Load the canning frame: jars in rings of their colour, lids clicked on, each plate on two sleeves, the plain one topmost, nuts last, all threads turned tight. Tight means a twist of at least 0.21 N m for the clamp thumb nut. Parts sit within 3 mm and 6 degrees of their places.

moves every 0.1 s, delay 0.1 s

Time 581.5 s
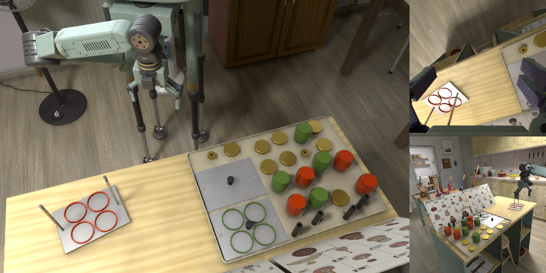C554 R468693423500600500599500485120e387665448

hold
R500497500
R500490500e500491500
R500483500e500482500
R500479500e500478500
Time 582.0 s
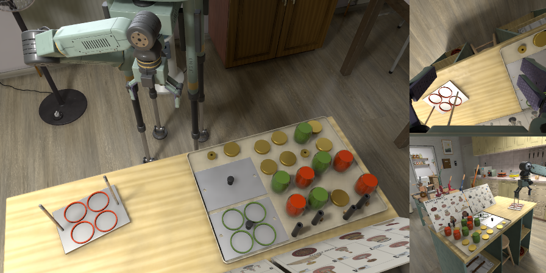C554 R468692423500600500599500485120e387664448

R500482500e499481500
R500489500e499487500
hold
hold
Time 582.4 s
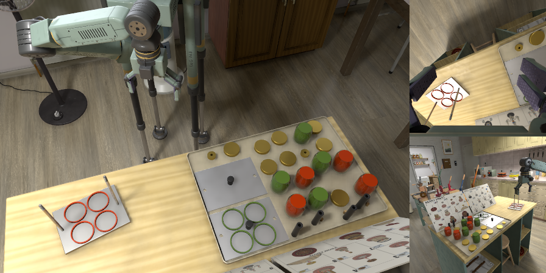C554 R468684423500600500599500485120e387656448

hold
R500499500
hold
B500501499
B502505497
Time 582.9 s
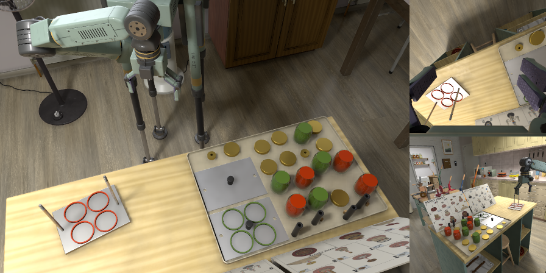C554 R468684423500600500599500485120e387656448

B504512493
B506518489
B508524485
B509529482
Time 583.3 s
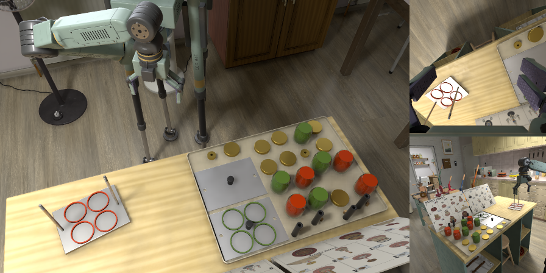C554 R470684421500600500599500483120e389656448

B511533479
B512536477
B513539475
B514541475
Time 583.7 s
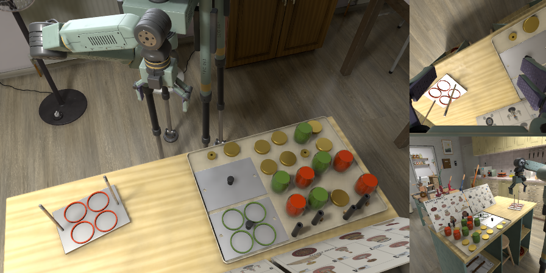C554 R475684413500600500597500477120e396656446

B515542474
B514542474
B514541474
B513538476
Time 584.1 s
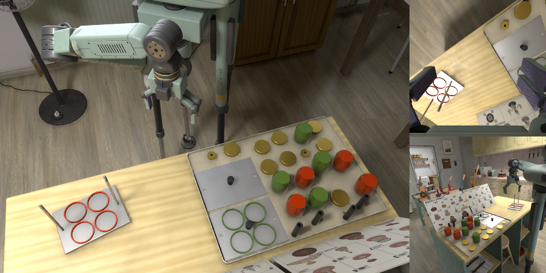C554 R482684404500600500595500469120e405656442

B512536477
B511533479
B510528482
B508523485
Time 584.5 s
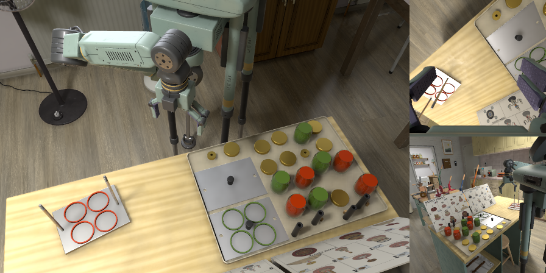C554 R486684395500600500593500463120e412656438

B506518488
B504513492
hold
hold
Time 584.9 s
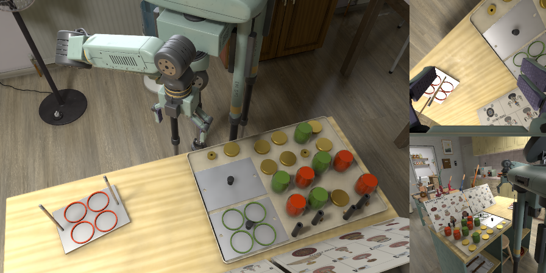C554 R488684391500600500592500460120e416656436

hold
hold
hold
hold
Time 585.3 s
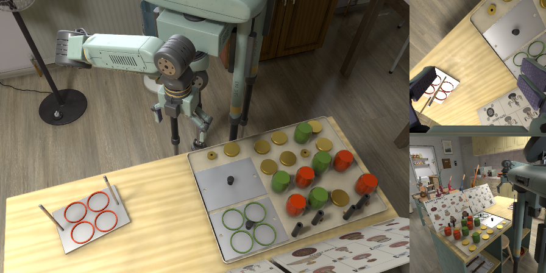C554 R488684391500600500592500460120e416656436

hold
R509504500
R520508499
R534513498
R544517498500499500460e520499461
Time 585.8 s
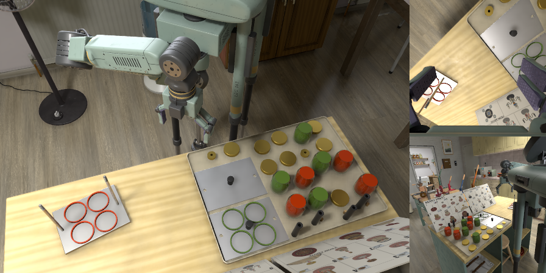C554 R492686391500600500592500460120e418654434

R550520498500499500460e524510445
R551521498500499499460e529515442
R551521498500499499460e534509450
R551520498500499499463e538508454
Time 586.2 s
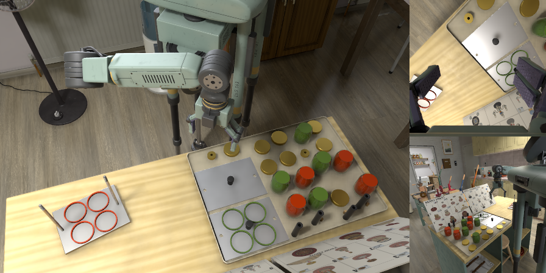C554 R511694390500600500592501461108e428656414

R552520498e542508457
R553521497499499499500e546513458
R553521497e548515461
R551521498500499499500
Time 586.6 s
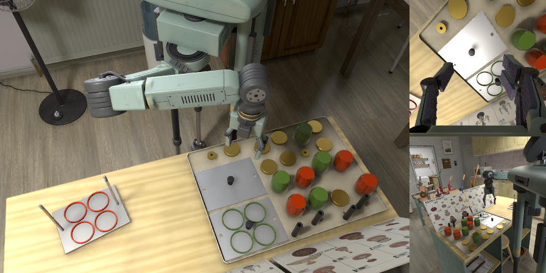C554 R533703388499600500593501463072e445659395

R550521498
R552521497e550516475
R551521497499499499500e551521477
R551523497
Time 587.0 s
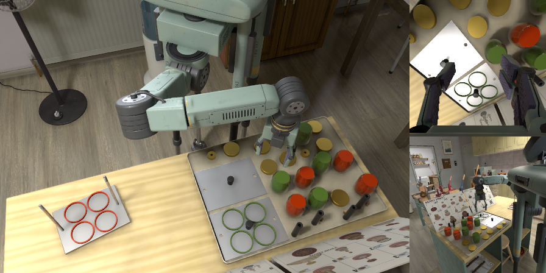C554 R555711387499600500593501463071e466664382

R550522497
R547521498500499499500
R536519498
R524515498
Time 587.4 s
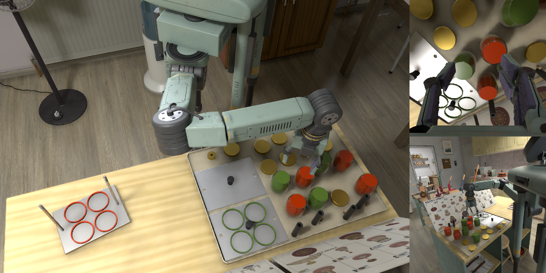C554 R576721386499600500594501465071e487669377

R511508498
hold
hold
hold
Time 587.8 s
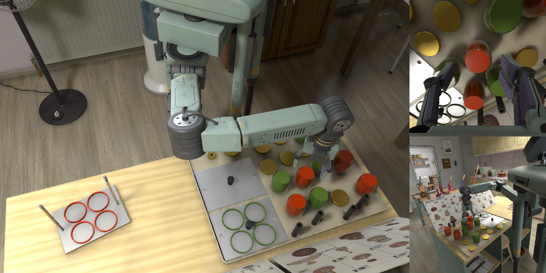C554 R582725385500600500594501465071e493671376

hold
R500506500
R500513500
R500520500
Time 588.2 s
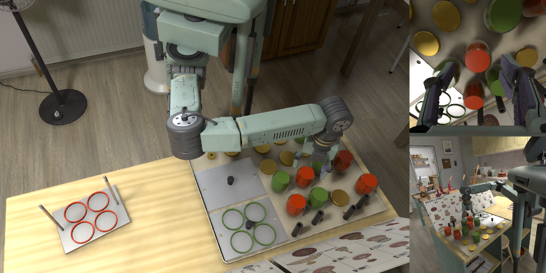C554 R582726385500600500594500465071e492671376

R500523500
R500521500
R500515500500500500475
R500508500
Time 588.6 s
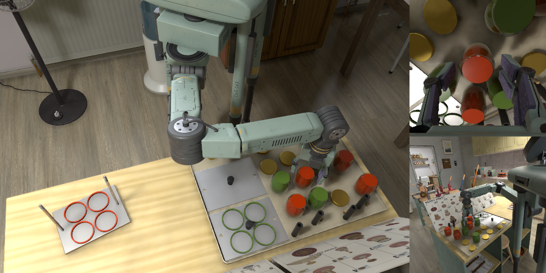C554 R582734385500600500594500465071e492675374

R500503500
hold
hold
hold
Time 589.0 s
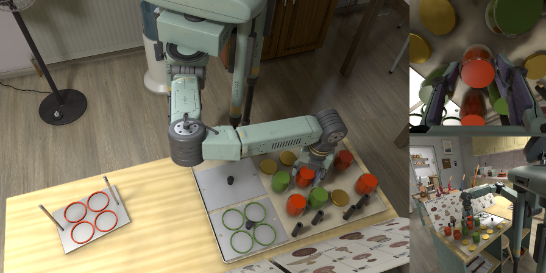C554 R582737385500600500594500465057e492676374

hold
hold
R500490500
R500478500
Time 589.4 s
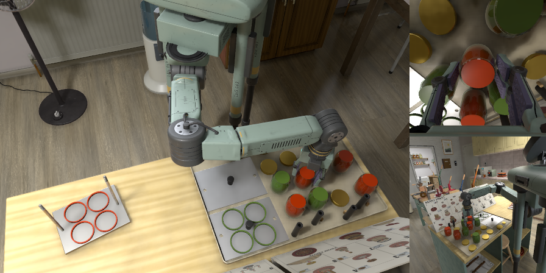C554 R582737385500600500594500465057e492676374

R499463500
R496455499
R487457498499501500500
R476465497500503500500
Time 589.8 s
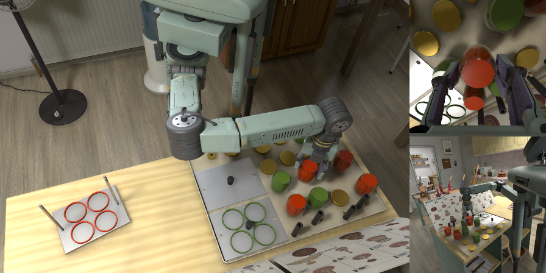C554 R581723385500600500594500465057e492670376

R462475496500505500500
R452484494500507500500
R447487493500508500500
R445488493501508501500
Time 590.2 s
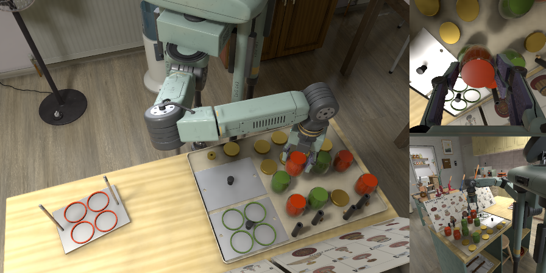C554 R567712383501600499591499459057e477665379

R445489494501507501500
R445489494500507501500
R445489493500508501500
R445488493501508501500
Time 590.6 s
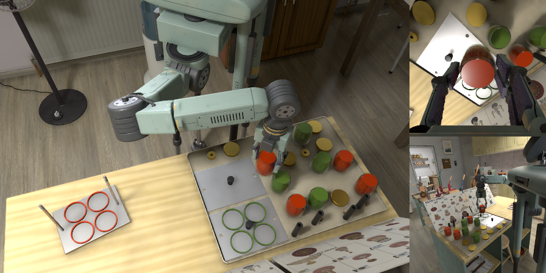C554 R544707381501600499586499449057e455665386

R444488493501507500500
R445489493500507500500
R445489493500508501500e459505531
R446488493500508501500e462494540
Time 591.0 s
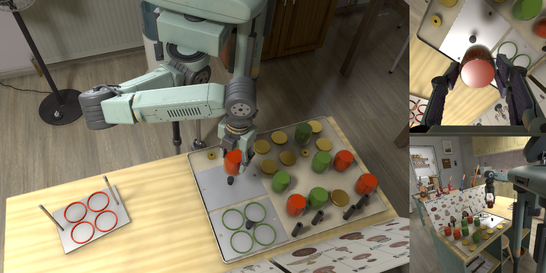C554 R520702379501600500580499440057e435668397

R445488493500508501500e463494543
R446488494500507501500e470493543
R446489493500507501500e473492544
R446488493500508500500e478495541
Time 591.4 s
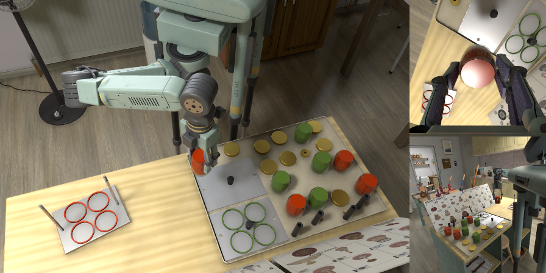C554 R497698377500600500573499431057e421667415

R446488493500508500500e482492543
R446488493500507500500e486494539
R445488494500507501500e487500532
R446488494500507501500e491497529
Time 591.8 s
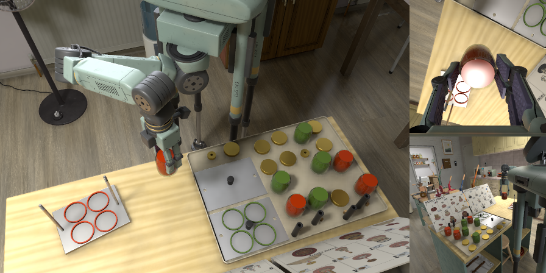C554 R474693374501600500565499424057e413664433

R446489493500508501500e495491530
R446488493500508501500e497493525
R446488493500508501500e497499517
R446489493500507500500e498498513
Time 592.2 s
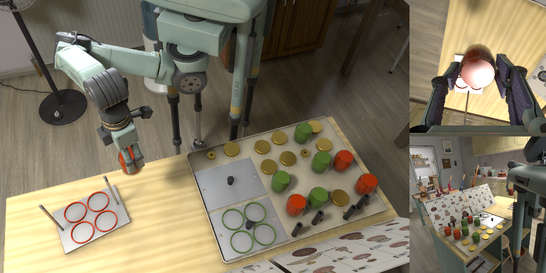C554 R454689373500600500557500418057e410663445

R449493493500507500500e501491515
R451497493500507501500e502491513
R459508494499506501500e498501509
R471522496499504501500
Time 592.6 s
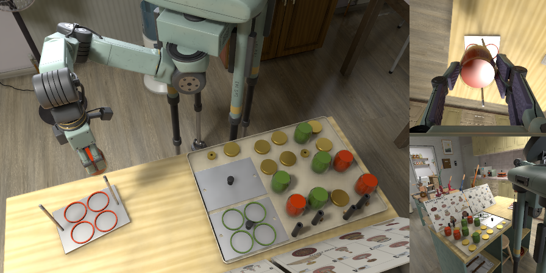C554 R428685370501600500547500412057e410661451

R483537497500502501500
R492548498
R498553499
R500555500e491524509
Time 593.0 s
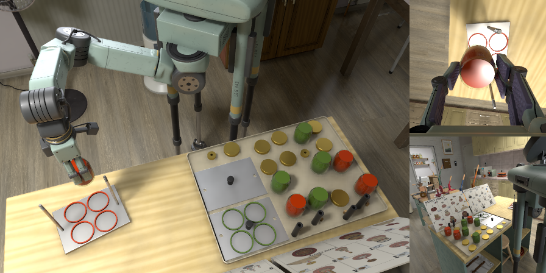C554 R420699369500600500543500410057e407668454

R501553500e495512512
R501550501e497508509
R500540500e497510505
R500527500
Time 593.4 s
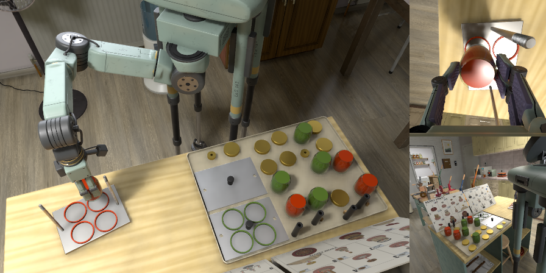C554 R420722369499600500543500410057e404675457

R500512500
hold
hold
R500499500
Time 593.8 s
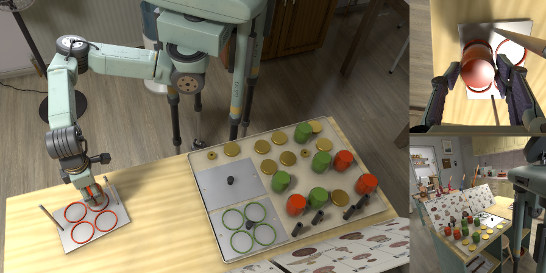C554 R420730369500600500543500410057e403678458

hold
R500502500
R500507500
R500511500
R500511500
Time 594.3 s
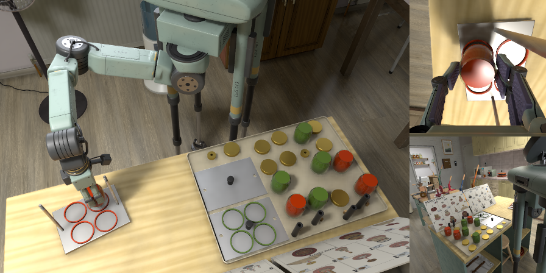C554 R420732369500600500543500410057e403679458

R500508500
hold
hold
R500500500500500500510
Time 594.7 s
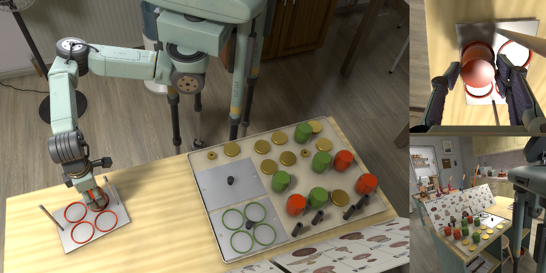C554 R420735369500600500543500410057e403680458

R500500500500500500508
hold
hold
R500499500
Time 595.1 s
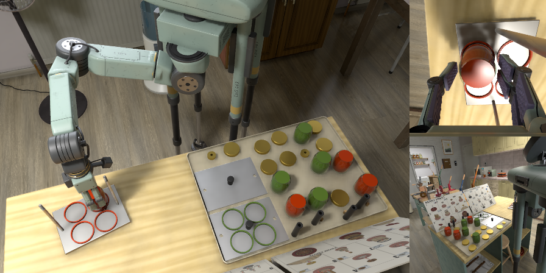C554 R420735369500600500543500410065e403680458

R500490500
R500478500
R501463500
R500451500
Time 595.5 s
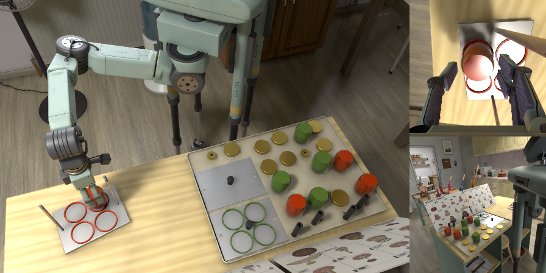C554 R420728369500600500543500410065e403678458

R500445500
R502445501
R509450502
R517460503
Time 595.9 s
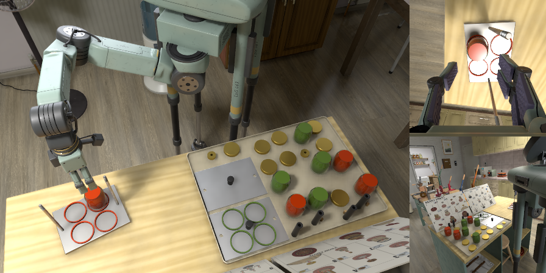C554 R420705370500600500543500410065e407668457

R530473505500501500500
R541487507500501500506
R550498509500501500500e506487498
R553505510501501499500e506488496
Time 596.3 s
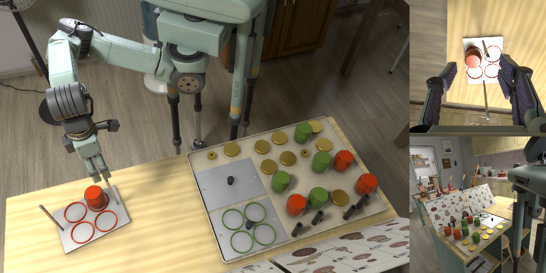C554 R434696372499600499543500410069e410661455

R555509510501501499500e505492492
R557510510500501499500e501504482
R556508510500502499500e501505478
R555508510e503505473
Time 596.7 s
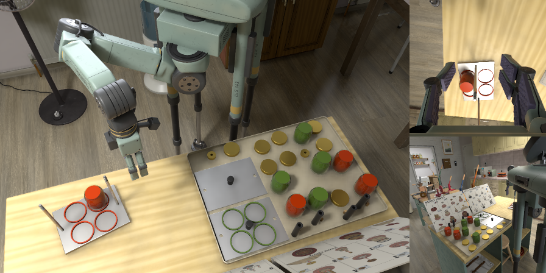C554 R458699375499600500541500409071e412658451

R556509510500501499500e505504469
R556509510500501499500e508506462
R555509510e511505460
R556509510500501499500e516504456
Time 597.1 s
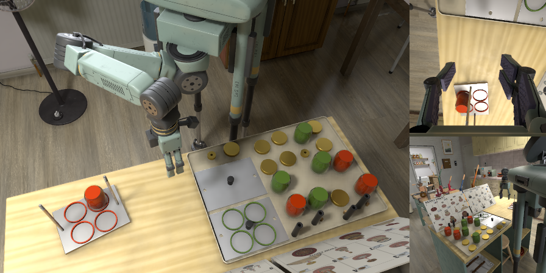C554 R482702379500600500539500408071e414659438

R556509510500501499500e521502455
R556508510500501499500e526503453
R556508510500501499500e531505451
R555508510500501499500e535508450
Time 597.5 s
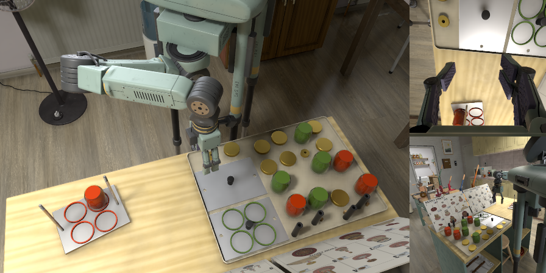C554 R506706383500600500538500407071e422660419

R555509510500501499500e540504454
R556509510500501499500e545506456
R557508510500502499500e550504460
R556508509e553510461
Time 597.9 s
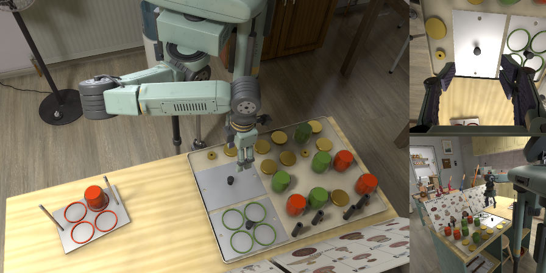C554 R529710387500600500536500407071e438662399

R555508510500501500500e554505468
R556509510500501499500e555500476
R557509510e558508477
R556508509500501499500e557510481
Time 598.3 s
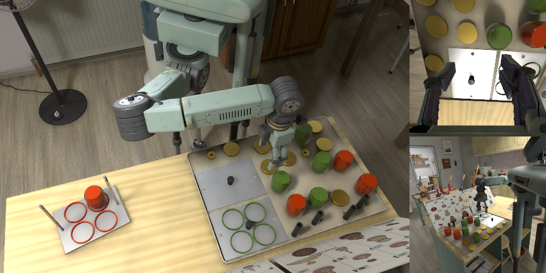C554 R553713390499600500534500406071e461663384

R555509509e557504489
R555509509499501499500e555497496
R556509510499501499500e556499499
R555509509500502499500
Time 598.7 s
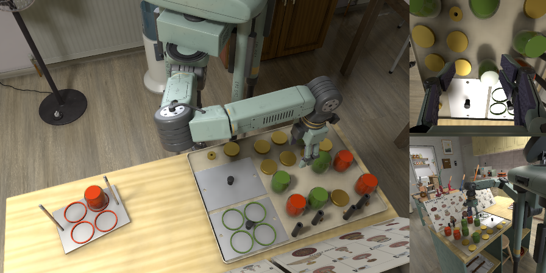C554 R577717394499600500533500406071e486665378

R555509509
R556509509
R554510509499501499500
R551511508
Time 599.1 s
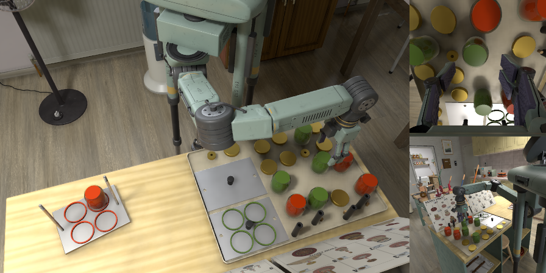C554 R600721398499600500532501405071e510667379

R541510506
R528508503500501499500
R513504500
hold
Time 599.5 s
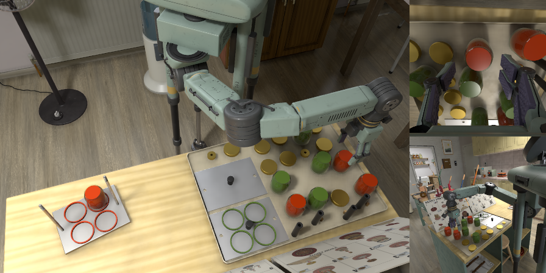C554 R616725400499600500530500405071e527670384

hold
hold
R500506500
R500513500
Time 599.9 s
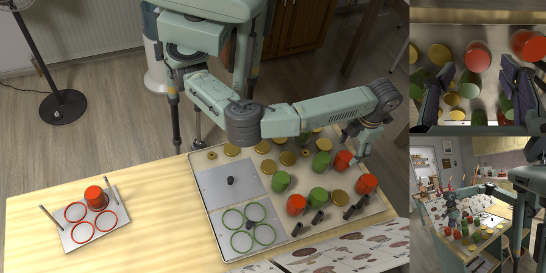C554 R616725400500600500530500405071e527670384

R499520500
R499523499
R500521500
R500515500500500499475
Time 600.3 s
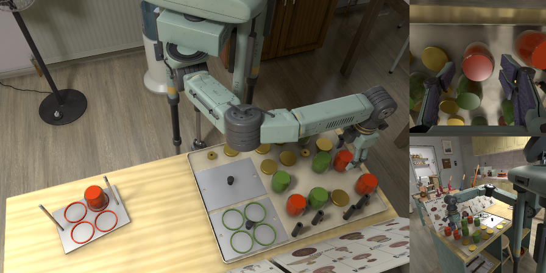C554 R616734400500600500530500405071e527673383

R500508500
R500504499500500500500
R500501500
hold
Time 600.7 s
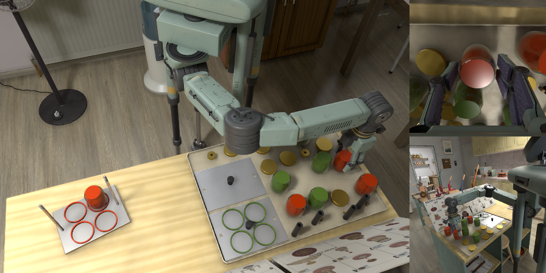C554 R616737400500600500530500405057e527675382

hold
hold
hold
R500490500
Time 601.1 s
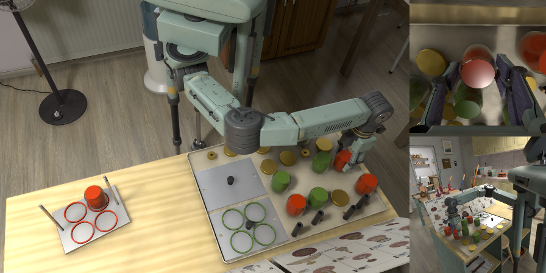C554 R616737400500600500530500405057e527675382

R499477500
R498461499
R494450498
R485449497
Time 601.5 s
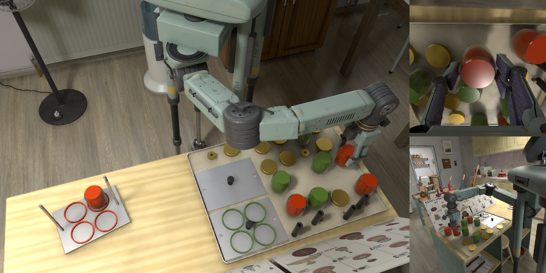C554 R615725400500600500530500405057e527671383

R475454495
R464463492
R455471490
R448481489
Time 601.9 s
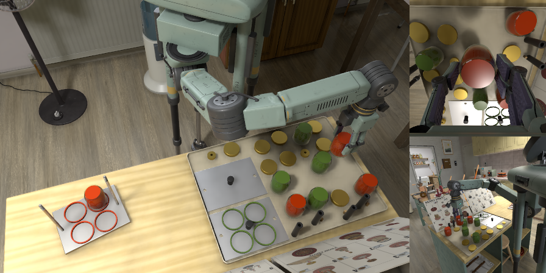C554 R603708397501600500530500405057e517662384

R445488489
R445493488
R445494488
R445494488
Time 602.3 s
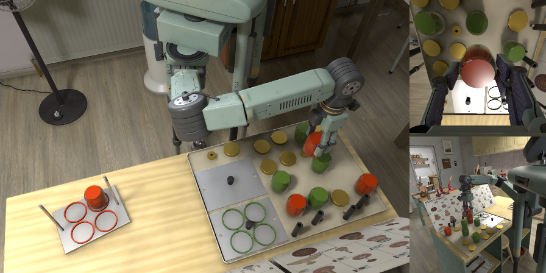C554 R580703393501600500530499405056e495659381

R444493489
R443493488
R445493488
R444493488e449513509
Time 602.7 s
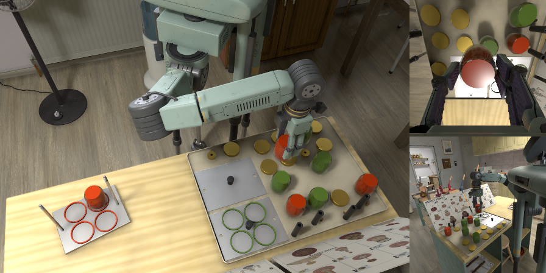C554 R557700389501600500530499405056e472661382

R445494488
R444494488
R445493488e450500527
R445493488e451499531
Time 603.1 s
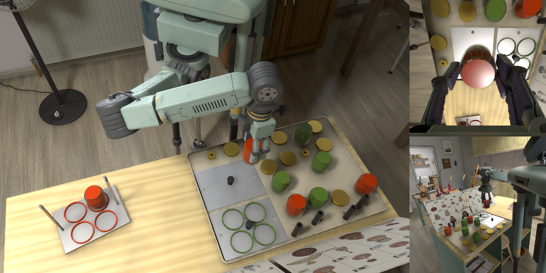C554 R533697385501600500530500405056e450666388

R443493488e453500535
R444493488e456499538
R444493488e460493544
R445493489e466496542
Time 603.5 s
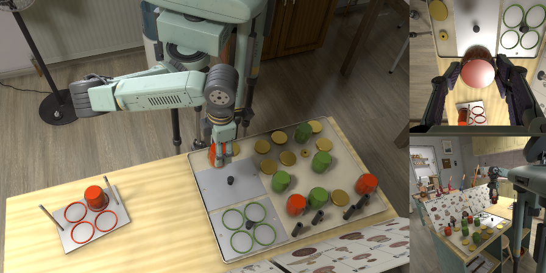C554 R510694380501600500530500405056e431666403

R444493488e470497543
R445492488e475500538
R446492488e479496539
R445493488e483497537
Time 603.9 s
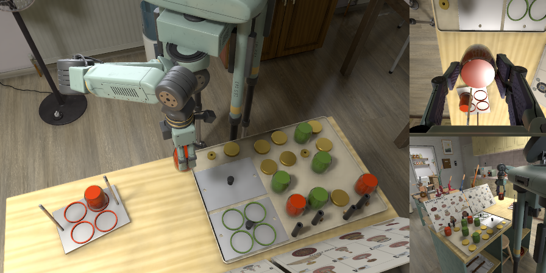C554 R486691376501600500530500405056e418665421

R444493488e487494537
R445493488e490498529
R445492488e493495527
R444493488e495494524
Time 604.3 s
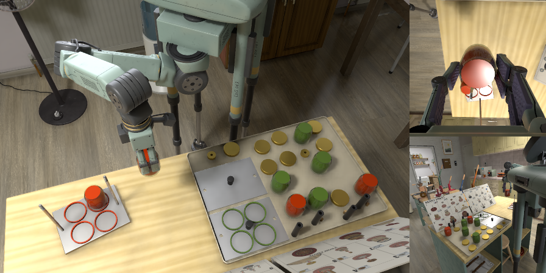C554 R462689372501600500530500405056e412664436

R445493488e496498517
R445493487e496502511
R446495488e500494511
R448498488e501494509
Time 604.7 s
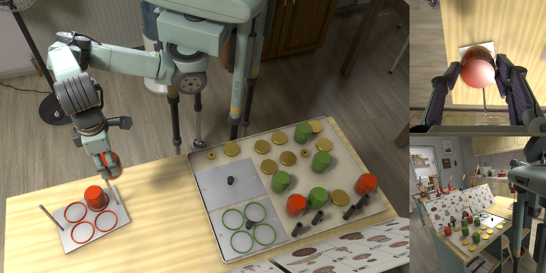C554 R439686367501600500530500405056e410663444

R449503489e498502504
R454514489e495511500
R459524489
R465534491
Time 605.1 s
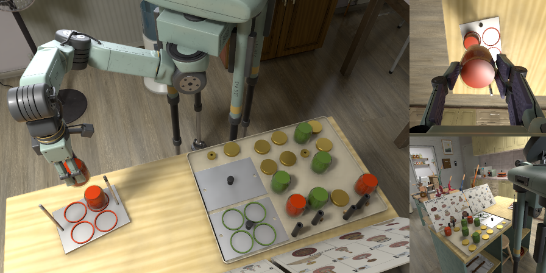C554 R418689364501600500530500405056e410663446

R472541493e494511507
R479549494e494512509
R485551496e492519507
R490555497e491526506
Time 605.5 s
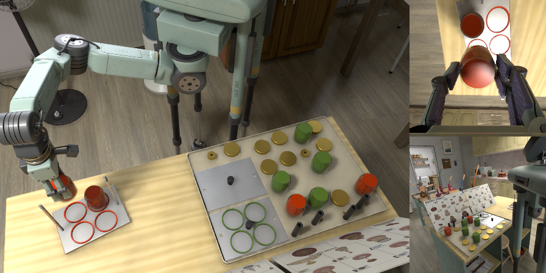C554 R406708362500600500530500405056e407669448

R494552498
R498540499
R500527499
R500513500
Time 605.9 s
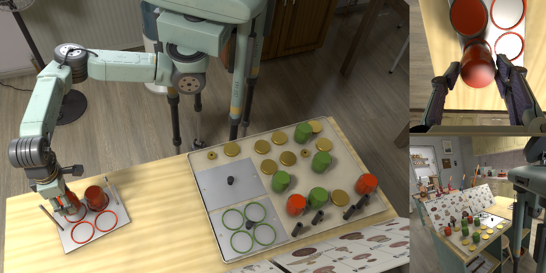C554 R404727361500600500530500405056e404679450

hold
hold
hold
hold
R500504500
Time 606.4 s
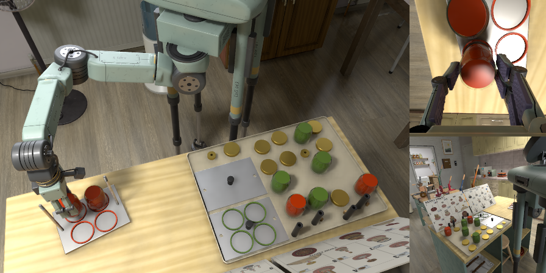C554 R404730361500600500530500405056e403681450

R500510500
R500512500
R500510500
hold
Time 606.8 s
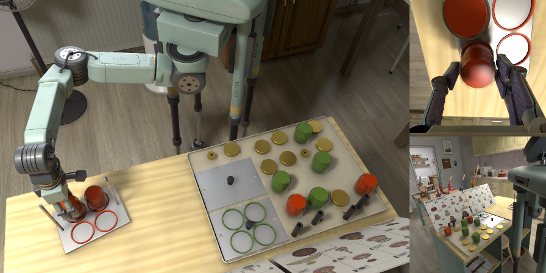C554 R404734361500600500530500405056e403683451

R500501500
hold
hold
R500500500500500500510
R500500500500500500508
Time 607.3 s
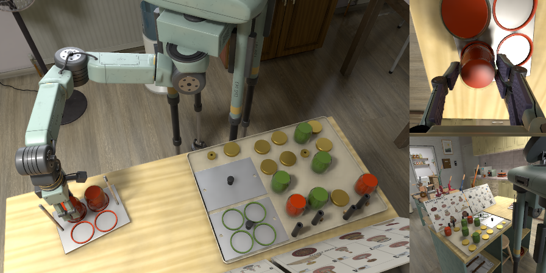C554 R404735361500600500530500405057e403684451

hold
hold
R501494501
R502484501
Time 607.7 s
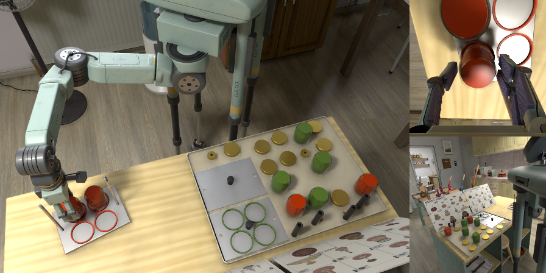C554 R404735361500600500530500405065e403684451

R507474502
R514467504
R524466506
R533471509
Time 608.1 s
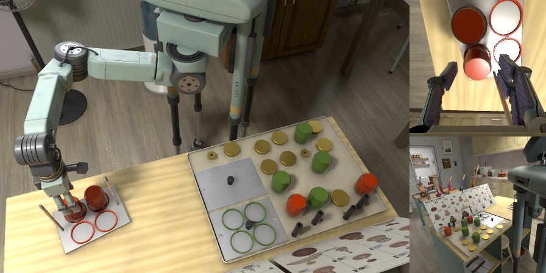C554 R408723362500600500530500405065e404679451

R541480511500500500506
R549486513
R555492514
R556498513
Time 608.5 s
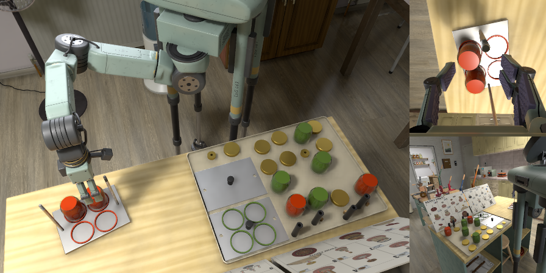C554 R427715366499600499530500405071e405672453

R557502512
R557502512
R557503512
R558503511
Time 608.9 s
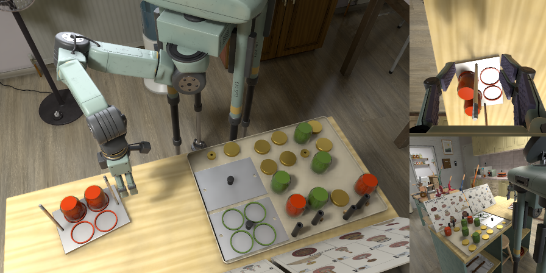C554 R450715371499600499530500405071e407669450

R559503511
R557502510e508499469
R557502509e510502463
R557503508e513504458
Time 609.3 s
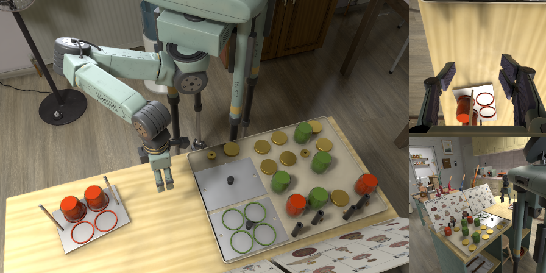C554 R475716375499600499530500405071e410665440

R557503508e518504455
R558503508e524500454
R557502508e528503452
R559502507e533500453
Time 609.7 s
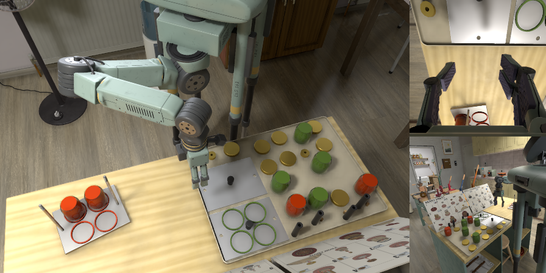C554 R499717378499600500530500405071e418665421

R557502506e537503454
R557502506e542504455
R558503505e546498460
R557503504e549502462
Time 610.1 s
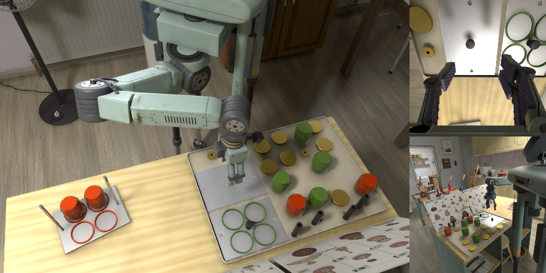C554 R524718380499600500530500405071e434666400

R557502504e552508464
R558503503e554505470
R558503502
R557502502
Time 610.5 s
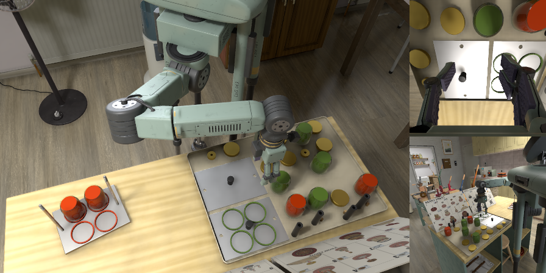C554 R548719381499600500530500405071e456667385

R557502502e556505484
R558502501e557515484
R557503500e556513490
R557503499e555505498
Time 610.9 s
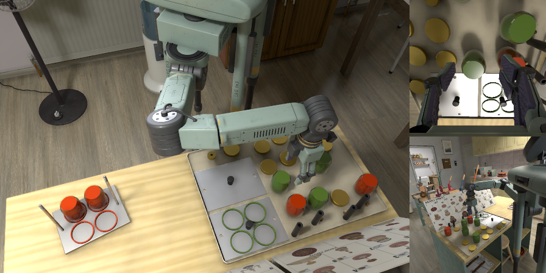C554 R573720381499600500530501405071e481669377

R557503499
R556503498
R558503497
R557504496
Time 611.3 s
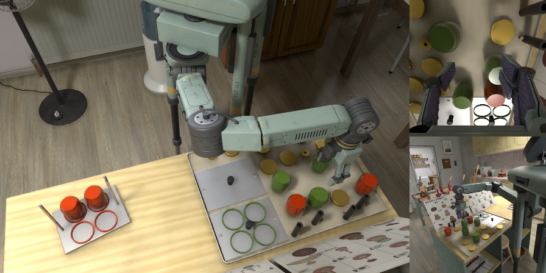C554 R597722381499600500530501405071e505671377

R557504496
R556505496
R548505495
R536505495e533504519
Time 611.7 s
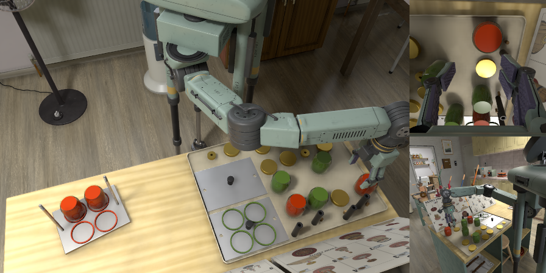C554 R621724379499600501530501405071e529674384

R521504496e518501512
R508501497e506498505
Re499499500
hold
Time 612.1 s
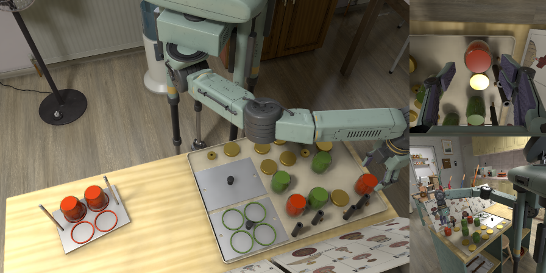C554 R629725378500600500530500405071e540675390

hold
R500506499
R500513499
R499521499
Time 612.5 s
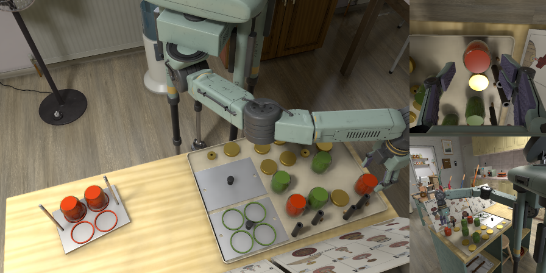C554 R629726378500600500530500405071e540675389

R499524500
R500521500
R500514500500500500475
R500507499
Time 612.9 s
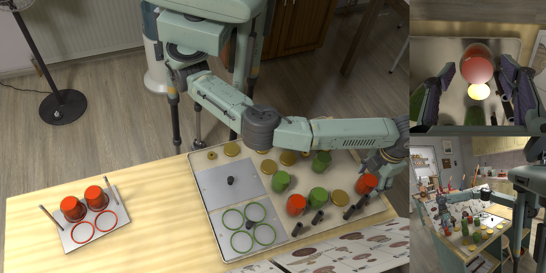C554 R629735378500600500530500405071e539679388

R500503499
R500501500
hold
hold
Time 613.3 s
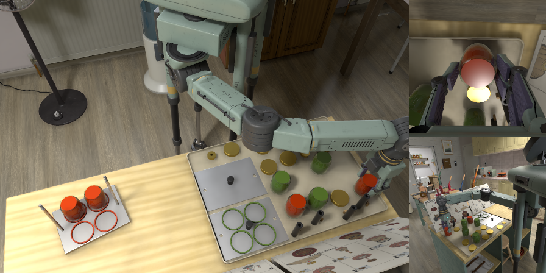C554 R629737377500600500530500405057e539680387

hold
hold
R500490500
R498478500
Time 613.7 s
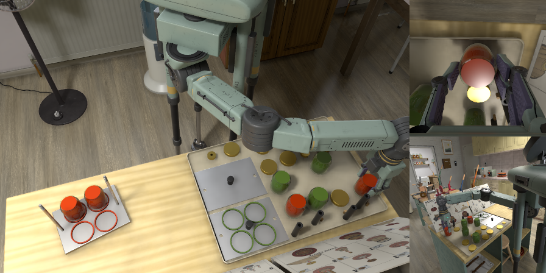C554 R629737378500600500530500405057e539680387

R491464499
R482458497500501500500
R469463495500502500500
R457474494500503500500
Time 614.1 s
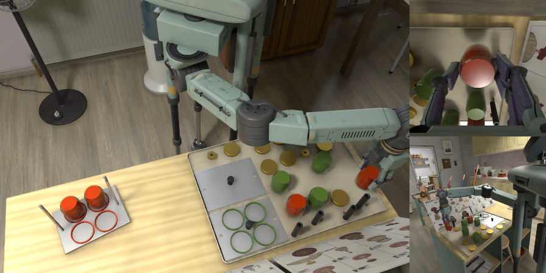C554 R623722377500600499529499404057e535674387

R448483492500503500500
R444488492501503500500
R444490491501503501500
R443491491501504501500
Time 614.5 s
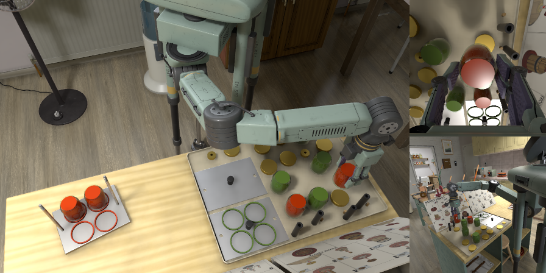C554 R602715374501600499525499403057e515667380

R443491492501504501500
R443491492501503501500
R443491491500503501500
R444491492500503500500
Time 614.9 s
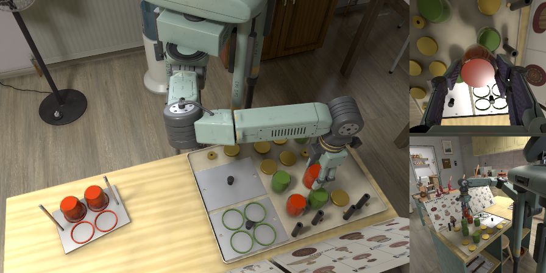C554 R578711371501600499520499402057e491664378

R443491492501504500500
R442491491501504501500
R444492491501503501500
R443491491500503501500
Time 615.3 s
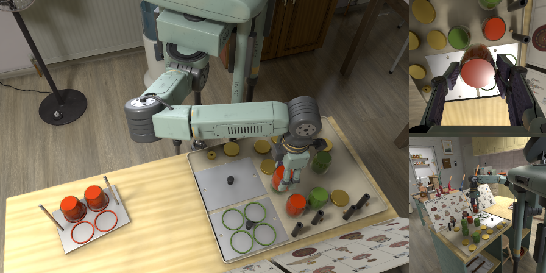C554 R554708369500600499515499401057e468662382

R443491492500504500500
R444491492501504500500
R443491491501503501500
R445491491500503501500
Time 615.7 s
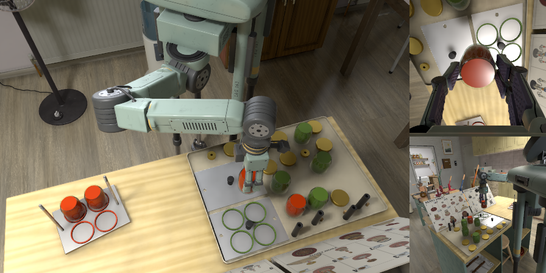C554 R530704366501600500510500400057e447664391

R445491492500503500500
R443491492500504500500
R443491491500504500500
R443491491500503501500e472495534
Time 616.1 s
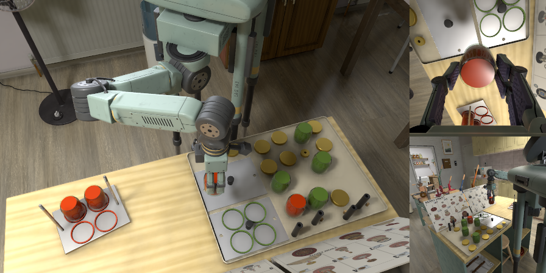C554 R506700363501600499505499400057e431667402

R443491491500503501500e475492536
R444490492500504501500
R445491492500504500500e482497530
R443491491500503500500e485491532
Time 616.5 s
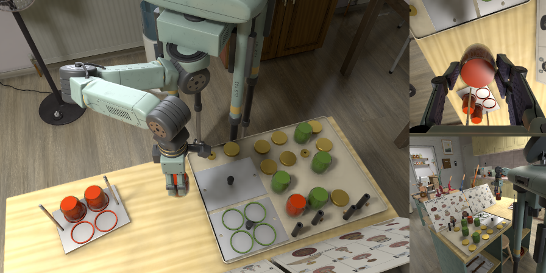C554 R482697360501600499500499400057e420667416

R443490491500503501500e487494528
R445490492500504501500
R444492491500504501500
R444494491500503500500e495492521
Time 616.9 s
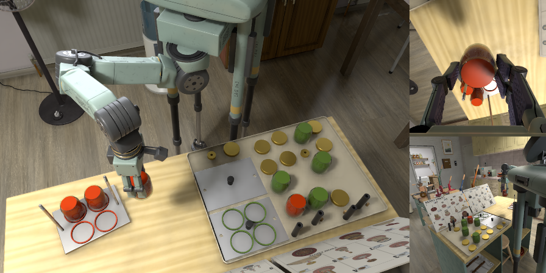C554 R458693357501600500495500400057e414665428

R446499492500503500500e496492520
R451506493499503501500e494501514
R460519494499503501500
R469530495
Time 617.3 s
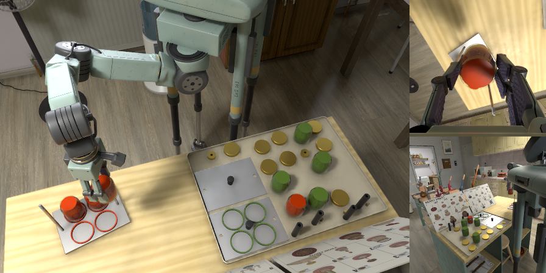C554 R436694355500600499490499400057e412665435

R480543496
R489551498e491518508
R496555499500500500500e493512511
R499551500e494513507
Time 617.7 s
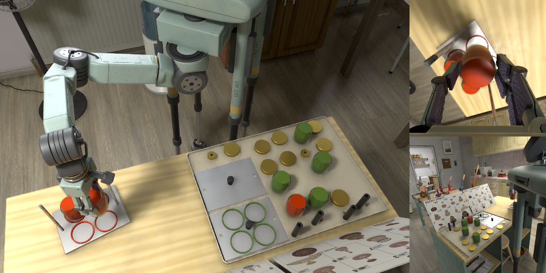C554 R428714353500600500489500401057e408673439

R501540500
R501528500
R500513501
R500503501
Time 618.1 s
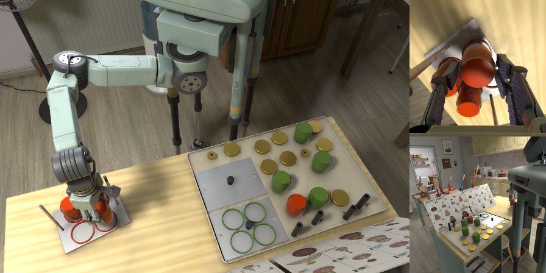C554 R428730353500600500489500401057e406679441

hold
hold
R500505500
R500510500
R500512500
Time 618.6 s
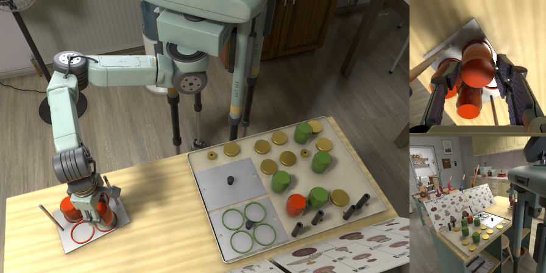C554 R428730354500600499489499401057e405679441

R500509500
R500505500
hold
hold
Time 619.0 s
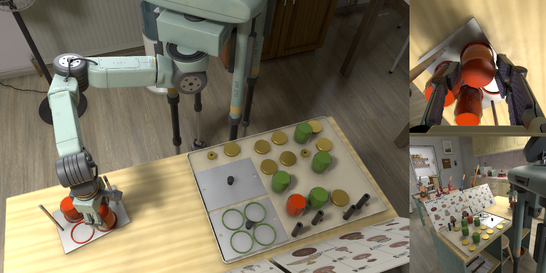C554 R428735353500600499489499401057e405681441

R500500500500500500510
R500500500500500500508
hold
hold
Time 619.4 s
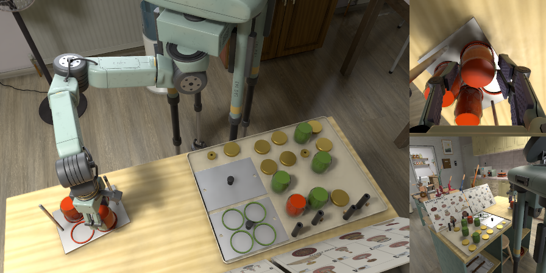C554 R428735353500600500489500401065e405681441

R500499500
R500490500
R500478500
R500464500
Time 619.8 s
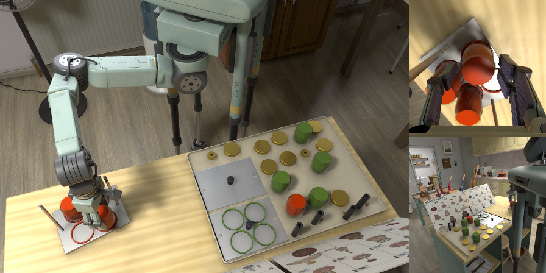C554 R428732353500600500489500401065e405681441

R500453500
R500447500
R502446500
R507452500
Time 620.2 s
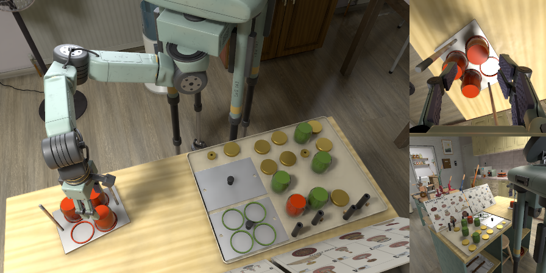C554 R428712354500600499489499401065e408672440

R514460501
R525473502501501500500
R534486503501501500506
R544498503
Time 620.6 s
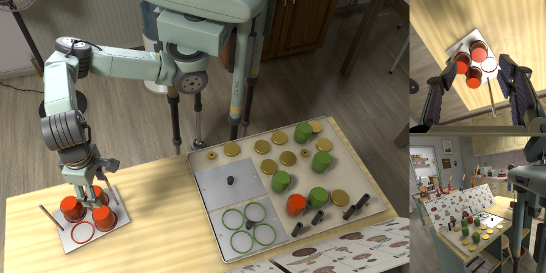C554 R436697354500600500488500401065e412663438

R551506504500501500500
R554510504
R556511504
R554511504500501499500
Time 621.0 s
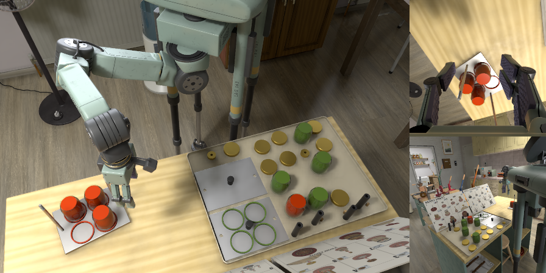C554 R457699355500600500488500401071e415660433

R555511504e510506474
R555511504e512508470
R555512504500501500500e516502471
R554511505e518504469
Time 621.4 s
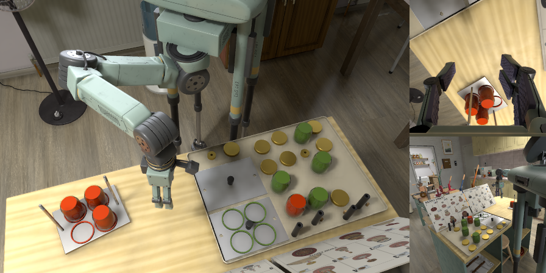C554 R481704356500600500486500401071e419661422

R554510505e519510465
R555511504500501499500
R554512504
R554511504e529510466
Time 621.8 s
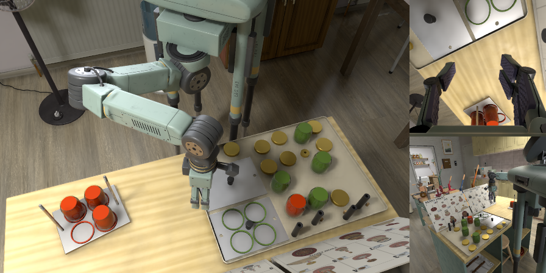C554 R504709357499600500485500401071e428662408

R555511504e533513464
R554512504500501499500e535506470
R555512504
R555512505
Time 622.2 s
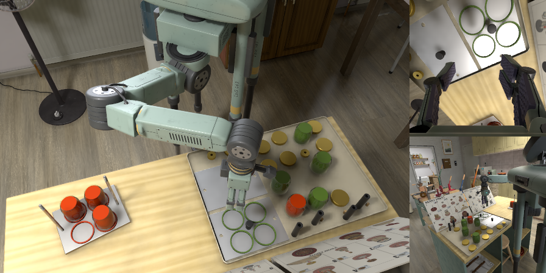C554 R527714359500600500484500401071e442665394

R555512504e543508475
R554512504500501499500e545516474
R553513504e545513479
R552513504499501500500e546507485
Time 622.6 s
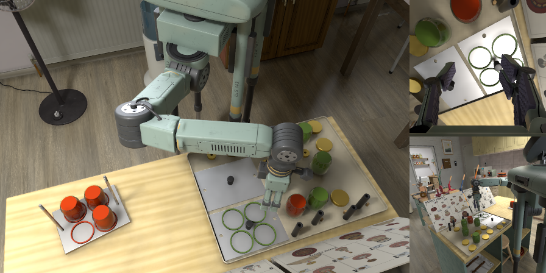C554 R551719360500600501483501401071e461668382

R549513504
R539512503
R526510502
R512505500
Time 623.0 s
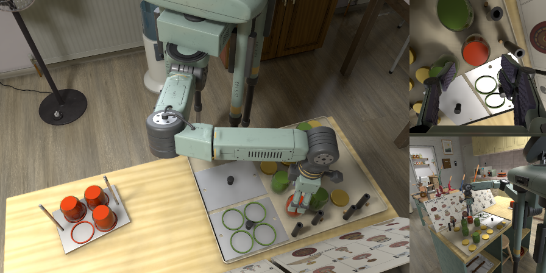C554 R569724361499600500482500402071e480670377

R503501499500501499500
hold
hold
R500506501
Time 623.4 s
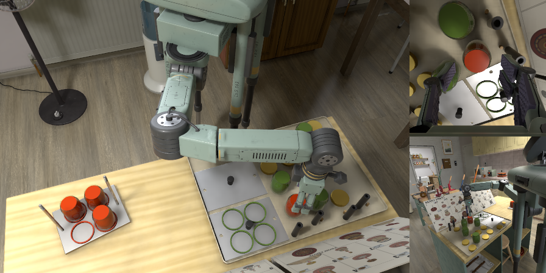C554 R571725361500600500481500402071e482671376

R500513501
R500520501
R500523500
R500520500
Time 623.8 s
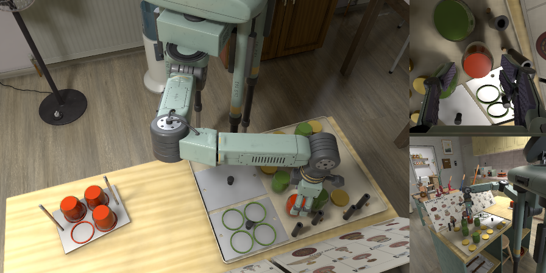C554 R571731361500600500481500402071e482673375

R500515500500500500475
R500508500
R500504500
hold
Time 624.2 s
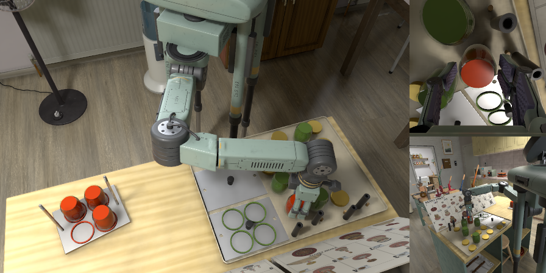C554 R571737361500600500481500402062e482676375

hold
hold
hold
hold
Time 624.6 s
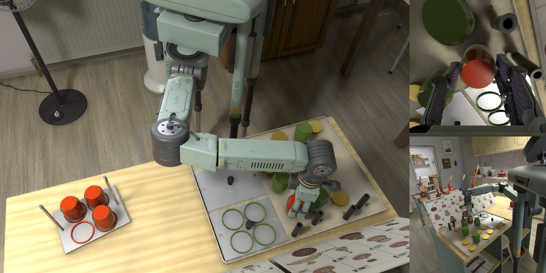C554 R571737361500600500481500402057e482676375

R499490500
R498479500
R493470499
R485468498
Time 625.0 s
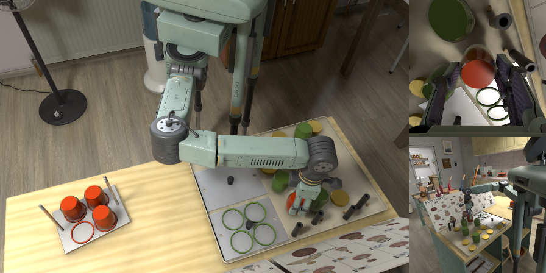C554 R570731361500600500482500402056e481674375

R471475496
R459483495
R450490494
R447493493
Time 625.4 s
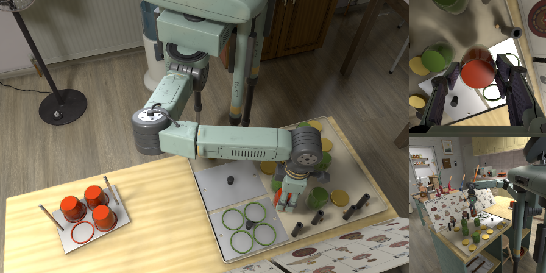C554 R557722360500600500481500402056e471670379

R446495493
R445495492
R445495493
R445495493
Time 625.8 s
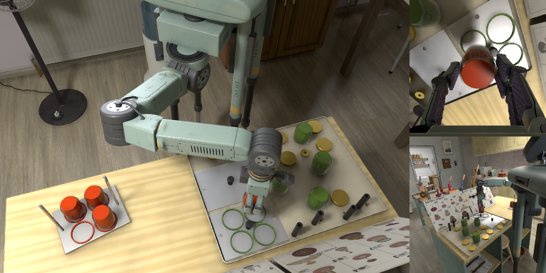C554 R534720357501600500481500402056e451670386

R445495493
R445495493
R446495493
R445494493
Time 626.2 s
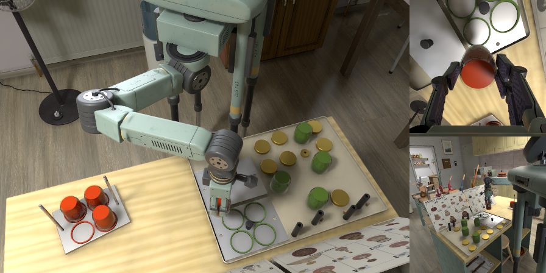C554 R510718355500600500482500402056e434672397

R445494493
R446495493
R447495492e477496531
R446495493e480492532
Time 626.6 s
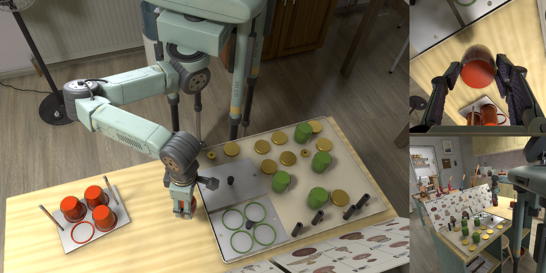C554 R490716353501600500482500402056e422675409

R445494493e482497529
R447494493e485504523
R445495492e487502522
R446495493e490492525
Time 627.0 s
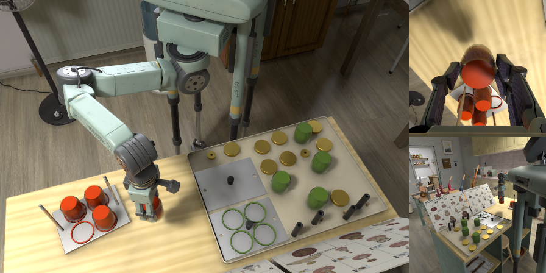C554 R464714350501600500482500402056e414674421

R445494493e493489523
R445494493e494495518
R446495493
R446495493
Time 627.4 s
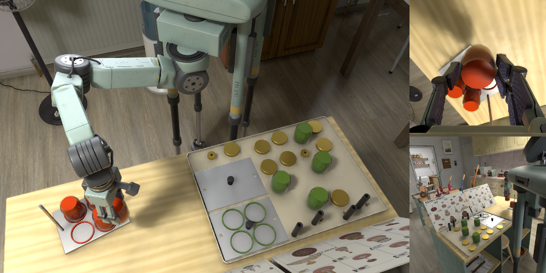C554 R441712348500600500482500402056e411672430

R447495493
R451498493
R460507494
R472517496
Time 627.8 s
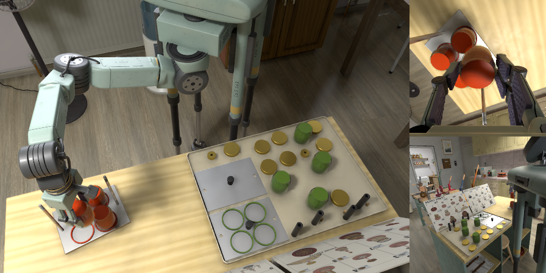C554 R418711346501600500481500402056e410673432

R484530498
R493539499499499500500
R499536500
R500525500500500500500
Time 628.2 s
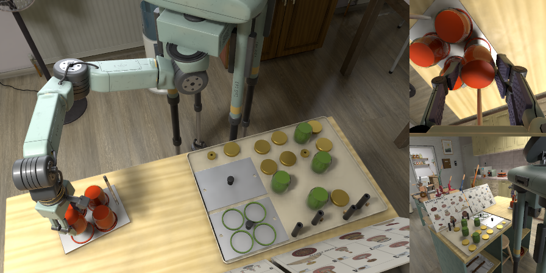C554 R412725345500600500482500402056e407680434

R501512500
hold
hold
hold
hold
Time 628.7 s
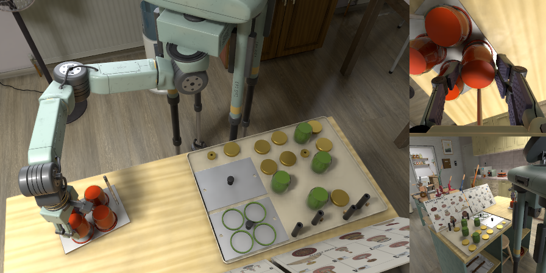C554 R412730345500600500482500402056e406683434

R500505500
R500511500
R500513500
R501509500
R501505500
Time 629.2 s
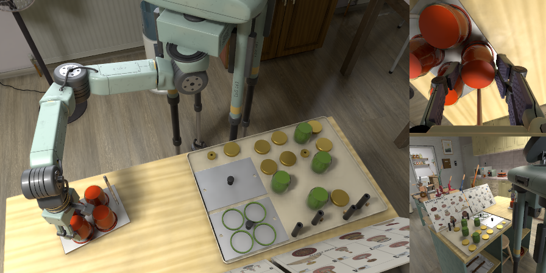C554 R412733345500600500482500402056e406685434

hold
hold
R500500500500500500510
R500500500500500500509
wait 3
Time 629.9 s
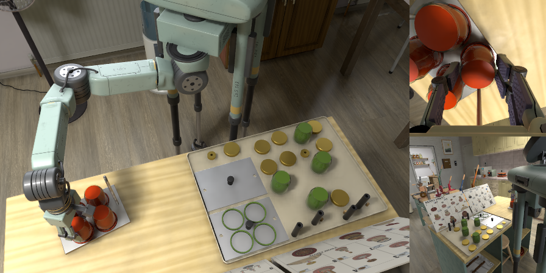C554 R413735345500600500482500402056e406686434

hold
hold
hold
R500499500
R500490501
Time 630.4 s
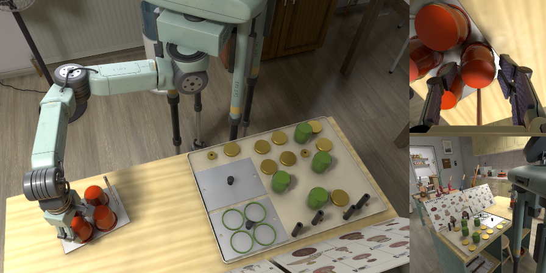C554 R413735345500600500482500402066e406686434

R501479501
R502464501
R505454501500499500500
R509449503500498500500
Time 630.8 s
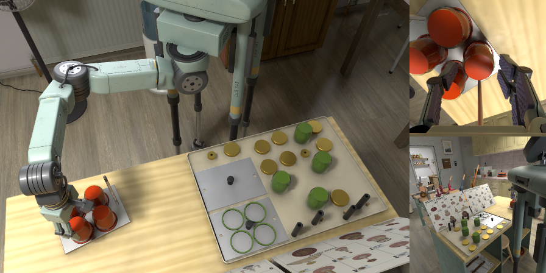C554 R413726345500600500482500402066e407681434

R513451505500497500500
R518455508500495500500
R523463510500494500500
R530470512500492500500
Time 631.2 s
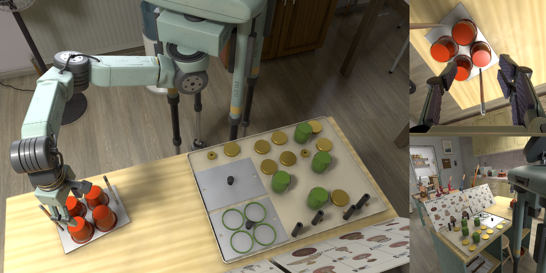C554 R418706347500600499487500401066e410671434

R535478514501491500497
R540487516501489500500
R543496518501488500500
R546503519500487499500
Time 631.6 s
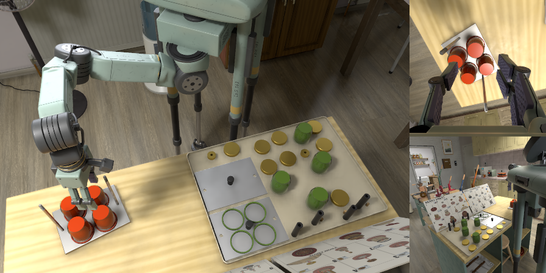C554 R433696353500600500500500400063e412666435

R549508520500487499500
R551512521501487499500
R551513520501486499500
R550512520500486499500
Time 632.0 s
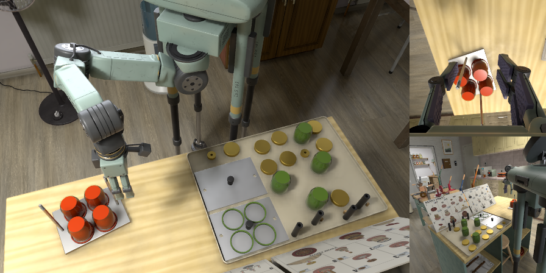C554 R453699361499600500519500402063e411666435

R550512521500486499500
R552512521500486499500
R551512520501487499500
R550512520501487499500
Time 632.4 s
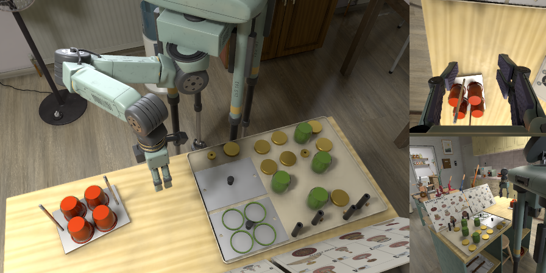C554 R475703369500600499538499408063e413667430

R550512520500486499500
R551512520500486499500
R550512520501487499500
R550512520501487499500
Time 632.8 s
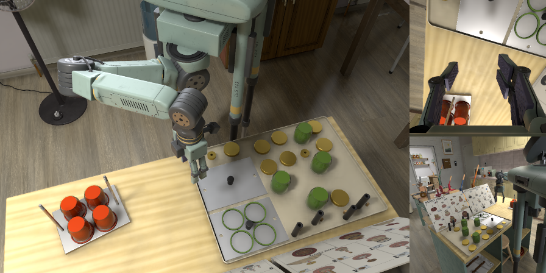C554 R496708377500600499556500417063e419665420

R551512520500486499500
R550512520500487500500e532505460
R551512521500487500500e538508457
R550512520500486499500
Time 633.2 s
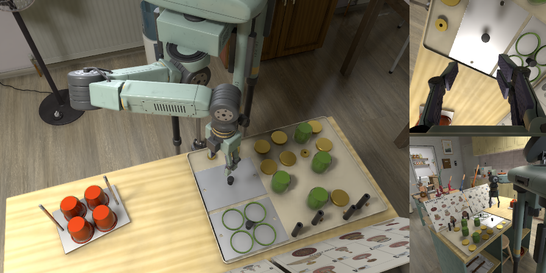C554 R518713385499600500571500429063e430664405

R550511520500486499500e545506464
R550511520500487499500e550513463
R550512520500487499500
R545516518500488499500
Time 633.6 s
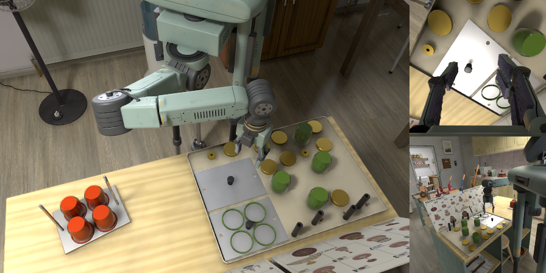C554 R539718393499600500583500445063e450667388

R537521515500490499500
R524530510500494499500
R514537505500497499500
R505534501500499499500
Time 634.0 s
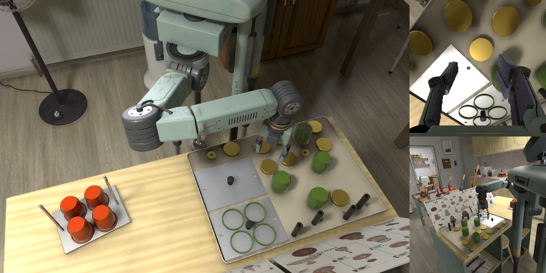C554 R555728399499600500591500458063e467669380

R501526501
R500514500
hold
hold
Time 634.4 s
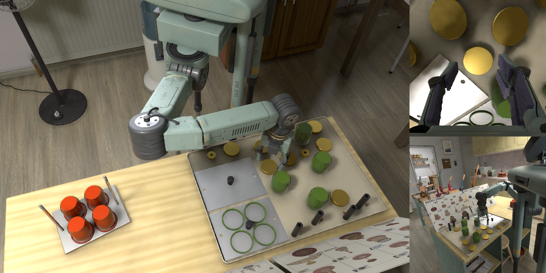C554 R556739400500600500591500458063e469674378

hold
R499507500
R500513500
R500515500
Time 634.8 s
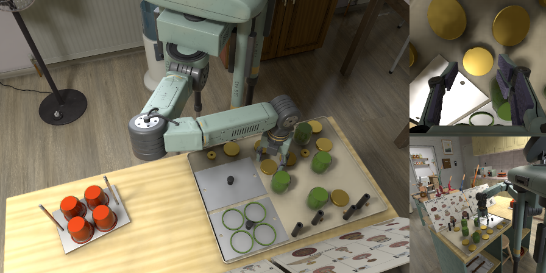C554 R556741400500600500591500458063e469674378

R500513500
R500509500
R500505500500500500460
R500502500500500500460
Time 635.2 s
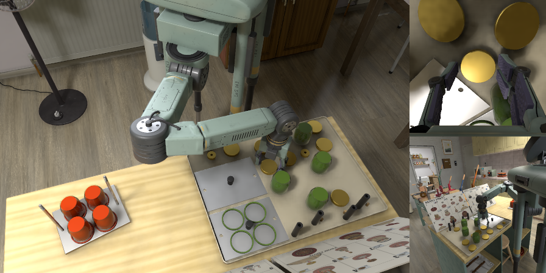C554 R556746400500600500591500458063e469676377

R500501500500500500460
R500500500500500500460
R500500500500500500490
R500500499500500500490
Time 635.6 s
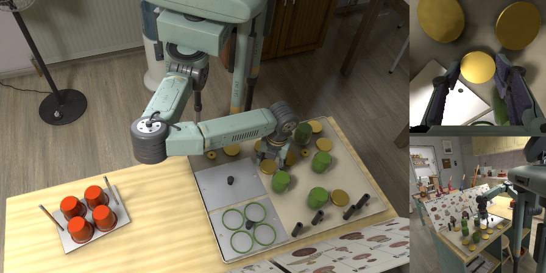C554 R556746400500600500591500458055e469677377

R500500499500500500490
hold
hold
hold
R500490501
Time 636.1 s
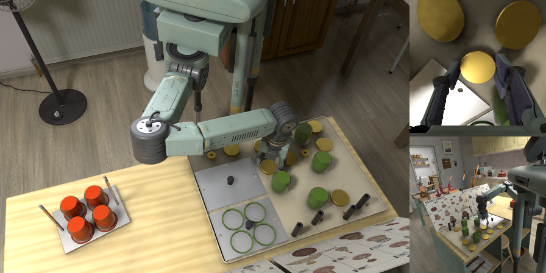C554 R556746399500600500591500458054e469677377

R500478500
R499463499
R496456498
R486457495500503500500
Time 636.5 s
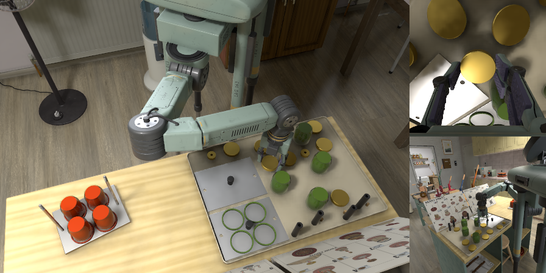C554 R556737399500600500591499458054e468673378

R475467491501507500500
R463476486501511500500
R454483482500513501500
R448486479500515501500
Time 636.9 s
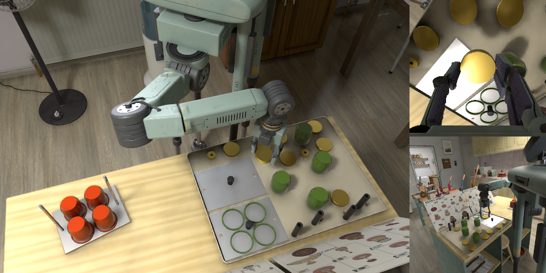C554 R547722396501600500587499450054e457668384

R448488480500515501500
R447488480500515501500
R447488480500515501500
R448488479500515501500
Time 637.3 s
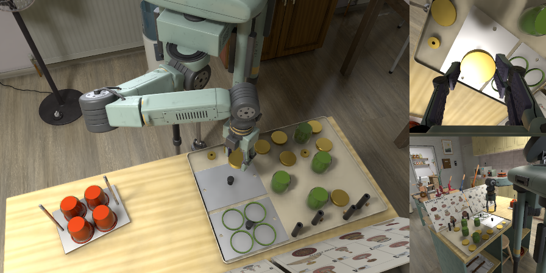C554 R524716388501600500574499433054e435670397

R447488479500515501500
R448488480500515501500e469498539
R448487480500515501500e475489542
R449487479500515501500e480492537
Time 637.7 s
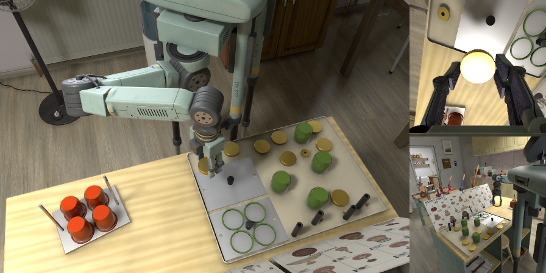C554 R502711380501600500557499418054e420672413

R449488479500514500500e483499531
R448488479500515500500e486502526
R448487480500515501500e489498525
R448487480500515501500e494485528
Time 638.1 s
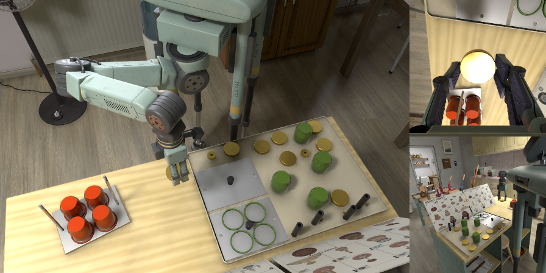C554 R480706372501600500538500408054e413671427

R448488480500515501500e497483525
R449488480499515501500e498490517
R448488479499515501500
R447488479500515501500
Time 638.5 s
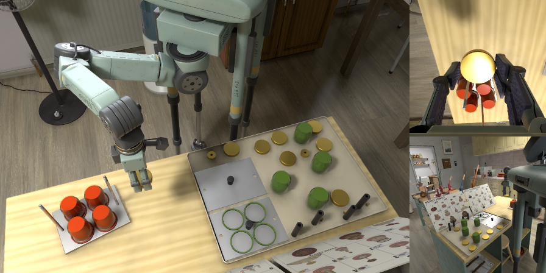C554 R458700364501600500517500402054e411666437

R449490480500514501500
R456498482499512501500
R464508485499510501500
R473523488500508501500
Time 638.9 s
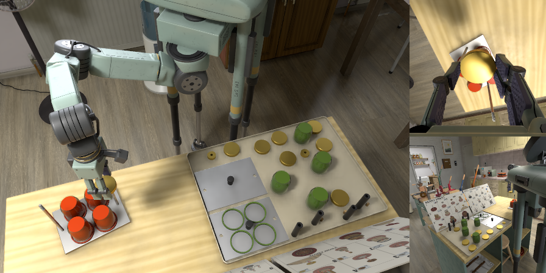C554 R436697357501600500497500400054e411666438

R484536492500505501500
R493547496
R498550499
R500542500
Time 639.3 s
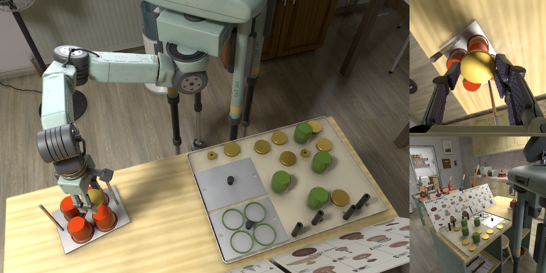C554 R428710354500600500489500401054e408672438

R500529500
R501513500
R500504500
hold
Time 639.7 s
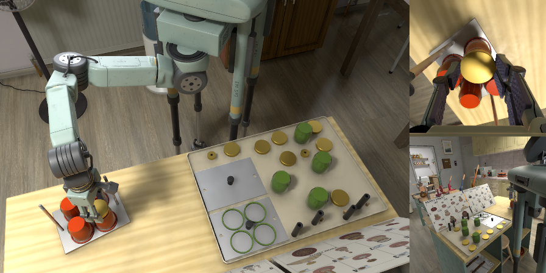C554 R428724354500600500489500401054e406679440

R500500500
R501501500
R501505500
R501509500
R501512500
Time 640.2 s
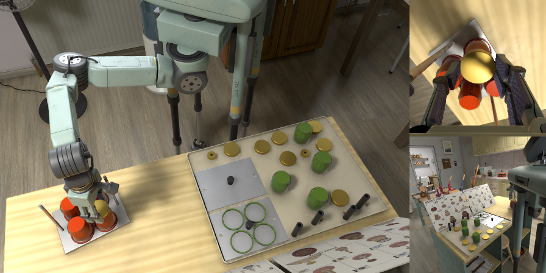C554 R428724354500600500489500401054e406679440

R500512500
R499511500
R500510500
R500513500
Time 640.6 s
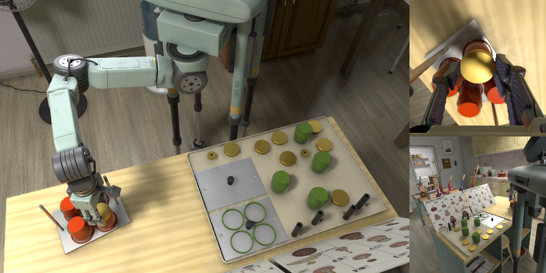C554 R428729354500600500489500401054e405681440

R500516500
R500512500
R500507500
R500506500
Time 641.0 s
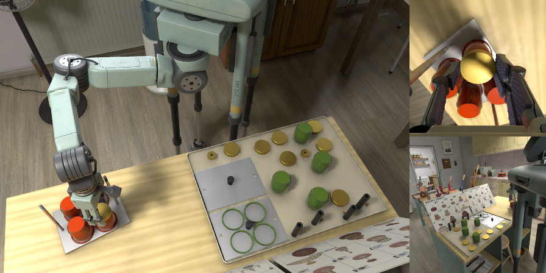C554 R428729354500600499489499401054e405682440

hold
hold
R500501499500500500500
hold
hold
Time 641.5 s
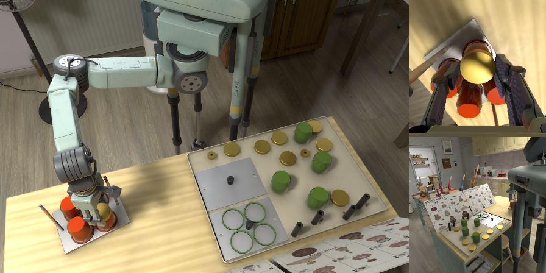C554 R428729353500600499489499401054e405682440

hold
R500500500
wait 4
R500500500500500500510
R500500500500500500508
hold
hold
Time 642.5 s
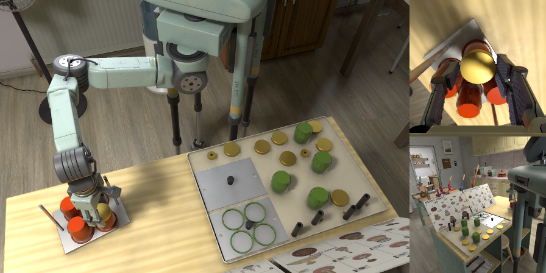C554 R428729353500600499489499401061e405682440

R500496500
R500489501
R500475501501500499500
R499460500
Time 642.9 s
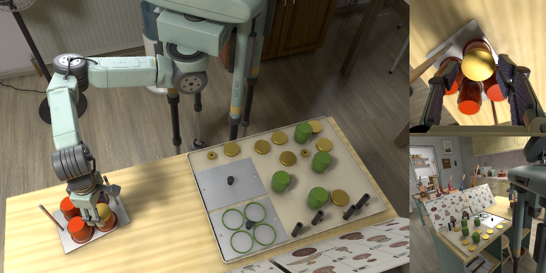C554 R428726354500600500489499401062e405681440

R500449500500500500500
R501446500
R503450502
R508461505
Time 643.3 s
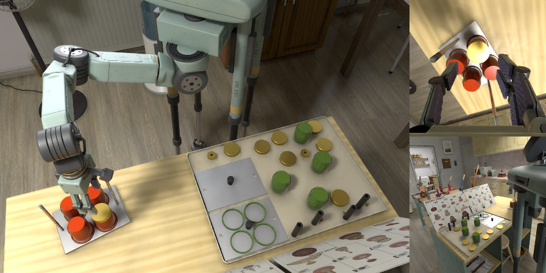C554 R428705354500600499489499401062e408671439

R517477509500501500500
R527492515500502500500
R536504520501503500505
R543512524501503500500
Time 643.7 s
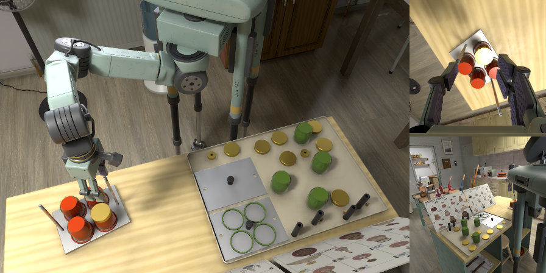C554 R437697358500600499487499401062e411665439

R545516526500503500500
R547517527500503499500
R547517527500503499500
R548517527501503499500
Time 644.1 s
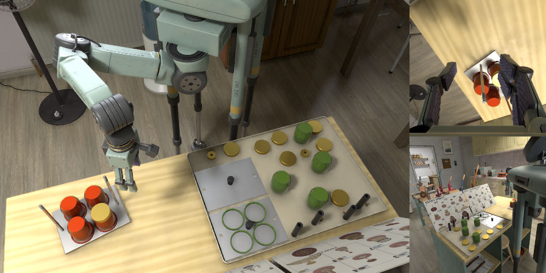C554 R457703369500600499483499402067e410664443

R548517527501503499500
R547517526500503499500e503501488
R547517526500503499500e503507481
R548517526501503499500e506503477
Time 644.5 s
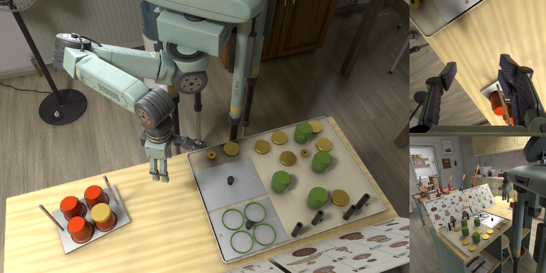C554 R477710380499600499478499402067e411662441

R547516526501503499500e508507470
R547516526500503499500e511506466
R548517527500503499500e515509459
R547517526500504499500e521504458
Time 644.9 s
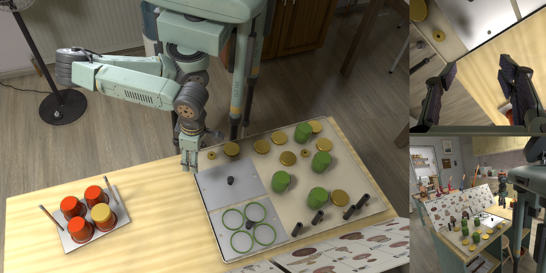C554 R497717390499600499474499403067e414664429

R547517525500503499500e527506454
R547517526501503499500e534509449
R548517527501503499500e541507449
R547517526500503499500e547505452
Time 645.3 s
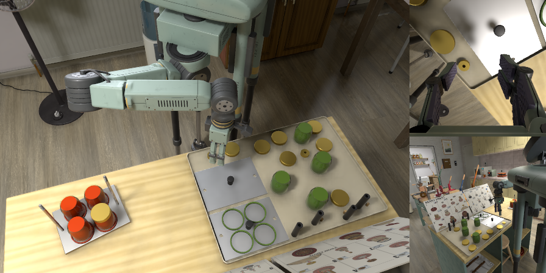C554 R517724401500600500469500405067e425666409

R547518526500503499500e554506454
R548518526500503499500e561513454
R546518525500503499500e562508463
R545518525500503499500e563500473
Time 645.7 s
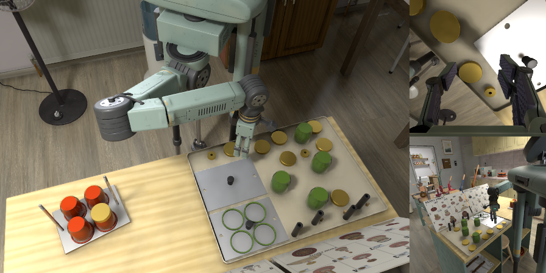C554 R538732411500600500465499406067e448669388

R538516522500503499500e555508478
R529514516e543515483
R517509508
R506504503
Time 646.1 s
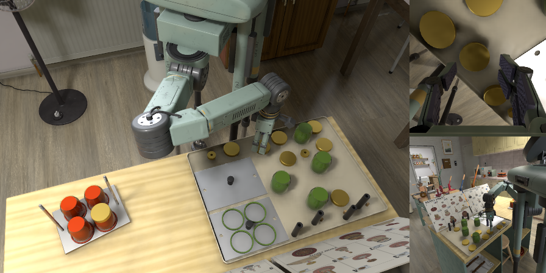C554 R552739419500600500462499407067e471672378

hold
hold
hold
R501507500
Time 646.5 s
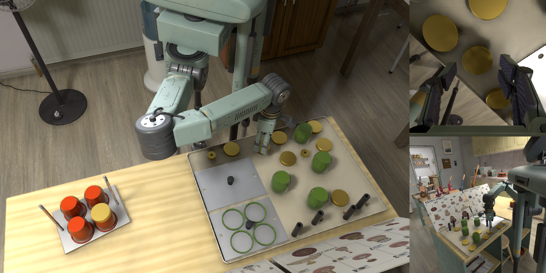C554 R553739420500600499462500407067e473673377

R501514500
R500516500
R499514500501501500460
R500509500500501500460
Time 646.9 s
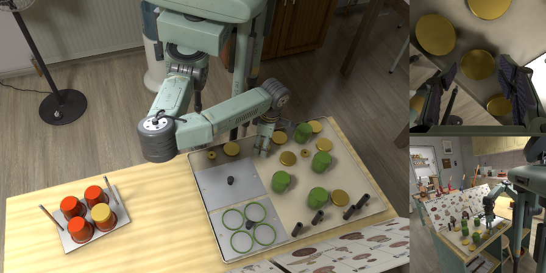C554 R553744420500600500462500407067e474674376

R500504500500500500460
R500501500500500500460
R500500500500500500460
R500500500500500500490
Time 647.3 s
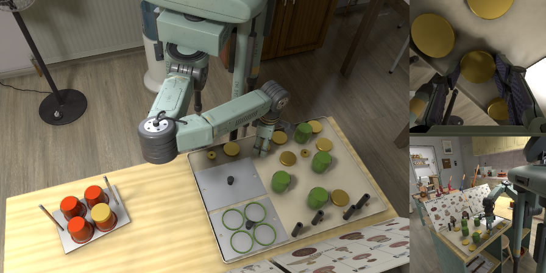C554 R553746420500600500462500408055e474675376

R500500500500500500490
R500500500500500500490
hold
hold
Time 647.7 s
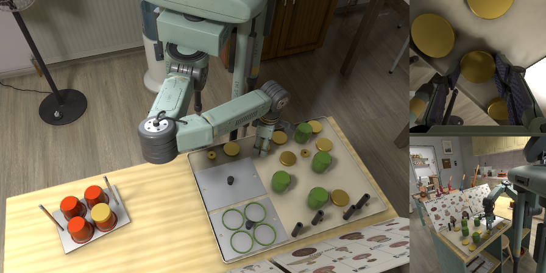C554 R553746420500600500462500408054e474675376

R500490500
R500478499
R498464499
R495455498
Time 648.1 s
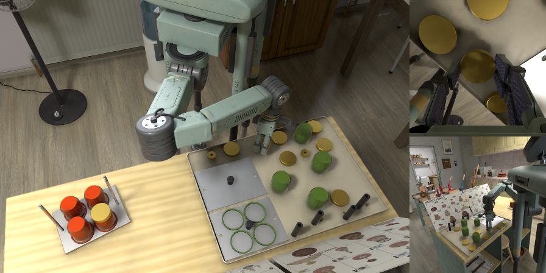C554 R553740420500600500462500408054e474673377

R489453495e482488508
R481455492e475493509
R472463488e466499511
R464468485e458504513
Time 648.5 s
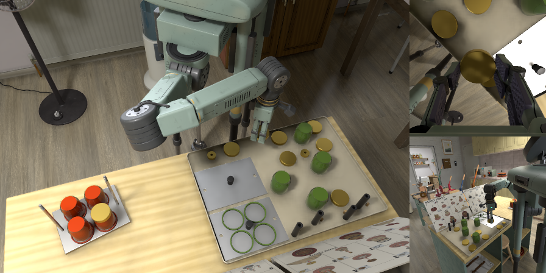C554 R547720417501600500462500408054e466668380

R457477482500501501500e453512515
R452483479e445510524
R450487478500501501500e441504535
R449488478e439496547
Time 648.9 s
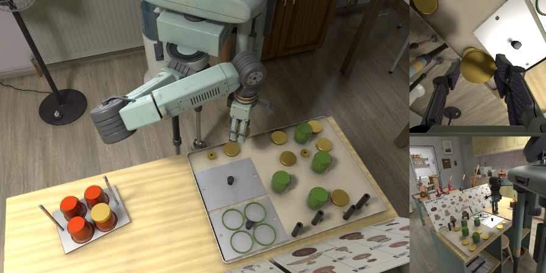C554 R528711410501600500461500408054e446672388

R449489479500501501500e445493553
R449489478e451494556
R448488478e458492560
R449489479500501501500e467494556
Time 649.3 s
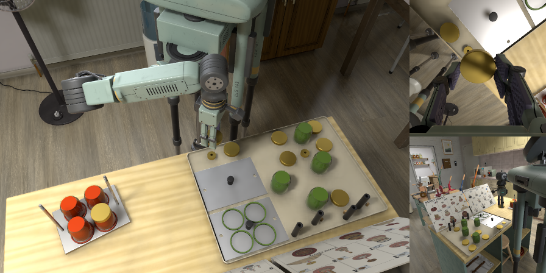C554 R507706401501600500460500408054e422671410

R448488478e473494554
R448489478e480494550
R448489478e485493547
R449489478500501501500e491491541
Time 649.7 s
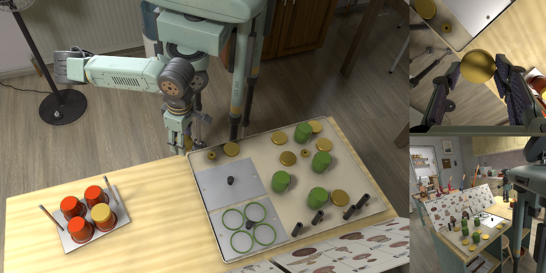C554 R485701393501600500459501409054e411668433

R448489477e493496531
R448490477e495497526
R448492477499501501500e498495523
R449494477e499497516
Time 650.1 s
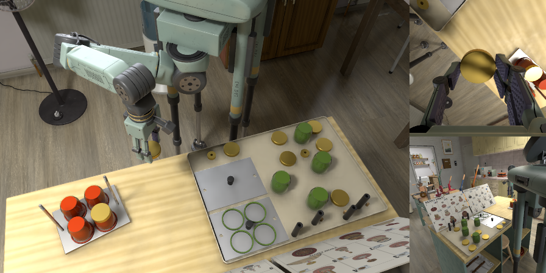C554 R463696384501600501458501409054e408667448

R449496477e501492514
R448498477500501501500e501494509
R447500477e499501502
R447504477
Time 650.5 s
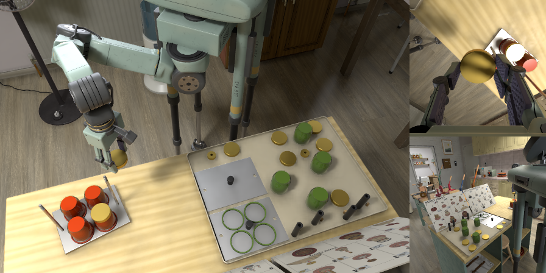C554 R441695376501600500457501410054e408664454

R450508477
R452513478499501501500
R457519480e501500496
R462523482e501499497
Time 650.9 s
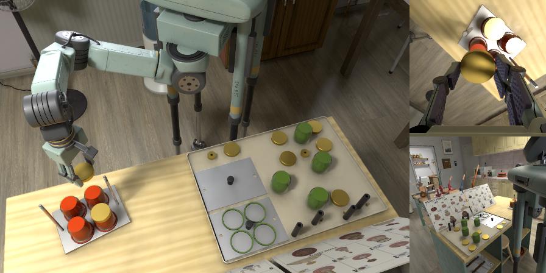C554 R419698367501600500456501410054e407668451

R468527485500501501500e498507495
R474533487
R481538490
R488538494
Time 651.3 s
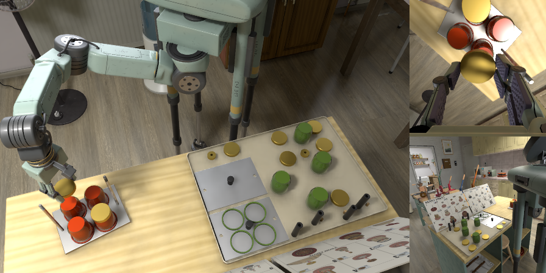C554 R406711362500600501455501411054e406671449

R494533496
R497526498
R499515499
hold
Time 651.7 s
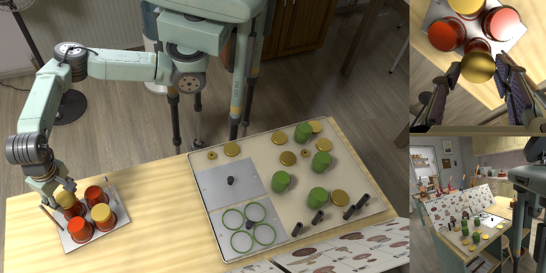C554 R404723361500600501455501411054e404678449

hold
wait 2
R500505500
R500509500
R500512500
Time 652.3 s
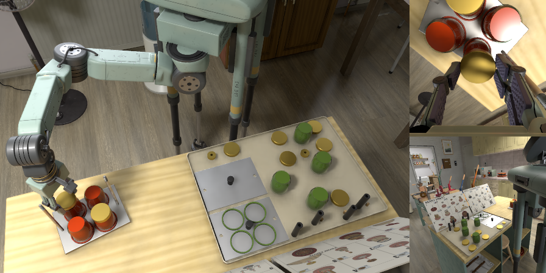C554 R404724361500600500455500411054e404679450

R500512500
R500512500
R500511500
R500513500
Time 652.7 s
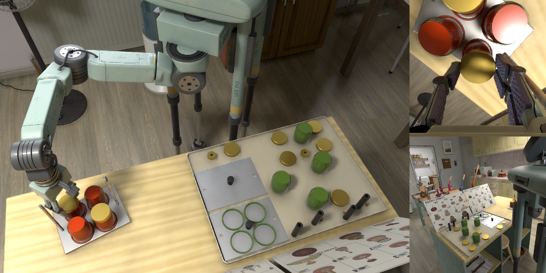C554 R404729361500600500455500411054e403681450

R500516500
R500512500
R500508500501500499500
R500507500
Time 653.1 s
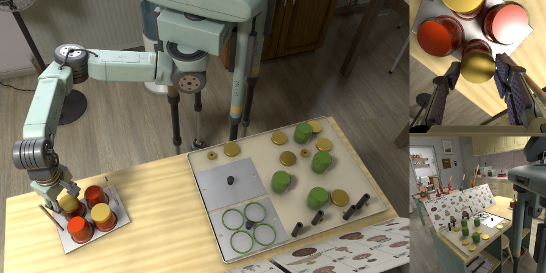C554 R404729361499600499455499411054e403681450

hold
hold
R500501499500500500500
hold
hold
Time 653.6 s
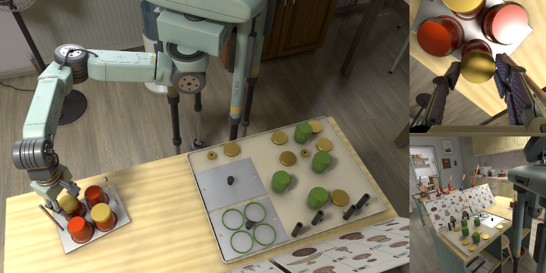C554 R404729361499600499455499411054e403681451

hold
R500500500
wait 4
R500500500500500500510
R500500500500500500508
hold
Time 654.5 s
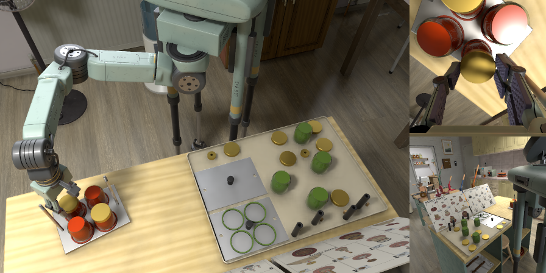C554 R404729361499600499455499411054e403681451

hold
R500497500501500499500
R501490501
R502477501
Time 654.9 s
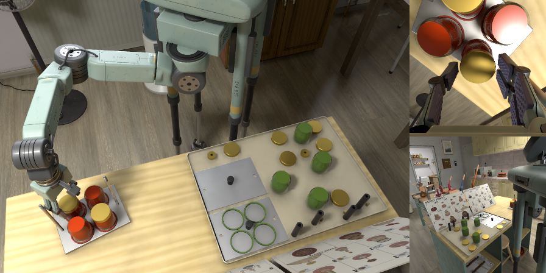C554 R404729361500600499455499411062e403681450

R504462502
R508453504
R513452505500501500500
R518457507500502500500
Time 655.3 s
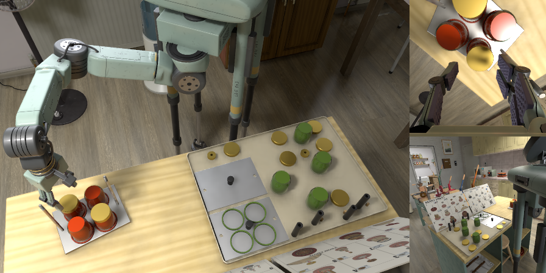C554 R405714362500600500455500411062e405674450

R523463510501502500500
R529471513501502500505
R535479516500503500500
R542487519500504500500
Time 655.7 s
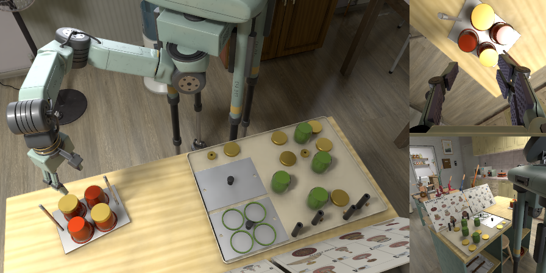C554 R415698365500600500453500412062e408665451

R546495521500504499500
R549503521501504499500
R551508522501505499500
R550510522500505499500
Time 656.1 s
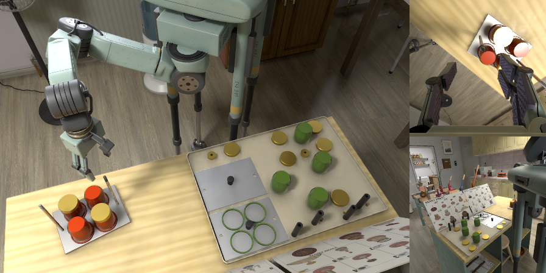C554 R434695373499600499448499415067e410661456

R550511523500504499500
R550511523501504499500e501499498
R551511522501504499500e499504490
R550510521500504499500e500502487
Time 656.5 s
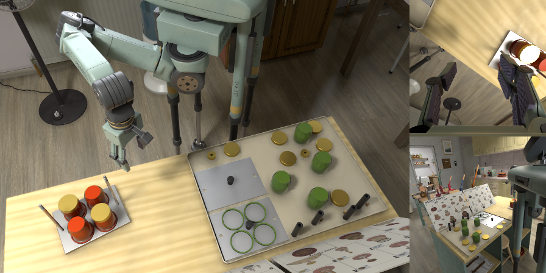C554 R456700382499600500442499418067e411658458

R550510522500505499500e500504481
R550511522500505499500e502502476
R551512522500504498500e504504469
R550511522501504499500e506504462
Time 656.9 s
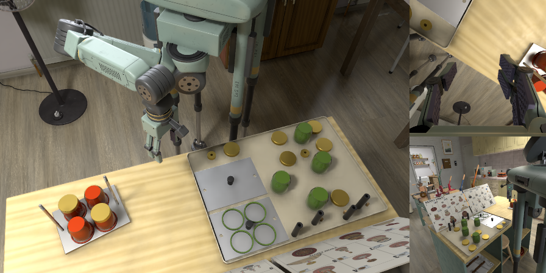C554 R477704391499600499437499422067e411659451

R551511522501504499500e509509451
R551510521500504499500e515506448
R552511522500504499500e522505443
R550512522500505499500e529507440
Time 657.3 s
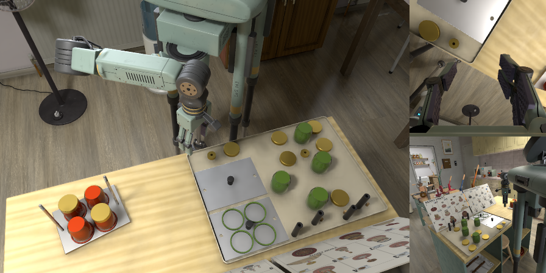C554 R499708400499600499433499426067e415660432

R550512522501505499500e536509437
R550513522501504499500e546511436
R550513521500504499500e553509441
R550514522500504499500e559506449
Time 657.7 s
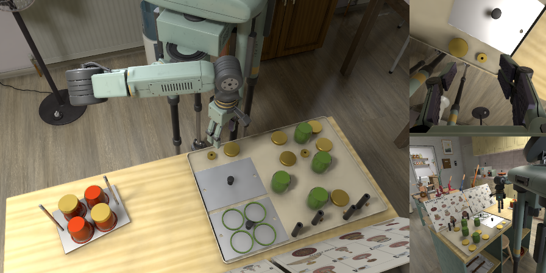C554 R520713409499600500428499431067e430662406

R549514521500504499500e563510454
R549516521500504499500e567511460
R550518521500504499500e571512467
R548519521500504499500e565505479
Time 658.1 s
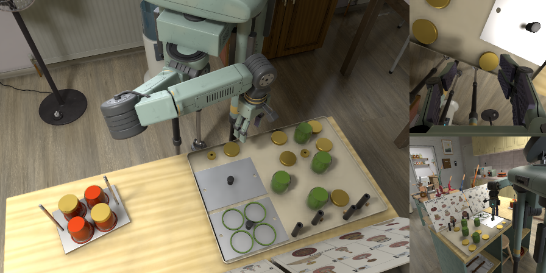C554 R541720417499600500424499435067e458665385

R547521521500504499500e564509484
R544524519500504499500e560515487
R538528515500504499500e551515493
R529528512
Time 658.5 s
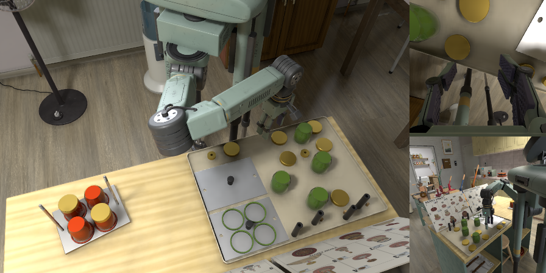C554 R561729426499600500420499440067e486669376

R517523506
R507515502
R502507500501501499500
hold
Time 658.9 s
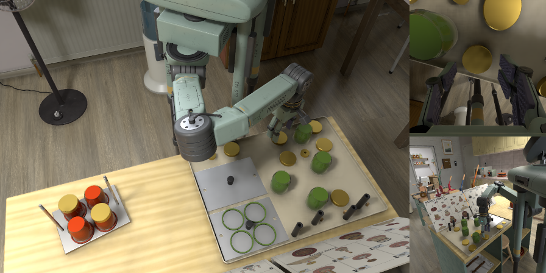C554 R569738429499600499419499441067e497673375

R500500499500500499500
hold
hold
R501507500
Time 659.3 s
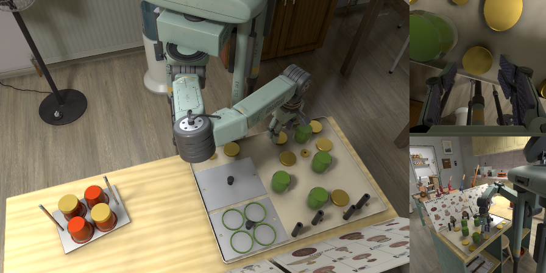C554 R569739429500600500419500442067e497673375

R501514500
R500516500
R500514499500500500460
R500509500500500500460
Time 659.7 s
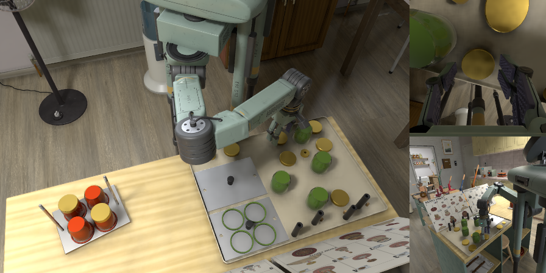C554 R570744429500600500419500442067e497675375

R500504500500500500460
R500501500500500500460
R500500499500500500490
R500500499500500500490
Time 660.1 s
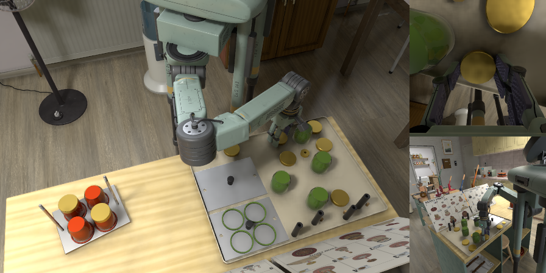C554 R570746429500600500419500442055e498676374

R500500500500500500490
hold
hold
hold
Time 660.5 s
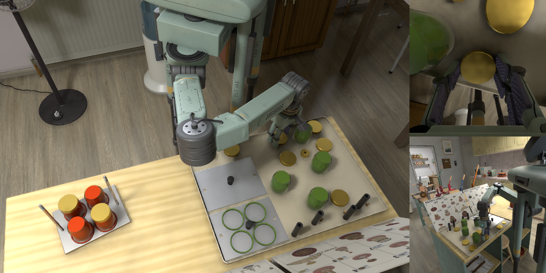C554 R570746429500600500419500442054e498676374

R499490500
R498479499
R493469496500502500500
R484466493500503500500
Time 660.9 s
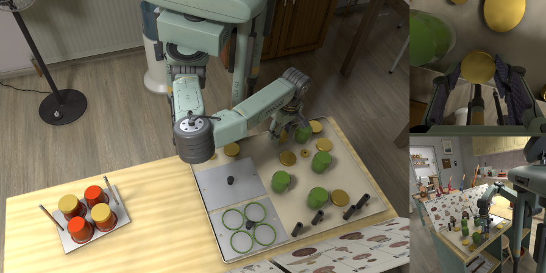C554 R569740429500600500419500442054e496674375

R471471488500505500500e462493502
R460477483500508501500e448498502
R454483480500510501500e440503505
R451485479500510501500
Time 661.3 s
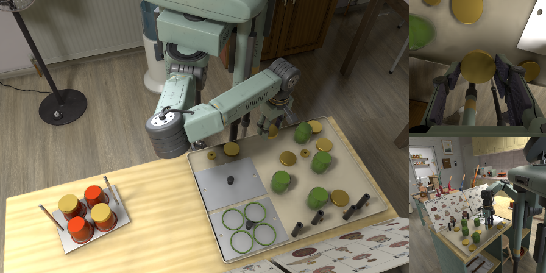C554 R556728423501600500414501450054e481670376

R448486478500510501500
R449487478500510501500
R450487478500511501500
R449486478500511501500e436508535
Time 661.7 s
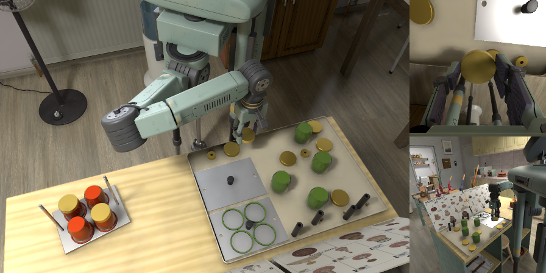C554 R534722415501600500407501463054e453674384

R448485478500510501500e437500546
R449486478500510501500e441492555
R449486478500511501500e448489561
R449486478500511501500e454491563
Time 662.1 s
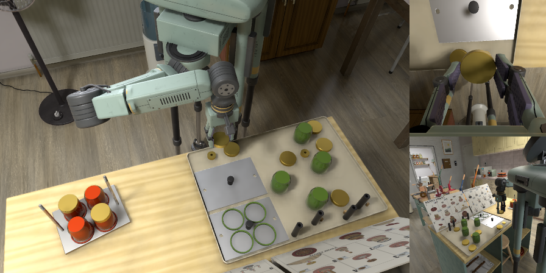C554 R513716406501600500403501477054e427675403

R448485478500510501500e463490564
R450485478500510501500e472494556
R450485478500511501500e478492555
R449486478500511501500e485493549
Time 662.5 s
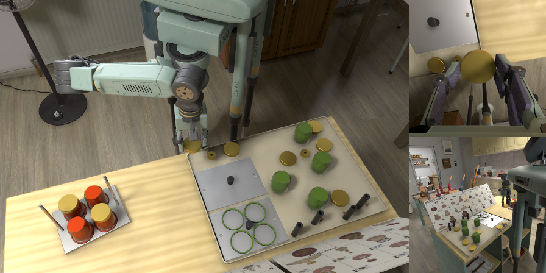C554 R491710398500600500400501492054e411672429

R449486478499510501500e491488546
R449486478499510501500e494492537
R450486478500510501500e496498525
R450486478500510501500e499493523
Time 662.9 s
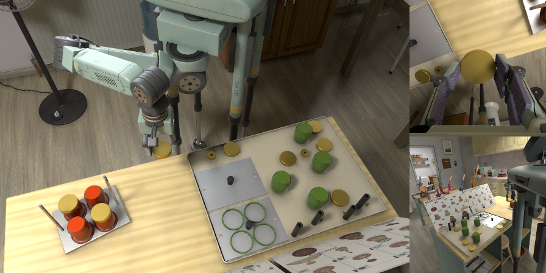C554 R470704389500600500400500508054e407669448

R450486478500510501500e503485522
R450485478499511501500
R449486477499511501500
R449487477500510501500
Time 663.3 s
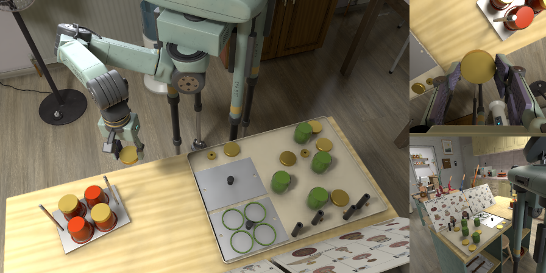C554 R448698381500600500403500523054e408665456

R451488478500510501500
R454492479499510501500
R461503482499508501500
R468515485500507501500
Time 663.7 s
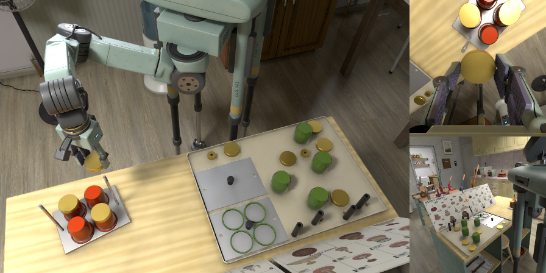C554 R428693373500600500407500537054e408665455

R480531489500504501500
R488545493
R495551497e493517508
R499550499499501500500e496509510
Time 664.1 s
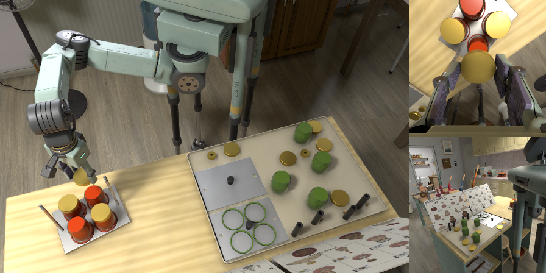C554 R420708369500600500409500541054e406671454

R501540500e497508508
R501529501
R500515500
hold
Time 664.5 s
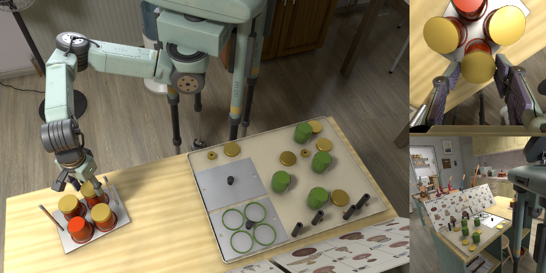C554 R420723369500600500409500542054e404675457

hold
hold
R500505500
R500510501
R500512501
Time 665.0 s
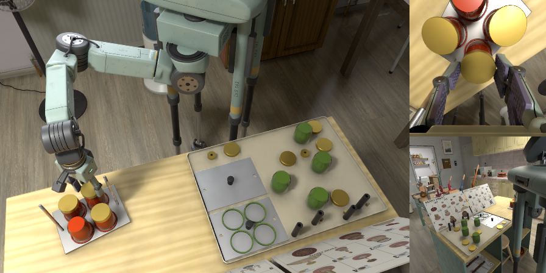C554 R420724369500600500409500542054e404676458

R500512500
R500511500
R500510500
R500513500
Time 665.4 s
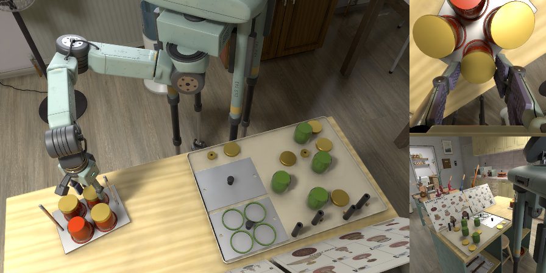C554 R420729369500600499409500542054e403678458

R500516500
R500511500
R500505500
R500503500
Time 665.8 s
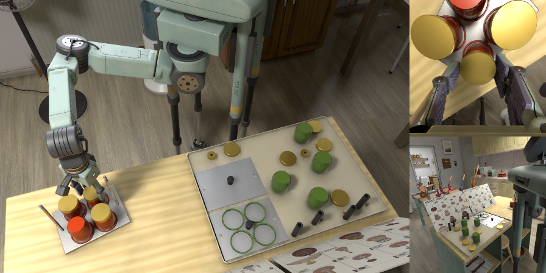C554 R420730369500600499409500542054e403678458

hold
hold
R500500500500500500500
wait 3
R500500500500500500510
R500500500500500500508
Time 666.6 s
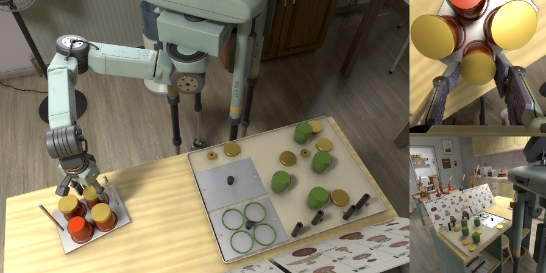C554 R420730369500600499409500542054e403678458

hold
hold
R500497500
R500488500501499500500
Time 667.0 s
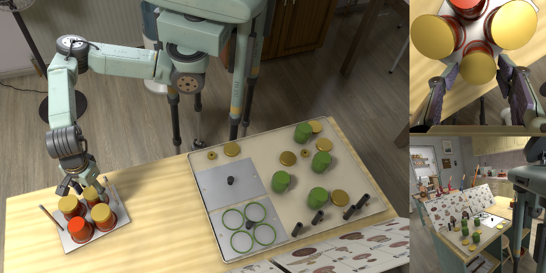C554 R420730369500600499409500542062e403678458

R500475500
R500460500
R500449500
R500444500
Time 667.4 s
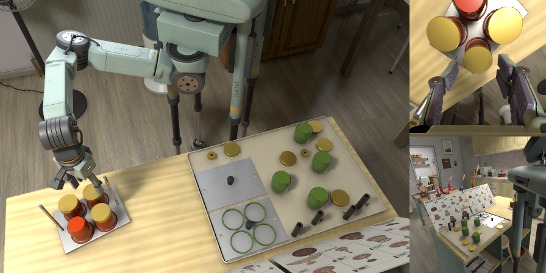C554 R420717369500600500409500541062e405673457

R503450501
R509461502
R519473505
R532490509
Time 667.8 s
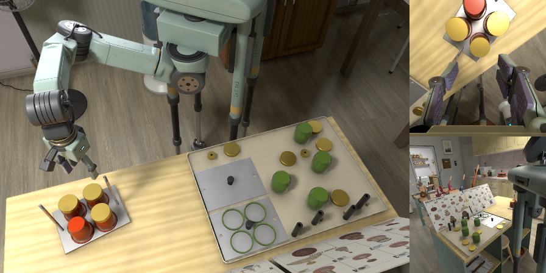C554 R422698370500600500409500541062e409663456

R543503512500500500505
R549511514
R552514514500499500500
R554516515
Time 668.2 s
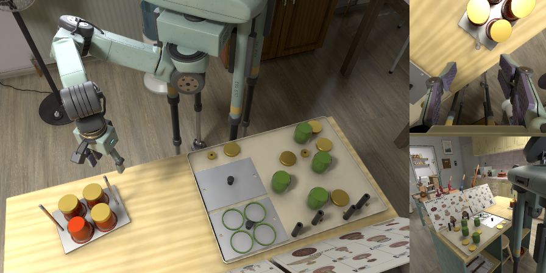C554 R438698374499600499409500541067e410660457

R554516515501499499500e500503488
R554516515e497512479
R553516514e499508476
R554516514500499499500e501509470
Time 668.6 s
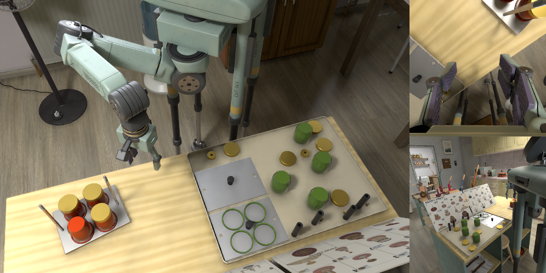C554 R463706380499600500408499540067e410661452

R555515515e505506466
R553516515e509504463
R553515515500499499500e512506457
R554515515e515513448
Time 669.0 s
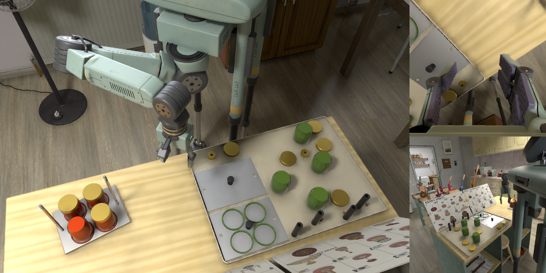C554 R486712386499600500408499539067e412662439

R555516514e522508447
R553516514e528508447
R553515515500499500500e534503449
R555515515e541508445
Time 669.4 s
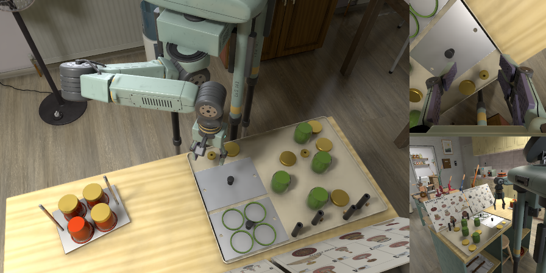C554 R509719392499600500408499538067e420665417

R555515514500499499500e546505450
R554516514e550511452
R553516514500499499500e554508458
R553515514e556503466
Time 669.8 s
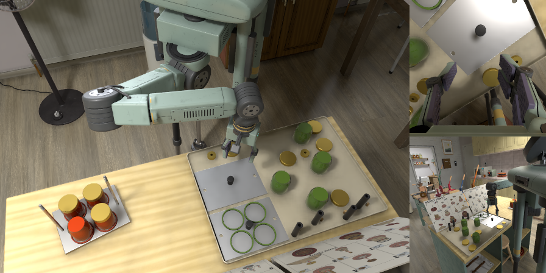C554 R532725397499600500407499537067e440667394

R553515514e559509469
R553516514e561514472
R554517514500499499500e562509479
R552517514e558504487
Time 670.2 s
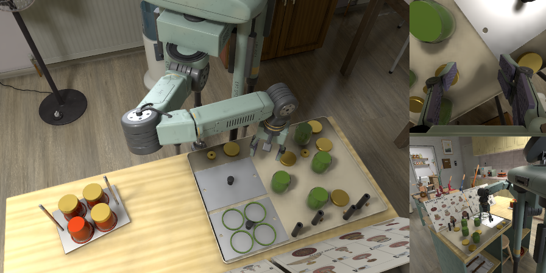C554 R555732403499600500407499536067e465671380

R546516512e551503493
R535514508
R522510505
R509505502
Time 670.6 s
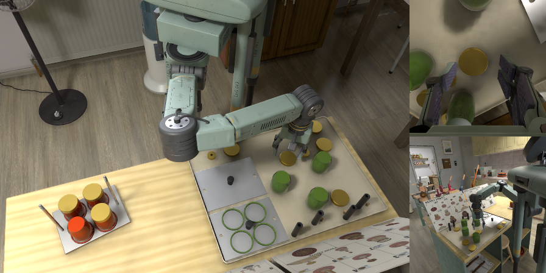C554 R572738407499600500406499535067e487672375

R503501500500499499500
hold
hold
hold
R499507499
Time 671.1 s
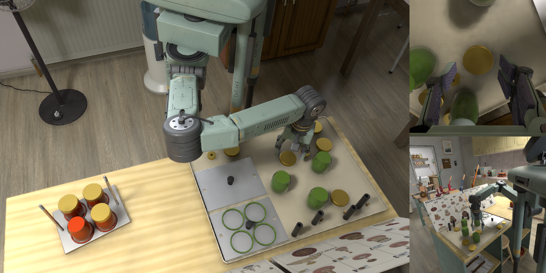C554 R574739408500600500406500535067e490673375

R499514499
R499516499
R500514500500500500460
R500509500500500500460
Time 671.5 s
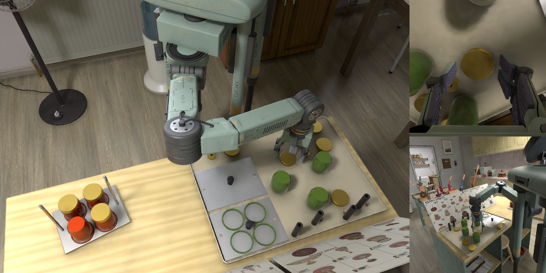C554 R574744407500600500406500535067e490675375

R500504500500500500460
R500501500500500500460
R500500500500500500460
R500500500500500500490
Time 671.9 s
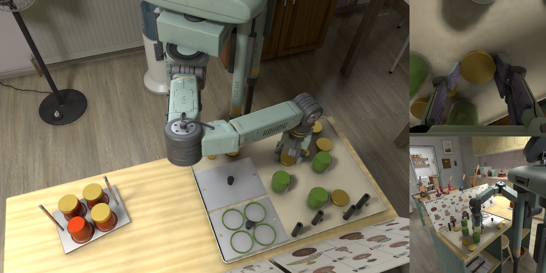C554 R574746407500600500406500535055e490676374

R500500500500500500490
R500500500500500500490
hold
hold
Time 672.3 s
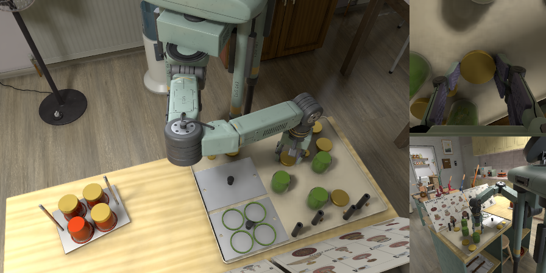C554 R574746407500600500406500535054e490676374

R500490500
R498478500
R492465497
R484459493
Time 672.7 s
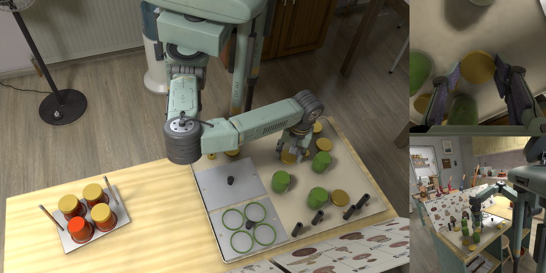C554 R573742407500600500406500535054e489673375

R472461488500499500500e465489506
R462470484e456497506
R455478481501498501500
R450483479501498501500
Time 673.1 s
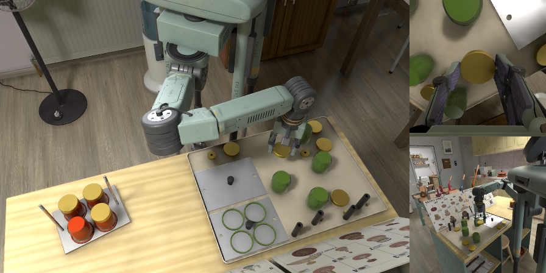C554 R562726403501600499406501534054e475669378

R448485478500498501500
R448486478500498501500
R448487478500498501500e449514520
R448486478500498501500e450506527
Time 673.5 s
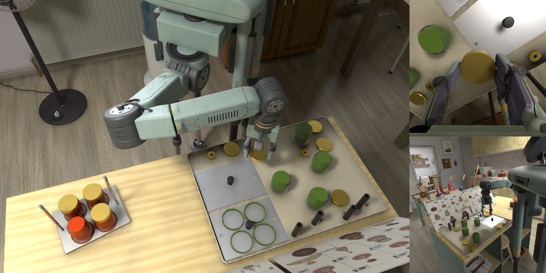C554 R541719395501600500405501531054e452671385

R448486478500498501500e452497534
R449486479500498501500e456491539
R449486479500498501500e460493540
R448485478e465498537
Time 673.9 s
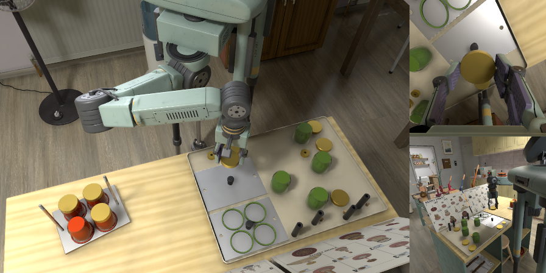C554 R519713386500600500404500528054e432672399

R448486478500498500500e470495539
R449486478e475495537
R448486478500498501500e479490538
R448486478499498501500e484494532
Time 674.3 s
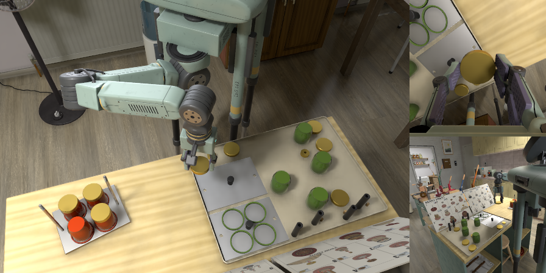C554 R497707377501600500403501526054e418671416

R449487478499498501500e488493529
R447488477500498501500e490492527
R447490477500498501500e492496520
R449491478e495496517
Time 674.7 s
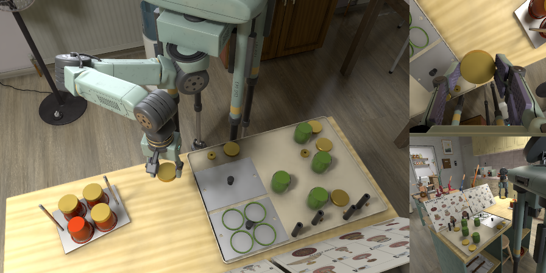C554 R474701369500600500403500522054e413668429

R447493477500498500500e497493516
R447495477499498501500
R447498477499498501500
R448502477499498501500
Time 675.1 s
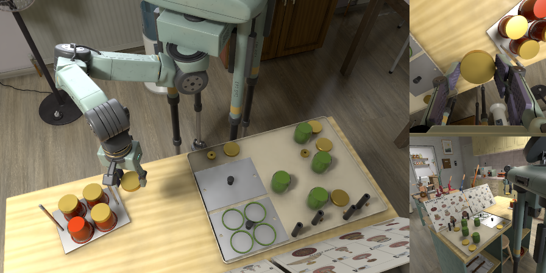C554 R452698360501600500402501520054e411666435

R450506478500498501500
R454510480e501500497
R459515481500499501500e502497498
R463519483499499501500e500503498
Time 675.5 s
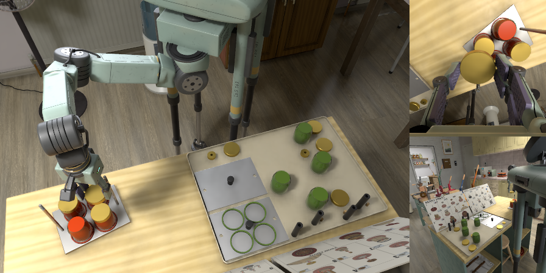C554 R430700352501600501401500517054e411669434

R469525486499498500500e497511497
R475529489e495516497
R483532491
R488535493
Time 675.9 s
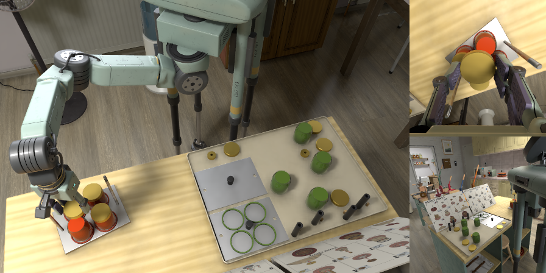C554 R416709347501600500401501515054e410672433

R493533496
R496526498
R499515499
hold
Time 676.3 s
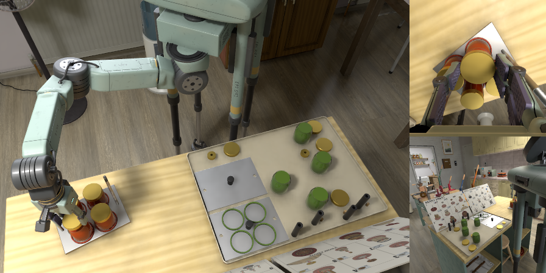C554 R412722345500600500401500515054e408679433

hold
R500500500
R500501500
R500505500
R500509501
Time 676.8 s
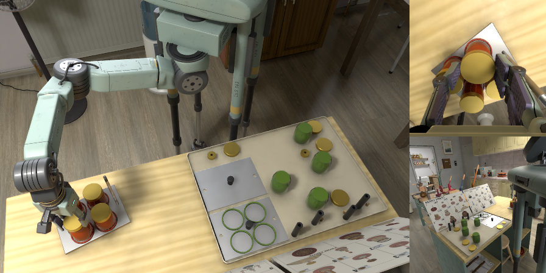C554 R413724345500600500401500515054e408679433

R500512501
R500512500
R500511500
R500510500
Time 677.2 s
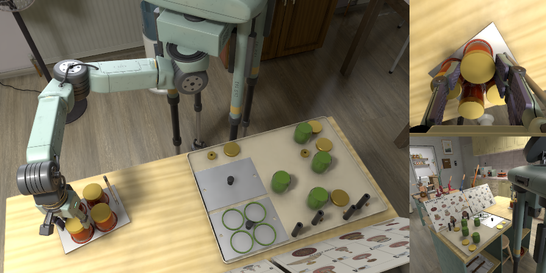C554 R413728345500600500401500515054e407681434

R500513500
R500516500
R500512500
R500506500
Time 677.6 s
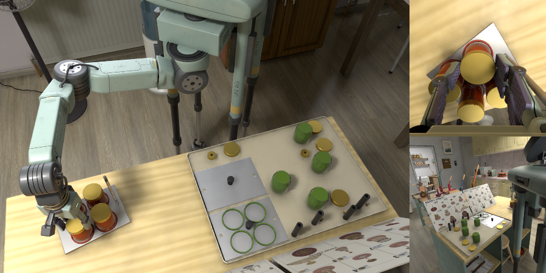C554 R413730345500600499401500515055e407682434

hold
R500504500500500500500
hold
hold
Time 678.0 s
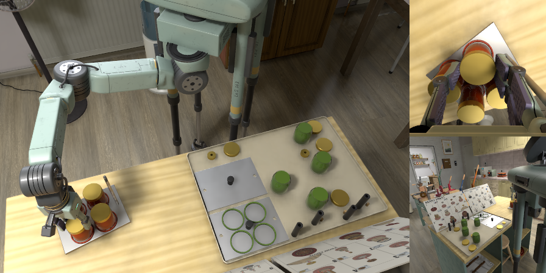C554 R413730345499600500401500515054e407682434

R500501500
hold
hold
hold
R500500500
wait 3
R500500500500500500510
R500500500500500500508
hold
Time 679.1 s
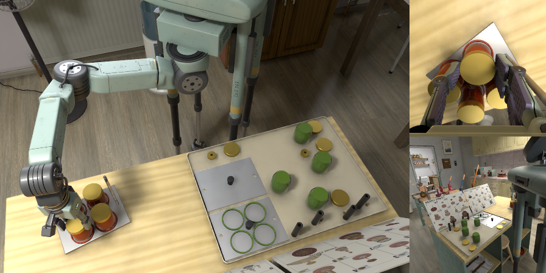C554 R413730345500600500401500515056e407682434

hold
hold
R501495500
R502488500
R509479501
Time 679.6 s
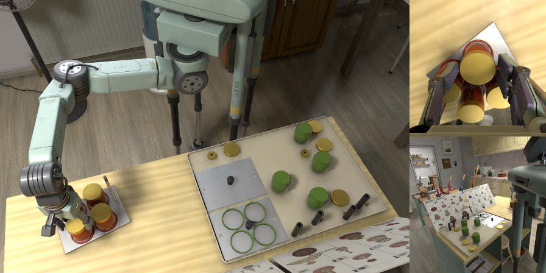C554 R413729345500600500401500515062e407682434

R519472501
R532475502
R544484503501500500468
R551493504
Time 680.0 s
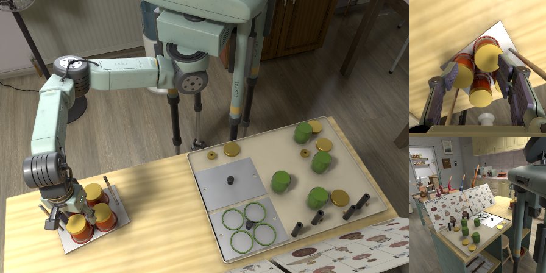C554 R420719345499600499401500515062e408676433

R553498504
R556499505
R555500505
R556500504
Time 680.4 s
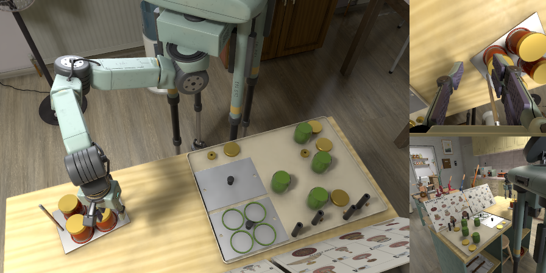C554 R443717346499600500401499515042e411673429

R555501504500500499500
R554501504
R556500504
R556500504
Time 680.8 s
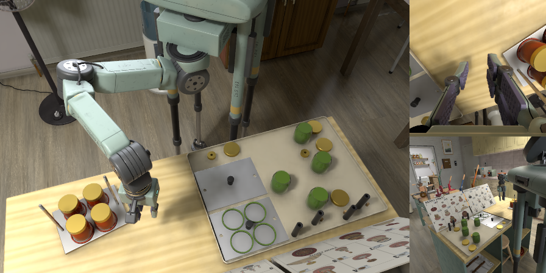C554 R466718348499600500401499515030e416670421

R555500505e520496474
R554501505
R555500504
R556500504
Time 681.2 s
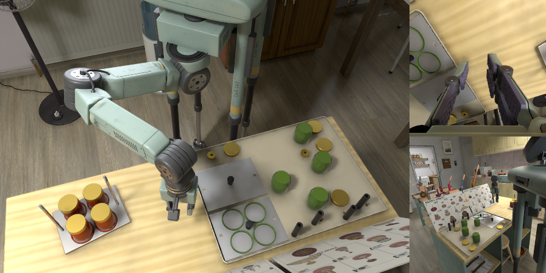C554 R490718349499600500401499515030e424667410

R555500504e530497472
R556500504e532509467
R555501504e535510468
R556501505e539503472
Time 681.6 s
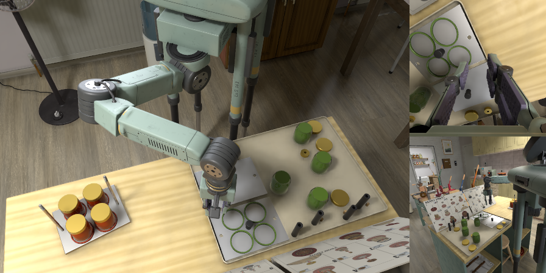C554 R513718350499600500401499515030e437666397

R554500504
R555500504
R556501504
R556501505
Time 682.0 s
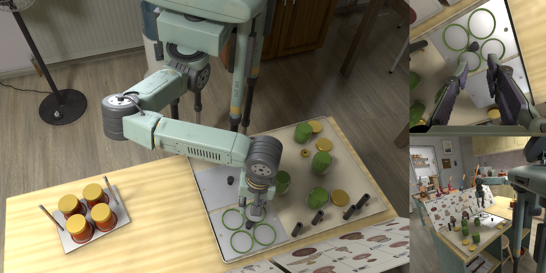C554 R537718351499600500401499515030e454666386

R555501505
R554501504
R555502504
R555502504
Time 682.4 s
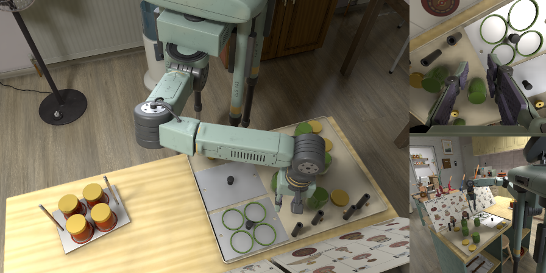C554 R558718352499600501401499515030e475665379

R555502504
R556503504
R555504504
R555505504
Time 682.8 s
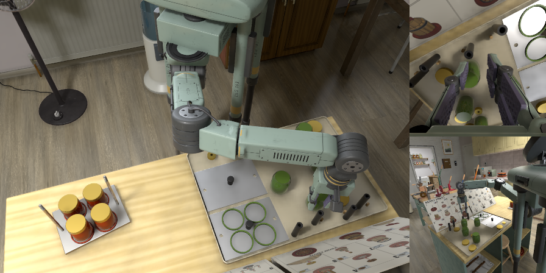C554 R584719354499600501401499515030e498667378

R551507504
R543509503
R531510502
R516508500
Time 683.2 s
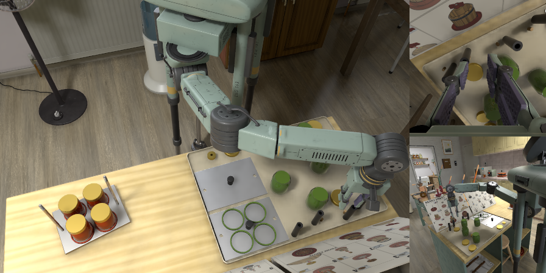C554 R606722355499600501401499515030e520671381

R505504499
hold
hold
hold
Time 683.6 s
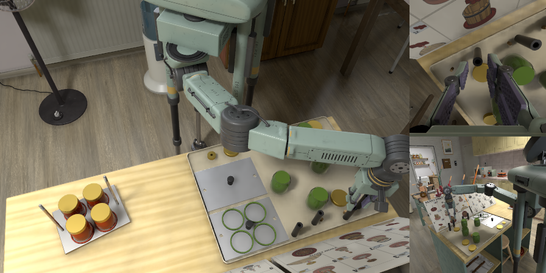C554 R610724355500600500401500515030e524673382

R500505499
R500511499
R500515499
R499513500500500500470
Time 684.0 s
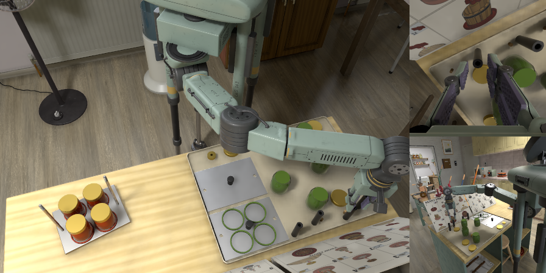C554 R610726355500600500401500515030e524673381

R499508500
R500503500
hold
hold
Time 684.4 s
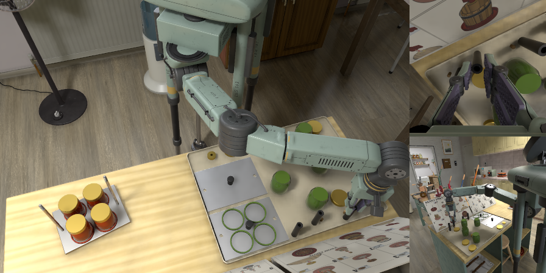C554 R610730355500600500401500515017e523675381

hold
R500490500
R500478500
R497465501
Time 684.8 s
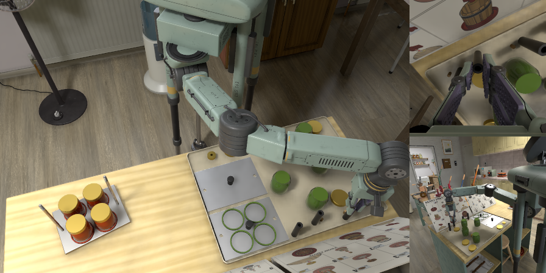C554 R610729355500600500401500515015e524675381

R491458501
R480459500
R469465501
R459476501
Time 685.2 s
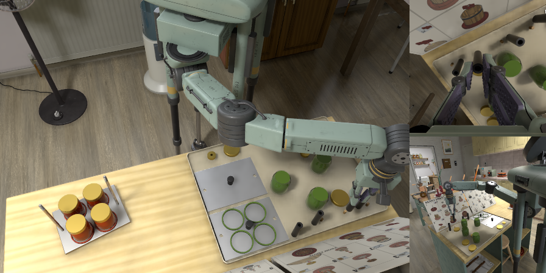C554 R606713355500600500401500515015e521667383

R451483502
R447488502e446491493
R446490503
R445491502
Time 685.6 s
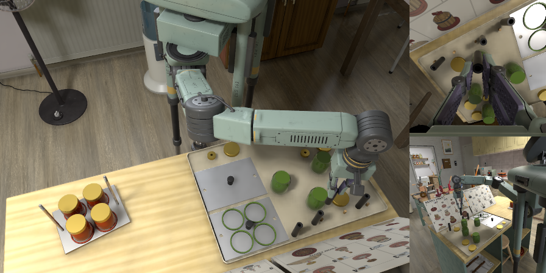C554 R586704356501600499401501515015e501660381

R444490503e448505498
R444490503e450510499
R444491502e450505505
R444490502e451500511
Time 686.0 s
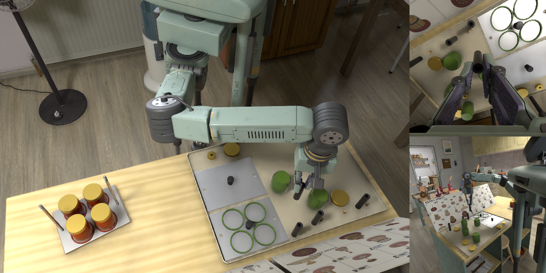C554 R563700358501600499401501515015e478661381

R444489502e452501513
R444490502
R444490502
R444490503e456498524
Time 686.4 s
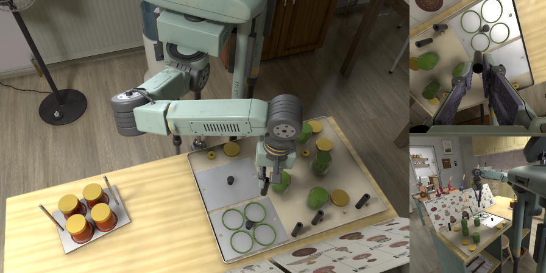C554 R540696360501600499401501515015e458661387

R445490502e458498526
R446491502
R445491502
R445491502
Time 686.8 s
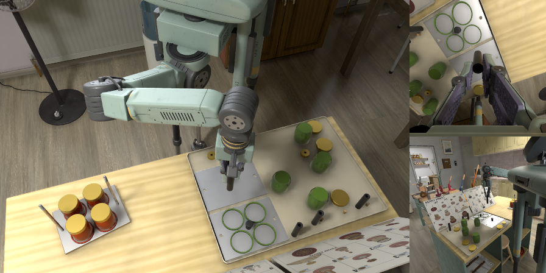C554 R517692361500600500401500515015e440661398

R445490502e468504529
R444490502e470501533
R444491503e472493540
R444491503e475495539
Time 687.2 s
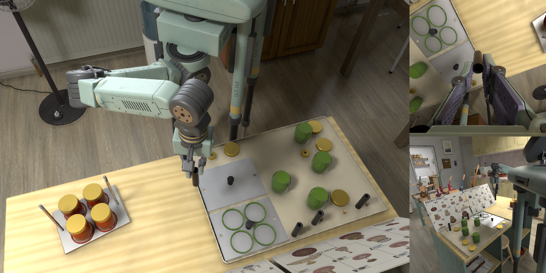C554 R494687363500600500401500515015e426663411

R446491502e480495537
R445492502e483495536
R445492502e486497533
R444492503e489493535
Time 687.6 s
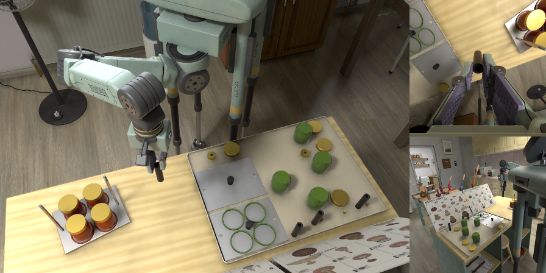C554 R470684365500600500401500515015e417661427

R446494502e491496530
R446496502
R450499502
R463503501e495501516
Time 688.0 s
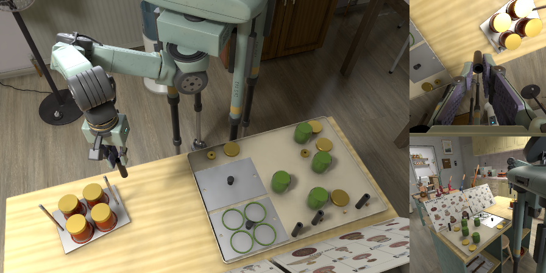C554 R447681367501600500401501515015e413661440

R476505501e500492516
R489503501e501492511
R497501500
hold
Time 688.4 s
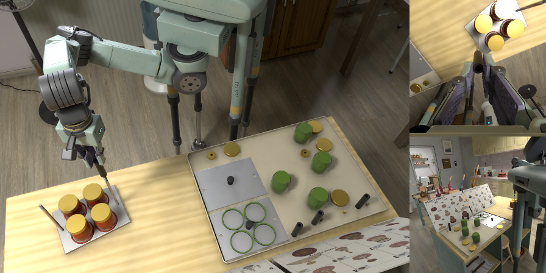C554 R435682368500600500401500515015e412660446

hold
hold
hold
R500503499
R500506499
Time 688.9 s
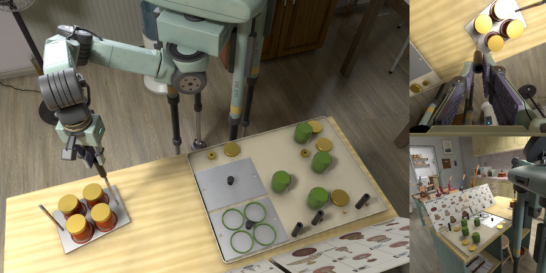C554 R435682367500600500401500515015e412659446

R500507499
R500508500
R500513500
R500520500
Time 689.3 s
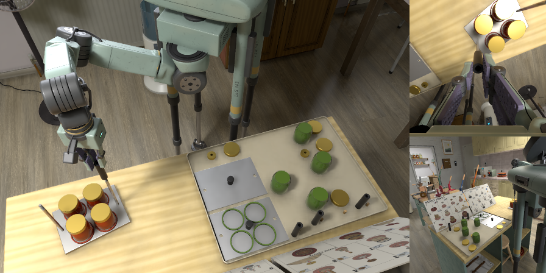C554 R435686367500600500401500515015e411661446

R500529500
R500535500
R500540500
R500540500
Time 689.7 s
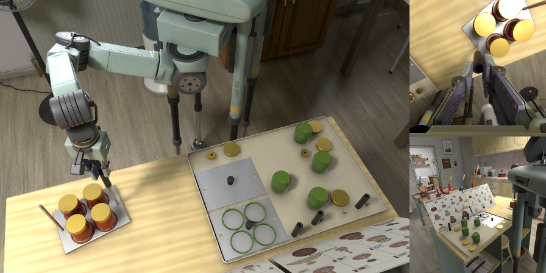C554 R435699367500600500401500515015e408666448

R500541499
R500541499
R500539499
R499537499
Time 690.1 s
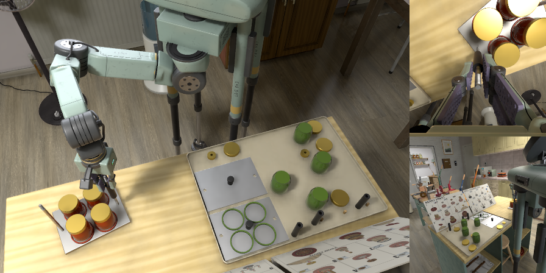C554 R435716367500600500401500515015e405674449

R499528500
R499519500
R500509500
R500503499
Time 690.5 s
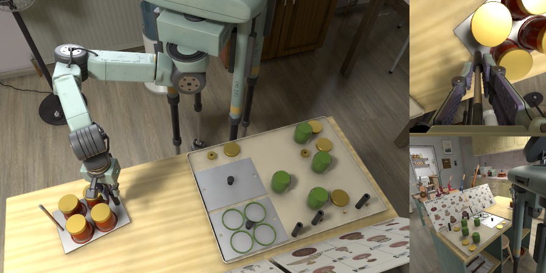C554 R435727367500600500401500515015e403680451

hold
hold
R499500500500500500511
hold
hold
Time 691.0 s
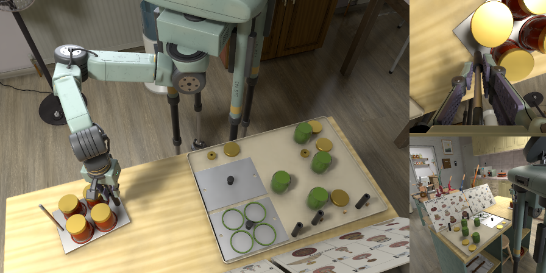C554 R435727367500600500401500515016e403681450

hold
hold
hold
R501494500
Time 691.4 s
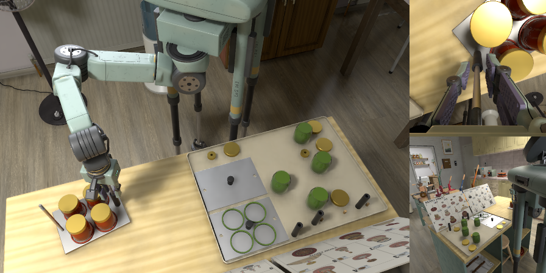C554 R435727367500600500401500515026e403681450

R501484500
R500470500
R499458500
R501449500
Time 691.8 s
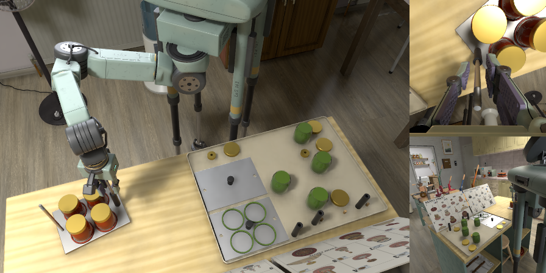C554 R435718367500600500401500515026e404677450

R502448500
R508455500500500500500
R516467500e508485491
R529482500
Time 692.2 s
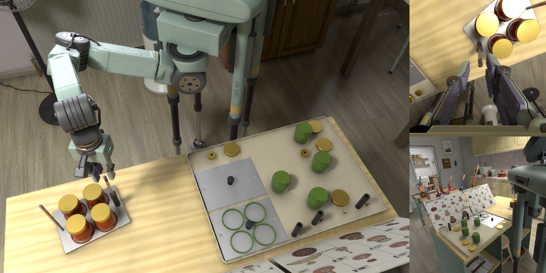C554 R437698367500600500401500515026e408667448

R542496500
R551504500500500500504
R554508500
R555509500
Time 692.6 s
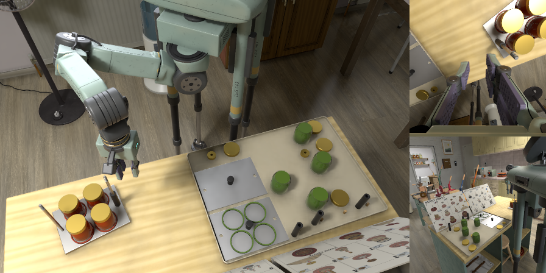C554 R455697367500600500401500515029e411662442

R556509501
R557508501e516492471
R556508501e515504463
R556509500e518504460
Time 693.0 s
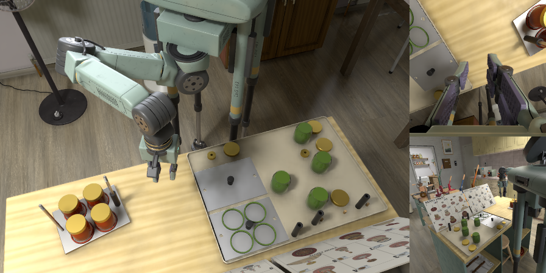C554 R479700366499600500401499515030e417658431

R556509500e521506458
R555508500e525507458
R556509501e529505460
R556508500e533508458
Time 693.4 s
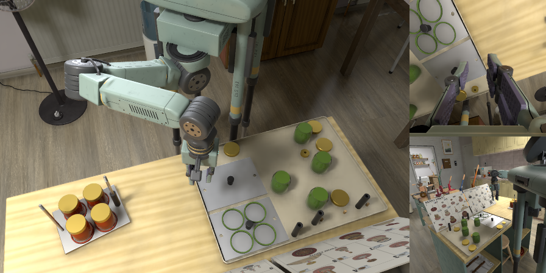C554 R503704366500600500401500515030e425660413

R557508500e537506460
R555509500e539500468
R555508501e542504468
R554508501e544510468
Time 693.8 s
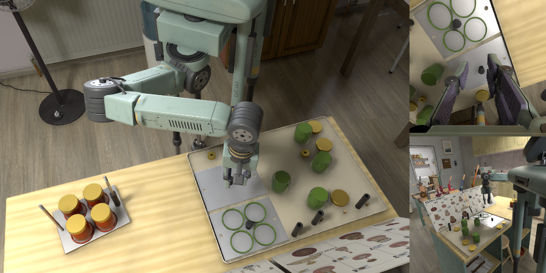C554 R527708365499600500401499515030e441661397

R555509500e546508472
R556509500
R557508501
R556508500
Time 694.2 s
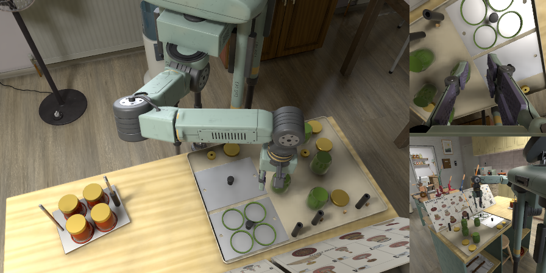C554 R550711365499600500401499515030e461664384

R556508500
R554508500
R556509500
R556509500
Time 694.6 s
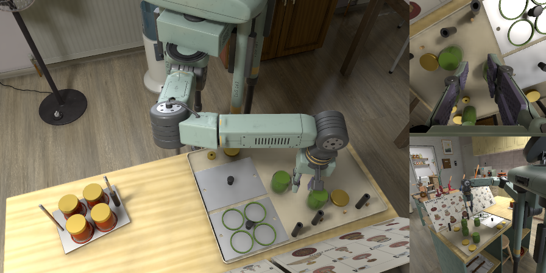C554 R574715365499600500401499515030e483664379

R556509500
R555509500
R555509500
R555510500
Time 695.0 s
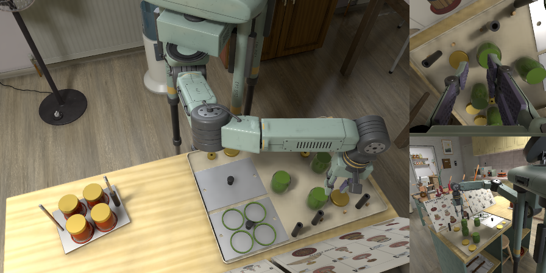C554 R598719364499600500401499515030e507667379

R553511499
R545510499
R534509499
R519506498
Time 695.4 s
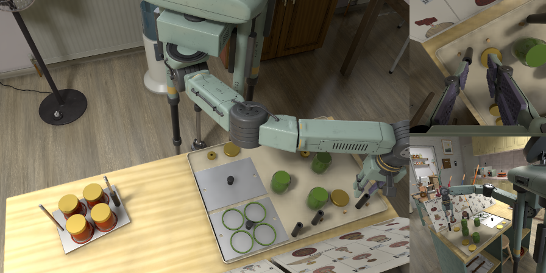C554 R619723364499600500401499515030e530672385

hold
hold
hold
hold
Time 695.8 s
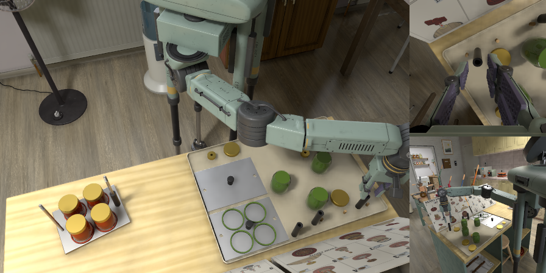C554 R622724364500600500401500515030e535674387

hold
R500506500
R501512500
R500515500
R500513500500500500470
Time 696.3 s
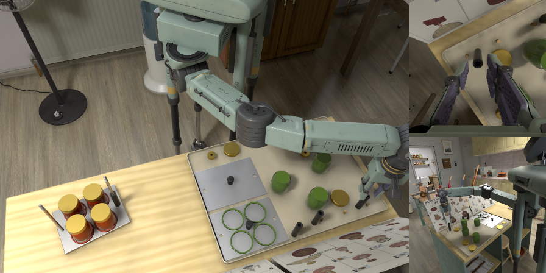C554 R622726364500600500401500515030e535675386

R500508500
hold
hold
hold
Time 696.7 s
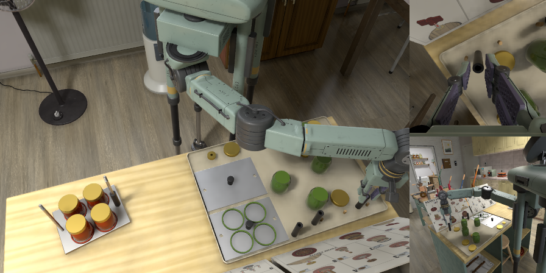C554 R622730364500600500401500515020e535677386

hold
hold
hold
R500490500
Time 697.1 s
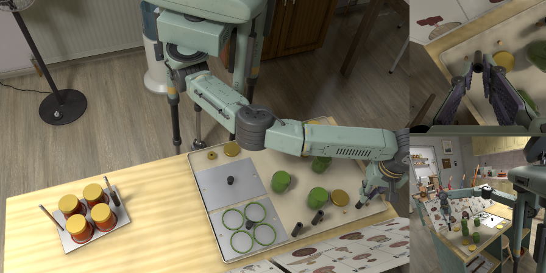C554 R622730364500600500401500515016e535677386

R498478499
R494464499
R488455499
R479455498
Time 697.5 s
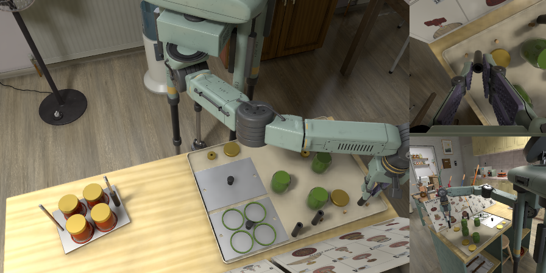C554 R621724364500600500401500515015e534673387

R470463497
R459471496
R451478495
R447486494e448491486
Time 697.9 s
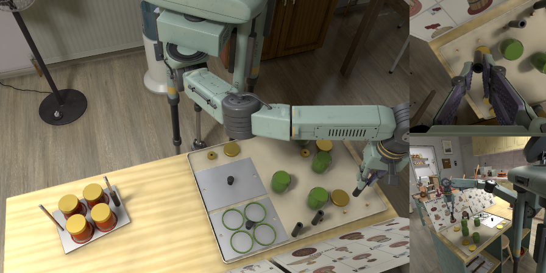C554 R609705363501600499401501515015e523664385

R445491494
R444493494
R443493495
R444493495
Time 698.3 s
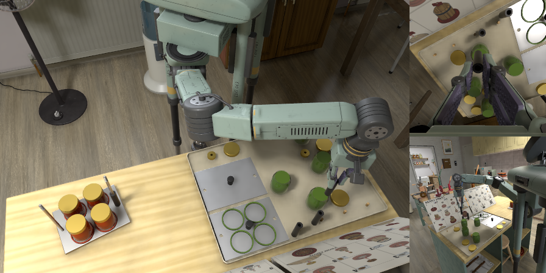C554 R586700361501600499401501515015e500660381

R444494494
R445494494
R444493494
R443493494e452503509
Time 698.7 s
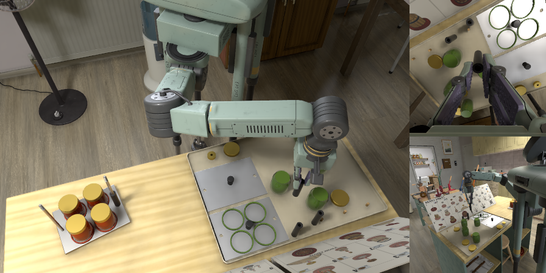C554 R563698359501600499401501515015e477658383

R443493494
R444494494
R444493494
R444493494
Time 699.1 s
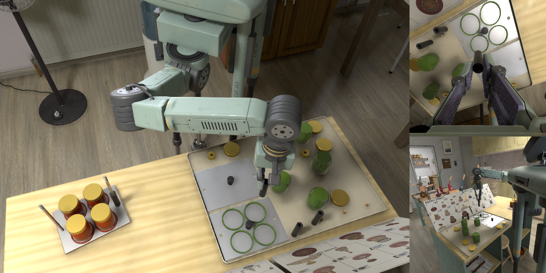C554 R539694358501600499401501515015e458659388

R444493494
R444494494e464509518
R445494494e467510518
R445493494e469509520
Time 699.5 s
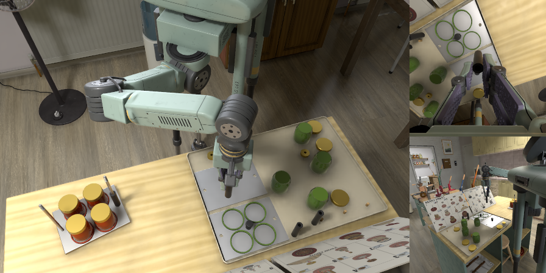C554 R515691356501600500401501515015e441661397

R444493494e471506524
R444493494e474495531
R446493494e477494530
R445493495
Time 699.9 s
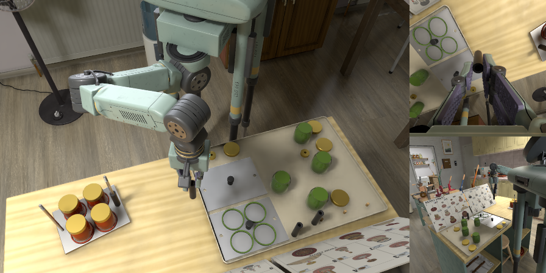C554 R492689354501600500401501515015e428663408

R445494494e482498526
R444494494e485492528
R446493495e488495523
R444494494
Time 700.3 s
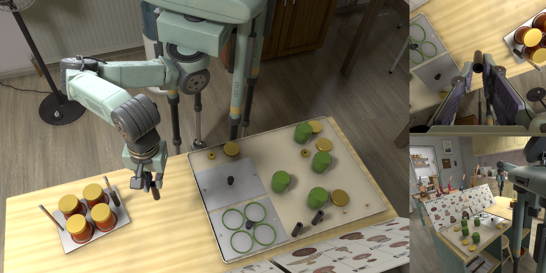C554 R469686352501600500401501515015e421662420

R445495494
R444495494e494494518
R445494494e497490516
R445494494
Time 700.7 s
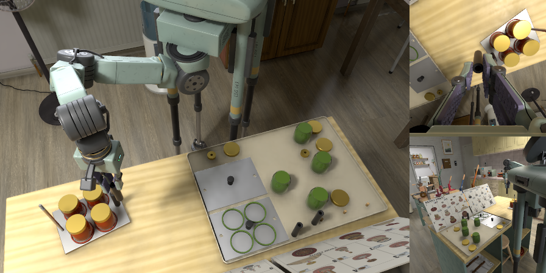C554 R445683351501600500401501515015e417662427

R444496494
R444497494
R445497494
R446498494e504497495
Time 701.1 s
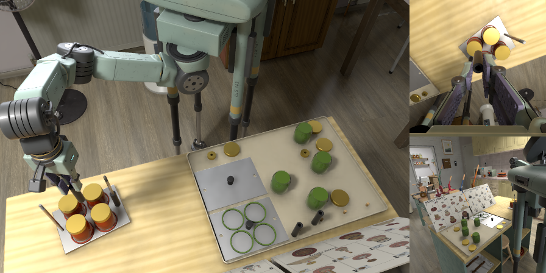C554 R421681349501600500401501515015e416661429

R450500494e506496493
R460503495
R474506496
R488505497
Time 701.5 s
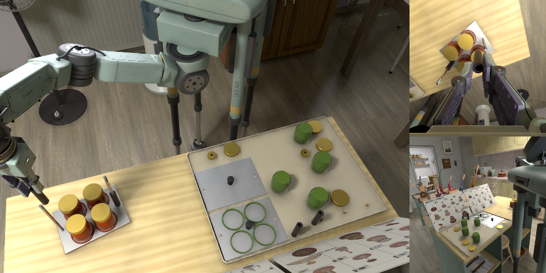C554 R400681348501600500401501515015e418660427

hold
hold
R500499500
hold
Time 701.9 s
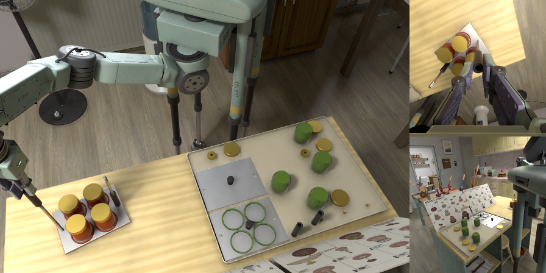C554 R397682347500600500401500515015e418661426

R500501500
R501503499
R501505499
R501507499
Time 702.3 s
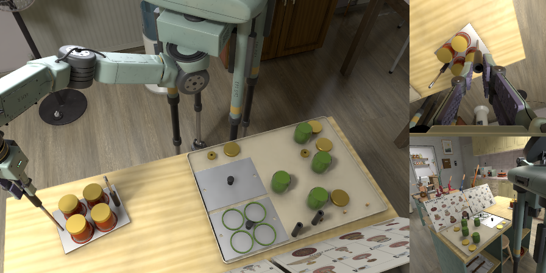C554 R397683347500600500401500515015e418661426

R500508500
R500513500
R500520500
R500529500
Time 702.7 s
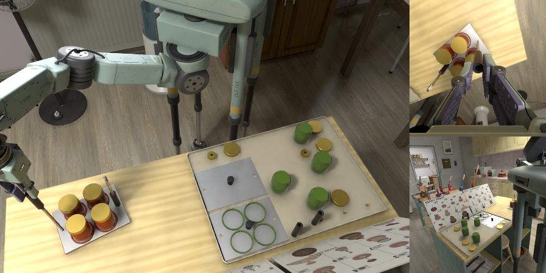C554 R397687347500600500401500515015e416663427

R499536500
R499540500
R500541500
R500540500
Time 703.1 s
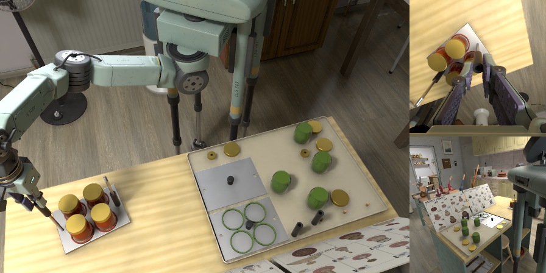C554 R397701347500600500401500515015e411670431

R500540499
R500539499
R500537499
R500529499
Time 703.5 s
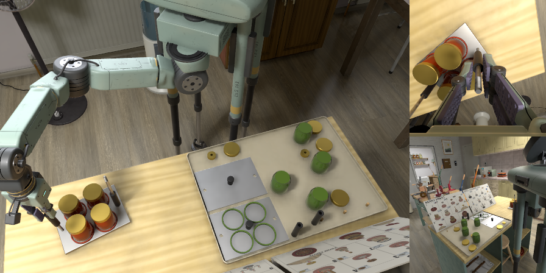C554 R397718347500600500401500515015e407678434

R500518500
R500509500
hold
hold
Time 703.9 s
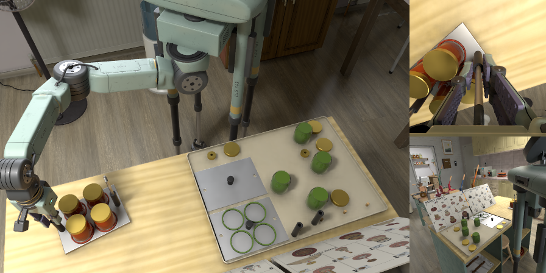C554 R397727347500600500401500515015e406683435

hold
hold
R500500499500500500511
hold
R500500500
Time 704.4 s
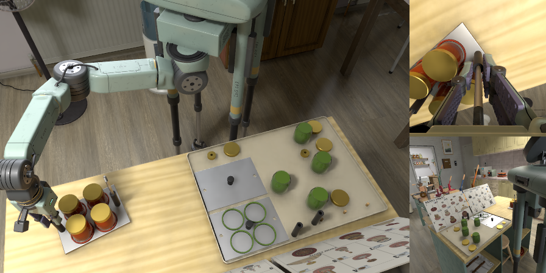C554 R397727347500600500401500515017e406683435

hold
R500498500
R500489500
R500477500
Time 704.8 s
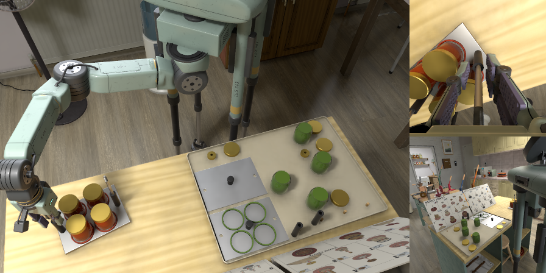C554 R397727347500600500401500515027e406683435

R500463500
R501452500
R502448500
R504452500
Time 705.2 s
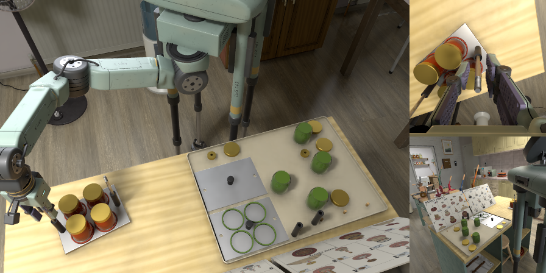C554 R397712347500600500401500515027e409675433

R512463500500499500500
R522479501500498500500
R535495501500497500500
R546507502501496500510
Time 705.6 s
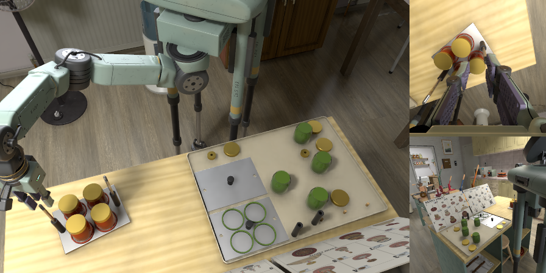C554 R403697347500600499401500513027e412667431

R553513502501495500500
R554515502500495500500e498507497
R555516502500495499500
R555516502500495499500
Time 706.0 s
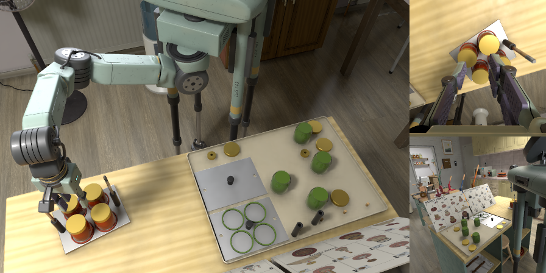C554 R424701347499600500400499507037e412668432

R555515502500495499500
R556515502500495499500
R556515502500495499500
R555515502500496499500
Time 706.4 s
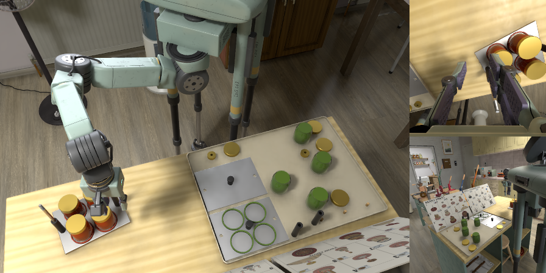C554 R447707347499600500400499500037e413670428

R555516502500495499500
R554515501500495500500
R555515502501495500500
R556515502500495499500
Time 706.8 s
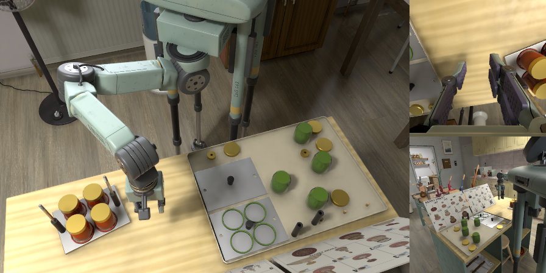C554 R470714347499600500400499493037e417670418

R554515502500495499500e519505472
R556516502500495499500
R555516502500495500500
R555516502500495500500
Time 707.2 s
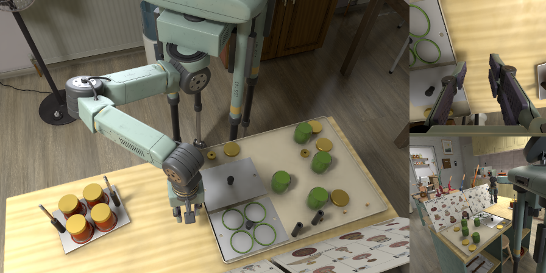C554 R491719348500600500401500486037e426671406

R554515502500496499500
R554516501500496499500
R553517501500495499500
R550517502499495499500
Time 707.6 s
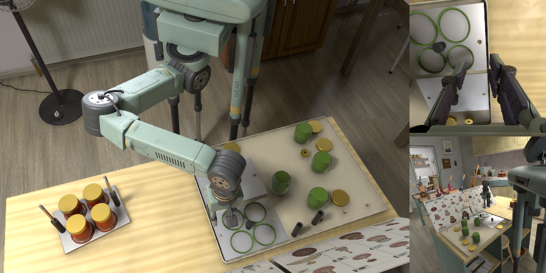C554 R517727348499600501402500479037e439672393

R540515502
R526511501499498500500
R512506500
hold
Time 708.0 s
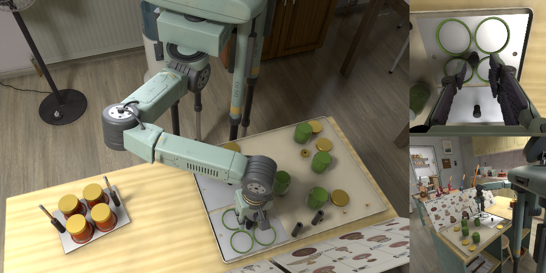C554 R534733348499600500404499474037e452674384

R500500500500500499500
hold
R499501500
R500505500
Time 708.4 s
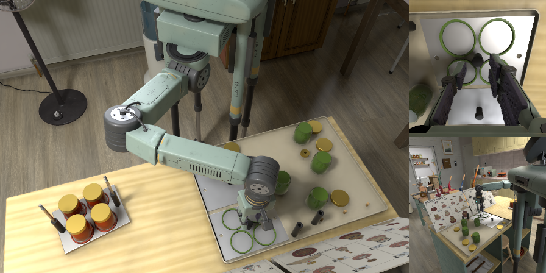C554 R535734348500600500404500473037e452674384

R500510500
R500515500
R500518500
R500516500
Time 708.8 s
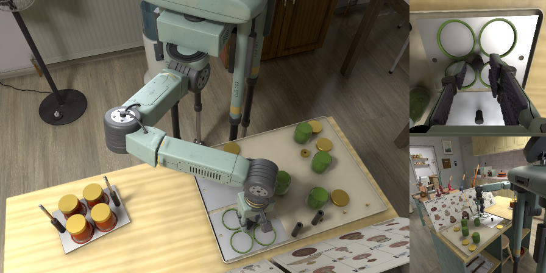C554 R535738348500600500404500473037e452676384

R500511500500500500464
R500506500
R500503500
hold
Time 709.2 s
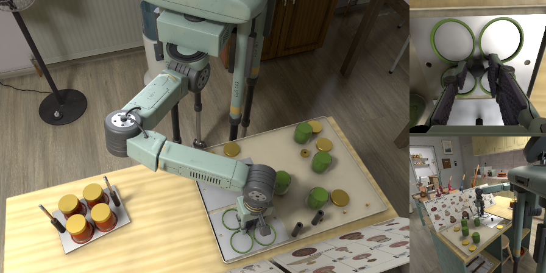C554 R535743348500600500404500473030e452678383

hold
hold
R500490500
R500478500e499494502
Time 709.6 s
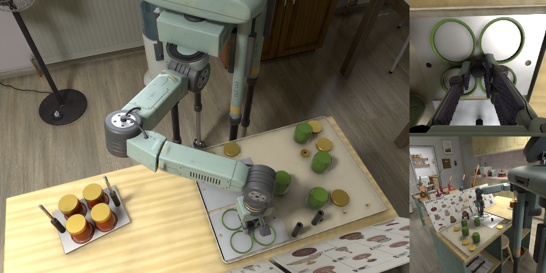C554 R535743348500600500404500473020e452678383

R500463500
R499452500
R496447500
R492450501
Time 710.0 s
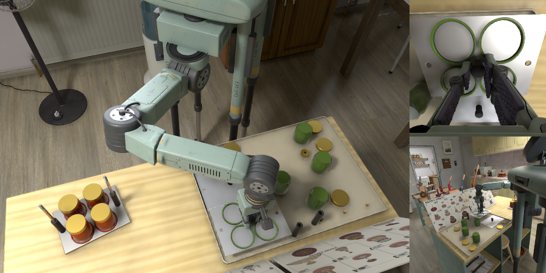C554 R535729348500600500404500473020e452673384

R485454501500499500500
R477460501
R468467501500499500500
R461475502500498500500
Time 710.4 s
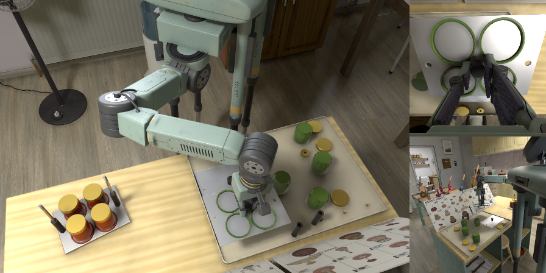C554 R529710349500600500404500472020e449664389

R456482503
R451486502501498500500
R447489502501497501500
R447490503500497501500
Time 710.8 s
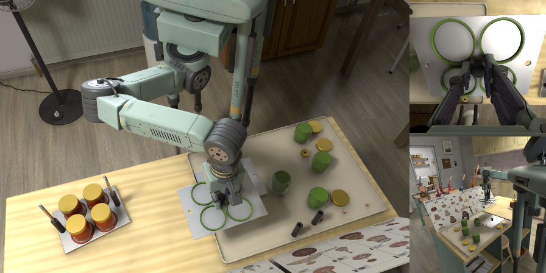C554 R510702350501600500405501470020e437663399

R446490503500498501500e470509525
R445490503500498500500e472510525
R446491502500498500500
R447491502500498500500e479498530
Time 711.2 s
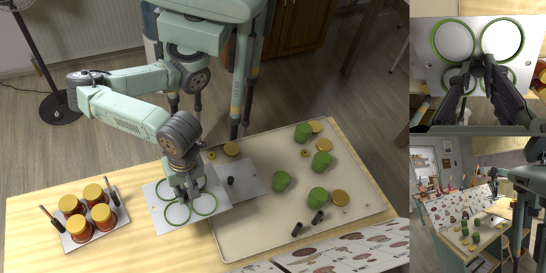C554 R487698352501600500406501466020e425666410

R447491503501497501500e483491533
R445491503500497501500e484495531
R445491503500498501500e485500527
R445492503500498500500e489493529
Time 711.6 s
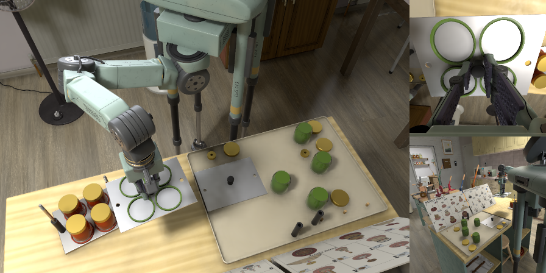C554 R465694354500600500407500462020e417665423

R445493503500498500500e491493527
R447493503500498501500e492499521
R447495502500497501500e492504516
R446498502500497500500e493504515
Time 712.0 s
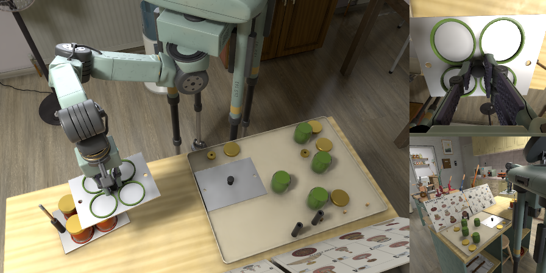C554 R442691355501600500409501459020e413664434

R451502503500498500500e496497516
R457505503500499501500e498495515
R471508501500499501500e498500509
R482511500
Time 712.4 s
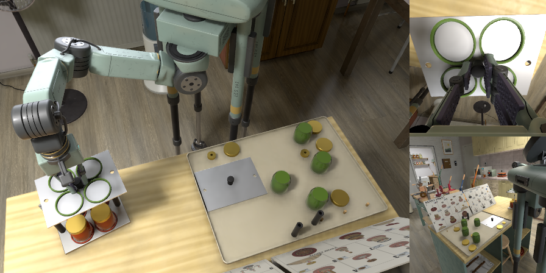C554 R421692357501600500410501456020e411664440

R493508500
hold
hold
hold
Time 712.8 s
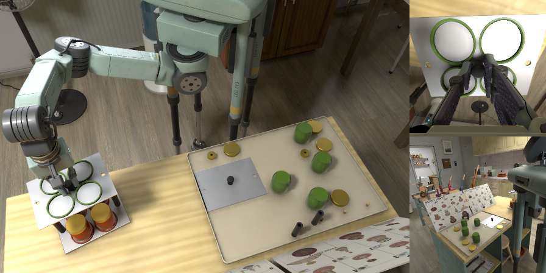C554 R416696357500600500410501456020e410666442

R500499500
R500501500
R501503500500499500500
R501505500
R500505500
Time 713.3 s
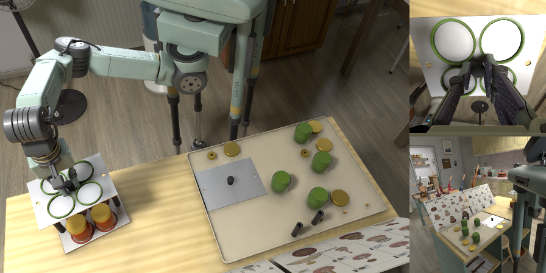C554 R416696357500600500411500455020e409666442

R500505500
R500504500
hold
hold
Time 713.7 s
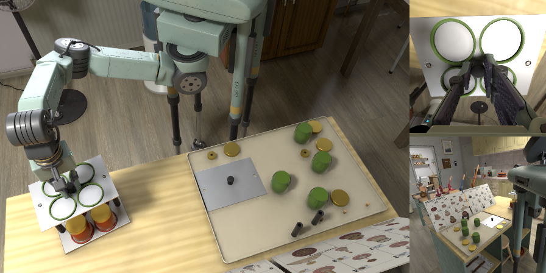C554 R416699357500600500411500455020e409668442

hold
R500506500
R500513500
R500521500
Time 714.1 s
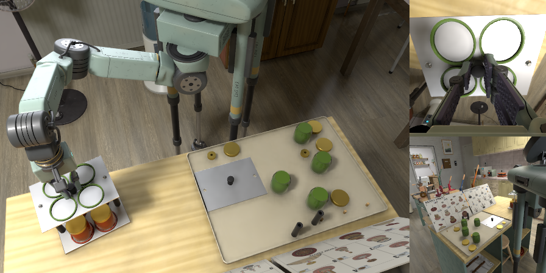C554 R416701357500600500411500455020e409668442

R500525500
R501527501
R500528501
R500527500
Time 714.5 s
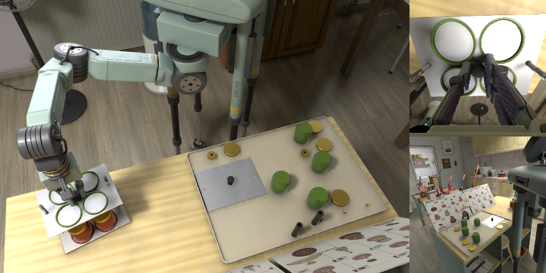C554 R416710357500600500411500455020e407673444

R500526500
R500519500
R500513500
hold
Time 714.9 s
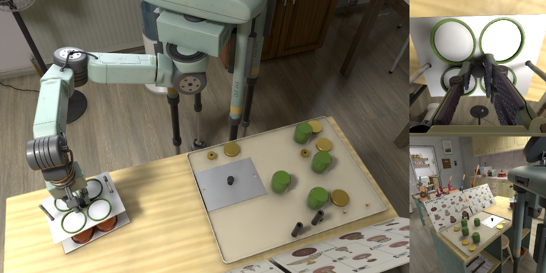C554 R416722357500600500411500455020e405678445

R500501500
hold
hold
R500500500499500500511
hold
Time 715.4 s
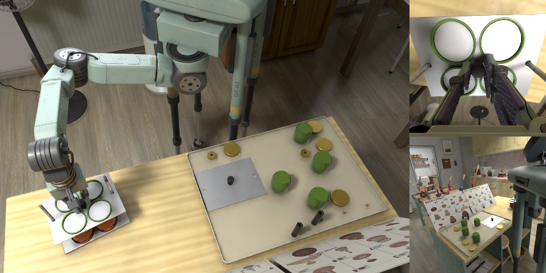C554 R416723357500600500411500455020e405679445

R500500500500500500500
hold
R500495500
R500484501
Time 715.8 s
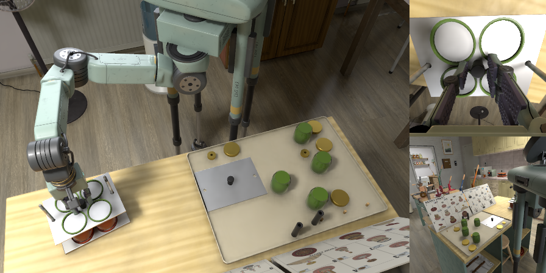C554 R416723357500600500411500455031e404679445

R501469501
R502456500
R506451500
R511456502
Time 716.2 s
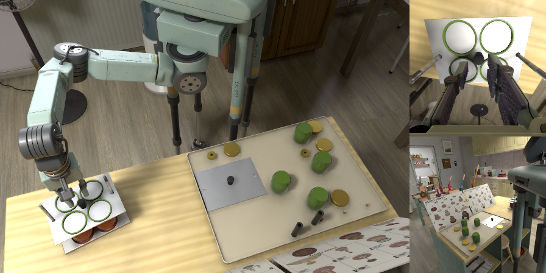C554 R417708357500600500411500455031e406673444

R520466504
R530474506
R539485508500500500540
R546496509
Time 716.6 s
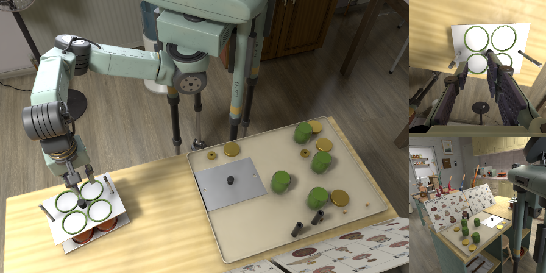C554 R427695359500600500411500455031e410665443

R551504510
R554510510
R555512510
R556513510
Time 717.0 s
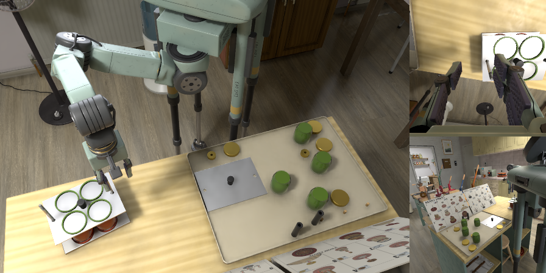C554 R449697363499600500411499455056e412662442

R556513511
R556513511e509496480
R556512511e508507470
R556513510e511507467
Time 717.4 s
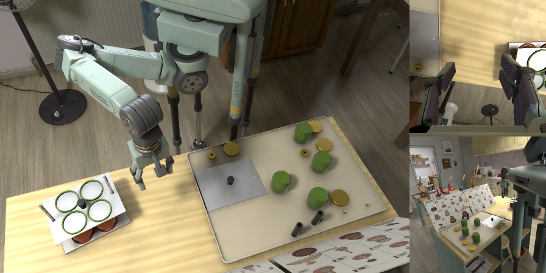C554 R472702367499600500411499455071e415659435

R555513510500499499500e515501468
R555512511e518505463
R557513511e522506460
R556514510e526507459
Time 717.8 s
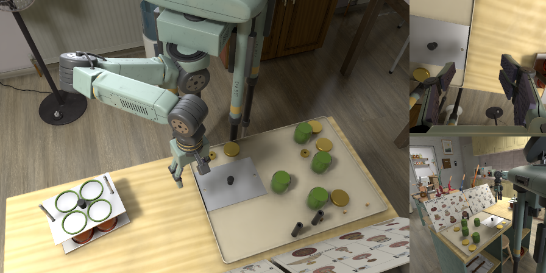C554 R496707371499600500411499454071e420661421

R556513510e531507458
R557513511e535506459
R555513511e538511459
R555513511e542508462
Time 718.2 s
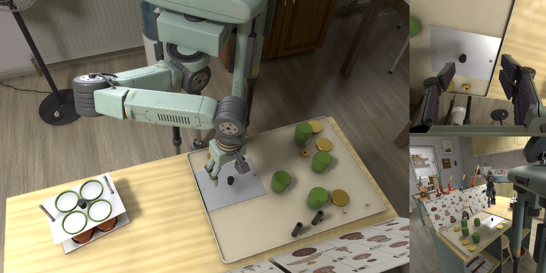C554 R520713374500600500411499454071e433663403

R557514511
R556514510e549504470
R555514510e551514470
R553514510e551512475
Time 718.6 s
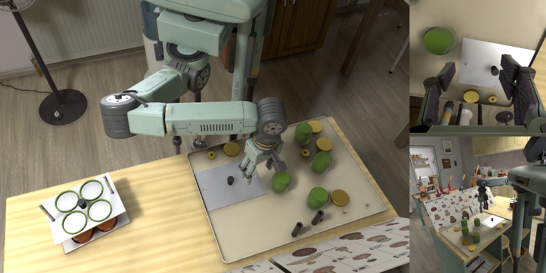C554 R544719379500600500411499454071e452665387

R546513509
R534512506500499499500
R520509503
R508504500
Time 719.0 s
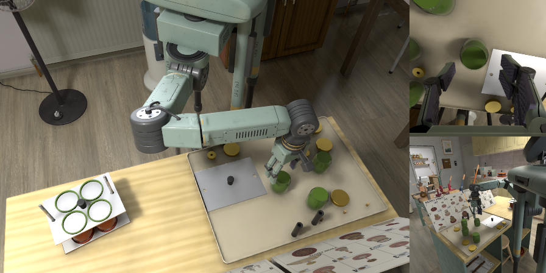C554 R561724381500600500412500453071e470669379

hold
hold
hold
hold
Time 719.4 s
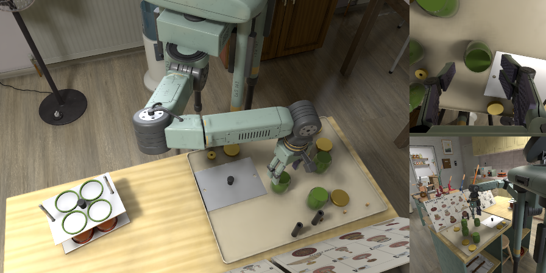C554 R562725381500600500412500453071e472669378

R500506500
R500513500
R500520500
R500522499
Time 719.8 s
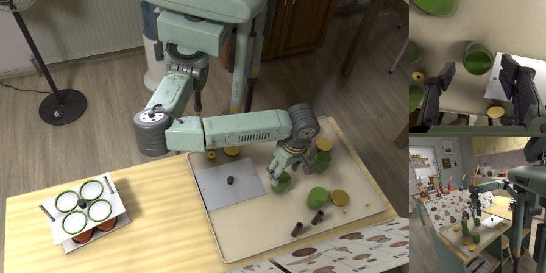C554 R562729381500600500412500453071e472670378

R500520500
R500515500500500500475
R500508500
R500503500
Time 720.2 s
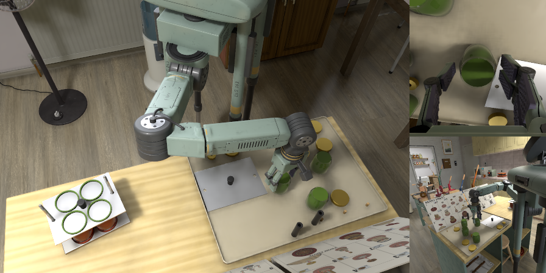C554 R562736381500600500411500453069e472674377

R500501500
hold
hold
hold
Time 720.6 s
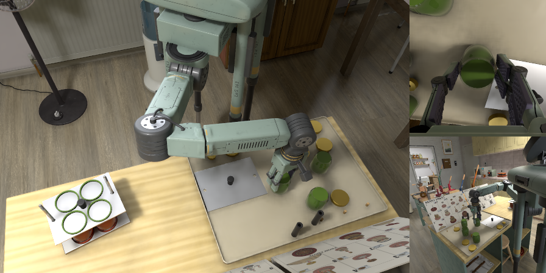C554 R562737381500600500411500453057e472674377

hold
R500490500
R498480499
R491474498
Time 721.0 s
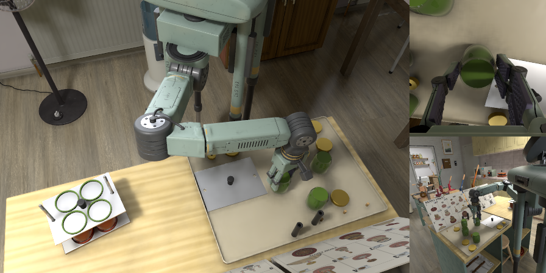C554 R562736381500600500412500453057e472673377

R481476496
R467481492
R454487489
R447490488
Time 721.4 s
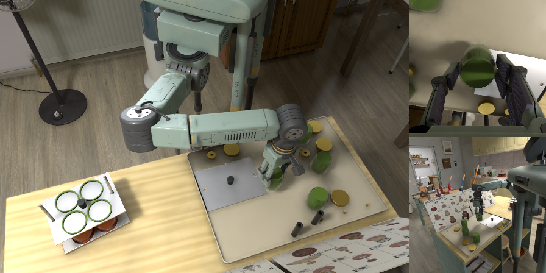C554 R552725379500600500412500453057e464670381

R446490488e451508520
R447490487
R446491487
R446491487
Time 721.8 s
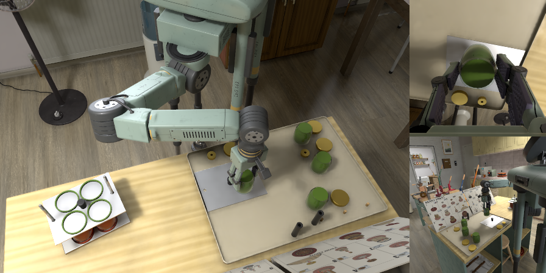C554 R529721374501600500412501453057e443672390

R445490487
R445490488
R446490488e468495537
R447491487e472492538
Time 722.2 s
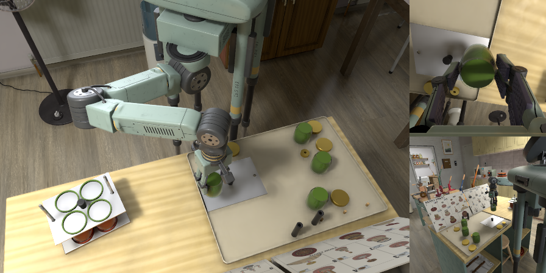C554 R506718370501600500412501453057e426676403

R446490487e475496536
R447491487e480492536
R446490487e483491534
R446490487
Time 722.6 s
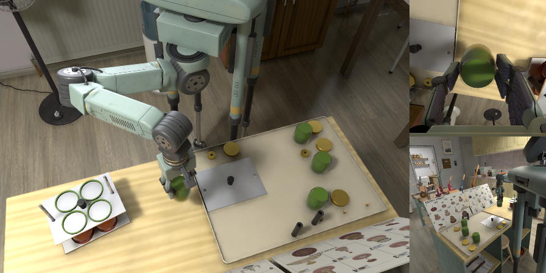C554 R483714365501600500412501453057e415673420

R445491487
R447493487e492492526
R445492487e494489525
R446492488
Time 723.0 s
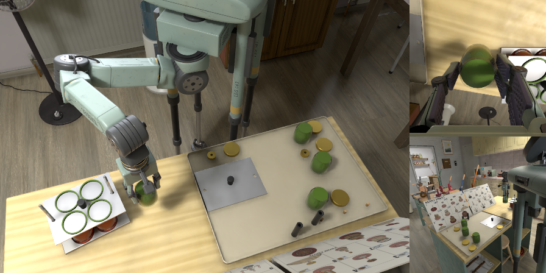C554 R459710360501600500412501453057e410672431

R446494487
R448497487
R452500488
R465503491e499498506
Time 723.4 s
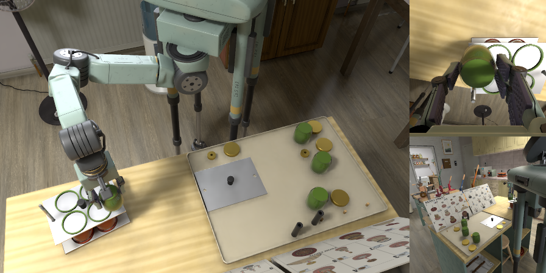C554 R436708356501600500411501453057e408672437

R479506494e502490506
R491504497e502490505
R497501499
hold
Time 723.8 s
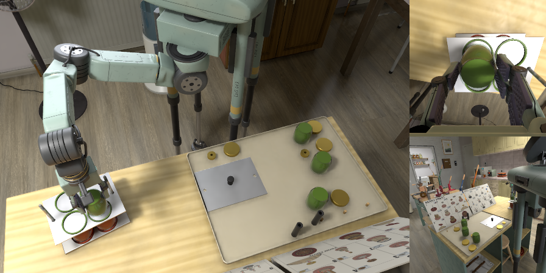C554 R428710354500600500412500453057e408670439

hold
R501506499
R502511499
R501514499
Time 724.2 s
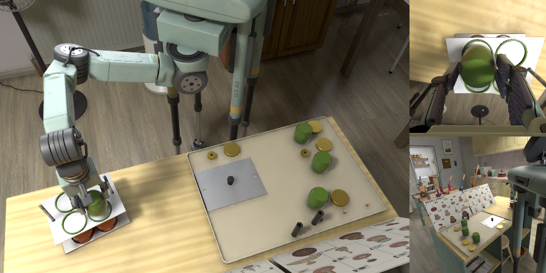C554 R428712354500600500411500453057e408671439

R500511500
R500506501
hold
hold
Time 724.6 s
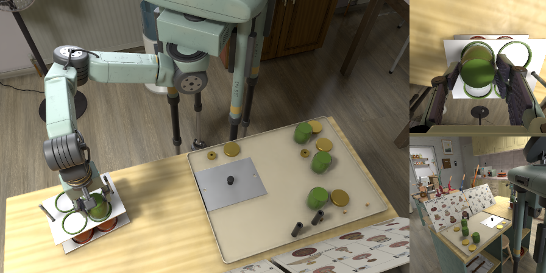C554 R428715354500600500412500453057e408673439

R500500500
hold
hold
hold
R500499500
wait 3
R500499500500500500510
R500500500500500500508
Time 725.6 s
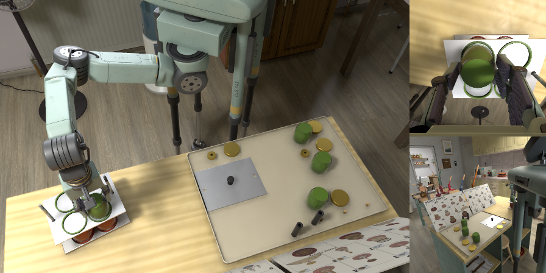C554 R428715353500600500411500453057e408673440

hold
hold
hold
R500494500
R501485500
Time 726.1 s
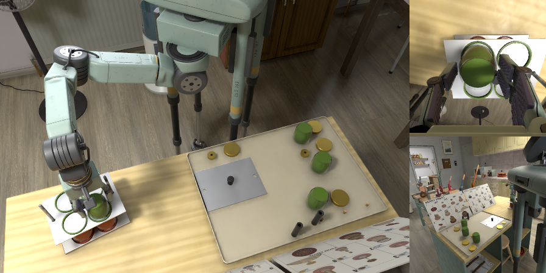C554 R428715353500600500411500453065e408673440

R505475500
R512469501
R522472503
R532481504500500500506
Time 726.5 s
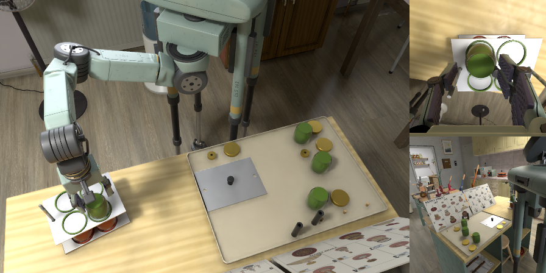C554 R431706354500600500411500453065e410668438

R542492504
R550501505
R554507506500499500500
R556509506
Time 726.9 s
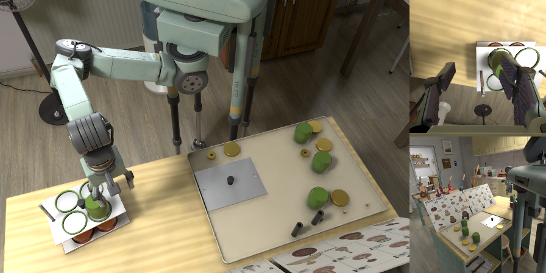C554 R448701355500600500411500453071e413663435

R556509506
R556508507
R557508507500499499500e513503471
R557508506e514509466
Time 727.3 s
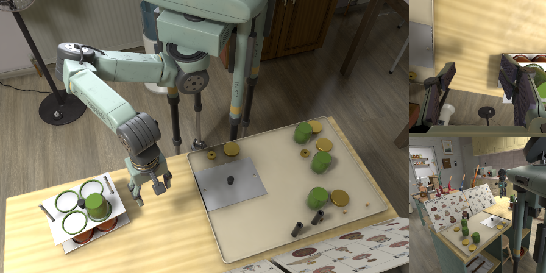C554 R471705357499600500412499453071e417660427

R555509505500499499500e519504467
R556509506e523500468
R556508507e525508463
R555508506500499500500e528508463
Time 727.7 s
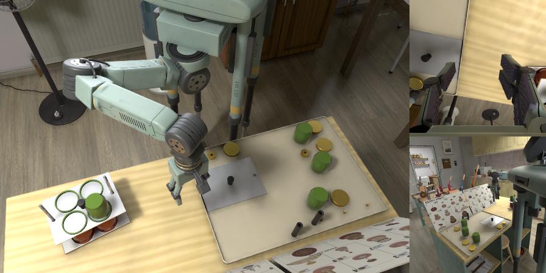C554 R496709359500600500413499451071e425661413

R556509506
R557508506500499499500e536505466
R557508506e538512465
R556509506e541507469
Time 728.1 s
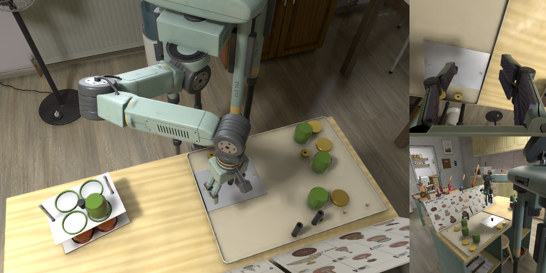C554 R520712361499600500413499450071e438664397

R556509506500499500500e544500475
R555508506
R555509506
R556509506500499499500
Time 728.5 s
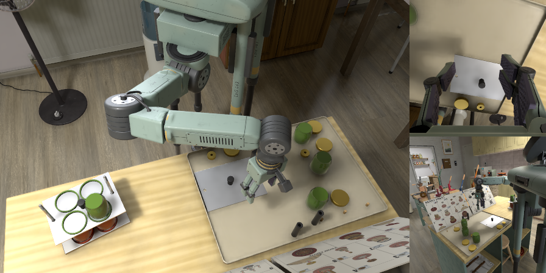C554 R541716363499600500414499450071e457665385

R556509506
R556510506
R554510505499499499500
R554511506
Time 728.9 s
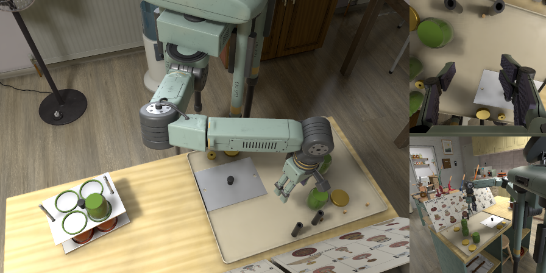C554 R568720365499600501414500449071e479665379

R544510504
R532509503
R518506501
R507503500
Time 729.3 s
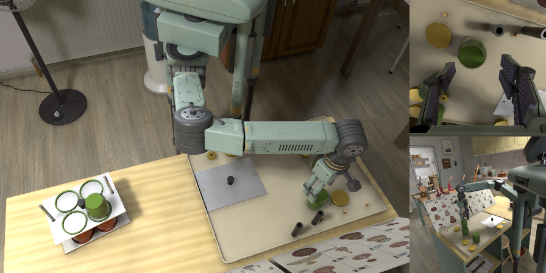C554 R587724367499600500415500448071e497668377

hold
hold
R500506500
R500512500
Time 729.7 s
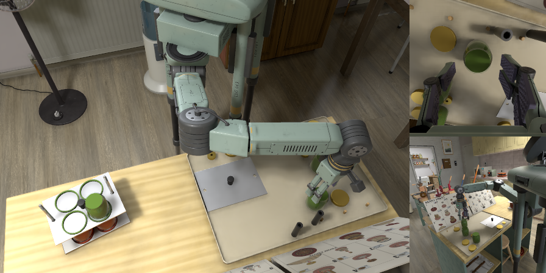C554 R588725367500600500415500448071e499668377

R500520499
R500524499
R500521500
R500514500500500500475
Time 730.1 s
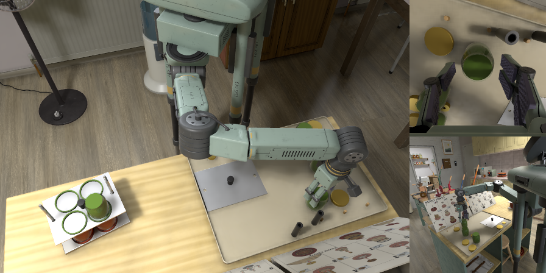C554 R589733367500600500415500448071e499672376

R500508500
hold
R500501500
hold
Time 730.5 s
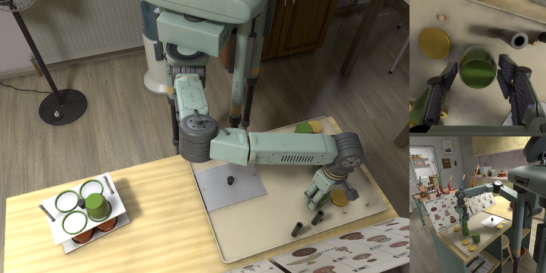C554 R589737367500600500415500448061e499673375

hold
hold
hold
R500490500
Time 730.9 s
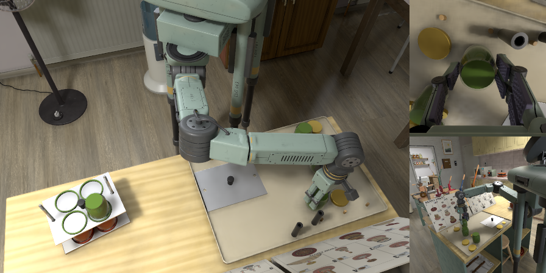C554 R589737367500600500415500448057e499673375

R498478500
R491468499500499500500
R482464497500498500500
R468471495500497500500
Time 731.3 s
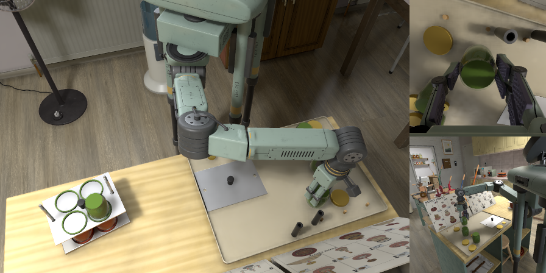C554 R587729366500600500415500448056e497670376

R456479493500495500500
R447485492500494500500e450497503
R445487492500494500500
R444488492501495501500
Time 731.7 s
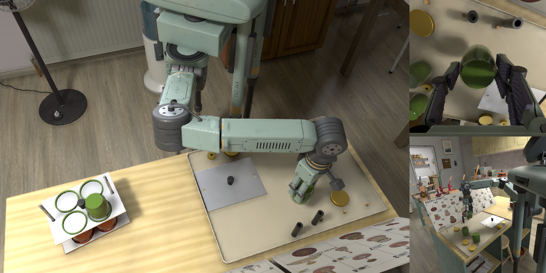C554 R570719364501600499418500442056e481666378

R444488492501495501500
R445488492500494501500
R445489492500494500500
R444489491501494501500
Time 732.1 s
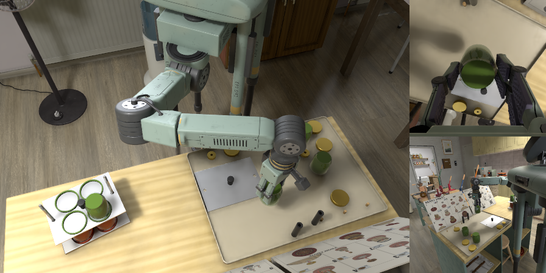C554 R549715362501600500423500437056e459665384

R444488491501494501500
R445488491500494501500
R444488492500494500500
R443488492500494500500
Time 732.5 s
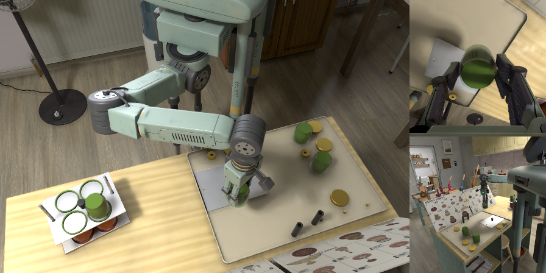C554 R523710359500600500429500429056e441667393

R445488492500494501500e469510522
R444488491500494501500e472501527
R444488491500495500500e475492532
R443488491500495500500
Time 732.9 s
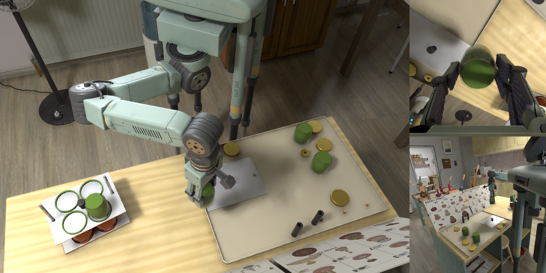C554 R499705356500600500436500423056e427670404

R446488492500494501500e481495528
R445488491500494501500e485490528
R445488492500495501500e487494524
R445488492500495500500e488502519
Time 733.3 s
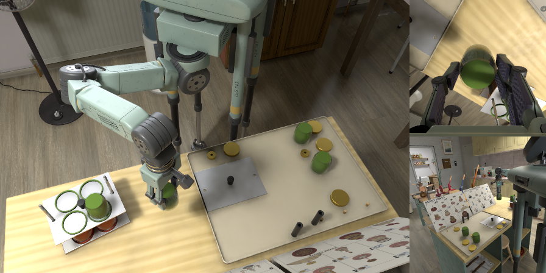C554 R475700353500600500442500418056e419667418

R445488491500494500500e492496519
R446488491500494501500e495489519
R445487492500494501500e496492515
R445488492500494501500
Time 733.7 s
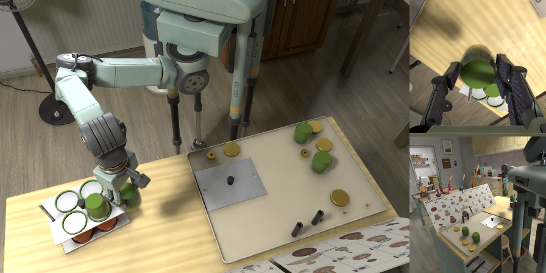C554 R451695350501600500449501414056e415666426

R445489491500494501500
R446491491499495501500
R449495492499495500500
R458506493500495500500
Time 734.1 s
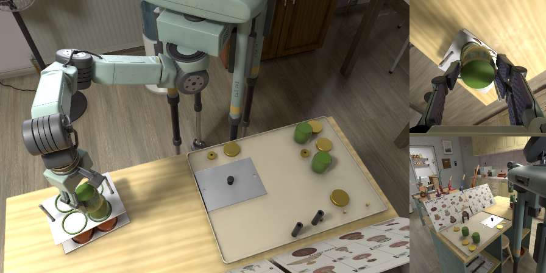C554 R427690347500600500457500410056e414665429

R468519494500496501500e497504503
R481534496e494506509
R491542498e491512510
R497538499
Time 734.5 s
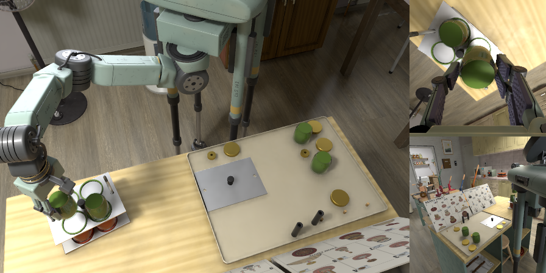C554 R413698345500600500462500408056e413668430

R499527500
R501514500
R501504500
hold
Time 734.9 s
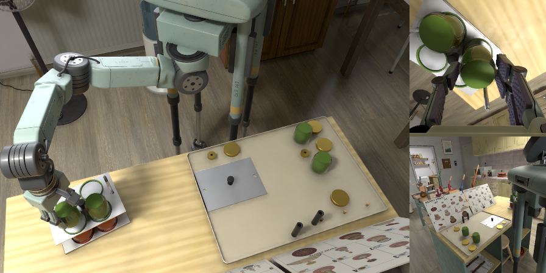C554 R412710345500600500462500408056e410673432

hold
R501505500
R501510500
R501512500
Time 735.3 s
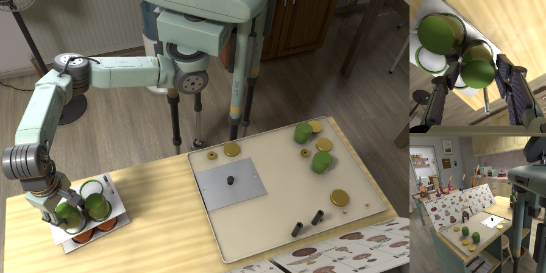C554 R412711345500600500462500408056e410673432

R500509500
R500505500
hold
hold
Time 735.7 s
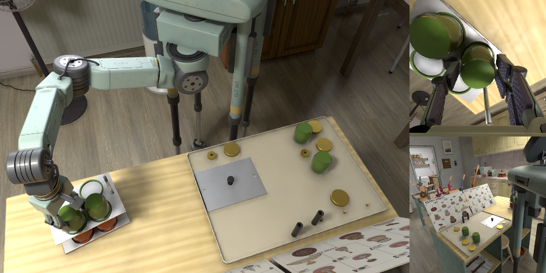C554 R413715345500600500462500408056e409675433

R500500500500500500510
R500500500500500500509
hold
hold
R500498500
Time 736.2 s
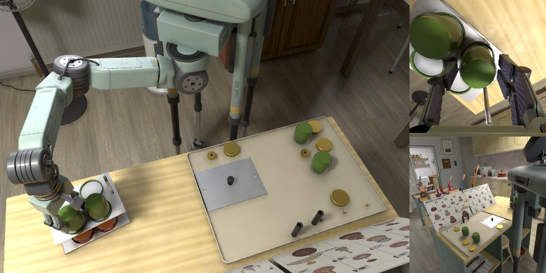C554 R413715345500600500462500408066e409675433

R501490501
R503479501
R509468503
R516462505
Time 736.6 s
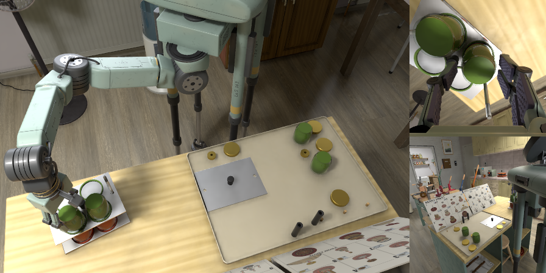C554 R413711345500600500462500408066e409673433

R524468508
R533478510500500500506
R541490513
R546497515
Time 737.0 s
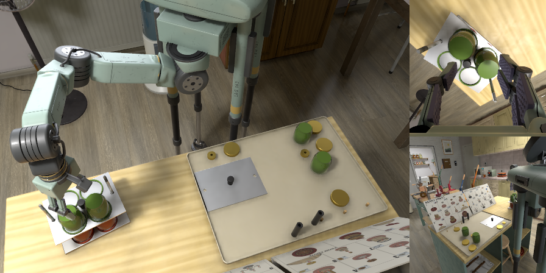C554 R423698348500600500462500408067e412666433

R550503516
R553507517
R553509517
R554509517
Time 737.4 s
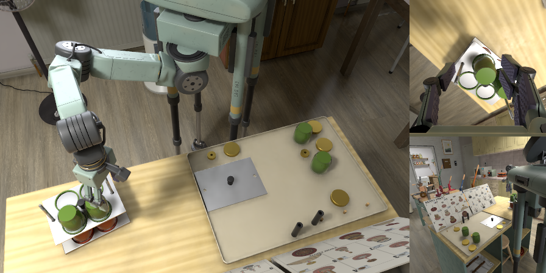C554 R444699354499600500462499408072e412664435

R554509517
R553508517
R555508517
R554509517
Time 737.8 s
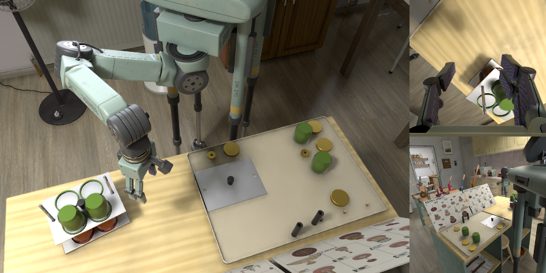C554 R467702361499600499462499408072e415661432

R553509517e511505474
R553508517e513506470
R554508516e516507466
R554508517e521506464
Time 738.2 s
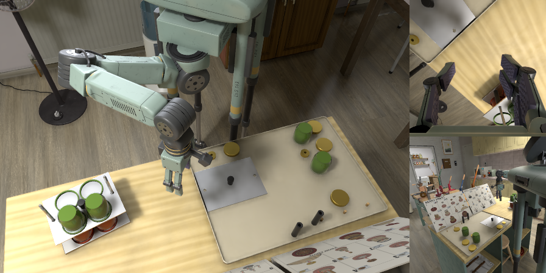C554 R489706367499600500462499408072e419661422

R554509517e524504465
R552509516e528507463
R554508517e533503464
R553508517e537506463
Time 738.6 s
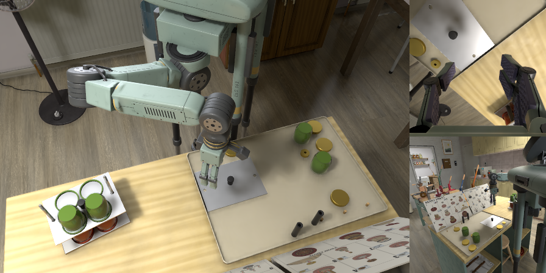C554 R512709374499600500462499408072e429663407

R554508518e541506464
R553509517e543501470
R552509516e546503472
R552508516e549509472
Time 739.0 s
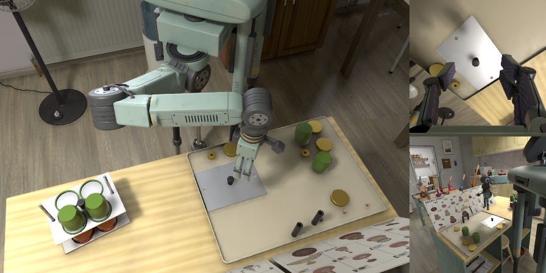C554 R535713381499600500462500408072e447664391

R553508517e551505477
R554509517
R554508517e555505485
R552509516e555514486
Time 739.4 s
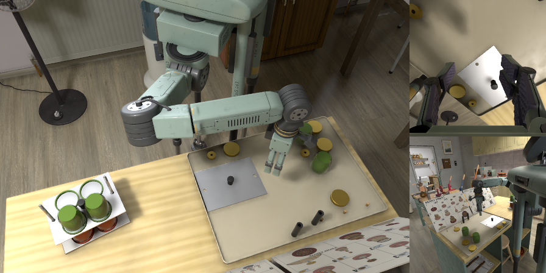C554 R558717387499600500462500408072e469665381

R553510517e556512490
R552510516
R552510517
R549510515
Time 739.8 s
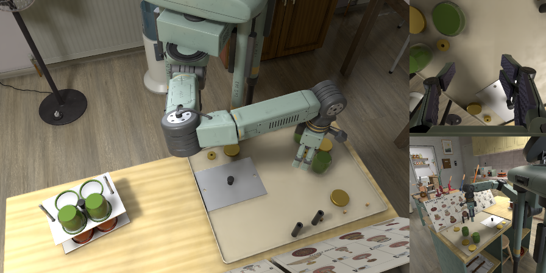C554 R580721394499600500462500408072e493669376

R538509511
R525507507
R513504503
hold
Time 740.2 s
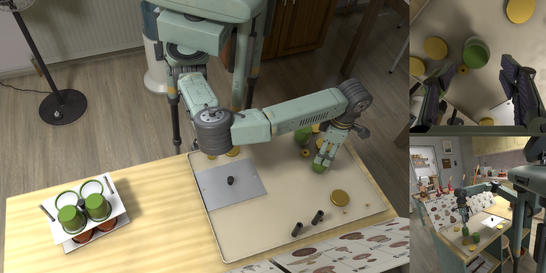C554 R597725399499600500462500408072e510670378

R500500499
hold
R500501500
R500506500
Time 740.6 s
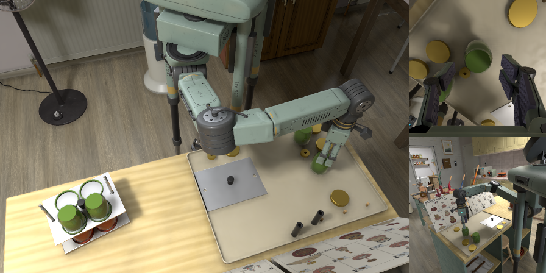C554 R598725399500600500462500408072e511670378

R499512500
R499519499
R500524499
R500521500
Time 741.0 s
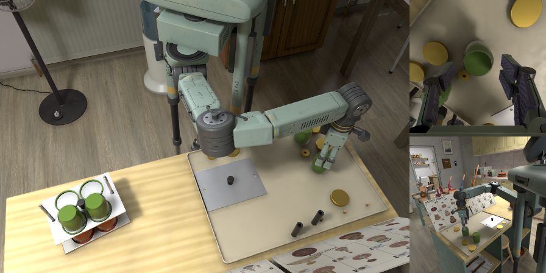C554 R598730399500600500462500408072e510672378

R500515501500500500475
R500508500
hold
R500501500
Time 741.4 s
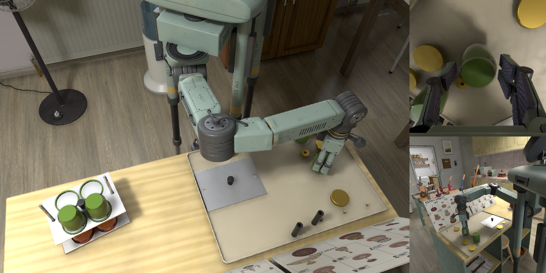C554 R598736399500600500462500408064e511675377

hold
hold
R500490500
R498479500
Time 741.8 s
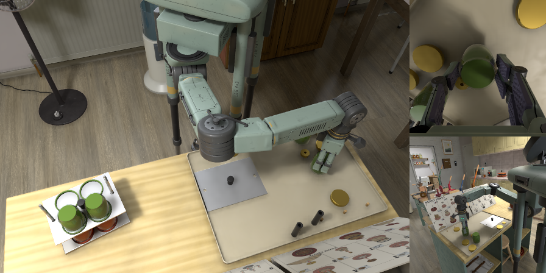C554 R598737399500600500462500408057e511675377

R492465499
R484458497
R472461494
R460470492
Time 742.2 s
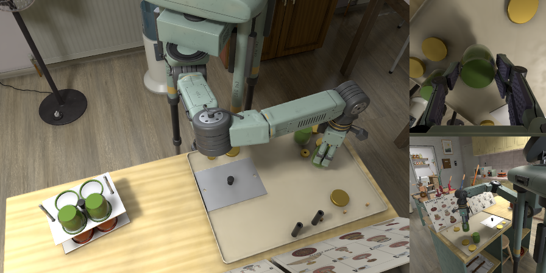C554 R595724399500600500462500408057e507669378

R452480491
R447484490e448500498
R447487489501501501500e448503500
R445488489
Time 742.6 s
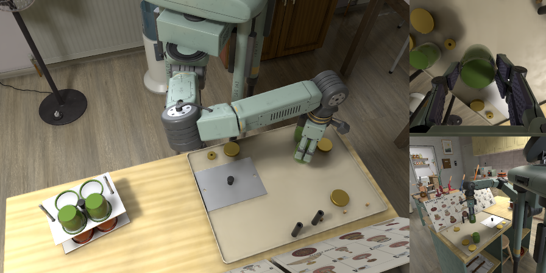C554 R576714395501600500462500408057e488665378

R446488490
R445488489500501501500
R447488489
R445488489
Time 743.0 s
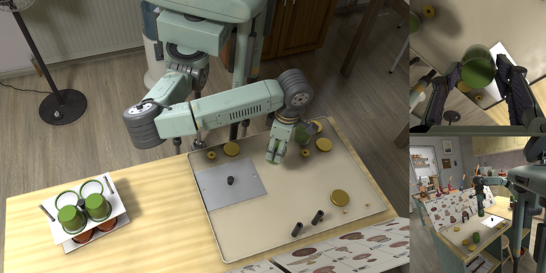C554 R553709392501600500460500408057e465667381

R445488490
R446488489500501500500e449501529
R447488489e451497534
R446488490e453492541
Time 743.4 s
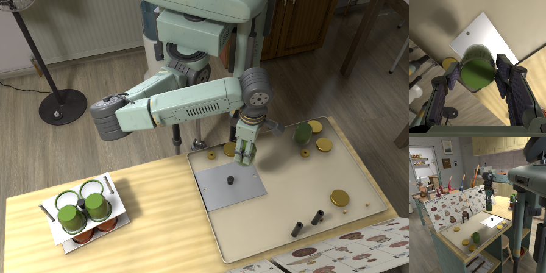C554 R530704388501600500460500409057e443669391

R447488490e459495540
R446487489500501501500e462494544
R447487489e467497542
R446487489e471494545
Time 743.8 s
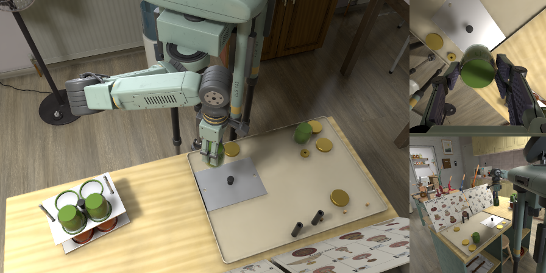C554 R507699384501600500459500409057e425667409

R446488490e476491547
R446488490500501501500e480492544
R447488490e485493540
R446487488500501500500e488494537
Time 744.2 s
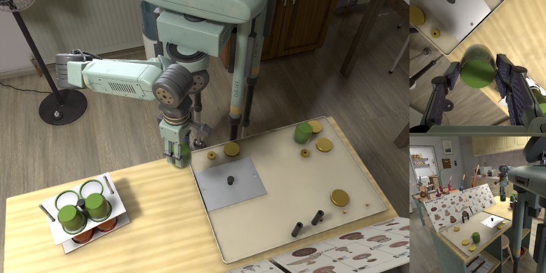C554 R484694380500600500458500409057e414665428

R446487489e491498530
R446487489e495493529
R446488489500501501500e497493524
R447488489e497498516
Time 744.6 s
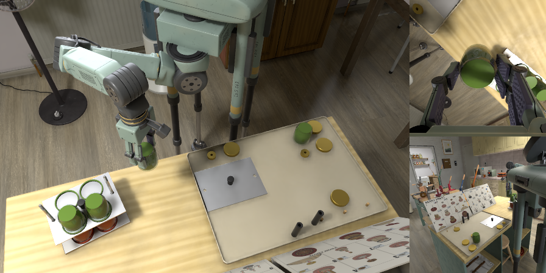C554 R461689376501600500457501410057e411663443

R447489489e500493516
R447492489e501492514
R450498490
R456509491500501501500
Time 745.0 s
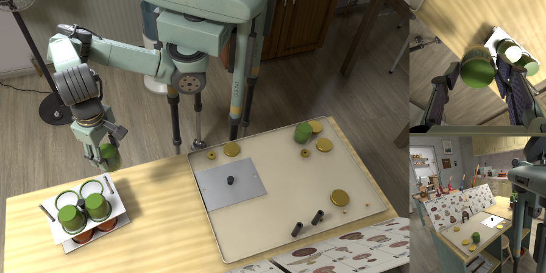C554 R438684372501600500457501410057e410661450

R463523492e496507507
R473533494e496506511
R485541496e493513511
R493546497e491520508
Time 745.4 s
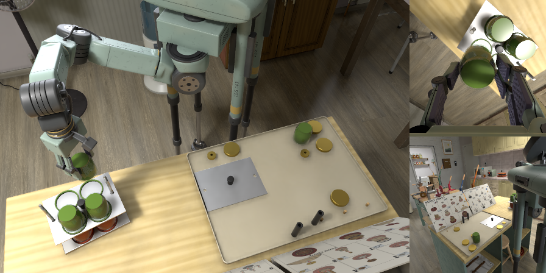C554 R422693370500600501456501410057e409664453

R497541498
R500527500
R501513501
hold
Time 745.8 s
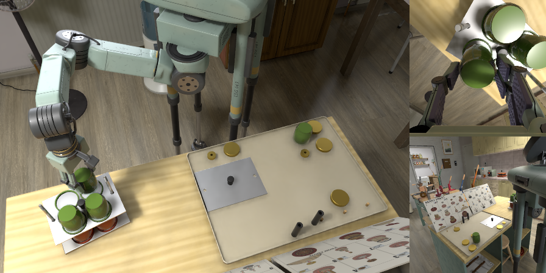C554 R420708369500600501456501410057e406671455

hold
hold
hold
R500505500
R500510500499500500500
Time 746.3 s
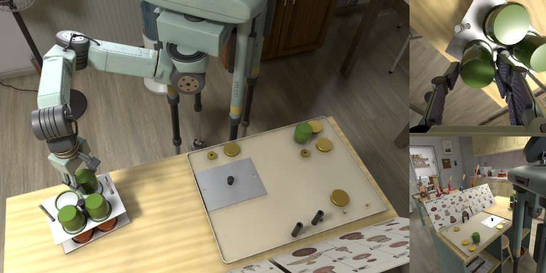C554 R420710369500600501456500410057e405672455

R500512500
R501510500
hold
R500501500
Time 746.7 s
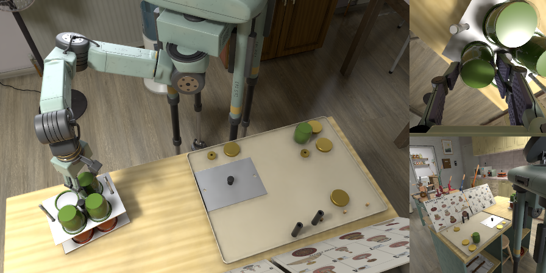C554 R420715369500600500456500410057e405674456

hold
hold
R500501500500500500510
R500500500500500500508
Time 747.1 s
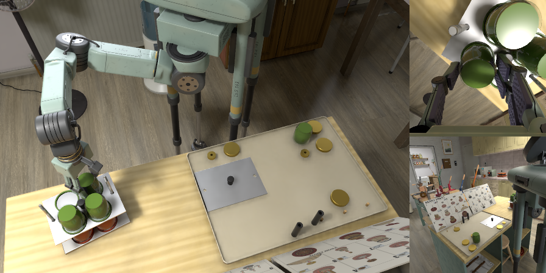C554 R420715369500600500456500410057e404674456

R500500500
hold
R500495500
R501485500
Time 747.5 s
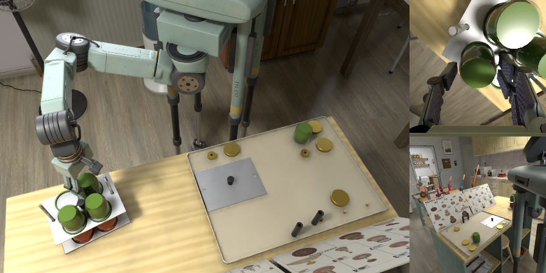C554 R420715369500600500456500410065e404674456

R505474502
R511466504
R517465507
R524469509
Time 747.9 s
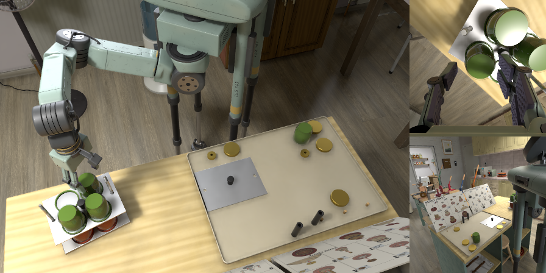C554 R422706370500600500456500410065e406669456

R533477513
R542486516
R548494518501500500506
R550501519
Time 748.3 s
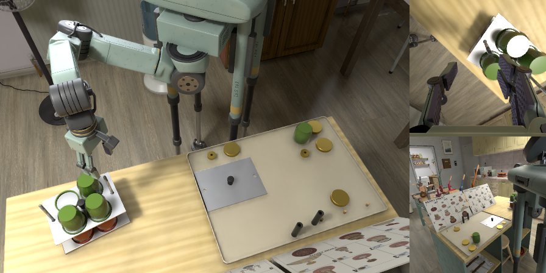C554 R436695375500600499456499410065e409663457

R553506520
R554509521
R554510520
R552511520e501501484
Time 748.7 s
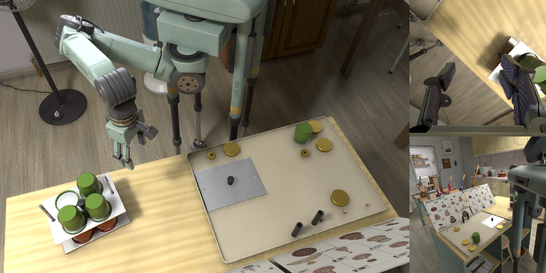C554 R455697382499600500456499410071e411658456

R552511520e501504477
R552511519e502506468
R553510520e504507461
R553511520e508507455
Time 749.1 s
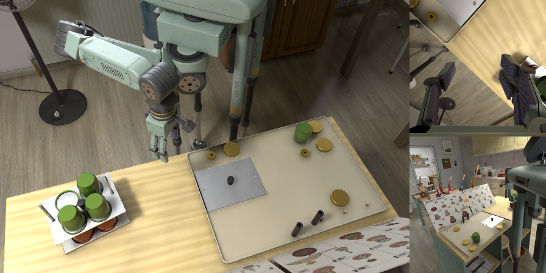C554 R480701390499600500456499410071e412658447

R553511520e514505451
R553511520e521504447
R553510520e527507441
R553510519e533504443
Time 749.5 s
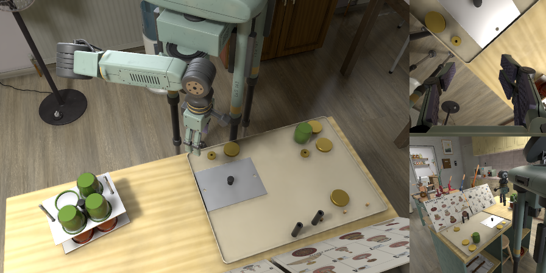C554 R502706398499600500456499410071e418659427

R553510519e542505443
R552511519500500499500e549508444
R553511520e556507447
R552510519e561511451
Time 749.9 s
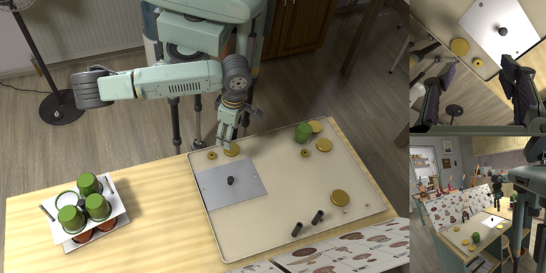C554 R524710406499600500456499410071e435661402

R552510520e564508460
R552511520e565507468
R552511520e566505476
R554511520e568510480
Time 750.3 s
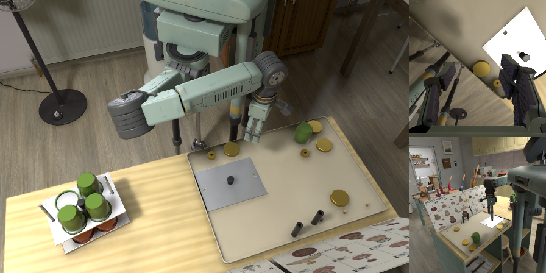C554 R546714414499600500456499410071e462663384

R553511519e567510487
R552511519e562506494
R552512519
R552513518e558508503
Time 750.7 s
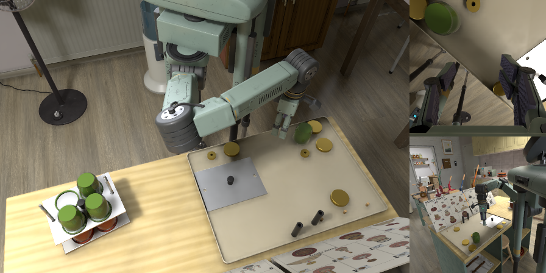C554 R568719422499600500456500410071e491666377

R543512515e549518502
R533511512e537516503
R519507506
R508503502
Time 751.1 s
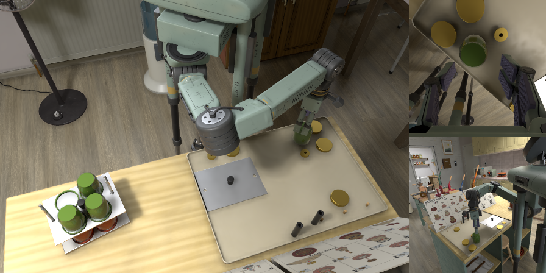C554 R587724428499600500456500410071e512671379

hold
hold
hold
R500505499
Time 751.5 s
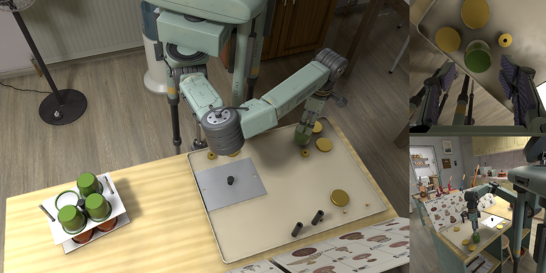C554 R589725429500600500456500410071e514671379

R499512499
R499520499
R500524499
R500521500
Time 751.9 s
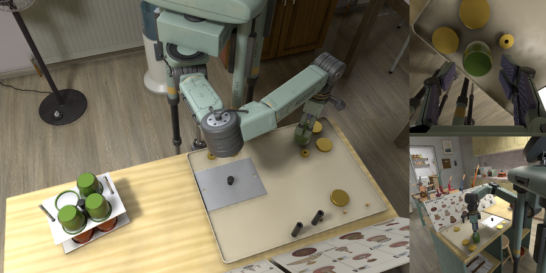C554 R589730428500600500456500410071e514673378

R500515500500500499475
R500508500
hold
hold
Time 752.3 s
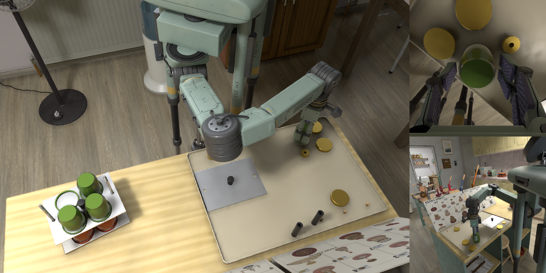C554 R589737428500600500456500410064e514676377

R500500500
hold
hold
R500490500
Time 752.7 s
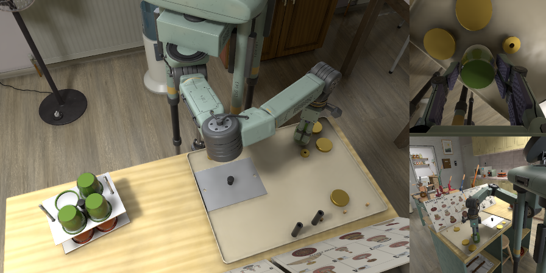C554 R589737428501600500456500410057e514676377

R498478499
R492468497
R483465494
R470470488e469493495
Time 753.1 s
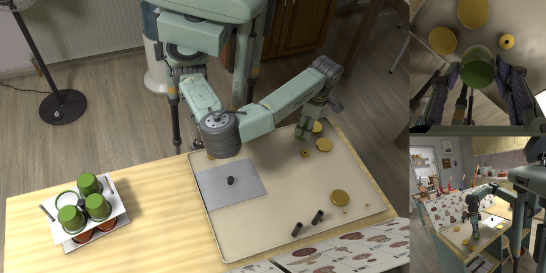C554 R587729428501600500456500410057e512672378

R459478483
R453484481
R449487480
R448487480
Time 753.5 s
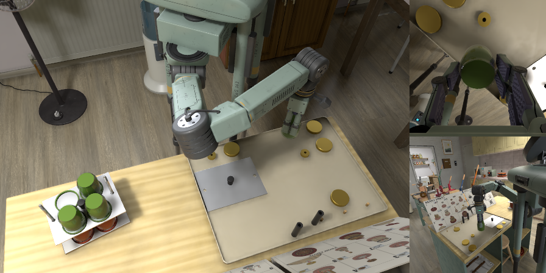C554 R572718422501600500456500410057e494670376

R448487479
R448487479e436499512
R447487479e434496519
R447486479e433494526
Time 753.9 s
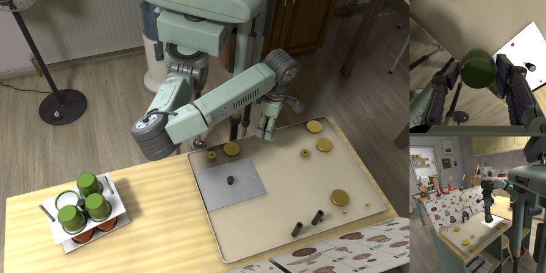C554 R550713414501600500456500410057e469672378

R448486479e434493533
R447486479e435493540
R449486480e442495543
R448486479e447495548
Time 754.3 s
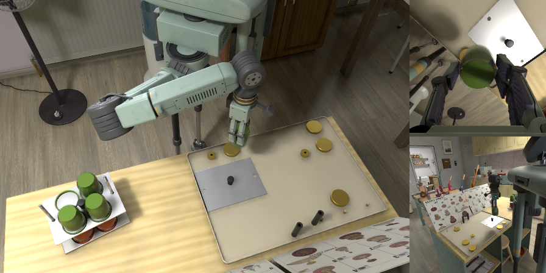C554 R527707406501600500456500410057e441670392

R448487479e454498548
R447486479e458495554
R448486479e465492556
R449486479e473491553
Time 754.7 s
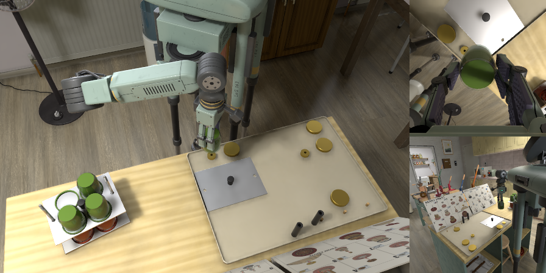C554 R505702398501600500456501410057e420670414

R448486478e479493548
R448487479e485492544
R449487480e490490541
R448486479e493491536
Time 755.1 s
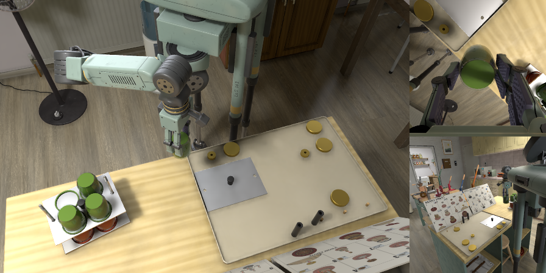C554 R483696390501600500456501410057e411667435

R448486479e497490530
R448486479e499491523
R448486479e499497513
R449486478e501494510
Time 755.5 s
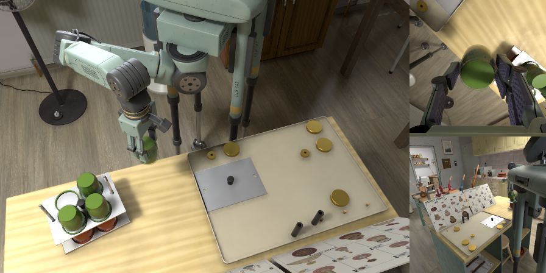C554 R461691382501600500456501410057e409663448

R450487478e504489508
R450487479e503492502
R448488479
R449492478
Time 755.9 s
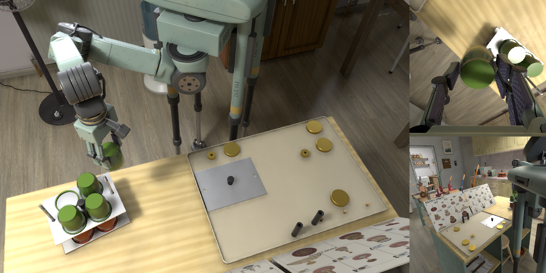C554 R439685374501600500456501410057e410661451

R449497478
R454506480
R460514483
R467525485e500502498
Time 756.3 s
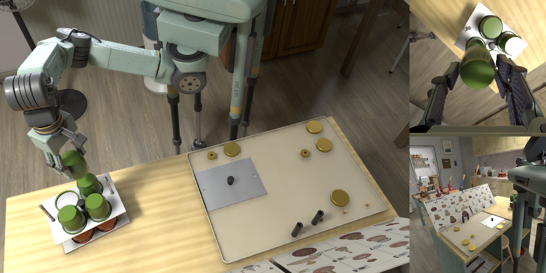C554 R418684366501600500456501410057e410663447

R474533487e498504502
R481542491e494513503
R487547493e490523503
R494541496e492520504
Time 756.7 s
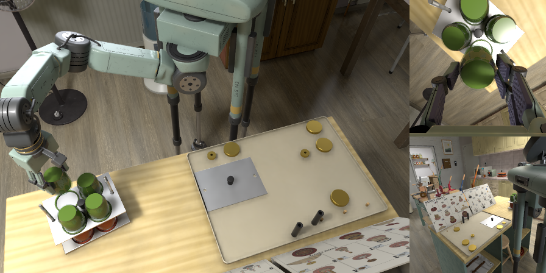C554 R406697362501600500456500410057e408666446

R498529498e494515503
R500513500
R500504500
hold
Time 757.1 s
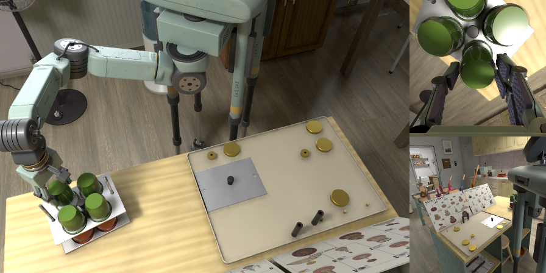C554 R404710361500600500456500410057e406673448

hold
R501505500
R501510500
R501512500
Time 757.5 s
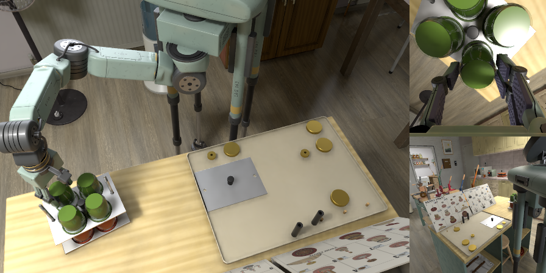C554 R404712361500600500456500410057e406674448

R500509500
R500505500
hold
hold
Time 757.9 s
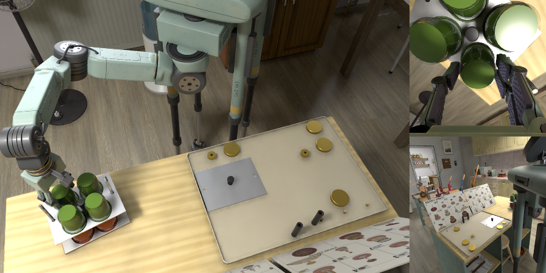C554 R404715361500600500456500410057e405676448

R500500500500500500510
R500500500500500500508
hold
hold
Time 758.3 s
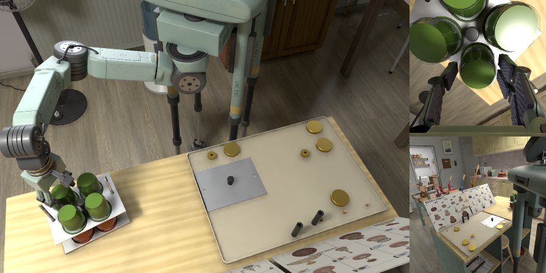C554 R404715360500600500456500410065e405676448

R500499500
R501490500
R503479500
R509468501
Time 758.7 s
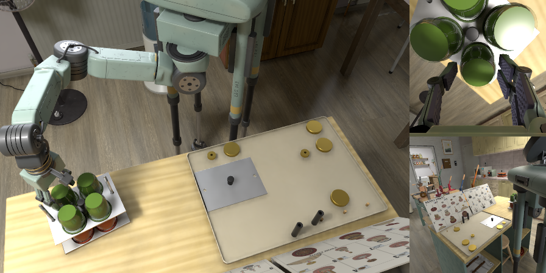C554 R404713361501600500456500410065e405675448

R517461501500501500500
R529465502500502500500
R538475503500503500503
R547486504500503500500
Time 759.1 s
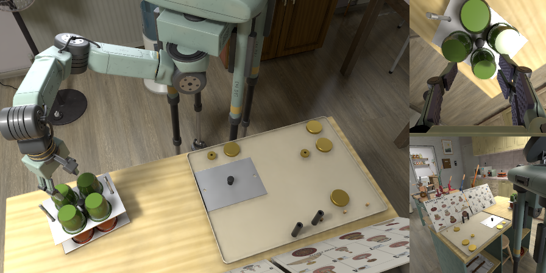C554 R414698361500600500454500411065e408667447

R552496504501503500500
R554504504501503500500
R555509504500503500500
R555511504500503499500
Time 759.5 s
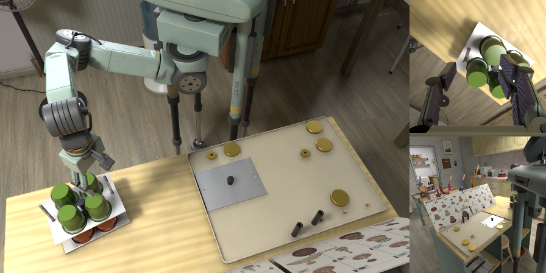C554 R435697362499600500450500413068e410663445

R556512504500503499500
R556513504500503499500
R557513504500504499500e507500478
R555513504500504499500e507506472
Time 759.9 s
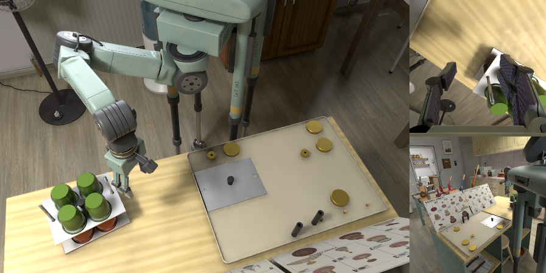C554 R459702363499600500446500416068e413660440

R556513504500503499500e511503470
R555513504500503499500e513504467
R554512504500503499500e515507464
R555513504500503499500e519506462
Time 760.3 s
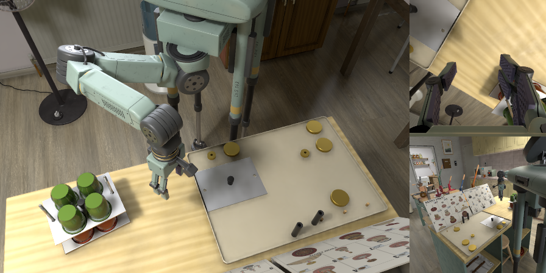C554 R479707364499600500442500418068e417661427

R555513504500503499500e523510458
R556512504500503499500e526507459
R556513504500503499500e530502463
R555513504500504500500e533508461
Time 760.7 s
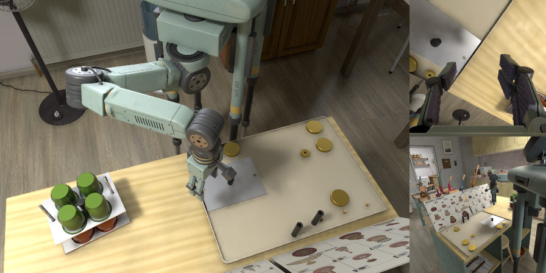C554 R506713365500600500438500421068e426664410

R555512504500504500500e537509461
R556513504500503499500e540503467
R554512503499503499500e542506469
R555512504499503499500e544514468
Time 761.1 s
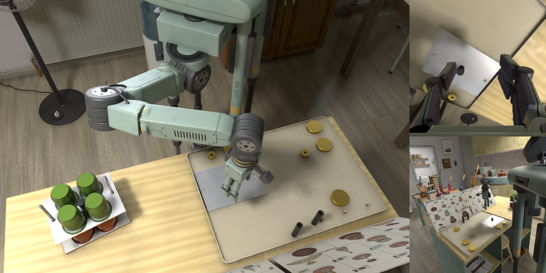C554 R529719367500600500434500425068e441666394

R555513504500503499500e547510472
R555513504500503499500e549505478
R554512504499504500500
R555513504499504500500
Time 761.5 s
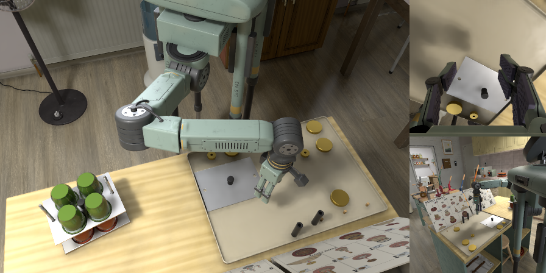C554 R553724368500600500431500428068e461669382

R555513503500503499500
R555513503500503499500
R555513503499503499500
R555513504499503499500
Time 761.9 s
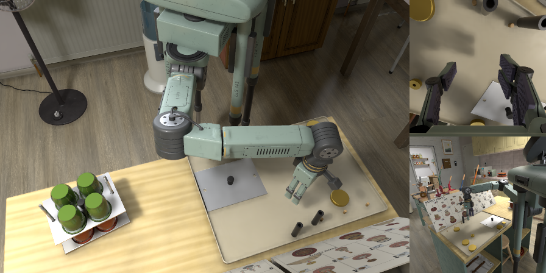C554 R576730369499600501427500432068e484671376

R555513503500503499500
R553514503500503499500
R551515503499503499500
R538512502499502499500
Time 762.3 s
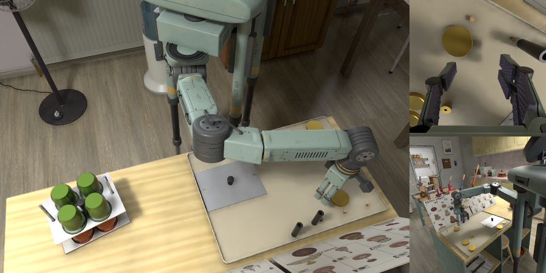C554 R599736370499600501424500435068e507675376

R526509500499502499500
R512505499
R504501499
hold
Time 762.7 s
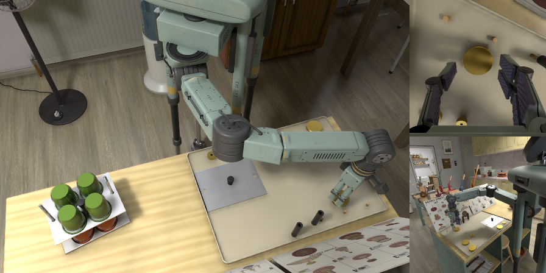C554 R609739371499600500423500437068e519678378

hold
hold
hold
R500507500
R500514500
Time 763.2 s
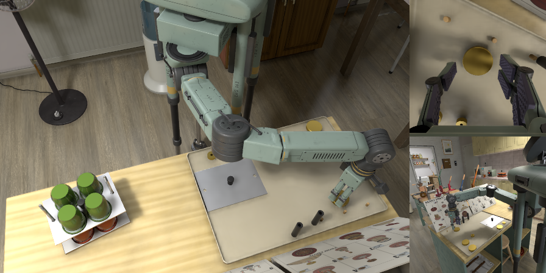C554 R609739370500600500423500437068e519678378

R499517500
R499515500501500500460
R500510500500500500460
R500504500500500500460
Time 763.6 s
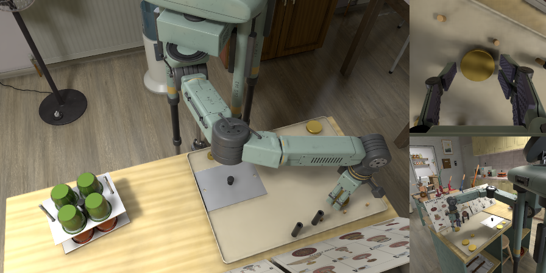C554 R609745370500600500423500437068e519681377

R500501500500500500460
R500500500500500500460
R500500500500500500490
R500500500500500500490
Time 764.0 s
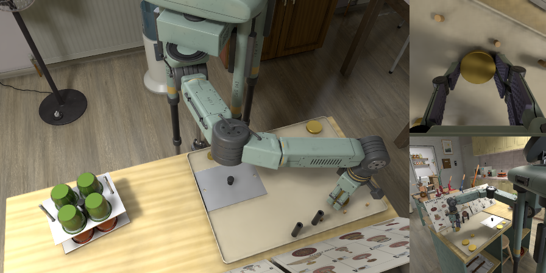C554 R609746370500600500423500437054e519681377

R500500500500500500490
hold
hold
hold
R500490500
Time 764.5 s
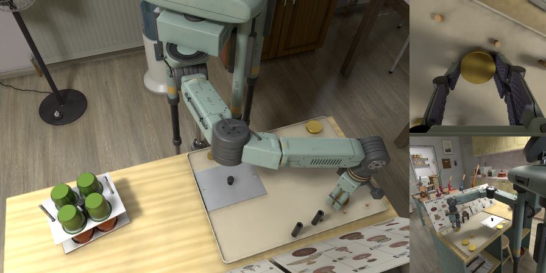C554 R609746370500600500423500437054e519681377

R499479500
R496467500
R490462499500499500500
R478466496500498500500
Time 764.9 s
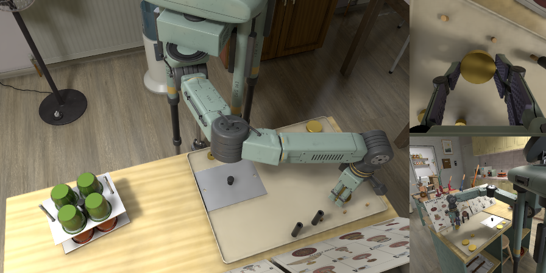C554 R608738370500600500423500437054e518677378

R465476494500497500500
R455485492501497500500
R448489492501496501500
R445491491501496501500
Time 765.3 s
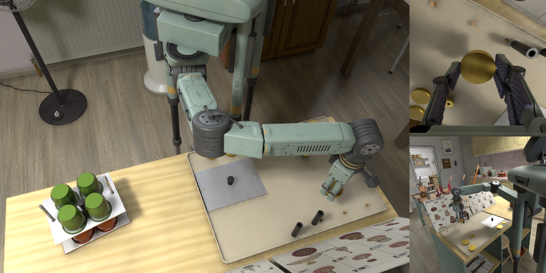C554 R595727369501600500425500434054e504671377

R444492491500496501500
R445492491500496501500
R445492491501496501500e448500505
R444492491501496500500e448503507
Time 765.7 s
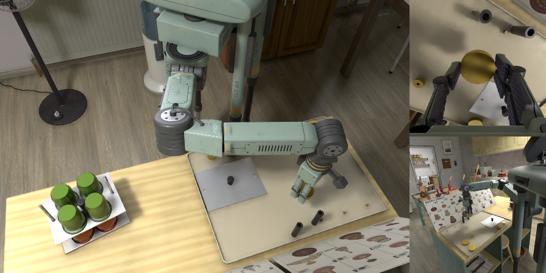C554 R572723366501600499429500429054e482668377

R445492491501496500500
R445492491500496501500
R445492491500496501500
R445492491500496501500
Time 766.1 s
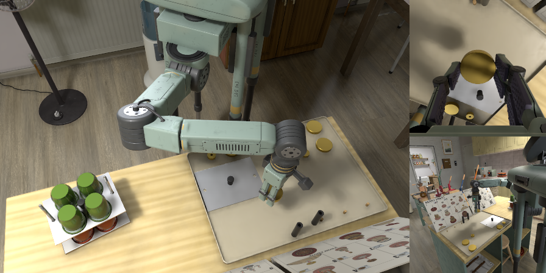C554 R551720363501600500433501426054e460669382

R444491491501496501500
R446491491501496501500
R446492491500496501500
R446492491500496500500
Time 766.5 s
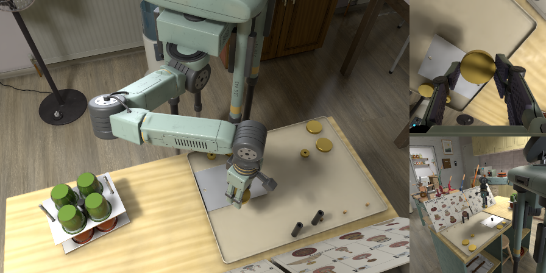C554 R525716359500600500438500422054e441670392

R444491491500496500500e466511525
R446492491500496501500e470501529
R445492491500496501500e473492533
R446491492500496501500e477494530
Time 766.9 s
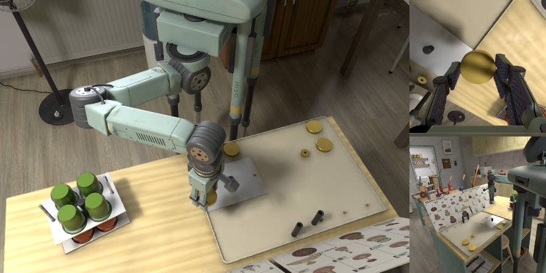C554 R504713357501600500442500418054e427673404

R446492492500496500500
R445492491500496500500e483496527
R446492491500497501500e486490528
R446491491500497501500e488494524
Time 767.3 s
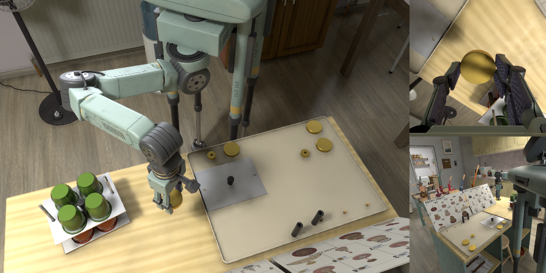C554 R478709353501600500448501415054e418672417

R447491491500496501500
R446492491500496501500
R446492492500496500500e495491519
R445492491500496500500e497488517
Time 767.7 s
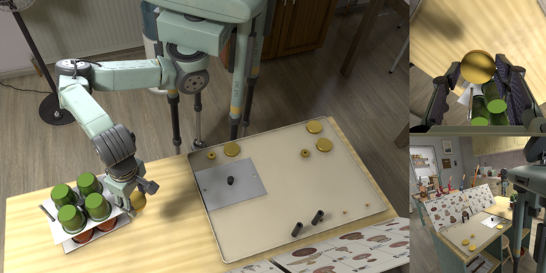C554 R454705350500600500453500412054e413671426

R444492491500496501500
R445494491500496501500
R448496491499496501500
R456499493499497501500
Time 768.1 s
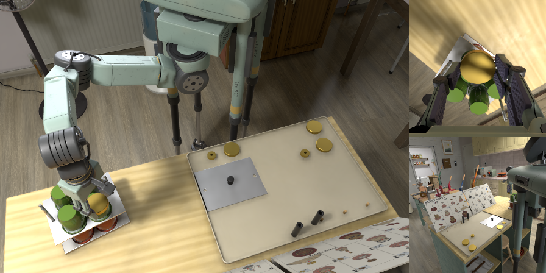C554 R431702347501600501458501409054e412669431

R467502495500498501500
R481502497
hold
hold
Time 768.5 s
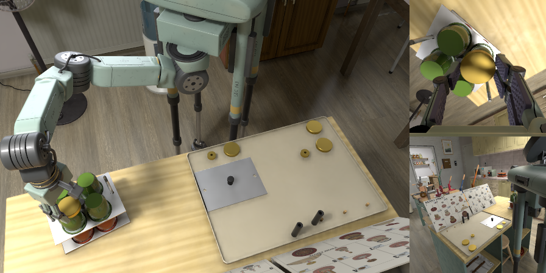C554 R416702345501600500461501408054e411670430

hold
hold
B498495504
B496487511
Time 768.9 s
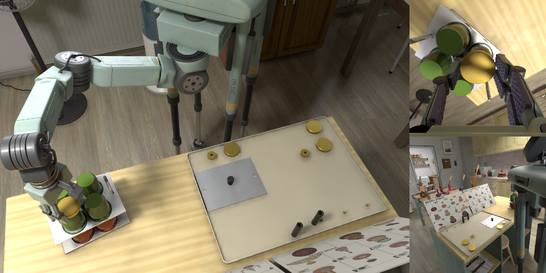C554 R416702345500600500461500408054e411670430

B493478519
B491471525
B489465529
B488462532
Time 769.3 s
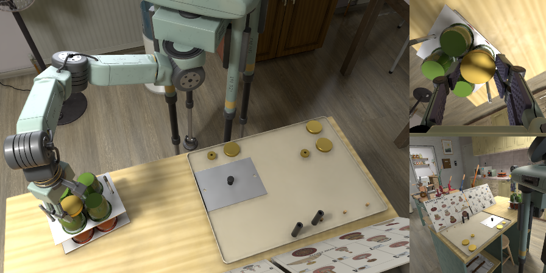C554 R418702346500600500465500406054e409670431

B488462532
B489466529
B491471525
B494480517
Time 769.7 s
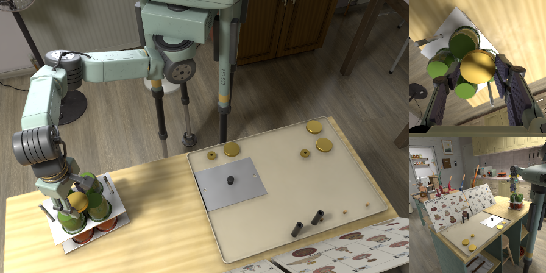C554 R421702349500600500474500403054e405670432

B497489510
hold
hold
hold
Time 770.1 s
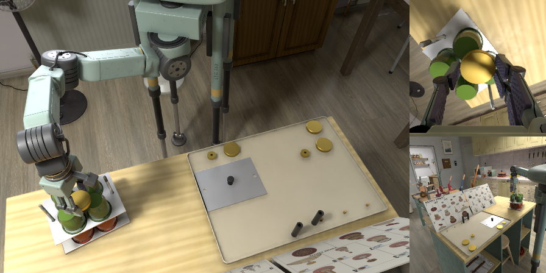C554 R422702350500600500478500403054e403670433

hold
hold
R495500497500502500500
R489500494500505500500
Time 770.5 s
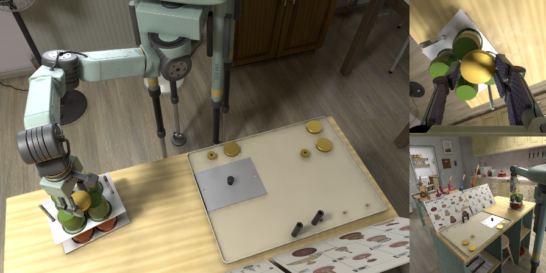C554 R422702349500600500477500403054e403670432

R484501492500508500500
R482501492499509500500
R484502493499508501500
R488504494500507501500
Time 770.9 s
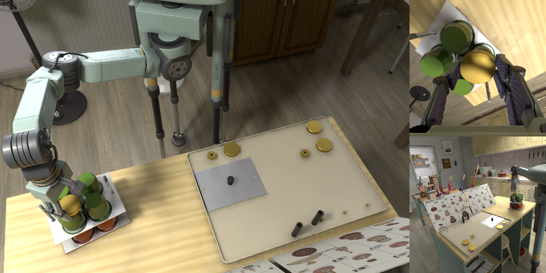C554 R415702346500600500466500406054e404670431

R494506496500504500500
R496506498
R498504500
R499501500
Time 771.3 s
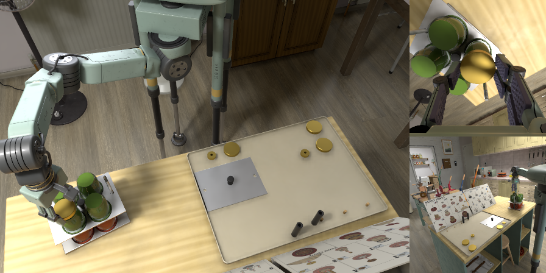C554 R413704345500600500462500408054e404671431

hold
hold
R500505500
R500510499
R500513499
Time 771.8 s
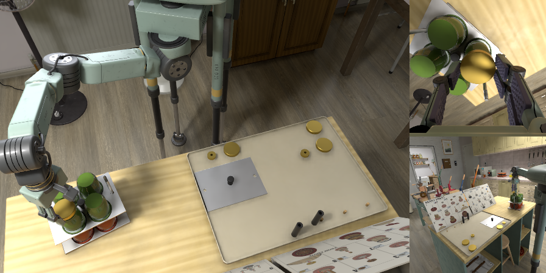C554 R413705345500600500462500407054e403671431

R500512500
R500511501
R500511500
R500513500
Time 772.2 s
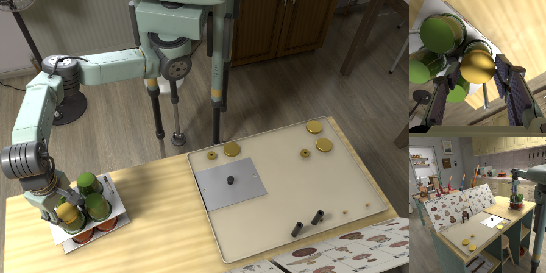C554 R413710345500600500462500408054e402674431

R500515500
R500512500
R499506500
R499505500
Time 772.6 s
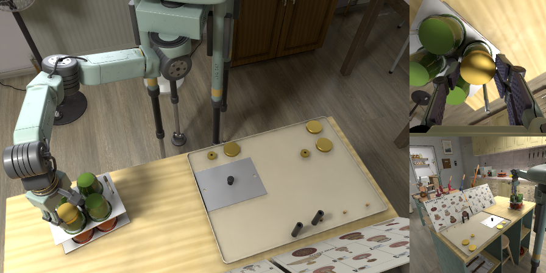C554 R413710345500600499462499408054e402674432

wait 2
R500501499500500500500
hold
R500501500
hold
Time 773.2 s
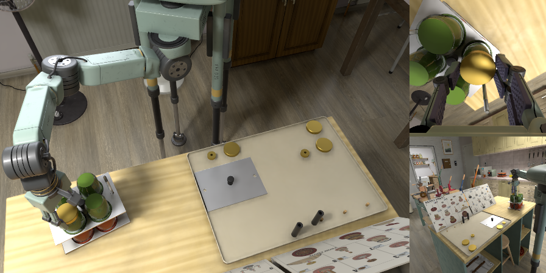C554 R413710345500600499462499408054e402674432

R500500500
hold
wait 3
R500500500500500500510
R500500500500500500508
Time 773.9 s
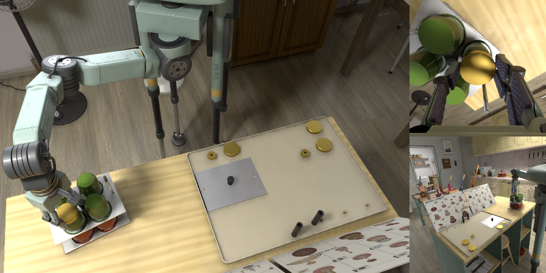C554 R413710345500600499462499408054e402674432

hold
hold
R501496500501500500500
R502488501
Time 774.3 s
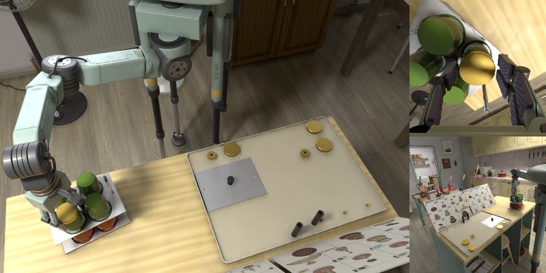C554 R413710345500600499462499408062e402674432

R507478503501500500500
R514471506
R522472510
R531478514
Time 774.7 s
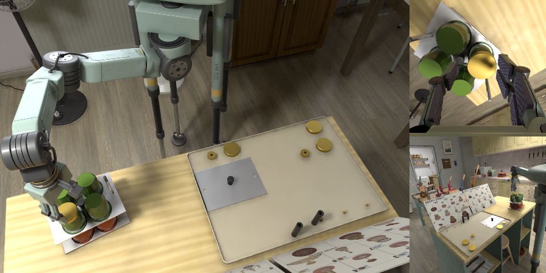C554 R417701346500600500462500408062e404670431

R538487517500500500505
R546495519500499500500
R551503521
R554508522
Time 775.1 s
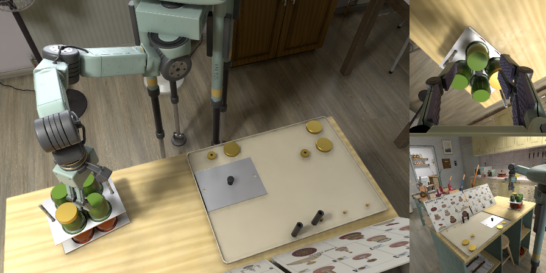C554 R434696353499600499463499407067e405665433

R552511522
R551512521501499499500
R552513522
R553513522
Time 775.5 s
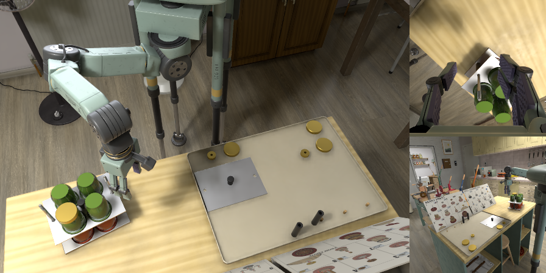C554 R457700362499600500463499407067e405665432

R553513522
R552512521
R552513521500499499500
R553513522
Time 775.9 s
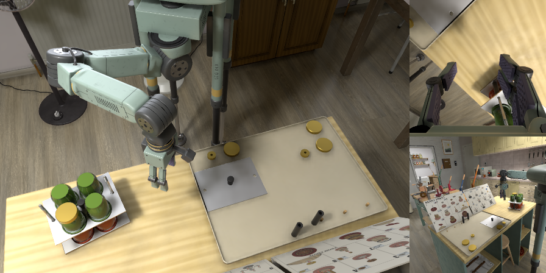C554 R479706371499600500464500407067e410663427

R553513522e521503475
R551512522e523510471
R552513522e528506472
R552512522500499499500e532501474
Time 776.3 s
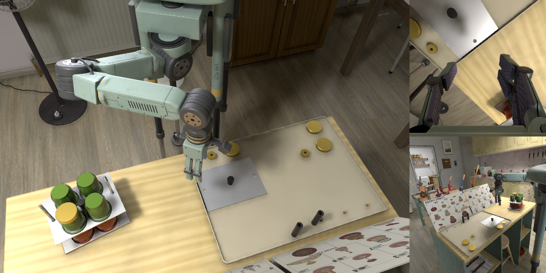C554 R501711380499600500464500407067e419663417

R552512522e535510470
R552513522e539511470
R552513521
R551512521500499500500e544499480
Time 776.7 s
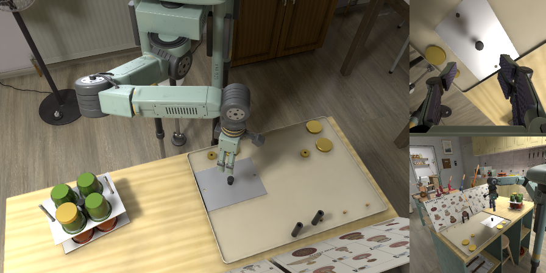C554 R524717388499600500465500406067e433666404

R552512522e548511477
R552513522e550514479
R551513521e550508485
R552512522
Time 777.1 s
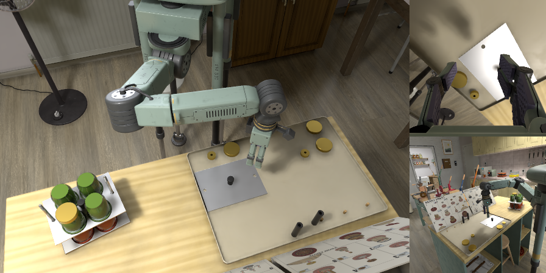C554 R546722397499600500466500406067e454669395

R552512522500499499500
R551513521
R552514522
R551513521
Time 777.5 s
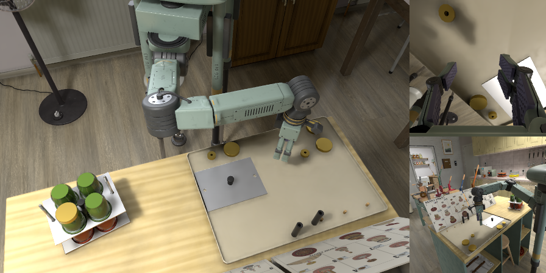C554 R568728406499600500467500406067e477669392

R552513521
R552513521500499499500
R551514521
R550515521
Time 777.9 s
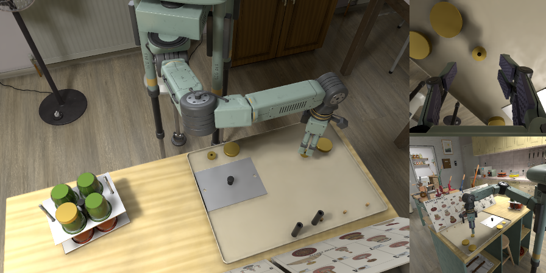C554 R590733414499600501468500405067e500672394

R542513517
R531511512
R519508506
R508503502
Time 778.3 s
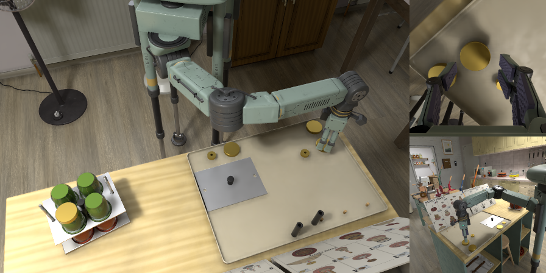C554 R606739421499600500468500405067e518676400

hold
hold
R500500500
R500501500
R500507500
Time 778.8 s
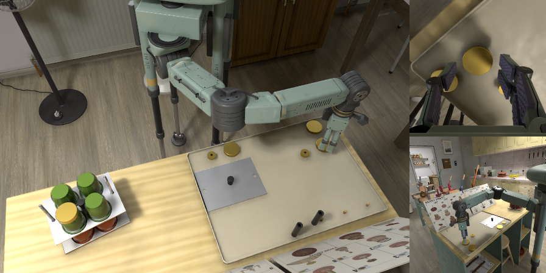C554 R608739421500600500468500405067e519677401

R500513499
R500517499
R500515500500499500460
R500510501500499499460
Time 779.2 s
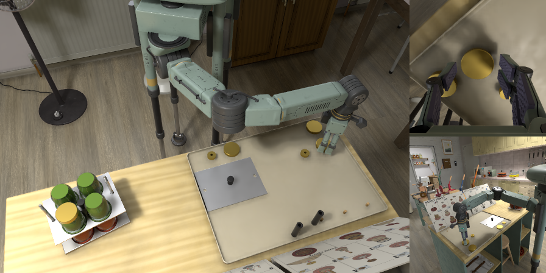C554 R608743421500600500468500405067e520679400

R500503500500500499460
R500501499500501500460
R500500500500500500490
R500500500500500500490
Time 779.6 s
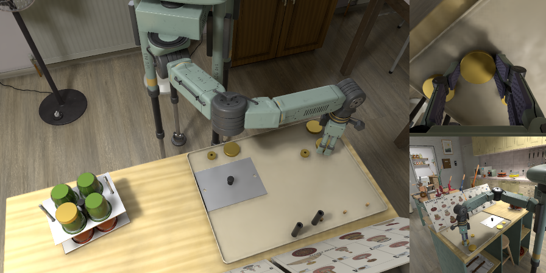C554 R608746421500600500468500405055e519680400

R500500500500500500490
hold
hold
R499490500
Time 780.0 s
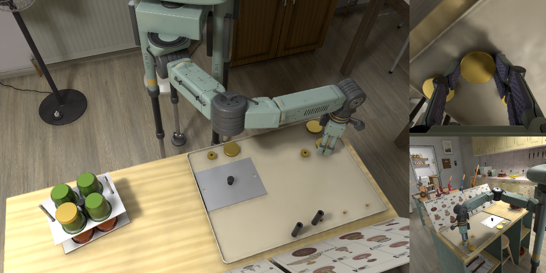C554 R608746421500600500468500405054e519680400

R497479499
R490474496
R481476492
R467480486500499500500
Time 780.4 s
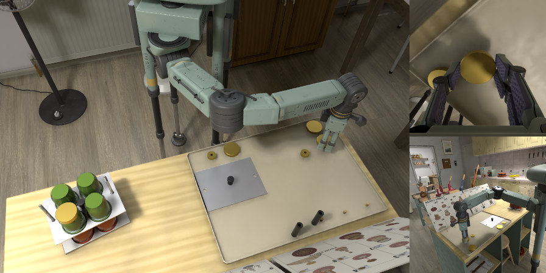C554 R606739420500600500468500405054e517677400

R456484482500498501500
R450487479500498501500
R448487478500498501500
R447487479500498501500
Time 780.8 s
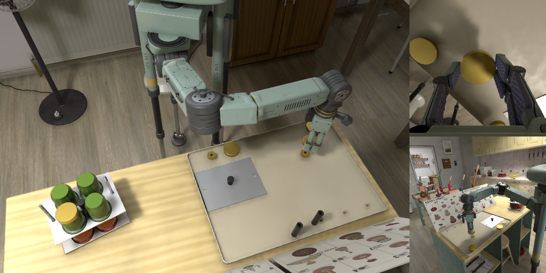C554 R589732414501600500470500405054e500671394

R448487479500498501500e447498492
R448487479501498501500e447500495
R447487478501498501500
R447487478
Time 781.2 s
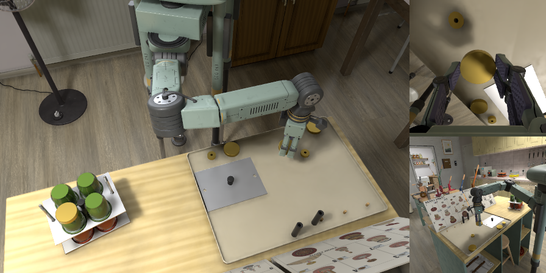C554 R567726406501600500473500404054e477670392

R447487478500498501500
R448487479
R449487479500498501500
R448487478500498501500
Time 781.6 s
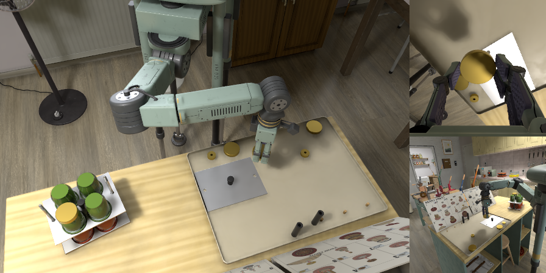C554 R544721397500600500475500403054e454669395

R448487478500498500500
R449488479501498500500
R448487479501498501500
R447487478500498501500
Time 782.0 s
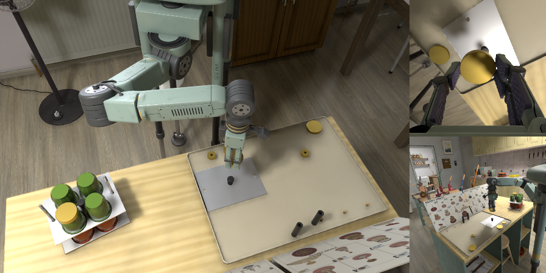C554 R522715389501600500478500402054e434671402

R448487478e463495528
R449487479500498501500e467492529
R448486478500498501500
R449487479500498500500e475496526
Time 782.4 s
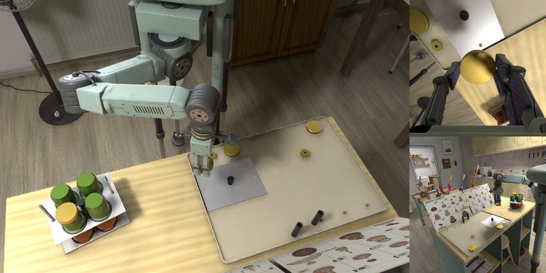C554 R499709380500600500481500402054e418671414

R448487478500498500500e477490529
R449487479e482494524
R448487478500498501500
R447488478500498501500e488495519
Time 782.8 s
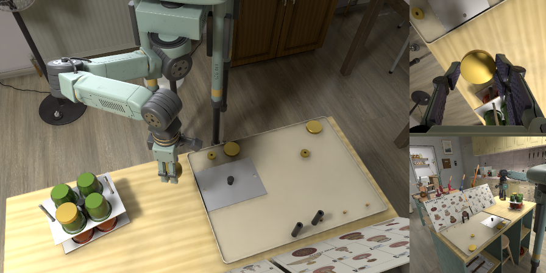C554 R478704372501600500483500401054e409669425

R448487479e491487521
R448486479499499501500e493491516
R449487479499498501500e495498509
R450492478500498501500
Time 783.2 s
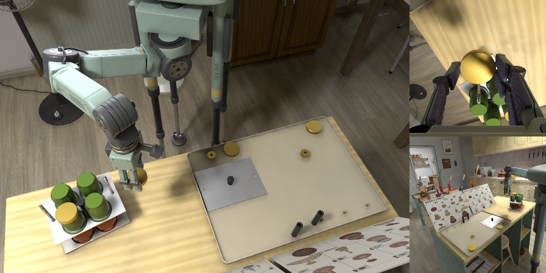C554 R455698364501600500486500401054e404667433

R451497479500498501500
R458507482e497503502
R466516486499499500500e496498507
R480521491e496500507
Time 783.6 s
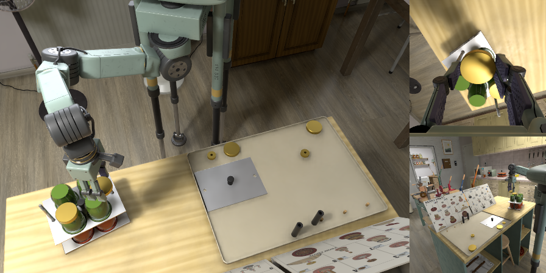C554 R434697356500600501488501401054e403668434

R491520496
R498514498
hold
R501500500
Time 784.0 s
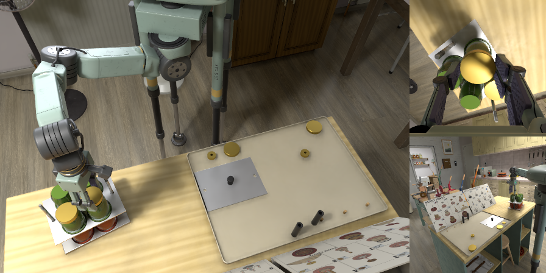C554 R428704354500600500489500401054e401669436

hold
R500501500
R500505500
R500509500
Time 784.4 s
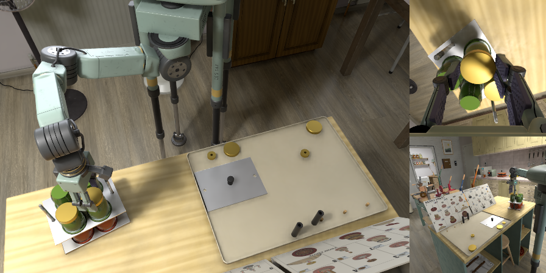C554 R429705353500600500489500401054e401669436

R500511500
R500512501
R500512501
R500510500
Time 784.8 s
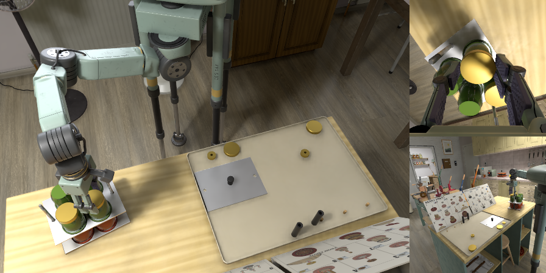C554 R429709354500600500489500401054e400671436

R500513500
R499515500
R499511500
R499506500
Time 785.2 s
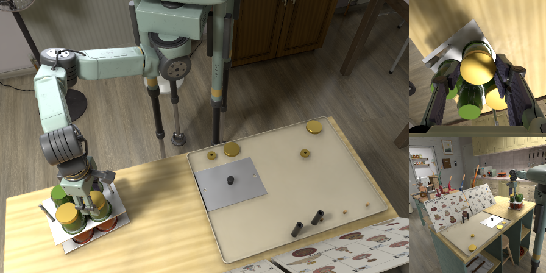C554 R429710354500600499489499401054e400672437

R499504500
hold
hold
R500500500500500500500
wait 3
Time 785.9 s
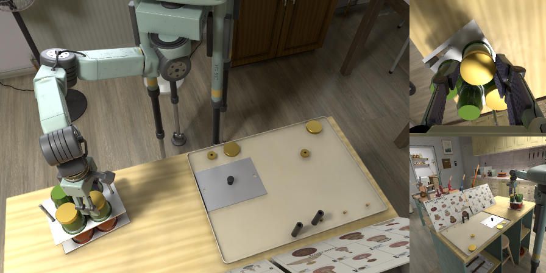C554 R429711353501600499489499401054e400672437

R500501500500500500510
R500501500500500500508
hold
hold
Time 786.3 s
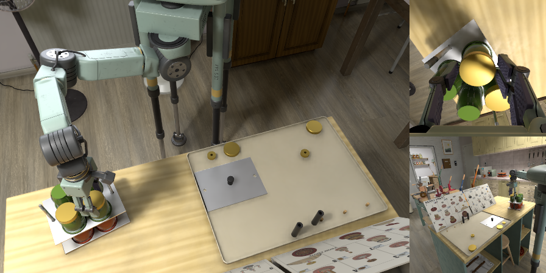C554 R429711353501600499489499401064e400672437

R500496500501500500500
R499488500501500501500
R501478501
R504469503
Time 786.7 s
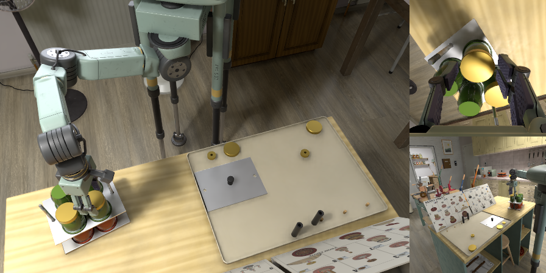C554 R428707353500600500489500401062e400671436

R511468507500501500500
R521478511500503500500
R533492517500505500500
R542504522500507500500
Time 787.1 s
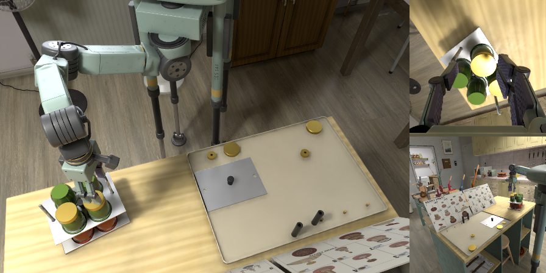C554 R435697357500600500486500401062e403665436

R547510526501508500505
R549512527501508499500
R550513526500508499500
R552513527500509499500
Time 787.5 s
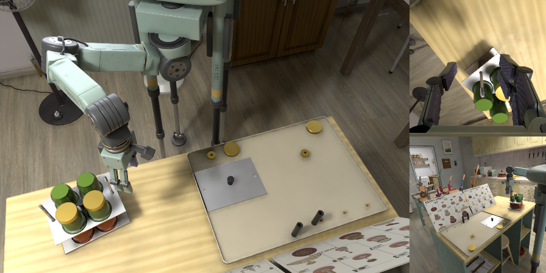C554 R455701367500600500475500403067e404662438

R551512527501509499500e508496490
R550512527501508499500e509504483
R550513526500508499500e511503481
R550513526500508500500e514507475
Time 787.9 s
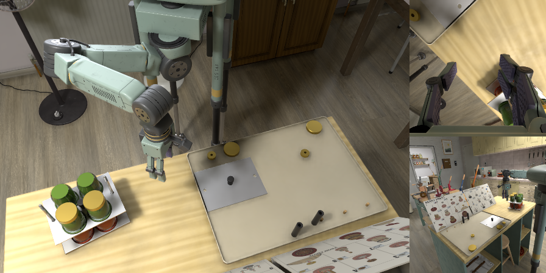C554 R477706378500600500463500407067e407661434

R551512527500508500500e518505472
R551513527501508499500e522510468
R551513527501509499500e526507468
R551513527500509499500e530510466
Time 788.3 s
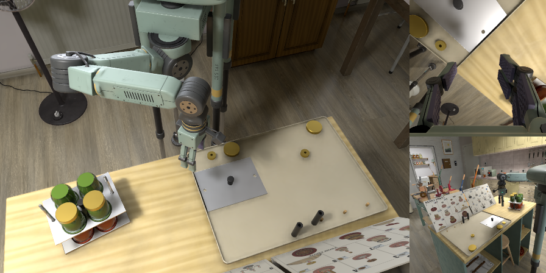C554 R499711389499600500452500412067e414663422

R550512526500508499500e534506468
R551512527500508499500e540509466
R549512526500508500500e543505470
R549513526500508499500e547503474
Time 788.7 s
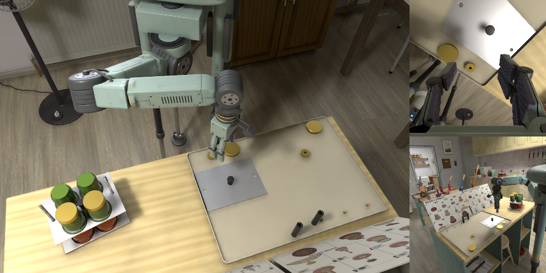C554 R520716400499600500442499419067e429666408

R550512526500508499500e551506475
R551512527501509499500e554504479
R550513527501509499500e558510481
R549512526500508499500e557510485
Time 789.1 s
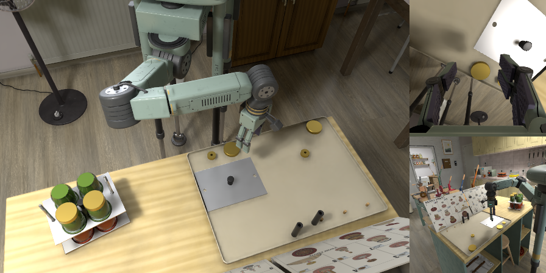C554 R542722410499600500432500427067e450667397

R550513527500508499500e558503492
R550512526500508499500e556497499
R550513527500508499500e557498503
R550513525500508499500e555501505
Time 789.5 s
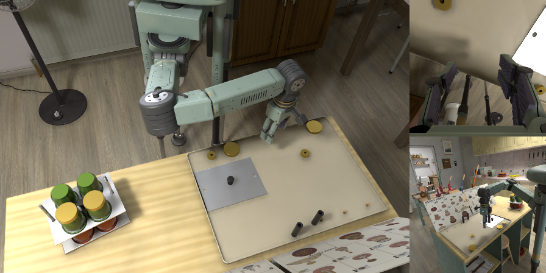C554 R563727421499600500424500435067e475669392

R550513525500509499500e558514505
R550513526500509499500e556519507
R549514526500508499500e553514513
R549514525499508499500e551508518
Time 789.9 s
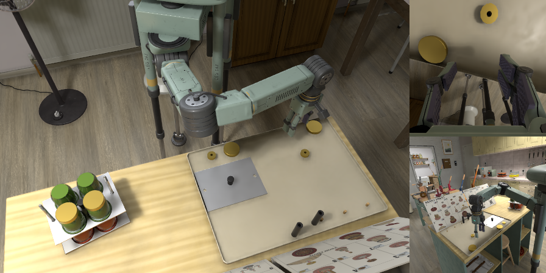C554 R585733432499600501416500445067e500673394

R544513522499507499500
R533511516500505499500
R521509510500503499500
R510504503
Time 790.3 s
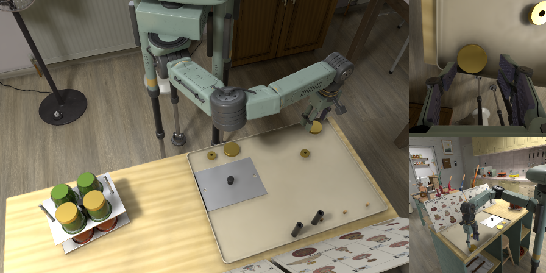C554 R601738440499600500412499453067e519676401

hold
hold
hold
hold
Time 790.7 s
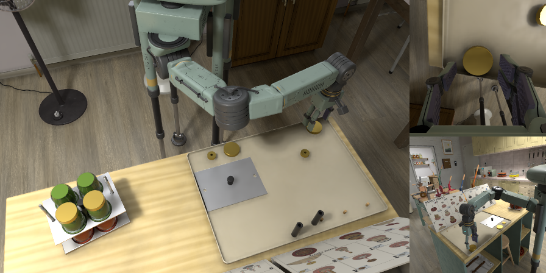C554 R603739441500600500412500453067e521677402

R499507500
R499514500
R500516500
R500514500501501500460
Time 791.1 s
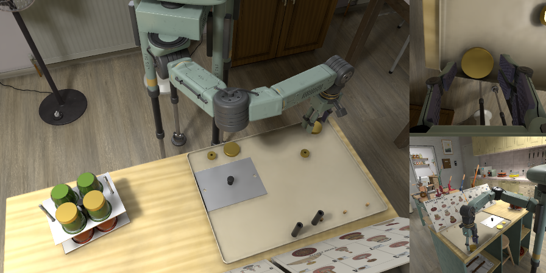C554 R603743440500600500412500453067e521678402

R500510501500500500460
R500505500500500500460
R500501500500500500460
R500499499500500500460
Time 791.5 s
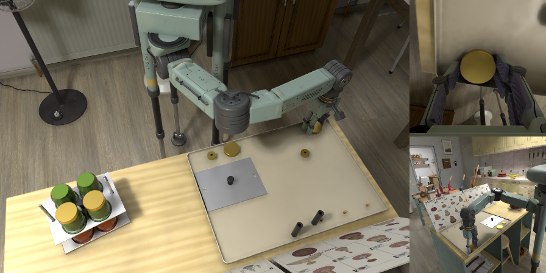C554 R603746441500600500411500453055e522680401

R500500500500500500490
R500500500500500500490
R500500500500500500490
hold
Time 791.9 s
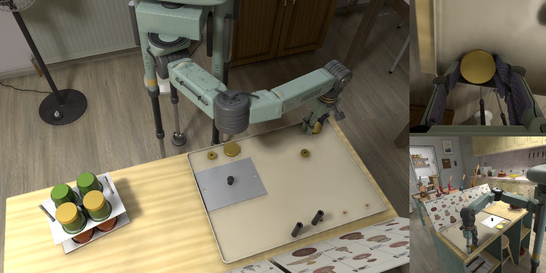C554 R603746441500600500411500453054e521680401

hold
R500490500
R498480499
R491475496500501500500
R482476493500502500500
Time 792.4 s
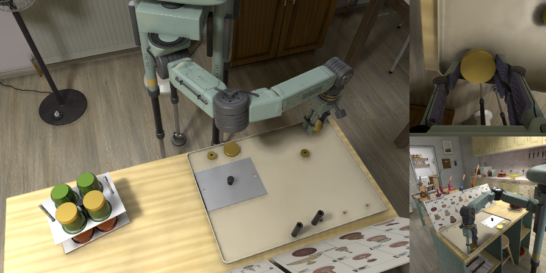C554 R602742440500600500412500453054e521678401

R469480487500504500500
R458485482500506500500
R452487479500507500500
R450488479501508501500
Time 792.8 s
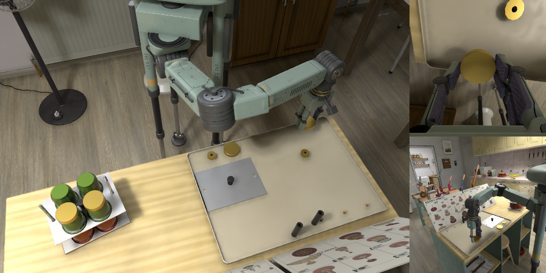C554 R590733436501600500409501458054e508672397

R450488479501508501500e448495488
R450488479500507501500e447496491
R449488479500507501500e444495495
R449488479500507501500e444496499
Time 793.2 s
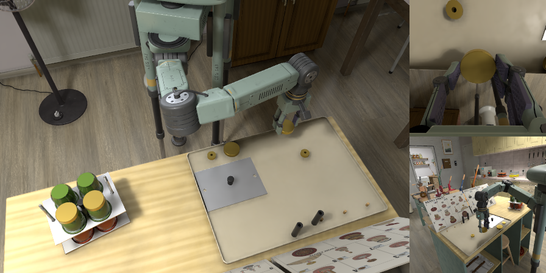C554 R569728427501600500405501469054e485669392

R449488478500508501500e443499502
R449487478500508501500
R450488479501507501500
R450488479501507501500
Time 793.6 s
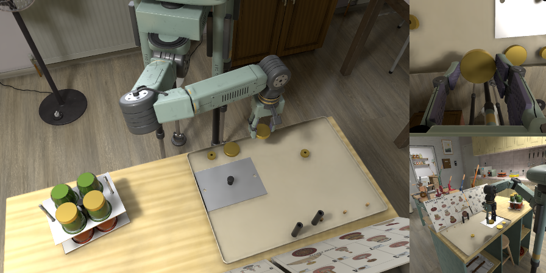C554 R547723419501600499402501480054e460668394

R450488478500507501500
R450488478500507501500e448508518
R450488479500507501500e450511520
R450488479500508501500e453511523
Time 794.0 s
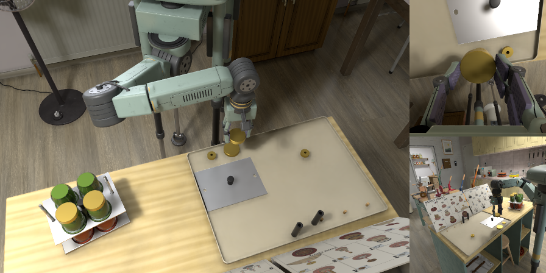C554 R526718411501600500401501490054e437671401

R450488479500508501500e454499532
R450488478500507501500e456492538
R450487478500507501500
R449487478501507500500e465498538
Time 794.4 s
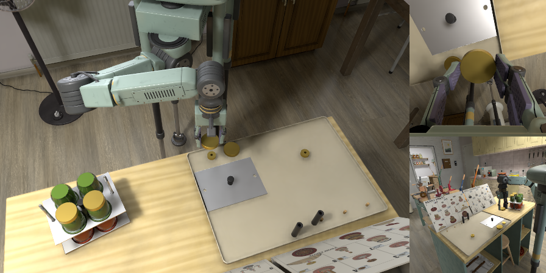C554 R505712402500600500400500501054e417672414

R450488479500507500500e469493541
R450487479500508501500
R451487479500507501500e480494534
R449488478500507501500e483491535
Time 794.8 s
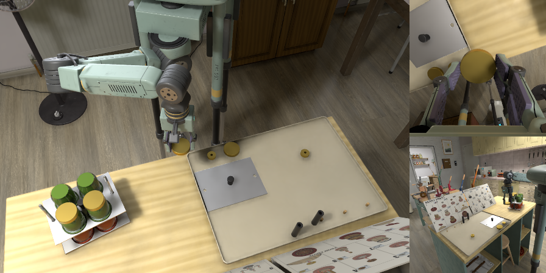C554 R483707394501600500401501511054e404671431

R450488479499507501500e486494530
R451487479499507501500e489498523
R450488478500508500500e493489525
R451489478500508500500e496488522
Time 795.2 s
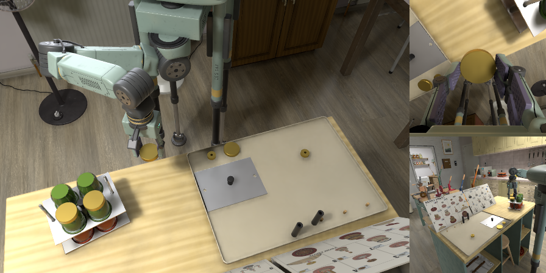C554 R461701386500600500402500522054e398669444

R451488479499507501500
R451489479499507501500
R450492478500507501500
R452498479500507501500
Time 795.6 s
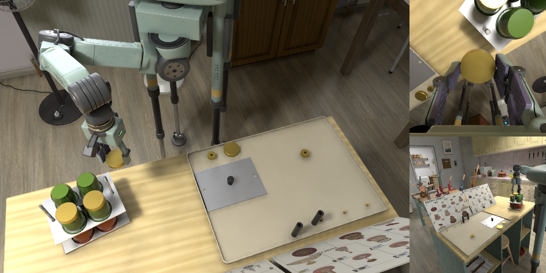C554 R440696377501600500405501532054e396666451

R460508482500506501500
R468516486499505501500
R482521491
R492521495500501500500
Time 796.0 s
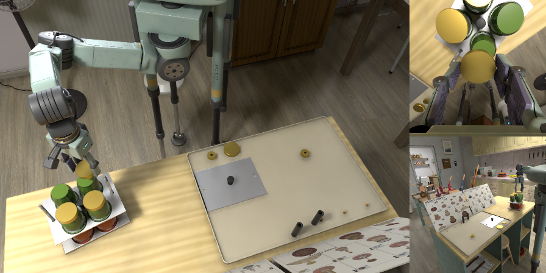C554 R422699370500600500408500540054e395668451

R498513498500500500500
hold
hold
hold
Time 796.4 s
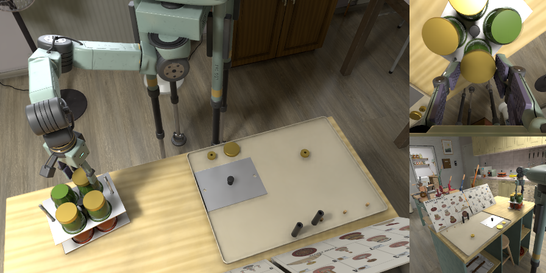C554 R420705369500600500409500541054e394671451

R501500500
hold
R501500500
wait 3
R501505501
R501510501e499498504
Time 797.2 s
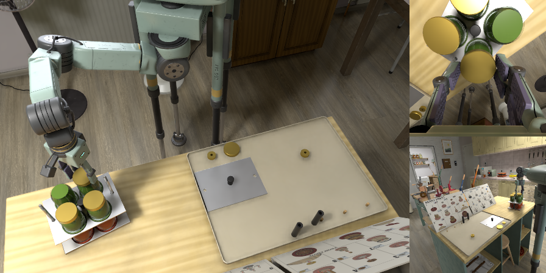C554 R420705369500600500409500541054e394671451

R500512501e500495506
R500511500e500495505
R500511500e499500503
R500511500
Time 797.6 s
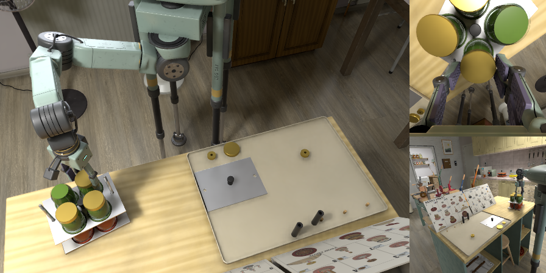C554 R420709369500600500409500541054e394670453

R500512500
R500515499
R500511499
R500506499
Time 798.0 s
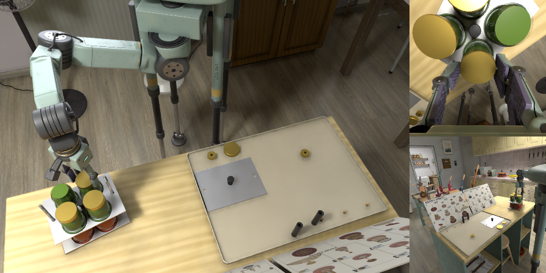C554 R420710370500600499409500541054e394670454

R500505499
hold
hold
R500501499500500500500
hold
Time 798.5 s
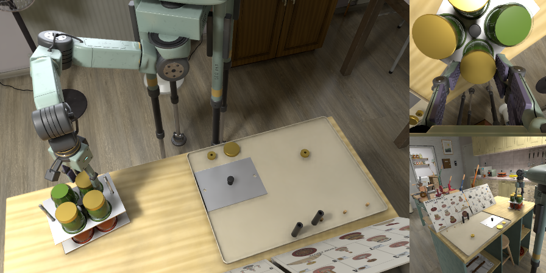C554 R420710370500600499409500541054e394670454

hold
R500501500
R500500500
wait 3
R500500500500500500510
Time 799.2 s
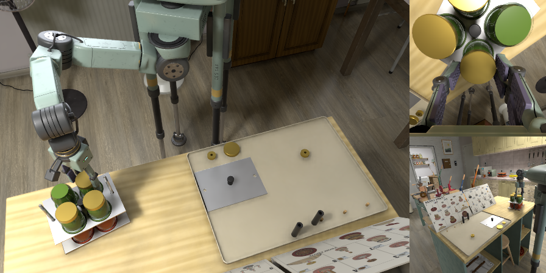C554 R420710370500600500409500541054e394670454

R500500500500500500508
hold
hold
R500498500
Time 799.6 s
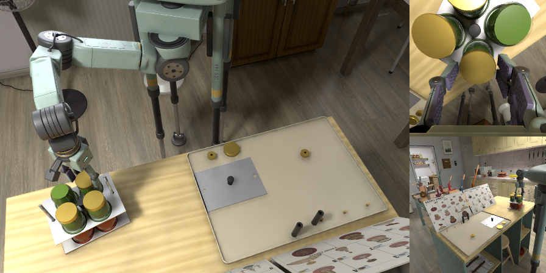C554 R420710370500600500409500541062e394670454

R500492500
R501483500
R503472501
R506467503
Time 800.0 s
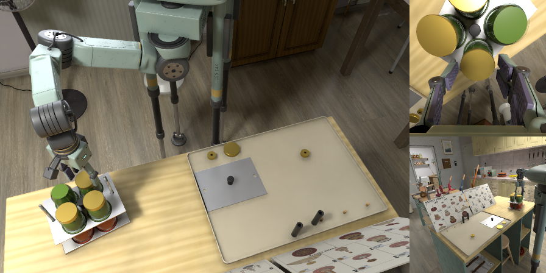C554 R420707370500600499409500541062e394669454

R512472506500498500500
R520482509501495500500
R529493513501492500500
R535504517500491500505
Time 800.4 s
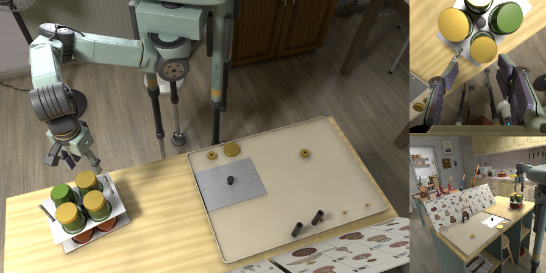C554 R425695372500600500407500538062e397663453

R540513520500490500500
R544519522500489499500
R547521523500488499500
R547521523501488499500
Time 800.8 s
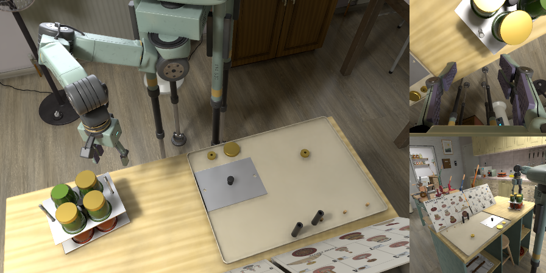C554 R442700379500600500403500524067e397663454

R547521522501488500500
R547521522500489500500
R547521523500489499500
R546520522501488499500
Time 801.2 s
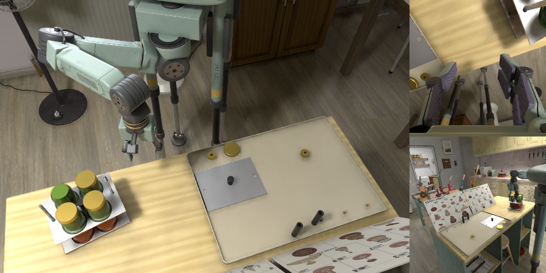C554 R462709389499600500400499507067e398664449

R547520522501488499500e511503473
R547520522500488499500e513506469
R546520522500488499500e515515461
R546521523500488499500e522513458
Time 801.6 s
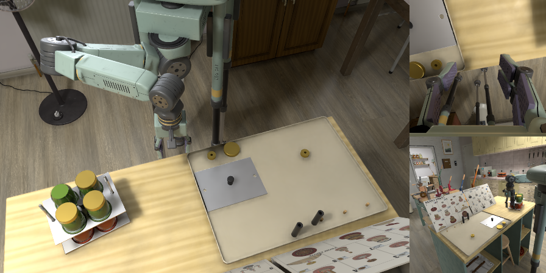C554 R482717397499600500401499490067e402664438

R546521522500489499500e527505461
R547521522500489499500e532502461
R547521522501488499500e538513455
R546522522501488500500e543514455
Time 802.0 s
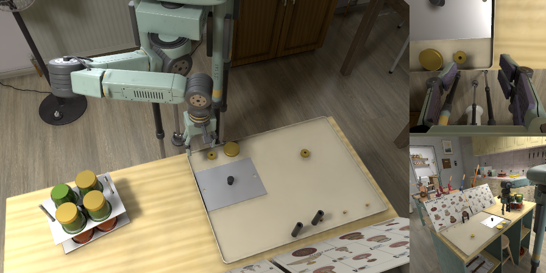C554 R502726406500600500404500473067e413667421

R544522522500489500500e545507462
R542521521500490499500
R531518515500493499500
R520513509500496499500
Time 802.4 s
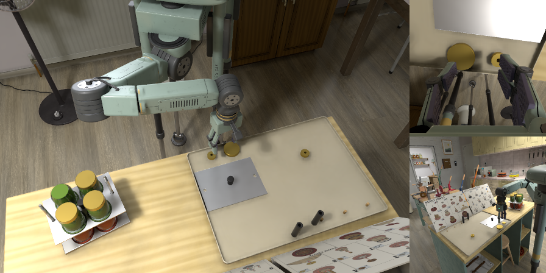C554 R521735415499600500409499458067e432671403

R509506504500498499500
R503502500
R500500499
hold
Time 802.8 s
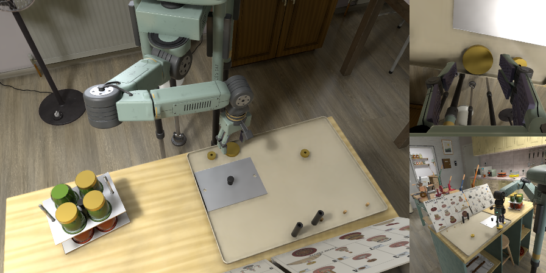C554 R527739418500600500411500454067e438671400

hold
hold
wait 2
R500507500
R500514500
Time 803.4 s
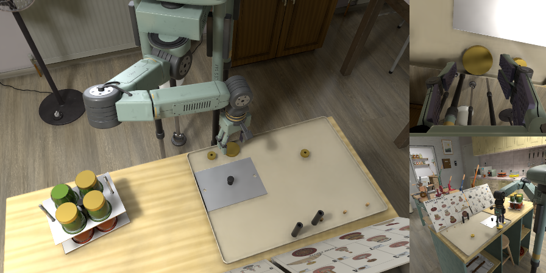C554 R526739417500600500411500454067e438671400

R500517500
R500514500500500500460
R500509501500500500460
R500504500500500500460
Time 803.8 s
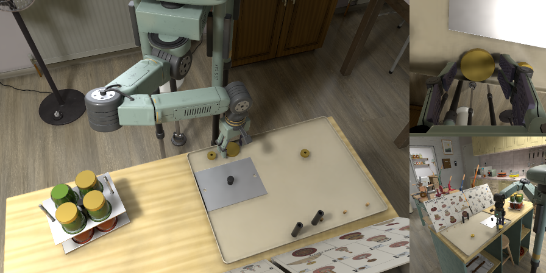C554 R526745417500600500411500454066e439673399

R500501500500500500460
R500500500500500500490
R500500500500500500490
R500500500500500500490
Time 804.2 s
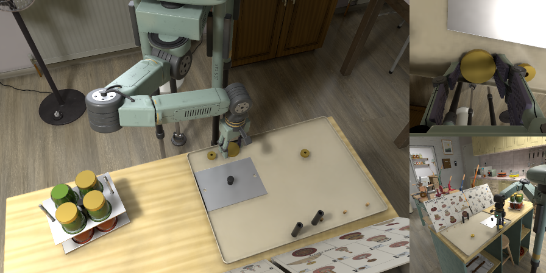C554 R527746418500600500411500454055e439674399

hold
hold
hold
R499490500
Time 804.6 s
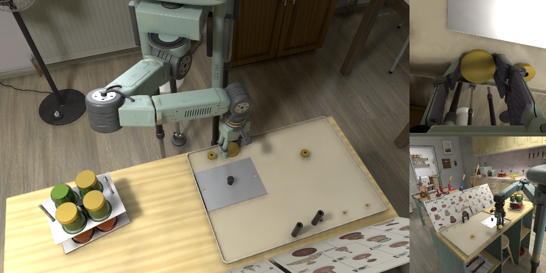C554 R527746418500600500411500454054e439674399

R498480500
R490474498500501500500
R480474496500502500500
R467477493500504500500
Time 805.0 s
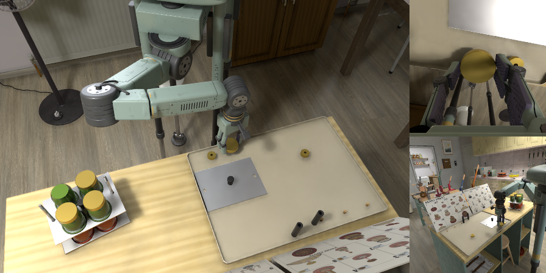C554 R524737417500600500411500455054e436671401

R456481490500506500500e451506530
R449483488500507501500e447510536
R448483487500507501500
R449483486500507501500
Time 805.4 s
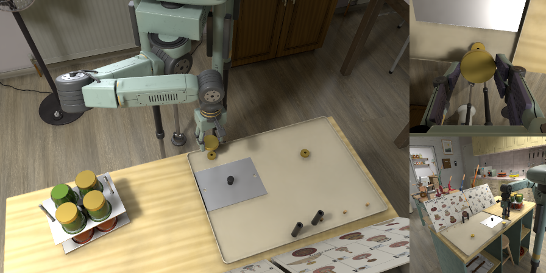C554 R505729413501600500407500463054e417672414

R450483484501507501500
R450483482500507501500
R450483482500507501500e473502544
R451483481500507501500e479493545
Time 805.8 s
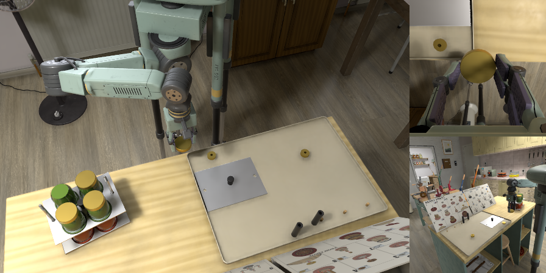C554 R486722408501600500404501471054e400677433

R451483479500507501500e484485546
R451483477500507501500e490483541
R451482476500508501500e493489531
R453482475500508501500
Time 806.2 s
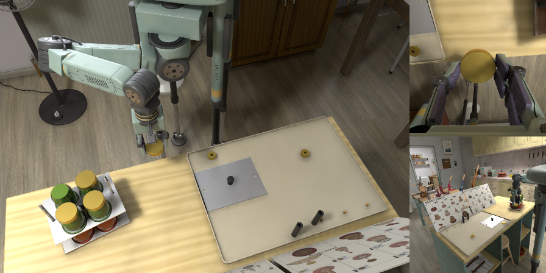C554 R462714399500600500402501482054e393673452

R453483474499507500500
R454484472499507500500e501487515
R455483472500507501500e505481510
R456482471500507501500e505486501
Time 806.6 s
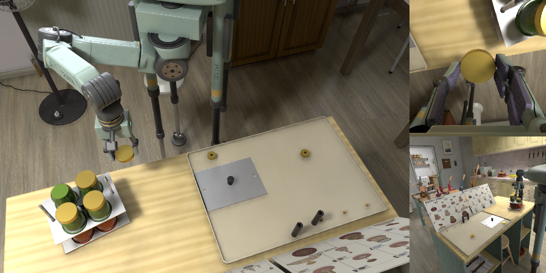C554 R442707388501600500400501493054e392671460

R455483469499507501500e504494494
R456484467499507501500
R458486467500507501500
R459490466500507501500
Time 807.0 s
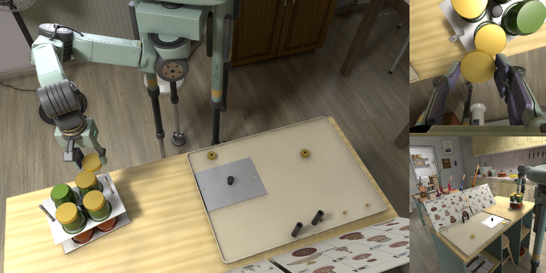C554 R423699376501600500400501503054e394667458

R460495466499507501500
R466503469499506501500
R474510474499505502500
R484516483
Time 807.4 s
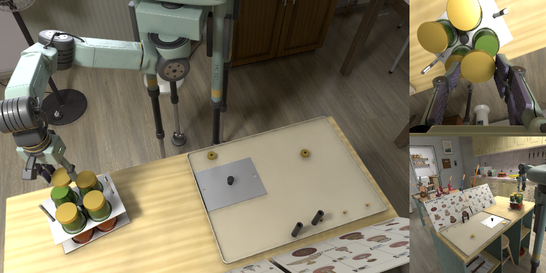C554 R407698364501600501401501512054e397666450

R492518491500502501500
R498513496
hold
hold
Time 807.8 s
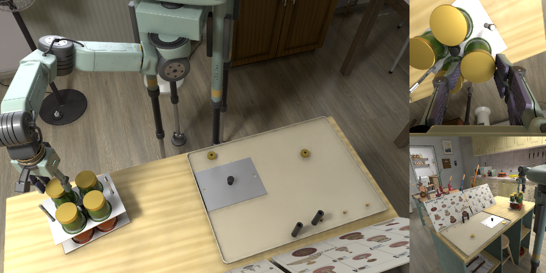C554 R404704361500600501401500515054e397669447

hold
R500505500
R501510500499500500500
R500512500
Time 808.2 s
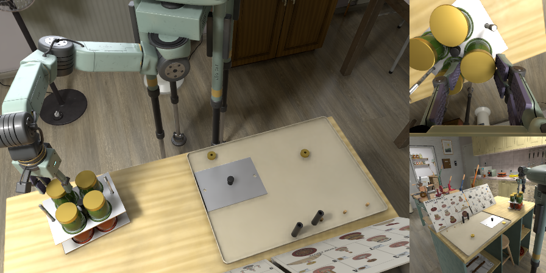C554 R404705361500600500401500515054e396669447

R500511500
R500511500
R500511500
R500512500
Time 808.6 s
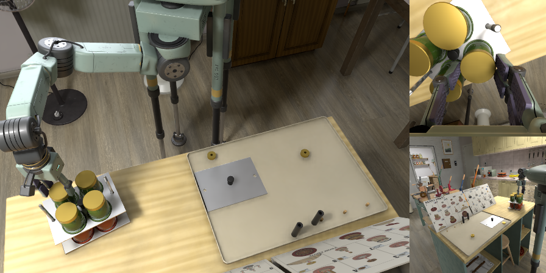C554 R404709361500600499401500515054e395672448

R500515499
R500510499
R500506499
R500504499
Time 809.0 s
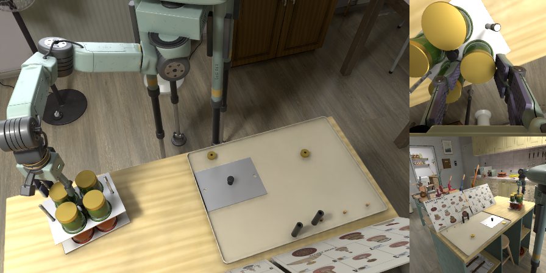C554 R404710361500600499401500515054e395672448

hold
hold
R500501500500500500500
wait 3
R500500500
hold
hold
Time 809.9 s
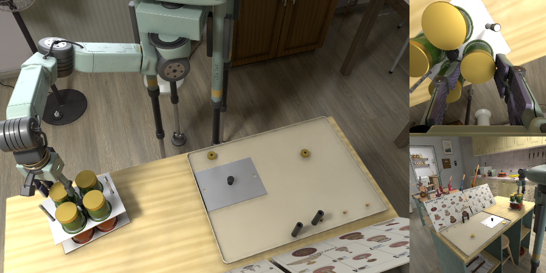C554 R404710361500600499401500515054e395672448

hold
R500500500500500500510
R500500500500500500508
hold
hold
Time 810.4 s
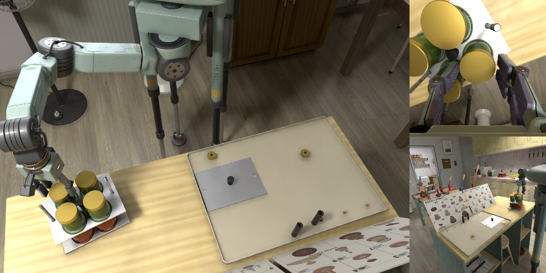C554 R404710361500600499401500515063e395672448

R500498500
R501491499
R504482499
R509472499
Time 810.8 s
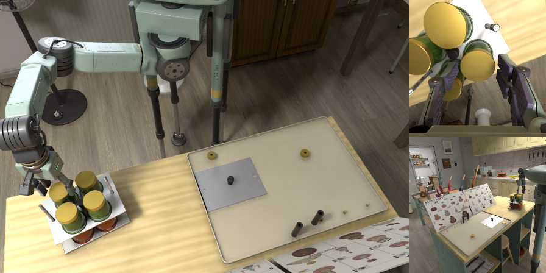C554 R404708361500600499401500515062e395671448

R516467500501499500500
R525470499
R533479499500500500468
R542489499
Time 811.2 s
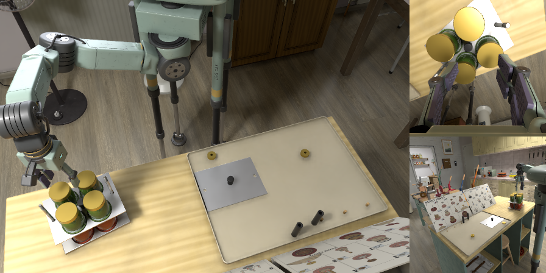C554 R412695360500600500401500514062e399665445

R548497499
R553504498
R554509498
R555510499
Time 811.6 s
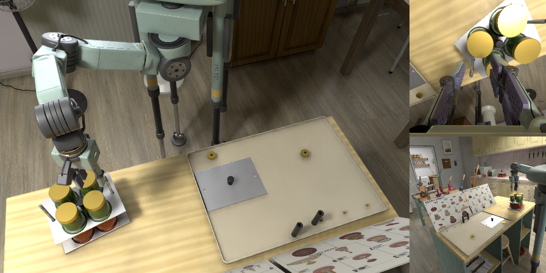C554 R433695359500600499401500515036e403661441

R556510499
R556510499
R557510498
R556510498
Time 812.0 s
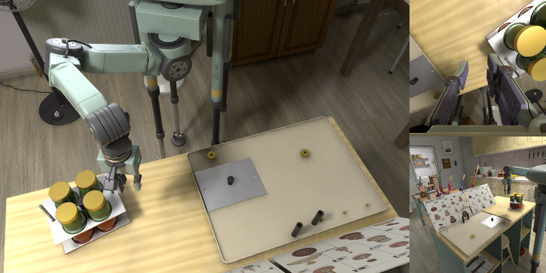C554 R457699358499600500401499515030e408660433

R556510498
R556510499e523509469
R556509499e524515466
R555510498e528510469
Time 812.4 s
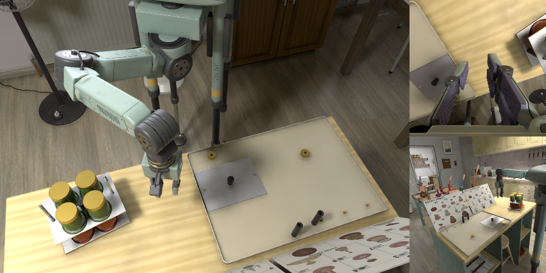C554 R481703357500600500401500515030e417660421

R556510498
R556510499
R555509498
R555509498
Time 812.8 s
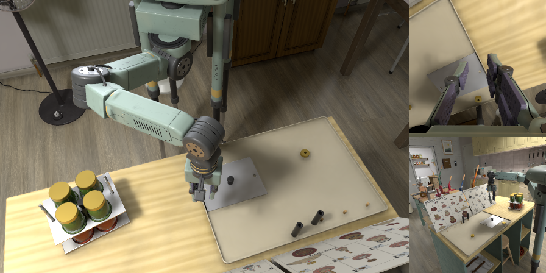C554 R505707355500600500401500515030e431662408

R556510498
R557511499
R556510499
R555510498
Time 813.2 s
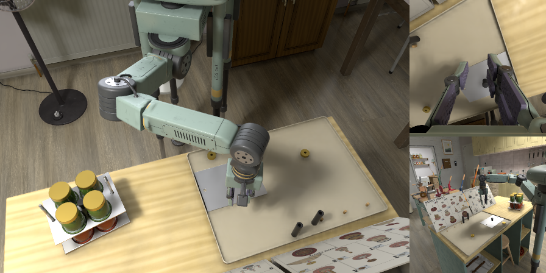C554 R528712354499600500401499515030e449663399

R557511498
R556511498
R555511499
R556511499
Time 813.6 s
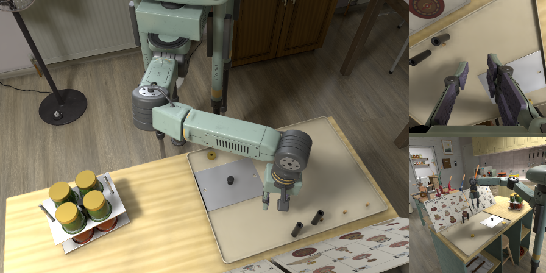C554 R552716353500600500401500515030e470666394

R556511498
R554512498
R549512498
R540511499
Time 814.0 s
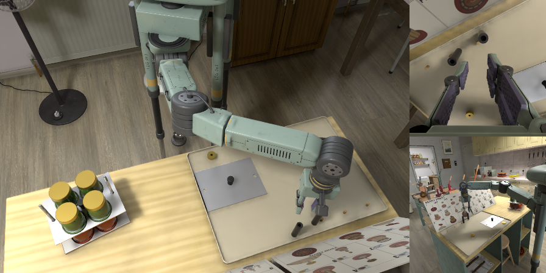C554 R575721351499600500401499515030e493671393

R525509498
R512505498
hold
hold
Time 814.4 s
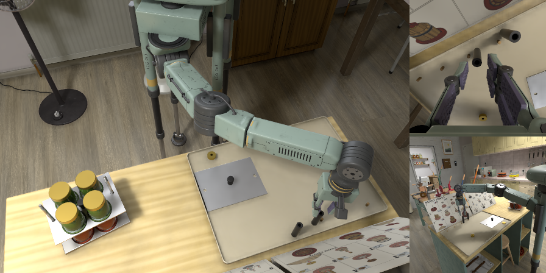C554 R585724351500600500401500515030e508675396

hold
hold
R500508500
R501515500
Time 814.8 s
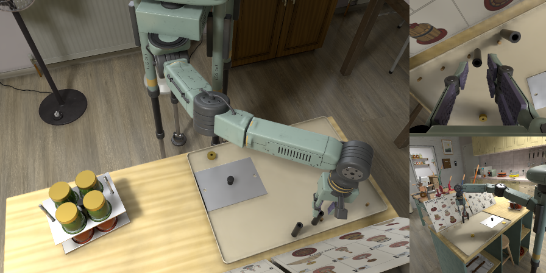C554 R585724351500600499401500515030e507675396

R500519500
R500517500501500500470
R500511500
R500505500500500500500
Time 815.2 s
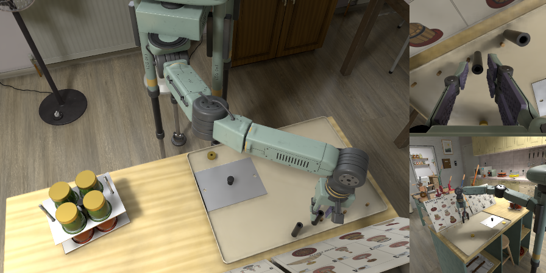C554 R585731351500600500401500515029e506678395

hold
hold
hold
hold
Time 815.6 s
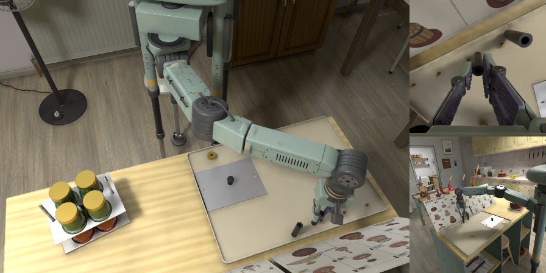C554 R585732351500600500401500515016e506678394

hold
R500490500
R499479500
R496469501
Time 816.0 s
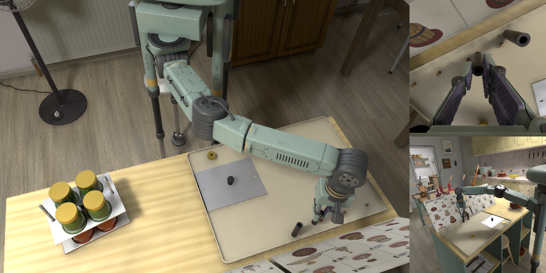C554 R585729351500600500401500515015e506678395

R490468501
R476473502
R463480503
R452484503
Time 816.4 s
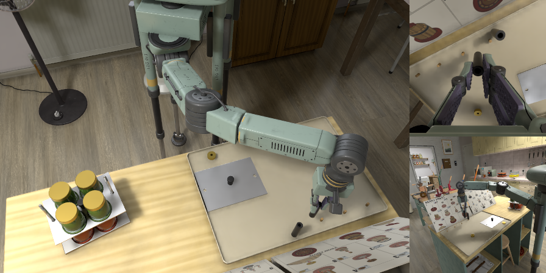C554 R578717352500600499401500515015e502671395

R448485504
R446486505
R445486505
R446486504
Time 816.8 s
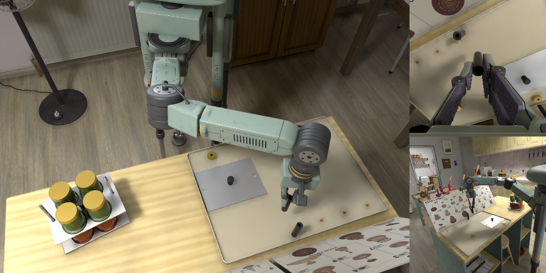C554 R557711354501600499401501515015e479665394

R444485504
R444485505
R446486505e454495512
R445486504
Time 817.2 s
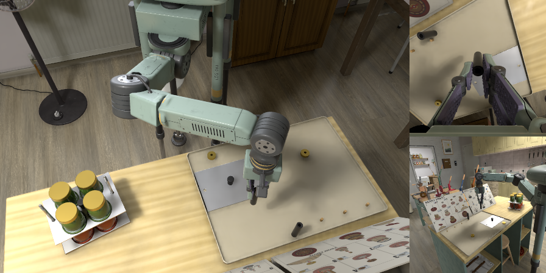C554 R534705357500600499401501515015e457660398

R445486504
R445486504
R447486504
R447486504
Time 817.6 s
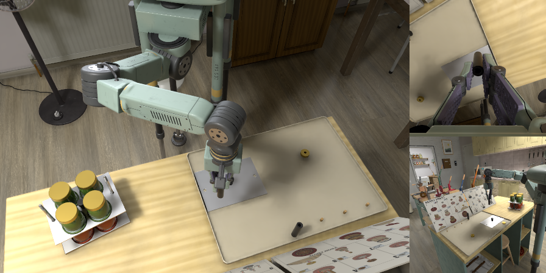C554 R511699359501600499401501515015e438658406

R445485504
R445485504
R447486505
R446486504
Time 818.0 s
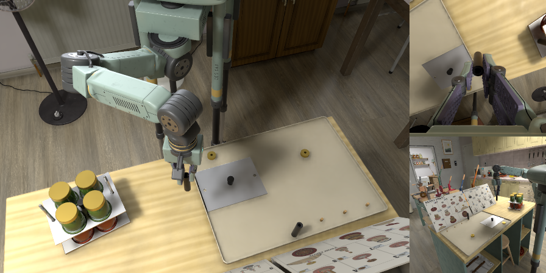C554 R488693361500600500401500515015e424657417

R445486504e474505523
R446486504
R447487504
R446487504
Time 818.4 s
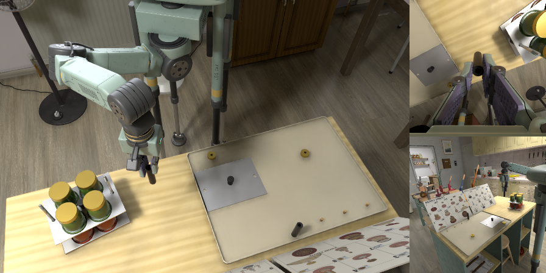C554 R465686364501600500401501515015e412659428

R446489504
R448492504
R453496504
R466502503
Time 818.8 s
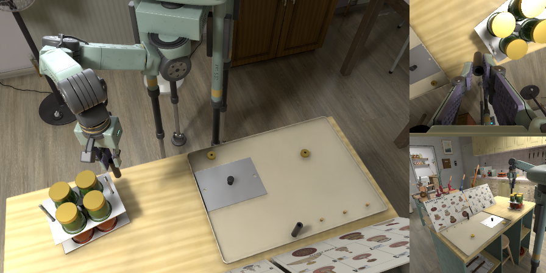C554 R443682366501600500401501515015e405660437

R480507502
R491507500
hold
R500500500
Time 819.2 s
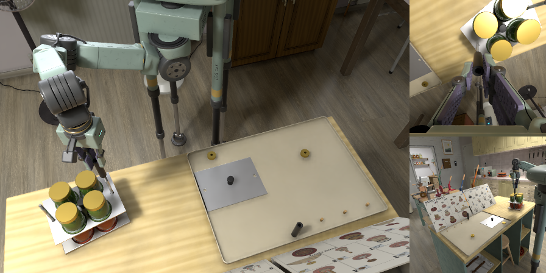C554 R435684367500600500401500515015e402662442

hold
R500500500
R500503500
R501507500
R501509500
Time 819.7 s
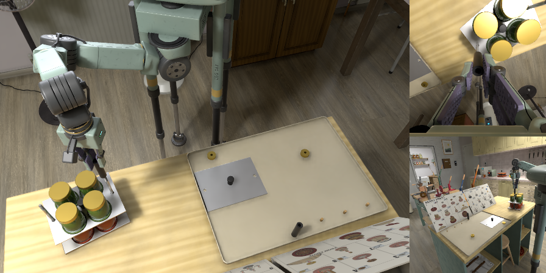C554 R435685367500600500401500515015e402663442

R500510500e499499503
R500514500e498496508
R500518500e496500509
R500526500
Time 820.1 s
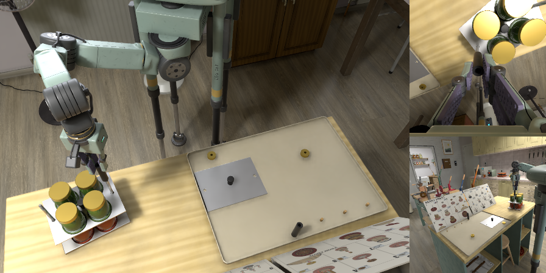C554 R435691367500600500401500515015e401663443

R500533500
R500536500
R500534500
R500526500
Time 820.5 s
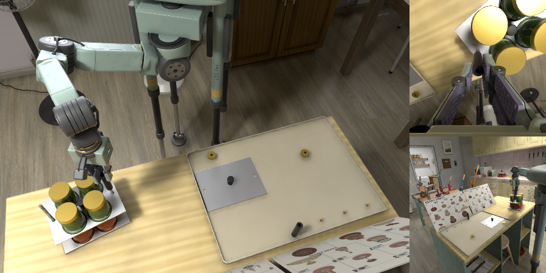C554 R435704367500600500401500515015e398668445

R500518500
R500509500
hold
hold
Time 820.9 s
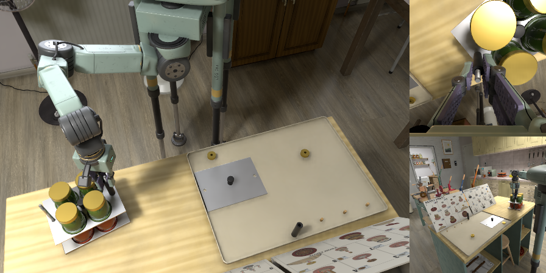C554 R435711367500600500401500515015e396672446

R500500500500500500511
hold
hold
hold
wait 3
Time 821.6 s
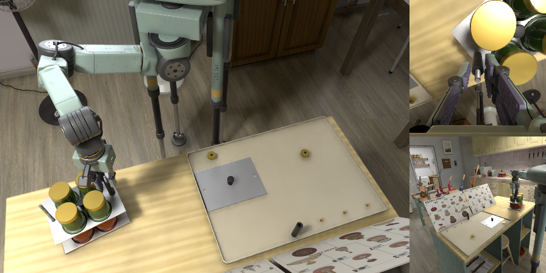C554 R435711367500600500401500515026e396672446

hold
R500495500
R500485500
R501474500
R504467499
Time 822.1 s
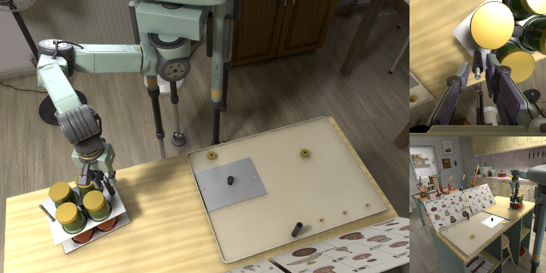C554 R435708367500600500401500515026e396670446

R511468498
R521479497
R532492495
R543502493
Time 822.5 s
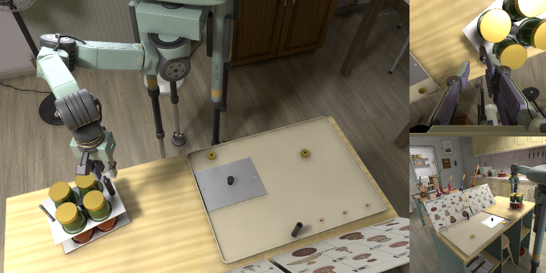C554 R440696366500600500401500515026e401664443

R550508492500500500504
R552511491
R552512492
R553511492
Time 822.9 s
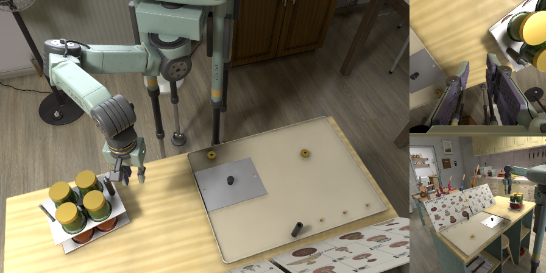C554 R459698363500600500401500515030e407661432

R552511492
R553511491e528501470
R553511491e530503470
R554512491
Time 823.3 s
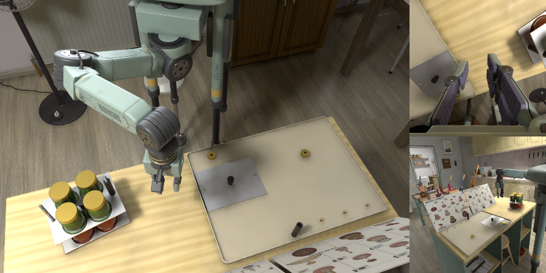C554 R481703358500600500401500515030e418660420

R552511492
R553511492
R554511491
R552511491
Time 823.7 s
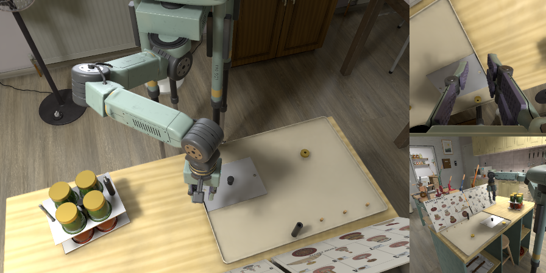C554 R504708354500600500401500515030e433661408

R553511491
R552511492
R553512492
R552512491
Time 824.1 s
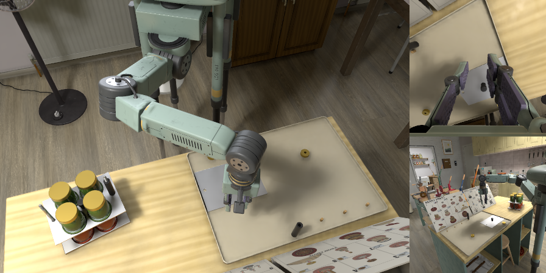C554 R527713350500600501401500515030e451663398

R552512491
R552512491
R551513491
R549513492
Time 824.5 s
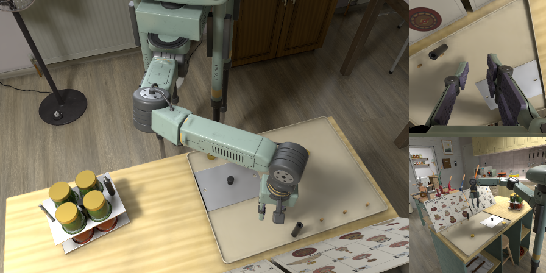C554 R546717346500600501401500515030e473667393

R543513493
R532511494
R517508496
R507504498
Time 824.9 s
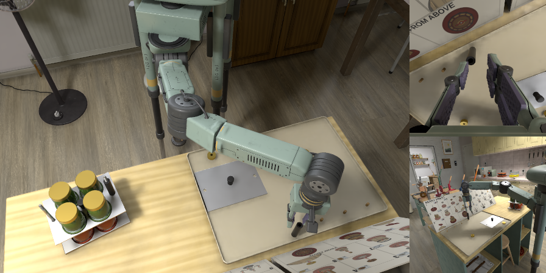C554 R567723343500600501401500515030e492673392

hold
hold
hold
R500507500
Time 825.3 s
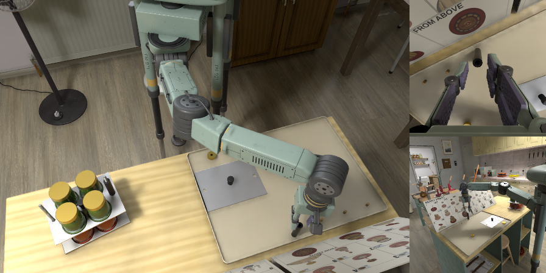C554 R568724342500600500401500515030e494674392

R500515500
R500519500
R500516500500500500470
R500510500
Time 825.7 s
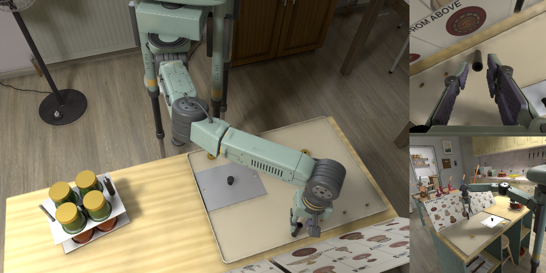C554 R569729342500600500401500515030e493676391

R500504500
hold
hold
hold
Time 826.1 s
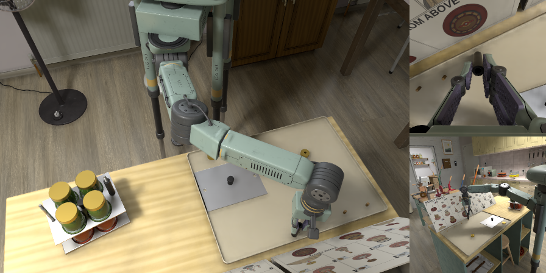C554 R569732342500600500401500515016e493677391

hold
hold
R500490500
R499478500
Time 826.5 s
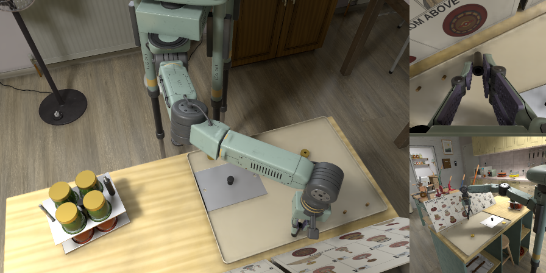C554 R569732342500600500401500515015e493677391

R495469500
R487468500
R473474500
R459481500
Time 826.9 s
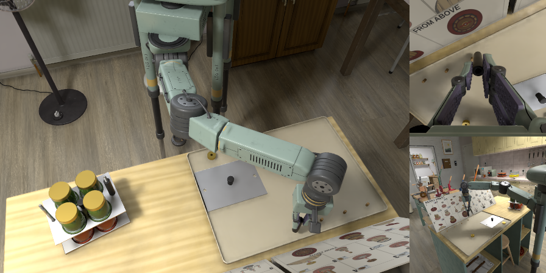C554 R566721342500600500401500515015e492672393

R449486500
R444486500
R443486500
R444487500
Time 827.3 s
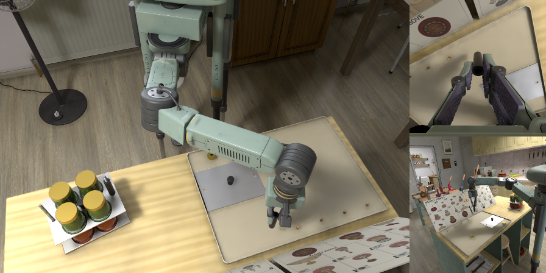C554 R546714343500600499401500515015e472666393

R443487500
R443486500
R444486500
R444487500
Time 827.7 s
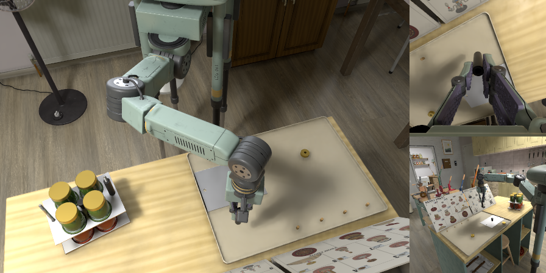C554 R522708343500600499401501515015e452662399

R443487500
R444487500
R445487500
R444487500
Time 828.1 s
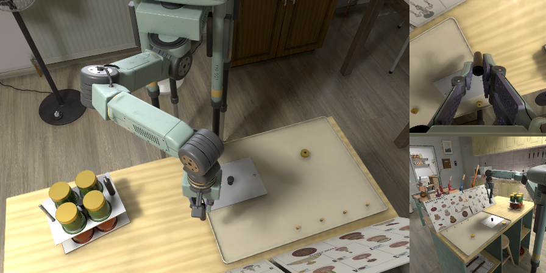C554 R498702344500600499401501515015e435659407

R444487500e472501518
R443487500
R444487499
R444486500
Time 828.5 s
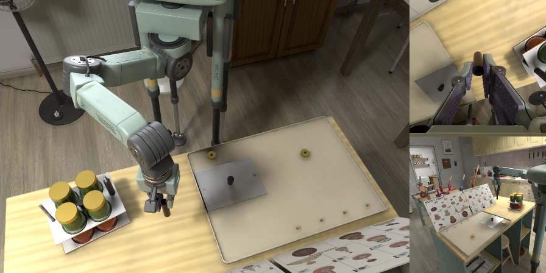C554 R474697345500600500401501515015e423659416

R444486500
R444487500
R444487500
R444487500
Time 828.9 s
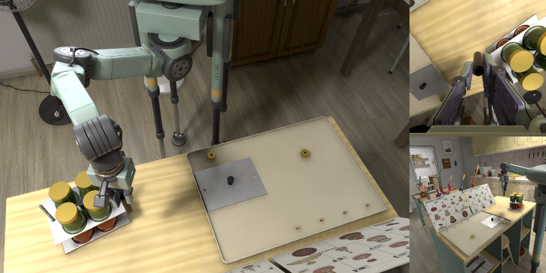C554 R450691345501600500401501515015e415659424

R443487500
R445488500
R444488500
R444489499
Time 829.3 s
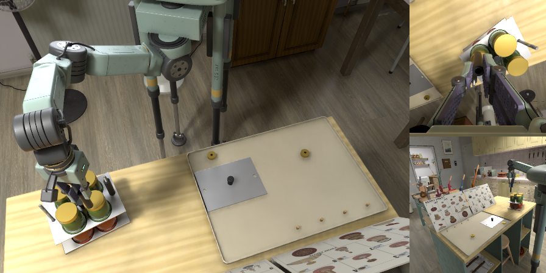C554 R426685346501600500401501515015e412659429

R444493500
R450498500
R462504500
R477508499
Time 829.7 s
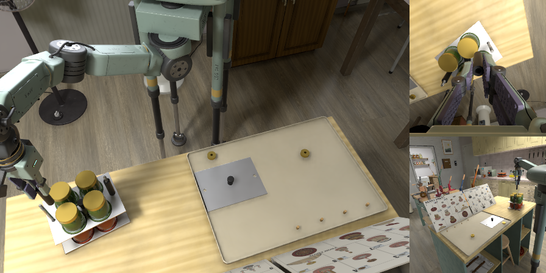C554 R403682347501600500401501515015e412659428

R490507499
hold
hold
hold
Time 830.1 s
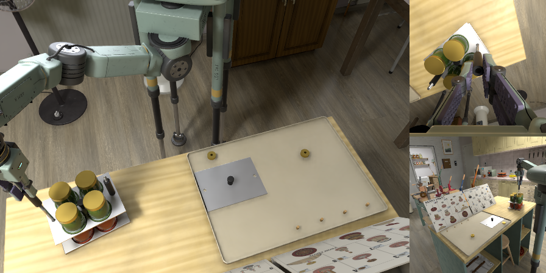C554 R397684347500600500401500515015e411660428

R500503499
R500507500
R500509500
R500510500
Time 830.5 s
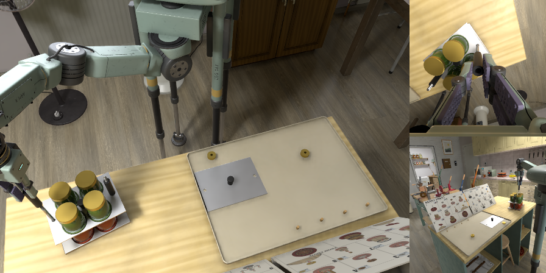C554 R397686347500600500401500515015e411660429

R500513500
R500519500
R500527500
R500534500
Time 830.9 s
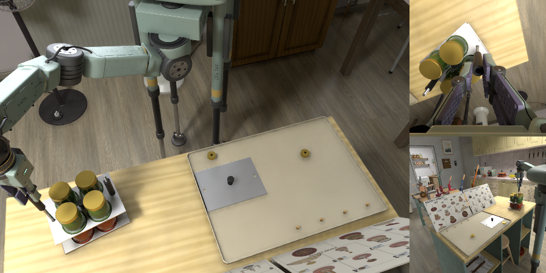C554 R397691347500600500401500515015e408663430

R500536500
R500534500
R500526500
R500518500
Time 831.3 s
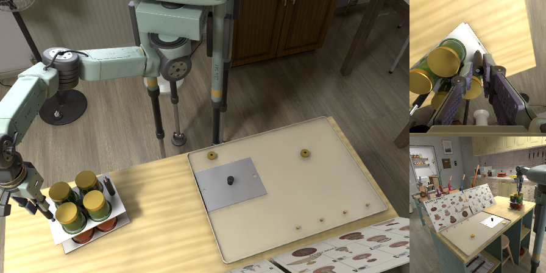C554 R397706347500600500401500515015e403670433

R500508500
R500503500
hold
hold
R500500500500500500511
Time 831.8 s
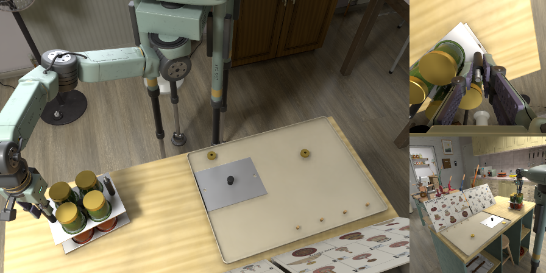C554 R397711347500600500401500515015e401672434

hold
hold
hold
hold
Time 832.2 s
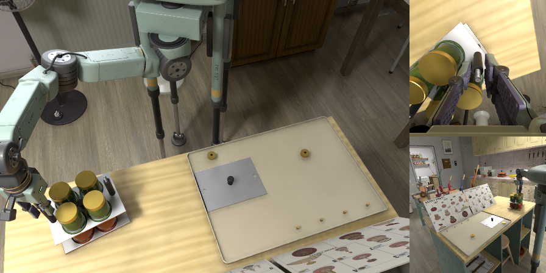C554 R397711347500600500401500515026e401672434

hold
R500495500
R500485500
R502474500
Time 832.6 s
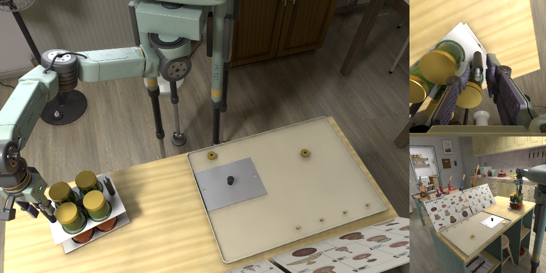C554 R397709347500600500401500515027e401672434

R506464502
R512463504500499500500
R518468506500498500500
R525476508500497500500
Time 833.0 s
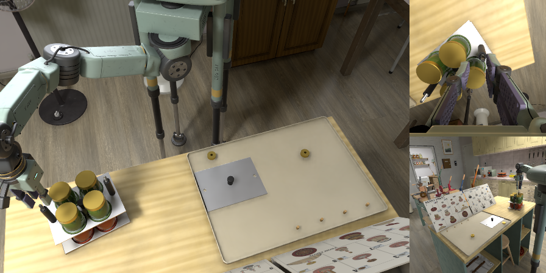C554 R401695348500600500401500514027e405665433

R532484510500497500500
R538494513501497500510
R544502515501496500500
R549508517500495500500
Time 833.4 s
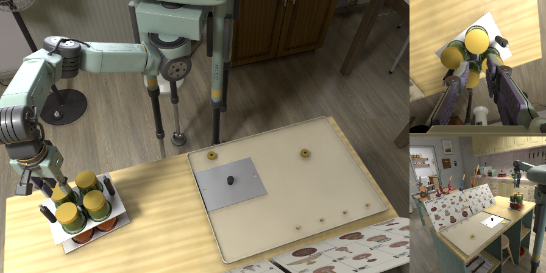C554 R415690352499600500400499509030e406661436

R551511517500495499500
R551512517501495499500
R552513517501495499500
R552513517500495499500
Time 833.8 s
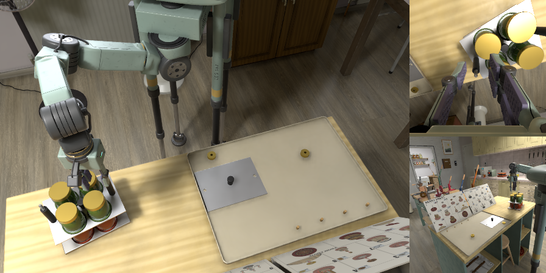C554 R437694359499600500400499502037e404660439

R552512517500495499500
R552512517500495499500e505502490
R552512516501495499500
R551513516501495499500
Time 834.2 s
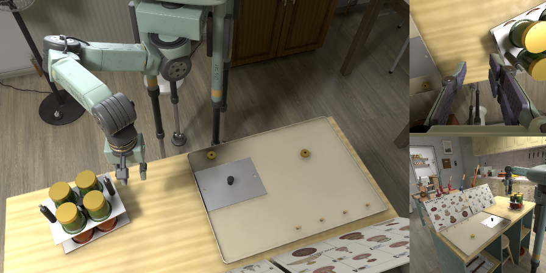C554 R459699366499600500400499495037e406660436

R551513517500495499500
R552514518500495499500e512508477
R551515517500495499500e514515471
R550517516500495499500e518511472
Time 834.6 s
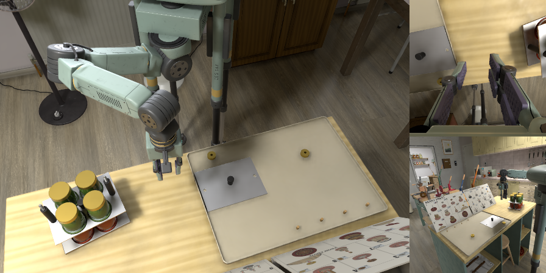C554 R481705372500600500401500487037e410661429

R550518516500495500500
R549519516500495500500
R548521516500495499500e526510471
R546525515500495499500e525521468
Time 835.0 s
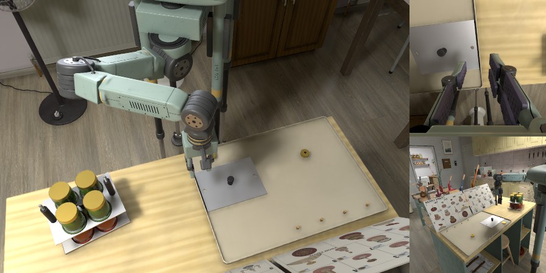C554 R502713379499600500402499480037e419663417

R542527514501496499500e527519471
R536530512501497499500
R529531510500497499500
R519529506
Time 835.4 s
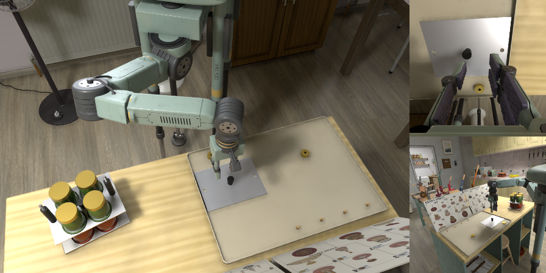C554 R519725384500600501403500475037e430669405

R511525503
R505517501
R501507501
hold
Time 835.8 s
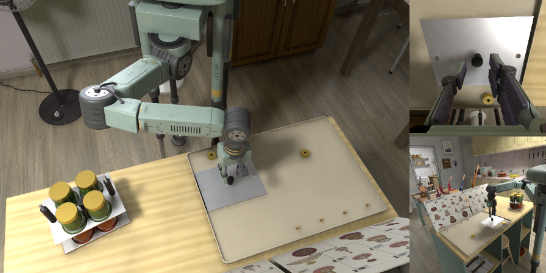C554 R523734385500600500404500473037e434673401

hold
hold
R500505500
R500511501
R501517501
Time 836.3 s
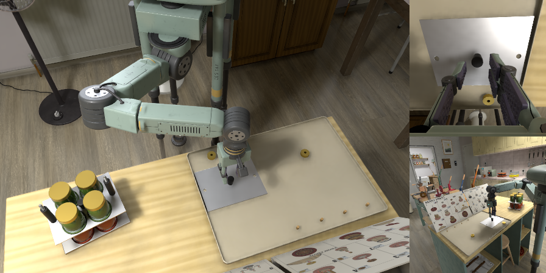C554 R523735385500600500404500474037e434673401

R500520500
R500517500
R500513500500500500464
R500507500
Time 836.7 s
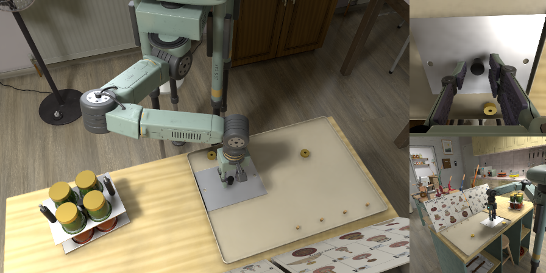C554 R523742385500600500404500474037e434677400

R500503500
hold
hold
hold
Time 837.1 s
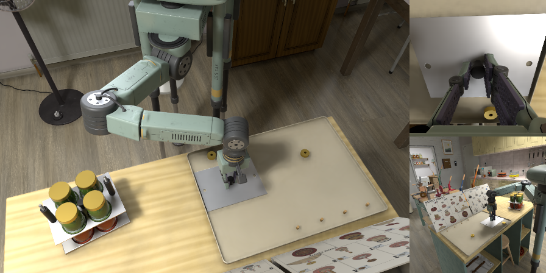C554 R523744385500600500404500473021e434677400

R500489500
R499477500
R497460499
R495448498
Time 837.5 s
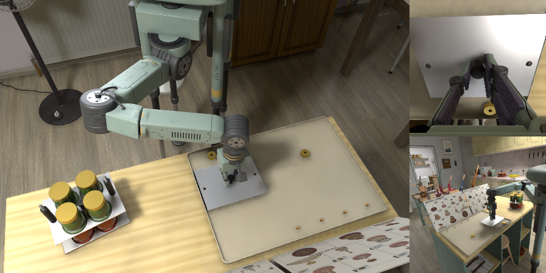C554 R523740385500600500404500473020e434675401

R492443498e497480510
R489444497500499501500
R484450495
R481456494500499500500
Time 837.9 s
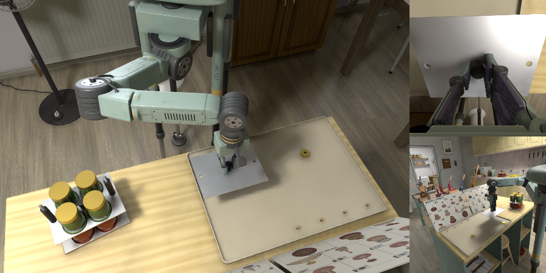C554 R520717384500600500404500473020e432667405

R478464494500499500500
R476470493500498500500
R471475491
R466479490500498500500
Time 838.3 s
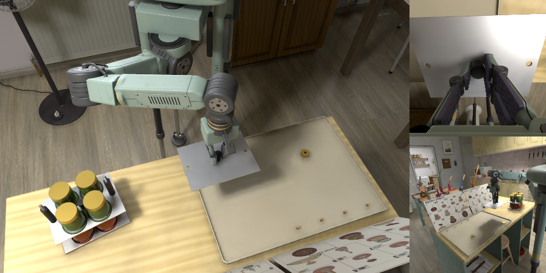C554 R511701382500600500404500471020e428662411

R459484488500498500500
R454490487500498500500
R449495485500498501500
R445497484500497501500e473507523
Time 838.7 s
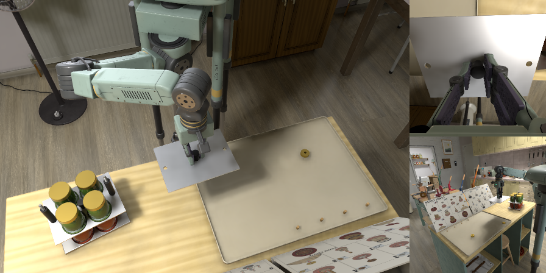C554 R497695378501600500405501469020e418664418

R444499484500497501500e475502527
R446499484500497500500e479501525
R445499484e482495528
R445499484499498501500e485496525
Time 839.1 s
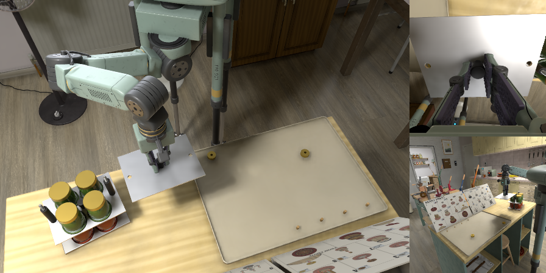C554 R470694371501600500407501464020e408666428

R445498484499497501500e487503518
R445498483500497500500e489505513
R445499484500497500500e493495515
R444500484e495494514
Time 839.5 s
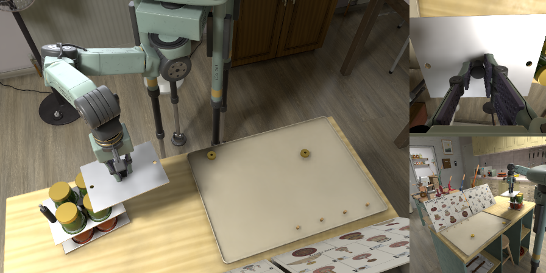C554 R450694366501600500408501461020e402666436

R445500484499498501500
R449502484499497501500
R459504488
R473505492500499501500
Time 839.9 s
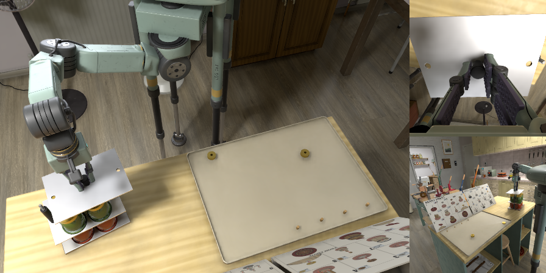C554 R423695359501600500410501457020e400666440

R487503496
hold
hold
hold
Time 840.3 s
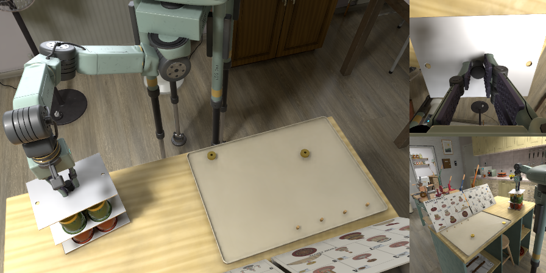C554 R416696357500600500410500456020e400668440

R500499500
hold
R500500500
R501502500500499500500
R501504500
R501505500
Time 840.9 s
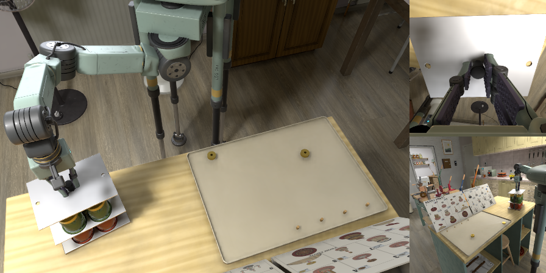C554 R416697357500600500410500455020e400668440

R500504500
R500504500
R500503500
hold
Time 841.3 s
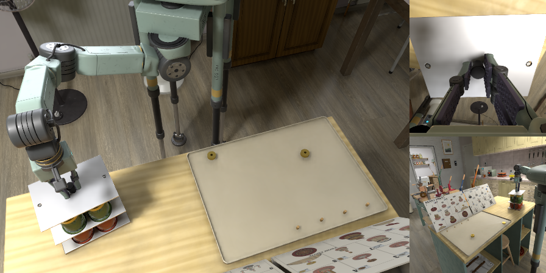C554 R416699357500600500411500455020e399669440

hold
hold
R500504501
R500509501
R500511500
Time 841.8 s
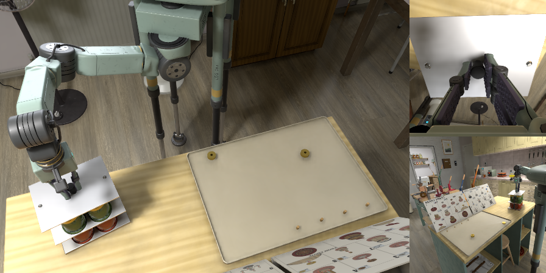C554 R416701357500600500411500455020e399670441

R501509500
hold
R500500500
hold
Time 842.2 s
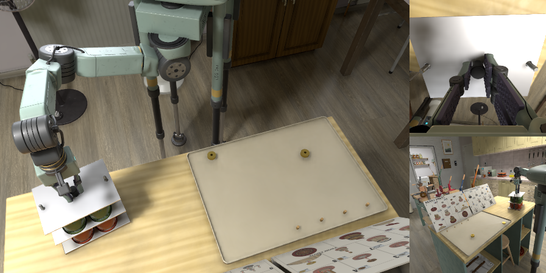C554 R416704357500600500411500455020e398672441

hold
R500501500500500500511
hold
hold
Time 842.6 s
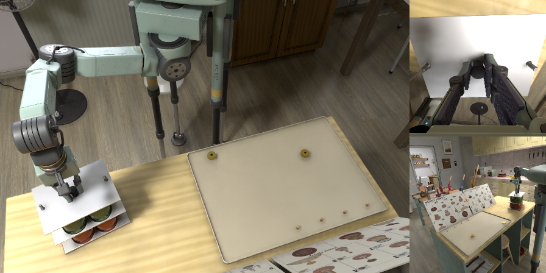C554 R416704357500600500411500455021e398672441

hold
R500498500
R501489500
R502479501
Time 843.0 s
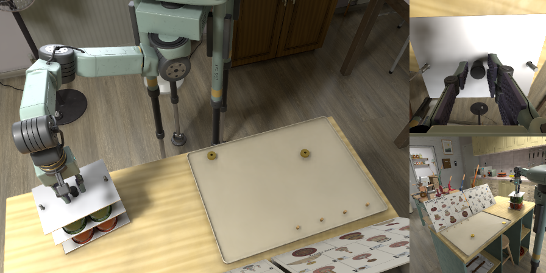C554 R416704357500600500411500455031e398672441

R507471503500498500500
R515469505500495500500
R526477509500492500500
R536491513500488500512
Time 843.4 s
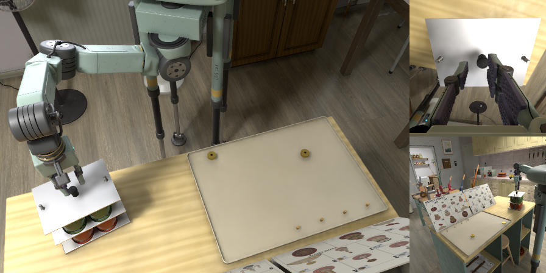C554 R420693358500600500412500452031e401666440

R545503516500485500500
R550511517500483500500
R551514517501483499500
R552515518501483499500
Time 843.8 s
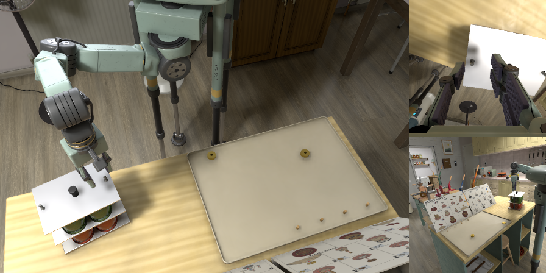C554 R437693364499600499424499435043e401666440

R554516518501482499500
R552515517500483500500
R552515518500483499500
R552515518500483499500
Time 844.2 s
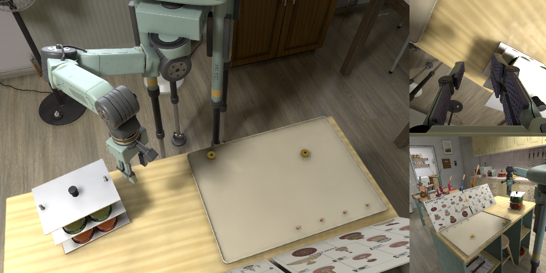C554 R460700371499600500443499418043e403667434

R551515518501483499500
R552515518501482499500
R552514518500482499500
R552514517500483500500
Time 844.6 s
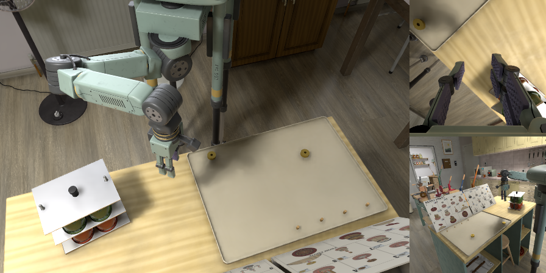C554 R482706378500600500466500406043e409669425

R552515518500483500500
R552516518500483499500
R551514517500483499500
R551514517500483499500
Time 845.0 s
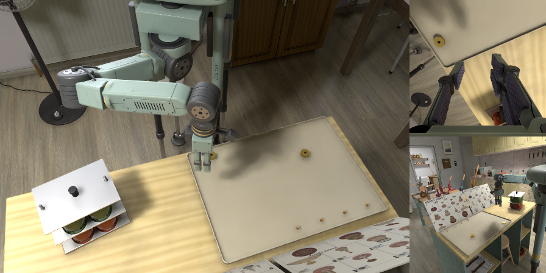C554 R505712385499600500491500400043e421668413

R552515518500483499500
R551515518500483500500
R552515517500483500500
R553515517500483499500
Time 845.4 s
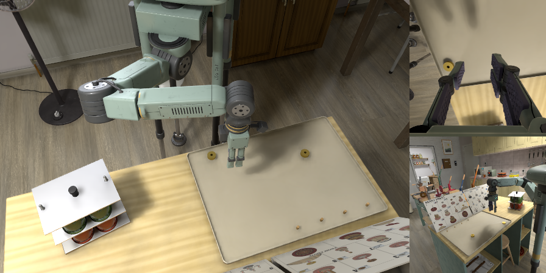C554 R524718391500600500513500401043e438669401

R552515518501482499500e550509482
R551515518500482499500e551511485
R552516518500483499500
R552516518500483499500
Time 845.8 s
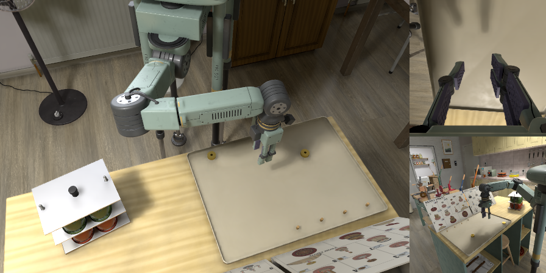C554 R549725399499600500541500409043e460672393

R552516517500483499500
R552516517500483499500
R551516517500483499500
R547516515500484499500
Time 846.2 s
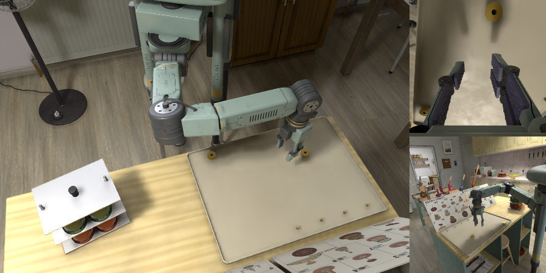C554 R572732406499600501562501422043e483676390

R537514512500488499500
R525512508499492499500
R512506503
hold
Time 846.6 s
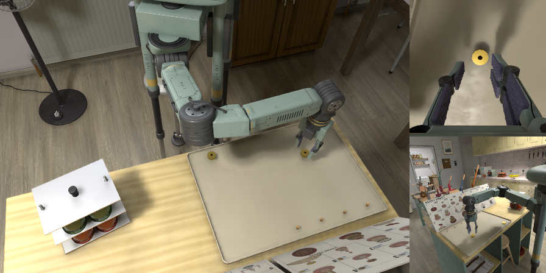C554 R588738411499600500576501435043e500680392

hold
hold
hold
R500507500
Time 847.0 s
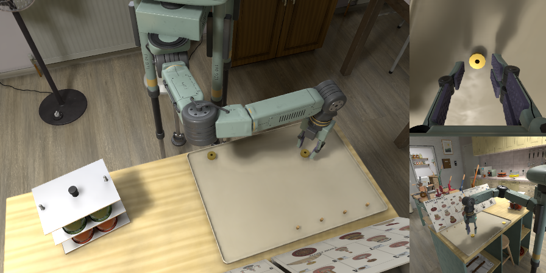C554 R589738411500600500576500435043e500680392

R500514501
R500517501
R500515501501500500460
R500510500500500500460
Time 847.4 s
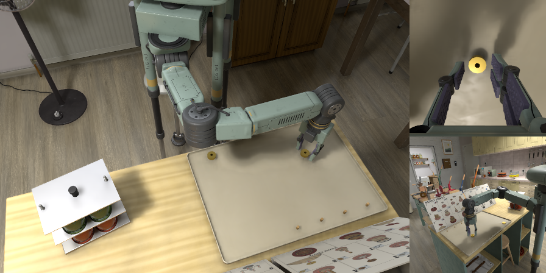C554 R589743412500600500576500435043e501682392

R500504500500500500460
R500501500500500500463
hold
hold
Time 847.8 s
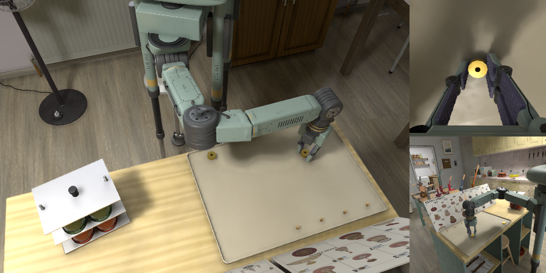C554 R589746412500600500576500435028e501684391

hold
hold
hold
hold
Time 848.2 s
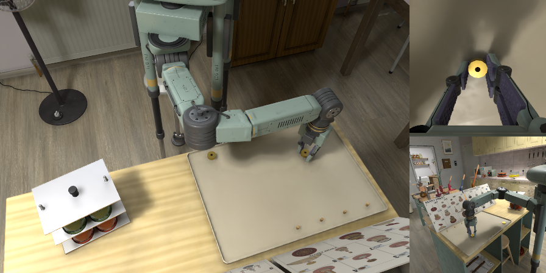C554 R589746412500600500576500435027e501684391

R499489500
R498478500
R492468497500499500500
R482465494500498500500
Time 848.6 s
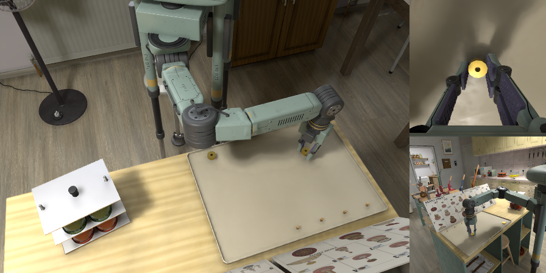C554 R588741412500600500576500435027e500682392

R469470490500497500500
R457477486500496501500
R450484484500495501500
R448486484501494501500
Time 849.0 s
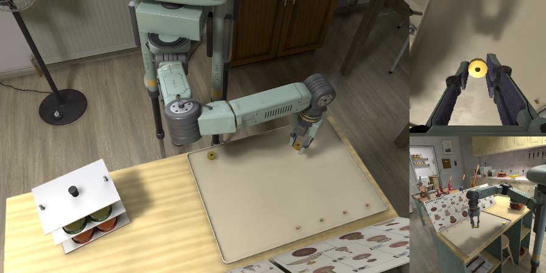C554 R576729408501600500579499438027e487675391

R446486483501494501500
R447486483500494501500
R447487483500494501500
R447487483500494501500
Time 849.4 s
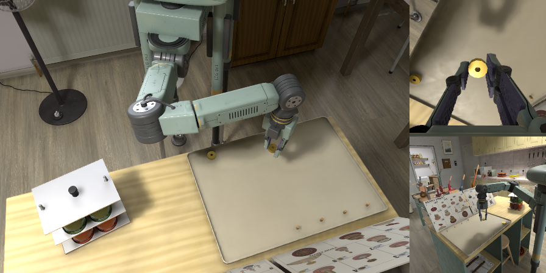C554 R554723402500600500584499445027e465675391

R445486482500494501500
R446486482500494500500e447494519
R446486483501494500500e448493523
R447486483501495501500e454497523
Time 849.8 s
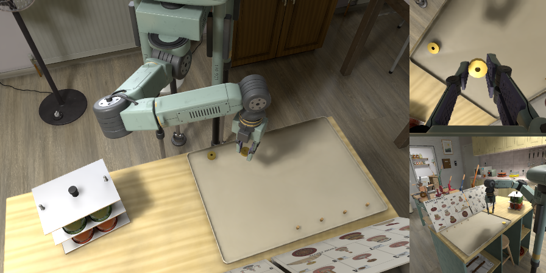C554 R531717395501600500588499453027e442675397

R447486483500495501500e457492528
R447486483500494501500e458493530
R447486484500494501500e462492532
R448487483500495501500e465491534
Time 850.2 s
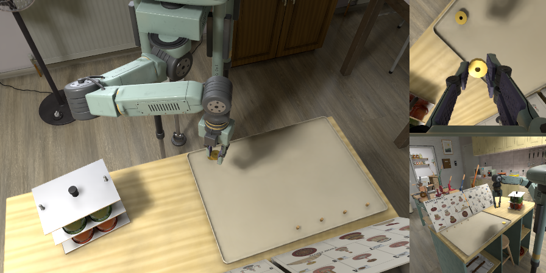C554 R508711389500600500592500460027e423672409

R446486482500495501500e468495533
R447486483500494500500e473493533
R446486482500494500500e476495532
R447486483500494501500e481492530
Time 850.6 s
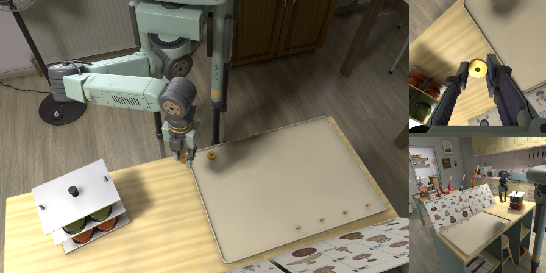C554 R485705382501600500595499468027e409670424

R448486483500494501500e485491528
R447486483500495501500e487496523
R447488483499495501500e489496522
R447490482499494500500e492492521
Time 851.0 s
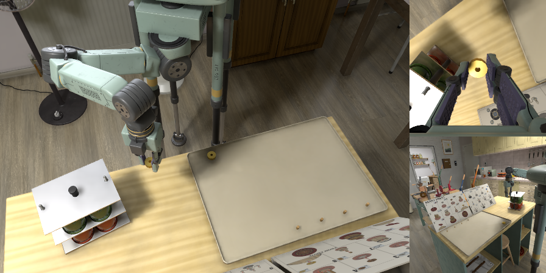C554 R463699375500600501597500476027e402667436

R449492483500494500500e494496515
R451496484500495501500
R464503488500496501500
R480508493
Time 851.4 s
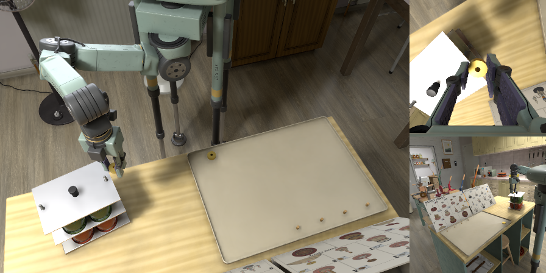C554 R440696369501600501599499484027e399667443

R491507497
hold
hold
hold
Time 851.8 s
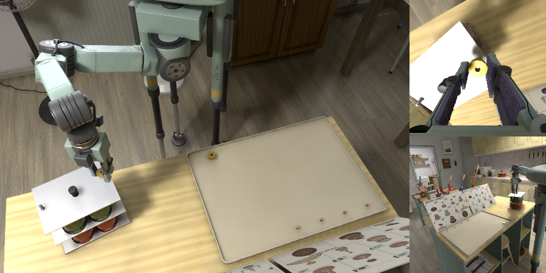C554 R435698367500600501599500485027e398669443

hold
R501503500
R501506500
R501507499
R500507499499500500500
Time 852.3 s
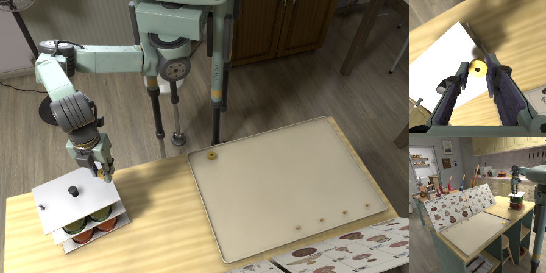C554 R435699367500600501599500485027e398670443

R500507500
R500507501
R500507500
R500507500
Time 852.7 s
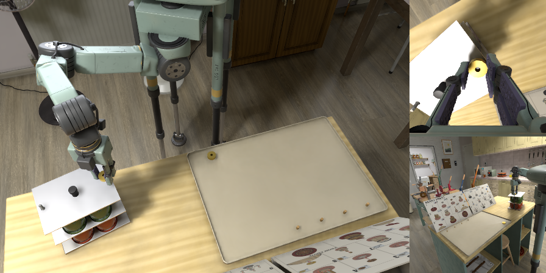C554 R435702367500600500599500486027e397671444

hold
R500501500
hold
hold
R500501500500522500500
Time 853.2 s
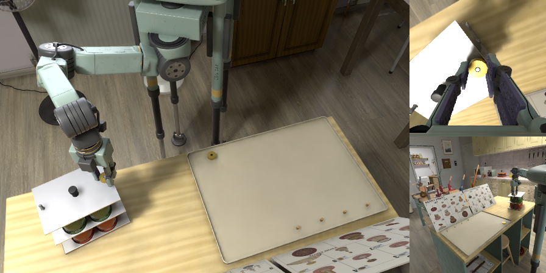C554 R435704367500600500599500486027e397672444

R500501500500545500500
R500501500500555500500
R500501500500557500500e505480509
R500501500500557500500
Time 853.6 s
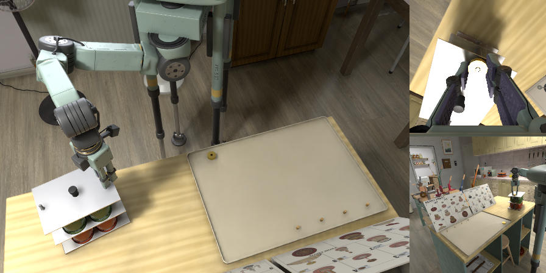C554 R435704367500600500572500431027e397668446

R500501500500556500500
R500501500500556500500e502494503
R500501500500557500500e500499501
R500501500500557500500e499502500
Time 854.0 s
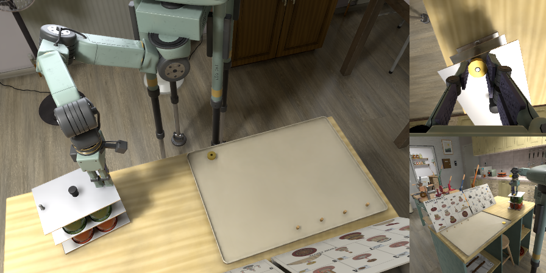C554 R435704367500600500510500400027e400661448

R500501500500556500500e500499501
R500501500500556500500e499501500
R500501500500556500500e500499501
R500501500500557500500e500501500
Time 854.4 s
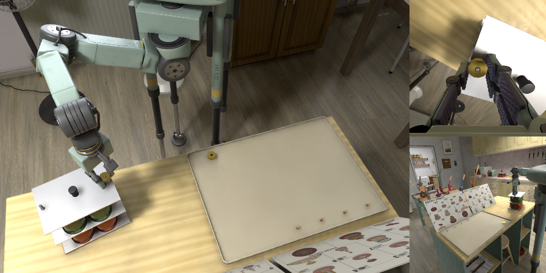C554 R435704367500600500427500432027e400661448

R500501500500556500500e500499501
R500501500500557500500e499501500
R500501500500556500500e498504499
R500501500500556500500e499503500
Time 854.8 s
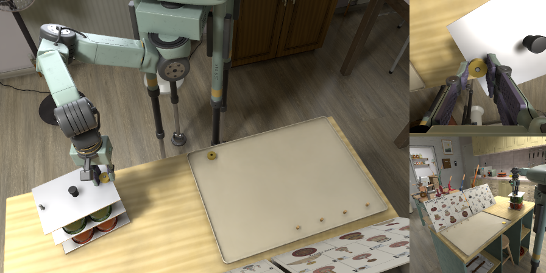C554 R435704367500600500400500508027e400661449

R500501500500556500500e500501500
R500501500500557500500e501499499
R500501500500557500500e499501501
R500501500500556500500e500499500
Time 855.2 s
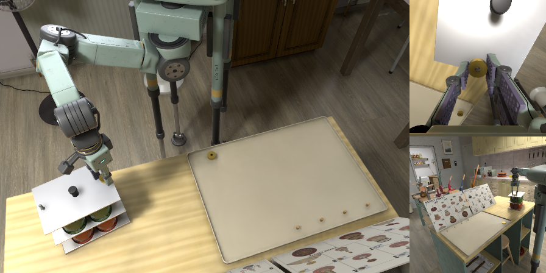C554 R435704367500600500437500578027e399661448

R500501500500557500500e500500500
R500501500500556500500e501499499
R500501500500556500500e500501499
R500501500500556500500e500499500
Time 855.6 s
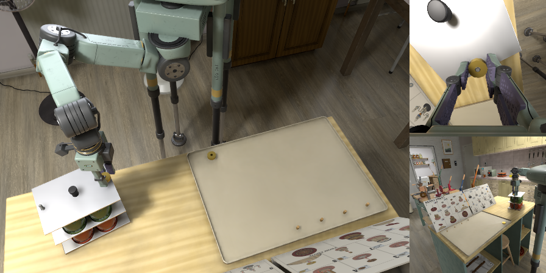C554 R435704367500600500513500599027e400661449

R500501500500553500500
R500501500500533500500
R500501500500513500500
hold
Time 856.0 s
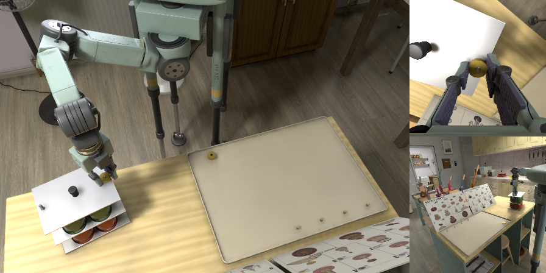C554 R435704367500600500567500574027e400658449

hold
R500501500500499500511
R500500500500496500500
R500500500500477500500
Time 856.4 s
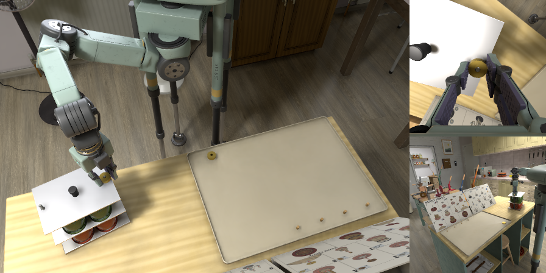C554 R435704367500600500568500573030e401658450

R500499500500456500500
R500500499500445500500e493522490
R500500500500443500500
R500500500500443500500
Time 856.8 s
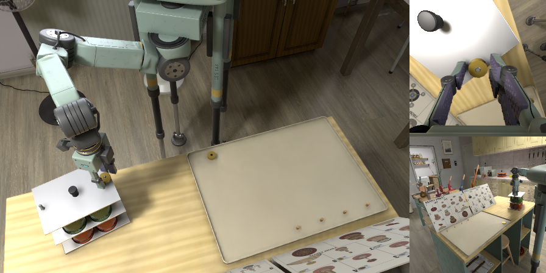C554 R435704367500600500512500599038e399664447

R500500500500444500500
R500500500500444500500e499505498
R500500500500443500500
R500499501500444500500e501498500
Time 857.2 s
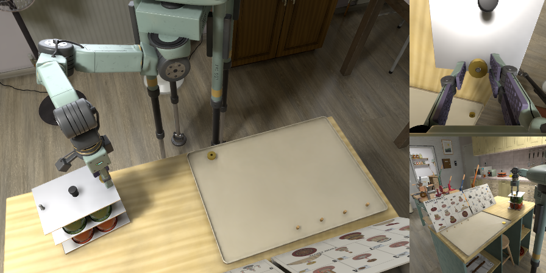C554 R435704367500600500435500576038e397670445

R500500500500444500500
R500500500500444500500e500498502
R500501500500444500500e500499501
R500500500500444500500e501496502
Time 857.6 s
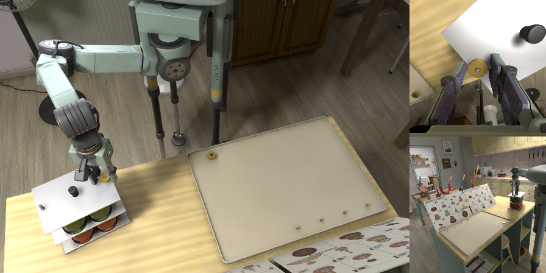C554 R435704367500600500400500504038e397670444

R500500500500444500500e500499501
R500499500500443500500e499502500
R500499500500443500500e499500502
R500500500500444500500
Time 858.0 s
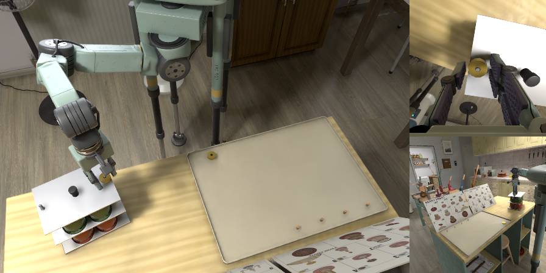C554 R435704367500600500429500430038e397670445

R500500500500444500500e500499501
R500501500500444500500e500500500
R500500500500444500500e501495502
R500500500500444500500
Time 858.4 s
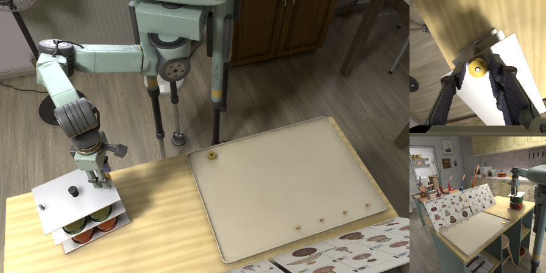C554 R435704367500600500503500400038e397670445

R500499500500444500500e500499501
R500500500500444500500e500499501
R500500500500444500500e500501499
R500500500500443500500e500500500
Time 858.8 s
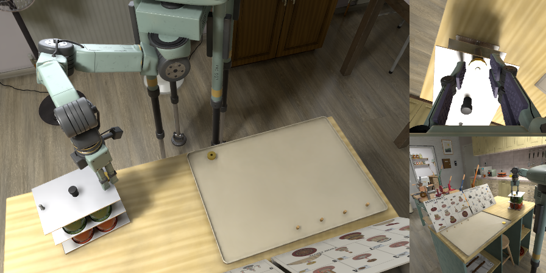C554 R435704367500600500575500434038e397670445

R500500500500443500500
R500500500500444500500e499510494
R500501499500447500462e500501499
R500501499500466500500
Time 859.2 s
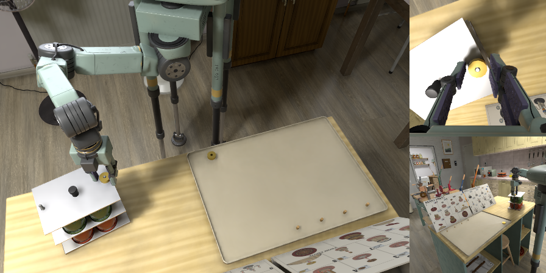C554 R435704367500600500600500510038e397672444

R500500501500491500500e501494503
R500500500500520500500
R500500500500541500500
R500500500500551500500
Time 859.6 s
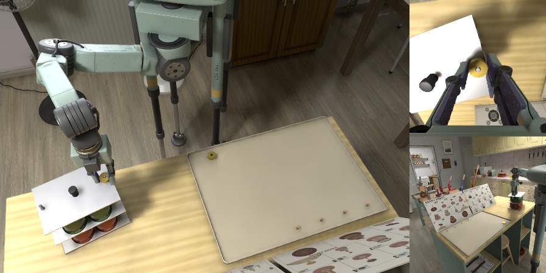C554 R435704367500600500600500510028e397670445

R500500500500554500500
R500500500500554500500e506479510
R500500500500554500500e504487505
R500500500500553500500e502495502
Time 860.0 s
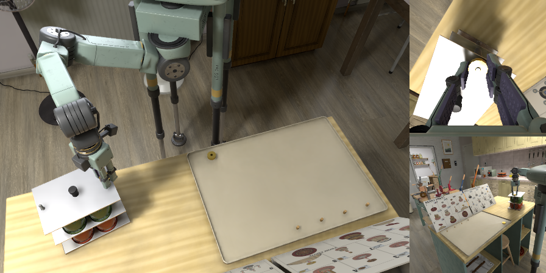C554 R435704367500600500577500437028e399662448

R501500500500553500500e500501499
R501500500500553500500e500500500
R501500500500553500500e500501499
R500500500500553500500e500499500
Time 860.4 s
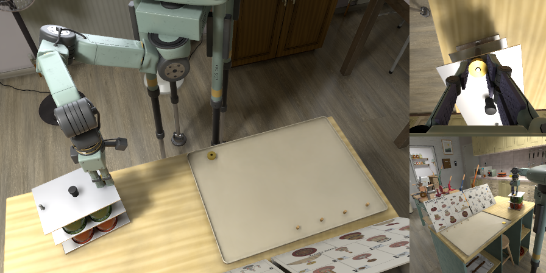C554 R435704367500600500511500401027e399661448

R500500500500553500500e500501498
R500500500500553500500e500500500
R500500500500554500500e500502499
R500500500500554500500e500500500
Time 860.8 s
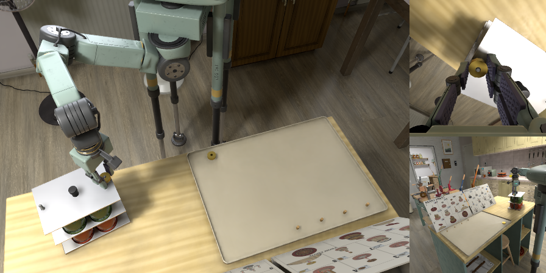C554 R435704367500600500438500421027e399662448

R500500499500553500500e500501499
R500500499500553500500e500499500
R500500499500553500500e501496502
R500500500500554500500e500499501
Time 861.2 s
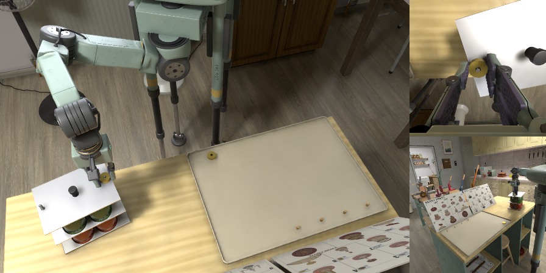C554 R435704367500600500401500487027e399662448

R500500500500553500500e500499501
R500500500500553500500e500501500
R500500500500554500500e500499501
R500500500500554500500e499502499
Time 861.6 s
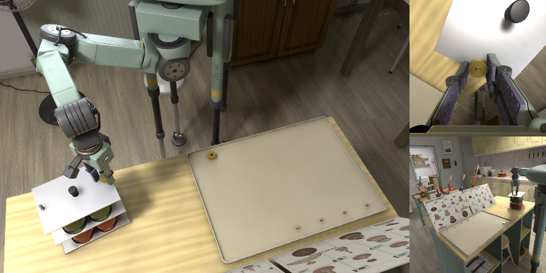C554 R435704367500600500420500560027e400661448

R500500500500553500500e500499500
R500500500500553500500e500501500
R500500500500554500500e501499501
R500500500500553500500e500502499
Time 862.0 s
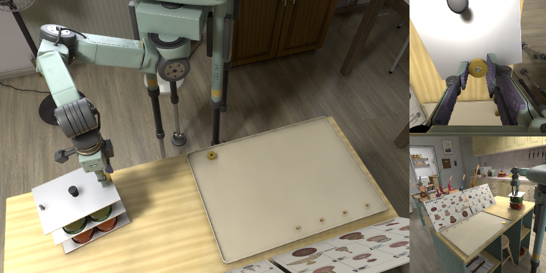C554 R435704367500600500485500599027e399661448

R500500500500553500500
R500500500500554500500e504488505
R500500500500550500500e501496502
R500500500500532500500
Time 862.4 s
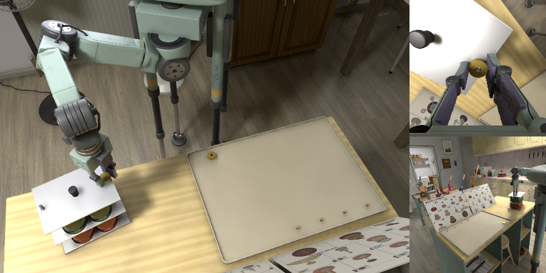C554 R435704367500600500559500581027e401659449

R500500500500511500500e498504499
hold
hold
R500500500500500500511
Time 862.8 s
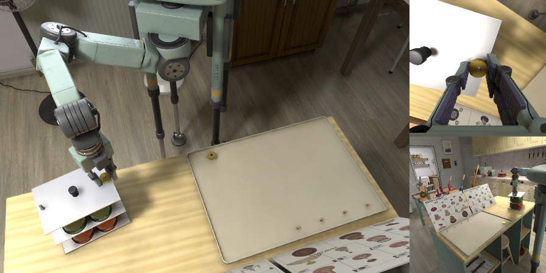C554 R435704367500600500573500568027e400660449

R500499500500497500500
R500499500500478500500
R500500500500457500500
R500501500500446500500
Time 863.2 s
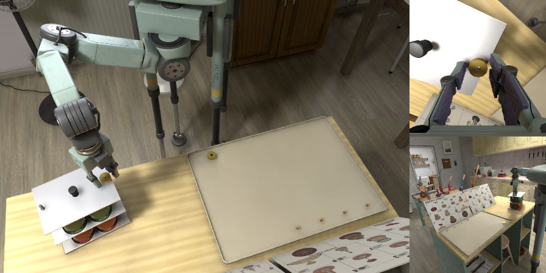C554 R435704367500600500557500582039e400661449

R500500500500446500500
R501500500500444500500e495520491
R500500500500445500500e498511495
R500500500500446500500e500503498
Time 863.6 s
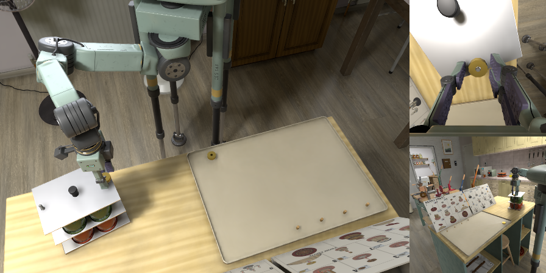C554 R435704367500600500480500598039e397669445

R500500501500445500500e500502499
R500500500500445500500e500499500
R500501500500445500500
R500500500500446500500e500498501
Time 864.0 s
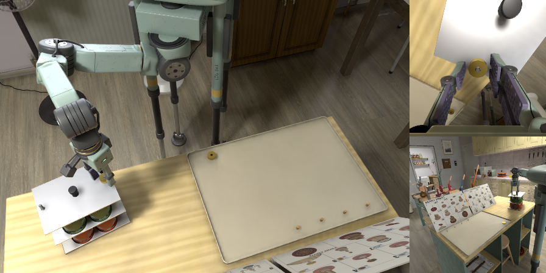C554 R435704367500600500416500554039e397670445

R500500500500445500500
R500499500500445500500e500499501
R500500500500445500500e500499501
R500500500500445500500e500501500
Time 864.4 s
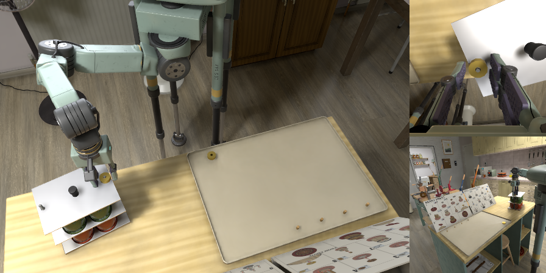C554 R435704367500600500403500477039e397670444

R500500500500444500500e500500501
R500500500500445500500e500500501
R500500501500445500500e500496503
R500500500500445500500
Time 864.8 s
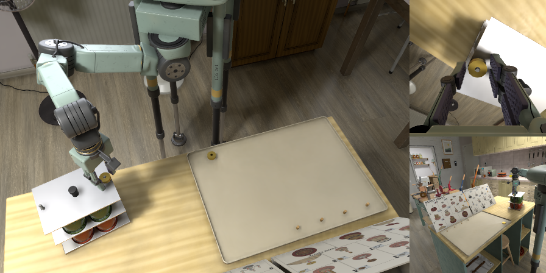C554 R435704367500600500449500414039e397670445

R500500500500444500500e500498501
R500501500500444500500e500501500
R500500500500446500500e500499501
R500500500500444500500e500500500
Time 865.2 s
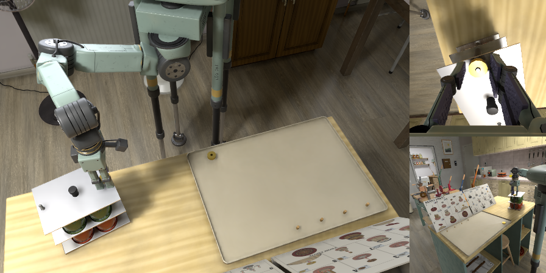C554 R435704367500600500528500404039e397670445

R499500500500445500500e500502498
R500500500500445500500e500500500
R500500499500450500461
R500500500500468500500
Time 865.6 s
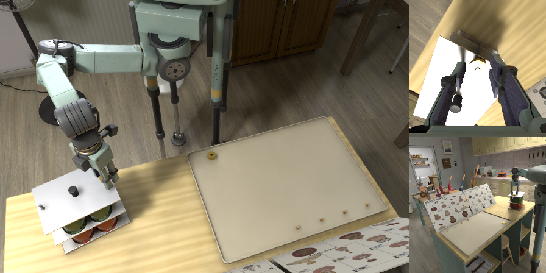C554 R435704367500600500588500453039e397670445

R500501500500491500500
R500501500500520500500e502491504
R500500500500542500500
R500500500500553500500
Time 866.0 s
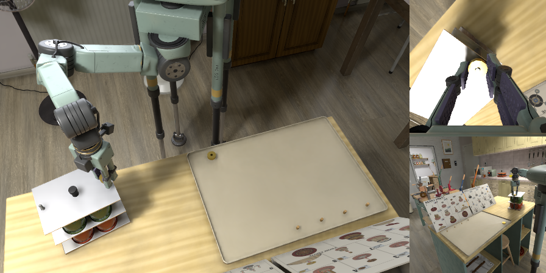C554 R435704367500600500588500452028e397670445

R500500500500556500500
R500500500500556500500
R500500500500555500500e504488504
R500500500500555500500e502493502
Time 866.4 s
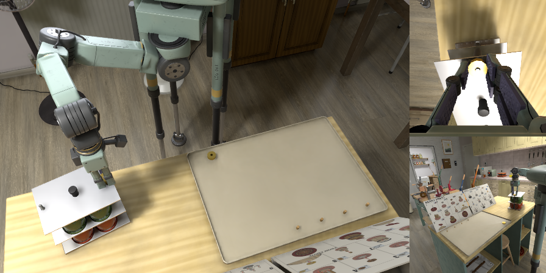C554 R435705367500600500526500403027e399663448

R500500500500555500500e500499500
R500500500500556500500e501499500
R500500500500555500500e500501500
R500500500500555500500e501499500
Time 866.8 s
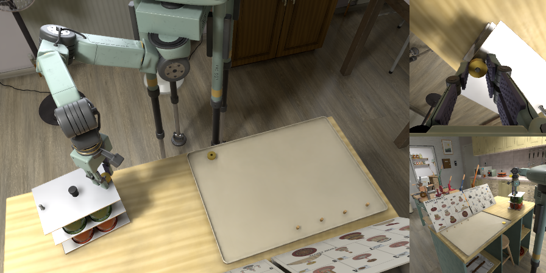C554 R435705367500600500448500415027e399661449

R500500500500554500500e500500499
R500500500500555500500e500499500
R501500500500556500500e500500500
R500500500500555500500e501499499
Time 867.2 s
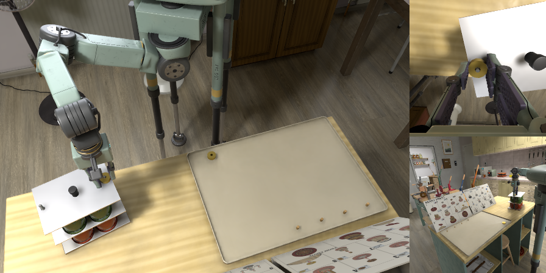C554 R435705367500600500402500478027e399661449

R500500500500555500500e499504498
R500500500500555500500e500500500
R500500500500556500500e499502499
R500500500500555500500e500498501
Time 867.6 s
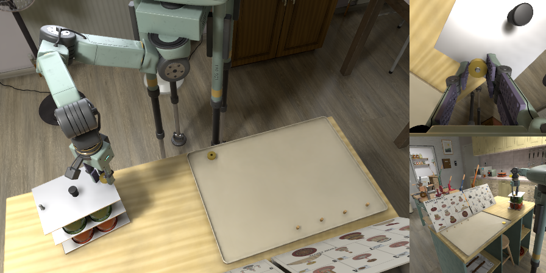C554 R435705367500600500417500555027e399662448

R500500500500555500500e499503499
R500500500500555500500
R500500500500555500500e500501500
R500500500500556500500e500499501
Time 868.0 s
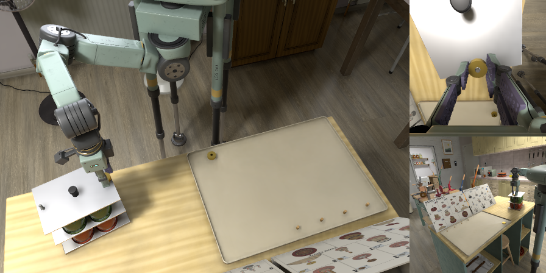C554 R435705367500600500482500598027e399661448

R500500500500555500500e500499500
R500500500500556500500e501497501
R500501500500552500500
R500500500500532500500
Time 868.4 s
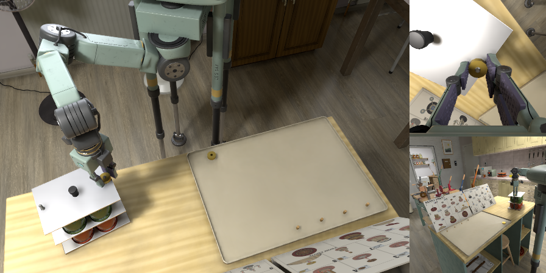C554 R435705367500600500551500586027e400661449

R500500500500513500500
hold
hold
R500500500500500500511
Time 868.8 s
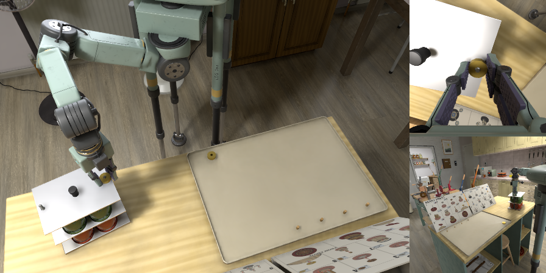C554 R435705367500600500573500568027e401658450

R500499500500496500500
R500499500500477500500
R500500500500457500500
R500500499500447500500e493521491
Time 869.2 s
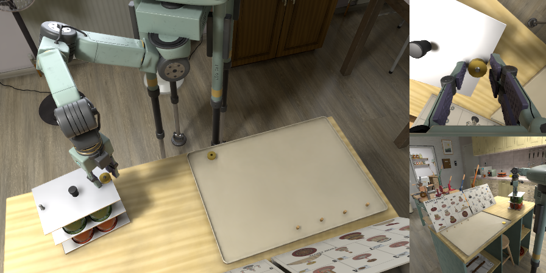C554 R435704367500600500556500583038e400659449

R500500500500446500500
R500500500500444500500
R500500500500445500500
R501501500500445500500e499506497
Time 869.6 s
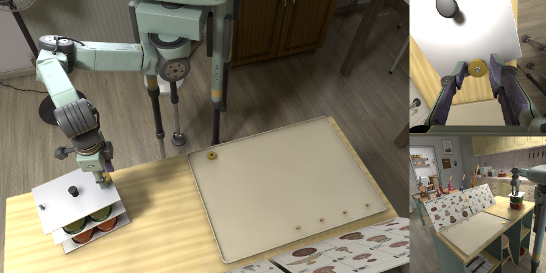C554 R435704367500600500481500598038e397668446

R500500500500444500500
R500500500500445500500e500500500
R500500500500445500500e500499501
R500500500500446500500e499501501
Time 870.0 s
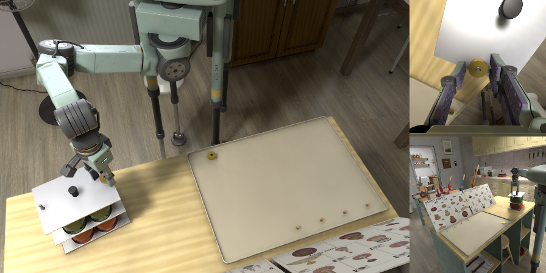C554 R435705367500600500416500554038e397670445

R500500500500444500500e500499501
R500500500500444500500
R500500501500444500500e500499501
R500500500500446500500e500499501
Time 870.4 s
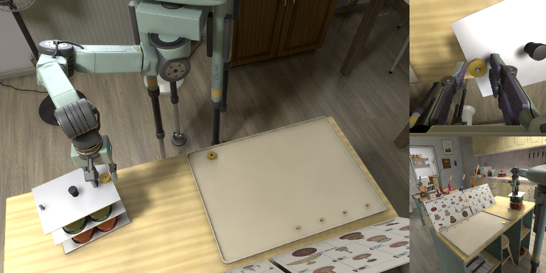C554 R435704367500600500403500476038e397670444

R500500500500445500500e501494503
R500500500500445500500
R500500500500445500500e500500500
R500500500500445500500e500499501
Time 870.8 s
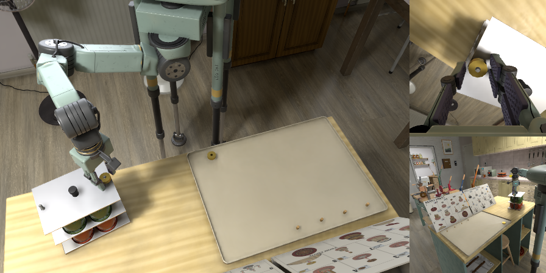C554 R435704367500600500450500414038e397670445

R500500500500444500500e500501499
R500500500500444500500e500499500
R500501500500446500500
R500500500500445500500e500498502
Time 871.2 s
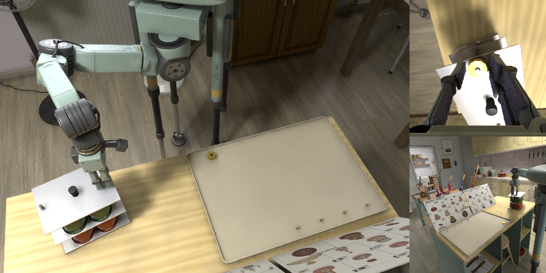C554 R435705367500600500527500404038e397670445

R500500500500444500500
R499499500500444500500e501497500
R500501500500449500462e501497501
R500500500500468500500
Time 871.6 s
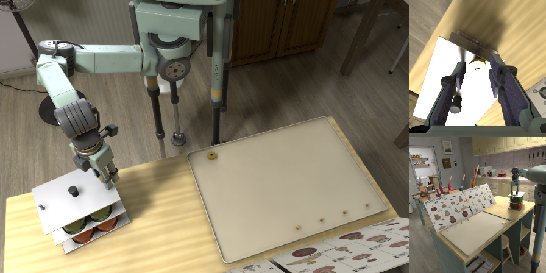C554 R435705367500600500588500453038e397671445

R500501500500491500500
R500501499500520500500
R500501499500543500500
R500501500500553500500
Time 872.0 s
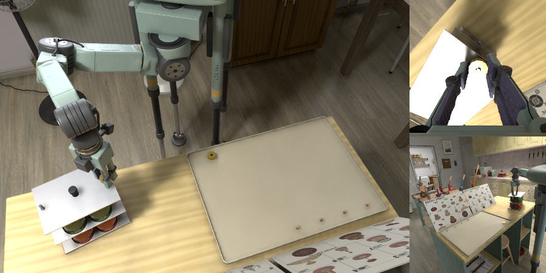C554 R435705367500600500587500451028e397669445

R500501500500555500500e506479508
R501501500500556500500
R501501500500556500500e503493501
R501501499500556500500e501500498
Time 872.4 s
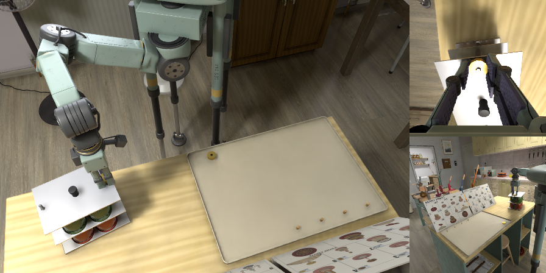C554 R435705368500600500525500403027e399661449

R500501499500555500500e499503498
R500501499500555500500e500499500
R500501499500555500500e500502499
R500501499500555500500e501499500
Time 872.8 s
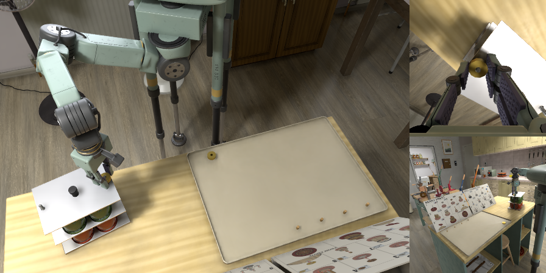C554 R435705368500600500448500415027e399661449

R500501499500555500500e500501499
R500501499500556500500e500499500
R500501499500555500500e499502499
R500501499500556500500e498505498
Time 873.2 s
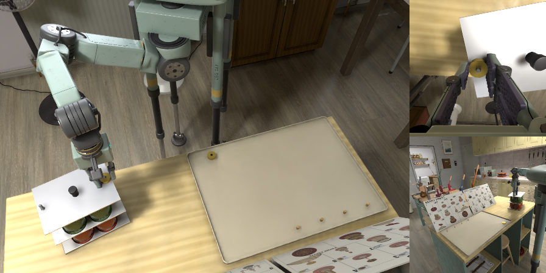C554 R435705367500600500402500479027e400661449

R500501500500555500500e499503499
R500501500500556500500e499502500
R500501500500555500500e500500501
R500501500500555500500e499502500
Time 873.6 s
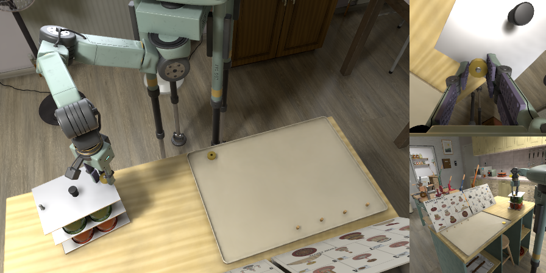C554 R435705367500600500417500556027e399662448

R500501500500555500500e500500501
R500501500500556500500e499501500
R500501500500556500500e500500501
R500501500500554500500e499502500
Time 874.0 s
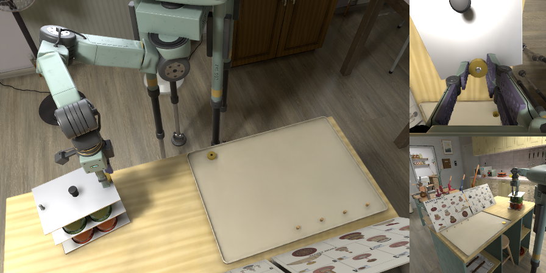C554 R435705367500600500482500598027e399662448

R500501500500556500500e500500501
R500501501500555500500
R500501501500552500500
R500501501500533500500
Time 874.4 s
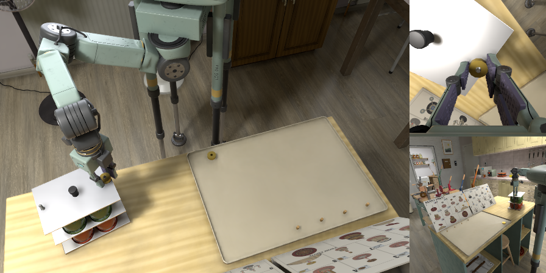C554 R435705367500600500558500581027e400660449

R500501500500513500500
hold
hold
R501500500500499500511
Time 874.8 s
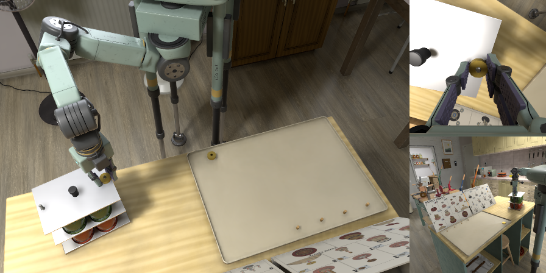C554 R435705367500600500574500567027e401657450

R501500500500495500500
R500500500500477500500e495512496
R500499500500457500500
R500500500500446500500
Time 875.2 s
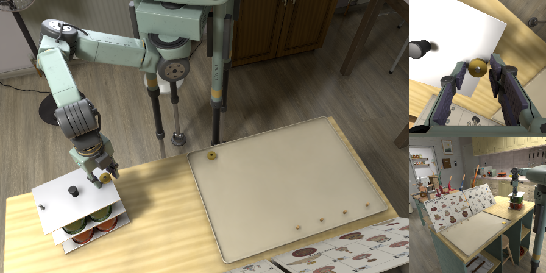C554 R435705367500600500557500582038e401658450

R500500500500445500500
R500500500500445500500
R500500500500444500500
R500500500500446500500
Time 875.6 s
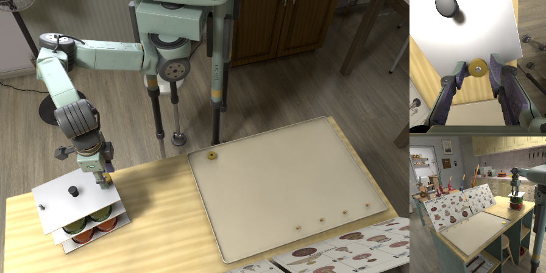C554 R435705367500600500481500598038e398666446

R500500500500445500500e498506498
R500500500500446500500
R500500501500445500500e500498501
R500501500500444500500
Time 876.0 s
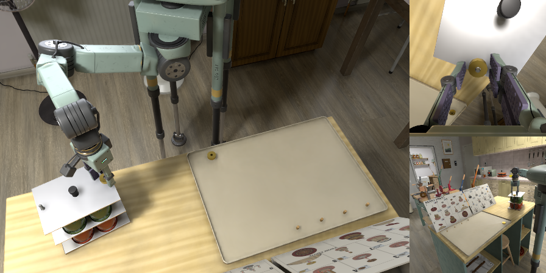C554 R435705367500600500416500555038e397670445

R500500500500444500500e501497501
R500500500500445500500e500498502
R500499500500445500500e501495503
R500500500500445500500e500499501
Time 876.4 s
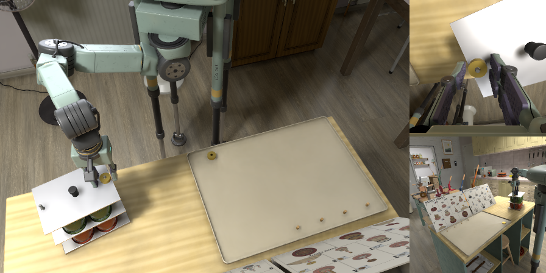C554 R435705367500600500403500478038e397670445

R500500500500444500500e500502498
R500500500500444500500e500499501
R500500500500445500500
R500500500500445500500e500499501
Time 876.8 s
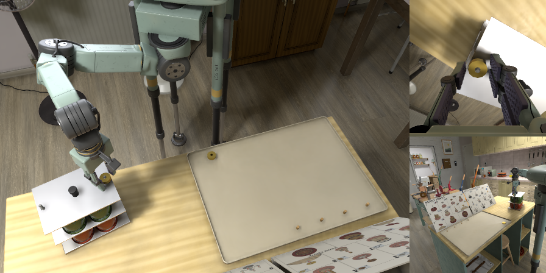C554 R435705367500600500441500419038e397670445

R500500500500446500500e500500500
R500500500500444500500e500498501
R500500500500444500500e500500500
R499500500500446500500e500502498
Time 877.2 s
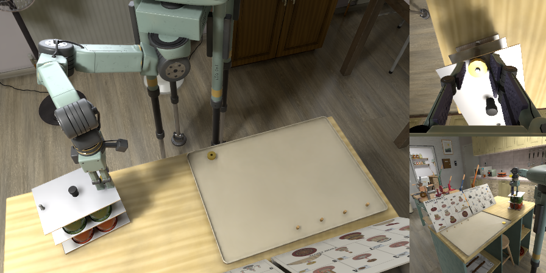C554 R435705367500600500528500404038e397670445

R500500500500446500500e500499501
R500500500500444500500
R500500500500449500462e501497501
R500501500500468500500
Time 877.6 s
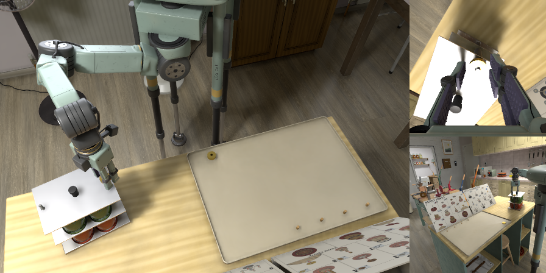C554 R435705367500600500588500453038e397671445

R500500500500491500500e502492503
R500500500500520500500
R500500500500543500500
R500500500500553500500
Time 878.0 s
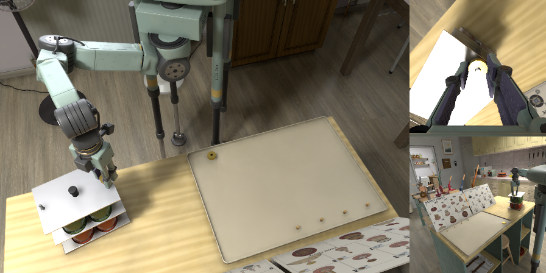C554 R435705367500600500587500451028e397668446

R500500500500555500500
R500500500500556500500e503491503
R500500500500555500500e502494502
R500500500500554500500e500501499
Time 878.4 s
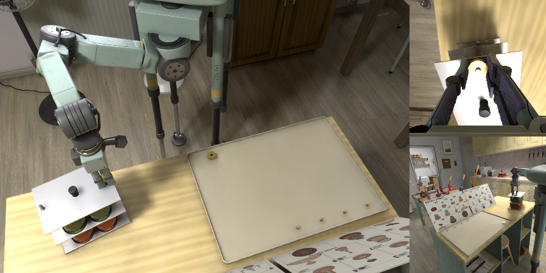C554 R435705367500600500525500403027e399662448

R500500500500556500500e501498500
R500500500500556500500e499502499
R500500500500555500500e501498500
R500500500500554500500e500501499
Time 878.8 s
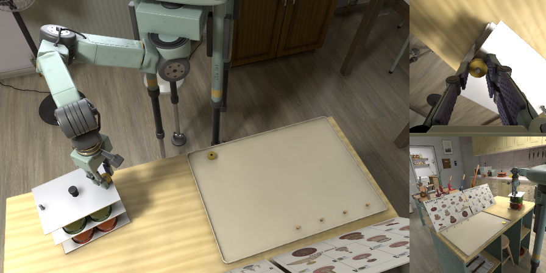C554 R435705367500600500447500415027e399661449

R500500500500555500500e501498500
R500500500500556500500e499502499
R500500500500556500500e501498500
R500500500500555500500e500501499
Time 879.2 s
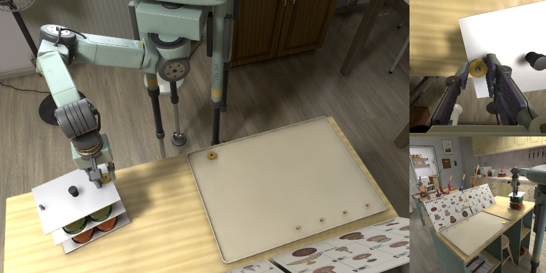C554 R435705367500600500402500479027e399661449

R500500500500555500500e500501499
R500500500500556500500e499504498
R500500500500556500500e500500500
R500500500500556500500e500501499
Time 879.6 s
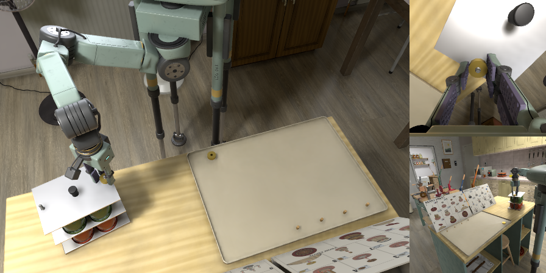C554 R435705367500600500417500555027e399662448

R500500500500556500500e501498500
R500500500500556500500e500501499
R501500501500554500500
R501500500500480500500e500500500
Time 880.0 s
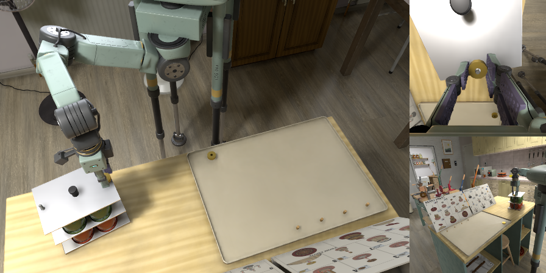C554 R435705367499600500482500598027e399662448

hold
hold
hold
hold
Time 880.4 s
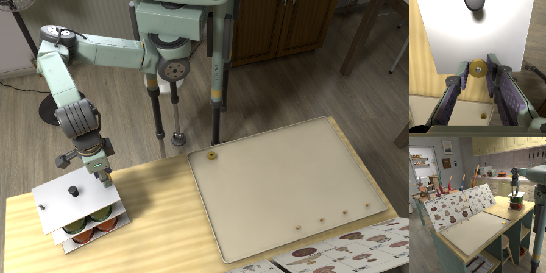C554 R435705367500600500457500590027e399662448

R500500500500507500500
R500500500500513500500
R499500500500511500500
hold
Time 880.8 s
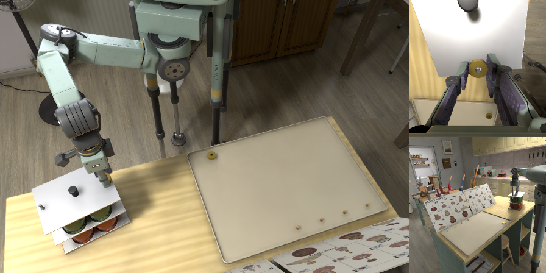C554 R435705367500600500466500594027e400661449

hold
R500500500500502500500
hold
R500500500500501500511
hold
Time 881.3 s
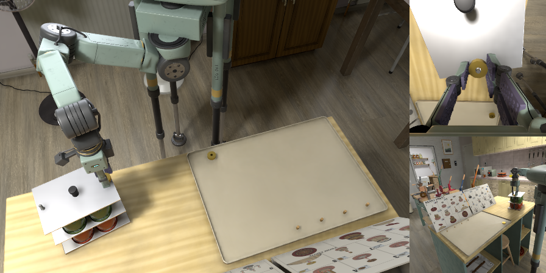C554 R435705367500600500468500595027e400660449

hold
hold
hold
hold
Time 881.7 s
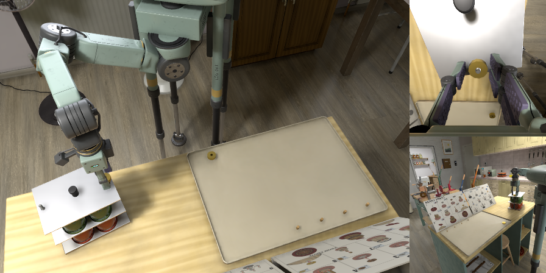C554 R435705367500600500469500595038e400660449

R501495500
R502486501
R505480504500498500500
R509480507500495500500
R516487510500490500500
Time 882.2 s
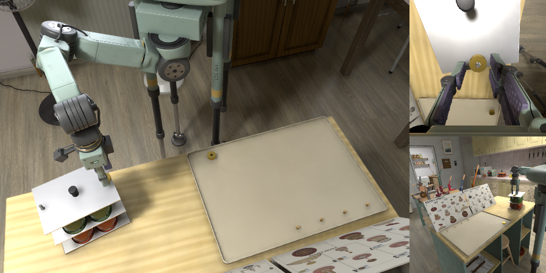C554 R436701367500600500469500595038e401658449

R522497513501486500500
R527506516501484500500
R530513519500482500500
R531517520500481500505
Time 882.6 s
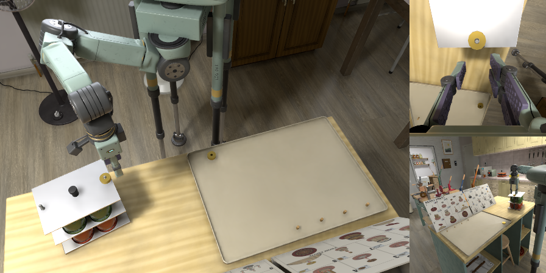C554 R445698373499600500451500587038e401657449

R531519520501480499500
R532519519501480499500
R531519519500481499500
R532519520500481500500
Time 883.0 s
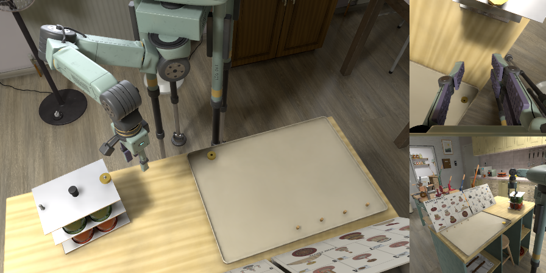C554 R458706381500600500428500570043e400661448

R531519520501481500500
R532519520501480499500
R531519519500481499500e503512482
R531519519500481500500
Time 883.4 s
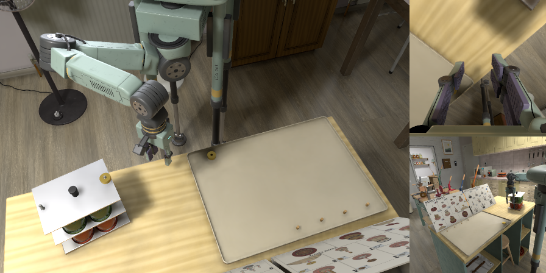C554 R472714389500600500412500547043e400664443

R531519519500481500500
R531519520500481499500
R532520520500480499500
R531520519501481500500
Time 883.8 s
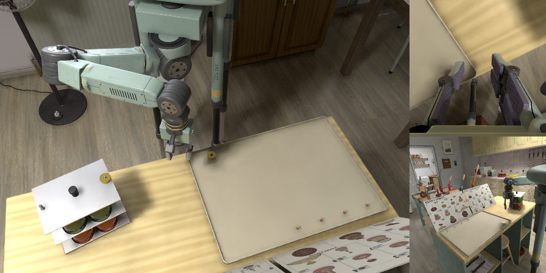C554 R486722397499600500402500520043e403668434

R531520519501481500500
R531520519500481499500
R531521520500480499500
R528521518500483500500
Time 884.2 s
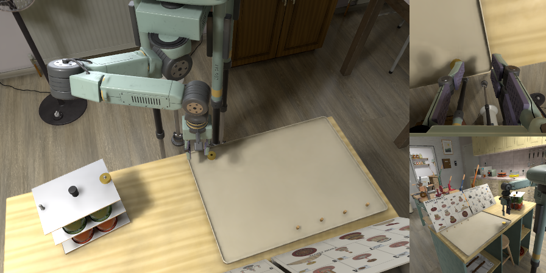C554 R499731405499600500400499491043e411670422

R522518514500488500500
R513512508500493499500
R506505504
hold
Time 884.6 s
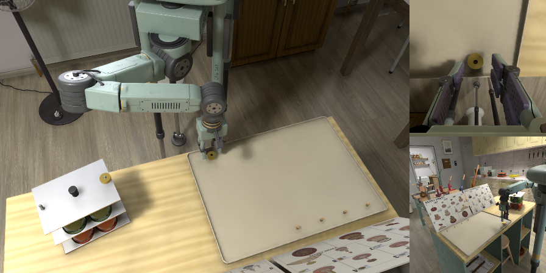C554 R509738411499600500404499473043e419671413

R500500500500500500500
hold
R500504499
R500510499
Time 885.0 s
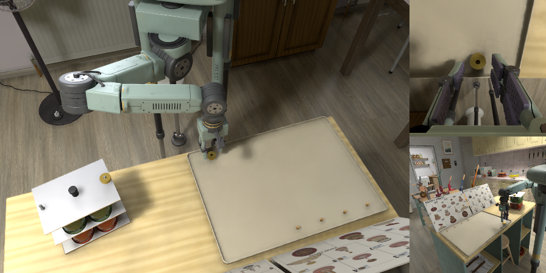C554 R509739411500600500404500472043e419672413

R499515500e499510497
R499517500
R500513500500500500460
R501506500500500500460
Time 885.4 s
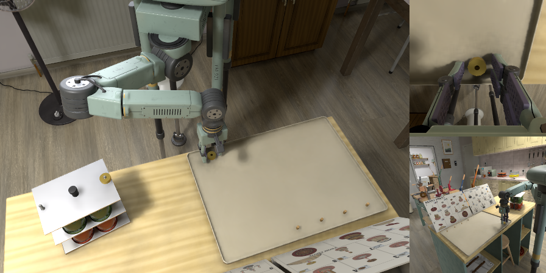C554 R509745411500600500404500472043e419675411

R500502500500500500460
R500500500500500500464
hold
hold
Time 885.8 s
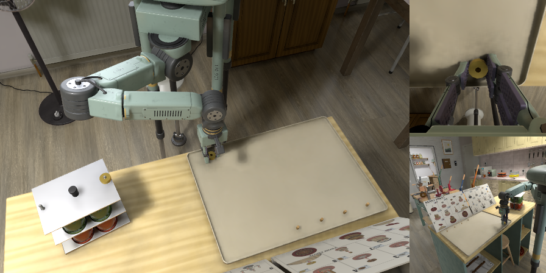C554 R509746411500600500404500472028e419675411

hold
hold
R499490500
R499477499
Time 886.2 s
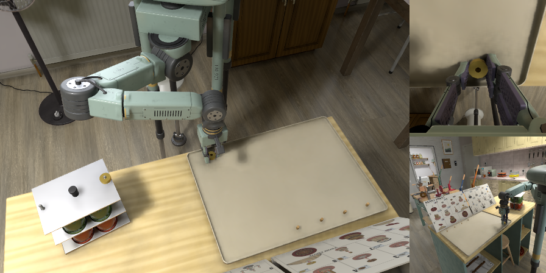C554 R509746411500600500404500472027e419675411

R495463498500499500500
R490455497500497500500
R481454495500494500500
R472456492501490500500e477503521
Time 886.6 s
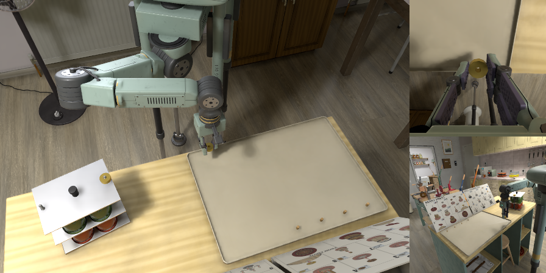C554 R506729410500600499405500469027e417670416

R463464490501486500500
R457471487501484501500
R453478484500482501500e472503536
R450481481500481501500e473493545
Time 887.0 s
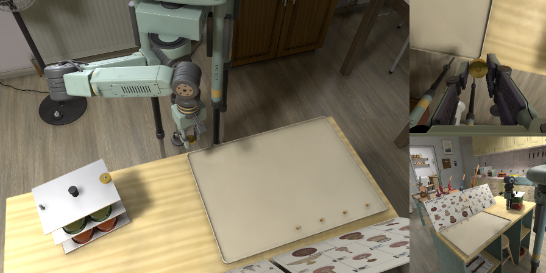C554 R490715406501600500413501451027e406674426

R448483480500480501500e477490546
R449484479500480501500e483494538
R450484477500481501500e487494533
R450484476500481500500e492492529
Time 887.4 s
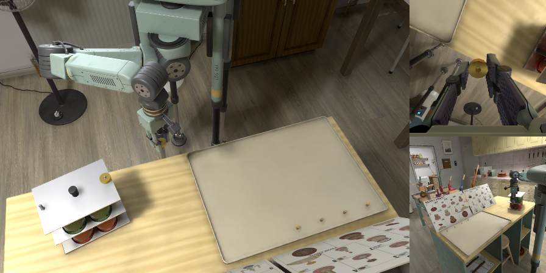C554 R468708398500600501431501428027e397672444

R451484474499480500500e495490525
R452485473499480501500e499487518
R453485471499481501500e500494507
R454485470500481501500e502494502
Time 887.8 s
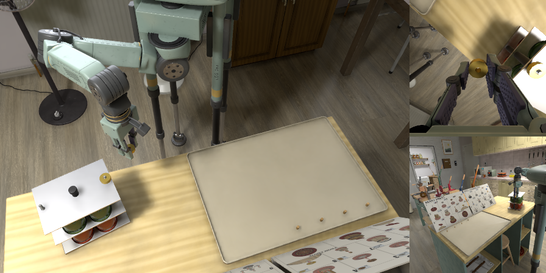C554 R447701387500600500454501411027e394668454

R455486469500481501500e505492496
R455486467499480501500e505496491
R456488465499480501500
R456490463499480501500e508497481
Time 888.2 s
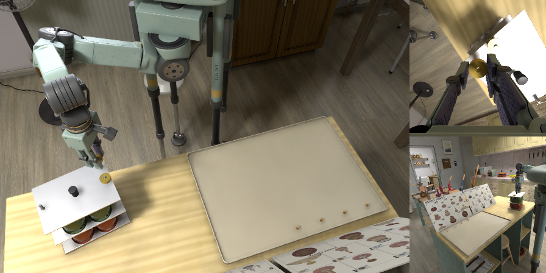C554 R428694375501600500481501402027e396666453

R459491463499480501500e512489480
R460492463499481501500
R461496463499481501500
R466502465499483501500
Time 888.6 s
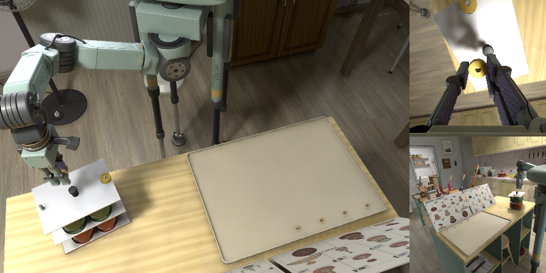C554 R410690360501600501509500400027e400664444

R472508469499485501500
R478513474499488501500
R486518482499493502500
R492518489500496502500
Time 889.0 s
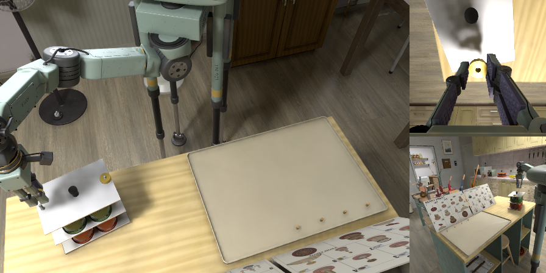C554 R398694349501600500529500404027e404667433

R498512495
hold
hold
R500500500
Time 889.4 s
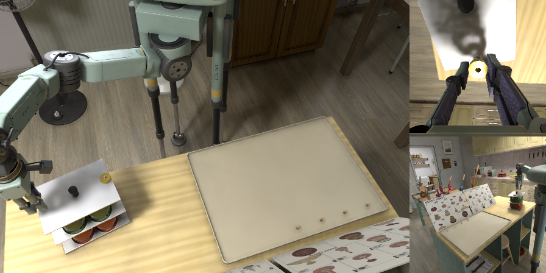C554 R397698347499600500531500405027e405669431

hold
R499503500
R499505500
R499506500
R499506500499500499500
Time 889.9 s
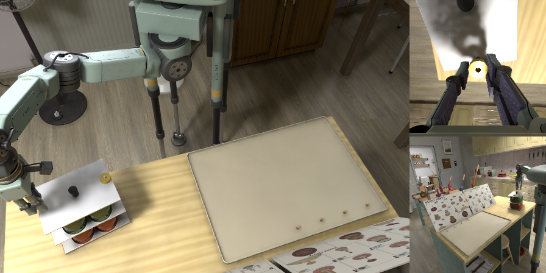C554 R397700347499600500531500405027e404670431

R500506501
R500508500
R499510499
R499508499
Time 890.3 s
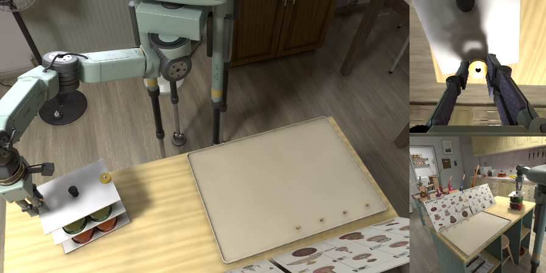C554 R397702347500600500531500405027e403671432

R499507499
R499506499
R498504499
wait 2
R499502499
R500501499500504501500
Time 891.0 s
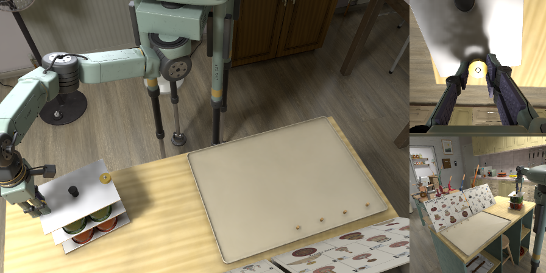C554 R397704347501600500531499405027e402673433

R500501499500522500500
R500501499500542500500
R500501499500552500500
R500501499500554500500
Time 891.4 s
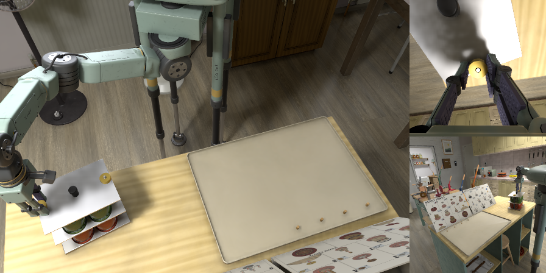C554 R397704347500600500500500400027e402672433

R500501499500554500500
R500501499500555500500
R500501499500554500500
R500501499500555500500
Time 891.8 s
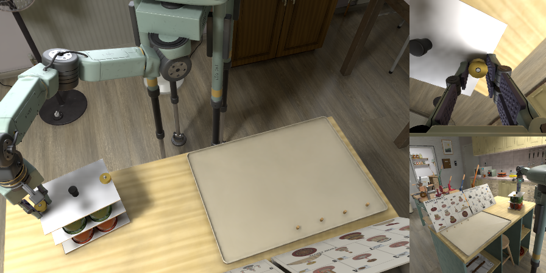C554 R397704347500600500437500422027e403670434

R500501499500554500500
R499501499500553500500
R499501499500553500500
R499501499500553500500
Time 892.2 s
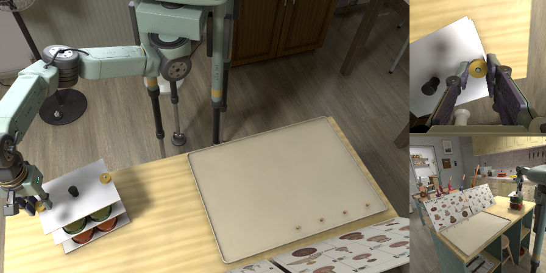C554 R397704347500600500400500500027e403668434

R499501499500555500500
R499501499500554500500
R499501499500553500500
R499501499500554500500
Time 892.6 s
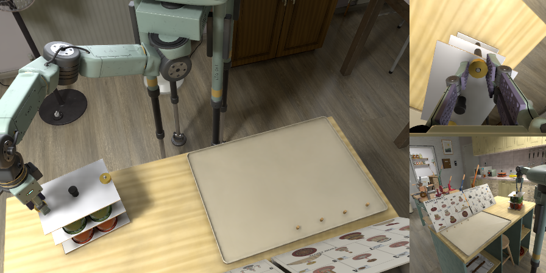C554 R397704347500600500429500571027e404665434

R499501499500553500500
R499501499500554500500
R499501500500553500500
R499501500500555500500
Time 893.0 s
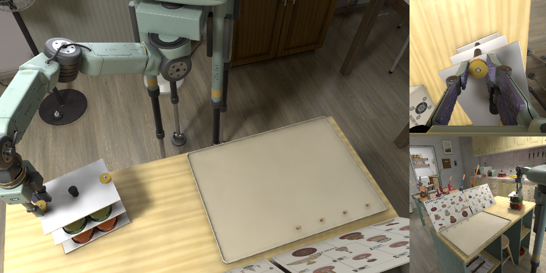C554 R397704347500600500499500600027e406662434

R499501500500554500500
R499501500500554500500e499502501
R499501500500555500500
R499501500500550500500
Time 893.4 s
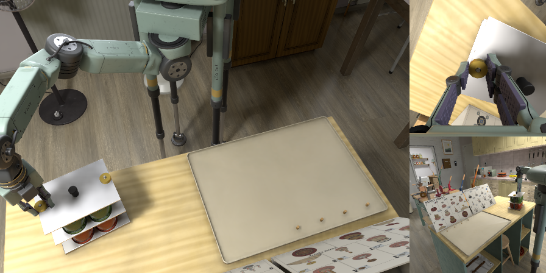C554 R397704347500600500571500570027e406661435

R499501500500532500500
hold
hold
hold
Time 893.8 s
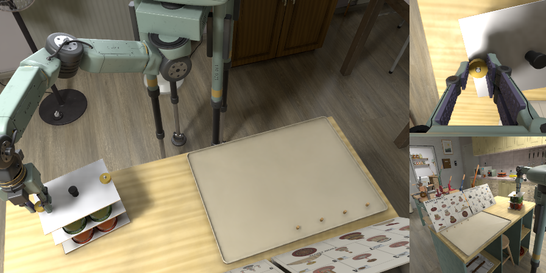C554 R397704347501600500596499529027e407659435

R500501500500500500511
R500500500500496500500
R500500500500477500500
R500499500500456500500
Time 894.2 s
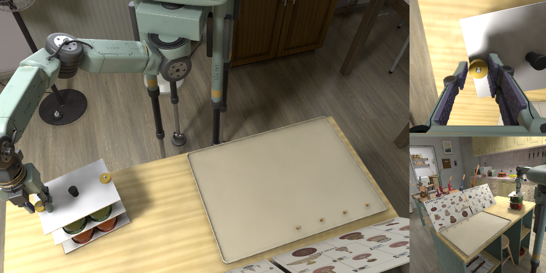C554 R397704347501600500594499534036e407660435

R500500500500445500500
R500500500500444500500
R501500499500445500500
R501500500500444500500
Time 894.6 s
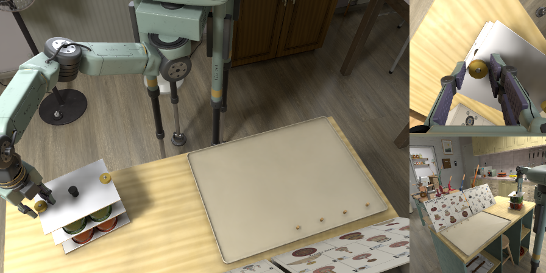C554 R397704347500600500543500590038e406662435

R500500500500443500500
R499500500499444500500
R500500500500444500500
R501500500500444500500
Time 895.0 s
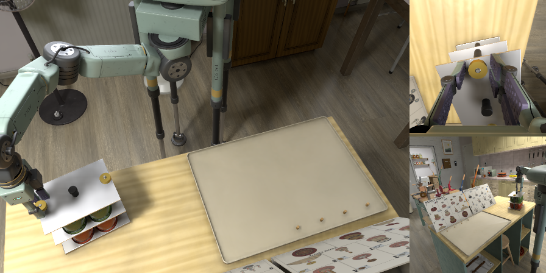C554 R397704347500600500463500593038e404665434

R501500500500443500500
R500500500500444500500
R500500500500443500500
R500500500500444500500
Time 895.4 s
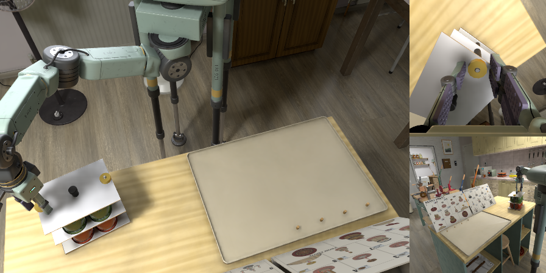C554 R397704347500600500407500537038e404668434

R500500500500443500500
R499500500500443500500
R500500500500442500500
R500500500500443500500
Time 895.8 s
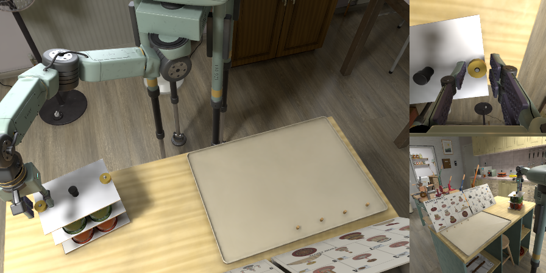C554 R397704347500600500410500456038e403670433

R500500500500444500500
R500500500500444500500
R500500500500444500500
R500500500500444500500
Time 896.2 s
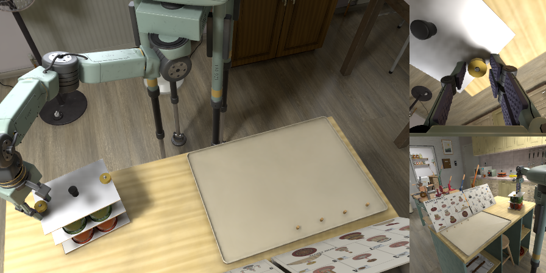C554 R397704347500600500471500404038e402672433

R500500500500443500500
R500500500500443500500e501496501
R500500500500444500500
R500499500500444500500
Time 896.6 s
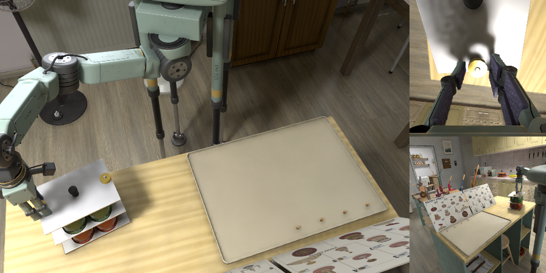C554 R397704347500600500551500414038e402672432

R500500500500444500500
R500500500500448500462
R500501500500467500500
R500501499500491500500
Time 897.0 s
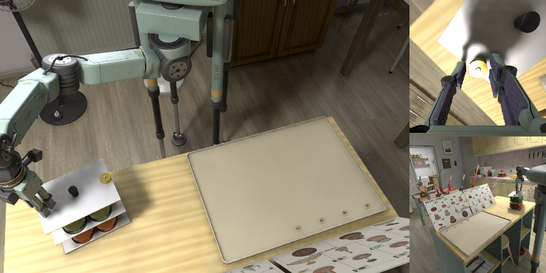C554 R397704347500600500596500473036e402673432

R500501500500519500500
R500500500500541500500
R500500500500551500500
R500500500500553500500
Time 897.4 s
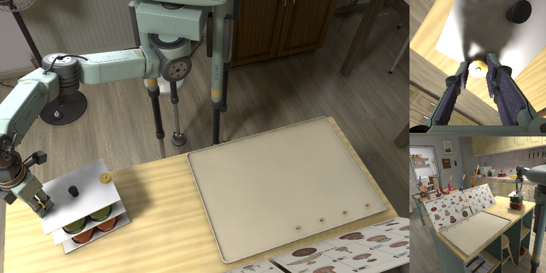C554 R397704347500600500587500450028e402673432

R500500500500553500500
R500500499500554500500
R500500499500554500500
R500500499500552500500
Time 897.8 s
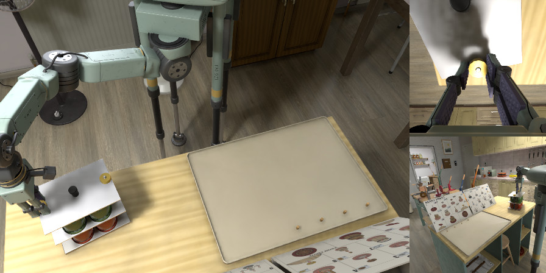C554 R397704347500600500517500401027e402671433

R500500499500553500500
R500500499500553500500
R500500499500554500500
R500500499500553500500
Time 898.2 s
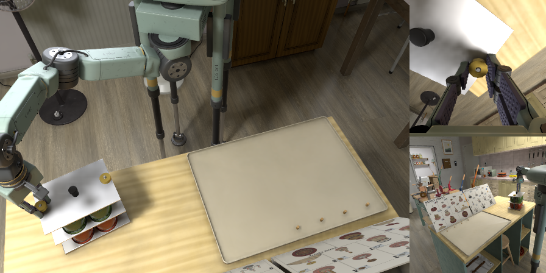C554 R397704347500600500443500418027e403669434

R500500499500553500500
R499500499500554500500
R499500499500554500500
R499500499500553500500
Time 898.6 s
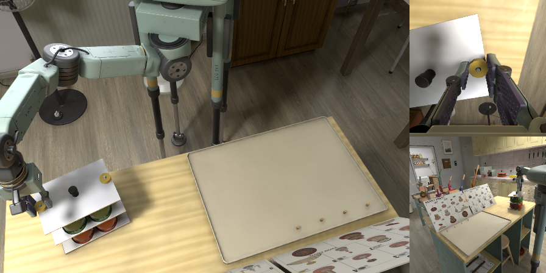C554 R397704347500600500402500481027e403667434

R499500499500554500500
R499500499500553500500
R499501499500552500500
R499501499500554500500
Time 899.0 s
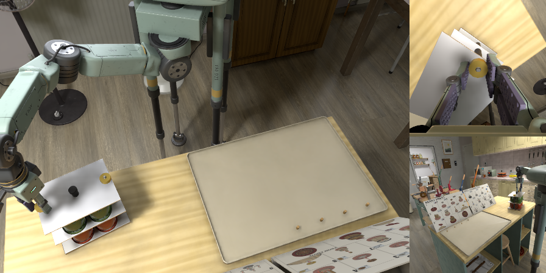C554 R397704347500600500416500555027e405664435

R499501499500554500500
R499501500500553500500
R499501500500554500500
R499501500500554500500e501498500
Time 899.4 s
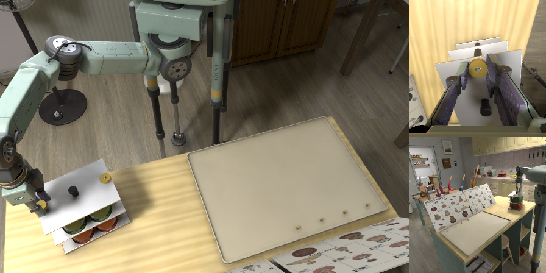C554 R397704347500600500479500598027e406661435

R499501500500553500500
R499501500500553500500
R499501500500554500500e498503500
R499501500500553500500
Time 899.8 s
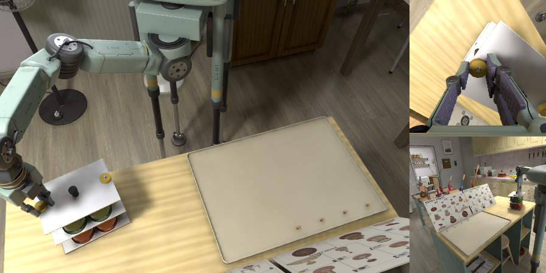C554 R397705347500600500554500584027e407660435

R499501500500553500500
R500501500500550500500
R500501500500533500500
hold
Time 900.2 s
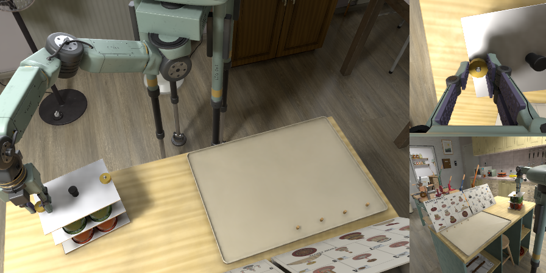C554 R397705347500600500596500528027e407659435

hold
hold
R500500500500500500511
R500500500500496500500
R500499500500477500500
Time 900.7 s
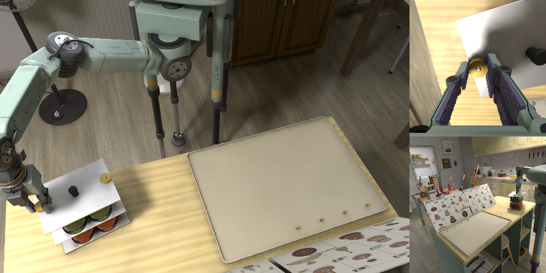C554 R397705347500600500597500523028e407659435

R500499500500456500500
R500500500500445500500
R500500500500444500500
R500500500500445500500
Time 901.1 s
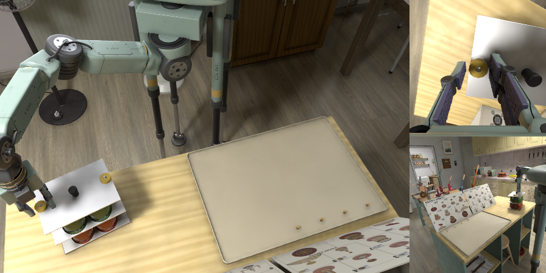C554 R397704347500600500572500569038e406661435

R500499500500443500500
R500500500500444500500
R500500500500444500500
R501500500500443500500
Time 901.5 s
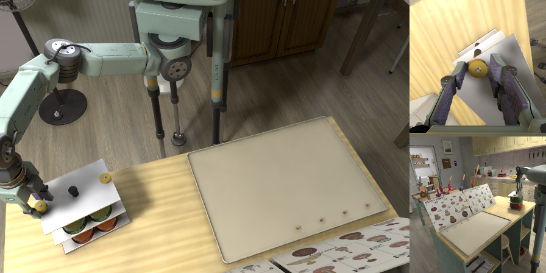C554 R397704347500600500509500600038e405664434

R501500500500444500500
R500500500500443500500
R499500500500443500500
R500500500500444500500
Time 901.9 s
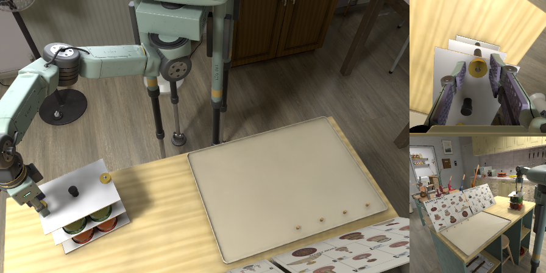C554 R397704347500600500426500567038e404666434

R500500500500445500500
R501500500500444500500
R500500500500444500500
R500500500500443500500
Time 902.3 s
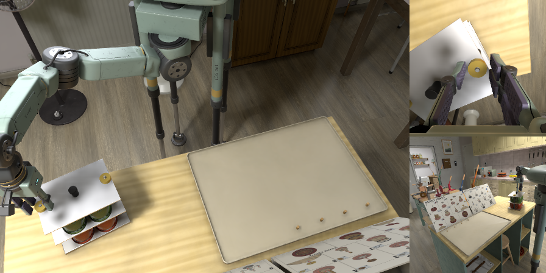C554 R397704347500600500400500492038e403669434

R500500500500443500500
R500500500500445500500
R500500500500443500500
R500500500500444500500
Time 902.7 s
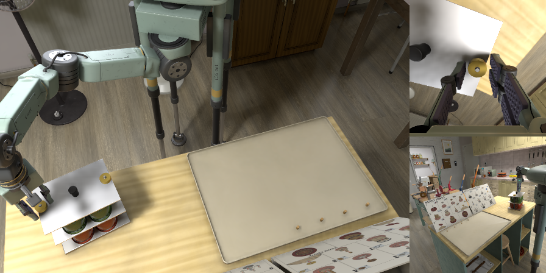C554 R397704347500600499438500421038e402671433

R500500500500444500500
R500500500500444500500
R500500500500444500500
R499500500500444501500e501496501
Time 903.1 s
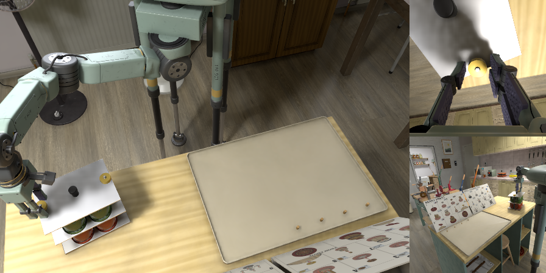C554 R397704347500600500516499401038e402673432

R500500500500445501500
R500499500500444500500
R500500500500446500462
R500501500500466500500
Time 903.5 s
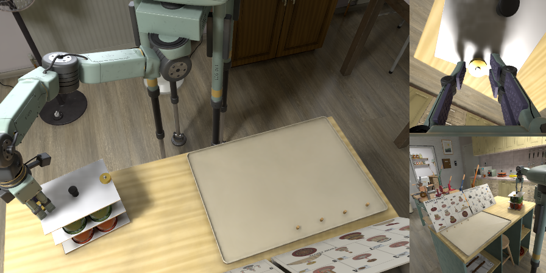C554 R397704347500600500583500444038e402672432

R500501500500491500500
R500501500500521500500
R499501500500544500500
R499501500500554500500
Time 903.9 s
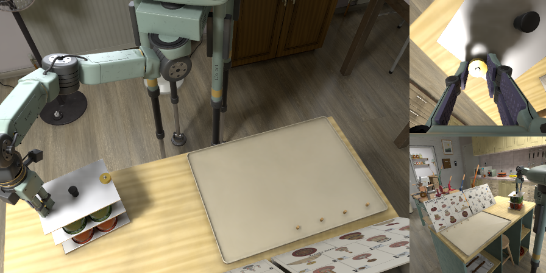C554 R397704347500600500591500459028e402673432

R500501500500557500500
R500501500500556500500
R500501500500557500500
R500501500500557500500
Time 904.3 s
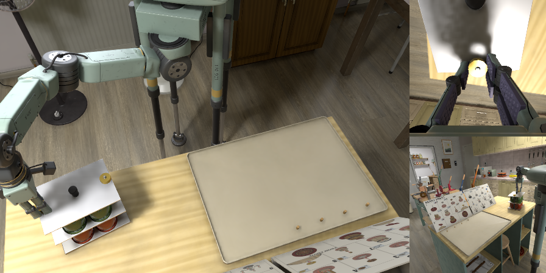C554 R397704347500600499535500406027e402671433

R500501500500557500500
R500501500500556500500
R500501500500556500500
R500501499500557500500
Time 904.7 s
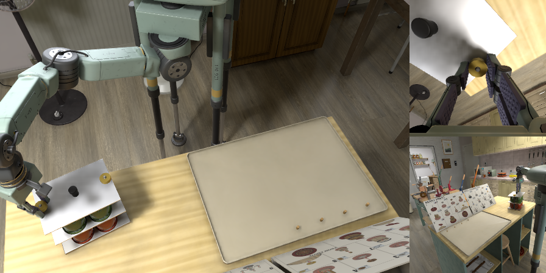C554 R397704347500600500455499411027e403669434

R500501499500556500500
R500501499500556500500
R500501499500557500500
R500501499500557500500
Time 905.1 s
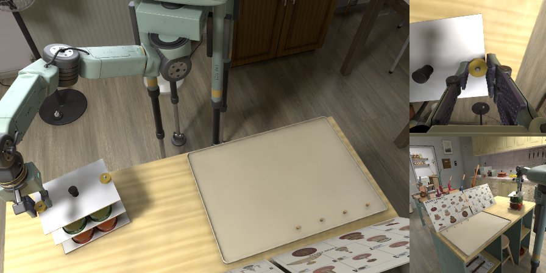C554 R397704347499600500404499473027e404667434

R500501499500556500500
R500501499500557500500
R500501499500556500500
R499501499500557500500
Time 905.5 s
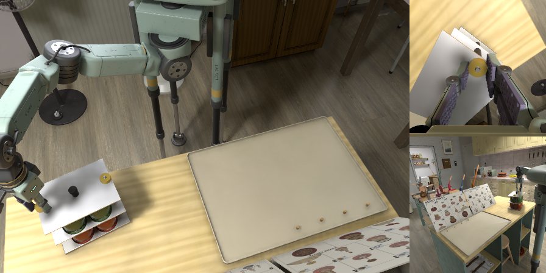C554 R397704347500600500415500552027e405664434

R499501499500557500500
R499501499500557500500
R499501499500556500500e501497500
R499501499500556500500
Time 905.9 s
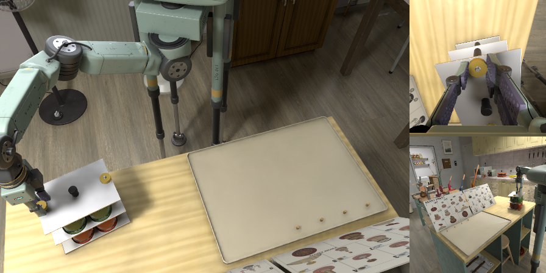C554 R397704347500600500481500598027e406661435

R499501499500556500500
R499501499500557500500e499503499
R499501499500556500500
R499501500500556500500
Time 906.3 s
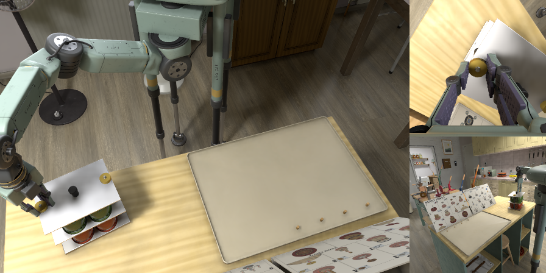C554 R397704347500600500559500581027e406660435

R499501500500554500500
R499501500500534500500
R499501500500513500500
hold
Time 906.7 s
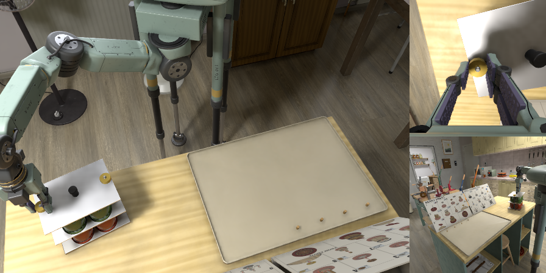C554 R397704347500600500597500525027e407658436

hold
R499500500500500500511
R499500500500496500500
R499500500500478500500
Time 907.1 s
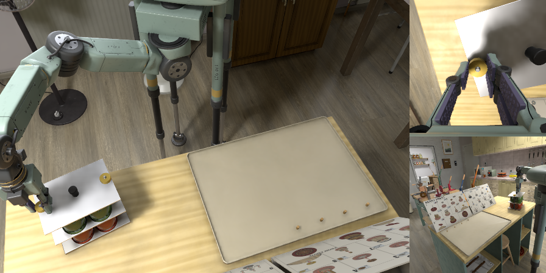C554 R397704347500600500597500523028e407658436

R501500500500457500500
R501500500500447500500
R500500500500444500500
R500500500500445500500
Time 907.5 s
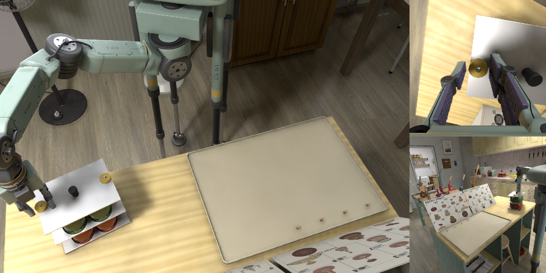C554 R397704347500600500574500568038e406660435

R501500499500445500500
R500500499500445501500
R500500500500444500500
R500500501500446500500
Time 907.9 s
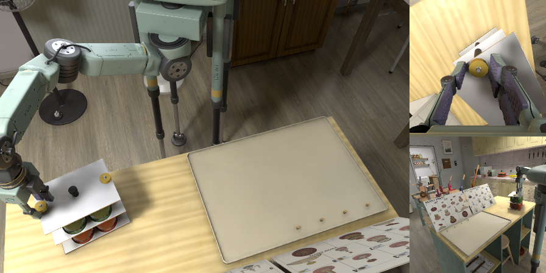C554 R397704347500600500502500600038e405664434

R500500500500446500500
R500500500500445500500
R500500500500445500500
R500500500500445500500
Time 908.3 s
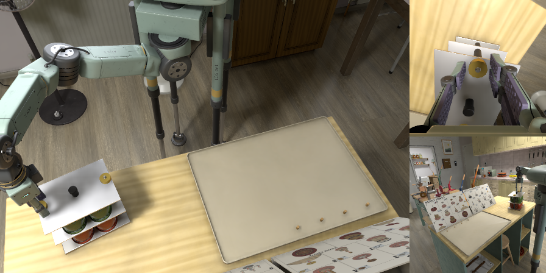C554 R397704347500600500429500571038e404666434

R500500500500445500500
R500500500500446500500
R500500500500445500500
R500500500500445500500
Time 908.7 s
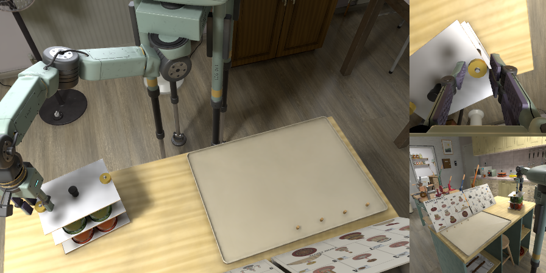C554 R397704347500600500400500498038e403669433

R500500500500445500500
R500500501500445500500
R500500501500445500500
R500500500500445500500
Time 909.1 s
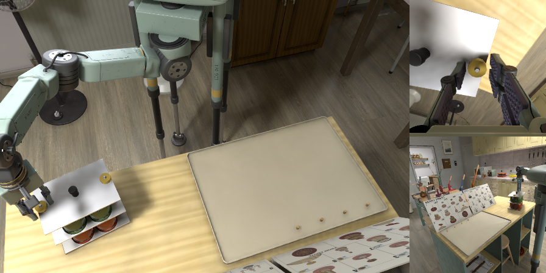C554 R397704347500600500432500427038e403671433

R500501499500445500500
R500500499500444500500
R500500500500444500500
R500500500500444500500e500499502
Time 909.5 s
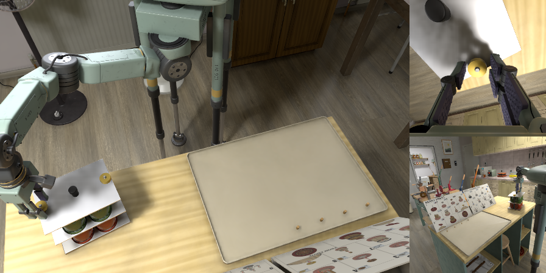C554 R397704347500600500505500400038e402673432

R500500500500449500462
R500500500500467500500
R500501500500492500500
R500501500500520500500
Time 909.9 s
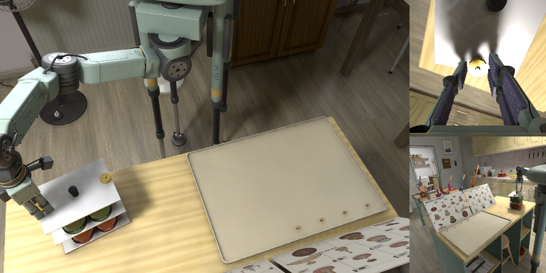C554 R397704347500600500567499426030e402673432

R500501500500543500500
R500501500500553500500
R500501499500556500500
R500501499500555500500e502492502
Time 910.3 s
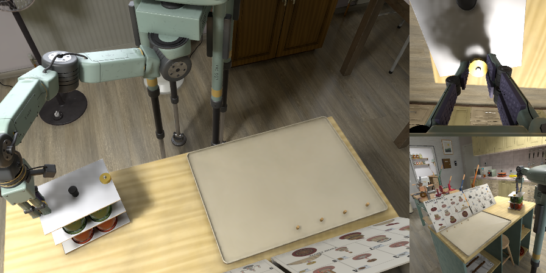C554 R397704347500600500524500403027e402671433

R500501499500556500500
R500501499500555500500
R500501499500556500500
R500501499500555500500
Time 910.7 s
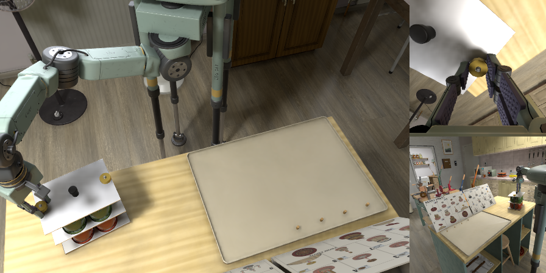C554 R397704347500600500447500415027e403668434

R500501499500556500500
R500501499500556500500
R499501499500554500500
R499501499500554500500
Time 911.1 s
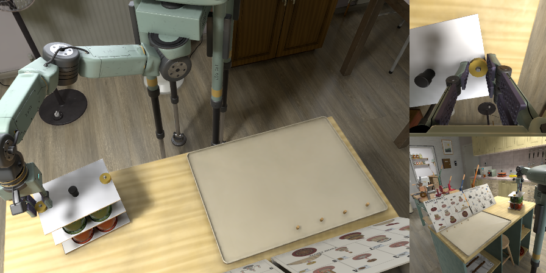C554 R397705347500600500402500481027e404666435

R499501499500555500500
R499501499500556500500
R499501499500555500500
R499501499500555500500
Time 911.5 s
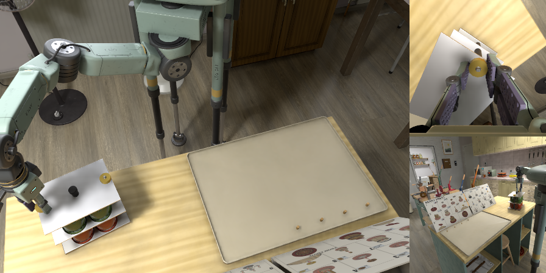C554 R397705347500600500418500557027e405663435

R499501499500555500500
R499501499500556500500
R499501500500555500500e500501500
R499501500500555500500
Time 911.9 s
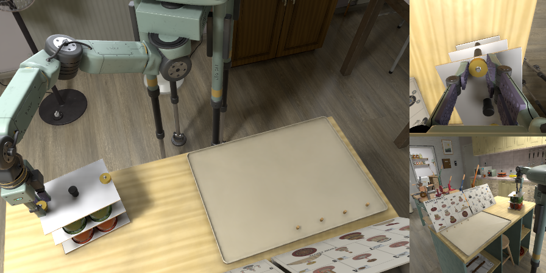C554 R397705347500600500484500599027e407660435

R499501500500556500500
R499501500500555500500e498503500
R499501500500556500500
R499501500500555500500
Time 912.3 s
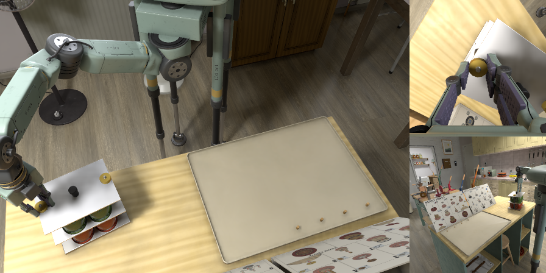C554 R397705347500600500560500580027e407661435

R499501500500551500500
R500501500500534500500
hold
R500501500500502500500
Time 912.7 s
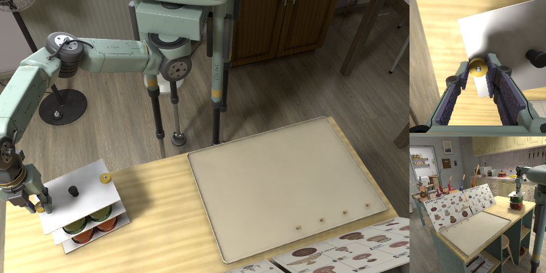C554 R397705347500600500597500525027e407659435

hold
R500501500500500500511
hold
R500500500500496500500
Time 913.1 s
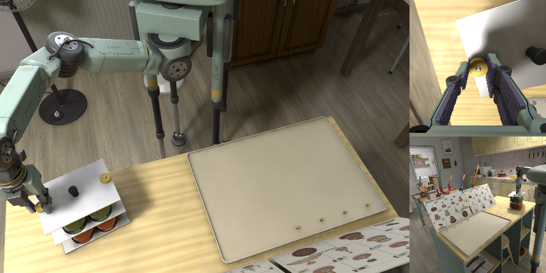C554 R397705347500600500598500522028e407659435

R500499500500477500500
R500499500500457500500
R500500500500446500500
R500500500500444500500
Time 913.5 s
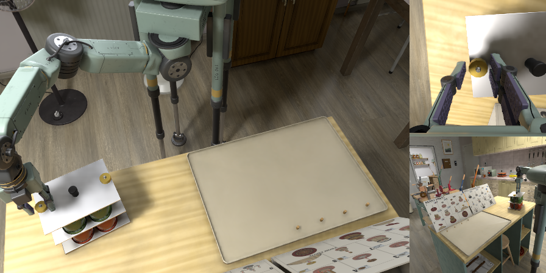C554 R397705347500600500586500551038e407660435

R500500500500446500500
R501500500500445500500
R500500500500444500500
R500500500500444500500
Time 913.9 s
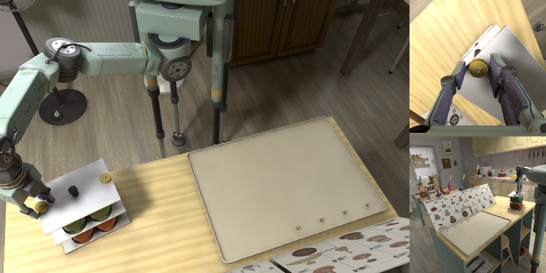C554 R397705347500600500523500597038e405663435

R500500500500444500500
R500501500500445500500
R500500500500445500500
R500500500500446500500
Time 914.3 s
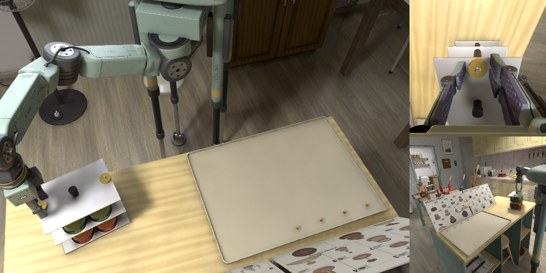C554 R397705347500600500445500583038e404666434

R501500500500444500500
R500501500500444500500
R500500500500445500500
R500500500500445500500
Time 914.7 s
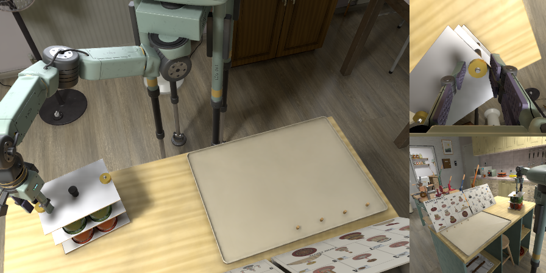C554 R397705347500600500402500518038e403668434

R500500500500445500500
R500500500500445500500
R500500500500444500500
R500500500500444500500
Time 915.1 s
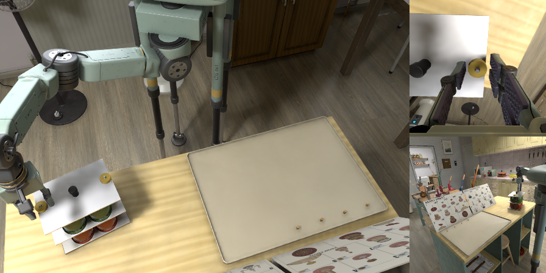C554 R397705347500600500419500442038e403670433

R500500500500445500500
R499500500500446500500
R500500500500445500500
R500500500500445500500
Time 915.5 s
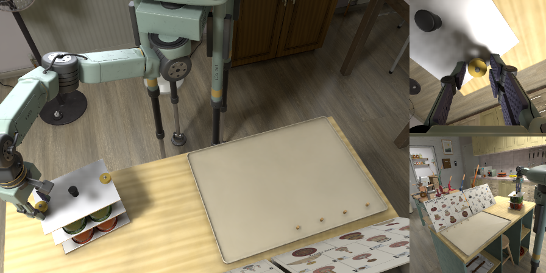C554 R397705347500600499486499401038e402672433

R500500500500445500500e501497500
R500500500500449500462
R500500500500468501500
R500501500500491500500
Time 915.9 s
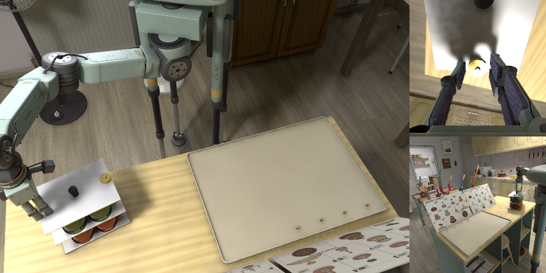C554 R397705347501600500560499420038e402672433

R500501500500520500500
R500501500500543500500
R500501500500553500500
R500501500500555500500
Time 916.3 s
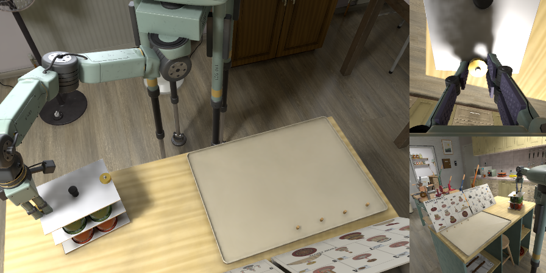C554 R397705347500600500543500410028e402672433

R500501500500555500500
R500501499500556500500
R500501499500556500500
R500501499500555500500
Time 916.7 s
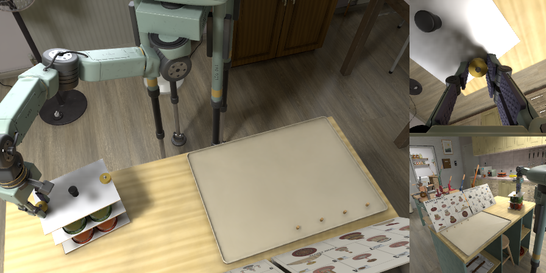C554 R397705347500600500465500406028e403670433

R500501499500555500500e503490503
R500501499500556500500
R499501499500556500500
R499501499500556501500
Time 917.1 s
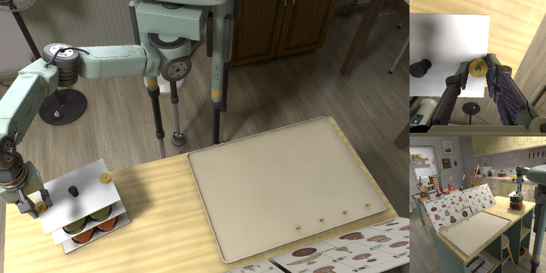C554 R397705347500600500408500460027e404666434

R499501499500556501500
R499501499500555501500
R499501499500555501500
R499501499500555501500
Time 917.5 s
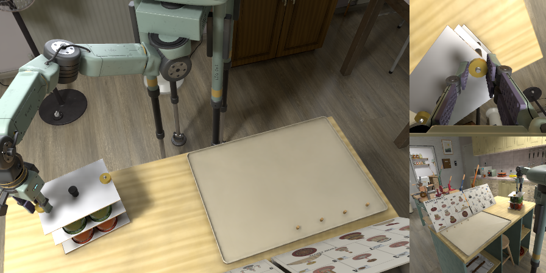C554 R397705347500600500408500540027e405664435

R499501499500556501500
R499501500500555501500
R499501500500555501500e500499500
R499501500500554500500
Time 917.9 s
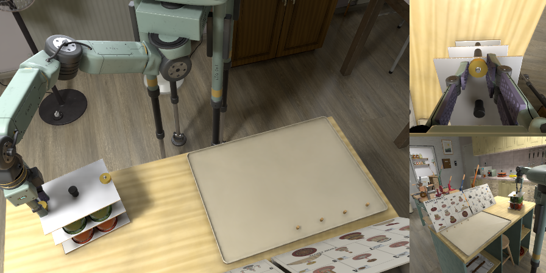C554 R397705347500600500465500594027e406661435

R499501500500555500500e501499500
R500500500500495500500
hold
hold
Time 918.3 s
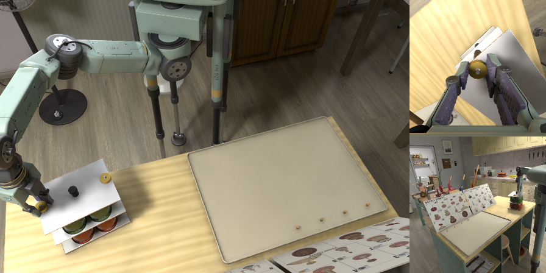C554 R397705347500600500514500599027e406661435

hold
hold
R501500500500505500500
R501500500500510500500
hold
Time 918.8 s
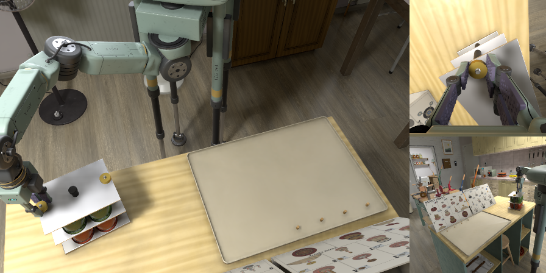C554 R397705347500600500499500600027e406662435

R501500499500504500500
hold
hold
R501500499500501500511
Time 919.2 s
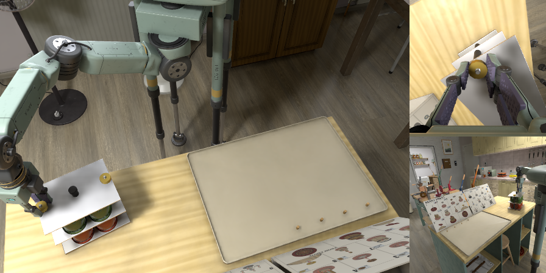C554 R397705347499600500508500600027e406661435

hold
hold
hold
R499498501
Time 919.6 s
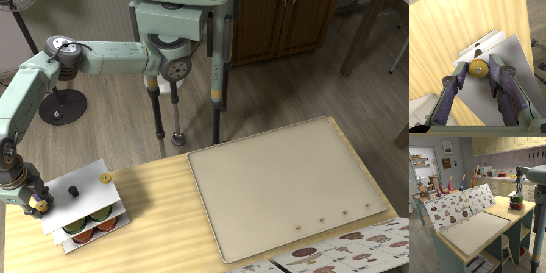C554 R397705347499600500508500600038e406661435

R500490501
R500480501
R503476503
R505478509500500499540
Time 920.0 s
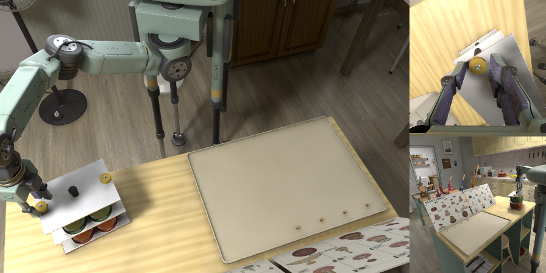C554 R397701347499600500509500600038e407660435

R510481517500500500540e495491515
R514485526500500500540e490493524
R519489534500500500536e485497531
R522493539e483501534
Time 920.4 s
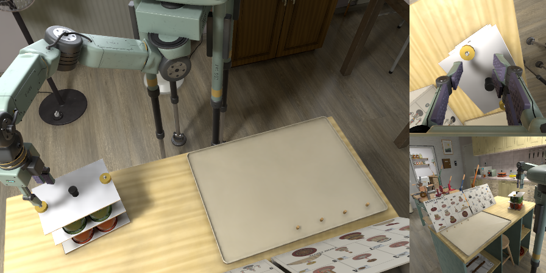C554 R401693353500600500509500600052e406656441

R519496534e487500530
R513499525e493499521
R508500514
hold
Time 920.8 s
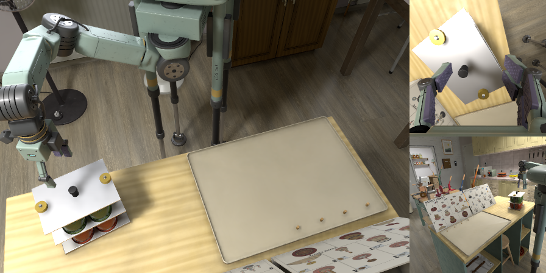C554 R409690367499600499509501600080e401655454

hold
hold
hold
hold
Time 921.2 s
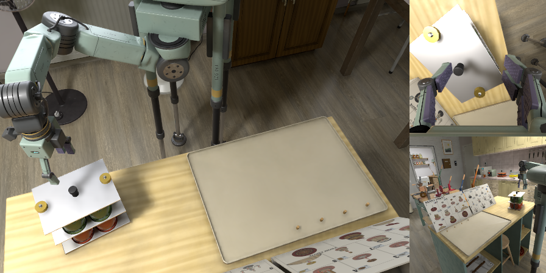C554 R410691368500600500509500600080e401655454

hold
hold
hold
hold
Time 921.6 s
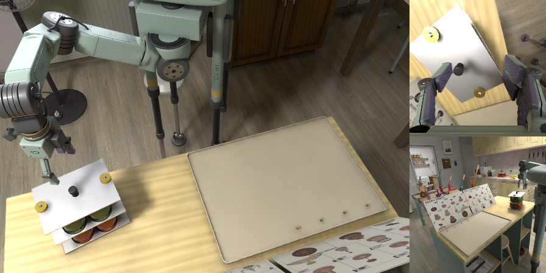C554 R410691368500600500509500600080e401655454

hold
hold
hold
hold
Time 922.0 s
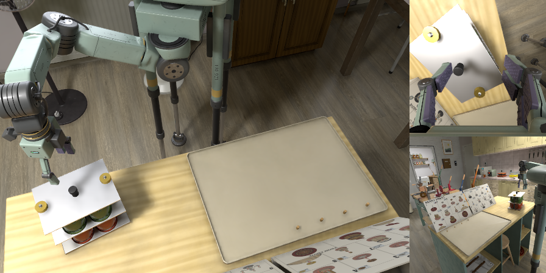C554 R410691368500600500509500600080e401655454

done
